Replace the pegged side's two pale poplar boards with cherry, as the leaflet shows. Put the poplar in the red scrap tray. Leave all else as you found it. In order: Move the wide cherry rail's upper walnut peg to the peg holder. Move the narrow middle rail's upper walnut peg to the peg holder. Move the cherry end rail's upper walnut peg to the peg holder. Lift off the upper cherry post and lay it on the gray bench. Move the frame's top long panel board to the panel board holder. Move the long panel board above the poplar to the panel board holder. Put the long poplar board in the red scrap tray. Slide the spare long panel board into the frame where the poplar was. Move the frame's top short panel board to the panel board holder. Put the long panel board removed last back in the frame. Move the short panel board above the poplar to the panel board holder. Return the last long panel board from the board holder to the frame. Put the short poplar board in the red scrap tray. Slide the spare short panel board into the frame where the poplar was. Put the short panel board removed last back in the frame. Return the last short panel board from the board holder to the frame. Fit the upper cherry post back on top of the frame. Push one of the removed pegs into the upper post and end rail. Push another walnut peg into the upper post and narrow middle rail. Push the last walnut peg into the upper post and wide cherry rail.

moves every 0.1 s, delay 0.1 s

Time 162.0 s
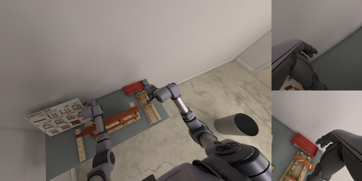C564 R523667321500600500457500590096t515488623i526605624m505606625r484606622l460602603e593646250 L409706307500600500543500410096t515512623i526395624m505394625r484394622l460398603e459646216

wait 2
Lr501511501l500502501
Lr504542494l505524507
Lr505564467l511553495
Lr504552447l512561468
Lr501525456l508541453
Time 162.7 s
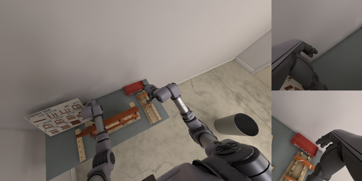C564 R523667321500600500457500590096t515488623i526605624m505606625r484606622l460602603e593646250 L409706307500600500543500410096t515512623i526395624m505394625r488448605l469437607e459646216

Lr500505477l502512464
Lr500501493l499499484
Lr500500495l500499494
Lr500499496l500500496
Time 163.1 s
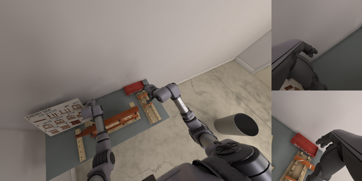C564 R523667321500600500457500590096t515488623i526605624m505606625r484606622l460602603e593646250 L409706307500600500543500410096t515512623i526395624m505394625r489461569l473462563e459646216

Rr501490501l500498501
Rr504458494l505476507
Rr505436467l511447495
Rr504447447l512439468
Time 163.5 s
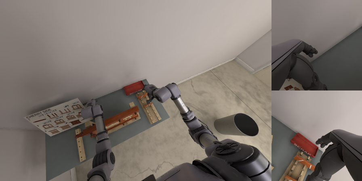C564 R523667321500600500457500590096t515488623i526605624m505606625r486579621l463589608e593646250 L409706307500600500543500410096t515512623i526395624m505394625r489460566l473462560e459646216

Rr501475456l508459453
Rr500496477l502488464
Rr500499493l499501484
Rr500500495l500501494
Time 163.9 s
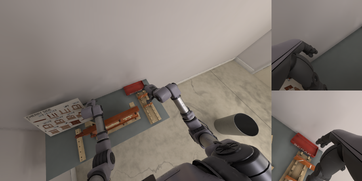C564 R523667321500600500457500590096t515488623i526605624m505606625r489540571l473537564e593646250 L409706307500600500543500410096t515512623i526395624m505394625r489460566l473462560e459646216

R500499499497503501500t500503501i500497501m500496500l500500496 L495495506503499501500t500497501i500503501m500504500
R499498497493507503500t500507501i499493501m500493500 L487488514507497501500t500493501i499507501m500507500
R499496495488512506500t500510501i499490501m500490500 L480478522513495502500t500490501i499510501m500510500
R499494493484517507500t500511501i499489500m500489500 L476469526517493504500t500489501i499511500m500511500
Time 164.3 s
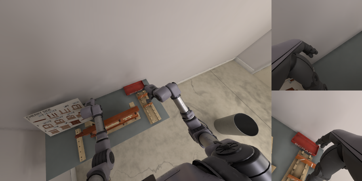C564 R522667320496600493464505593093t515492624i525600626m505601625r489540567l473538560e592646252 L405703311499600507545507411093t515508624i525400626m505399625r489460566l473462560e457645218

R499493492482520508500t500511500i499490500m500489500 L478461524522492505500t500489500i499510500m500511500
R498493491481521508500t500511500i499490500m500489500 L481456519525493505500t500489500i499510500m500511500
R499494490480521507500t500511500i499490500m500489500 L485454507527496507500t500489500i499510500m500511500
R498494491481520507500t500511500i499490500m500489500 L487453494527499510500t500489500i499510500m500511500
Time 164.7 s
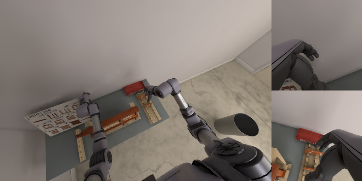C564 R521664315479593470490528595066t515506624i524587626m505588625r489540567l473538560e591644258 L396685322489592538552538424066t515494624i524413626m505412625r489460566l473462560e456647215

R498494490480520507500t500511500i499490500m500489500 L488453482526501513500t500489500i499510500m500512500
R498494489480521506500t500503500i500499500m500498500r500500499 L489456474525502515500t500490500i499511500m500512500
R498494489480521506500t501513498i500494499m500494498r500500497l500500498 L489458469523503516500t500491500i499511500m500512500
R497494489480521506500t500499500i500497500m500498500r500500499l500499500 L489460464521503517500t500491500i499508500m500507500
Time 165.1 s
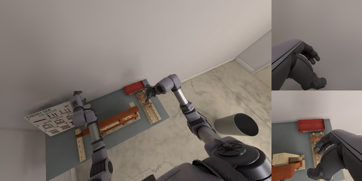C564 R520660310458579455515555582047t515516625i523578626m505578625r489540566l473538559e591642261 L390664315474568569540572444040t515482625i523426626m505427625r489460566l473462560e456652199

R497494489480521505500t500502500m500496500l500500501 L489462462520503517500t500491500i499506500m500505500
R497494489480520504500t500505499i500496499m500497500l500500501 L489463461518504517500t500496500i500505500m500504500
R497493488479520504500t501518496i499491498m500492498r500501498l500500498 L488464461517506517500t500496500m500503500
R497493488479520504500t500501500i500499500m500499500r500500501l500500499 L489465461516509516500t500494499i500505499m500504499r500500499l500500499
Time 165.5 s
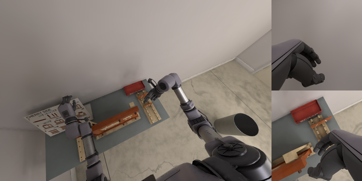C564 R518657305438560450532578554036t516522624i523573625m505573625r489540565l473537560e592641263 L385646299465538586516592465024t515473625i522434626m505434625r489460566l473462560e449653182

R496494488479520504500t499494501i500503501m500502501r500500501l500500501 L489465461515514515500t500498500i500500499m500501500r500499500l500501500
R495493488479520503500l500500501 L488465462512520515500r500500501l500500501
R495493488479519502500 L488468465509523515500i500498500m500499500r500500501l500500501
R495492488478519501500m500501500 L489470468506525514500m500499500
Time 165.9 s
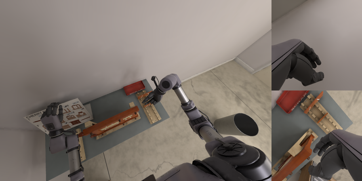C564 R515653300421542456538591516038t515520624i523574625m505574625r489540566l473537559e594641261 L381630283482514597489598484020t515470625i522435625m505436625r489460566l473463560e427646166

R495492487478518501500 L491474473504522511500
R494492487477518501500 L493479478502518509500
R494491488477518500500 L496487486501511505500
R493491488477517499500 L498495494501505502500
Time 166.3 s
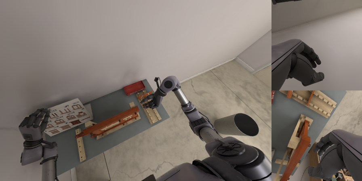C564 R512649294409528468536590475040t515519624i523574625m505574625r489540566l473537559e594643259 L379620272509509599470595494021t515471625i522435625m505435625r489460567l473463560e413636162

R493491488476517499500
R493490487476517499500 L500500500500500500500
R493489487475517499500
R493490488475516499500
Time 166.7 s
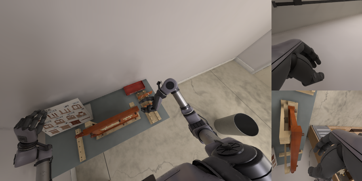C564 R509644290404521484527573437040t515519624i523574625m505574625r489540566l473537559e593645255 L379619272512508599470595496021t515471625i522435625m505435625r489460567l473463560e412636162

R493490488475516498500
R492489488476516498500
R492489489476515499500
R492490489476515499500
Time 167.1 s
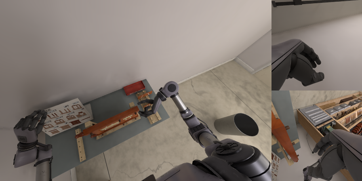C564 R506640285402521500509544411040t515519624i523574625m505574625r489540566l473537559e592646249 L379619272512508599470595496021t515471625i522435625m505435625r489460567l473463560e412636162

R494491491479512499500
R495493493484509499500
R497496496490506499500
hold
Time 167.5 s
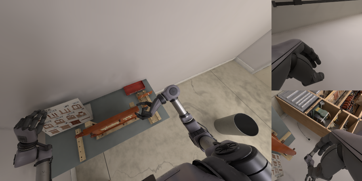C564 R503636282404525510494517402040t515519624i523574625m505574625r489540566l473537559e592648244 L379619272512508599470595496021t515471625i522435625m505435625r489460567l473463560e412636162

R500500499
hold
hold
B500497503
B499488512
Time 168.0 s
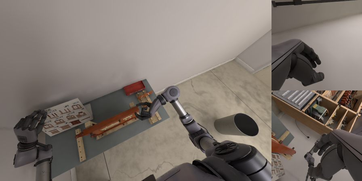C564 R503636282404525511493515401040t515519624i523574625m505574625r489540566l473537559e592648244 L379619272511508599470595496021t515471625i522435625m505435625r489460567l473463560e413636162

B498476524
B498465536
L501501501 B498455546
B498447554
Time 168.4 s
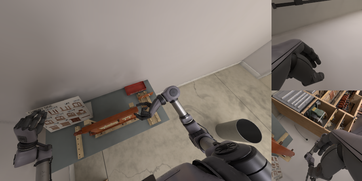C564 R510635286404525508496516401040t515519624i523574625m505574625r489540566l473537559e602646254 L386617272508508599470595495021t515471625i522435625m505435625r489460567l473463560e426634163

B499440561
B499436565
B499435566
B499434568
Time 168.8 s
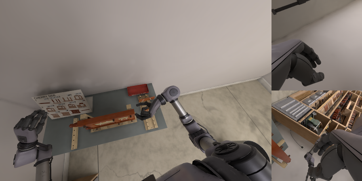C563 R505636288403525506498516401040t515519624i523574625m505574625r489540566l473537559e598648258 L381619273507508599470595494021t515471625i522435625m505435625r489460567l473463560e424636164

B498437565
B498442560
B499449553
B499456545
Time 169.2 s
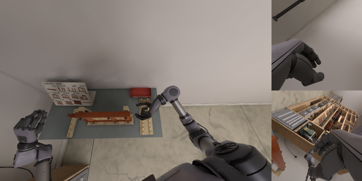C564 R504636285403525506498516401040t515519624i523574625m505574625r489540566l473537559e596647255 L381619269506508599470595494021t515471625i522435625m505435625r489460567l473463560e423636161

B498467534
B498477524
B499489512
hold
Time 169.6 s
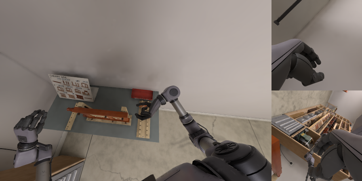C563 R503632284404525510494516401040t515519624i523574625m505574625r489540566l473537559e592643248 L379615274511508599470595495021t515471625i522435625m505435625r489460567l473463560e413632165

hold
hold
hold
hold
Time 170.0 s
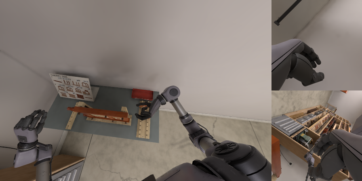C563 R502632284404525511493516401040t515519624i523574625m505574625r489540566l473537559e591643246 L378615275512508599470595496021t515471625i522435625m505435625r489460567l473463560e411632165

hold
R500502500 L500502500
R500506500e500506500 L500506500e500506500
R500511500e500511501 L500510500e500511500
R500515500e500516501 L500515500e499516499
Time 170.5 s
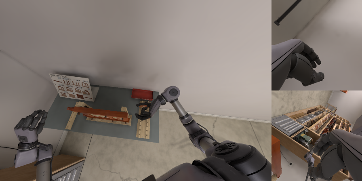C564 R503637284404525511493516401040t515519624i523574625m505574625r489540566l473537559e593649247 L379620275512508599470595496021t515471625i522435625m505435625r489460567l473463560e413637165

R500519500e500519500 L500519500e500519500
R500523500e500521499 L500524500e501522501
R500526500e500521498 L500526500e502523502
R500526500e500522498 L500525500e502523501
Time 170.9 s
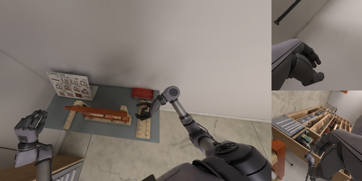C564 R506640284404525512492516402040t515519624i523574625m505574625r489540566l473537559e595651245 L382623275512508599470595496021t515471625i522435625m505435625r489460567l473463560e415640166

R500522500e500521500 L500522500e500521500
R500520500e500520500 L500520500e500520500
R500519500e500520501 L500519500e500520499
R500520500e500521501 L500520500e500521499
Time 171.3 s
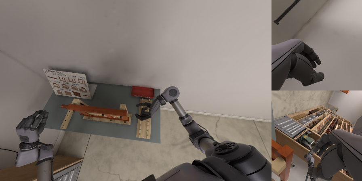C563 R504641292404525511492516402040t515519624i523574625m505574625r489540566l473537559e593652252 L380624283512508599470595496021t515471625i522435625m505435625r489460567l473463560e413641174

R500521500e500521500 L500521500e500521500
R500520500e500520500 L500520500e500520500
R500519500e500520500 L500519500e500520499
R500520500e500520500 L500520500e500520500
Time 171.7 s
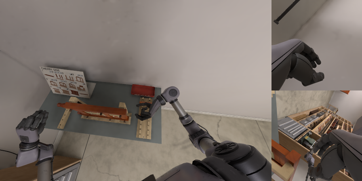C564 R502639281404525511493516401040t515519624i523574625m505574625r489540566l473537559e591650243 L378622272512508599470595496021t515471625i522435625m505435625r489460567l473463560e412639164

R500520500e500521500 L500520500e500521500
R500520500e500521500 L500520500e500520500
R500520500e500520500 L500520500e500520500
R500521500e500520500 L500521500e500520500
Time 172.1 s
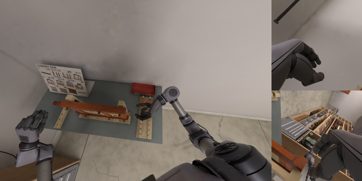C563 R504641286404525512492516402040t515519624i523574625m505574625r489540566l473537559e593652246 L380624278513508599470595496021t515471625i522435625m505435625r489460567l473463560e413641169

R500521500e500521500 L500521500e500521500
R500520500e500521501 L500520500e500520500
R500520500e500521501 L500520500e500520499
R500519500e500520501 L500519500e500520499
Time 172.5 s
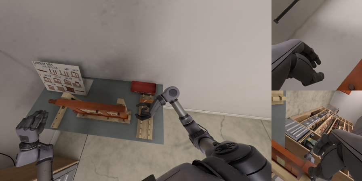C564 R504641284404525511493516401040t515519624i523574625m505574625r489540566l473537559e593652245 L380623274512508599470595496021t515471625i522435625m505435625r489460567l473463560e414641165

R500521500e500521500 L500521500e500521500
R500520500e500521501 L500519500e499520499
R500515500e500520503 L500515500e498519498
R500510500e500515503 L500511500e498514498
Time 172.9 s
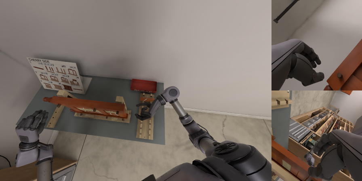C563 R503639284404525511493516401040t515519624i523574625m505574625r489540566l473537559e592650247 L379621275512508599470595496021t515471625i522435625m505435625r489460567l473463560e412639166

R500505500e500507501 L500506500e499507499
R500502500
hold
hold
hold
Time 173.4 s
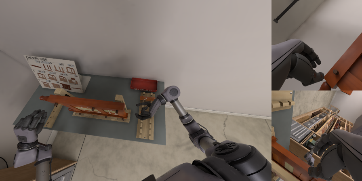C563 R506636287404525510494516401040t515519624i523574625m505574625r489540566l473537559e596648249 L382619276511508599470595496021t515471625i522435625m505435625r489460567l473463560e416636167

R498501500 L501501501500500499500
R488503500497501502500 L507506508502500496500
R476506501494502504500 L514512515504500493500
R469508502493502504500 L517514519504499491500
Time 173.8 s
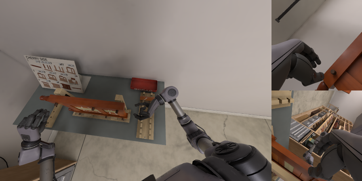C563 R501638287403523511492511401040t515519624i523574625m505574625r489540566l473537559e588650247 L385622280511505599475597498021t515471625i522435625m505435625r489460567l473463560e421640171

R466508501493502504500 L516512520504499492500
R468507501494501504500 L510507519502500495500
R472506501495501504500t500502500i500498500m500499500 L504502516t500497500m500501500
R477505502497501502500t500505500i499495500m500495500 L501500509t500494500i500504500m500505500
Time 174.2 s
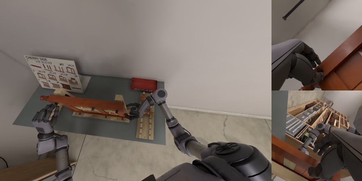C563 R487640287402518511490501401040t515520624i523574625m505574625r489540566l473537559e571654243 L390625288511500599483599502021t515471625i522435625m505435625r489460567l473463560e428645181

R483504501
R491502500t500504500i499495500m500495500 Lt500494500i500504500m500505500
Rt500503500i499494500m500495500 L500501500t500494500i500504500m500505500
Rt500503500m500495500 Lt500499499i500504500m500505500
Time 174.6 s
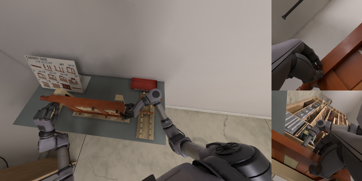C563 R482641287402517511489500401028t515525624i522567626m505568625r489540566l473537559e566654243 L390625288511500599483599502010t515465625i522439625m505441625r489460567l473463560e428646182

Rt500503500i499494500m500495500 Lt500500499i500504500m500501500
Rt500504500i499494500m500495500 Li500504500m500500499
Rt500504500i500499499m500495500 Lt500498499i500499500m500502499
Rt500504500i500500499m500500499 Lt501487496i500505498m500508497r500500498l500500498
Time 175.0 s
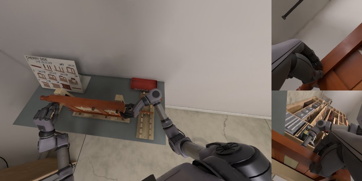C563 R482641287402518511489500401020t515528624i522563626m505563626r489540566l473537559e566654243 L390625288511500599483599502009t515466624i521442626m505441625r489460567l473463560e428646182

Rt500501500i500496499m500499499 Lt502478492i499509496m500512495r500500497l500500497
Rt501511497i499490498m500494497r500500499l500501499 L500500500t502478492i499510496m500512495
Rt502521492i499484495m500487495r500500497l500500498 Lr500500497l500500497
R500500501t503529488i498481493m500484493l500500497 Lr500500497
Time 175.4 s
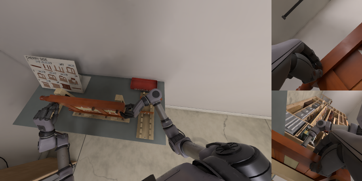C563 R482641287402518511489500401017t515530624i522562626m505562625r489540565l473538558e566654243 L390625288511500599483599502005t515463624i521443625m505443625r489460563l473463557e428646182

Rr500500497 L500500497l500500498
Rr500500497l500500498 L499500494r500500497l500500498
Rl500500498 L499500493
Rr500500497l500500498 L499500494i499510496r500499497l500499498
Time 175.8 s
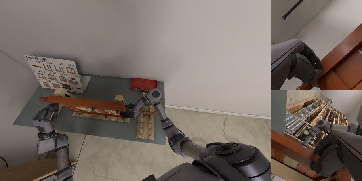C563 R482641287402518511489500401016t514531624i522562625m505562625r489540561l473537556e566654243 L390625286511500599483599502005t515463624i521443625m505443626r489460560l473463554e428645180

L499500493t503477490i499511495m500512493r500499497l500499498
Rt504527489i498481493r500501497l500501498 L499500491t503474489i499513495m500514493
L499500490t504471486i499514494m500515491r500499498l500499498
L498500490m500515492
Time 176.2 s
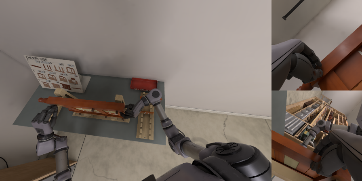C563 R482641287402518510490500401016t514532623i522563626m505563625r488541558l473538553e566654243 L390625284511500599483599501005t515463624i521443625m505443626r488459557l473461552e427645177

Rm500484493r500501498l500501498 L498500490r500499499l500499499
L499500490r500499499l500499499
L499500490
Rr500501499l500501499 L499500490
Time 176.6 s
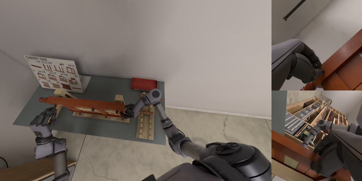C563 R482641287402518510489500401016t515531624i522562626m505562625r488542556l472539551e566654243 L389625280511500599483599502004t515462624i521443625m505443626r488457556l472460551e426644173

L498500487t502480492i499511496m500512494
L498500485t502481492i499510496
L499500489
hold
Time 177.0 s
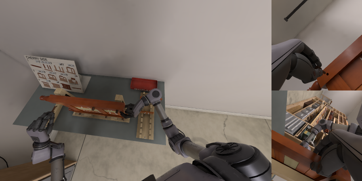C563 R482641287402518511489500401016t515531624i522562626m505562625r488543556l472540551e566654243 L388625275511501599483598501005t515463624i521443625m505443626r488457555l472460551e425642167

hold
hold
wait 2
L493504502497495499500
L486509504493489498500
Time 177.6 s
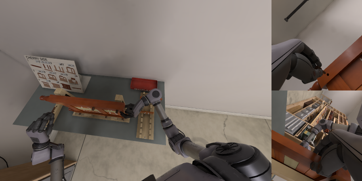C563 R482641287402518511489500401016t515531624i522562626m505562625r488543555l472540551e566654243 L388625275510501599483599501005t515463624i521443625m505443626r488457555l472460551e425642166

L479514506488483497500
L474517509485479495500t502478491i499511496m500513493
L470520512483479495500t503475489i499513495m500514492
L468522515480479495500t503472487i499514494m500515491
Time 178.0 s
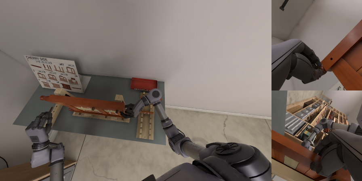C563 R482641287402518511489500401016t515531624i522562626m505562625r488543555l472540551e566654243 L377632278486519597492598480005t515463624i521443625m505443625r488457555l472460551e426641162

L466522518478481493500
L467521519477484491500
L465521520477484490500
L464520519478484489500
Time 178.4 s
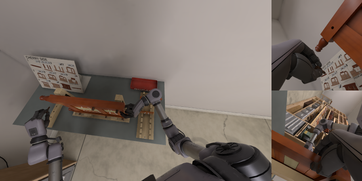C563 R482641287402518511489500401016t515531624i522562626m505562625r488543555l472540551e566654243 L362643284466551579511586450004t515462624i521443625m505443625r488457555l472460551e423641168

L463520519478484488500
L465518517477486487500
L467519515476489487500
L469519515476492486500
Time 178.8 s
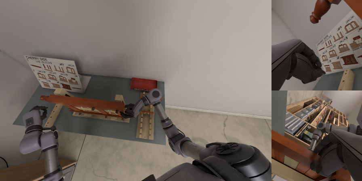C563 R482641287402518511489500401016t515531624i522562626m505562625r488543555l472540551e566654243 L347653290465579550538561430004t514462624i521443625m505443625r488457555l472460551e419640187

L474518514476496484500
L480517511476499483500
L487516508479500484500
L493516505484501486500
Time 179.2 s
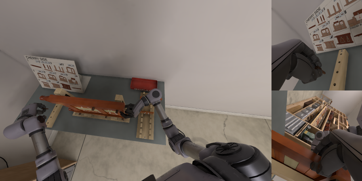C563 R482641287402518511489500401016t515531624i522562626m505562625r488543555l472540551e566654243 L337662294485597518551523417004t514462624i521444625m505443625r488457555l472460551e412630210

L498519502491501491500
L499520501496500496500t504476490i499512495m500515493
L501515500t504479492i499511496m500513494
Lt504481493i499509496m500512494
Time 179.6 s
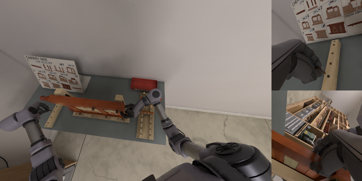C563 R482641287402518511489500401016t515531624i522562626m505562625r488543555l472540551e566654243 L336670294497600506552507415004t514463624i521443625m505443625r488457555l472460551e411626217

Lt503481493
hold
L500500501
hold
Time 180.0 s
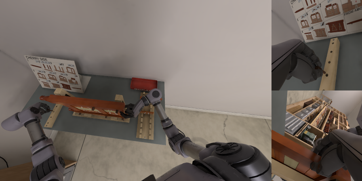C563 R482641287402518511489500401016t515531624i522562626m505562625r488543555l472540551e566654243 L336670294497600506553507415005t515463624i521443624m505443625r488457555l472460551e411626217

L501503501499500501500
L502507500497500502500
L502512500496500502500
L501515500
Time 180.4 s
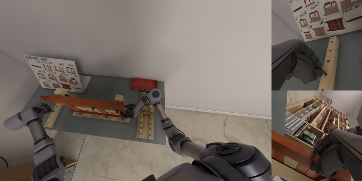C563 R482641287402518511489500401016t515531624i522562626m505562625r488543555l472540551e566654243 L337673293495600503552505415005t515463624i521443624m505443625r488457555l472460551e412626218

Rt505528489m500486494 L501516501
L500515501
L500512501
hold
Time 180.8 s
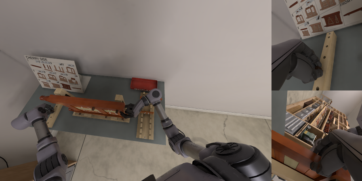C563 R482641287402518511489500401016t515531624i522562626m505562625r488543555l472540551e566654243 L337680294494600502552505415005t515463624i521443624m505443625r488457555l472460551e413626220

hold
hold
L501502500t501490497i500505499m500506498
L501503500t500501500i500501500m500501500
L501503501i500499500m500499500
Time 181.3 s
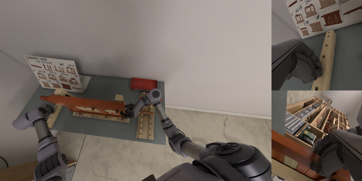C563 R482641287402518511489500401016t515531624i522562626m505562625r488543555l472540551e566654243 L337680294494600502552505415006t515464624i521443625m505443626r488457555l472460551e413626220

hold
Lt500500499i500499500m500499500
Lt500501500i500499500m500499500
Lt500505500i501495500m500495500r500500501
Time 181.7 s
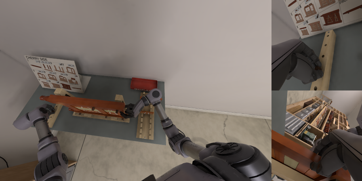C563 R482641287402518511489500401016t515531624i522562626m505562625r488543555l472540551e566654243 L337681294494600502552505415009t515465624i521442625m505441626r488457555l472460551e413626220

Lt500505500i501492500m500493499r500502505l500501504
Lr500503506l501502506
Lt500502500i500497500m500498499r500503507l501502507
L500496500r500501506
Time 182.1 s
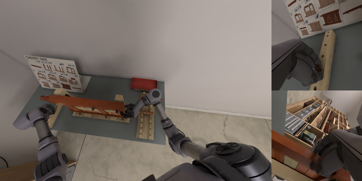C563 R482641287402518511489500401016t515531624i522562626m505562625r488543555l472540551e566654243 L337681294495600502552505415021t515470624i522434625m505434625r489460560l473462555e413626220

L500486500m500501500l500500503
L500477500501501503500i500501501l500500502
L503473500505501511500
L509476497510502519500t500501500r500500501
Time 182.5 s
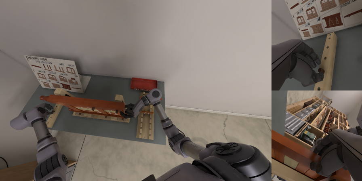C563 R482641287402518511489500401016t515531624i522562626m505562625r488543555l472540551e566654243 L337674294490599504551508415021t515471624i522435625m505435625r489460565l473462559e414630215

L520477494513504523500
L530477491515506524500
L540477488516507524500
L546478485516508522500
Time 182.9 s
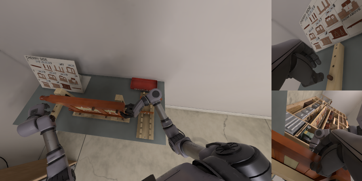C563 R482641287402518511489500401016t515531624i522562626m505562625r488543555l472540551e566654243 L345663291459588523538540417021t515472624i522435626m505435625r489460566l473462559e425643194

L550479483515511518500
L549481483513513515500
L548482483513514513500
L549483482513515511500
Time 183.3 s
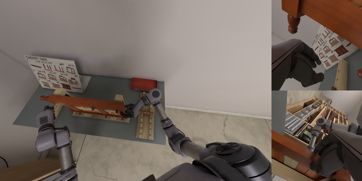C563 R482641287402518511489500401016t515531624i522562626m505562625r488543555l472540551e566654243 L366653285444568548511563423021t515472624i522435626m505435625r489460566l473462559e436648173

L548483482512517509500
L549483481511518508500
L547482480511517507500
L546482480511517507500
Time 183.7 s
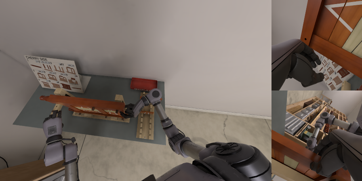C563 R482641287402518511489500401016t515531624i522562626m505562625r488543555l472540551e566654243 L387645278450550570485575435021t515472624i522435626m505435625r489460566l473462559e442646155

L546482479512517506500
L546482479512517506500
L545482481511517506500
L546483483511517506500
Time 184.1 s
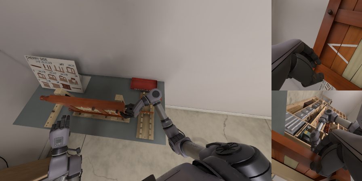C563 R482641287402518511489500401016t515531624i522562626m505562625r488543555l472540551e566654243 L408635270465533588464582455021t515472624i522435626m505435625r489460566l473462559e446641142

L547484486512517507500
L549485491512519509500
L548487498512520511500
L544489507512521512500
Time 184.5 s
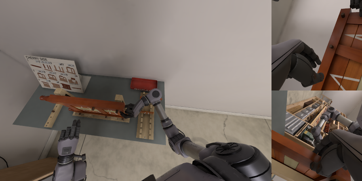C563 R482641287402518511489500401016t515531624i522562626m505562625r488543555l472540551e566654243 L429628265485514598445581480021t515472624i522435626m505435625r489460566l473462559e452642142

L533493518510520513500
L520497526507517512500
L510499528504511507500
L505500524
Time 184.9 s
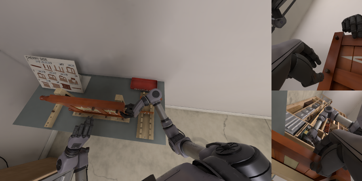C563 R482641287402518511489500401016t515531624i522562626m505562625r488543555l472540551e566654243 L442624273509500600430571506021t515472624i522435626m505435625r489460566l473462559e452649159

L502500514
hold
hold
hold
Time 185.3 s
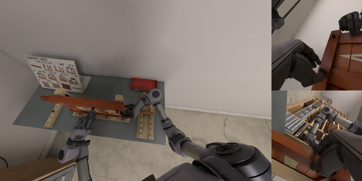C563 R482641287402518511489500401016t515531624i522562626m505562625r488543555l472540551e566654243 L443624278511500599430571508021t515472624i522435626m505435625r489460566l473462559e453651164

L501501505
L502501510t500499500i500503499m500501500
L502501512t500496500i499506499m500504500
L502501511
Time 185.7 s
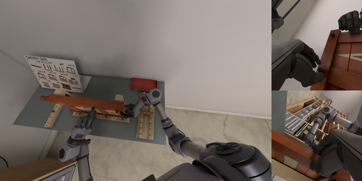C563 R482641287402518511489500401016t515531624i522562626m505562625r488543555l472540551e566654243 L444625280511500599430571508020t515471624i522437625m505436625r489460566l473462559e454652167

Lt500496500i500504500m500504500
Lt500496500i500503500m500504500
L500500501i500503500m500504500
Lt500496500i500504500m500504500
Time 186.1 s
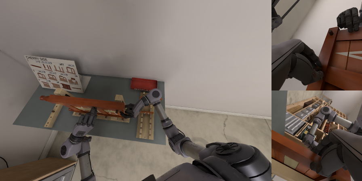C563 R482641287402518511489500401016t515531624i522562626m505562625r488543555l472540551e566654243 L444625282511500599430571508010t515466624i521442625m505441625r489460566l473462559e455652169

Lt500498500i500499500m500499500
Lt501490497i500504498m500504498r500500499l500500499
Lt503479492i499510496m500510495r500500497l500500497
Lt504471487i499515494m500515493
L500499500t504473487m500514493r500500497
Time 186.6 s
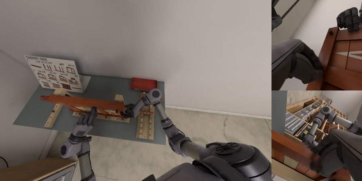C563 R482641287402518511489500401016t515531624i522562626m505562625r488543555l472540551e566654243 L444625283511500599430571508005t515463624i521444625m505442625r489460564l473462558e455652169

Lt503476489i499512495r500500497l500500498
Lt502482493i499509497m500510495l500500498
Lr500500497l500500498
Lr500500497l500500498
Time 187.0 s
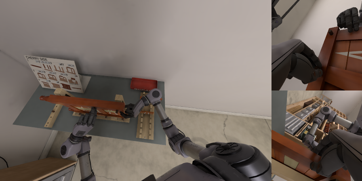C563 R482641287402518511489500401016t515531624i522562626m505562625r488543555l472540551e566654243 L444625283511500599430571508005t515463624i521444625m505442625r489460561l473462555e455652169

L499499500l500499498
Lr500499497l500499498
Lt502480492i499510496m500511495l500499498
Lt503477490i499511495m500512494
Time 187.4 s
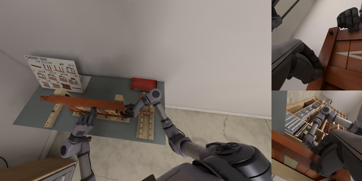C563 R482641287402518511489500401016t515531624i522562626m505562625r488543555l472540551e566654243 L444625282511500599430571508005t515463624i521444625m505442625r488460558l473461553e455652169

Lt503474488i499513494m500514493r500499499l500499499
L499500499t503473487r500498499l500499499
L499500496
L499499493l500499499
L499499492
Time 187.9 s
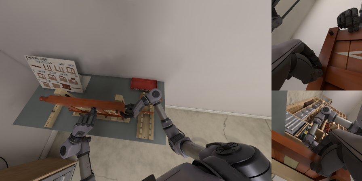C563 R482641287402518510489500401016t515531624i522562626m505562625r488543555l472540551e566654243 L444625282511500599430571508004t515462623i521444625m505442625r488457556l472460551e454652168

L499500491
Rt504526489m500484493 L499499490
L498499489
L498499488
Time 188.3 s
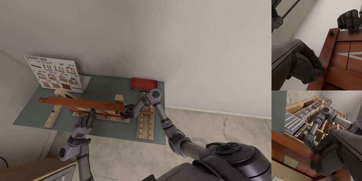C563 R482641287402518510490500401016t514533623i522564626m505564626r488543555l472540551e566654242 L443625279511500599430571507004t515463623i521444625m505443625r488457556l472460550e453651165

L499499487
Rt504524490i498478492m500482492 L499499486
L498499483
L497500478t503474488m500515492
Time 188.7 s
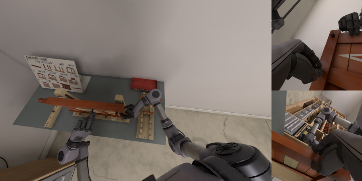C563 R482641287402518510490500401016t514532623i522563626m505564625r488543555l472540551e566654243 L443625275511500599430571508004t515462623i521444625m505442625r488457556l472460550e452649159

Rt504527489i498481493m500485494 L498501482
L500500492
L500500500
hold
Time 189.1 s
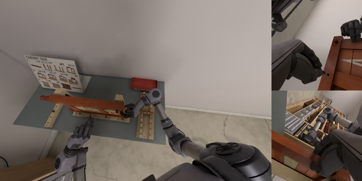C563 R483641287402518511489500401016t515531624i522562626m505562626r488543555l472540551e566654243 L442625269511500599430571508004t515462623i521444625m505442625r488457556l472460550e450647153

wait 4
L500500501
hold
hold
L488503501497496497500
L473505502494491494500
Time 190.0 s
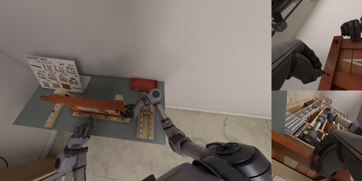C563 R482641287402518511489500401016t515531624i522562626m505562626r488543555l472540551e566654243 L442625269510501599430571507004t515462623i521444625m505442625r488457556l472460550e449646153

L461507503491486491500
L455508505490484490500
L452509506489483489500
L450510507488482488500
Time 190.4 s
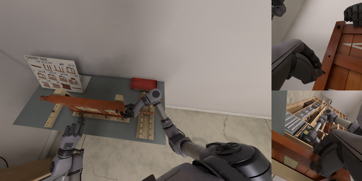C563 R482641287402518511489500401016t515531624i522562626m505562626r488543555l472540551e566654243 L424629271492514599441579484004t515462623i521444625m505442625r488457556l472460550e442642147

L451511508488482489500
L451512509488482490500
L453512511488482491500
L453513513488481492500t502475489m500516491
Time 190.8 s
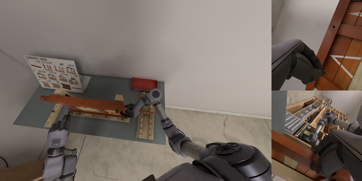C563 R482641287402518511489500401016t515531624i522562626m505562626r488543555l472540551e566654243 L402634274472533590462582458004t515462623i521444625m505442625r488457556l472460550e434639147

L453514515488480492500
L453515515487480493500
L454515514488480492500
L455514513489479492500
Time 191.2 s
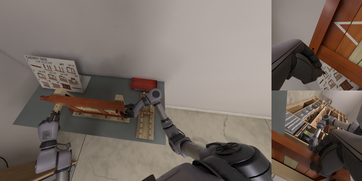C563 R482641287402518511489500401016t515531624i522562626m505562626r488543555l472540551e566654243 L381641278455553572486575436004t515462623i521445624m505443625r488457556l472460550e431642157

L453513512489479491500
L451513511488479489500
L449514509488480485500
L451514508488482483500
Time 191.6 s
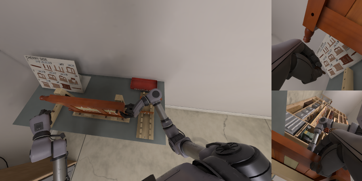C563 R482641287402518511489500401016t515531624i522562626m505562626r488543555l472540551e566654243 L359648282447571547518563425004t515462623i521445624m505443625r488457556l472460550e426644174

L454515507487485481500
L458516506487487478500
L465517505488488476500
L473519504488490476500
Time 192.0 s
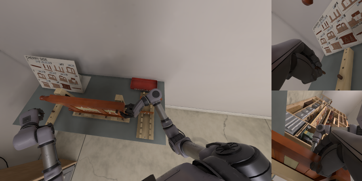C563 R482641287402518511489500401016t515531624i522562626m505562626r488543555l472540551e566654243 L341656283464591523550539423004t515462623i521445624m505443625r488457556l472460550e416638192

L482520503489492477500
L490520502491494480500
L496522501494497488500
L499521501498499496500
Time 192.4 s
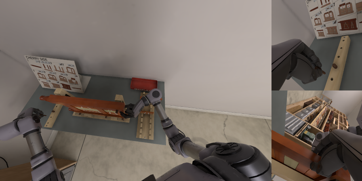C563 R482641287402518511489500401016t515531624i522562626m505562626r488543555l472540551e566654243 L335665283494600507566509425004t515462623i521445624m505443625r488457556l472460550e411631205

L501515500
hold
hold
L500500501
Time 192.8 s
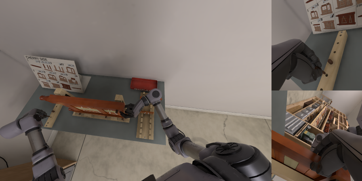C563 R482641287402518511489500401016t515531624i522562626m505562626r488543555l472540551e566654243 L335670283495600506566508425004t515462623i521445624m505443625r488457556l472460550e411632206

hold
L501505501498500500500
L502510501496500501500
L502513501
L501515501
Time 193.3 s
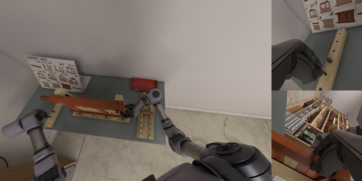C563 R482641287402518511489500401016t515531624i522562626m505562626r488543555l472540551e566654243 L336673283495600503566506425004t515462623i521445624m505443625r488457556l472460550e413632208

L500515500
L501515500
L501510500
hold
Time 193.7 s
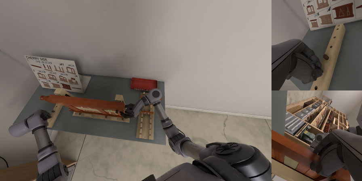C563 R482641287402518511489500401016t515531624i522562626m505562626r488543555l472540551e566654243 L336679283494600503566506425004t514462623i521445624m505442625r488457556l472460550e414633208

hold
hold
L501502501t501485495i499507497m500510495
L501504501t500499500i500501500m500501500
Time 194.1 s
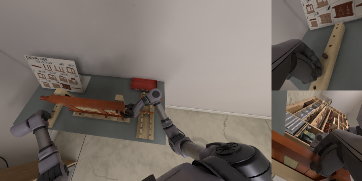C563 R482641287402518511489500401016t515531624i522562626m505562626r488543555l472540551e566654243 L336680283494600503566506425004t514463623i521445624m505443625r488457556l472460550e414633209

Lt500501500i500499500m500499500
hold
Lt500500499i500499499m500499499
Li500499500
Lt500504500i500495500m500496500
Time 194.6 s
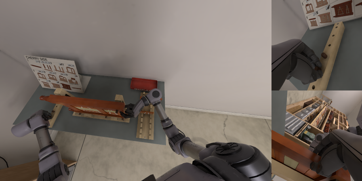C563 R482641287402518511489500401016t515531624i522562626m505562626r488543555l472540551e566654243 L336680283495600503566506425009t514465624i521443624m505440625r488457556l472460550e414633209

Lt501506500i501493501m500495500r500502504l500502504
Lt501506501i501492501m500494500r500501505l501503505
Lt501503501i500496501m500498500r500500506l501502506
L500498501r500501506l500501505
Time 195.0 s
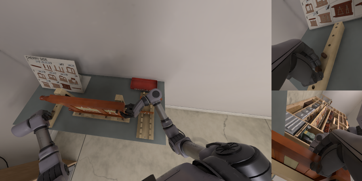C563 R482641287402518511489500401016t515531624i522562626m505562626r488543555l472540551e566654243 L336680283495600503566506425021t515470624i522435625m505435625r488459560l473462554e414633209

L500488501r500501505l500500504
L501478500500500502500
Rm500485492 L503475500502502510500r500501502
L507477499504505518500
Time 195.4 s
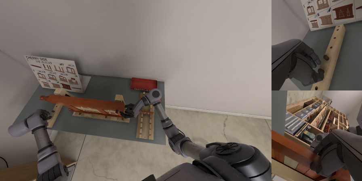C563 R482641287402518511489500401016t515531624i522562626m505562626r488543555l472540551e566654243 L336674283491600503566508425021t515471625i522435626m505435625r489459565l473462559e414634206

L516480498505507524500
L524480497506509527500
L535482495507511527500
L542483493507512526500
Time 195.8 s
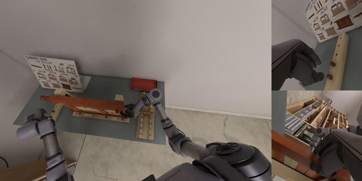C563 R482641287402518511489500401016t515531624i522562626m505562625r488543555l472540551e566654243 L343664282457589513549535420021t515471625i522435626m505435625r489460566l473462559e425644190

L548484491507514524500
L552484490506515522500
L552484489506516518500
L552484489507518515500
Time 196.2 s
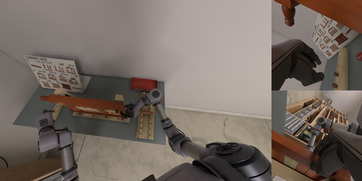C563 R482641287402518511489500401016t515531624i522562626m505562625r488543555l472540551e566654243 L363656279434568532516554417021t515471625i522435626m505435625r489460566l473462559e439649172

L550485487507519512500
L550485486507520510500
L550485485507520508500
L550485485507520508500
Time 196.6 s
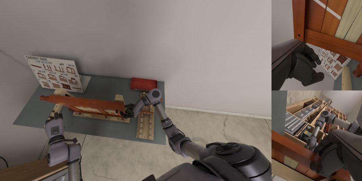C563 R482641287402518511489500401016t515531624i522562626m505562625r488543555l472540551e566654243 L385648274435552556483562423021t515471625i522435626m505435625r489460566l473462559e445646154

L548485485506520507500
L548484485506521506500
L548485485507521506500
L550485485507520507500
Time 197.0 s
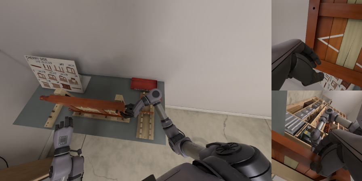C563 R482641287402518511489500401016t515531624i522562626m505562625r488543555l472540551e566654243 L406641268450540577456565438021t515471625i522435626m505435625r489460566l473462559e447640141

L550486486507519508500
L551487487507518510500
L551488489506516511500
L551489491506516512500
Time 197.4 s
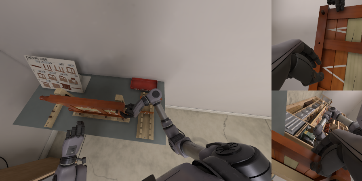C563 R482641287402518511489500401016t515531624i522562626m505562625r488543555l472540551e566654243 L429634263467526591434562458021t515471625i522435626m505435625r489460566l473462559e454637134

L552490493507516513500
L553490495507515515500
L552490498506515516500
L553490501506517518500
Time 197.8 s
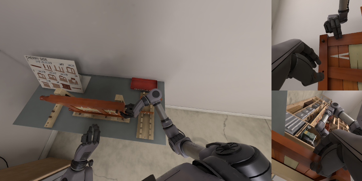C563 R482641287402518511489500401016t515531624i522562626m505562625r488543555l472540551e566654243 L452629260482512598416549479021t515471625i522435626m505435625r489460566l473462559e466639136

L549492507506517521500
L543493512506516523500
L531496519504515523500
L518498524503512520500
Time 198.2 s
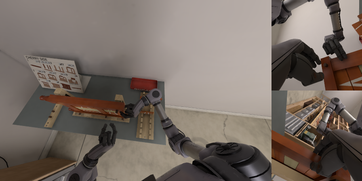C563 R482641287402518511489500401016t515531624i522562626m505562625r488543555l472540551e566654243 L472625264502501600402521502021t515471625i522435626m505435625r489460566l473462559e473646148

L509499526502507512500
L505500525501504505500
L503500516
hold
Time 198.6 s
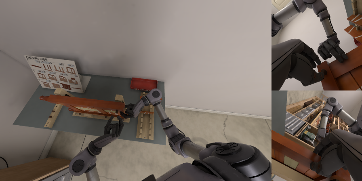C563 R482641287402518511489500401016t515531624i522562626m505562625r488543555l472540551e566654243 L476624274511499599401505511021t515471625i522435626m505435625r489460566l473462559e474651163

hold
hold
L500500505
L501501510t500498500i500503500m500501500
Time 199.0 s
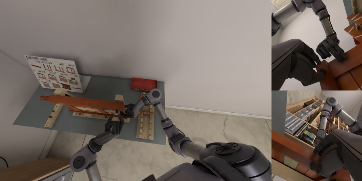C563 R482641287402518511489500401016t515531624i522562626m505562625r488543555l472540551e566654243 L476624274511500599401505511021t515471625i522435626m505435625r489460566l473462559e474651164

L501501512t500495500i499506500m500505500
L501501511t500495500
L500500507t500495500i499506500m500505500
Lt500495500i499506500m500505500
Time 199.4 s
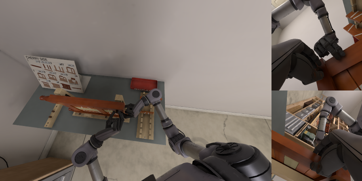C563 R482641287402518511489500401016t515531624i522562626m505562625r488543555l472540551e566654243 L477625279511500599401505511012t515466625i522440626m505439625r489460566l473462559e476652169

Lt500495500i499506500m500505500
Lt500500499i500501499m500505500
Lt500492498i500506498m500502499
L500500501t502480493i499511496m500507496r500500498l500500498
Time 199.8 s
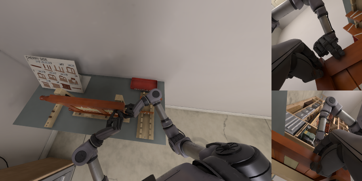C563 R482641287402518511489500401016t515531624i522562626m505562625r488543555l472540551e566654243 L477625279511500599401505511008t515466625i521443626m505443626r489460566l473462559e476652169

Lt503475491i499514495m500509495r500500497
Lt503477491m500509495l500500497
Lt503477491i499514495m500510495r500500497
Lr500500497l500500498
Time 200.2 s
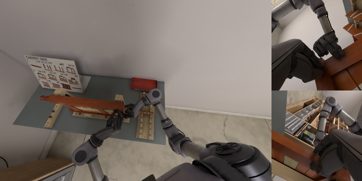C563 R482641287402518511489500401016t515531624i522562626m505562625r488543555l472540551e566654243 L477625279511500599401505511005t515463625i521444626m505443625r489460563l473462556e476652169

Ll500500498
L500500498r500500497l500500498
L500500495
L499500492t503476490i499514494m500511495r500499497l500499498
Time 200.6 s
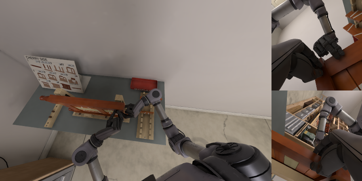C563 R482641287402518511489500401016t515531624i522562626m505562625r488543555l472540551e566654243 L477625278511500599401505511005t515463625i521444626m505443625r489460559l473462554e475652168

Ri498480492m500485493 L499500491t503473488i499516493m500512494l500499498
Rt505526490m500484493 L499500491t504470486i499518492m500514493r500499498
L499499491t504469485m500515492r500499498l500499498
L499499491r500499499
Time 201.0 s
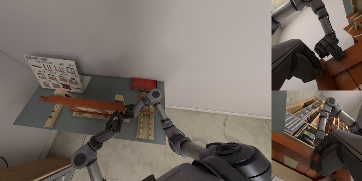C563 R482641287402518510490500401016t515532623i522563626m505563626r488543555l472540551e566654242 L476625276511500599401505511004t515463624i521445626m505443625r488459557l473461552e474652165

L499500490r500499499l500499499
L499500487
L498500485
L498500483t504477490i499514494m500512494r500499499l500499500
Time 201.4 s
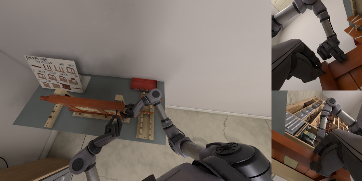C563 R482641287402518511489500401016t515531624i522562626m505562625r488543555l472540551e566654243 L476625270511500599401505511004t514462624i521444626m505443625r488458556l472460551e472650158

L498500483t504478491m500511494
L499500489i499513495r500499500
hold
hold
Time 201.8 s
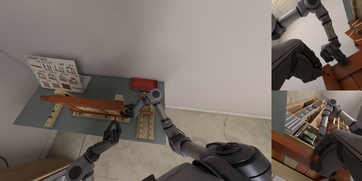C563 R482641287402518511489500401016t515531624i522562626m505562625r488543555l472540551e566654243 L475625265511500599401505511004t515463624i521444626m505443625r488457556l472460551e469648151

hold
hold
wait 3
Rt503523492i499483494m500488495 L486502502498496495500
Rt501510497i499493498m500495498 L471504503497493490500
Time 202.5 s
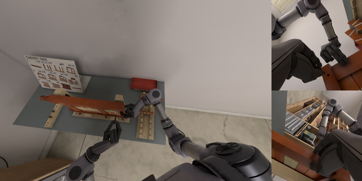C563 R483641287402518511489500401016t515531624i522562626m505562625r488543555l472540551e566654243 L473625266509500600401508509004t515463624i521444626m505443625r488457556l472460551e467647150

Rt500499500i500500499m500499500 L460506503495490486500t503477490i499515494
Ri500501500m500501500 L453507503494488483500t504474488i499516493m500513493
Rt500499500 L449507503494486483500t504471486i499518492m500514492
Rt500499500i500501500m500500499 L449507503494485484500t504470486m500515492
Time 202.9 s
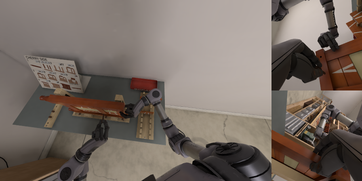C563 R482641287402518511489500401020t515529624i522564626m505564626r488543555l472540551e566654243 L453628267495508600405531492004t515463624i521445626m505443625r488457556l472460551e453643144

R500500500t500498500i500501500m500502500 L448506503493484483500
Rt500494500i501506499m500505499r500499502l500499502 L448506502492484483500
Rt500492500i501509499m500510499r500499505l500499504 L449506503492484484500
R501500500t500490500i501510499m500510499r500498508l501498506 L449506504493483484500
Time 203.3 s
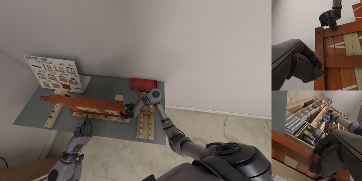C563 R482641287402518511489500401030t515524624i522569625m505569625r488542557l473539552e566654243 L431631268478523595419550469004t515463624i521445626m505443625r488457556l472460551e440636139

R509498499t500494500m500506500r500498506l500498505 L448507505493482484500
R518497498r500499505l500499504 L449508505493482485500
R523496497r500500503l500500503 L450509506493480487500
R523496497 L450510508494478489500
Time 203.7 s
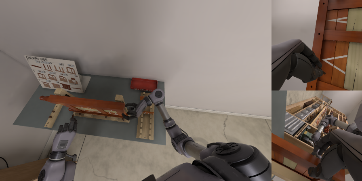C563 R489640287402518511489500401042t515518624i523576625m505575625r489540565l473538558e573654243 L408635269461539584443561445004t515463624i521445626m505443625r488457556l472460551e432633139

R522496498 L451511509495477491500
R519497498r500500501 L452512509495476492500
R511498499 L452513508495475492500
L450512507495475492500
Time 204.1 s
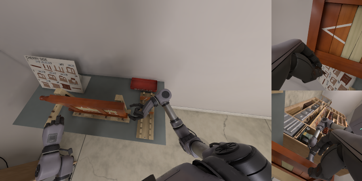C563 R497639286402518511489500401042t515518624i523576625m505575625r489540566l473538559e583652243 L386641272443551564474562426004t515463624i521445626m505443625r488457556l472460551e433639148

L449512506495475491500
L449512506495476490500
L449513505495476488500
L450512504495478485500
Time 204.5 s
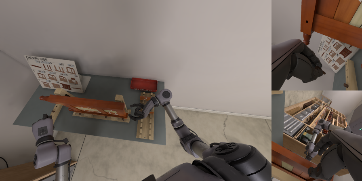C563 R497639286402518511489500401042t515518624i523576625m505575625r489540566l473538559e583652243 L364647273434565538511558419004t515463624i521445626m505443625r488457556l472460551e431644163

R500500500 L450512502496480481500
L452512501496482478500
L457513500496484477500
L463513500496486476500
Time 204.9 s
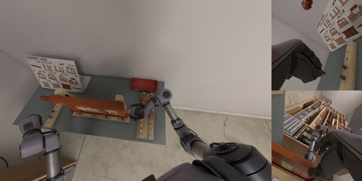C563 R496639286402518511489500401042t515518624i523576625m505575625r489540566l473538559e583652243 L344654273451585518548544424004t515463624i521445626m505443625r488457556l472460551e420641178

L470515500496487474500
L476516500496488474500
L485518500496490476500
L491519499497492480500
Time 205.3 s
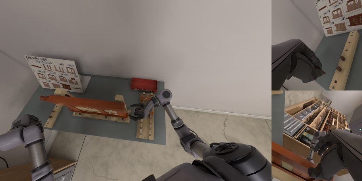C563 R496639286402518511489500401042t515518624i523576625m505575625r489540566l473538559e583652243 L335661272484598507572517433004t515463624i521445626m505443625r488457556l472460551e411634191

L496521499498495488500
L499521500t505477491i499514495m500512494
L501514500t504478491i499513495m500511494
hold
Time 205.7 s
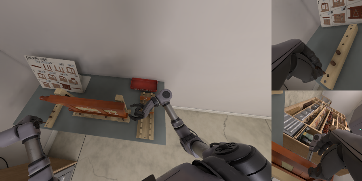C563 R497639286402518511489500401042t515518624i523576625m505575625r489540566l473538559e583652243 L334670272495600505576507436004t516463624i521444626m505443625r488457556l472460551e411634195

hold
hold
L499504501500500499500
L499509501
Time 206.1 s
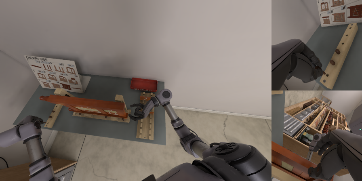C563 R497639286402518511489500401042t515518624i523576625m505575625r489540566l473538559e583652243 L334670272495600505576507436004t516463624i521444626m505443625r488457556l472460551e411634195

L498511500
L499513500
L500513500
L500514500
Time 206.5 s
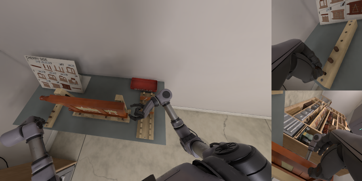C563 R496639286402518511489500401042t515518624i523576625m505575625r489540566l473538559e583652243 L334675272496600505576507436004t516463624i521444626m505443625r488457556l472460551e412634196

L500514500
L500512500
L500508500
hold
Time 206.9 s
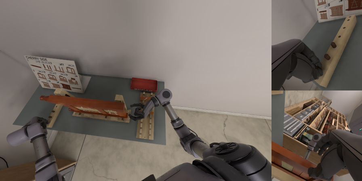C563 R497639286402518511489500401042t515518624i523576625m505575625r489540566l473538559e583652243 L334680272496600505576507436004t516463624i521444626m505443625r488457556l472460551e413635197

hold
hold
L500502500t501489496i499507497m500506497
L500503500t500499500i500501500m500501500
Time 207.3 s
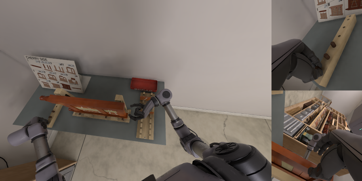C563 R496639286402518511489500401042t515518624i523576625m505575625r489540566l473538559e583652243 L334681272495600505576507436004t515463624i521444626m505443625r488457556l472460551e413635197

Lt500501500i500499500m500499500
hold
Lt500500499i500499500m500499500
Li500499500m500499500
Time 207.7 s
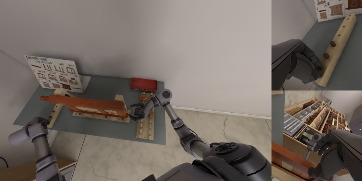C563 R496639286402518511489500401042t515518624i523576625m505575625r489540566l473538559e583652243 L334681272495600505576507436008t515465625i521442626m505442625r488457556l472460551e413635198

Lt500504500i501495500m500495500
Lt500507500i501488500m500491499r500502504l500502504
Li501491498r500501505l501503505
Lt500503500i500497499m500497500r500501505l501502506
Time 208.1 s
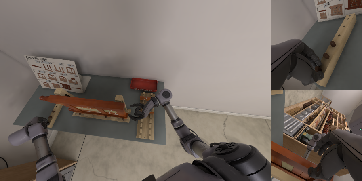C563 R496639286402518511489500401042t515518624i523576625m505575625r489540566l473538559e583652243 L334681272495600505576507436022t515471624i522433626m505434625r488458559l473461554e413635198

Lm500501500r500501506l500501505
Lt500499500i500502500
Lm500502500r500501504
Li500501500l500500501
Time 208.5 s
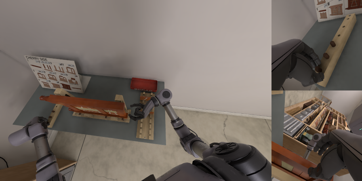C563 R496639286402518511489500401042t515518624i523576625m505575625r489540566l473538559e583652243 L334681272495600505576507436021t515471624i522435625m505435625r489460565l473462559e413635198

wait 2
R500498500 L500499500
R500494500e500495499 L500495500e500495500
R500489500e500488499 L500489500e500488500
R500484500e500483499 L500483500e500482500
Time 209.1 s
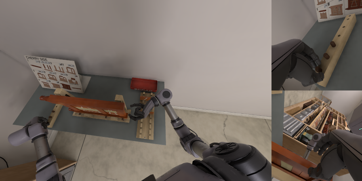C563 R497637286402518511489500401042t515518624i523576625m505575625r489540566l473538559e583650243 L334680272495600505576507436020t515471624i522436625m505436625r489460566l473462559e413633198

R500479500e500480500 L500479500e499480499
R500475500e500479501 L500475500e499479499
R500474500e500479502 L500474500e498478499
R500477500e500479500 L500477500e499479499
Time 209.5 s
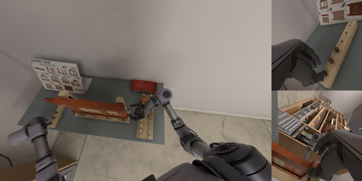C563 R496636283402518512487500401042t515518624i523576625m505575625r489540566l473538559e582649240 L333678272495600505575507435020t515471624i522436625m505436625r489460566l473462559e411632196

R500480500e500479499 L500479500e500479500
R500479500e500478499 L500479500e500478500
R500479500e500478499 L500479500e500478500
R500478500e500478499 L500479500e500478500
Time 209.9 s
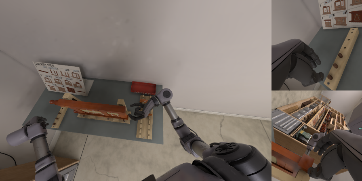C564 R493640283403518514486500401042t515518624i523576625m505575625r489540566l473538559e578654239 L330683274496600505574507434020t515471624i522436625m505436625r489460566l473462559e407637197

R500479500e500479499 L500479500e500479500
R500479500e500479500 L500479500e499479500
R500479500e500479499 L500479500e500479500
R500478500e500479500 L500478500e499478500
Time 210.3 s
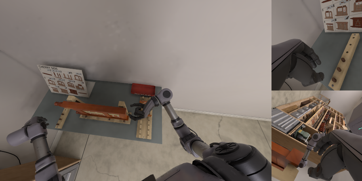C564 R494636282402518511489500401042t515518624i523576625m505575625r489540566l473538559e580650240 L331679269495600505576507435020t515471624i522436625m505436625r489460566l473462559e410633194

R500479500e500479500 L500478500e499479500
R500479500e500479500 L500479500e500479500
R500480500e500479499 L500480500e500479500
R500479500e500479499 L500479500e500478500
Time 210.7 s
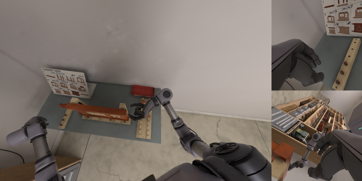C563 R493634284402518512488500401042t515518624i523576625m505575625r489540566l473538559e579648241 L330676272495600505576507435020t515471624i522436625m505436625r489460566l473462559e409631196

R500481500e500479499 L500481500e500479501
R500486500e500480497 L500486500e501480501
R500491500e500486497 L500491500e501486501
hold
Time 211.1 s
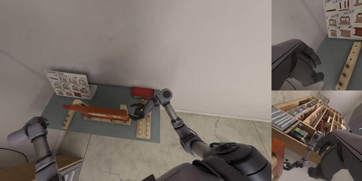C564 R493632282402518511489500401042t515518624i523576625m505575625r489540566l473538559e579645239 L330675269495600505576507435020t515471624i522436625m505436625r489460566l473462559e409628194

hold
hold
hold
hold
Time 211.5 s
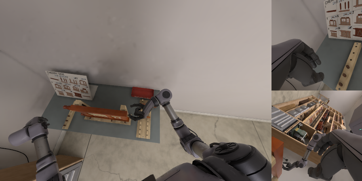C564 R494644281402518511488500401042t515518624i523576625m505575625r489540566l473538559e580658238 L331687268495600505576507435020t515471624i522436625m505436625r489460566l473462559e411641193

R500510500499500498500t500497500i500503500m500503500 L509498500503499506500t500503500i500497500m500497500
R499522500499500496500t500494500i501506500m500507500 L519496501508498512500t500506500i501493500m500493500
R499533500499500495500t500493500i501507500m500508500 L531495499513498517500t500510500i501490500m500490500
R497539501499500493500 L538490499517500520500t500511500i501489500m500489500
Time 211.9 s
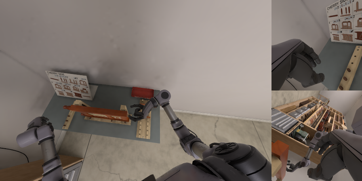C564 R494653281403522511489500401053t515513624i524581625m505581625r489540566l473538559e579658236 L338685269480597515575526439032t515476624i523429625m505430625r489460566l473462559e419647184

R497541500499500492500 L545487500519506519500t500512500i501489500m500489500
R497540500499500492500 L549484501520514518500t500510500i501491500m500490500
R497533500500500494500 L549483500517521514500
R496523500500500496500 L545483501513525509500
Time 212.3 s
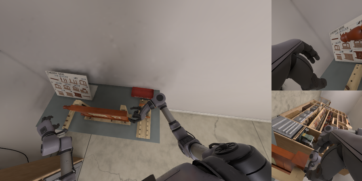C564 R493670281406532510489500401057t515511624i524583625m505583625r489540566l473538559e577659234 L357678270462581544553558439056t515489624i524418625m505417625r489460566l473462559e431652165

R497512500500501497500 L538483501511525507500
L534484501510523505500
L536484501509524505500
L538483503507527505500
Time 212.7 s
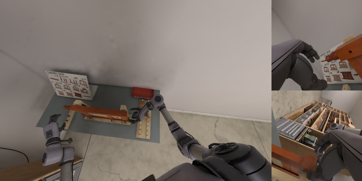C564 R492673281407534511488500401057t515511624i524583625m505583625r489540566l473538559e576659234 L373670271474570566525571434058t515490624i524417625m505416625r489460566l473462559e430649154

L541482506504530505500
R500500500 L541482511499530505500
L542483515494530505500
L542484518489529504500
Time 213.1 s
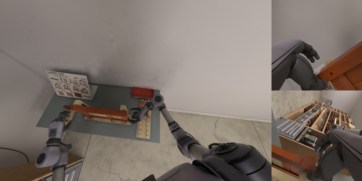C564 R492673281407534511488500401057t515511624i524583625m505583625r489540566l473538559e576659234 L392663276498570572490571431058t515490624i524417625m505416625r489460566l473462559e422644154

L544484519484526504500
L546484521480522506500
L548486520476515506500
L549488520473506506500
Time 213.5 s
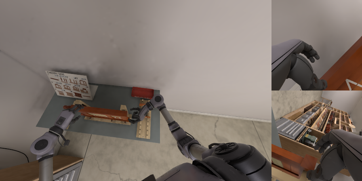C564 R492673281407534511488500401057t515511624i524583625m505583625r489540566l473538559e576659234 L412657284511587548462548421058t515490624i524417625m505416625r489460566l473462559e415644169

L542492517472496506500
L530498513474487504500
L519504509478482502500
L510509505482481500500
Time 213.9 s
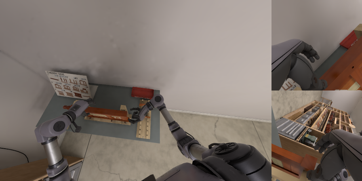C564 R492673282407534511488500401057t515511624i524583625m505583625r489540566l473538559e576659234 L426657288501599513474513404058t515490624i524417625m505416625r489460566l473462559e425650190

L505513502486485500500
L502519501492492500500
L500519500
L500511499
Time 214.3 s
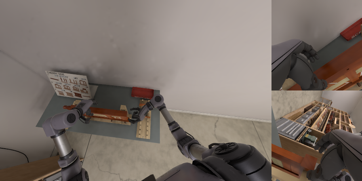C564 R487671283407534512487500401057t515511624i524583625m505583625r489540566l473538559e570657235 L422662291501600500487500401058t515490624i524417625m505416625r489460566l473462559e425650197

hold
L500500501500500500500
L500500500
R496501501 L500503500
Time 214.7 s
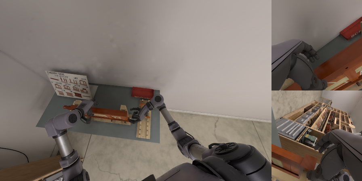C564 R492673282407534511488500401057t515511624i524583625m505583625r489540566l473538559e576659234 L427665289501600500488500401058t515490624i524417625m505416625r489460566l473462559e431652195

R489504502 L500509501
R484506503t500505500i500496500m500497500 L499515501t500495500i500503500m500503500
R483506503t500507500i499494500m500495500 L499516501t500493500i500505500m500505500
R486505502 L500516500
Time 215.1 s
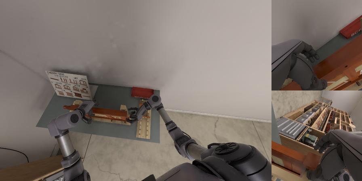C564 R486675283407534511488500401051t515514624i523580625m505581625r489540566l473538559e570659235 L427670289501600500488500401052t515486624i524419625m505419625r489460566l473462559e433653193

R493502501t500504500i500495500m500495500 L501515500t500495500i500505500m500505500
Rt500504500i500495500m500496500 L501512500t500496500i500505500m500504500
Rm500495500 L500506500i500505500m500504500
Rt500503500i500496500m500496500 L499501500t500497500i500505500m500504500
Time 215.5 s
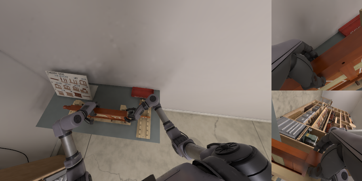C564 R485676283407534511488500401041t515519624i523575625m505575625r489540566l473538559e568659235 L427675289501600500488500401041t515481624i523425625m505424625r489460566l473462559e435654192

Rt500503500i500501500m500496500 Lt500496500i500505500m500504500
R500500500t500504500m500501500 Li500502500m500504500
Lt500501500i500499500m500504500
Ri500498500m500497500 Lt500495499i500503499m500501499
Rt501514497i499491499m500490498r500500498l500500498 Lt501483496i499509498m500506498r500500498l500500498
Rt503525492i499486497m500484495r500500497 Lt502471492i499515497m500511496r500500497
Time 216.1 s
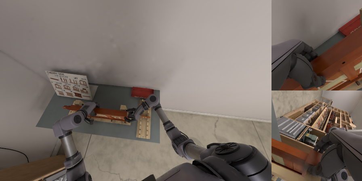C564 R484676283407534511488500401038t515522624i523575625m505575625r489540566l473538559e568659235 L427675289501600500488500401037t515480624i523428625m505428625r489460566l473462559e435654192

Rt503530490i499485497m500484495l500500497 Lt503469490i499516496m500514495l500500497
Rt503531490i499485497m500483495r500500497 Lt503469490i499517496m500514495r500500497
Rt503530490r500500497l500500498 Lr500500497l500500498
R500499500l500500498 L500498501l500500498
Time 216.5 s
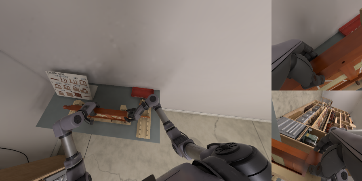C564 R484676283407534511488500401034t514524624i523573625m505573625r489540562l473538556e568659235 L427675289501600500488500401034t515477624i523428625m505428625r489459562l473462556e435654192

R500497500m500484494r500500497l500500498 L500496501m500514495r500500497l500500498
R500496501 L500494500
R500495501r500501497l500501498 L500493500r500499497l500499498
R500495500 L500493501
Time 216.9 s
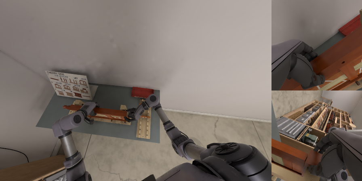C564 R485675283407534511488500401034t514524624i523573625m505573625r489540559l473538554e568659235 L427674289501600500488500401034t515477624i523428625m505428625r488459559l473462554e434654192

R500494500 L500493501
R500494500r500501498l500501498 L500493500r500499499l500499498
R500495501 L500493500
R499495501 L500493501
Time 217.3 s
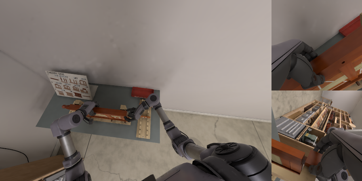C564 R485672283407534511488500401034t514523624i523573625m505573625r488542557l472539552e568659235 L427672289501600500488500401034t515477624i523428625m505428625r488458557l473461552e433653193

R499494500 L500493501
R500494500 L500493500
R500495500 L500493500
R500495500 L500493501
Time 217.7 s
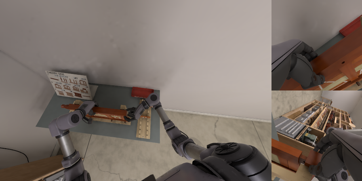C564 R485670283407534511488500401034t514524624i523573625m505573625r488542556l472539551e568659235 L427669289501600500488500401034t515477624i523428625m505428625r488458556l472461551e433653193

R499494501 L499493501
R500495501 L500494500
R500497500 L500496500
R500499500
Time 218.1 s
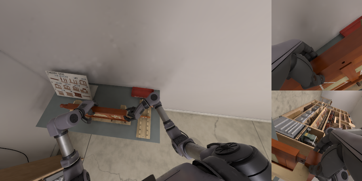C564 R485668283407534511488500401034t514523624i523573625m505573625r488542556l472539551e568659236 L427667289501600500488500401034t515477624i523429625m505428625r488458556l472461551e432653194

hold
hold
R500497500t502522494i499490498m500489497r500501500l500501500 L500496500
R500493500t501506499i500497500m500497499r500501500l500501500 L500493500
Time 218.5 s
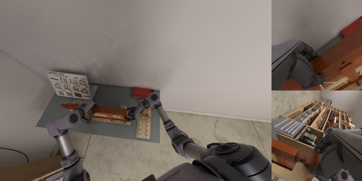C564 R485667283407534511488500401034t514523624i523573625m505573625r488542556l472540551e568659236 L427667289501600500488500401034t515477624i523429625m505428625r488458556l472461551e432653194

R499492501t500499500i500501500m500501500r500499500l500499500 L500491501500500501500
R499492501r500499500l500499500 L499490501
R500495500i500501500 L500493500500500500500
Rt500499500i500501500m500501500 Lt505470490m500514496r500499499l500499499
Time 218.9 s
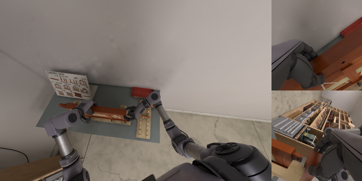C564 R484664283407534511488500401038t514521624i523574625m505574626r488542556l472539551e568659236 L427663289500600500489500401034t515477624i523429625m505428625r488458556l472461551e431652196

R500500500t500497500i500503500m500503500
Rt500492500i501507500m500507500r500499503l500499503
Rt500490500i501509500m500509500r500499505l500499505
Ri501506500m500506500r500499505
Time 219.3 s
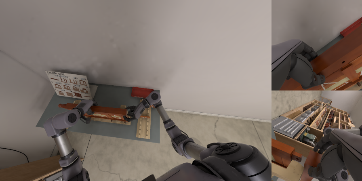C564 R485664283407534511488500401051t514515624i524581626m505581626r488541558l473538554e568659236 L427663289500600500489500401034t516478624i523428625m505429625r488457556l472460550e431652195

Rt501496500i500502500m500502500r500499506l500499505
R502499500i500499500r500499505
R513495498r500500504l500500503
R524491497 L500499497
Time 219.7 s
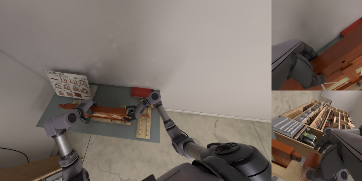C564 R487663282407534511488500401057t515511624i524582626m505583626r489540565l473537558e570659236 L427663289500600500489500401034t516478624i523428625m505429625r488457556l472460550e431652195

R529490497t500501500l500500501 L499498486
R524491497 L496498473
R513495497 L495500463500501500500
L495506458
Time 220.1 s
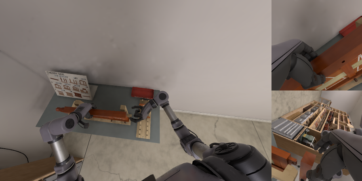C564 R497660281407534511488500401056t515511624i524582626m505583626r489540566l473538559e582658237 L426663279500600500488500401034t516478624i523428625m505429625r488457556l472460550e425651184

R499500500 L495518463t502470490
L496530470
L498541482500501499500
L499548492
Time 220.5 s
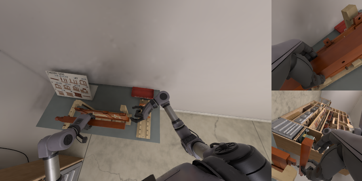C564 R497660281407534511488500401056t515511624i524582626m505583626r489540566l473537559e582658237 L424676266500600500487500401034t515477624i523428625m505428625r488457555l472460550e422648165

L500551498
L500551500
L499551500
L500552500
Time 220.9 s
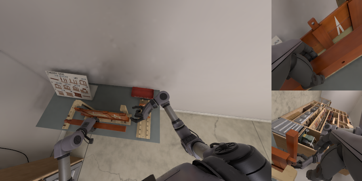C564 R496660281407534511488500401056t515511624i524582626m505583626r489540566l473537559e582658237 L424699265501600500487500401034t515477624i523428625m505428625r488457555l472460550e433652163

L500551500
L500551500
L500549501
L500549500
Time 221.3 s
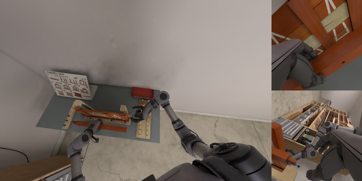C564 R496660281407534511488500401056t515511624i524582626m505583626r489540566l473537559e582658237 L424721265501600500487500401034t515477624i523428625m505428625r488457555l472460550e441656167

L500541500
L499531501
L499520501
L500515500t502478494i499512497m500510496
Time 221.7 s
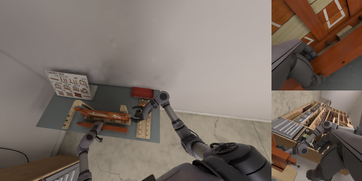C564 R496660281407534511488500401056t515511624i524582626m505583626r489540566l473537559e582658237 L424736265501600500487500401034t515477624i523428625m505428625r488457555l472460550e444657173

L500512500t501494499i500504499m500503499
L500510501t500501500i500499500m500499500
L500505501
L500501500i500499500m500499500
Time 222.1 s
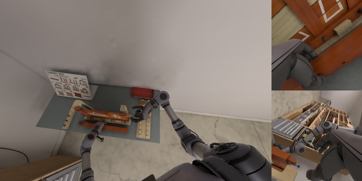C564 R497660281407534511488500401056t515511624i524582626m505583626r489540566l473537559e582658237 L424741265501600500487500401038t515480624i523427625m505427625r488457555l472460550e444657176

Lt500499500i500499500m500499500
Lt500502500i500496500m500496500
Lt500507500i501493500m500493500r500502503l500501503
Lt500511500i501491500m500491500r500501505l500501504
Lt500509500i501493500m500493500r500501505l500501505
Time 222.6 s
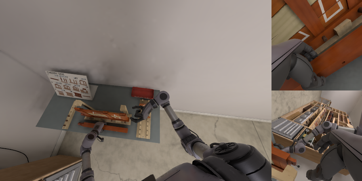C564 R497660281407534511488500401056t515511624i524582626m505583626r489540566l473537559e582658237 L424741265501600500487500401047t515484624i523422625m505422625r488458557l472460552e444658175

L500497500t500504500r500501506l500501505
L500488500r500501505l500501504
L499479500r500501504l500501504
L499473500r500501503
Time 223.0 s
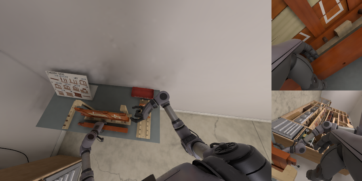C564 R497660281407534511488500401056t515511624i524582626m505583626r489540566l473537559e582658237 L424737265500600500487500401058t515490624i524417625m505417625r489459564l473462558e444657173

L500472500
L500475500
L500483500500500500500
L500492500
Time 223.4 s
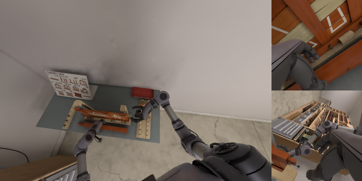C564 R497660281407534511488500401056t515511624i524582626m505583626r489540566l473537559e582658237 L424727265500600500487500401058t515490624i524417625m505417625r489460566l473462559e442656169

hold
hold
hold
B499500502
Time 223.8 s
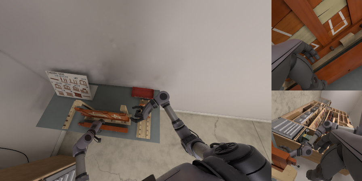C564 R496660281407534511488500401056t515511624i524582626m505583626r489540566l473537559e582658237 L424725265500600500487500401058t515490624i524417625m505417625r489460566l473462560e442656168

B497501509
B494503520
B490505532
B486506544
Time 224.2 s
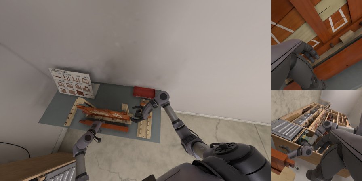C563 R494654282406534508491500400056t515511624i524582626m505583626r489540566l473537559e581652239 L422720263500600500490500401058t515490624i524417625m505417625r489460566l473462560e443651167

L500500499 B482507554
B479508561
B477509569
B475509575
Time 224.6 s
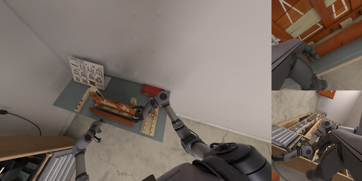C563 R487655281406534508492500400056t515511624i524582626m505583626r489540566l473537559e573653239 L415720262500600500491500400058t515490624i524417625m505417625r489460566l473462560e436651166

B475509577
B475509577
B475509576
B476509573
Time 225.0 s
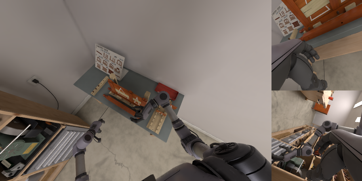C563 R489656280406534507492500400056t515511624i524582626m505583626r489540566l473537559e576654239 L417722261500600500491500400058t515490624i524417625m505417625r489460566l473462560e439653165

B477509569
B479508564
B482507553
B485506545
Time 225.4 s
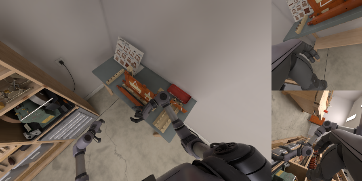C563 R490654284406534508492500400056t515511624i524582626m505583626r489540566l473537559e576652242 L418720265501600500491501400058t515490624i524417625m505417625r489460566l473462560e439650169

B489504534
B493503523
B497501510
hold
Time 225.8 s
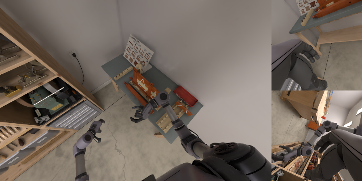C564 R495656282407534512487500401056t515511624i524582626m505583626r489540566l473537559e579654236 L422722266500600500486500401058t515490624i524417625m505417625r489460566l473462560e438652170

hold
hold
hold
R500502500 L500502500
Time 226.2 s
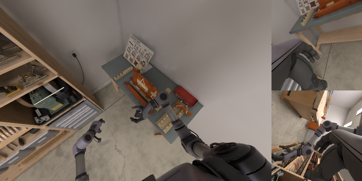C564 R495656282407534513486500401056t515511624i524582626m505583626r489540566l473537559e579654236 L422722267500600500485500401058t515490624i524417625m505417625r489460566l473462560e438652170

R500507500e500507500 L500507500e500507500
R500515500e500516500 L500514500e500516500
R500518500e500520500 L500518500e500520499
R500516500e500518500 L500517500e500518499
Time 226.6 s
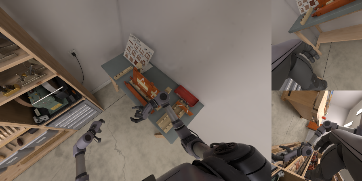C563 R493659285407534512488500401056t515511624i524582626m505583626r489540566l473537559e578656240 L421724269500600500487500401058t515490624i524417625m505417625r489460566l473462560e438655172

R500510500e500511500 L500510500e500511500
hold
hold
hold
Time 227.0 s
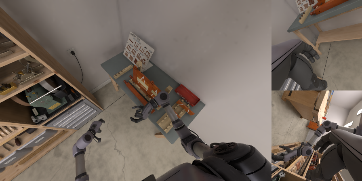C563 R498652286407534510490500401056t515511624i524582626m505583626r489540566l473537559e584650243 L426718269500600500488500401058t515490624i524417625m505417625r489460566l473462560e445649172

R500500500
Rm500499500
R501500504498504501500t500504500i500497500m500496500
R502500511496509501500t500507500i499493500m500492500
R503500518492516502500t500510500i499490500m500490500
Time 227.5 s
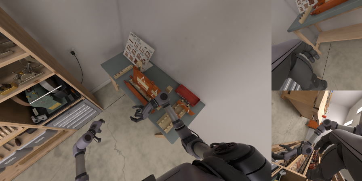C563 R498652288407534514483497401050t515514625i523579626m505579626r489540566l473537559e585650242 L426718269500600500488500401058t515490624i524417625m505417625r489460566l473462560e445649172

R504498524489521504500t500511500i499489500m500489500
R505498528488524505500t500511500i499489500m500489500
R507498530487526506500t500508500i499494500m500494500
R508498531486526507500t500503500i500496500m500496500
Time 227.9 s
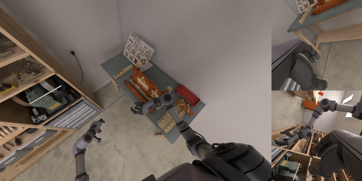C563 R500651301414533539453477415025t515527625i522567626m505566626r489540566l473537559e592648239 L426718269500600500488500401058t515490624i524417625m505417625r489460566l473462560e445649172

R509498530487525507500t500502499i500497499m500498499
R510497531487525507500t500507498i500494499m500495498r500500499l500500499
R510496531486525508500t500501500i500499500m500499500r500500501l500500501
R511497532486525510500l500500501
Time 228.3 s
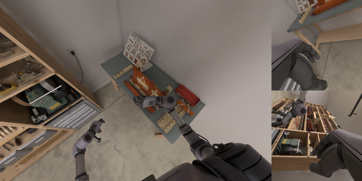C563 R505650316429536560430456443016t515531623i522562625m505563624r489540565l473537559e595648235 L426718269500600500488500401058t515490624i524417625m505417625r489460566l473462560e445649172

R512497533487525510500m500502501r500500501l500500501
R513496533487524511500
R514496533487525512500i500501500
R513497532488525511500
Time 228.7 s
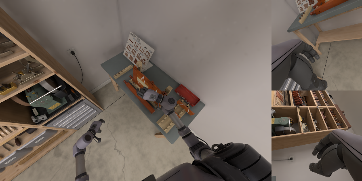C563 R511649331447540574425437480021t515529624i522564625m505564625r489540566l473537560e591649232 L426718269500600500488500401058t515490624i524417625m505417625r489460566l473462560e445649172

R513497532488525511500
R512496533489525511500
R511496533490526511500
R509497533491527510500
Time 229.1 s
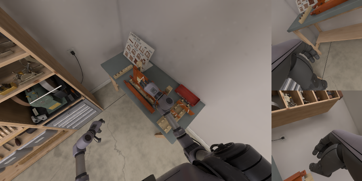C563 R516648345468547582436425518021t515529624i522565625m505565625r489540566l473537560e582651231 L426718269500600500489500401058t515490624i524417625m505417625r489460566l473462560e445649172

R509498533491527510500
R509497534490527510500
R508496533489526510500
R507496532488525510500
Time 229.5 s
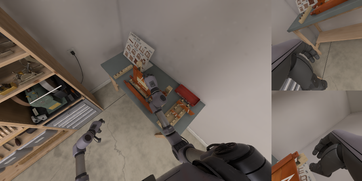C563 R521647360492557582461423550021t515529624i522565625m505565625r489540566l473537560e565652236 L426718269500600500489500401058t515490624i524417625m505417625r489460566l473462560e445649172

R508496531487524511500
R508496530486523513500
R507497528486522514500
R504497524486522515500
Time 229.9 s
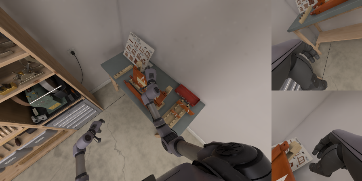C563 R525647372505573568496432573021t515529624i522565625m505565625r489540566l473537560e552650249 L426718269500600500489500401058t515490624i524417625m505417625r489460566l473462560e445649172

R502497520486521515500
R499497515485520515500
R496497509484519515500
R493498503483520514500
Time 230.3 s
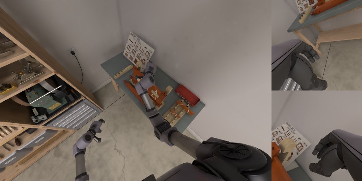C563 R525647378504587549532453582021t515529624i522565625m505565625r489540566l473537560e541644262 L426718269500600500489500401058t515490624i524417625m505417625r489460566l473462560e445649172

R490499498482520513500
R489502495481519511500
R490504494480519509500
R492507495480518505500
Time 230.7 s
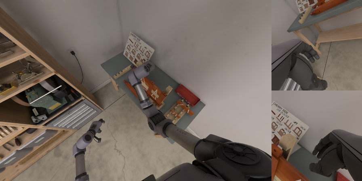C563 R521648375499598522562483577021t515529624i522565625m505565625r489540566l473537560e532635274 L426718269500600500489500401058t515490624i524417625m505417625r489460566l473462560e445649172

R494509498480516502500
R497514499485511500500
R500519499492505499500
R501517499
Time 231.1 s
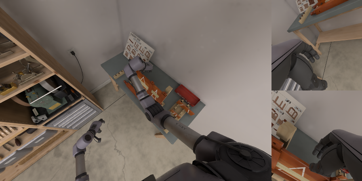C563 R519655373500600501574499567021t515529624i522565625m505565625r489540566l473537560e529627282 L426718269500600500488500401058t515490624i524417625m505417625r489460566l473462560e445649172

R500508500499500500500
hold
hold
R500501500
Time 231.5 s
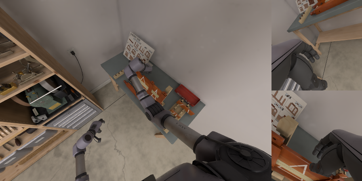C563 R519657373500600500574500567021t515529624i522565625m505565625r489540566l473537560e529627282 L426718269500600500489500401058t515490624i524417625m505417625r489460566l473462560e445649172

R499508500
R498516500
R498519500
R499517500t500502500i500498500m500498500
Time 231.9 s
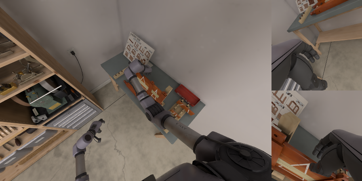C563 R518662373500600500574500567021t515529624i522565625m505565625r489540566l473537560e529628282 L426718269500600500489500401058t515490624i524417625m505417625r489460566l473462560e445649172

R500515500t500505500i499495500m500495500
R500514500t500505500i499495500m500495500
R500509500t500505500i499494500m500495500
Rt500505500i499494500m500495500
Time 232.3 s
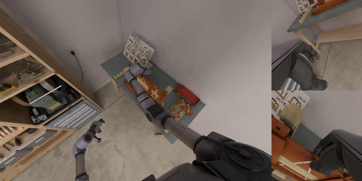C563 R518668373500600500574500567011t515534624i522560626m505560625r489540566l473537560e530629281 L426718269500600500489500401058t515490624i524417625m505417625r489460566l473462560e445649172

Rt500504500i499494500m500495500
Rt500501500m500494500
Rt501511496i500494497m500495497r500500499l500500498
Rt502523490i499489495m500491494r500500497l500500497
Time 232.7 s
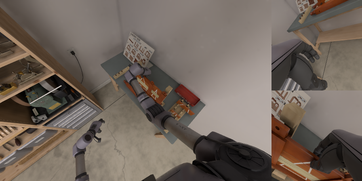C563 R518668373500600500574500567007t515534625i521556626m505555626r489540566l473537560e530629281 L426718269500600500488500401058t515490624i524417625m505417625r489460566l473462560e445649172

Rt504533484i499486493m500488492
Rt504530486r500500497l500500497
Ri499484493m500486492r500500497
Rl500500498
R500497500m500486493r500500497l500500498
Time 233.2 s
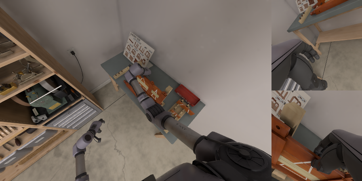C563 R518668373500600500574500567004t515537624i521556625m505556625r489540562l473538556e530629281 L426718269500600500488500401058t515490624i524417625m505417625r489460566l473462560e445649172

R500486500
R500474500r500501497l500501498
R500466501
R500464500
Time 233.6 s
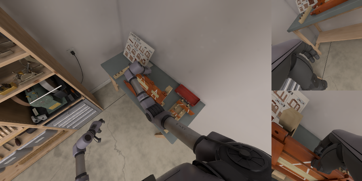C563 R518660373500600500574500567004t515537624i521556625m505556625r488541559l473538554e529627282 L426718269500600500488500401058t515490624i524417625m505417625r489460566l473462560e445649173

R500461500500500501500r500501498l500501498
R504463500500499502500
R520469496500497505500
R536481492500494507500
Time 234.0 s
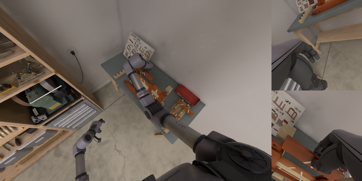C563 R520644373497600500573502568004t515537624i521556625m505556625r488542557l472539552e530626284 L426718269500600500489500401058t515490624i524417625m505417625r489460566l473462560e445649172

R547497489499494507500r500501499l500501499
R550509488499495505500
R549516487499496503500
R548519485499497502500
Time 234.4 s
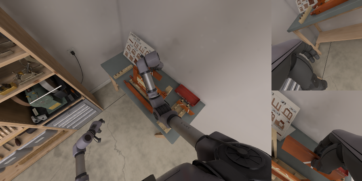C563 R540644369488599499567508574004t515537624i521556625m505556625r488543556l472540551e550636282 L426718269500600500488500401058t515490624i524417625m505417625r489460566l473462560e445649172

R548521484499498501500
R547521482499498501500
R545521481499498501500
R544522479499498500500
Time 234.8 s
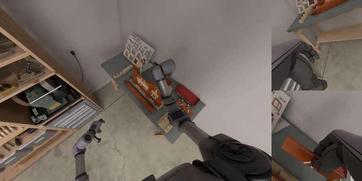C563 R560653362487599497564511576004t515537624i521556625m505556625r488543556l472540551e575642274 L426718269500600500488500401058t515490624i524417625m505417625r489460566l473462560e445649173

R542524476498499499500
R540525472498499498500
R537525469499499498500
R533525466500499498500
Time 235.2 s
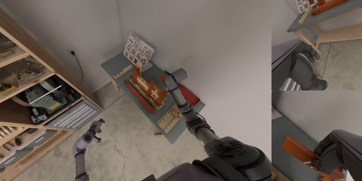C563 R578663351489599495562511577004t515537624i521556625m505556625r488543556l472540551e602640261 L426718269500600500488500401058t515490624i524417625m505417625r489460566l473462560e445649173

R528526463500500497500
R525527461500500497500
R523528460501501496500
R522529460501502496500
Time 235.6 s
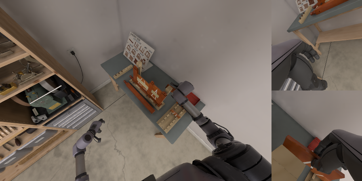C563 R591675335493600496563508578004t515537624i521556625m505556625r488543556l472540551e621632244 L426718269500600500488500401058t515490624i524417625m505417625r489460566l473462560e445649173

R520530461501503497500
R521532461501503497500
R520534464501504497500
R518537467502505497500
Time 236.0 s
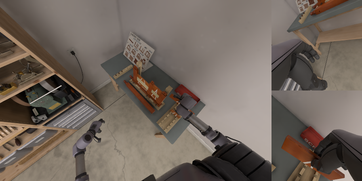C563 R600688318498600498566503575004t515537624i521556625m505556625r488543556l472540551e625629228 L426718269500600500488500401058t515490624i524417625m505417625r489460566l473462560e445649173

R514540474503506497500
R509540482503506497500
R503534492
R500525498501501499500
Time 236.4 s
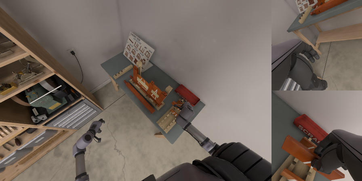C563 R606705309502600501572497569004t515537624i521556625m505556625r488543556l472540551e616635218 L426718269500600500489500401058t515490624i524417625m505417625r489460566l473462560e445649173

R501513500
R500505500
hold
hold
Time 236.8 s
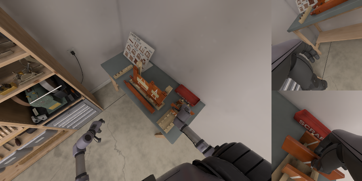C563 R606710309503600502572496569004t515537624i521556625m505556625r488543556l472540551e613637217 L426718269500600500489500401058t515490624i524417625m505417625r489460566l473462560e445649172

R500505501501501500500
R500511502
R500515501
R500515500
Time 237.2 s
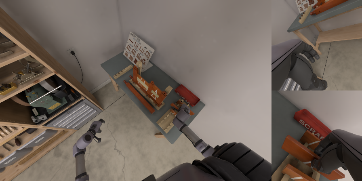C563 R606714309503600503573496568004t515537624i521556625m505556625r488543556l472540551e610638218 L426718269500600500489500401058t515490624i524417625m505417625r489460566l473462560e445649172

R500509500
R500503500t505528487m500486492
hold
hold
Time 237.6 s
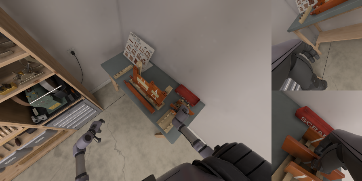C563 R606717309503600503573496568004t515537624i521556625m505556625r488543556l472540551e609639218 L426718269500600500488500401058t515490624i524417625m505417625r489460566l473462560e445649172

R500501500t504522491i499488495m500489494
R500502500t501508498i500496499m500496499
R500502500t500499500i500501500m500501500
hold
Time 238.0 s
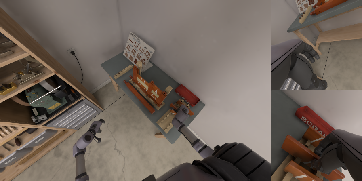C563 R606718309503600503573496568005t515536624i521557626m505556625r488543556l472540551e609640218 L426718269500600500489500401058t515490624i524417625m505417625r489460566l473462560e445649172

Ri500501500
Rt500500499m500501500
Rt500498500i500503500m500503500
Rt500494500i501507500m500507500r500499503l500499502
Rt500494500r500498506l500499504
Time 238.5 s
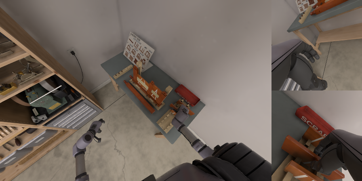C563 R606718309503600503573496568011t515534624i522559626m505559625r488543556l472540551e609640218 L426718269500600500488500401058t515490624i524417625m505417625r489460566l473462560e445649172

Rt500496500i500504500m500504500r500498507l500499505
R500498500r500498506l500499505
R500487500r500499505l500499504
R500475501l500499504
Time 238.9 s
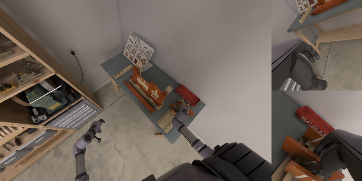C563 R606717309503600503573496568021t515529624i522565626m505565625r489540563l473539556e610639218 L426718269500600500489500401058t515490624i524417625m505417625r489460566l473462560e445649172

R499464505498501502500
R497456511497501504500
R492454520497500505500
R488456528497500505500
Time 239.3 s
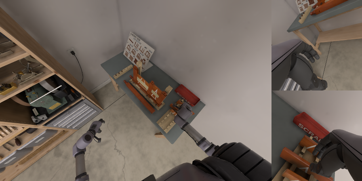C563 R605700312499600501574500568021t515529624i522565626m505565625r489540566l473538559e621632223 L426718269500600500488500401058t515490624i524417625m505417625r489460566l473462560e445649173

R484459534497501504500
R482461536497501504500
R480463537497501504500
R480464538497501503500
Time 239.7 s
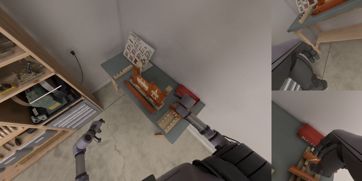C563 R597683326493600497574508567021t515529624i522565626m505565625r489540566l473538559e621632241 L426718269500600500489500401058t515490624i524417625m505417625r489460566l473462560e445649172

R478467539497502503500
R475469538497502503500
R472470537498501503500
R469472535499501503500
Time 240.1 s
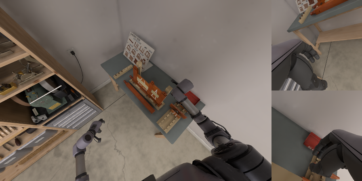C563 R586668343488599492575514565021t515529624i522565626m505565625r489540566l473538559e605639260 L426718269500600500489500401058t515490624i524417625m505417625r489460566l473462560e445649172

R465474532
R460476529500500501500
R456479526501500501500
R455481524
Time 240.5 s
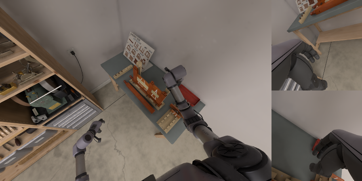C563 R570657356484598492575517564021t515529624i522565626m505565625r489540566l473538559e578641275 L426718269500600500489500401058t515490624i524417625m505417625r489460566l473462560e445649172

R454483521502500499500
R451483520502500498500
R449484519502499497500
R449485518502499497500
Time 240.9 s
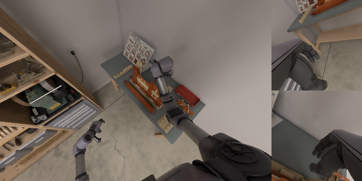C563 R549649365486599494575515564021t515529624i522565626m505565625r489540566l473538559e552636283 L426718269500600500489500401058t515490624i524417625m505417625r489460566l473462560e445649172

R449489516503499496500
R448494515503499495500
R451506513503499493500
R459520511503499492500
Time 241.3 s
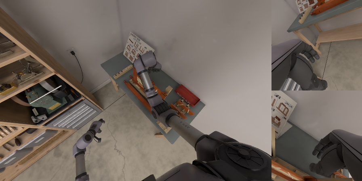C563 R527645371493600497575507566021t515529624i522565626m505565625r489540566l473538559e532627285 L426718269500600500489500401058t515490624i524417625m505417625r489460566l473462560e445649172

R476534506503499494500
R493543502
R501546500
R502545499
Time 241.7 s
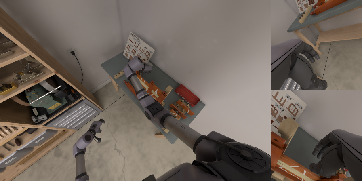C563 R518661374500600500574500567021t515529624i522565626m505565625r489540566l473538559e530628282 L426718269500600500489500401058t515490624i524417625m505417625r489460566l473462560e445649172

R501541499
R501536500i500497500m500498500
R501530500500500500500t500504501i499494500m500495500
R500522500m500495500
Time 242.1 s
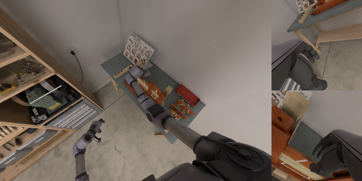C563 R519678374500600500574500567020t515529624i522563626m505564625r489540566l473538559e531629281 L426718269500600500488500401058t515490624i524417625m505417625r489460566l473462560e445649172

R500512500t500504500i499494500m500495500
Rt500506500i499494500m500495500
Rt500506500i499494500m500495500
Rt500505500i500495500m500495500
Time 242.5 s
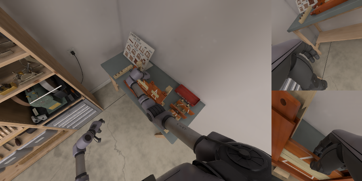C563 R519682374500600500574500567008t515534625i521557626m505557626r489540566l473538559e531629281 L426718269500600500488500401058t515490624i524417625m505417625r489460566l473462560e445649173

Rt501506498i500495498m500497499
Rt502518493i499489496m500492496r500500498l500500498
Rt503529487i499484493m500488493r500500497
Rt504532485i499483492m500486492l500500497
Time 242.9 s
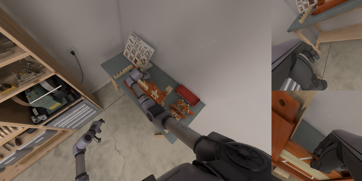C563 R519682373500600500574500567005t515535625i521555626m505555626r489540565l473538559e531629281 L426718269500600500489500401058t515490624i524417625m505417625r489460566l473462560e445649172

Rt504532485i498481492m500485492r500500497
Rr500500497l500500498
R500498500l500500498
R500486500r500500497l500500498
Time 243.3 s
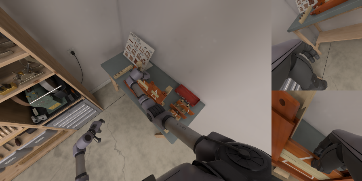C563 R519682374500600500574500567004t514536624i521555626m505555625r489540561l473538556e531629281 L426718269500600500488500401058t515490624i524417625m505417625r489460566l473462560e445649172

R500473500
R499465501r500501497l500501498
R499463500
R500462500
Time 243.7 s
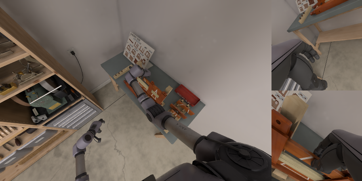C563 R518668373500600500574500567004t514536624i521555626m505555625r488541557l473539553e530629281 L426718269500600500488500401058t515490624i524417625m505417625r489460566l473462560e445649172

R500461500r500501499l500501498
R500461500
R501462499
R506462491500499504500t505531486r500501499l500501499
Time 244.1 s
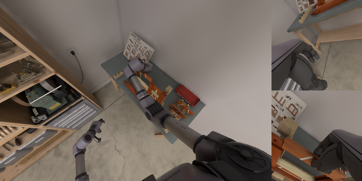C563 R519652373500600500574500567004t514536624i521555626m505555625r488542557l472540551e528626283 L426718269500600500488500401058t515490624i524417625m505417625r489460566l473462560e445649172

R513464481501498508500
R522479468501498509500
R527494458500499509500
R529506453500499507500
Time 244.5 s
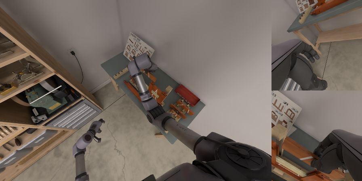C563 R527642361487599502572508569004t514536624i521555626m505555625r488543556l472540551e534634276 L426718269500600500488500401058t515490624i524417625m505417625r489460566l473462560e445649172

R528510453500498505500
R528513453499498504500
R528516454499499503500
R527517455499500502500
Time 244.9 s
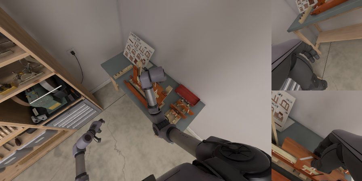C563 R539646341480598502570513571004t514536624i521555626m505555625r488543556l472540551e544646259 L426718269500600500488500401058t515490624i524417625m505417625r489460566l473462560e445649173

R526519454499500501500
R525521455
R525523457499500499500
R526527459499501497500
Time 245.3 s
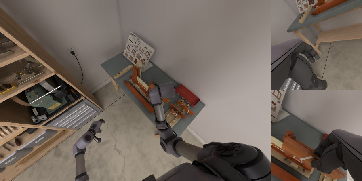C563 R550655322480598501570514571004t514536624i521555626m505555625r488543556l472540551e555652238 L426718269500600500488500401058t515490624i524417625m505417625r489460566l473462560e445649173

R526530462499501496500
R526532467499501495500
R528535469499501495500
R528537471500501494500
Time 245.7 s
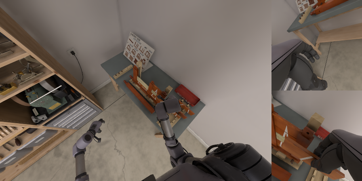C563 R563670307486599500571510569004t514536624i521555626m505555625r488543556l472540551e569650216 L426718269500600500488500401058t515490624i524417625m505417625r489460566l473462560e445649173

R527538473500501494500
R527540474500501494500
R526540476500501495500
R525541478500500495500
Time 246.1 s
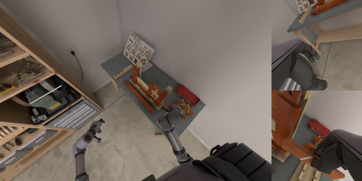C563 R575687296495600501573503568004t514536624i521555626m505555625r488543556l472540551e583644200 L426718269500600500488500401058t515490624i524417625m505417625r489460566l473462560e445649173

R524544480500500494500
R518544484501500495500
R511542490502499496500
R505536495
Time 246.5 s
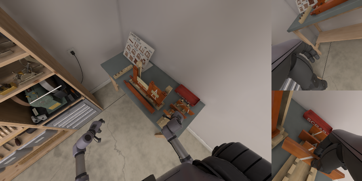C563 R583706289502600502572497569004t514536624i521555626m505555625r488543556l472540551e589640195 L426718269500600500488500401058t515490624i524417625m505417625r489460566l473462560e445649173

R502527498
R500514500
R500504500
Rt506531486i498481491
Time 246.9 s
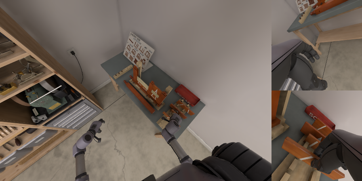C563 R584713289503600502572496569004t514536624i521555626m505555625r488543556l472540551e588640196 L426718269500600500489500401058t515490624i524417625m505417625r489460566l473462560e445649172

hold
R500501500
R500505501501502501500
R500510501502503501500
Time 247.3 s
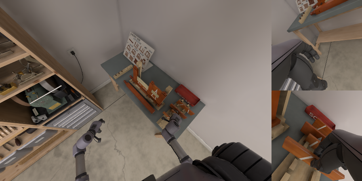C563 R584714289502600503573497568004t515536624i521555626m505555625r488543556l472540551e588641196 L426718269500600500489500401058t515490624i524417625m505417625r489460566l473462560e445649172

R500514501
R499515500501501500500
R500509500
hold
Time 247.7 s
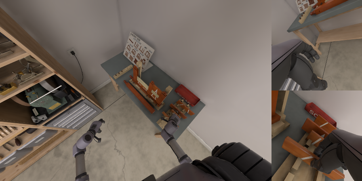C563 R583719289502600504574495567004t515536624i521555626m505555625r488543556l472540551e587642198 L426718269500600500489500401058t515490624i524417625m505417625r489460566l473462560e445649172

R500500500
hold
R500500500t504524490i499486494m500489494
R500502500t501508497i500495498m500496498
R500503500t500499500i500501500m500501500
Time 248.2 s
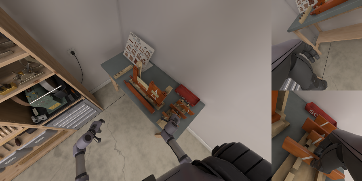C563 R583719289502600504574496567004t515536624i521555626m505555625r488543556l472540551e587642198 L426718269500600500489500401058t515490624i524417625m505417625r489460566l473462560e445649172

hold
Ri500501500m500501500
Rt500500499i500501500m500501500
Rt500498500i500503500m500503500
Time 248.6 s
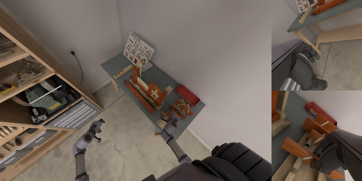C563 R583720289502600504574496567008t515533625i521557626m505557626r488543556l472540551e587642198 L426718269500600500489500401058t515490624i524417625m505417625r489460566l473462560e445649172

Rt500494499i501508499m500507499r500499503l500499502
Rt500493500i501508499r500498506l500499504
Rt500497500i501506499m500505500r500498508l500499504
R500498500i500502500l500499505
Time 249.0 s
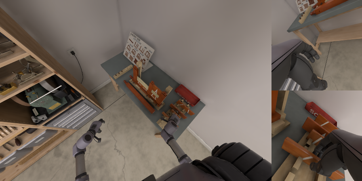C563 R583720289502600504574496567021t515528624i522564625m505563625r488541560l472539553e587642198 L426718269500600500488500401058t515490624i524417625m505417625r489460566l473462560e445649172

R500488500t500502500r500499504l500499504
R500476500499500500500t500501500l500499504
R497465502496497499500r500500502
R492457506494493499500
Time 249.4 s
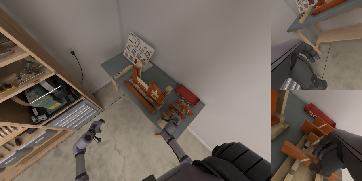C563 R583713289502600503574496567021t515529624i522565625m505564625r489540565l473538558e588641196 L426718269500600500488500401058t515490624i524417625m505417625r489460566l473462560e445649172

R485453512494492499500
R481454515494492500500
R477456518495492501500
R476457519496493501500
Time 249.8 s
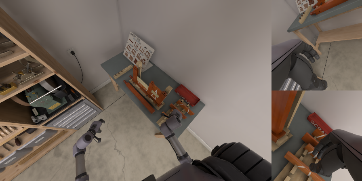C563 R576693294503600495565502576021t515529624i522565625m505564625r489540566l473538559e582644200 L426718269500600500489500401058t515490624i524417625m505417625r489460566l473462560e445649172

R475458520497494502500
R474458522497494503500
R475460524498494504500
R475461525499494505500
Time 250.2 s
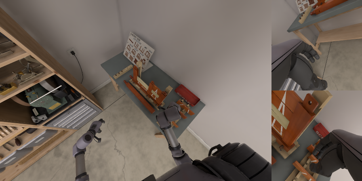C563 R565675303500600491558508581021t515529624i522565625m505564625r489540566l473538559e568650214 L426718269500600500489500401058t515490624i524417625m505417625r489460566l473462560e445649172

R475463527499495505500
R475465529499496505500
R475468533500496504500
R476472536501497504500
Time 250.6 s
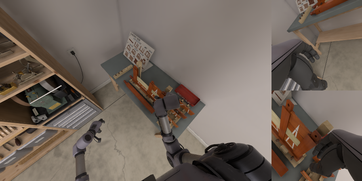C563 R554659314493599490551512585021t515529624i522565625m505564625r489540566l473538559e556652235 L426718269500600500489500401058t515490624i524417625m505417625r489460566l473462560e445649173

R475476540
R476480543502500502500
R476483545502501501500
R477486545502503500500
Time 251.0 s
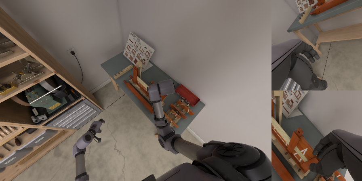C563 R543649332490599491549513586021t515529624i522565625m505564625r489540566l473538559e547647255 L426718269500600500489500401058t515490624i524417625m505417625r489460566l473462560e445649172

R476488546502505499500
R475490545502505498500
R473493546503507497500
R473496546503509497500
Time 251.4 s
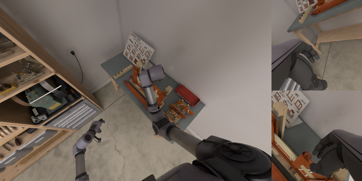C563 R532644352492599494555510583021t515529624i522565625m505564625r489540566l473538559e537638271 L426718269500600500489500401058t515490624i524417625m505417625r489460566l473462560e445649172

R473502546504510496500
R475509542504512496500
R481523530503513496500
R488536518502511496500
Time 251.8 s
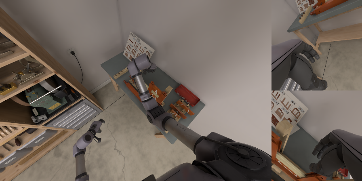C563 R520646370497600498568503573021t515529624i522565625m505564625r489540566l473538559e529627282 L426718269500600500489500401058t515490624i524417625m505417625r489460566l473462560e445649172

R495544507501507497500
R499546502
R501546499
R501546499
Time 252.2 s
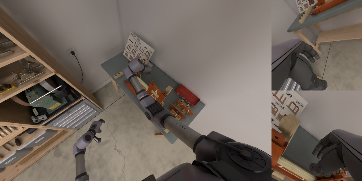C563 R518664374500600499574500567021t515529624i522565625m505564625r489540566l473538559e530628282 L426718269500600500489500401058t515490624i524417625m505417625r489460566l473462560e445649172

R500544499
R500543500
R500539500
R500533500t500502500i500498500m500498500
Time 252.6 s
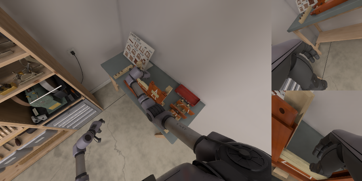C563 R518683373500600499574500567021t515529624i522565625m505564625r489540566l473538559e531629282 L426718269500600500489500401058t515490624i524417625m505417625r489460566l473462560e445649172

R500527499t500505500i500495500m500495500
R500521499m500495500
R500511500t500505500i499495500m500495500
Rt500504500i499494500m500494500
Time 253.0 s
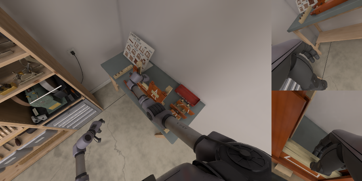C563 R518693373500600499574500567012t515533624i522560625m505560626r489540566l473538559e531628283 L426718269500600500489500401058t515490624i524417625m505417625r489460566l473462560e445649172

Rt500504500
R500500500i499494500m500499500
Rt501507498i500496499m500497498
Rt502519493i499491496m500491495r500500498l500500498
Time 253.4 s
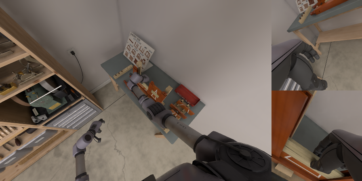C563 R518694373500600500574500567007t515534625i521556626m505557626r489540566l473538559e531628283 L426718269500600500489500401058t515490624i524417625m505417625r489460566l473462560e445649172

Rt504529487i499486493m500486492r500500497
Rt504530486i499484493m500485492l500500497
Rt504530486i499483493m500484492r500500497
Rr500500497l500500498
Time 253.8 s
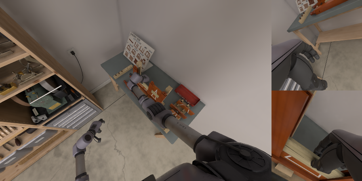C563 R518694373500600500574500567004t515537624i521556626m505556625r489540563l473538557e531628283 L426718269500600500489500401058t515490624i524417625m505417625r489460566l473462560e445649172

R500497500l500500498
R500486500r500500497l500500498
R500474500
R500466500m500485492r500501497l500501498
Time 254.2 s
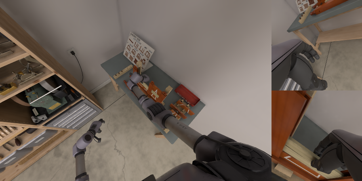C563 R519690373500600500574500567004t515537624i521556626m505556625r489540560l473538554e531629282 L426718269500600500488500401058t515490624i524417625m505417625r489460566l473462560e445649172

R500462500
R499461500
R499462500r500501498l500501498
R500461500
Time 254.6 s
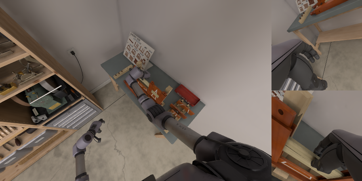C563 R518674373500600500574500567004t515537624i521556626m505556625r488541557l473539553e530629281 L426718269500600500488500401058t515490624i524417625m505417625r489460566l473462560e445649173

R500461501
R500461501
R500462500
R500461500
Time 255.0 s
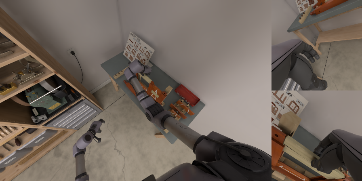C563 R518657373500600500574500567004t515537624i521556626m505556625r488542556l472540551e529627283 L426718269500600500488500401058t515490624i524417625m505417625r489460566l473462560e445649172

R503462500501500500500
R514465497504499501500
R529471493508498501500
R543488489508498500500
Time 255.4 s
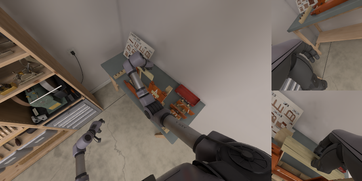C563 R522641373499600504574498568004t515537624i521556626m505556625r488542556l472540551e531628283 L426718269500600500488500401058t515490624i524417625m505417625r489460566l473462560e445649172

R550504488507499499500
R552512488506499499500
R551515488505499498500
R552518488505499497500
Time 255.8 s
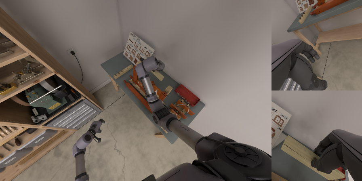C563 R544642369499599515572490569004t515537624i521556626m505556625r488542556l472540551e548640276 L426718269500600500488500401058t515490624i524417625m505417625r489460566l473462560e445649173

R552519488504499497500
R550519488504499498500
R551519488504499497500
R551520488503498497500
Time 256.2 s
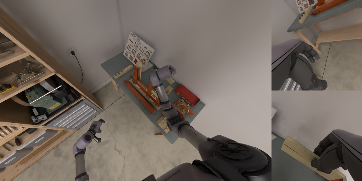C563 R566651364502598522570483569004t515537624i521556626m505556625r488542556l472540551e574646266 L426718269500600500488500401058t515490624i524417625m505417625r489460566l473462560e445649173

R551521489503498497500
R549521490503499496500
R549522490503499496500
R548522490502499496500
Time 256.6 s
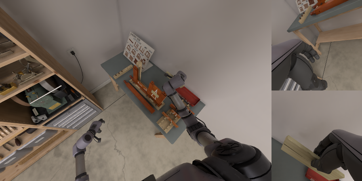C563 R588660360507596526568476570004t515537624i521556626m505556625r488542556l472540551e603641256 L426718269500600500488500401058t515490624i524417625m505417625r489460566l473462560e445649172

R548523491502499495500
R547524493502500495500
R548526493502500494500
R547527494502500494500
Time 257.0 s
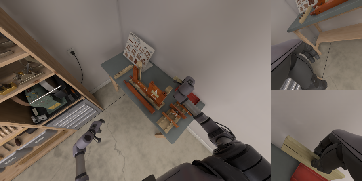C563 R609670357514595529565469570004t515537624i521556626m505556625r488542556l472540551e622631249 L426718269500600500488500401058t515490624i524417625m505417625r489460566l473462560e445649172

R546529494502500494500
R546530494502500494500
R545532495502500494500
R542533496503500494500
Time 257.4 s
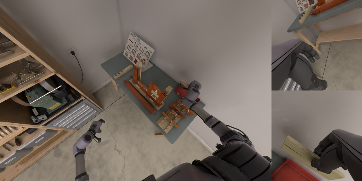C563 R630683355522592532562462569004t515537624i521556626m505556625r488542556l472540551e626627246 L426718269500600500488500401058t515490624i524417625m505417625r489460566l473462560e445649172

R538536496503500494500
R530540496502500494500
R520541498501499495500
R508536499501499497500
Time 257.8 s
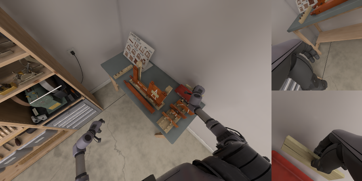C563 R646699354530589535558454568004t515537624i521556626m505556625r488542556l472540551e619633248 L426718269500600500489500401058t515490624i524417625m505417625r489460566l473462560e445649172

R501527500
R499516500
hold
hold
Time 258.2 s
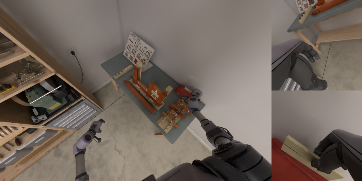C563 R647709354531588536556453568004t515537624i521556626m505556625r488542556l472540551e614636251 L426718269500600500489500401058t515490624i524417625m505417625r489460566l473462560e445649172

hold
R499507500499501500500
R499513501
R499515501
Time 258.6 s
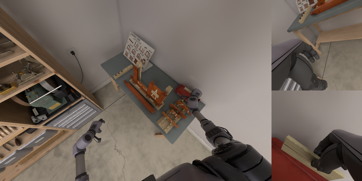C563 R647711354531588535557453568004t515537624i521556626m505556625r488542556l472540551e612637253 L426718269500600500489500401058t515490624i524417625m505417625r489460566l473462560e445649172

R500513500t504523491i499487495m500489495r500501500
R500512500t501508498i500495499m500496499r500501500
R500511500t500499500i500501500m500501500r500499500
R500507500r500499500
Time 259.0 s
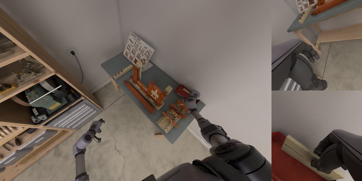C563 R647716354532588535557453567005t515536624i521557626m505557626r488543556l472540551e608638257 L426718269500600500489500401058t515490624i524417625m505417625r489460566l473462560e445649172

R500502500t500500499i500501499m500501499
Rt500500499
Rt500498500i500503500m500503500
Rt500494500i501508500m500506500r500499503l500499502
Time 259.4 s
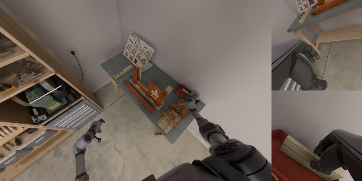C563 R647718354531588535557453568009t515534624i521558625m505558625r488542556l472540551e608638258 L426718269500600500488500401058t515490624i524417625m505417625r489460566l473462560e445649172

Rt500490500i501510500m500509500r500499505l500499504
Rt500491500i501509500m500509500r500498506l500499504
Rr500499506l500499505
Rr500500505l500499504
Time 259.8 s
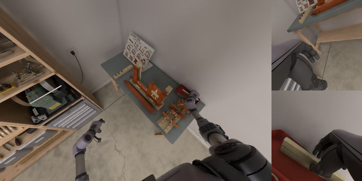C563 R647718354531588535557453568028t515525624i522568626m505568625r489540561l473539555e608638257 L426718269500600500489500401058t515490624i524417625m505417625r489460566l473462560e445649172

Rr500500504l500499504
hold
R497500497
R493501493
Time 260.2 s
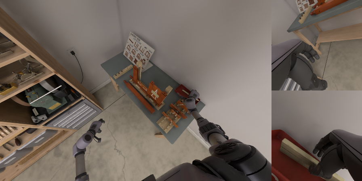C563 R646717354532588535557453568031t514523624i522570626m505569626r489540566l473538559e608638257 L426718269500600500489500401058t515490624i524417625m505417625r489460566l473462560e445649172

R489500491
R488496491t501502500i500498500m500498500
R489487492t501505500i500495500m500496500
R490481491499501501500m500496500
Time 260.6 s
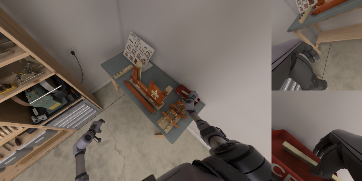C563 R642716350531588535557453568030t515524624i522569626m505568626r489540566l473538559e610639250 L426718269500600500488500401058t515490624i524417625m505417625r489460566l473462560e445649173

R488477482497502505500i500497499m500498499
R484478472495503509500t501511497i500494498m500494498r500500498l500500498
R481481464492503511500t500501500i500500499m500499500r500501500l500500501
R480485461490503511500t500503499i500498500m500498500l500500499
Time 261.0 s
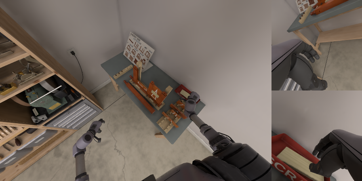C563 R636707340524593529563463568016t516532623i522563624m505563624r489540565l473538559e621633236 L426718269500600500488500401058t515490624i524417625m505417625r489460566l473462560e445649172

R479486460488504512500t499495501i500503501m500502501r500500501l500500501
R481489462488504512500t499497501
R484495469487504511500
R489502477487504511500m500501500
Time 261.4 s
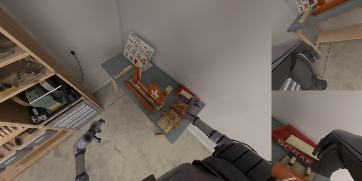C563 R627702323509599511571486569020t515529624i522564625m505564625r489540566l473538559e631623230 L426718269500600500488500401058t515490624i524417625m505417625r489460566l473462560e445649173

R494511488491503508500
R498518496
R499514499
hold
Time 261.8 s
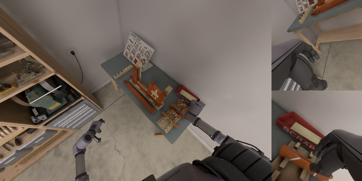C563 R624707317500600500574500567021t515528624i522565625m505565625r489540566l473538559e630625229 L426718269500600500489500401058t515490624i524417625m505417625r489460566l473462560e445649172

R502500501500500500500
R501500501
R500501500
R501508500
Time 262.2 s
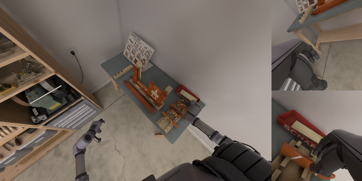C563 R624708318500600500574500567021t515528624i522565625m505565625r489540566l473538559e629625229 L426718269500600500489500401058t515490624i524417625m505417625r489460566l473462560e445649172

R502516501t500502500i500499500m500499500
R501520501t500505500i500496500m500495500
R500519500t500505500
R500511500t500505500i500496500m500495500
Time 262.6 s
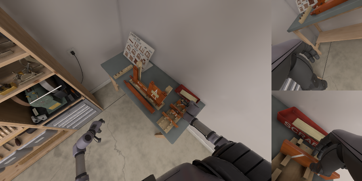C563 R625715318500600500574500567016t515531624i522563625m505562625r489540566l473538559e624630229 L426718269500600500489500401058t515490624i524417625m505417625r489460566l473462560e445649172

Rt500505500i500496500m500495500
Rt500504500i500496500m500495500
Rt500505500i500495500m500495500
Rt500500499i500495500m500500499
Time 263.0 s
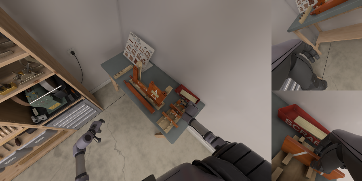C563 R625716318500600500574500567008t515535625i521558625m505557626r489540566l473538559e623631229 L426718269500600500488500401058t515490624i524417625m505417625r489460566l473462560e445649172

Rt500500499i500497500m500501499
Rt502513496i500496498m500494497r500500499l500500499
Rt503526491i499491496m500488495r500500497l500500498
Rt504534485i499486493m500484493l500500497
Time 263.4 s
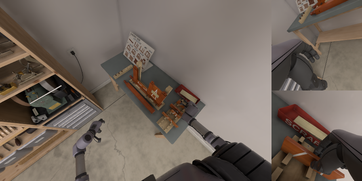C563 R625716318500600500574500567006t515536624i521557625m505557625r489540565l473538559e623631229 L426718269500600500489500401058t515490624i524417625m505417625r489460566l473462560e445649172

Rt504531485i499485493r500500497
Rt504530486m500484492r500500497l500500498
R500493500l500500498
R500483500r500500497l500500498
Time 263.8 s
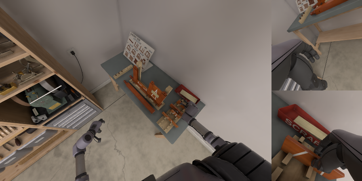C563 R625716318500600500574500567004t514538624i521557625m505557625r489540561l473538556e624630229 L426718269500600500489500401058t515490624i524417625m505417625r489460566l473462560e445649172

R500472502499501500500
R497464503r500501497l500501498
R488460510499501500500
R479458517499501500500
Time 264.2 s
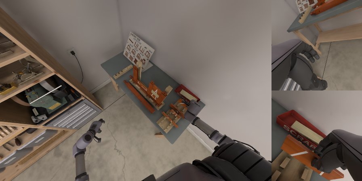C563 R624703319500600500575500566004t514538624i521557625m505556625r488541558l473538554e633621232 L426718269500600500488500401058t515490624i524417625m505417625r489460566l473462560e445649173

R471458523500501501500t505530486m500484491r500501498l500501498
R468462526500501502500
R466465528501500503500
R465468528501500503500
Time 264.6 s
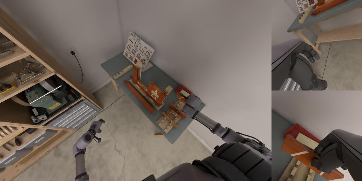C563 R611686328498600500576501565004t515537624i521557625m505556625r488542556l472539552e631622242 L426718269500600500489500401058t515490624i524417625m505417625r489460566l473462560e445649172

R464470528501500503500
R462471529502499503500
R462471529502499503500
R462472529502499503500
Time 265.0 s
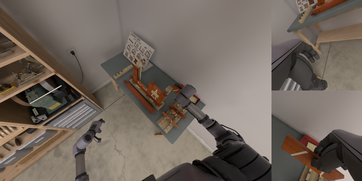C563 R595673340494600502575503566004t515537624i521557625m505556625r488542556l472539551e615635251 L426718269500600500489500401058t515490624i524417625m505417625r489460566l473462560e445649172

R461473530
R460474529501499502500
R459474528501498501500
R460474526501498501500
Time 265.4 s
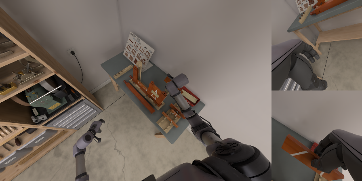C563 R578661353490599504574505567004t515537624i521557625m505556625r488542556l472539551e589643265 L425718269500600500489500401058t515490624i524417625m505417625r489460566l473462560e445649172

R457473525
R457474524501499500500
R454474522
R454475519
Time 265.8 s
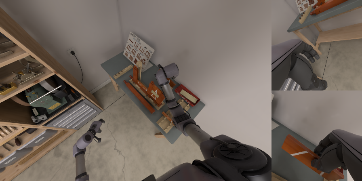C563 R559650363489599505573505569004t515537624i521557625m505556625r488542556l472539551e563641277 L426718269500600500489500401058t515490624i524417625m505417625r489460566l473462560e445649172

R453475517500500499500
R453476515500500498500
R451478514500500497500
R449481513500500496500
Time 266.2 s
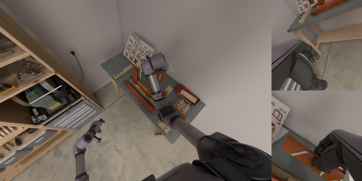C563 R538639370491600504573503569004t515537624i521557625m505556625r488542556l472539551e540631284 L426718269500600500489500401058t515490624i524417625m505417625r489460566l473462560e445649172

R453494510499500494500
R458507508499499492500
R474518504499499494500
R490521502499500497500
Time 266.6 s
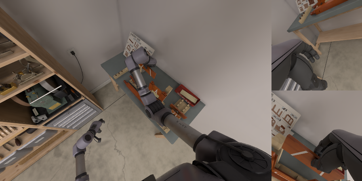C563 R519638373501600503572497569004t515537624i521557625m505556625r488542556l472539551e526623285 L426718269500600500489500401058t515490624i524417625m505417625r489460566l473462560e445649172

R499515501
hold
hold
hold
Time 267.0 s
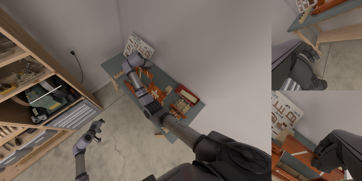C563 R518643374503600502572497569004t515537624i521557625m505556625r488542556l472539551e526624284 L426718269500600500489500401058t515490624i524417625m505417625r489460566l473462560e445649172

Rt504529487i499485494m500483491r500501500l500501499
hold
R501503499
R501510499499498500500
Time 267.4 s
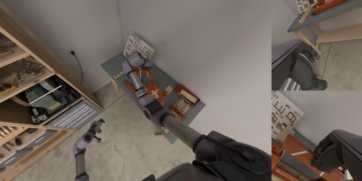C563 R518643374503600502572497569004t515537624i521557625m505556625r488543556l472540551e527624284 L426718269500600500489500401058t515490624i524417625m505417625r489460566l473462560e445649172

R501517499
R501520499499499500500
R500516500
R500508500
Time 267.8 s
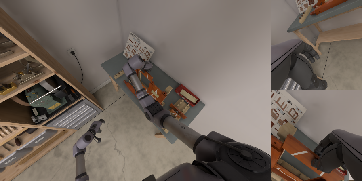C563 R519651373503600501571498571004t515537624i521557625m505556625r488543556l472540550e528627282 L426718269500600500489500401058t515490624i524417625m505417625r489460566l473462560e445649173

hold
R500500500
hold
R500501500
R500503500500498501500
R500505500
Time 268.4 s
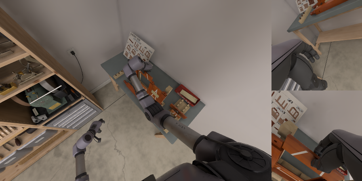C563 R519652373502600501571498571004t515537624i521557625m505556625r488543556l472540550e528627282 L426718269500600500489500401058t515490624i524417625m505417625r489460566l473462560e445649172

R500507500
R500506500
R500503500
hold
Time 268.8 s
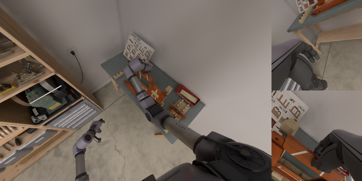C563 R519654373502600501570498572004t515537624i521557625m505556625r488543556l472540550e529628281 L426718269500600500489500401058t515490624i524417625m505417625r489460566l473462560e445649172

hold
R500511500
R500523500
R500530500
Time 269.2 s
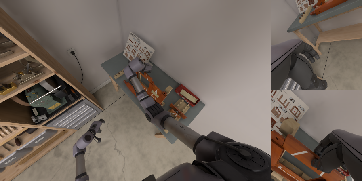C563 R519658373502600501570498572004t515537624i521557625m505556625r488543556l472540550e530629281 L426718269500600500488500401058t515490624i524417625m505417625r489460566l473462560e445649172

R500530500
R500529500
R500529500t503529487m500483490
R500529500
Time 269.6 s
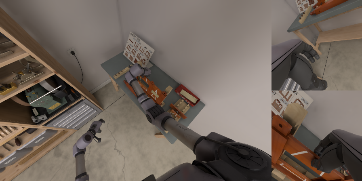C563 R519671373502600500570498572004t515537624i521557625m505556625r488543556l472540550e531630279 L426718269500600500489500401058t515490624i524417625m505417625r489460566l473462560e445649172

R500529500
R500530500
R500529500
R500526500
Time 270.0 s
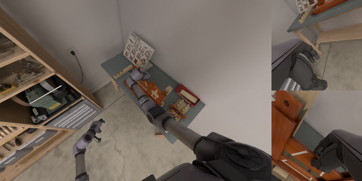C563 R519684373502600500570498572004t515537624i521557625m505556625r488543556l472540550e532631280 L426718269500600500489500401058t515490624i524417625m505417625r489460566l473462560e445649172

R500523499t502522491i499489496m500487493
R500518500t500508498i500496499m500495498
R500512500t500499500i500501500m500501500
R500506500
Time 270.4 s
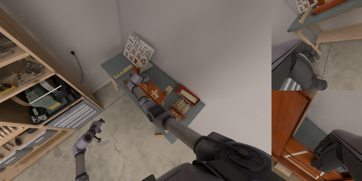C563 R519693373502600501570498572005t515536625i521557625m505556625r488543556l472540550e532630281 L426718269500600500489500401058t515490624i524417625m505417625r489460566l473462560e445649172

Ri500501500
Rt500500499i500501500m500501500
Rt500498500i500503500m500503500
Rt500493500i501507500m500507500r500499503l500499502
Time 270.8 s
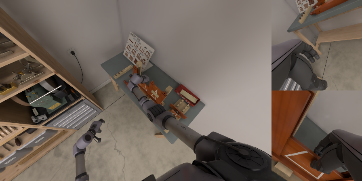C563 R519694373502600501570498572009t515535624i522559626m505558625r488543556l472540550e532630281 L426718269500600500489500401058t515490624i524417625m505417625r489460566l473462560e445649172

Rt500493500m500507500r500499505l500499504
Rt500495500i500504500m500505500r500499505l500499504
Rt500499500r500499505l500499505
R500498500r500499505l500499504
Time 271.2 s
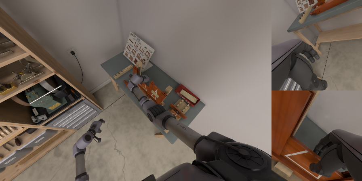C563 R519694373502600501570498572022t515528624i522565625m505565625r488541561l473539555e532630281 L426718269500600500488500401058t515490624i524417625m505417625r489460566l473462560e445649172

R500486500r500499504l500499504
R500472500r500499503l500499503
R500462501
R500459500
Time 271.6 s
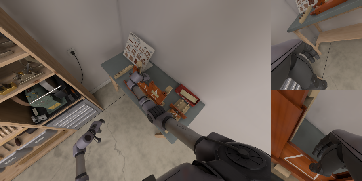C563 R519684373502600501570498572021t515529625i522565625m505565625r489540566l473538559e532631279 L426718269500600500488500401058t515490624i524417625m505417625r489460566l473462560e445649173

R499457500
R499457500
R500456501
R502457499
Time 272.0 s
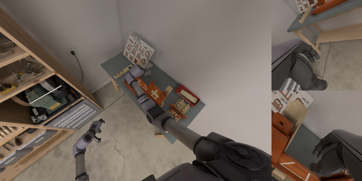C563 R519665373501600501570498572021t515529625i522565625m505565625r489540566l473537560e530630280 L426718269500600500488500401058t515490624i524417625m505417625r489460566l473462560e445649173

R507460492500500500500
R514466483500501500500
R524478472500502500500
R532488464499503500500
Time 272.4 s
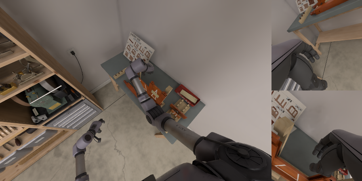C563 R525650366501600502571498571021t515529625i522565625m505565625r489540566l473537560e531633276 L426718269500600500488500401058t515490624i524417625m505417625r489460566l473462560e445649172

R535495460499503500500
R535498460499503500500
R534504462498503500500
R529511467
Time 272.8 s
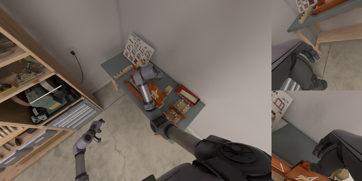C563 R539649350500600501573500568021t515529625i522565625m505565625r489540566l473537560e540642265 L426718269500600500488500401058t515490624i524417625m505417625r489460566l473462560e445649173

R518518480499501500500
R506522493
R501515500
hold
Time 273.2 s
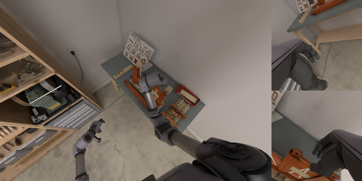C563 R544656345500600500574500567021t515529625i522565625m505565625r489540566l473537560e545646259 L426718269500600500488500401058t515490624i524417625m505417625r489460566l473462560e445649173

hold
hold
R500509500
R500517500
R500520499
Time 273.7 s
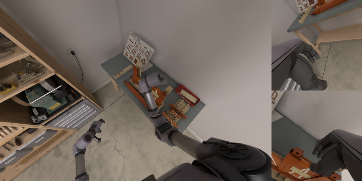C563 R544659345500600500574500567021t515529625i522565625m505565625r489540566l473537560e546647257 L426718269500600500488500401058t515490624i524417625m505417625r489460566l473462560e445649172

R500518500t500502500i500498500m500498500
R500517500t500506500i499495500m500495500
R500514500i499495500
R500508500t500505500i499494500m500495500
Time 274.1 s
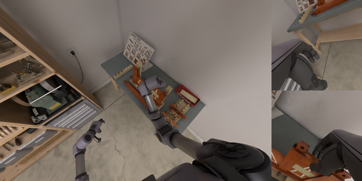C563 R544667345500600500574500567015t515532625i522562626m505562625r489540566l473537560e547648255 L426718269500600500488500401058t515490624i524417625m505417625r489460566l473462560e445649172

Rt500505500i499494500m500495500
Rt500505500i499494500m500495500
R500500499t500501500i500497500m500495500
Rt501508497i500496498m500497498
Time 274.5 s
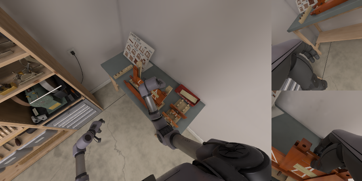C563 R544668345500600500574500567007t515535625i521557626m505558626r489540566l473537560e547648254 L426718269500600500488500401058t515490624i524417625m505417625r489460566l473462560e445649172

Rt502520492i499490495m500493495r500500497l500500498
Rt504531486i499486494m500488493
Rt504531485i499484493m500487493r500500497l500500497
Rt504530486m500486493r500500497
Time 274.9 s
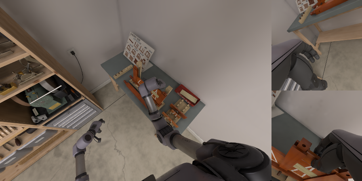C563 R544668345500600500574500567004t514538624i521557625m505557625r489540563l473537558e547648254 L426718269500600500489500401058t515490624i524417625m505417625r489460566l473462560e445649172

Rt504529486r500500497l500500498
R500498500i499483493l500500498
R500487500r500500497l500500498
R500474501
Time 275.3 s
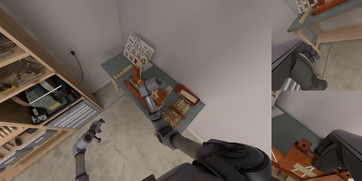C563 R544667344500600500574500567004t514538624i521557625m505557625r489540560l473537555e547648255 L426718269500600500488500401058t515490624i524417625m505417625r489460566l473462560e445649172

R500466501r500501497l500501498
R500462501
R501460501501500499500
R506460501502499498500t505528487r500501499l500501498
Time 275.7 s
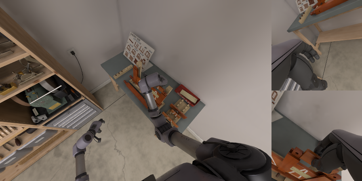C563 R544652345500600500574500567004t514538624i521557625m505557625r488541557l473538553e544645261 L426718269500600500489500401058t515490624i524417625m505417625r489460566l473462560e445649172

R520464502503498496500
R536472503504497495500
R546487501504497494500r500501499l500501499
R551501498504498494500
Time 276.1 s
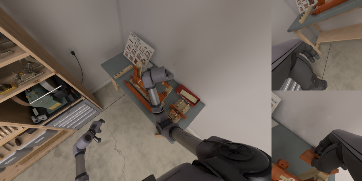C563 R555638346505600506571492569004t515538624i521557625m505557625r488542556l472539551e555645266 L426718269500600500488500401058t515490624i524417625m505417625r489460566l473462560e445649172

R549514494504498495500
R546523490
R541529487501499498500
R538534486501499498500
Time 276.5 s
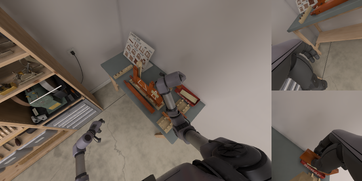C563 R576645344511599510569485571004t515538624i521557625m505557625r488543556l472540551e584647257 L426718269500600500488500401058t515490624i524417625m505417625r489460566l473462560e445649172

R536537484
R534538483
R533539483499500501500
R532540483
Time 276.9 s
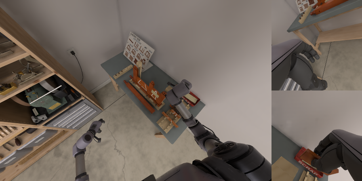C563 R592662337513599511568483571004t515538624i521557625m505557625r488543556l472540551e610640244 L426718269500600500488500401058t515490624i524417625m505417625r489460566l473462560e445649173

R531540484499500501500
R531542484498500502500
R530541485498501502500
R529542485498501503500
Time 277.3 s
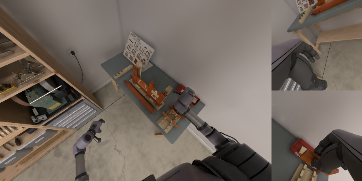C563 R605680330510599508569487572004t515538624i521557625m505557625r488543556l472540551e624630236 L426718269500600500488500401058t515490624i524417625m505417625r489460566l473462560e445649173

R526543487497502503500
R525545488497502503500
R519545491498502504500
R514543493498502504500
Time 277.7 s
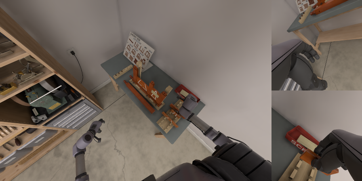C563 R616699325506600504571493570004t515538624i521557625m505557625r488543556l472540551e625629232 L426718269500600500488500401058t515490624i524417625m505417625r489460566l473462560e445649173

R506534498499501503500
R502526500
R500513500
hold
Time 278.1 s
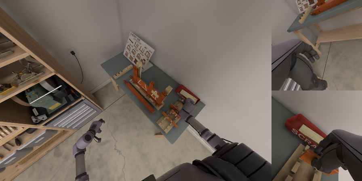C563 R619713324502600502572497569004t515538624i521557625m505557625r488543556l472540551e619634231 L426718269500600500489500401058t515490624i524417625m505417625r489460566l473462560e445649172

R500500500
hold
R500501500500501500500
R500506500500502500500
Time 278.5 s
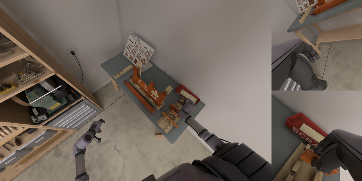C563 R619713324503600503572496569004t515538624i521557625m505557625r488543556l472540551e619635231 L426718269500600500489500401058t515490624i524417625m505417625r489460566l473462560e445649172

R500512500500502500500
R499515500
R499515500
R500509500
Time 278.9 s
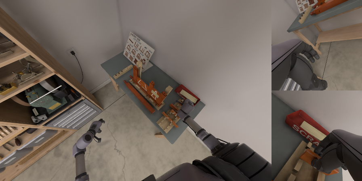C563 R619718324503600502574496568004t515538624i521557625m505557625r488543556l472540551e614638232 L426718269500600500489500401058t515490624i524417625m505417625r489460566l473462560e445649172

hold
hold
R500500500
R500501500t504522491i499487495m500490495
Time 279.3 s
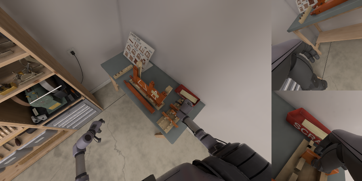C563 R619720324503600503574496568004t515538624i521557625m505557625r488543556l472540551e613638232 L426718269500600500488500401058t515490624i524417625m505417625r489460566l473462560e445649172

R500502500t501508498i500495499m500496499
R500502500t500499500i500501500m500501500
hold
R500501500t500500499m500501499
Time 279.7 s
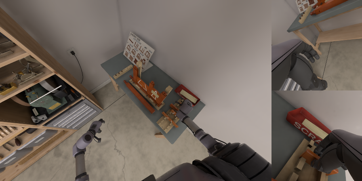C563 R619720324503600503574496568008t515536624i521558626m505558625r488543556l472540551e613639232 L426718269500600500489500401058t515490624i524417625m505417625r489460566l473462560e445649172

Rt500500499i500501500m500501500
R500500500t500498500i500503500m500503500
Rt500493500i501507499m500506500r500499503l500499502
Rr500498506l501498505
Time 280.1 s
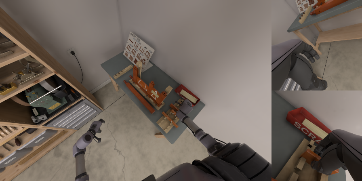C563 R619720324503600503574496568013t514533624i522561625m505561625r488542556l472540551e613639232 L426718269500600500488500401058t515490624i524417625m505417625r489460566l473462560e445649172

Rt500496500i500504500m500503500r500497507l501498507
R500498500i500501500r500499506
R500488500r500500504l500500504
R499477499t501500500r500500503l500500502
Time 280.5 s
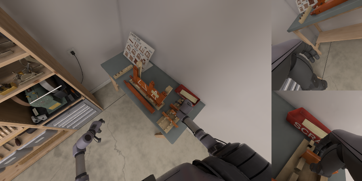C563 R619718324503600503574496567021t514529624i522565625m505565625r489540564l473538558e614638232 L426718269500600500489500401058t515490624i524417625m505417625r489460566l473462560e445649172

R492470492
R482471483500500499500
R471478473
R465487467
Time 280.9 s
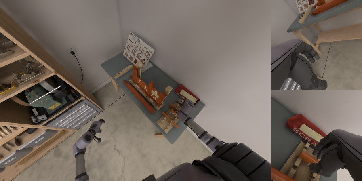C563 R612707317504600503574495568020t515529624i522565625m505565625r489540566l473538559e619634225 L426718269500600500488500401058t515490624i524417625m505417625r489460566l473462560e445649172

R461492463500500501500
R462496464499500502500
R462497463
R462500463499500502500
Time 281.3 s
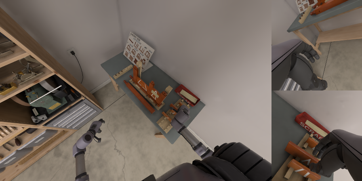C563 R596704301502600503574496567020t515529624i522565625m505565625r489540566l473538559e606638208 L426718269500600500489500401058t515490624i524417625m505417625r489460566l473462560e445649173

R464506465498500502500
R470513471498500502500
R482519483
R494521493
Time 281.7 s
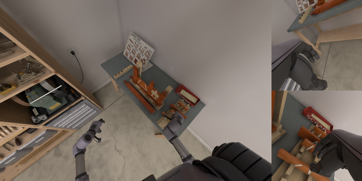C563 R583709288500600500574499567020t515529624i522565625m505564625r489540566l473538559e590640196 L425718269500600500489500401058t515490624i524417625m505417625r489460566l473462560e445649173

R500514499
hold
hold
R500500500499500500500
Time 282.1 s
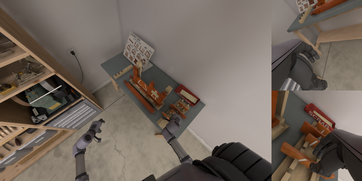C563 R583712288500600501574500567020t515529624i522565625m505564625r489540566l473538559e589640196 L426718269500600500488500401058t515490624i524417625m505417625r489460566l473462560e445649172

hold
hold
R500508501
R499517502m500499500
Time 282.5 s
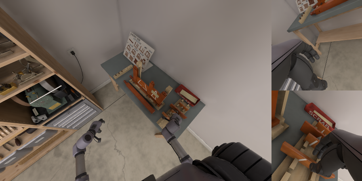C563 R583713288500600500574500567020t515529624i522565625m505564625r489540566l473538559e589641197 L426718269500600500488500401058t515490624i524417625m505417625r489460566l473462560e445649172

R499520501t500504500i500497500m500496500
R500517500
R500510499i500497500m500496500
R500503500t500503500i500496500m500495500
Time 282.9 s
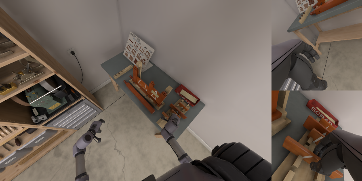C563 R583720288500600500574500567014t515533624i522562625m505561625r489540566l473538559e587642199 L426718269500600500489500401058t515490624i524417625m505417625r489460566l473462560e445649172

Rt500503500
Rt500503500i500496500m500501500
Rt500503500i500496500m500502500
Rt500499500i500496500
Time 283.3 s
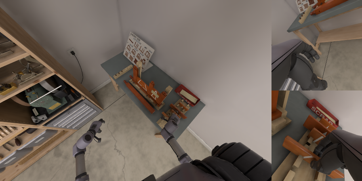C563 R583721289500600500574500567009t515535624i521559625m505560625r489540566l473538559e587642199 L426718269500600500489500401058t515490624i524417625m505417625r489460566l473462560e445649172

Rt500504499i500498499m500497499
Rt501515494i499493497m500491496r500501498l500500498
Rt503526489i499488495m500486494r500500497
Rt503528487i499486494m500487493l500500497
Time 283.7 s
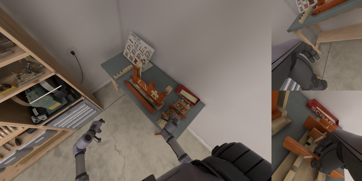C563 R583721288500600500574500567005t515538623i521558625m505558624r489540564l473538558e587642199 L426718269500600500489500401058t515490624i524417625m505417625r489460566l473462560e445649172

R500498500i499485494m500487494r500500497
R500492500r500500497l500500498
R500483500t504526488m500486493l500500498
R499473501500501501500r500500497l500500498
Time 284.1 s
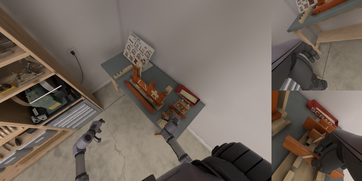C563 R583717289500600500574500567004t515538623i521557625m505558625r489540561l473538555e588642198 L426718269500600500488500401058t515490624i524417625m505417625r489460566l473462560e445649172

R498465502
R493458506499502502500r500501497l500501498
R487454511498503503500
R481453516499502504500
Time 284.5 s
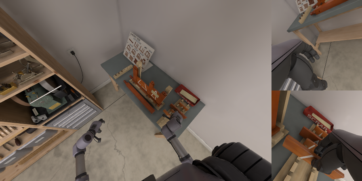C563 R580699291497600499576503565004t515538623i521557625m505557625r488541557l473538553e587641198 L426718269500600500488500401058t515490624i524417625m505417625r489460566l473462560e445649173

R478454519500502504500r500501499l500501498
R476457520500502504500
R475458522500501505500
R475458523500500505500r500501499l500501499
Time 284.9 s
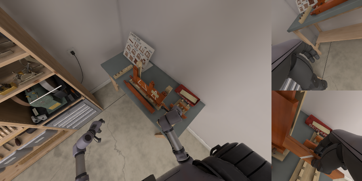C563 R569680299490599499577508563004t515538623i521557625m505557625r488542556l472539551e576647207 L426718269500600500489500401058t515490624i524417625m505417625r489460566l473462560e445649172

R476460524501500505500
R475462527501500506500
R475463531502500506500
R475465534503500505500
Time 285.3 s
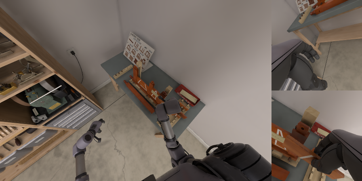C563 R558663311482598501576513563004t515538623i521557625m505557625r488543556l472540551e562652225 L426718269500600500489500401058t515490624i524417625m505417625r489460566l473462560e445649172

R476470535503500504500
R476473539503500503500
R478475542503500501500
R478477544503500500500
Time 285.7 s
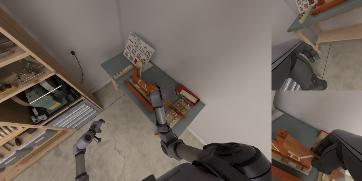C563 R547651328478597505576514564004t515538623i521557625m505557625r488543556l472540551e551650246 L426718269500600500489500401058t515490624i524417625m505417625r489460566l473462560e445649172

R478480544502500499500
R476481545502500498500
R475482545501500497500
R473483545501500495500
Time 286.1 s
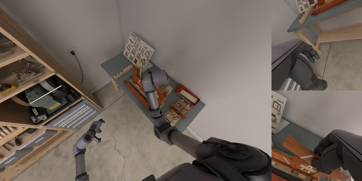C563 R537642347481598507576510564004t515538623i521557625m505557625r488543556l472540551e541643265 L426718269500600500489500401058t515490624i524417625m505417625r489460566l473462560e445649172

R472484544501500494500
R470488543501498493500
R469493543500497492500
R473507537498496490500
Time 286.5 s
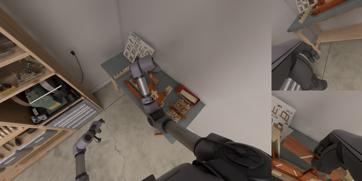C563 R524637366491599507575502566004t515538623i521557625m505557625r488543556l472540551e530630279 L426718269500600500489500401058t515490624i524417625m505417625r489460566l473462560e445649172

R480520528496496489500
R488525515497497492500
R495524506
R499516500
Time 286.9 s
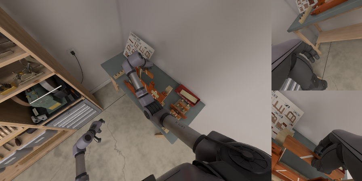C563 R518646374503600502572497569004t515538623i521557625m505557624r488543556l472540551e527625283 L426718269500600500489500401058t515490624i524417625m505417625r489460566l473462560e445649172

R501507498500499500500t505525489
R500500500
hold
R500501500
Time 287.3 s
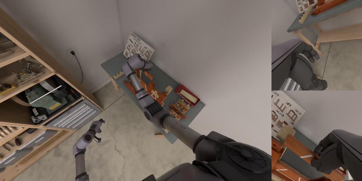C563 R519647373503600502572497570004t516538623i521558625m505556624r488543556l472540551e527626283 L426718269500600500489500401058t515490624i524417625m505417625r489460566l473462560e445649172

R500508500
R500515499
R500519499499501501500
R500518500
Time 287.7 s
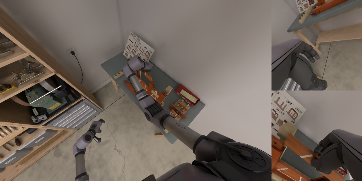C563 R518653373502600502572497569004t516538623i521558625m505556624r488543556l472540551e528627282 L426718269500600500489500401058t515490624i524417625m505417625r489460566l473462560e445649172

R500511500500500500500
hold
hold
hold
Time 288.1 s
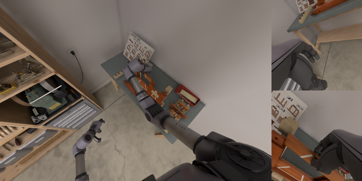C563 R518656373502600501572497569004t516538623i521558625m505556624r488543556l472540551e529628281 L426718269500600500488500401058t515490624i524417625m505417625r489460566l473462560e445649173

R500501501501496501500t502526488
R500503500501493502500
R501507500500494501500
R501509500
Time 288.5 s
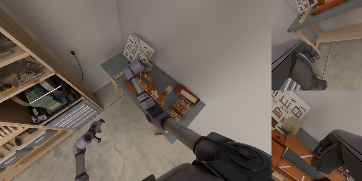C563 R518657373500600502567498574004t516538623i521558625m505556624r488543556l472540551e530630280 L426718269500600500488500401058t515490624i524417625m505417625r489460566l473462560e445649172

R500506500
hold
R500501500
hold
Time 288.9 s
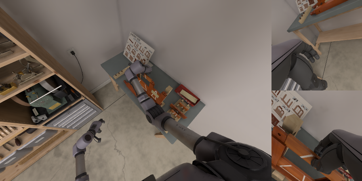C563 R518659373501600502567498574004t516538623i521558625m505556624r488543556l472540551e530630279 L426718269500600500488500401058t515490624i524417625m505417625r489460566l473462560e445649173

hold
hold
R500509500
R500520500
R500526500
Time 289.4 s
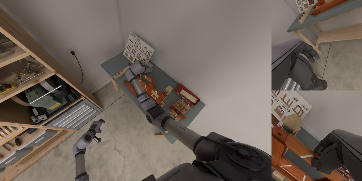C563 R518662373500600502567498574004t516538623i521558625m505556624r488543556l472540551e531631279 L426718269500600500488500401058t515490624i524417625m505417625r489460566l473462560e445649172

R500526500
R500526500
R500526500
R500524500
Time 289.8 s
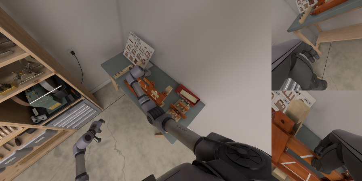C563 R518674373501600502567498574004t516538623i521558625m505556624r488543556l472540551e532632278 L426718269500600500489500401058t515490624i524417625m505417625r489460566l473462560e445649172

R500520500t502519492i499488495m500490495
R500515500t500507498i500496499m500497499
R500510500t500499500i500501500m500501500
R500505500
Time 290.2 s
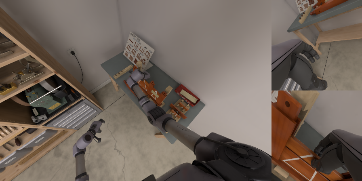C563 R519681373501600502567498574005t516537624i521558625m505557625r488543556l472540551e533632278 L426718269500600500489500401058t515490624i524417625m505417625r489460566l473462560e445649172

Ri500501500
Rt500500499i500501500m500501500
Rt500498500i500503500m500503500
Rt500494500i501506500m500507500r500499503l500499502
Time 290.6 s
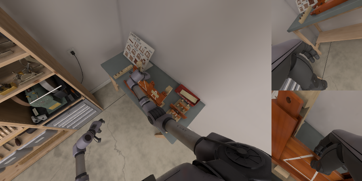C563 R519682373501600502567498574009t516535623i522560625m505559625r488543556l472540551e533633278 L426718269500600500489500401058t515490624i524417625m505417625r489460566l473462560e445649172

Rt499493501i500505500r500498506l500499504
Ri500503500r500497507l500499505
R500497500t500498501m500501501r500498506l500499505
R500485500r500500505l500499504
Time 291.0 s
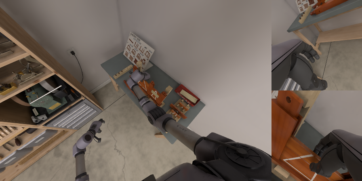C563 R519682373501600502567498574021t515529624i522565625m505565625r489540563l473539556e533633278 L426718269500600500489500401058t515490624i524417625m505417625r489460566l473462560e445649172

R500472500l500499504
R499461501
R500456501r500500501
R500454500
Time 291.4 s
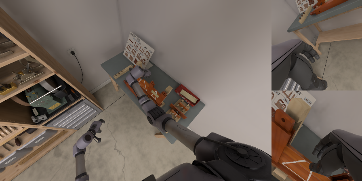C563 R518667373500600502567498574021t515529625i522565625m505565626r489540566l473538559e531631278 L426718269500600500488500401058t515490624i524417625m505417625r489460566l473462560e445649173

R502455497
R513464486500502500500
R525475472499504500500
R534485461499504500500
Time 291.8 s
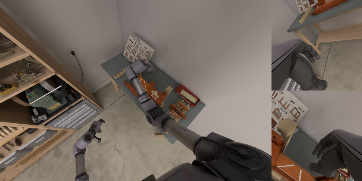C563 R524651367500600502569498572021t515529625i522565625m505565626r489540566l473538559e532633276 L426718269500600500488500401058t515490624i524417625m505417625r489460566l473462560e445649172

R536492459498504500500
R537497459498504500500
R536502460498504499500
R527518469498503499500
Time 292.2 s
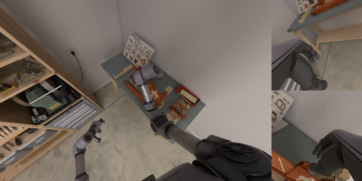C563 R540648350500600501573499569021t515529625i522565625m505565626r489540566l473538559e540642265 L426718269500600500488500401058t515490624i524417625m505417625r489460566l473462560e445649173

R516533481
R508542492499501500500
R503545497
R500543500
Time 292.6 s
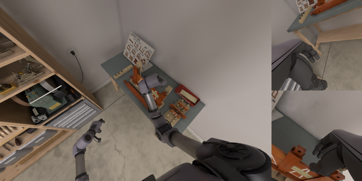C563 R544665345500600500574500567021t515529625i522565625m505565626r489540566l473538559e547647256 L426718269500600500488500401058t515490624i524417625m505417625r489460566l473462560e445649173

R500538500t500502500i500498500m500498500
R500530500t500506500i500495500m500494500
R500521499
R500511500t499505500i500495500m500494500
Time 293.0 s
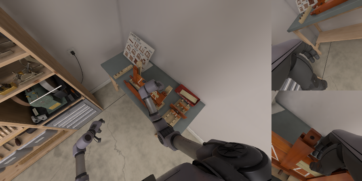C563 R544678345500600500574500567012t515533625i522561625m505560626r489540566l473538559e549649252 L426718269500600500489500401058t515490624i524417625m505417625r489460566l473462560e445649172

R500505500t500505500i500495500m500494500
Rt500505500i500495500m500494500
Rt500500499i499495500m500500499
Rt501507498i500497499m500496498
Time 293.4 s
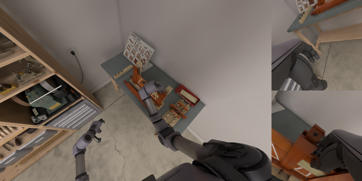C563 R544679345500600500574500567007t515535625i521557626m505557627r489540566l473538559e549649252 L426718269500600500488500401058t515490624i524417625m505417625r489460566l473462560e445649172

Rt502520493i499492497m500491495r500500498l500500498
Rt504530487i499488494m500485493r500500497
Rt504532485i499485493m500484492l500500497
Rr500500497
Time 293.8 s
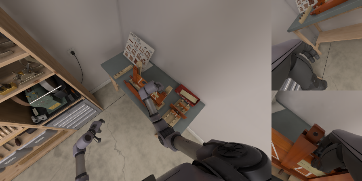C563 R544679345500600500574500567004t515538624i521557625m505556626r489540563l473538557e549649252 L426718269500600500489500401058t515490624i524417625m505417625r489460566l473462560e445649172

Rm500483491r500500497l500500498
R500497500l500500498
R500487500r500500497l500500498
R500475500
R500467500r500501497l500501498
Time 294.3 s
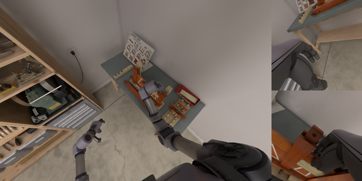C563 R544675345500600500574500567004t515538624i521557625m505556626r489540560l473538555e549648253 L426718269500600500489500401058t515490624i524417625m505417625r489460566l473462560e445649172

R500463500
R500463501
R500462501r500501498l500501498
R500462500500500500500
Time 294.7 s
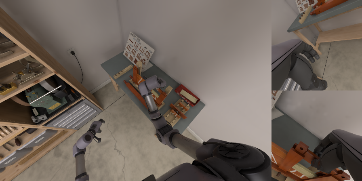C563 R544660345500600500574500567004t515538624i521557625m505556626r488541558l473539553e545646258 L426718269500600500489500401058t515490624i524417625m505417625r489460566l473462560e445649172

R501463496501499501500
R507469482502496504500
R515479466503494507500
R520495456502495506500
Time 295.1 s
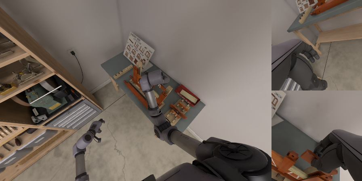C563 R546645340495600503571501570004t515538624i521557625m505556626r488542556l472540551e546647257 L426718269500600500488500401058t515490624i524417625m505417625r489460566l473462560e445649172

R520509454501497504500
R519520456
R520527458499500501500
R521533463499501499500
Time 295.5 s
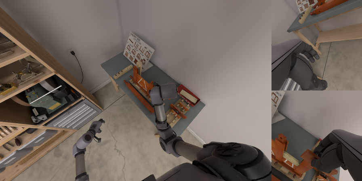C563 R555650321490599504568504573004t515538624i521557625m505556626r488542556l472540551e556652236 L426718269500600500488500401058t515490624i524417625m505417625r489460566l473462560e445649172

R521537468499502497500
R521540472499502496500
R520542474499503495500
R520543476500503495500
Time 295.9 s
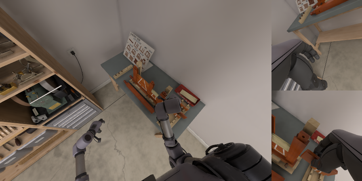C563 R564666308494600503570502571004t515538624i521557625m505556626r488542556l472540551e568650213 L426718269500600500488500401058t515490624i524417625m505417625r489460566l473462560e445649173

R519543478500502496500
R520544478500501496500
R521545478500501497500
R519545480499501498500
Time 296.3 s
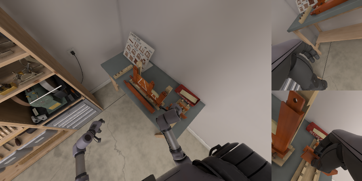C563 R574685298501600503572497569004t515538624i521557625m505556626r488542556l472540551e579644200 L426718269500600500488500401058t515490624i524417625m505417625r489460566l473462560e445649173

R518544483499500498500
R515544486500500499500
R510541490
R505536494
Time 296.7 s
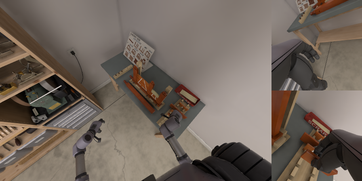C563 R581705291503600502572497569004t515538624i521557625m505556626r488542556l472540551e586641196 L426718269500600500488500401058t515490624i524417625m505417625r489460566l473462560e445649172

R501526499
R500513501
hold
hold
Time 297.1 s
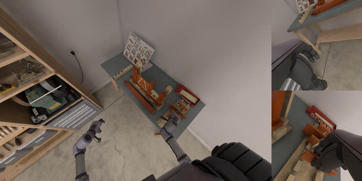C563 R582714290503600502573497569004t515538624i521557625m505556626r488542556l472540551e586642198 L426718269500600500489500401058t515490624i524417625m505417625r489460566l473462560e445649172

hold
R500506500499499500500
R501512501
R501515501499499500500i499484493m500484492r500501500l500501499
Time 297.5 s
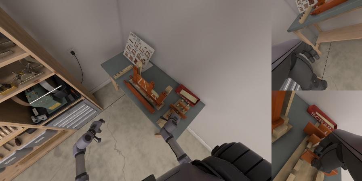C563 R582717290503600501572497569004t515538624i521557625m505556626r488542556l472540551e586642199 L426718269500600500489500401058t515490624i524417625m505417625r489460566l473462560e445649172

R500515500
R499510499
hold
R500500500
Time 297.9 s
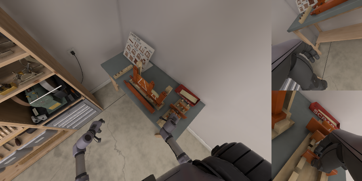C563 R582721290503600501572497570004t515538624i521557625m505556626r488543556l472541550e586643200 L426718269500600500489500401058t515490624i524417625m505417625r489460566l473462560e445649172

hold
Rt503523491i499487495m500488494
R500501500t501508497i500496498m500496498
R500503500t500499500i500501500m500501500
hold
Ri500501500m500501500
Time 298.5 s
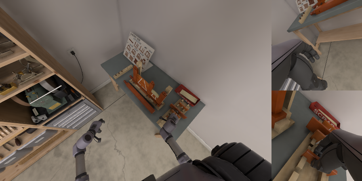C563 R582722290503600501572498570008t515536625i521558625m505558626r488543556l472541550e585643200 L426718269500600500489500401058t515490624i524417625m505417625r489460566l473462560e445649172

Rt500500499
Rt500498500i500503500m500503500
Rt500493500i501507500m500507499r500499503l500499503
Rt500493500r500499505l501498505
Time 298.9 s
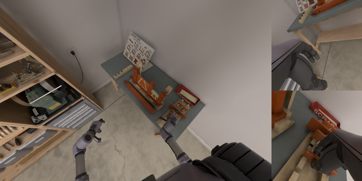C563 R582722290503600501572498570013t515533624i522561625m505561626r488543556l472540551e585643200 L426718269500600500488500401058t515490624i524417625m505417625r489460566l473462560e445649172

Rt500495500i500503500m500504499r500499505l501498506
R500498500t500499500r500499505l500498506
R500488500r500499505
R502477501r500499504
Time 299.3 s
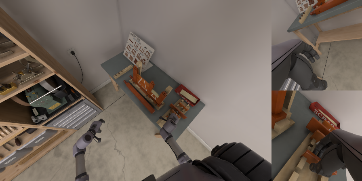C563 R582719291503600501572497570021t515529624i522565625m505565625r489541563l473538558e586643200 L426718269500600500489500401058t515490624i524417625m505417625r489460566l473462560e445649172

R513471509500501501500r500499503l500500501
R525471518501501501500
R536475526501501500500
R540481528500502500500
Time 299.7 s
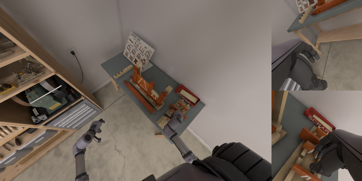C563 R591708298501600502572498569021t515529624i522564625m505565625r489540566l473538559e600640205 L426718269500600500488500401058t515490624i524417625m505417625r489460566l473462560e445649173

R540487529
R538492528499501501500
R523506517498501501500
R509517507
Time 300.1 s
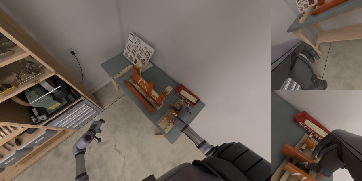C563 R606705309500600500574500568020t515529624i522564625m505565625r489540566l473538559e617634218 L426718269500600500488501401058t515490624i524417625m505417625r489460566l473462560e445649172

R499515500
R499506499
hold
hold
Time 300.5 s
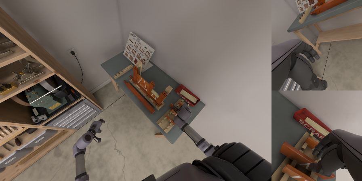C563 R606709309500600500574500567020t515529624i522564625m505565625r489540566l473538559e615636218 L426718269500600500488500401058t515490624i524417625m505417625r489460566l473462560e445649173

R500509500
R500517501t500502500i500498500m500499500
R500520501t500505500i500495500m500496500
R500518500
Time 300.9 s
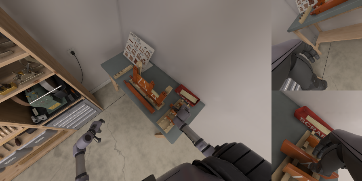C563 R606715309500600500574500567017t515531624i522563625m505564625r489540566l473538559e611638219 L426718269500600500489500401058t515490624i524417625m505417625r489460566l473462560e445649172

R500511499t500505500i500495500m500496500
R500503500t500504500i500495500m500496500
Rt500504500i500495500m500496500
Ri500498500m500496500
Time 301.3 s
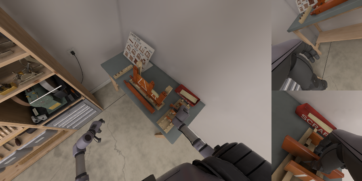C563 R606718309500600500574500567008t515535625i521558626m505559625r489540566l473538559e610639219 L426718269500600500488500401058t515490624i524417625m505417625r489460566l473462560e445649172

Rt500500499i500500499m500495500
Rt501506498i500495498m500498499
Rt502518493i499489496m500494496r500500498l500500499
Rt504530488i499485495m500489494r500500497l500500497
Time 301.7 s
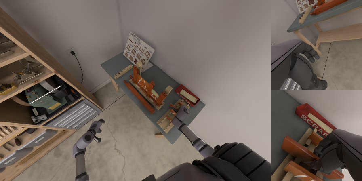C563 R606718309500600500574500567006t515536624i521556625m505557625r489540566l473538559e610639219 L426718269500600500489500401058t515490624i524417625m505417625r489460566l473462560e445649172

Rt504532485i499484493m500487493
Rt504531486i499483493r500500497
R500499500r500500497l500500498
R500492500t505529486l500500498
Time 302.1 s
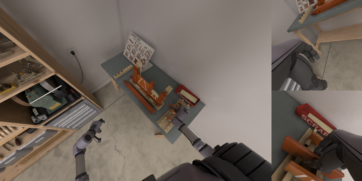C563 R606718309500600500574500567004t514538624i521556626m505557625r489540562l473538556e610639219 L426718269500600500488500401058t515490624i524417625m505417625r489460566l473462560e445649172

R500482500r500500497l500500498
R500472501l500501498
R498465503498499499500
R493457510497497497500r500501497l500501498
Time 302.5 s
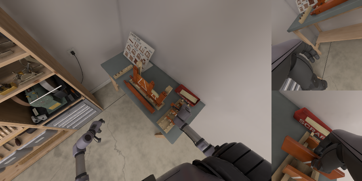C563 R605706309501600499574500568004t514538624i521557626m505557625r489540559l473538553e616635219 L426718269500600500488500401058t515490624i524417625m505417625r489460566l473462560e445649172

R488453517497496496500
R483452524498496497500
R481453527498496498500i499482492r500501499l500501499
R480456529498497499500
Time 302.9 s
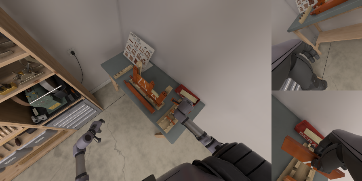C563 R599686318505600496570499572004t514538624i521557626m505557625r488541556l473539552e618635229 L426718269500600500489500401058t515490624i524417625m505417625r489460566l473462560e445649172

R480456530499497499500
R479458531500497499500
R479460531500498500500
R477460532501498501500
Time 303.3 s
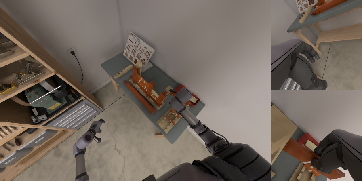C563 R590668331506600496567499574004t514538624i521557626m505557625r488542556l472540551e609640244 L426718269500600500489500401058t515490624i524417625m505417625r489460566l473462560e445649172

R476461532501498501500
R473465531501499501500
R469467532501499502500
R465470531502499502500
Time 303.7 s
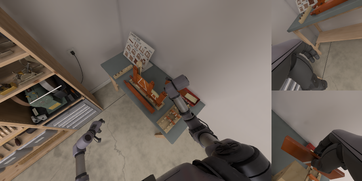C563 R578652345504600497565499576004t514538624i521557626m505557625r488542556l472540551e590644262 L426718269500600500489500401058t515490624i524417625m505417625r489460566l473462560e445649172

R463472529502499502500
R460476527502499501500
R458478527502499501500
R455480526
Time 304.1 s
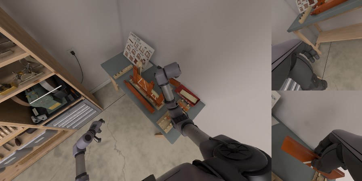C563 R560641357501600500564499577004t514538624i521557626m505557625r488542556l472540551e563642275 L426718269500600500489500401058t515490624i524417625m505417625r489460566l473462560e445649172

R454482525501501501500
R451485523502502501500
R450488521502502501500
R450493519501503500500
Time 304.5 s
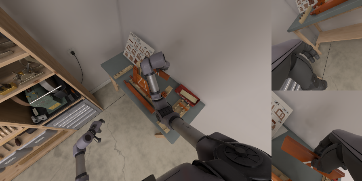C563 R539634366500600502566499575004t514538624i521557626m505557625r488542556l472540551e541633282 L426718269500600500489500401058t515490624i524417625m505417625r489460566l473462560e445649172

R450498519501504500500
R457510515501505499500
R465522511501506498500
R480527506
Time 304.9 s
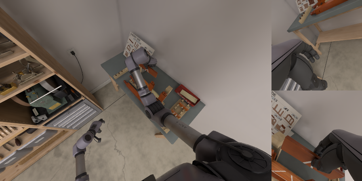C563 R520638373502600502571497570004t514538624i521557626m505557625r488542556l472540551e527624284 L426718269500600500489500401058t515490624i524417625m505417625r489460566l473462560e445649172

R493524502500502500500
R500514500t505528487i498481492r500501500l500501499
hold
hold
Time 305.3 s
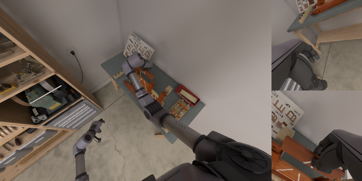C563 R518645373503600502572497569004t515538624i521556626m505557625r488543556l472540551e527625283 L426718269500600500489500401058t515490624i524417625m505417625r489460566l473462560e445649173

hold
R501507500502501500500
R501515499503502501500
R500519499
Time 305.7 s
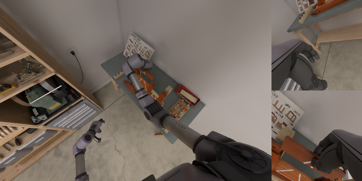C563 R519648373502600504573496568004t515538624i521556626m505557625r488543556l472541550e527627282 L426718269500600500488500401058t515490624i524417625m505417625r489460566l473462560e445649172

R500518500
R500511500501500500500
R500504500
R500500500
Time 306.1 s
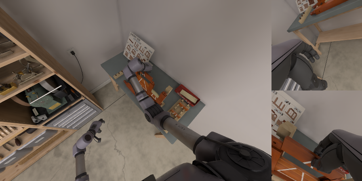C563 R519653373502600505574495568004t515538624i521556626m505557625r488543556l472541550e528628280 L426718269500600500488500401058t515490624i524417625m505417625r489460566l473462560e445649172

hold
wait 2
R500503500
R501506500500501500500
R501507500
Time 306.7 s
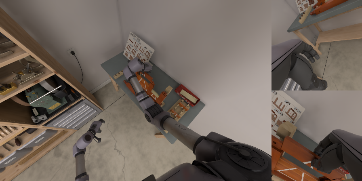C563 R519654373502600505574495567004t515538624i521556626m505557625r488543556l472541550e528628280 L426718269500600500488500401058t515490624i524417625m505417625r489460566l473462560e445649172

R500506500
R499504500
hold
R500500500
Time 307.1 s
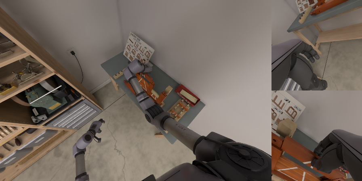C563 R519656373502600505574495567004t515538624i521556626m505557625r488543556l472541550e529629280 L426718269500600500489500401058t515490624i524417625m505417625r489460566l473462560e445649172

hold
R500501500
R500510500t505528488i498480491
R500519500
R500521500
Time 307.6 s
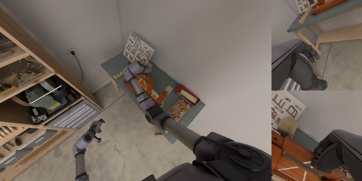C563 R519660373502600505574495567004t514537624i521556626m505556625r488543556l472541550e529630279 L426718269500600500488500401058t515490624i524417625m505417625r489460566l473462560e445649172

R500519500t504522491i499485494m500490495
R500516500t501508497i500495498m500497498
R501511500t500500499i500501500m500501500
R500506500t500499500
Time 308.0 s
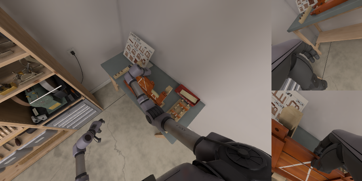C563 R519667373502600505574495567006t514536624i521557626m505557625r488543556l472541550e530631279 L426718269500600500489500401058t515490624i524417625m505417625r489460566l473462560e445649172

Ri500501500m500501500
Ri500501500m500501500
Rt500498500i500503500m500503500
Rt500494500i501508500m500507500r500499503l500499502
Rt501493499i501507499m500507500r500498506l501498505
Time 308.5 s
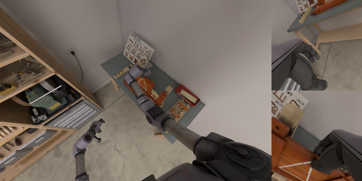C563 R519668373502600505574495567011t514534624i522560626m505560625r488543556l472541550e530631278 L426718269500600500489500401058t515490624i524417625m505417625r489460566l473462560e445649172

Rt501495500i500505500m500504501r500497507l501498506
Ri500501500m500501500r500498506l501498506
R500497500r500499504l500499504
R500486500t500501500
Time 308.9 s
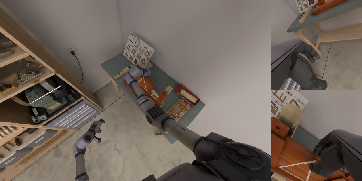C563 R519668373502600505574495567022t515528624i522566626m505565625r489540564l473538557e530631278 L426718269500600500488500401058t515490624i524417625m505417625r489460566l473462560e445649172

R501473500r500500502l500500501
R504463497l500500501
R508462490499500501500
R519472478498500501500
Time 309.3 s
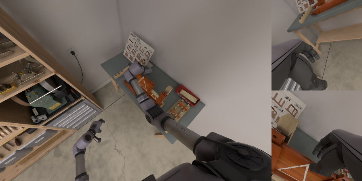C563 R520655372501600506574495567021t515529624i522565626m505565625r489540566l473538559e529630279 L426718269500600500488500401058t515490624i524417625m505417625r489460566l473462560e445649172

R530486466
R535493460498500500500
R536496459497501500500
R535500460497501500500
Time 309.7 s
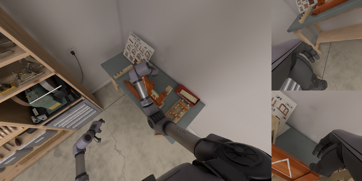C563 R533649358500600503574498567021t515529624i522565626m505565625r489540566l473538559e536639269 L426718269500600500488500401058t515490624i524417625m505417625r489460566l473462560e445649172

R533507462497500500500
R522523475
R509537491
R502544498
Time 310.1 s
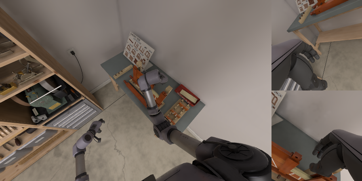C563 R544655345500600501574500567021t515529624i522565626m505565625r489540566l473538559e545646258 L426718269500600500488500401058t515490624i524417625m505417625r489460566l473462560e445649173

R501545499
R500544499
R500543500
R500539500500500500500
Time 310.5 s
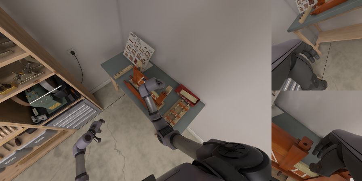C563 R544674345500600500574500567021t515529624i522565626m505565625r489540566l473538559e549649252 L426718269500600500488500401058t515490624i524417625m505417625r489460566l473462560e445649173

R500534500t500501500i500497500m500499500
R500528500t500505500i499494500m500496500
R500521500
R500512500t500504500i499494499m500496500
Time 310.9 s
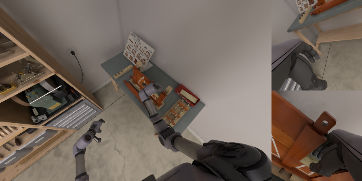C563 R544688345500600500574500567016t515531624i522561626m505563625r489540566l473538559e551649250 L426718269500600500489500401058t515490624i524417625m505417625r489460566l473462560e445649172

Rt500504500i499494499m500496500
Rt500504500i499494500m500496500
Rt500504500i500501500m500496500
Rt500499500i500501500m500495500
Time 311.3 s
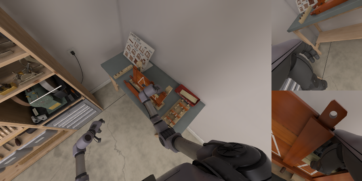C563 R544690345500600500574500567008t515535625i521557626m505558625r489540566l473538559e551649250 L426718269500600500488500401058t515490624i524417625m505417625r489460566l473462560e445649172

Rt500502499i500499499m500501500
Rt501512496i499490497m500495497r500501499l500500499
Rt503525490i499485495m500491494r500500497l500500497
Rt504532486i498482493m500486493
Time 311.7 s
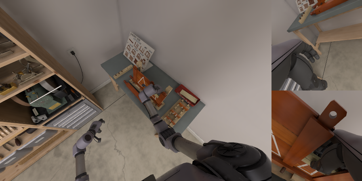C563 R544690345500600500574500567006t515536624i521556625m505557625r489540566l473538559e551649250 L426718269500600500489500401058t515490624i524417625m505417625r489460566l473462560e445649172

Rt504530486r500500497
Rr500500497l500500498
Ri499482492r500500497l500500498
R500494500r500500497l500500498
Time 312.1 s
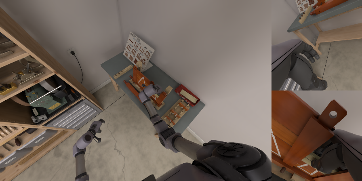C563 R544690345500600500574500567004t515537624i521556626m505557625r489540562l473538556e551649250 L426718269500600500488500401058t515490624i524417625m505417625r489460566l473462560e445649172

R500481500r500500497l500500498
R500469500
R500463500r500501497l500501498
R500461500
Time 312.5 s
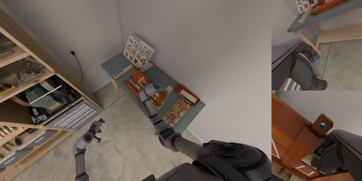C563 R544680345500600500574500567004t515537624i521556626m505557625r489540558l473538554e549649252 L426718269500600500488500401058t515490624i524417625m505417625r489460566l473462560e445649173

R500461500
R500461500r500501499l500501499
R499461501
R499462501
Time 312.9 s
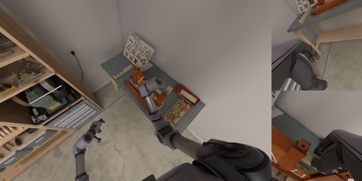C563 R544663345500600500574500567004t515537624i521556626m505557625r488541556l473539552e546647256 L426718269500600500489500401058t515490624i524417625m505417625r489460566l473462560e445649172

R500462500r500501499l500501499
R501464501502500501500
R502468504508500504500
R506476508514500506500
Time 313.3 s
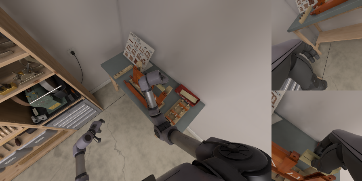C563 R544647345498600503574499567004t515537624i521556626m505557625r488543555l472540551e543645262 L426718269500600500489500401058t515490624i524417625m505417625r489460566l473462560e445649172

R512485515517500507500
R521496520518500505500
R532505523518500503500
R542513520516500501500
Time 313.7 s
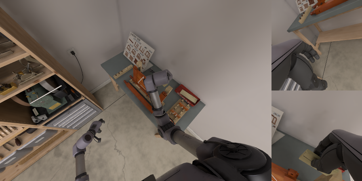C563 R551642353490596528575489566004t515537624i521556626m505557625r488543555l472540551e558648260 L426718269500600500488500401058t515490624i524417625m505417625r489460566l473462560e445649173

R548518514513500498500
R550522507510500496500
R551524503508501496500
R551525501506501495500
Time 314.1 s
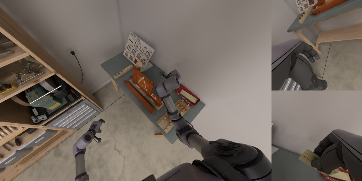C563 R571650360492590544574476563004t515537624i521556626m505557625r488543555l472540551e589647253 L426718269500600500488500401058t515490624i524417625m505417625r489460566l473462560e445649172

R551525499505501495500
R551526498504501494500
R549526498503501494500
R547527497502501494500
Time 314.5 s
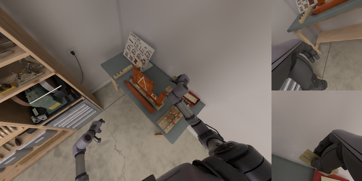C563 R593661360500587550573466560004t515537624i521556626m505557625r488543555l472540551e613637247 L426718269500600500488500401058t515490624i524417625m505417625r489460566l473462560e445649172

R548528496501500493500
R547529496500500492500
R545529496500501491500
R544532495500501490500
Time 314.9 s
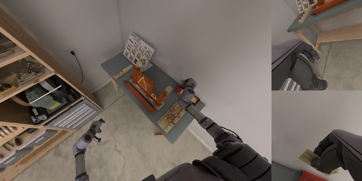C563 R614673359509585551569457559004t515537624i521556626m505557625r488543555l472540551e623630245 L426718269500600500488500401058t515490624i524417625m505417625r489460566l473462560e445649173

R543533494500501490500
R541535495498501489500
R539537495497501487500t505528487i498481491
R533540496496500487500
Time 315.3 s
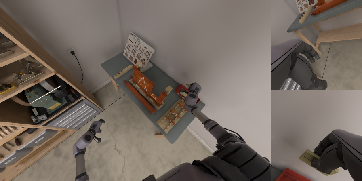C563 R634688358524583550562447559004t515537624i521556626m505557625r488543555l472540551e621632245 L426718269500600500489500401058t515490624i524417625m505417625r489460566l473462560e445649172

R524542496495500487500
R514540498495501489500
R505535499497501494500
R501523500499500498500
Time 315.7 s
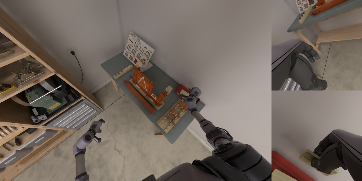C563 R643705356539581544552441562004t515537624i521556626m505556625r488543555l472540551e610638253 L426718269500600500489500401058t515490624i524417625m505417625r489460566l473462560e445649172

R500511499
hold
hold
hold
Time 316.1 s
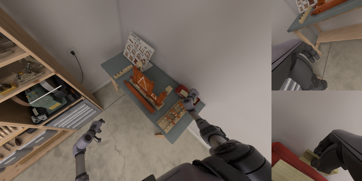C563 R643710356539581544552441562004t515537624i521556626m505556625r488543555l472540551e608639254 L426718269500600500489500401058t515490624i524417625m505417625r489460566l473462560e445649172

R500507500500501501500
R500513500500502502500
R499515501
R499514501t503522491i499485494m500490495
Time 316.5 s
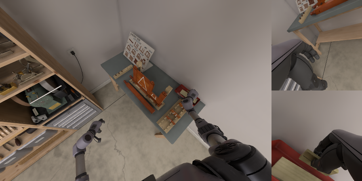C563 R643714356538581544554442561004t515537624i521556626m505556625r488543555l472540551e605639258 L426718269500600500489500401058t515490624i524417625m505417625r489460566l473462560e445649172

R500512500500501500500t501508498i500495499m500497499
R500511499t500499500i500501500m500501500
hold
R500502500t500500499i500501499
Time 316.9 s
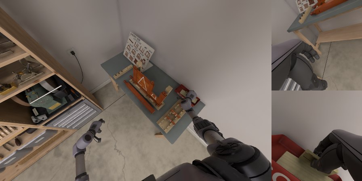C563 R643718356539581543554442561008t515535624i521557626m505558625r488543555l472540551e602640262 L426718269500600500489500401058t515490624i524417625m505417625r489460566l473462560e445649172

Rt500500499m500501500
Rt500498500i500503500m500503500
Rt500494500i501508500m500508500r500499503l500499502
Rt500491500i501510500m500510500r500499505l501498505
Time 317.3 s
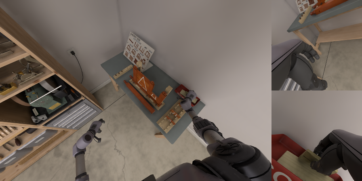C563 R643719356539581543554442561013t515533624i522561625m505561625r488542556l472540551e601640263 L426718269500600500489500401058t515490624i524417625m505417625r489460566l473462560e445649172

Rt500491500i501509500m500509500r500500507l501498506
Rt500495500m500505500r500499506l500499505
Rr500499505l500500504
Rr500498504
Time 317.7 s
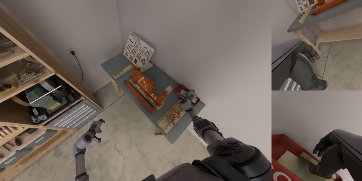C563 R643719356539581543554442561030t515524624i522569625m505570625r489541563l473538558e602640263 L426718269500600500488500401058t515490624i524417625m505417625r489460566l473462560e445649172

R499501499
R495501496
R491501493
R489498491
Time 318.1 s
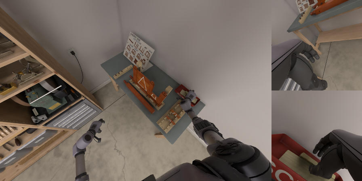C563 R641719354539581543554442561030t515524624i522569626m505570625r489540566l473538559e602640260 L426718269500600500488500401058t515490624i524417625m505417625r489460566l473462560e445649172

R488492491t500502500i500497500m500498500
R489484491t500504500i500495500m500496500
R487479489500500502500t500504500
R480476481498501504500t501505499i500497499
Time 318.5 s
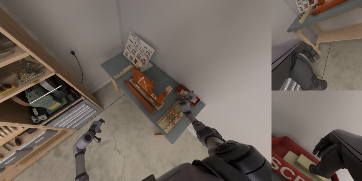C563 R636713350538582543555443561023t515527624i522565626m505566625r489540566l473538559e606641249 L426718269500600500488500401058t515490624i524417625m505417625r489460566l473462560e445649173

R473478472496502507500t500499500i500499500m500500501
R468485466494502508500t500499500m500500501
R466489465493502508500t501507498i500496499m500496498r500500499l500500499
R466491465492502509500t500498501i500501500m500499500l500499500
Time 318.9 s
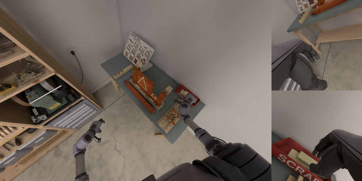C563 R623706336529589535562455564021t515529624i522564625m505565625r489540566l473538559e612639232 L426718269500600500488500401058t515490624i524417625m505417625r489460566l473462560e445649173

R466492464491502509500t500500501i500500499m500499500r500501500
R466493463490502509500i500503501m500501501r500500501l500500501
R466494464490502510500
R467495464489502510500
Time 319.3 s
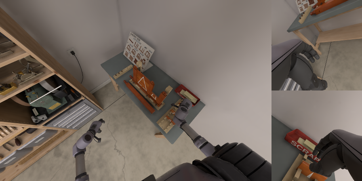C563 R608702319517596521569473567021t515529625i522565625m505565625r489540566l473538559e611639219 L426718269500600500488500401058t515490624i524417625m505417625r489460566l473462560e445649173

R468499466488502511500
R474507472487503511500
R482514481488502510500
R491520491492501507500
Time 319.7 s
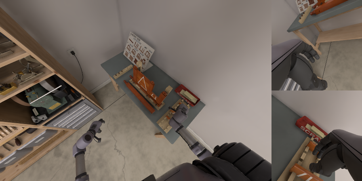C563 R596705306503600503574496568021t515529625i522565626m505565625r489540566l473538560e606640213 L426718269500600500489500401058t515490624i524417625m505417625r489460566l473462560e445649173

R497520497
R499512500
R500504500
hold
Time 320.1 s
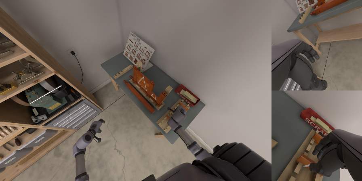C563 R595711305500600500574500567021t515529625i522565626m505565625r489540566l473538560e604641213 L426718269500600500489500401058t515490624i524417625m505417625r489460566l473462560e445649172

hold
R500509500
R500517500t500503500i500497500m500498500
R500520499t500506500i499494500m500495500
R500518500t500506500m500495500
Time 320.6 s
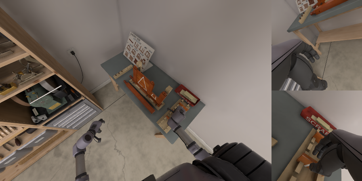C563 R595715305500600500574500567019t515530625i522564626m505564625r489540566l473538560e601642214 L426718269500600500489500401058t515490624i524417625m505417625r489460566l473462560e445649172

R500510500t500506500i499494500m500495500
R500504500t500505500i499494500m500495500
Rt500505500i499494500m500495500
Rt500502499i500497499m500499499
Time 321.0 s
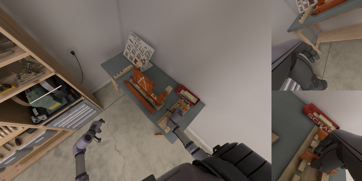C563 R596719305500600500574500567007t515535625i521558626m505558626r489540566l473538560e600643214 L426718269500600500488500401058t515490624i524417625m505417625r489460566l473462560e445649172

Rt501514495i499493497m500495497r500500498l500500499
Rt503525489i499488494m500490494r500500497l500500497
Rt504532485i499484493m500486493
Ri499483493r500500497
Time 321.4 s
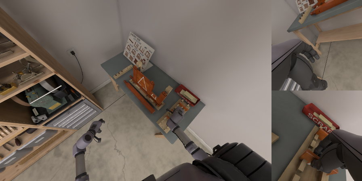C563 R596719305500600500574500567005t515537624i521557626m505557625r489540564l473538558e600643214 L426718269500600500489500401058t515490624i524417625m505417625r489460566l473462560e445649172

Rm500486493r500500497l500500498
Rl500500498
R500498500r500500497l500500498
R500492500l500500498
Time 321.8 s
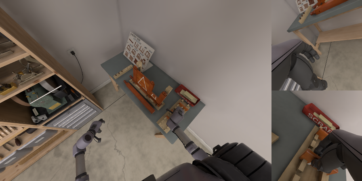C563 R596719305500600500574500567004t514538624i521557626m505557625r489540561l473538555e600643214 L426718269500600500488500401058t515490624i524417625m505417625r489460566l473462560e445649172

R500483500t505529486r500501497l500501498
R499474500499500500500
R498466500498500500500r500501498l500501498
R492458501497499499500
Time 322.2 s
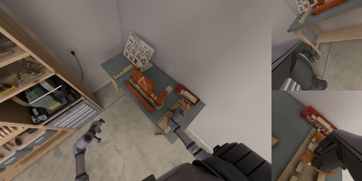C563 R595711305500600499574500567004t515538624i521557626m505557625r488541558l473539553e604641213 L426718269500600500488500401058t515490624i524417625m505417625r489460566l473462560e445649172

R485452501496498499500
R480449502496498500500r500501499l500501499
R478450503
R477452503498498501500
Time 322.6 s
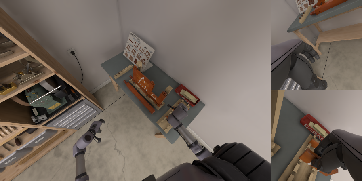C563 R589690305501600495572503569004t515538624i521557626m505557625r488542557l472539552e603642215 L426718269500600500489500401058t515490624i524417625m505417625r489460566l473462560e445649173

R475451503499498502500
R474452505500498502500
R474453507500497503500
R473455509502497504500
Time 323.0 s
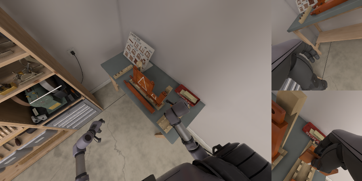C563 R578669306498600495570505571004t515538624i521557626m505557625r488542556l472540551e590648222 L426718269500600500489500401058t515490624i524417625m505417625r489460566l473462560e445649172

R473457512504496504500
R471459518506496504500
R470463524507497503500
R471469531507498502500
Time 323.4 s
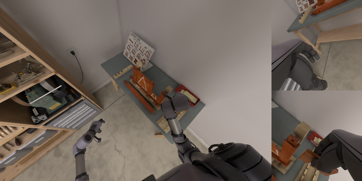C563 R566651313492600502566504575004t515538624i521557626m505557625r488542556l472540551e567652235 L426718269500600500489500401058t515490624i524417625m505417625r489460566l473462560e445649172

R473476537505499501500
R474479541504500500500
R474480542503501500500
R475482542501502500500
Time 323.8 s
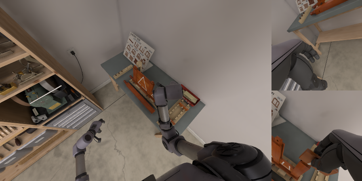C563 R553640329491599508565500576004t515538624i521557626m505557625r488542556l472540551e550649252 L426718269500600500489500401058t515490624i524417625m505417625r489460566l473462560e445649172

R476486541499503498500i499482492r500501499
R484503531496506494500
R491521517495507491500
R497527506496505493500
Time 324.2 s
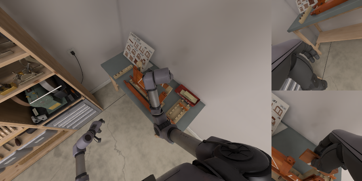C563 R545638344497600505570498571004t515538624i521557626m505557625r488543555l472540551e541643264 L426718269500600500489500401058t515490624i524417625m505417625r489460566l473462560e445649172

R499523501499502496500
R501514500
R500505500500500500500
hold
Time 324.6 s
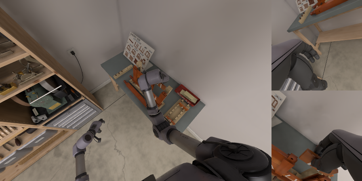C563 R544646345503600503572496569004t515538624i521557626m505557625r488543555l472540551e542644261 L426718269500600500489500401058t515490624i524417625m505417625r489460566l473462560e445649172

hold
R500507500500501500500
R499515500
R499519500
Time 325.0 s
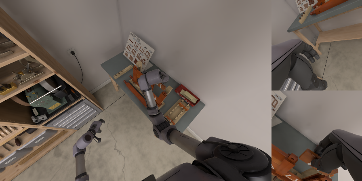C563 R544648345503600502573496568004t515538624i521557626m505557625r488543555l472540551e542645260 L426718269500600500488500401058t515490624i524417625m505417625r489460566l473462560e445649172

R500518499
R500512500
R500504500
hold
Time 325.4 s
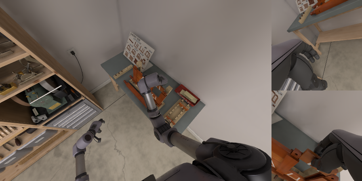C563 R544655345503600502573496568004t515538624i521557626m505557625r488543555l472540551e544646258 L426718269500600500489500401058t515490624i524417625m505417625r489460566l473462560e445649173

hold
R500503500500501499500
R500506500
R500507500
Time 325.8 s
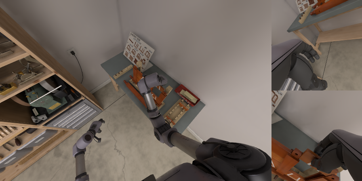C563 R544655345504600502573496568004t515538624i521557626m505557625r488543555l472540551e544646257 L426718269500600500488500401058t515490624i524417625m505417625r489460566l473462560e445649172

R500506500
R500504500
hold
hold
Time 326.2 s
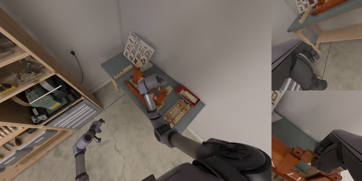C563 R544658345504600502573496568004t515538624i521557626m505557625r488543555l472540551e544646256 L426718269500600500488500401058t515490624i524417625m505417625r489460566l473462560e445649172

hold
R500511500
R500522500
R501529499
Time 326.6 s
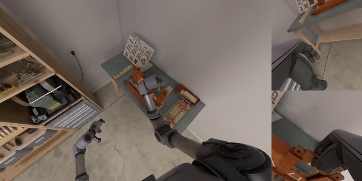C563 R544662345504600502573496568004t515538624i521557626m505557625r488543555l472540551e545647255 L426718269500600500488500401058t515490624i524417625m505417625r489460566l473462560e445649172

R501529500
R500530500
R500529500
R500529500
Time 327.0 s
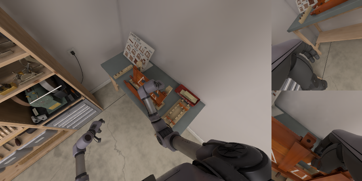C563 R544675345504600502573496568004t515538624i521557626m505557625r488543555l472540551e548649251 L426718269500600500488500401058t515490624i524417625m505417625r489460566l473462560e445649172

R500529500
R500526499
R500523500t504522491i499486494m500489495
R500518500t501508498i500495499m500496499
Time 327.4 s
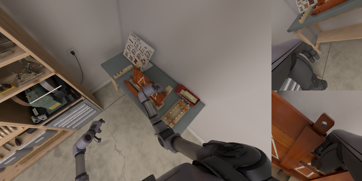C563 R544687345504600502573496568004t515538624i521557626m505557625r488543555l472540551e550649249 L426718269500600500488500401058t515490624i524417625m505417625r489460566l473462560e445649172

R500512500t500499500i500501500m500501500
R500506500
Rt500500499m500501499
Rt500500499i500501500m500501500
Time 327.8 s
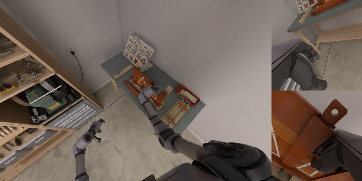C563 R544690345504600502573496568008t515535624i521559626m505559625r488543555l472540551e550649249 L426718269500600500488500401058t515490624i524417625m505417625r489460566l473462560e445649172

Rt500498500i500503500m500503500
Rt500493500i501508499m500507500r500499503l500499502
Rt500493500i501506499r500497506l500499504
Rm500504500r500497507l500499504
R500498500t500498500r500498506l500499505
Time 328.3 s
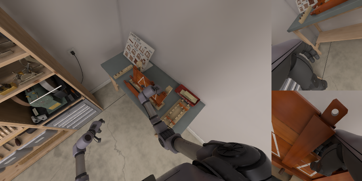C563 R544690345504600502573496568021t515529624i522565625m505565625r488541559l473539554e550649249 L426718269500600500489500401058t515490624i524417625m505417625r489460566l473462560e445649172

R500486500m500499500r500500505l500499504
R500473500l500499504
R500463500i500499500
R500458500r500500501
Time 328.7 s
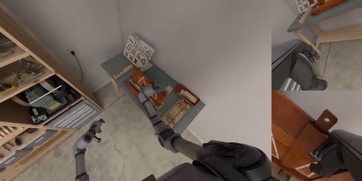C563 R544682345504600503573496568022t514528624i522566625m505565625r489540565l473538559e549649250 L426718269500600500488500401058t515490624i524417625m505417625r489460566l473462560e445649173

R500456500
R500455500
R500457500
R501457498500499502500
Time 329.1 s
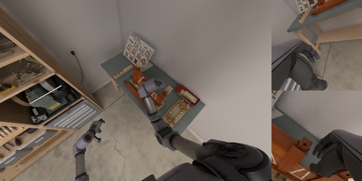C563 R544663345504600503573495568021t514528624i522565625m505565625r489540566l473538560e545647255 L426718269500600500488500401058t515490624i524417625m505417625r489460566l473462560e445649172

R503465488500496507500
R507473476500494512500
R510486462500493513500
R513497453500494511500
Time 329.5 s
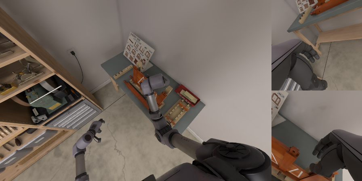C563 R546649338491600503569504572021t514528624i522565625m505565625r489540566l473538560e548649252 L426718269500600500488500401058t515490624i524417625m505417625r489460566l473462560e445649172

R515510450499496508500
R517520454499498504500
R520528459499500501500
R523533464499501499500
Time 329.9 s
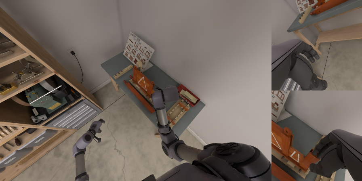C563 R553654317481598502564511576021t514528624i522565625m505565625r489540566l473538560e559652229 L426718269500600500488500401058t515490624i524417625m505417625r489460566l473462560e445649173

R524536469499502497500
R524539473499502496500
R524541475499503496500
R524541477499503496500
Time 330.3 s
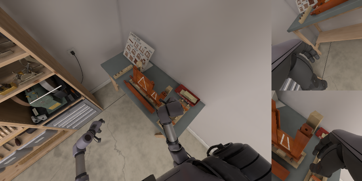C563 R563671305486599501567509574021t514528624i522565625m505565625r489540566l473538560e574648209 L426718269500600500488500401058t515490624i524417625m505417625r489460566l473462560e445649173

R524542479499503495500
R524544480499503495500
R522543482499503495500
R521544483499503495500
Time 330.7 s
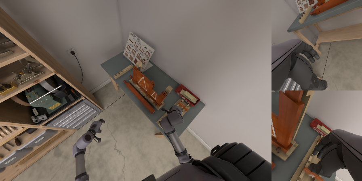C563 R574689296493600500571505571021t514528624i522565625m505565625r489540566l473538560e586642199 L426718269500600500488500401058t515490624i524417625m505417625r489460566l473462560e445649173

R517544486500503495500
R513544489500503496500
R507537494500502497500
R502527499
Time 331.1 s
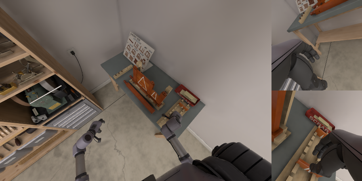C563 R581708290499600499574501568021t514528624i522565625m505565625r489540566l473538560e588641198 L426718269500600500488500401058t515490624i524417625m505417625r489460566l473462560e445649173

R500514500
hold
hold
R500500500
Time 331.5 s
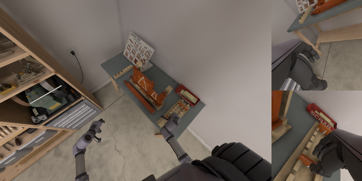C563 R582714290500600500574500567021t514528624i522565625m505565625r489540566l473538560e587642198 L426718269500600500488500401058t515490624i524417625m505417625r489460566l473462560e445649172

R500501500
R500508500
R500515501t501501500m500499500
R499518501t501504500i500497500m500496500
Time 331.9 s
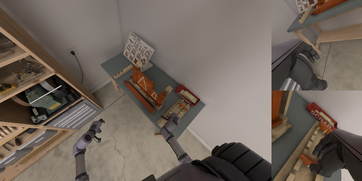C563 R582717290500600500574500567021t515528624i522565625m505564625r489540566l473538560e587642199 L426718269500600500489500401058t515490624i524417625m505417625r489460566l473462560e445649172

R500516500
R500510499t500504500i500496500m500496500
Rt500503500i500496500m500496500
Rt500503500i500496500m500496500
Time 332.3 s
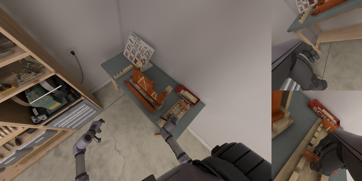C563 R582722290500600500574500567012t515533624i522561625m505560625r489540566l473538560e586643201 L426718269500600500489500401058t515490624i524417625m505417625r489460566l473462560e445649172

Rt500503500i500496500m500495500
R500500500t500503500i500496500m500501500
Rt500503500i500501500
Rt500504498i500498499m500496498
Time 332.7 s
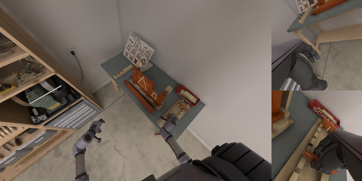C563 R582721290500600500574500567008t515535624i521558626m505559625r489540566l473538560e586643201 L426718269500600500489500401058t515490624i524417625m505417625r489460566l473462560e445649172

Rt501515494i499492497m500490496r500500498l500500498
Rt503525489i499485494m500485493r500500497
Rt503527488i499484494m500485493l500500497
R500498500r500500497
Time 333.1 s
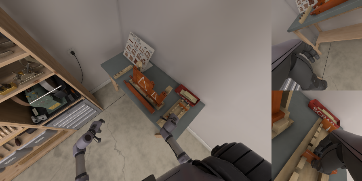C563 R582722290500600500574500567004t515538623i521557625m505557625r489540563l473538558e586643201 L426718269500600500489500401058t515490624i524417625m505417625r489460566l473462560e445649172

R500492500t504526488r500500497l500500498
R499484500l500500498
R499475500r500500497l500500498
R498467501
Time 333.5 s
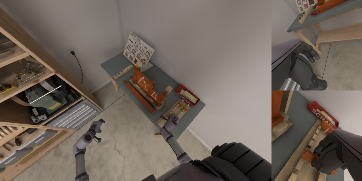C563 R581715290500600500574500567004t515538623i521557625m505557625r489540560l473538555e587642199 L426718269500600500488500401058t515490624i524417625m505417625r489460566l473462560e445649172

R493459506r500501497l500501498
R488454511499499501500
R483452516499499502500
R481453518499499502500r500501499l500501498
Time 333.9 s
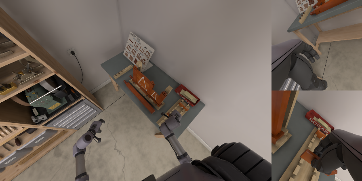C563 R577696294498600499573502568004t515538623i521557625m505557625r488541557l473539553e584643199 L426718269500600500489500401058t515490624i524417625m505417625r489460566l473462560e445649173

R479455519500498502500
R478455520500498502500
R479456521500498502500i499485493r500501499l500501499
R479456523500498503500
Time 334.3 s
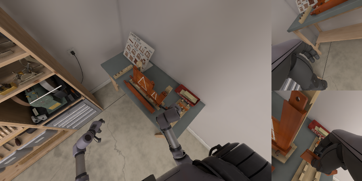C563 R567676303495600499571504570004t515538623i521557625m505557625r488542557l472540551e571649209 L426718269500600500489500401058t515490624i524417625m505417625r489460566l473462560e445649172

R480458524500498504500
R481458526501498504500
R481459529
R481462532501499501500
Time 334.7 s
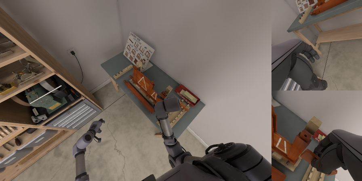C563 R559658314490600500569507572004t515538623i521557625m505557625r488543556l472540551e559652228 L426718269500600500489500401058t515490624i524417625m505417625r489460566l473462560e445649172

R482466537501499500500
R484469541502499498500
R484474543502500497500
R482480543502502496500
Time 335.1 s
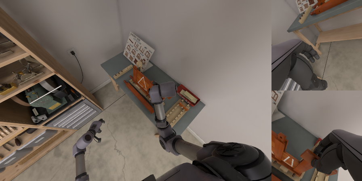C563 R551645330492600502569504573004t515538623i521557625m505557625r488543556l472540551e549649252 L426718269500600500489500401058t515490624i524417625m505417625r489460566l473462560e445649172

R482492541501503494500
R483505534500504492500
R489515519500503494500
R496519507
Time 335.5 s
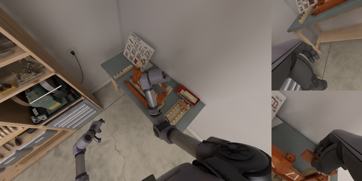C563 R544645345502600502572497569004t515538623i521557625m505557625r488543556l472540551e541644262 L426718269500600500489500401058t515490624i524417625m505417625r489460566l473462560e445649172

R501515500500500499500
R501506499
hold
hold
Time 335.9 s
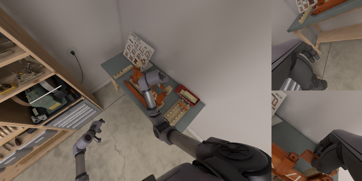C563 R544648345503600502572496569004t515538623i521557625m505557625r488543556l472540551e542645260 L426718269500600500489500401058t515490624i524417625m505417625r489460566l473462560e445649172

R500508500499500500500
R500515500498499500500
R500519500
R500519500m500485492
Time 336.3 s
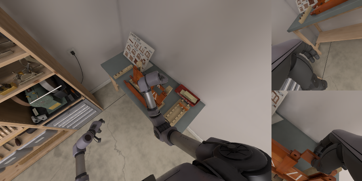C563 R544654345503600500572498570004t515538623i521557625m505557625r488543556l472540551e544646259 L426718269500600500488500401058t515490624i524417625m505417625r489460566l473462560e445649172

R500512500
hold
hold
hold
R501503500
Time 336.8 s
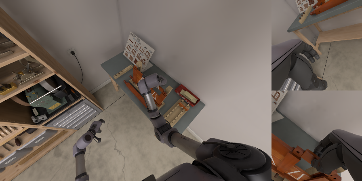C563 R544657345503600501572497570004t515538623i521557625m505556625r488543556l472540551e544646257 L426718269500600500488500401058t515490624i524417625m505417625r489460566l473462560e445649172

R501506500
R501507500499500501500
R500506500
R500504500500500500500
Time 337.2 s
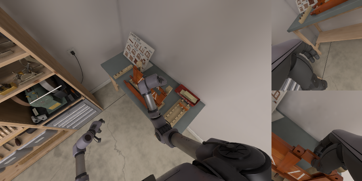C563 R544659345502600500572499570004t515538623i521557625m505556625r488543556l472540551e546647257 L426718269500600500489500401058t515490624i524417625m505417625r489460566l473462560e445649172

hold
hold
hold
R500511500
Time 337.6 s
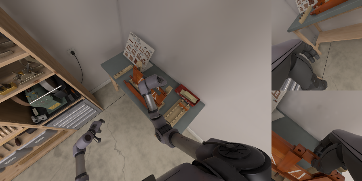C563 R544660345502600500572498570004t515538623i521557625m505556625r488543556l472540551e546647256 L426718269500600500488500401058t515490624i524417625m505417625r489460566l473462560e445649173

R500522500
R500528500
R500528500
R500526500
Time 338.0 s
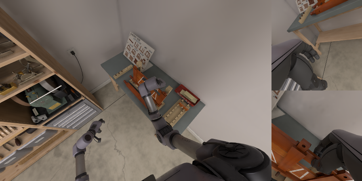C563 R544669345503600500572498570004t515538623i521557625m505556625r488543556l472540551e548648253 L426718269500600500489500401058t515490624i524417625m505417625r489460566l473462560e445649172

R500523500t503520492i499489495m500489494
R500518500t501507498i500496499m500496498
R500512500t500499500i500501500m500501500
R500506500
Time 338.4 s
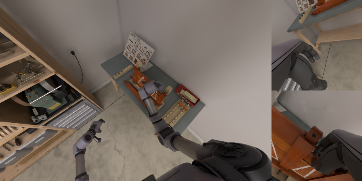C563 R544678345503600500572498570005t515537624i521558625m505557625r488543556l472540551e549649251 L426718269500600500488500401058t515490624i524417625m505417625r489460566l473462560e445649173

Rt500499500i500501500m500501500
hold
Rt500498500i500503500m500503500
Rt500494500i501506500m500507500r500499503l500499502
Rt500493500m500506500r500498506l500499504
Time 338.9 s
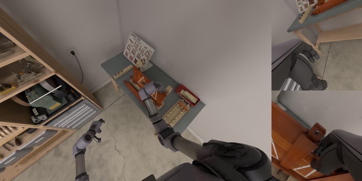C563 R544679345502600500572498570011t515534624i522560625m505560625r488543556l472540551e549649251 L426718269500600500489500401058t515490624i524417625m505417625r489460566l473462560e445649172

Rt500495500r500497507l500499504
R500498500r500499506l500499505
R500485500t500500501r500500504l500499504
R500471500r500500503l500499504
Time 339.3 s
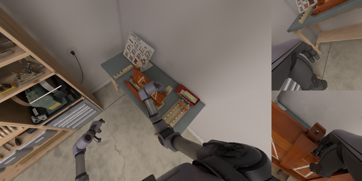C563 R544678345502600500572498570021t515529624i522565625m505565625r489540564l473539556e549649252 L426718269500600500488500401058t515490624i524417625m505417625r489460566l473462560e445649172

R500461501
R500458500
R501454501500500501500
R506455503501501503500
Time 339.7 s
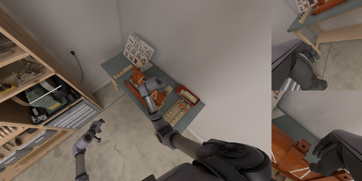C563 R544661345502600500572498570021t515529625i522565625m505565625r489540566l473538559e546647257 L426718269500600500488500401058t515490624i524417625m505417625r489460566l473462560e445649172

R524468509502501504500
R542482514502502505500
R552496515502502504500
R553506512502501502500
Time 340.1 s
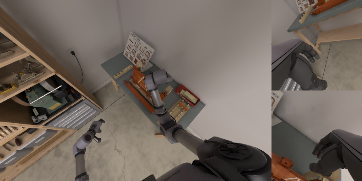C563 R557649350495600503573501568021t515529625i522565625m505565625r489540566l473538559e564646266 L426718269500600500488500401058t515490624i524417625m505417625r489460566l473462560e445649172

R553514504502501501500
R550519497
R546525489501500500500
R543530482501499499500
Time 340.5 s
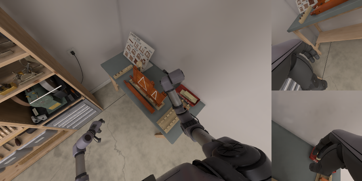C563 R579656351494600505574501567021t515529625i522565625m505565625r489540566l473538559e597642261 L426718269500600500488500401058t515490624i524417625m505417625r489460566l473462560e445649172

R539531478501499499500
R536533476
R535535474500499499500
R533535474
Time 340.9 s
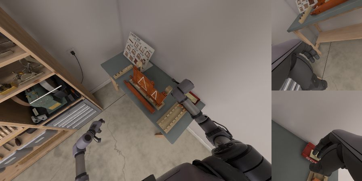C563 R596671342495600506573499568021t515529625i522565625m505565625r489540566l473538559e622631248 L426718269501600500488500401058t515490624i524417625m505417625r489460566l473462560e445649173

R531536475499500499500
R530538476498501499500
R529540477498501499500
R528543478497501498500
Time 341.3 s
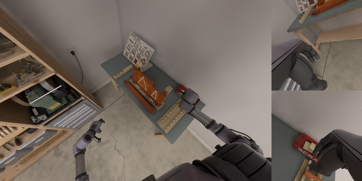C563 R610687331497600504573499568021t515529625i522565625m505565625r489540566l473538559e631623239 L426718269500600500488500401058t515490624i524417625m505417625r489460566l473462560e445649172

R522545482497501498500
R516545487497501498500
R509538492
R503528498
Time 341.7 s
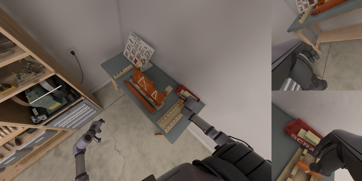C563 R619706324500600500574500567021t515529625i522565625m505565625r489540566l473538559e623631233 L426718269500600500489500401058t515490624i524417625m505417625r489460566l473462560e445649172

R500516500
R499505500
hold
hold
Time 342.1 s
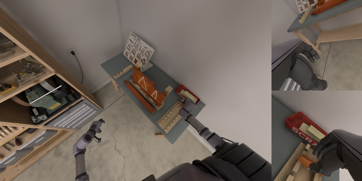C563 R619712324500600500574500567021t515529625i522565625m505565625r489540566l473538559e620633233 L426718269500600500489500401058t515490624i524417625m505417625r489460566l473462560e445649172

R500509499
R500518499t500503500i500499500m500498500
R499521499t500506500i500496500m500495500
R500517500m500495500
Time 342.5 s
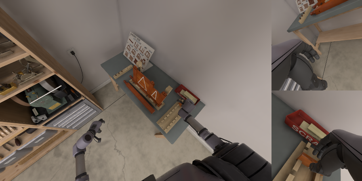C563 R619717324500600500574500567019t515530625i522565625m505564625r489540566l473538559e616637233 L426718269500600500489500401058t515490624i524417625m505417625r489460566l473462560e445649172

R500510501t500506500i500496500m500495500
R500503500t500506500i500495500m500495500
Rt500505500m500495500
Rt500501499i500495500m500499499
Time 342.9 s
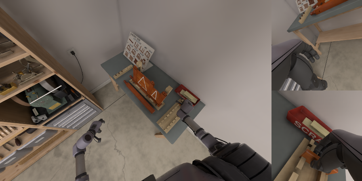C563 R619720324500600500574500567008t515536625i522559625m505559626r489540566l473538559e614638233 L426718269500600500488500401058t515490624i524417625m505417625r489460566l473462560e445649172

Rt500507497i500498499m500496498
Rt502519493i499493497m500491496r500501498l500500498
Rt503530487i499488494m500486493r500500497
Rt504532485i499485494m500484492l500500497
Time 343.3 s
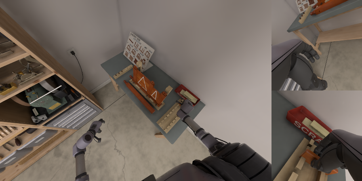C563 R619720324500600500574500567005t515538624i521558625m505558626r489540565l473538558e614638233 L426718269500600500489500401058t515490624i524417625m505417625r489460566l473462560e445649172

Rr500500497
Rr500500497l500500498
R500499500t505530486l500500498
R500492500r500500497l500500498
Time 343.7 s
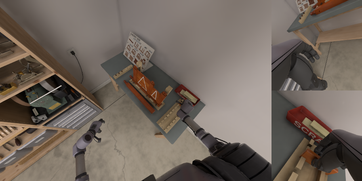C563 R619720324500600500574500567004t514539624i521558625m505558626r489540561l473538556e614638233 L426718269500600500488500401058t515490624i524417625m505417625r489460566l473462560e445649172

R500483500
R500474501r500501497l500501498
R497466502500499499500
R491458504500497498500
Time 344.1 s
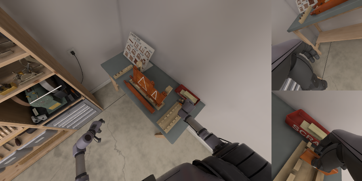C563 R619711324500600500574499567004t515539624i521558625m505558626r488541558l473538553e621632232 L426718269500600500488500401058t515490624i524417625m505417625r489460566l473462560e445649172

R485453507500496497500r500501499l500501498
R479453510500496497500
R475453512500496498500
R473455513501496499500r500501499l500501499
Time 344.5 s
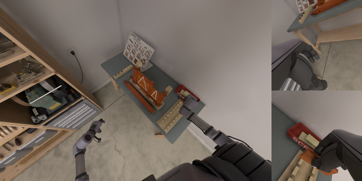C563 R612691327505600501570496571004t515539624i521558625m505558626r488542557l472540551e628627236 L426718269500600500488500401058t515490624i524417625m505417625r489460566l473462560e445649173

R473454514502497499500
R473456514502497499500
R471457515501497499500
R470459515501498499500
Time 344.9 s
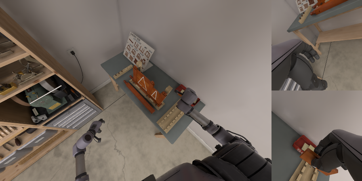C563 R600672333506600504566493575004t515539624i521558625m505558626r488543556l472540551e624630243 L426718269500600500489500401058t515490624i524417625m505417625r489460566l473462560e445649173

R469458515502498499500
R468459515503499499500
R467461516
R463464516502500500500
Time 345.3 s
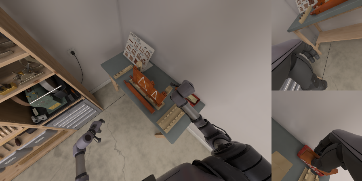C563 R586654339507599508565490576004t515539624i521558625m505558626r488543556l472540551e602642253 L426718269500600500489500401058t515490624i524417625m505417625r489460566l473462560e445649172

R461467515502500501500
R457471512500501501500
R454476510499502501500
R450485507499503502500
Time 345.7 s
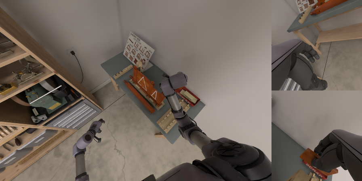C563 R568640345505599509565490575004t515539624i521558625m505558626r488543556l472540551e567647265 L426718269500600500489500401058t515490624i524417625m505417625r489460566l473462560e445649172

R450495503498504503500
R454508500496505502500
R464519499496506501500
R479524499497504501500
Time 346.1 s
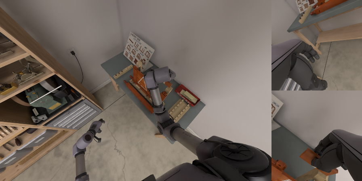C563 R548640345503600504570495571004t515539624i521558625m505558626r488543556l472540551e542644264 L426718269500600500489500401058t515490624i524417625m505417625r489460566l473462560e445649172

R492523500t505529486i499484493
R500514500500501500500
R501505500
hold
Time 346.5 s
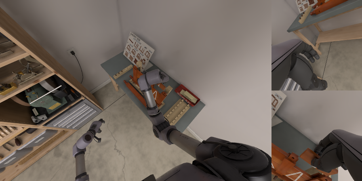C563 R544647345503600502573496569004t515539624i521558625m505557626r488543556l472540551e542644261 L426718269500600500488500401058t515490624i524417625m505417625r489460566l473462560e445649172

hold
hold
hold
R500507500499498500500
R500515499498497500500
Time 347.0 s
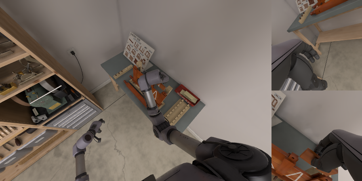C563 R544647345502600503573496569004t515539624i521558625m505557625r488543556l472540551e542645261 L426718269500600500489500401058t515490624i524417625m505417625r489460566l473462560e445649172

R500520499
R500519499
R500512500
hold
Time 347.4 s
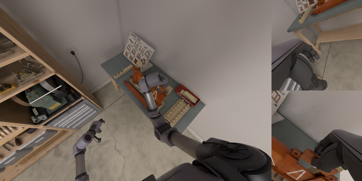C563 R544655344503600501571498571004t515539624i521558625m505557625r488543556l472540551e544646257 L426718269500600500488500401058t515490624i524417625m505417625r489460566l473462560e445649173

hold
hold
hold
R500502500501500499500
R500505500
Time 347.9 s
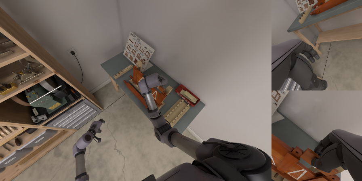C563 R544656345503600501571497571004t515539624i521558625m505557625r488543556l472540551e544646257 L426718269500600500488500401058t515490624i524417625m505417625r489460566l473462560e445649172

R500508500
R500507500
R500504500
hold
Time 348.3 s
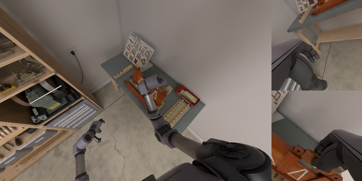C563 R544659345503600502571496570004t515539624i521558625m505557625r488543556l472540551e545647256 L426718269500600500488500401058t515490624i524417625m505417625r489460566l473462560e445649172

hold
hold
R500509500
R500517500
R500518500
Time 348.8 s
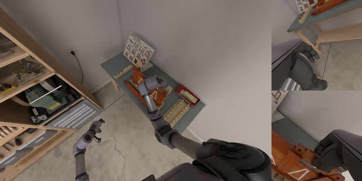C563 R544662344503600502571496570004t515539624i521558625m505557625r488543556l472540551e546647254 L426718269500600500488500401058t515490624i524417625m505417625r489460566l473462560e445649172

R500515500t503522491i499488495m500488494
R500511500t501508497i500496498m500496498
R500509500t500499500i500501500m500501500
R500505500
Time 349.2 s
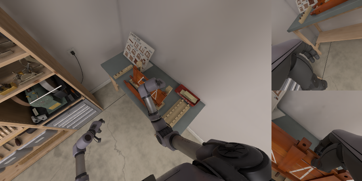C563 R544668345503600502571496570006t515538624i522559625m505558626r488543556l472540551e547648253 L426718269500600500488500401058t515490624i524417625m505417625r489460566l473462560e445649172

Ri500501500m500501500
Rt500500499
Rt500498500i500503500m500503500
Rt500492500i501507500m500507499r500499503l500499502
Rt500491500i501507500r500498506l501498505
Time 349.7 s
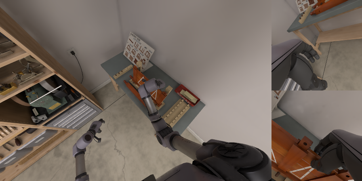C563 R544668345503600502571496570013t515534624i522563625m505562626r488542556l472540551e547648252 L426718269500600500489500401058t515490624i524417625m505417625r489460566l473462560e445649172

Rt500494500i500504500m500503500r500497507l501498506
R500498500i500500501r500499506l500498506
R500486500i500498500r500500504l500499504
R500472500500499500500t500498500i500501500m500502500r500500503
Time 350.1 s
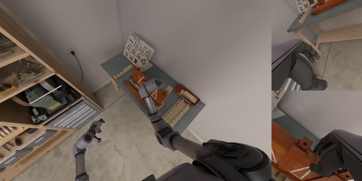C563 R544666344503600502571496570022t515528624i522566626m505565626r489540564l473537558e546648253 L426718269500600500488500401058t515490624i524417625m505417625r489460566l473462560e445649172

R501466501504496500500t500494500i500505500m500506500
R503469501508493499500t500491500i501509500m500509500l500500501
R506478500513488498500t500489500i501510500m500510500
R507486500518483497500t500489500i501511500m500511500
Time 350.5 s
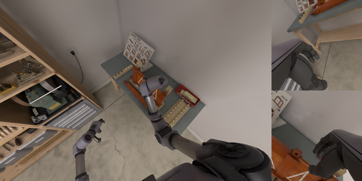C563 R545653345504599514562487577038t515520624i523574625m505574626r489540566l473537559e546648251 L426718269500600500488500401058t515490624i524417625m505417625r489460566l473462560e445649172

R507493498520480494500t500490500i501509500m500510500
R506495497520479491500
R503497495519479488500i500503500
R499498492518479487500
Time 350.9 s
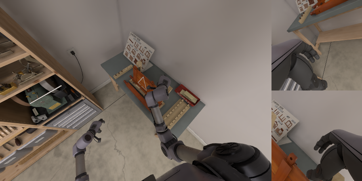C563 R548649346507590543534458584057t515511624i524583625m505583626r489540566l473537560e556652234 L426718269500600500488500401058t515490624i524417625m505417625r489460566l473462560e445649173

R494499489517479486500
R490500486515479485500
R486500484515478485500
R483501482514478485500
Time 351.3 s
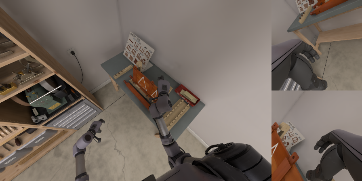C563 R544648341508576565497435576058t515510624i524583626m505583626r489540566l473537560e564651217 L426718269500600500488500401058t515490624i524417625m505417625r489460566l473462560e445649173

R482501481514477485500
R481501480513476486500
R481501480512475488500e534493485
R481501480512474490500e545492494
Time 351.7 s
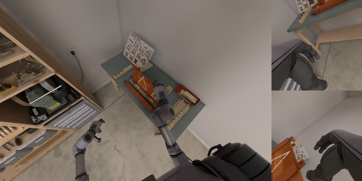C563 R536647333498560580459427554058t515510624i524583626m505583626r489540566l473537560e575648207 L426718269500600500488500401058t515490624i524417625m505417625r489460566l473462560e445649173

R482501480510473490500e546493501
R481502480510473490500e542493505
R480501480510473491500e537493510
R481502480510473491500
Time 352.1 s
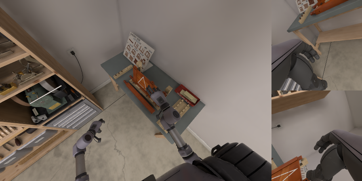C563 R527647324474549583433429522058t515510624i524583626m505583626r489540566l473537560e591645209 L426718269500600500489500401058t515490624i524417625m505417625r489460566l473462560e445649172

R481502479510472490500
R482502479511473490500
R481502479512474491500
R480502479513475491500
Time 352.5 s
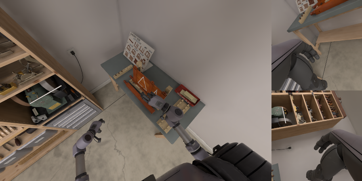C563 R518647314449540576423439481058t515510624i524583626m505583626r489540566l473537560e601643216 L426718269500600500488500401058t515490624i524417625m505417625r489460566l473462560e445649172

R481503479514475490500
R482502479515475490500
R482502479515475491500
R483502478515475492500
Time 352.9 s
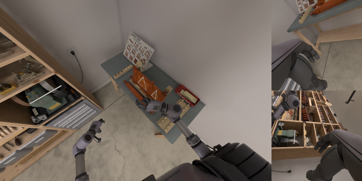C563 R509647304429532563430458443058t515510624i524583626m505583626r489540566l473537560e602644224 L426718269500600500489500401058t515490624i524417625m505417625r489460566l473462560e445649172

R484501478515474492500
R485501479515475493500
R486500479515474493500
R486499479515474493500
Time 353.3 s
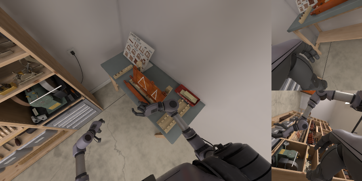C563 R502647294413528541453482413058t515510624i524583626m505583626r489540566l473537560e597647232 L426718269500600500489500401058t515490624i524417625m505417625r489460566l473462560e445649172

R487499479515475494500
R488498480514476495500
R491498483511480495500
R494499489508486496500
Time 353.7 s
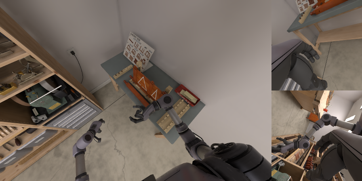C563 R497646284405528516484504401058t515510624i524583626m505583626r489540566l473537560e586650239 L426718269500600500489500401058t515490624i524417625m505417625r489460566l473462560e445649172

R497500494504492498500
R499500498
R500500500500499500500
hold
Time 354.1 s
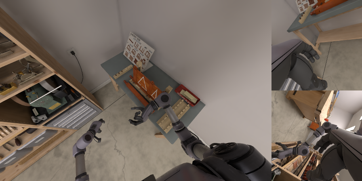C563 R496646282405529511491508401058t515510624i524583626m505583626r489540566l473537560e583650241 L426718269500600500489500401058t515490624i524417625m505417625r489460566l473462560e445649172

hold
R500499500
R500494500e500494500 L500495500e500494500
R500487500e500486500 L500487500e500486500
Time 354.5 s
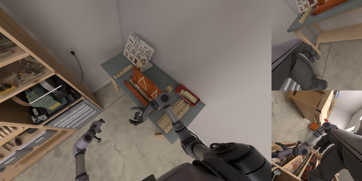C563 R496644282405529510492508401058t515510624i524583626m505583626r489540566l473537560e583650241 L426717269500600500489500401058t515490624i524417625m505417625r489460566l473462560e445648172

R500482500e500481500 L500481500e500481500
R500482500e500481500 L500482500e500481500
R500488500e500486500 L500488500e500486500
hold
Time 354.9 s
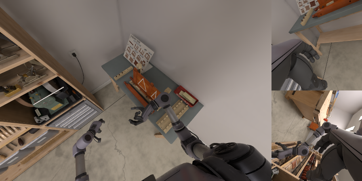C564 R493648278405529514488508401058t515510624i524583626m505583626r489540566l473537560e579653234 L422720267500600500485500401058t515490624i524417625m505417625r489460566l473462560e438651170

hold
hold
R500499500
hold
B501500498
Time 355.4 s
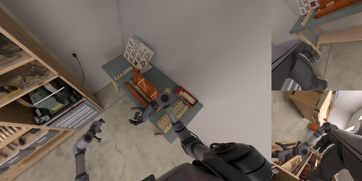C564 R494653280405529512490508401058t515510624i524583626m505583626r489540566l473537560e580657236 L424725268500600500487500401058t515490624i524417625m505417625r489460566l473462560e441656171

B503499491
B506497480
B510495468
B514494456
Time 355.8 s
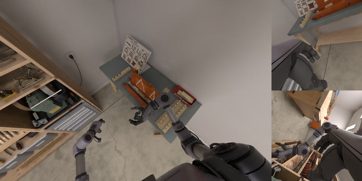C564 R498648280405529515487508401058t515510624i524583626m505583626r489540566l473537560e583653235 L427721270500600500484500401058t515490624i524417625m505417625r489460566l473462560e442651173

B518493446
B520491438
B521490432
B523489427
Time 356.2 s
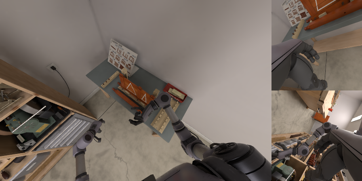C563 R502644282406529516485508401058t515510624i524583626m505583626r489540566l473537560e586649236 L431717274500600500482500402058t515490624i524417625m505417625r489460566l473462560e444647176

B524489424
B524489423
B524489424
B523489427
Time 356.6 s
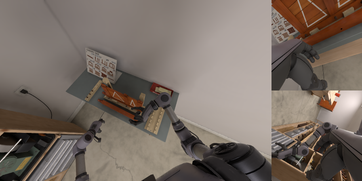C563 R499648283406529518484508402058t515510624i524583626m505583626r489540566l473537560e582653235 L427721275500600500481500402058t515490624i524417625m505417625r489460566l473462560e439652178

B522490431
B520491437
B517492445
B514494455
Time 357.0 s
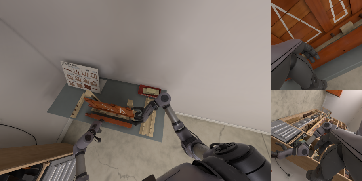C564 R495650285406529516485508401058t515510624i524583626m505583626r489540566l473537560e579655237 L424723276500600500482500402058t515490624i524417625m505417625r489460566l473462560e437654178

B511495465
B507497477
B503499489
hold
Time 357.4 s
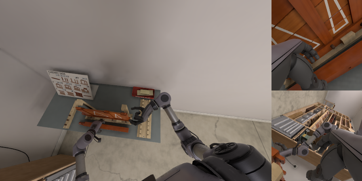C563 R496648280405529512490508401058t515510624i524583626m505583626r489540566l473537560e582653237 L425720268500600500487500401058t515490624i524417625m505417625r489460566l473462560e442651171

hold
hold
hold
L502511501
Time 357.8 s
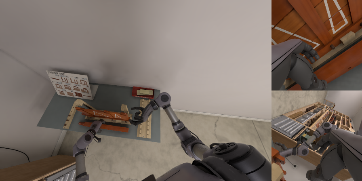C563 R495648280405529512490508401058t515510624i524583626m505583626r489540566l473537560e581653237 L424720267500600500487500401058t515490624i524417625m505417625r489460566l473462560e443651171

L504522502
L505526502
L503525501t500498500i500502500m500502500
L501523500t500495500i500505500m500505500
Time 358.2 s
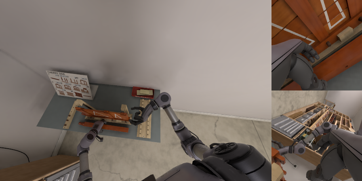C563 R495648280405529512490508401058t515510624i524583626m505583626r489540566l473537560e581653237 L426730268501600500487500401058t515490624i524417625m505417625r489460566l473462560e445652175

L500519500500499501500
L500511500t500495500i500505500m500505500
Lt500496500i500505500m500505500
Lt500496500i500505500m500505500
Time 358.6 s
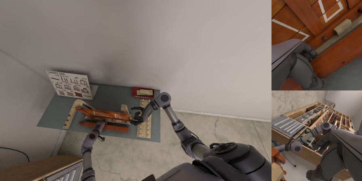C563 R495648280405529512490508401058t515510624i524583626m505583626r489540566l473537560e581653237 L426736268500600500488500401046t515484624i523423625m505423625r489460566l473462560e446652178

Lt500496500i500505500m500505500
L500501500t500496500i499505500m500505500
Lt500496500i500502500m500501500
Lt500496500i500500499
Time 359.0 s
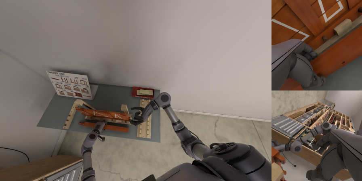C563 R495648280405529512490508401058t515510624i524583626m505583626r489540566l473537560e582653237 L426736268500600500488500401038t515480625i523427626m505427626r489460566l473462560e446652178

Lt500495499i500504499m500503499
Lt501484496i499510498m500510497r500500498l500500498
Lt502473492i499517497m500516495r500500497
R500501500 L500498499t503471491i499517496m500517494l500500497
R500508502497500499500 L500489499t503470490i499518495r500500497
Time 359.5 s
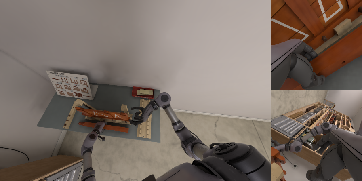C563 R495648280405529512490508401058t515510624i524583626m505583626r489540566l473537560e581653237 L426736268500600500488500401034t515478624i523429625m505428625r489460564l473462558e446652178

R500515504495501497500 L499479500r500500497l500500498
R500517505494501497500 L499468502i499516496l500500498
R500516504495501497500 L500460503r500500497l500500498
R501510502497501498500 L500452502
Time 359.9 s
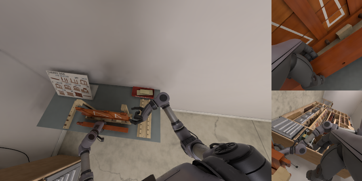C563 R495654281406533510490501401058t515510624i524583626m505583626r489540566l473537560e580653237 L426726268499600500488500401034t514478624i523429625m505429625r489460561l473462555e445652172

L499447502r500499497l500499498
L500446502
L500446503
L500445503t504470490r500499498l500499498
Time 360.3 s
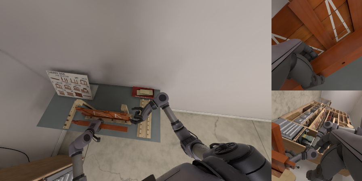C563 R496656281407534510489500401058t515510624i524583626m505583626r489540566l473537560e581653237 L426704268499600500488500401034t515478624i523429625m505429625r488459558l473461553e439649167

L499445502
L500444502500500499500
L500445503r500498499l500499499
L500447505
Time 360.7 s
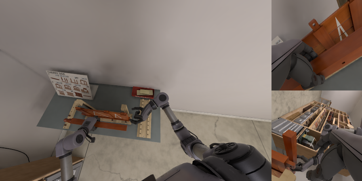C563 R496656281407534510489500401058t515510624i524583626m505583626r489540566l473537560e581653237 L426681269500600500489500401034t515478624i523429625m505429625r488458556l472460551e429646168

L500449508
L501458516
L503469525500499500500
R500500501 L504482529
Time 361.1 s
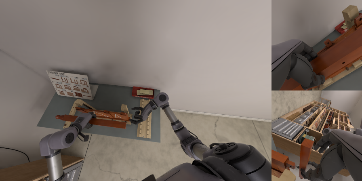C563 R496656281407534510489500401058t515510624i524583626m505583626r489540566l473537560e581653237 L426661274500600500489500401034t515478624i523429625m505429625r488457555l472460551e425645179

L503493527
L502498516
hold
hold
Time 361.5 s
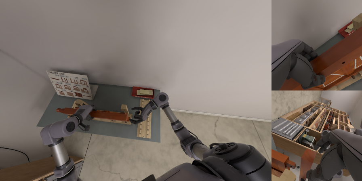C563 R496656282407534510489500401058t515510624i524583626m505583626r489540566l473537560e581653237 L428659283500600500490500401034t515478624i523429625m505429625r488457555l472460551e429647188

hold
R498502504 L500500509500501499500
R495504507 L501502517500501498500
R493504509 L502501523500501498500
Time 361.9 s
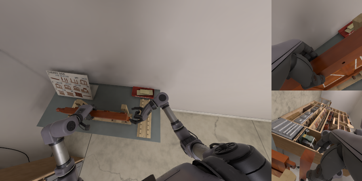C563 R495656282407534510489500401058t515510624i524583626m505583626r489540566l473537560e579653238 L428659285501600500489500401034t515478624i523429625m505429625r488457555l472460551e430647192

R493505508t500503500i500499500m500498500 L502499521
R490506506t500506500i500495500m500495500 L501498513
R486506504m500495500
R484506502t500505500i500495500m500495500
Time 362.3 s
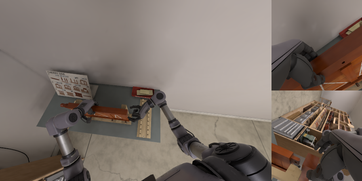C563 R491659286407534510489500401052t515514624i524581626m505581626r489540566l473537560e574653240 L429660292502600500488500401034t515478624i523429625m505429625r488457555l472460551e433647198

R485505502t500504500i500495500m500495500
R491503501t500504500i499495500m500494500
Rt500504500i499495500m500494500 L500499500
Rt500504500i499494500m500494500
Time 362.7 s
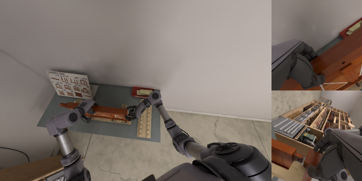C563 R486660286407534510489500401041t515519624i523574626m505574626r489540566l473537560e570654240 L428659292502600500488500401034t515478624i523429625m505429625r488457555l472460551e433647198

Rt500504500i499494500m500497500
Rt500500499i500499500
Rt501512498i500495499m500494498r500500499l500500499
Rt502524494i499489497m500489496r500500497l500500497
Rt503533490i499485495m500485494
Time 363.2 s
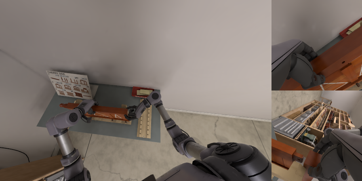C563 R486660286407534510489500401036t515520624i523571626m505571626r489540565l473537559e570654240 L429660292502600500488500401034t516478624i523429625m505429625r488457555l472460551e433647198

Rt503531490r500500497
Rt503531490i499484496m500484494r500500497l500500498
R500501500l500500498 L500500500
R500504500r500500497l500500498 L499504501
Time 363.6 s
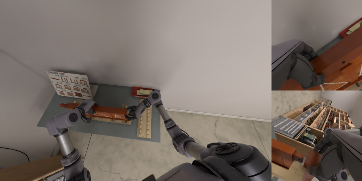C563 R486660286407534510489500401034t515522624i523571625m505571625r489540561l473537556e570654240 L429660292502600500488500401034t516478624i523429625m505429625r488457555l472460551e433647198

R500508499500501499500r500501497l500500498 L499508501500501499500
R500510499 L500510501t502470490i499517495m500515495
R500510499i499483495r500501498l500501498 L500510500
R501506501 L500505500
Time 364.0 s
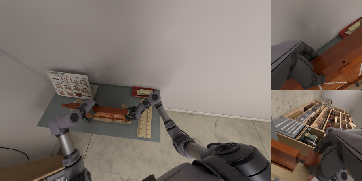C563 R486664286407535511488500401034t514522624i523571625m505571625r488541558l473538553e570654239 L429664292503600500487500401034t515478624i523429625m505429625r488457555l472460551e434648197

R500502501t504531490r500501498l500501498
hold
hold
Rr500501499l500501499
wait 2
L499498501
hold
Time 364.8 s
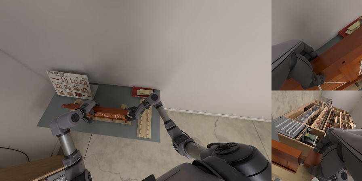C563 R486665286407535511488500401034t515522624i523571625m505571625r488543555l472539551e570654239 L428664292503600500487501401034t515478624i523429625m505429625r488457555l472460551e434648197

hold
L499499501
hold
R500502500 L499501501
R500506500 L499504501
R501509500 L500507500
R501509500 L500509500
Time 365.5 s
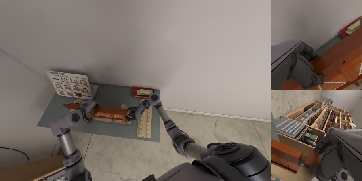C563 R486667286407535511488500401034t515522624i523571625m505571625r488543555l472539551e570654238 L428666292503600500487500401034t515478624i523429625m505429625r488457555l472460551e435648196

R501509500 L500509500
R500509500 L499508500t501470490
R500507500 L499506500
hold
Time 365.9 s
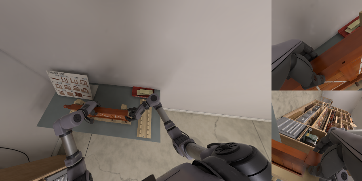C563 R486670286407535511488500401034t514522624i523571625m505571625r488543555l472539551e570654238 L428670292503600500487500401034t515478624i523429625m505429625r488457555l472460551e436649195

hold
R501501500t503524494i499487497m500488496l500501500 Lt501477493i499512497m500511496
R501500500t501508499i500496499m500496499 Lt500492498i500504499m500504499
Rt500499500i500501500m500501500l500499500 L500499500t500501500i500499500m500499500
Rl500499500
Ri500501500m500501500 Li500499500m500499500
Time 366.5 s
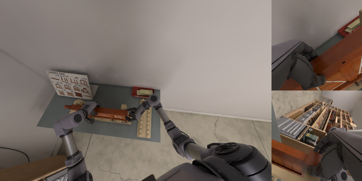C563 R486670286407535511488500401038t514519624i523573625m505573626r488543555l472539551e570654238 L428670292503600500487501401038t515481624i523427625m505428625r488457555l472460551e436649195

Rt501500500 Lt500500499i500499500m500499500
Rt500498500i500503500m500503500 Lt500502500i500497500m500497500
Rt501494500i501507500m500507500r500499503l500499502 Lt500506500i501494500m500494500r500501503l500501502
Rt501490500i501509500m500510500r500499505l500499504 Lt500509500i501491500m500491500r500501505l501502505
Rt501493500m500507500r500499506l500499506 Lt500507500r500501505l501503505
Rr500499505l500500506 L500501499r500501505l500502506
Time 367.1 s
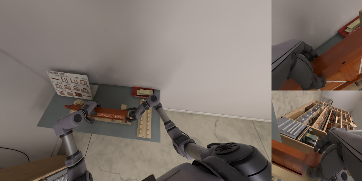C563 R486671286407535511488500401053t515513624i523580626m505581626r488542559l473538554e570654238 L428670292503600500487501401052t515487624i523420625m505420626r488458559l473461554e436649195

Rr500499505l500499504 Lt500501500i500499500r500501505
Rr500499504l500500503 Lr500501504l500500503
Rt500501500r500499503 Lt500499500r500502503
Rl500500501 Lr500501502
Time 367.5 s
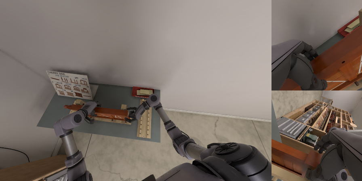C563 R486670286407535511488500401057t515511624i524582625m505582626r489540565l473538559e570654238 L428670292503600500487501401057t515489624i524418625m505418625r489459565l473463559e436649195

hold
R505498499 L500493500
R514494498 L500482500
R523491497 L500474500502502500500t500496500i500503500m500504500
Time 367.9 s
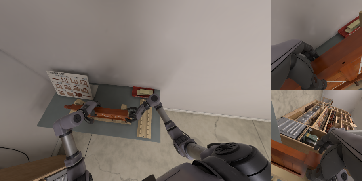C563 R489669285407535511488500401056t515511624i524582625m505582626r489540566l473538560e573654238 L428667292503600500487501401056t515489624i524418625m505418625r489460566l473463559e435648196

R527491497 L500474499506505500500t500493500i499507500m500507500
R528490497 L496477497512510499500t500490500i499510500m500510500
R527490497 L491484495517515499500t500489500i499511500m500511500
R524488497 L483491492522516498500t500490500i499511500m500511500
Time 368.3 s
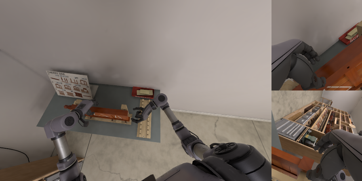C563 R501665284407535511488500401056t515511624i524582625m505582626r489540566l473538560e586652237 L426657291504599516473517405037t515479624i523427625m505427626r489460566l473463559e427646190

R519483497 L474497489526512496500t500491500i500505500m500506500
R513478498 L462502485528504495500t500498500i500505500m500505500
R508474498 L455507482527494494500t500498500
R506473499 L452511481524485494500t500499499m500503499
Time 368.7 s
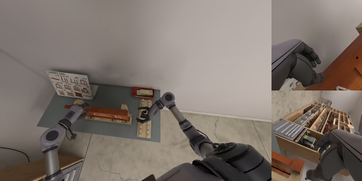C563 R507656283407535511488500401056t515511624i524582625m505582626r489540566l473538560e595649239 L413656287513584552469553421023t515473624i522434626m505435626r489460566l473463559e420641170

R504476500 L454513482520479495500t501490498i500506499m500506498r500500498l500500498
R502482501 L456513483516475495500t500499500i500501500m500500499r500501500l500500501
R501492500 L458513484512472495500t500498500i500502500m500501500r500501500l500500501
L459514486507470496500t499504501i500497500m500497501r500500501
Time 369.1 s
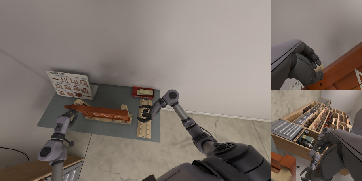C563 R508648283407535511488500401056t515511624i524582625m505582626r489540566l473538560e597647242 L393659280497568573499573432016t515469624i522437625m505437624r489460565l473463559e427642158

L459514489501469496500i500498500
L460513493497470496500
L460514495494470496500
L461513496493471495500
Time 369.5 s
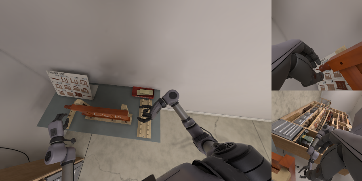C563 R508648283407535511488500401056t515511624i524582625m505582626r489540566l473538560e597647242 L375665276472571565532570437020t515471624i522436625m505436625r489460566l473463560e434646160

L460511496492470495500
L457509496490472493500
L454509497487476490500
L452509498483483486500
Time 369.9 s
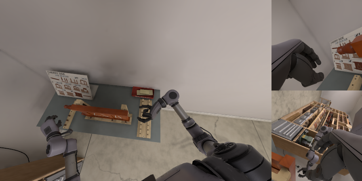C563 R508648283407535511488500401056t515511624i524582625m505582626r489540566l473538560e597647241 L356669274460582540563557447020t515471624i522436625m505436625r489460566l473463560e433648173

L453507499479490483500
L458505499478497481500
L463503498480502479500
L470500498484504481500
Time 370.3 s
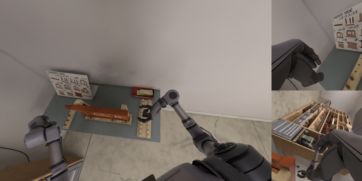C563 R508648283407535511488500401056t515511624i524582625m505582626r489540566l473538560e598647241 L338673272484598511577520440020t515471624i522436625m505436625r489460566l473463560e417640189

L478499498488504485500
L488500499493502490500
L495499499
L499500499499500499500
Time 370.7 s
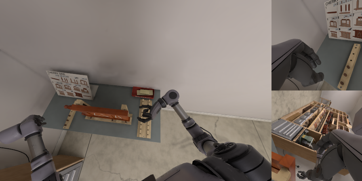C563 R508648283407535511488500401056t515511624i524582625m505582626r489540566l473538560e598647241 L332673271500600501576500436020t515471624i522436625m505436625r489460566l473463560e409633198

hold
hold
R500501500 L500501501
R500505500e500505500 L500505500e500505501
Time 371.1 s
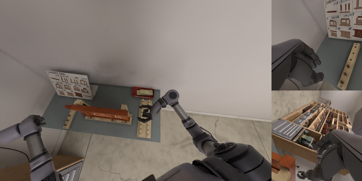C563 R508648283407535511488500401056t515511624i524582625m505582626r489540566l473538560e597647241 L332673271500600500576500435020t515471624i522436625m505436625r489460566l473463560e409633198

R500511500e500511501 L500510500e500512500
R500516500e500518501 L500516500e500518500
R500520500e500521500 L500521500e500521501
R500525500e500522499 L500526500e501522501
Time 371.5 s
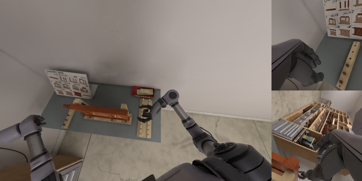C563 R505651284407535513486500401056t515511624i524582625m505582626r489540566l473538560e593650240 L329675274500600500575500434020t515471624i522436625m505436625r489460566l473463560e404635200

R500527500e499522498 L500527500e501522501
R500523500e500521499 L500523500e501521500
R500521500e500521500 L500521500e500521500
R500520500e500520500 L500520500e500521500
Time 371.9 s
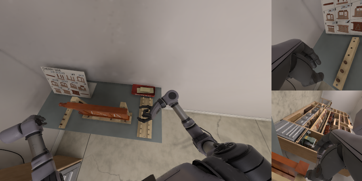C564 R506650280407535512487500401056t515511624i524582625m505582626r489540566l473538560e594647237 L330674270500600500576500435020t515471624i522436625m505436625r489460566l473463560e406633196

R500520500e500520500 L500519499e500520500
R500520500e500520500 L500519500e500520500
R500521500e500520500 L499521500e500520501
R500520500e500520500 L500520500e500520501
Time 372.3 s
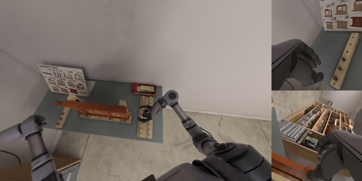C564 R508654284407535513486500401056t515511624i524582625m505582626r489540566l473538560e596652240 L332679275500600500575500434020t515471624i522436625m505436625r489460566l473463560e407637201

R500519500e500520500 L500519500e500520500
R500520500e500520501 L500520500e500521500
R500520500e500521501 L500520500e500521500
R500520500e500521501 L500520500e500521500
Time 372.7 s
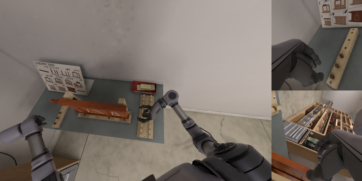C563 R506653284407535513486500401056t515511624i524582625m505582626r489540566l473538560e594650240 L330677275500600500575500434020t515471624i522436625m505436625r489460566l473463560e406636201

R500521500e500521500 L500521500e500521500
R500520500e500520500 L500520500e500520500
R500520500e500520500 L500521500e500521500
R500517500e501520501 L500518500e500520500
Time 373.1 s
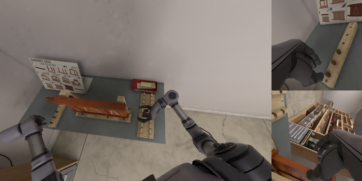C563 R507651284407535512488500401056t515511624i524582625m505582626r489540566l473538560e595649241 L331676272500600500576500435020t515471624i522436625m505436625r489460566l473463560e407634199

R500513500e501518503 L500513500e499518499
R500507500e501511502 L500506500e499511499
R500502500
hold
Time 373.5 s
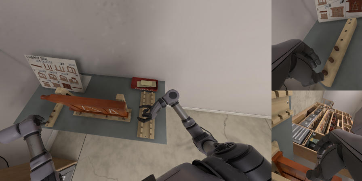C562 R503646290407535512488500401056t515511624i524582625m505582626r489540566l473538560e592646248 L327671278500600500576500435020t515471624i522436625m505436625r489460566l473463560e403631205

hold
hold
hold
L501509500
L501518500t500499500i500501500m500501500
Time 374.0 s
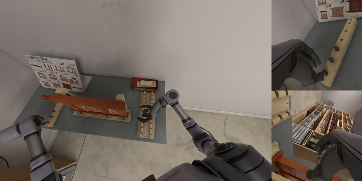C562 R503647290407535512488500401056t515511624i524582625m505582626r489540566l473538560e592646248 L327673278500600500576500435020t515471624i522436625m505436625r489460566l473463560e403632205

L501520500t500496500i500505500m500505500
L501517500
L500510500t500496500i500505500m500505500
Lt500497500i500505500m500505500
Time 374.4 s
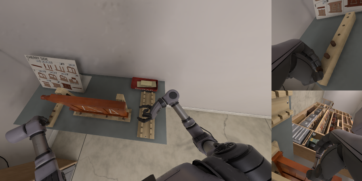C562 R503647290407535512488500401056t515511624i524582625m505582626r489540566l473538560e592646248 L327680278500600500576500435012t515467624i522440625m505441625r489460566l473463560e405633206

Lt500497500i500505500m500505500
Lt500497500i499505500m500505500
Lt501495499i500503499m500502499
L501501500499500500500t502483494i499508496m500507496r500500498l500500498
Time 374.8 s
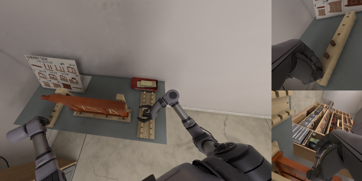C562 R503647290407535512488500401056t515511624i524582625m505582626r489540566l473538560e592646248 L327679278500600500576500435008t515467625i521443626m505444626r489460566l473463560e405633206

Lt503473488i499513494m500511493r500500497
Lt504471486i499515493m500513492l500500497
Lt503472487m500514492r500500497
Lt503473488i499516493r500500497l500500498
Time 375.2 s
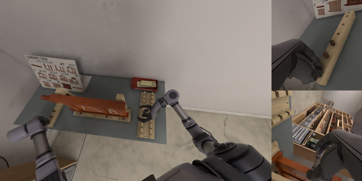C562 R503647290407535512488500401056t515511624i524582625m505582626r489540566l473538560e592646248 L327680278500600499576500435004t515463623i521444625m505444625r489460563l473463557e405633207

L500498500m500515492l500500498
L500489500r500500497l500500498
L500479500500500501500
L501474500501502505500r500499497l500499498
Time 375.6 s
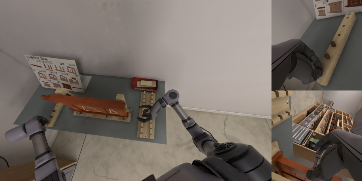C562 R503647290407535512488500401056t515511624i524582625m505582626r489540566l473538560e592646248 L327675278499600500576500435004t515463623i521444625m505444625r489460559l473463555e404632206

L504475500502504509500
L509478499503506516500
L514480499504509522500r500499499l500499498
L523483498504512525500
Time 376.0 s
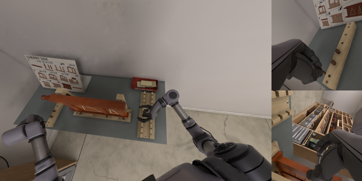C562 R503647290407535512488500401056t515511624i524582625m505582626r489540566l473538560e592646248 L330665278477597505568520429004t515463623i521444625m505444625r488459557l473461553e408637196

L531484498505514526500
L540484497505515525500r500499499l500499499
L547485496505516524500
L550487495506517522500
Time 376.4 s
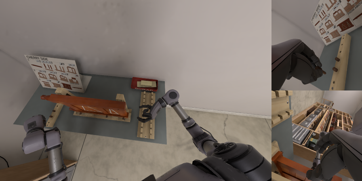C562 R503647290407535511488500401056t515511624i524582625m505582626r489540566l473538560e592646248 L345657278445582519539545420004t515463623i521444625m505444625r488457556l472460551e419644180

L553487495506518519500
L553487493506518515500
L551487492506519512500
L551487491506521510500
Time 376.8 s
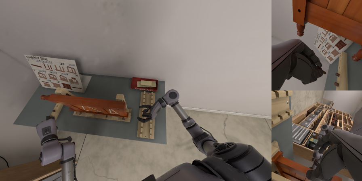C562 R503647290407535511488500401056t515511624i524582625m505582626r489540566l473538560e592646248 L367650276435564541505557418004t515463623i521444625m505444625r488457556l472460551e431644163

L550487490506521508500
L550487489506522506500
L550487489506522506500
L549486488506522506500
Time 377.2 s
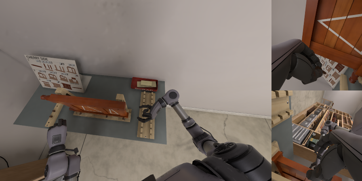C562 R503647290407535511488500401056t515511624i524582625m505582626r489540566l473538560e592646248 L389644272445553565474563426004t515463623i521444625m505444625r488457556l472460551e434639148

L550486488506522505500
L548487487506521505500
L548487487507521506500
L549487487507520508500
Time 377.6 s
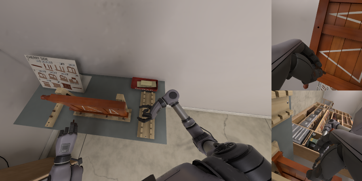C562 R503647290407535512488500401056t515511624i524582625m505582626r489540566l473538560e592646248 L411637267464542583448565445004t515463623i521444625m505444625r488457556l472460551e436632137

L549488488507518510500
L550489488508517512500
L550490490508517513500
L551490491508517514500
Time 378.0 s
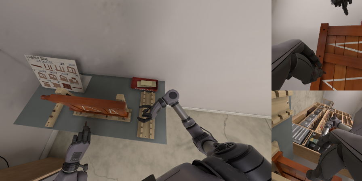C562 R503647290407535512488500401056t515511624i524582625m505582626r489540566l473538560e592646248 L433631262479527594426558467004t515463623i521444625m505444625r488457556l472460551e444631133

L551490493509517515500
L551491496509517517500
L549492500509518519500
L543493505509518521500
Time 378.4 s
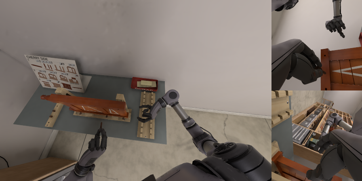C562 R503647290407535512488500401056t515511624i524582625m505582626r489540566l473538560e592646248 L455626261497511599409540492004t515463623i521444625m505444625r488457556l472460551e456636137

L538494511510517522500
L526497518508515521500
L515500522506512518500
L507500524504508512500
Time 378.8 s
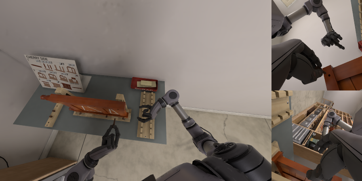C562 R503647290407535512488500401056t515511624i524582625m505582626r489540566l473538560e592646248 L468624267515501599402510515004t515463623i521444625m505444625r488457556l472460551e459645153

L504500523501504505500
L503500515
hold
hold
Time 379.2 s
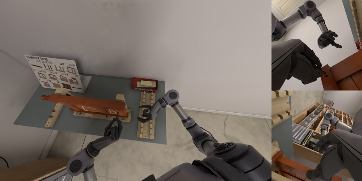C562 R503647290407535512488500401056t515511624i524582625m505582626r489540566l473538560e592646248 L469624274519500598402505519004t515463623i521444625m505444625r488457556l472460551e461649163

hold
L500499505501498500500
L500498509502496500500
L501498510
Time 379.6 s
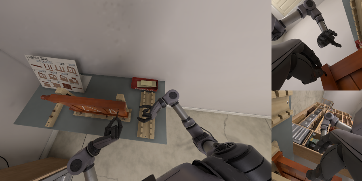C562 R503647290407535512488500401056t515511624i524582625m505582626r489540566l473538560e592646248 L469624276516499599401505516004t515463623i521444625m505444625r488457556l472460551e463649165

L502499510
L501499507
hold
hold
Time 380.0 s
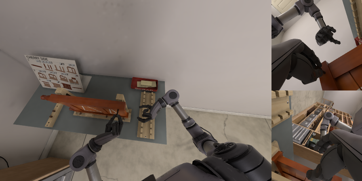C562 R503647290407535512488500401056t515511624i524582625m505582626r489540566l473538560e592646248 L470623278515499599401505515004t515463623i521444625m505444625r488457556l472460551e465650168

hold
L501500505
L501500511
L501500514
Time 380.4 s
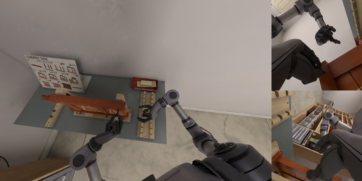C562 R503647290407535512488500401056t515511624i524582625m505582626r489540566l473538560e592646248 L470623280515499599401505515004t515463623i521444625m505444625r488457556l472460551e466651171

L501501515
L502500516
L502500517
L501500514
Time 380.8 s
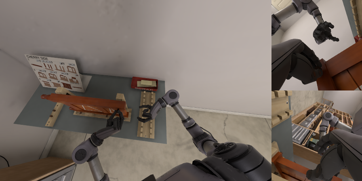C563 R503647290407535512488500401056t515511624i524582625m505582626r489540566l473538560e592646248 L471623285515499599401505516004t515463623i521444625m505444625r488457556l472460551e468652177

hold
hold
hold
L500500503t502486495i499508497m500507497
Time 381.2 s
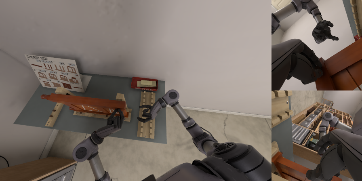C562 R503647289407535512488500401056t515511624i524582625m505582626r489540566l473538560e592646248 L471623285516499599401505516004t515463623i521444625m505444625r488457556l472460551e468652178

L499500499t500501500i500501500m500501500
L499500498i500499500m500499500
hold
Lt500500499i500499499m500499499
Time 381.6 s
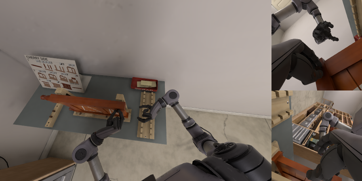C562 R503647290407535512488500401056t515511624i524582625m505582626r489540566l473538560e592646248 L470623284515499599401505515008t515465624i521442625m505442625r488457556l472460551e468652176

Lt500501500
Lt500505500i500495500m500495500
Lt500506501i501493500m500493500r500502505l500501504
Lm500493500r500501505
Lt500502500i500497500m500497500r500500506l500501504
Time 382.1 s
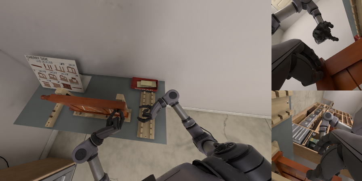C562 R503647290407535512488500401056t515511624i524582625m505582626r489540566l473538560e592646248 L470623284515499599401505515018t515470624i522437625m505437625r488459558l472461553e468652176

L500500498r500501505l500501504
L499500488r500501505l500501504
L497500478500499498500
L492501473498495490500t500500501
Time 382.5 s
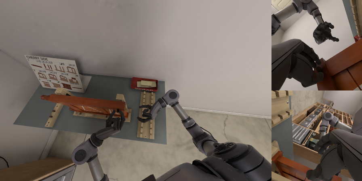C562 R503647290407535512488500401056t515511624i524582625m505582626r489540566l473538560e592646248 L470623281515499599401505515021t515471624i522435625m505435625r489460565l473462558e466650169

L487502474497491482500
L475504477497487478500
L463506483496484477500
L453508490495483478500
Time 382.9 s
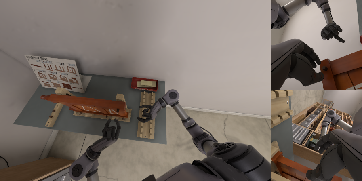C562 R503647290407535511488500401056t515511624i524582625m505582626r489540566l473538560e592646248 L461624271501501600405531500021t515471625i522435625m505435625r489459566l473462559e465644151

L448509495495483480500
L447509499495484483500
L446510502494484484500
L447510504494485486500
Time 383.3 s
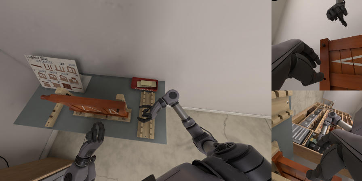C562 R503647290407535512488500401056t515511624i524582625m505582626r489540566l473538560e592646248 L438628268480512597420556477021t515471625i522435625m505435625r489459566l473462559e453639143

L447510506494485487500
L447510509494484488500
L448511511493482489500
L449512514493481490500
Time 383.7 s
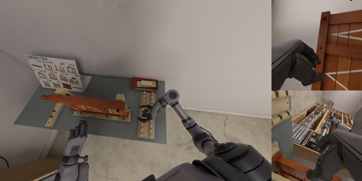C562 R503647290407535512488500401056t515511624i524582625m505582626r489540566l473538560e592646248 L415633271464527589440567456021t515471625i522435625m505435625r489459566l473462559e442638144

L450513515493480491500
L450514516493479492500
L450515516493479493500
L450514516493479493500
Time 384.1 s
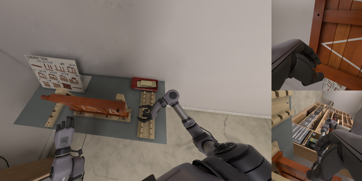C562 R503647290407535512488500401056t515511624i524582625m505582626r489540566l473538560e592646248 L392640277445542573465567435021t515471625i522435625m505435625r489459566l473462559e439643154

L450514516493479492500
L448514516493478491500
L448513515492479491500
L448513515492480488500
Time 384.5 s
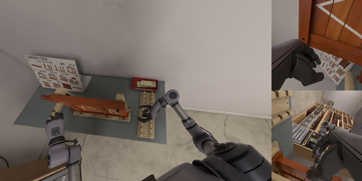C562 R503647290407535512488500401056t515511624i524582625m505582626r489540566l473538560e592646248 L369647282433556549495562422021t515471625i522435625m505435625r489459566l473462559e434648171

L448514513493482485500
L445514512493483481500
L446514511492485478500
L450514510492486475500
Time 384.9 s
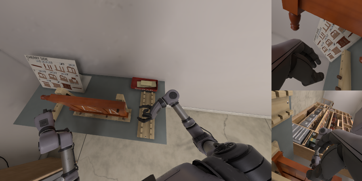C562 R503647290407535512488500401056t515511624i524582625m505582626r489540566l473538560e592646248 L347655286441577525529550418021t515471625i522435625m505435625r489459566l473462559e421645189

L456515508492487474500
L466516506492489473500
L474517505492491472500
L482517504493493474500
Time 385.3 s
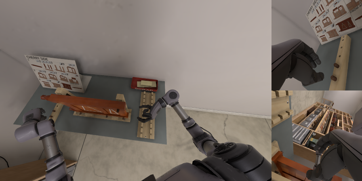C562 R503647290407535512488500401056t515511624i524582625m505582626r489540566l473538560e592646248 L331663288473596508558522422021t515471625i522435625m505435625r489459566l473462559e408635207

L489518502494494478500
L496520501497497487500
L500521500499499495500
L501515499
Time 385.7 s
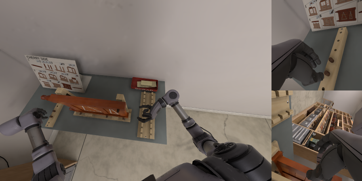C562 R503647290407535512488500401056t515511624i524582625m505582626r489540566l473538560e592646248 L328672289500600500566500425021t515471625i522435625m505435625r489459566l473462559e404628216

hold
hold
hold
L501505500
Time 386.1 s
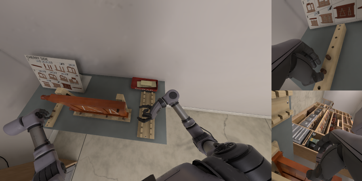C562 R503647290407535512488500401056t515511624i524582625m505582626r489540566l473538560e592646248 L328674289500600500566500425021t515471625i522435625m505435625r489459566l473462559e404629216

L501510501t500497500m500501501
L501513501t500494500i500503501m500504501
L501511501m500505500
L501507501t500494499i500504500m500506499
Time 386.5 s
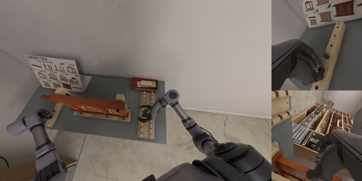C562 R503647290407535512488500401056t515511624i524582625m505582626r489540566l473538560e592646248 L328678289500600500566500425016t515467625i522436626m505437626r489459566l473462559e405629217

Lt500495500i499506500m500506500
Lt500495500i499506500m500505500
Lt500501500i499506500m500499500
Lt501493497i500504498m500503498
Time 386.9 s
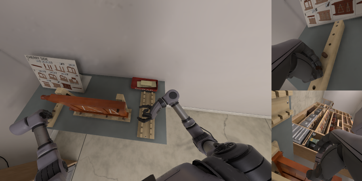C562 R503647290407535512488500401056t515511624i524582625m505582626r489540566l473538560e592646248 L328679289500600500566500425008t515464625i521441626m505442626r489459566l473462559e405629217

Lt502481492i499508496m500509495r500500498l500500499
Lt503475490i499510496m500511495r500500497l500500497
Lt503478491i499511496
Lt503479492r500500497
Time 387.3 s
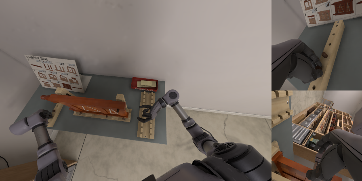C562 R503647290407535512488500401056t515511624i524582625m505582626r489540566l473538560e592646248 L329679289500600500566500425005t515462624i521441626m505443625r489459564l473462557e405629217

Lr500500497l500500498
L500498500l500500498
L500489500r500500497l500500498
L500479500i499512495l500499498
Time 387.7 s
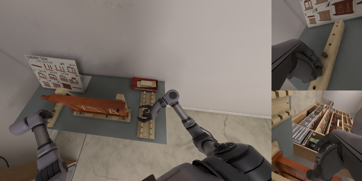C562 R503647290407535512488500401056t515511624i524582625m505582626r489540566l473538560e592646248 L329677289500600500566500425005t515462624i521441626m505443625r489459560l473462554e405629217

L500475500502501504500
L502475499504503509500r500499498l500499498
L509477497506505515500t503478491i499513495m500510495r500499498l500499498
L515477497510507521500t503476489i499514494m500512494
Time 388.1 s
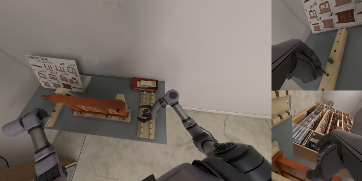C562 R503647290407535512488500401056t515511624i524582625m505582626r489540566l473538560e592646248 L329666289486599506562513423004t515462624i521441625m505443625r488459557l472461552e406633209

L525480495512509523500t504473488i499516494m500513494r500499499l500499499
L534480493513511523500t504472486m500514493r500499499
L542482492513513522500t504472487
L547483491513514520500i499517493
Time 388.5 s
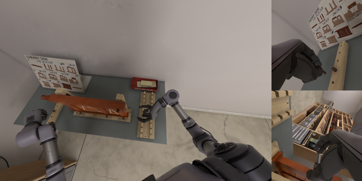C562 R503647290407535511488500401056t515511624i524582625m505582626r489540566l473538560e592646248 L342657287457586527540545420004t515461624i521441626m505444625r488457556l472460551e415642189

L551484489513516518500
L551485488512516514500
L550485488512517512500
L549485487512518510500
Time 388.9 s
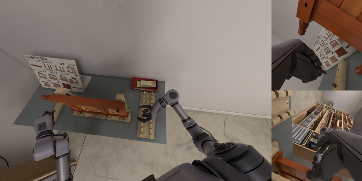C562 R503647290407535511488500401056t515511624i524582625m505582626r489540566l473538560e592646248 L364649283448568552509565424004t515461624i521441625m505444625r488457556l472460551e425644169

L547485486511519508500
L548485485511520507500
L547485484511519506500
L546484483511519505500
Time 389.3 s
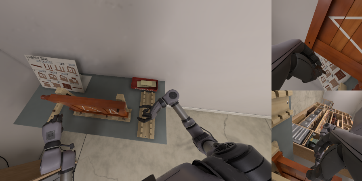C562 R503647290407535511488500401056t515511624i524582625m505582626r489540566l473538560e592646248 L385641278458552574482575437004t515461624i521441625m505444625r488457556l472460551e429640153

L544484482511518504500
L544484481512518505500
L545484482512518506500
L547484483513518507500
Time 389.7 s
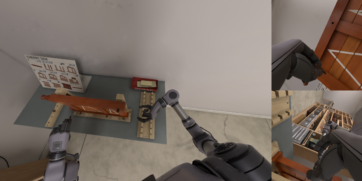C562 R503647290407535512488500401056t515511624i524582625m505582626r489540566l473538560e592646248 L405633271476536590461582457004t515461624i521441625m505444625r488457556l472460551e432634142

L546485485514517508500
L546486488515518509500
L544487494516519511500
L540489501517519512500
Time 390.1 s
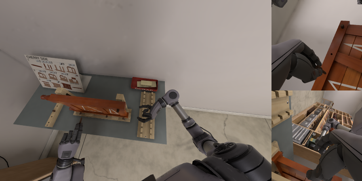C562 R503647290407535512488500401056t515511624i524582625m505582626r489540566l473538560e592646248 L426626266497513599442581487004t515461624i521441625m505444625r488457556l472460551e440637143

L529494512515518512500
L518498522513515512500
L508499526508509507500
L504500524503505503500
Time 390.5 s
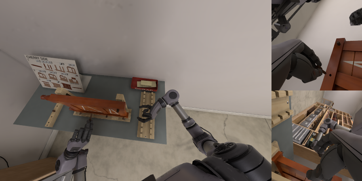C562 R503647290407535512488500401056t515511624i524582625m505582626r489540566l473538560e592646248 L435623274515495599431571514004t515461624i521441625m505444625r488457556l472460551e443647160

L503500514
L501500505
hold
hold
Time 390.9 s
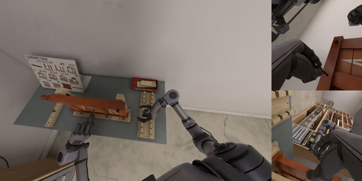C562 R503647290407535512488500401056t515511624i524582625m505582626r489540566l473538560e592646248 L436624277517495598431570516004t515461624i521441625m505444625r488457556l472460551e443648165

L499500505501500500500
L499500509
L500500512
L501500511
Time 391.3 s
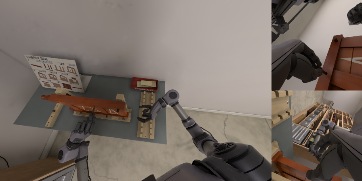C562 R503647290407535512488500401056t515511624i524582625m505582626r489540566l473538560e592646248 L436623281517494598431570516004t515461624i521441625m505444625r488457556l472460551e444650169

L501501506
L500500502500500500500
L500500500
hold
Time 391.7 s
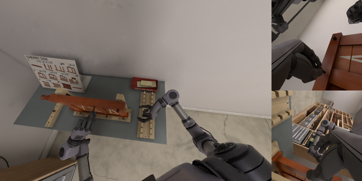C562 R503647290407535512488500401056t515511624i524582625m505582626r489540566l473538560e592646248 L436624282517494598431570517004t515461624i521441625m505444625r488457556l472460551e445650171

hold
L500500506
L501500511
L502500514
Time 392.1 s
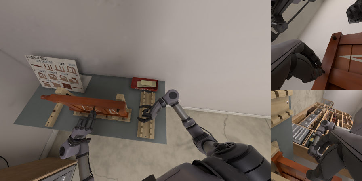C562 R503647290407535512488500401056t515511624i524582625m505582626r489540566l473538560e592646248 L436623284517494598431570517004t515461624i521441625m505444625r488457556l472460551e445651174

L502500516
L501500516
L502500518
L502500514
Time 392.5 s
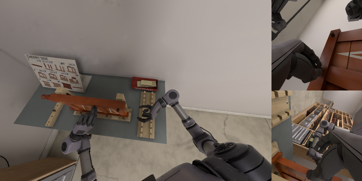C562 R503647290407535512488500401056t515511624i524582625m505582626r489540566l473538560e592646248 L437623289518494598431570517003t515461623i521441625m505444625r488457556l472460551e447652180

hold
hold
hold
L500500506
L500501503t503478491i499512496m500510495
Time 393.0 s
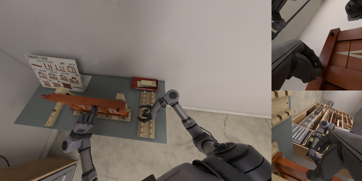C563 R503647290407535512488500401056t515511624i524582625m505582626r489540566l473538560e592646248 L437623289518494598431570517004t515461623i521441625m505444625r488457556l472460551e447652180

L500501500t501492498i500504499m500504499
L500500498t500501500i500499500m500499500
L500500498
Lt500501499m500499499
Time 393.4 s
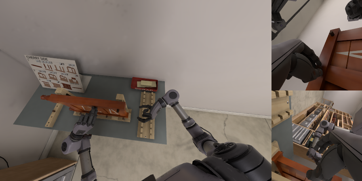C562 R503647290407535512488500401056t515511624i524582625m505582626r489540566l473538560e592646248 L437624288517494598431570516007t515463624i522439626m505442625r488457556l472460551e446652178

Li500500499
Lt500502500i500498500m500497500
Lt500507500i501494499m500494500r500501503l500501502
Lt500507501m500493500r500502506l501502505
Li500497500m500495500r500503507l501502506
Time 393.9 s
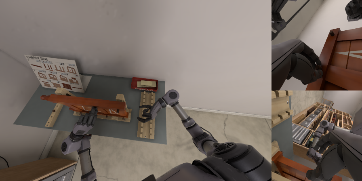C562 R503647290407535512488500401056t515511624i524582625m505582626r489540566l473538560e592646248 L437624288517494598431570516015t515467624i522435625m505438625r488458557l472460552e446652178

Li500501500m500499500r500501506l500501505
Lr500500504l500501504
L500500498i500502500r500500503
L499500489
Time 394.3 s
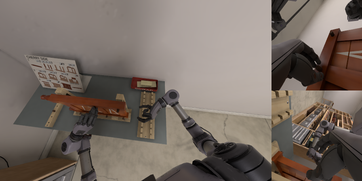C562 R503647290407535512488500401056t515511624i524582625m505582626r489540566l473538560e592646248 L437624288517494598431570516021t515471624i522435625m505435625r489460565l473462559e446652177

L496500478500499499500
L491501471497492493500
L484503471494484488500
L473506479491480486500
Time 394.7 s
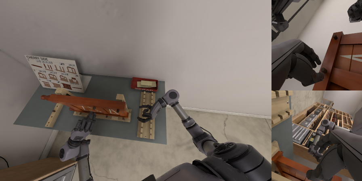C562 R503647290407535511488500401056t515511624i524582625m505582626r489540566l473538560e592646248 L433624278509497600435575509020t515471624i522436625m505436625r489460566l473463559e447648161

L460508488490478486500
L452510498489479488500
L449513504488481489500
L449514510487482491500
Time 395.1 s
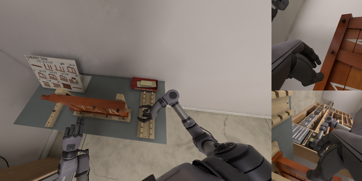C562 R503647290407535512488500401056t515511624i524582625m505582626r489540566l473538560e592646248 L415628274481513597452585479020t515471624i522436625m505436625r489460566l473463559e443643151

L450515515487482492500
L451516519487482493500
L453516521487483494500
L452517522486482493500
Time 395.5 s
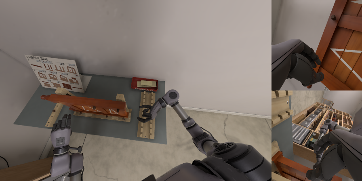C562 R503647290407535512488500401056t515511624i524582625m505582626r489540566l473538560e592646248 L393636280461534585471583453020t515471624i522436625m505436625r489460566l473463559e436644157

L452516521486482493500
L451516521487482492500
L450516521487482491500
L451516520487483490500
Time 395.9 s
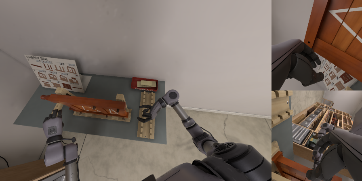C562 R503647290407535512488500401056t515511624i524582625m505582626r489540566l473538560e592646248 L371644288447555565494574433020t515471624i522436625m505436625r489460566l473463559e430647172

L450516519486484489500
L448516519485485486500
L448516518485487484500
L450518517484489481500
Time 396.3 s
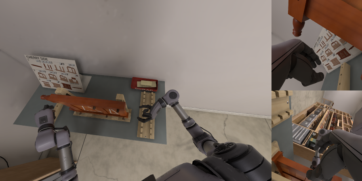C562 R503647290407535512488500401056t515511624i524582625m505582626r489540566l473538560e592646248 L349653295448576539523557421020t515471624i522436625m505436625r489460566l473463559e420644193

L454519515483491478500
L462519512483493476500
L470520510484495474500
L482520507486496476500
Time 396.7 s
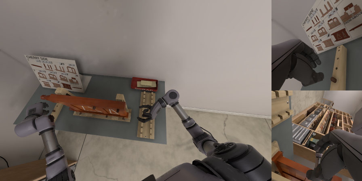C562 R503647290407535512488500401056t515511624i524582625m505582626r489540566l473538560e592646248 L332662299475596514546524415020t515471624i522436625m505436625r489460566l473463559e407632215

L491519504489497479500
L498521501493499487500
L500522500
L501514500
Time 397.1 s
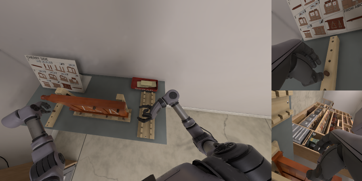C562 R503647290407535512488500401056t515511624i524582625m505582626r489540566l473538560e592646248 L329672300500600500552500414020t515471624i522436625m505436625r489460566l473463559e403622227

L500505500
hold
hold
hold
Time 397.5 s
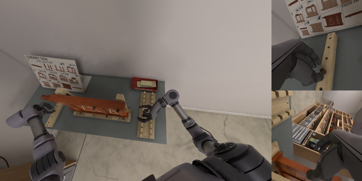C562 R503647290407535512488500401056t515511624i524582625m505582626r489540566l473538560e592646248 L329674300500600500552500415020t515471624i522436625m505436625r489460566l473463559e403622227

hold
L501505500
L501510500t500498500i500501500m500501500
L502512500t500495500i500505500m500504500
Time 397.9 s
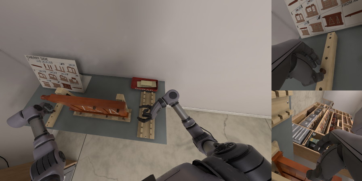C562 R503647290407535512488500401056t515511624i524582625m505582626r489540566l473538560e592646248 L330677300500600500552500415020t515470624i522436625m505436625r489460566l473463559e403622228

L501510501
Lt500495500i500505500m500504500
L500502500t500496500i500505500m500504500
Lt500496500i500505500m500504500
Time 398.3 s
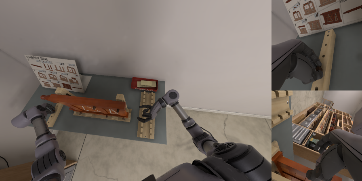C562 R503647290407535512488500401056t515511624i524582625m505582626r489540566l473538560e592646248 L330679300500600500552500415010t515465625i521441626m505440625r489460566l473463559e404622228

Lt501500500i500501500m500504501
Lt501494498i500503499m500501499
Lt502482493i499509496m500506496r500499498l500499498
Lt503472488i499514495m500510494r500500497l500500497
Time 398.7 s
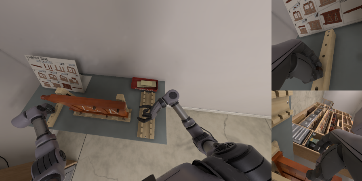C562 R503647290407535512488500401056t515511624i524582625m505582626r489540566l473538560e592646248 L330679300500600500552500415007t515464624i521442626m505442625r489460566l473463559e404622228

Li499514494
Li499514494m500511495r500500497l500500498
Li499515494m500512494r500500497l500500498
L500498500t504474489l500500498
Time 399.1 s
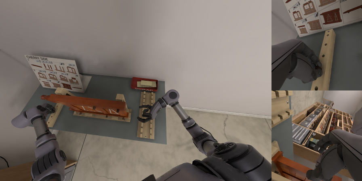C562 R503647290407535512488500401056t515511624i524582625m505582626r489540566l473538560e592646248 L330679300500600500552500415004t515462624i521443625m505442625r489460562l473462556e404622228

L500489501t504474488m500513494r500500497l500500498
L500480500t504473488l500499498
L500476499503500503500t504473487i499516493m500513493r500499497l500499498
L501477498506499506500l500499498
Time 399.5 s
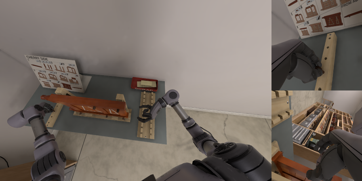C562 R503647290407535512488500401056t515511624i524582625m505582626r489540566l473538560e592646248 L330672300497600502552503415004t515462624i521443625m505442625r489460559l473462553e404624225

L505480496511499511500
L510482494517500516500r500499498l500499499
L517482490521502517500
L523479486523503517500
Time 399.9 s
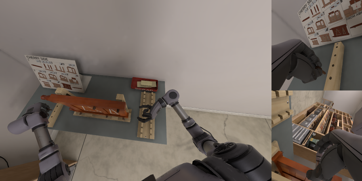C562 R503647290407535511488500401056t515511624i524582625m505582626r489540566l473538560e592646248 L333663298477594524548532419004t515461624i521443625m505442625r488458556l472461552e409636207

L527478483524505515500m500514493r500499500l500499499
L532477481525508514500
L535477480523512512500
L536476480522515512500
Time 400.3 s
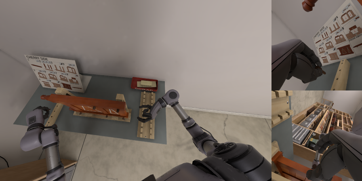C562 R503647290407535511488500401056t515511624i524582625m505582626r489540566l473538560e592646248 L346652292463574556530566431004t515461624i521443625m505442625r488457556l472460551e415641181

L536475479521517512500
L536475478521517511500
L536474477521517510500
L536473475521518509500
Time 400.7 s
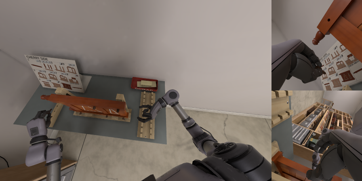C562 R503647290407535511488500401056t515511624i524582625m505582626r489540566l473538560e592646248 L362640284470547583502587451004t515461624i521443625m505442625r488457556l472460551e416637163

L534474476521519507500
L531476480521520505500
L527478485521520503500
L522482491521519502500
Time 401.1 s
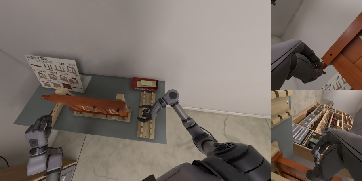C562 R503647290407535512488500401056t515511624i524582625m505582626r489540566l473538560e592646248 L376628276493518598485597481004t515461624i521443625m505442625r488457556l472460551e415635158

L516488501520517500500
L510494511517514499500
L506497519511509499500
L503499522
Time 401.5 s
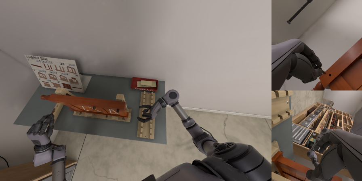C562 R503647290407535512488500401056t515511624i524582625m505582626r489540566l473538560e592646248 L382624280512494599484598508004t515461623i521443625m505442625r488457556l472460551e419642174

L502500514
Lt503474488
hold
hold
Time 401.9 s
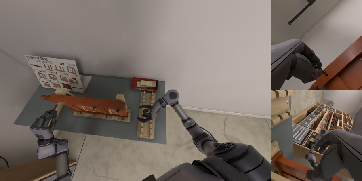C562 R503647290407535512488500401056t515511624i524582625m505582626r489540566l473538560e592646248 L383624283513493599484598509004t515462624i521443625m505442625r488457556l472460551e420644178

L499500505
L499500509499500500500
L500500511
L501500509
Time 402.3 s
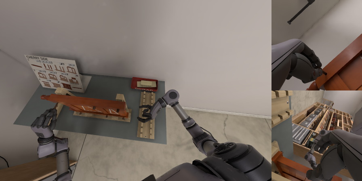C562 R503647290407535512488500401056t515511624i524582625m505582626r489540566l473538560e592646248 L383624286513494599484598508004t515462624i521443625m505442625r488457556l472460551e420644182

L501500506
hold
hold
hold
L501500505
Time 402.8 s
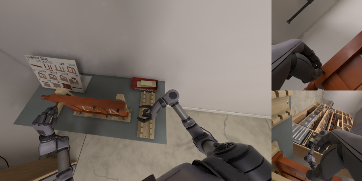C562 R503647290407535512488500401056t515511624i524582625m505582626r489540566l473538560e592646248 L383624288513494599484598508004t515462624i521443625m505442625r488457556l472460551e420644183

L501500511
L502500514
L502500515
L502500516
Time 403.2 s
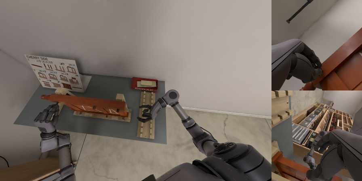C562 R503647289407535512488500401056t515511624i524582625m505582626r489540566l473538560e592646248 L383624292513494599484598508004t515461624i521443625m505442624r488457556l472460551e421645188

L502500518
L502500514
L501500508t504472487m500513494
hold
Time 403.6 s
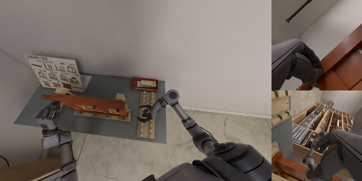C562 R503647289407535512488500401056t515511624i524582625m505582626r489540566l473538560e592646248 L384624295513494599484598508004t515461623i521443625m505442625r488457556l472460551e422645192

hold
L500500503t503479491i499512495m500510495
L500500498t501493498i500504499m500504499
Lt500501500i500499500m500500499
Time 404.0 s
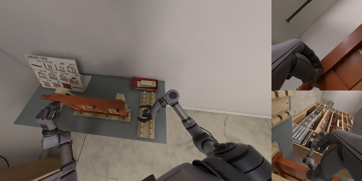C562 R503647290407535512488500401056t515511624i524582625m505582626r489540566l473538560e592646248 L384624294513494599484598508005t515462624i521443625m505442625r488457556l472460551e422645190

L500500499m500499500
hold
L500500500t500500499i500499500m500499500
Lt500502500i500498500m500497500
Lt500507500i501494500m500494500r500501503l500501502
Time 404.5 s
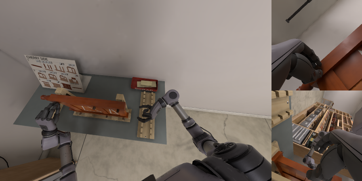C562 R503647290407535512488500401056t515511624i524582625m505582626r489540566l473538560e592646248 L384624294513494599484598508010t515464623i522440626m505439625r488457556l472460551e422645190

Lt500508500i501494499m500494500r500502506l500501504
Lt500505500i500496499m500497500r500503507l500501505
L499500495t500502501i500499500m500501500r500501506l500501505
L498500487r500500504l500501504
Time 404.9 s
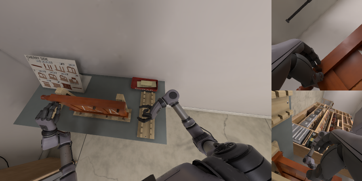C562 R503647290407535512488500401056t515511624i524582625m505582626r489540566l473538560e592646248 L384624293513494599484598508021t515471624i522435625m505434625r489460563l473461556e421645189

L497500478t500505501i500496501m500496501l500501503
L497500472t500509500i501492500m500492500l500501502
L497500468t500512500i501489500m500488500r500500501
L496500466
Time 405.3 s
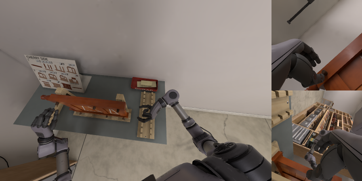C562 R503647290407535512488500401056t515511624i524582625m505582626r489540566l473538560e592646248 L382624282513494599484598508036t515478625i523428625m505428625r489460565l473462559e419643176

L496500469
L497500475
L498500484
L499500493
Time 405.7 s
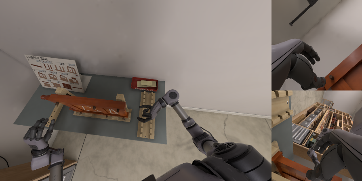C562 R503647290407535512488500401056t515511624i524582625m505582626r489540566l473538560e592646248 L381624271513494599484598508045t514483625i523424625m505423625r489460566l473463559e416638165

hold
hold
hold
hold
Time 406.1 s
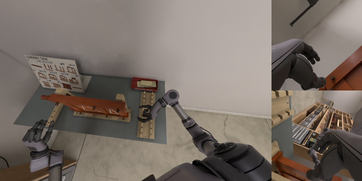C562 R503647290407535512488500401056t515511624i524582625m505582626r489540566l473538560e592646248 L381624270513494599484598508045t514483625i523424625m505423625r489460566l473463559e416638164

hold
hold
hold
hold
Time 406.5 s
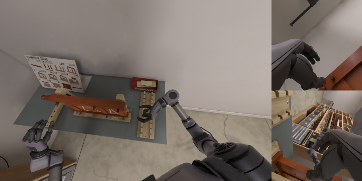C562 R503647290407535512488500401056t515511624i524582625m505582626r489540566l473538560e592646248 L381624270513494599484598508045t514483625i523424625m505423625r489460566l473463559e416638164

hold
hold
hold
hold
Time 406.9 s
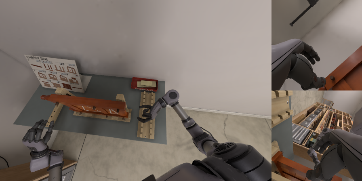C562 R503647290407535512488500401056t515511624i524582625m505582626r489540566l473538560e592646248 L381624270513494599484598508045t514483625i523424625m505423625r489460566l473463559e416638164

done
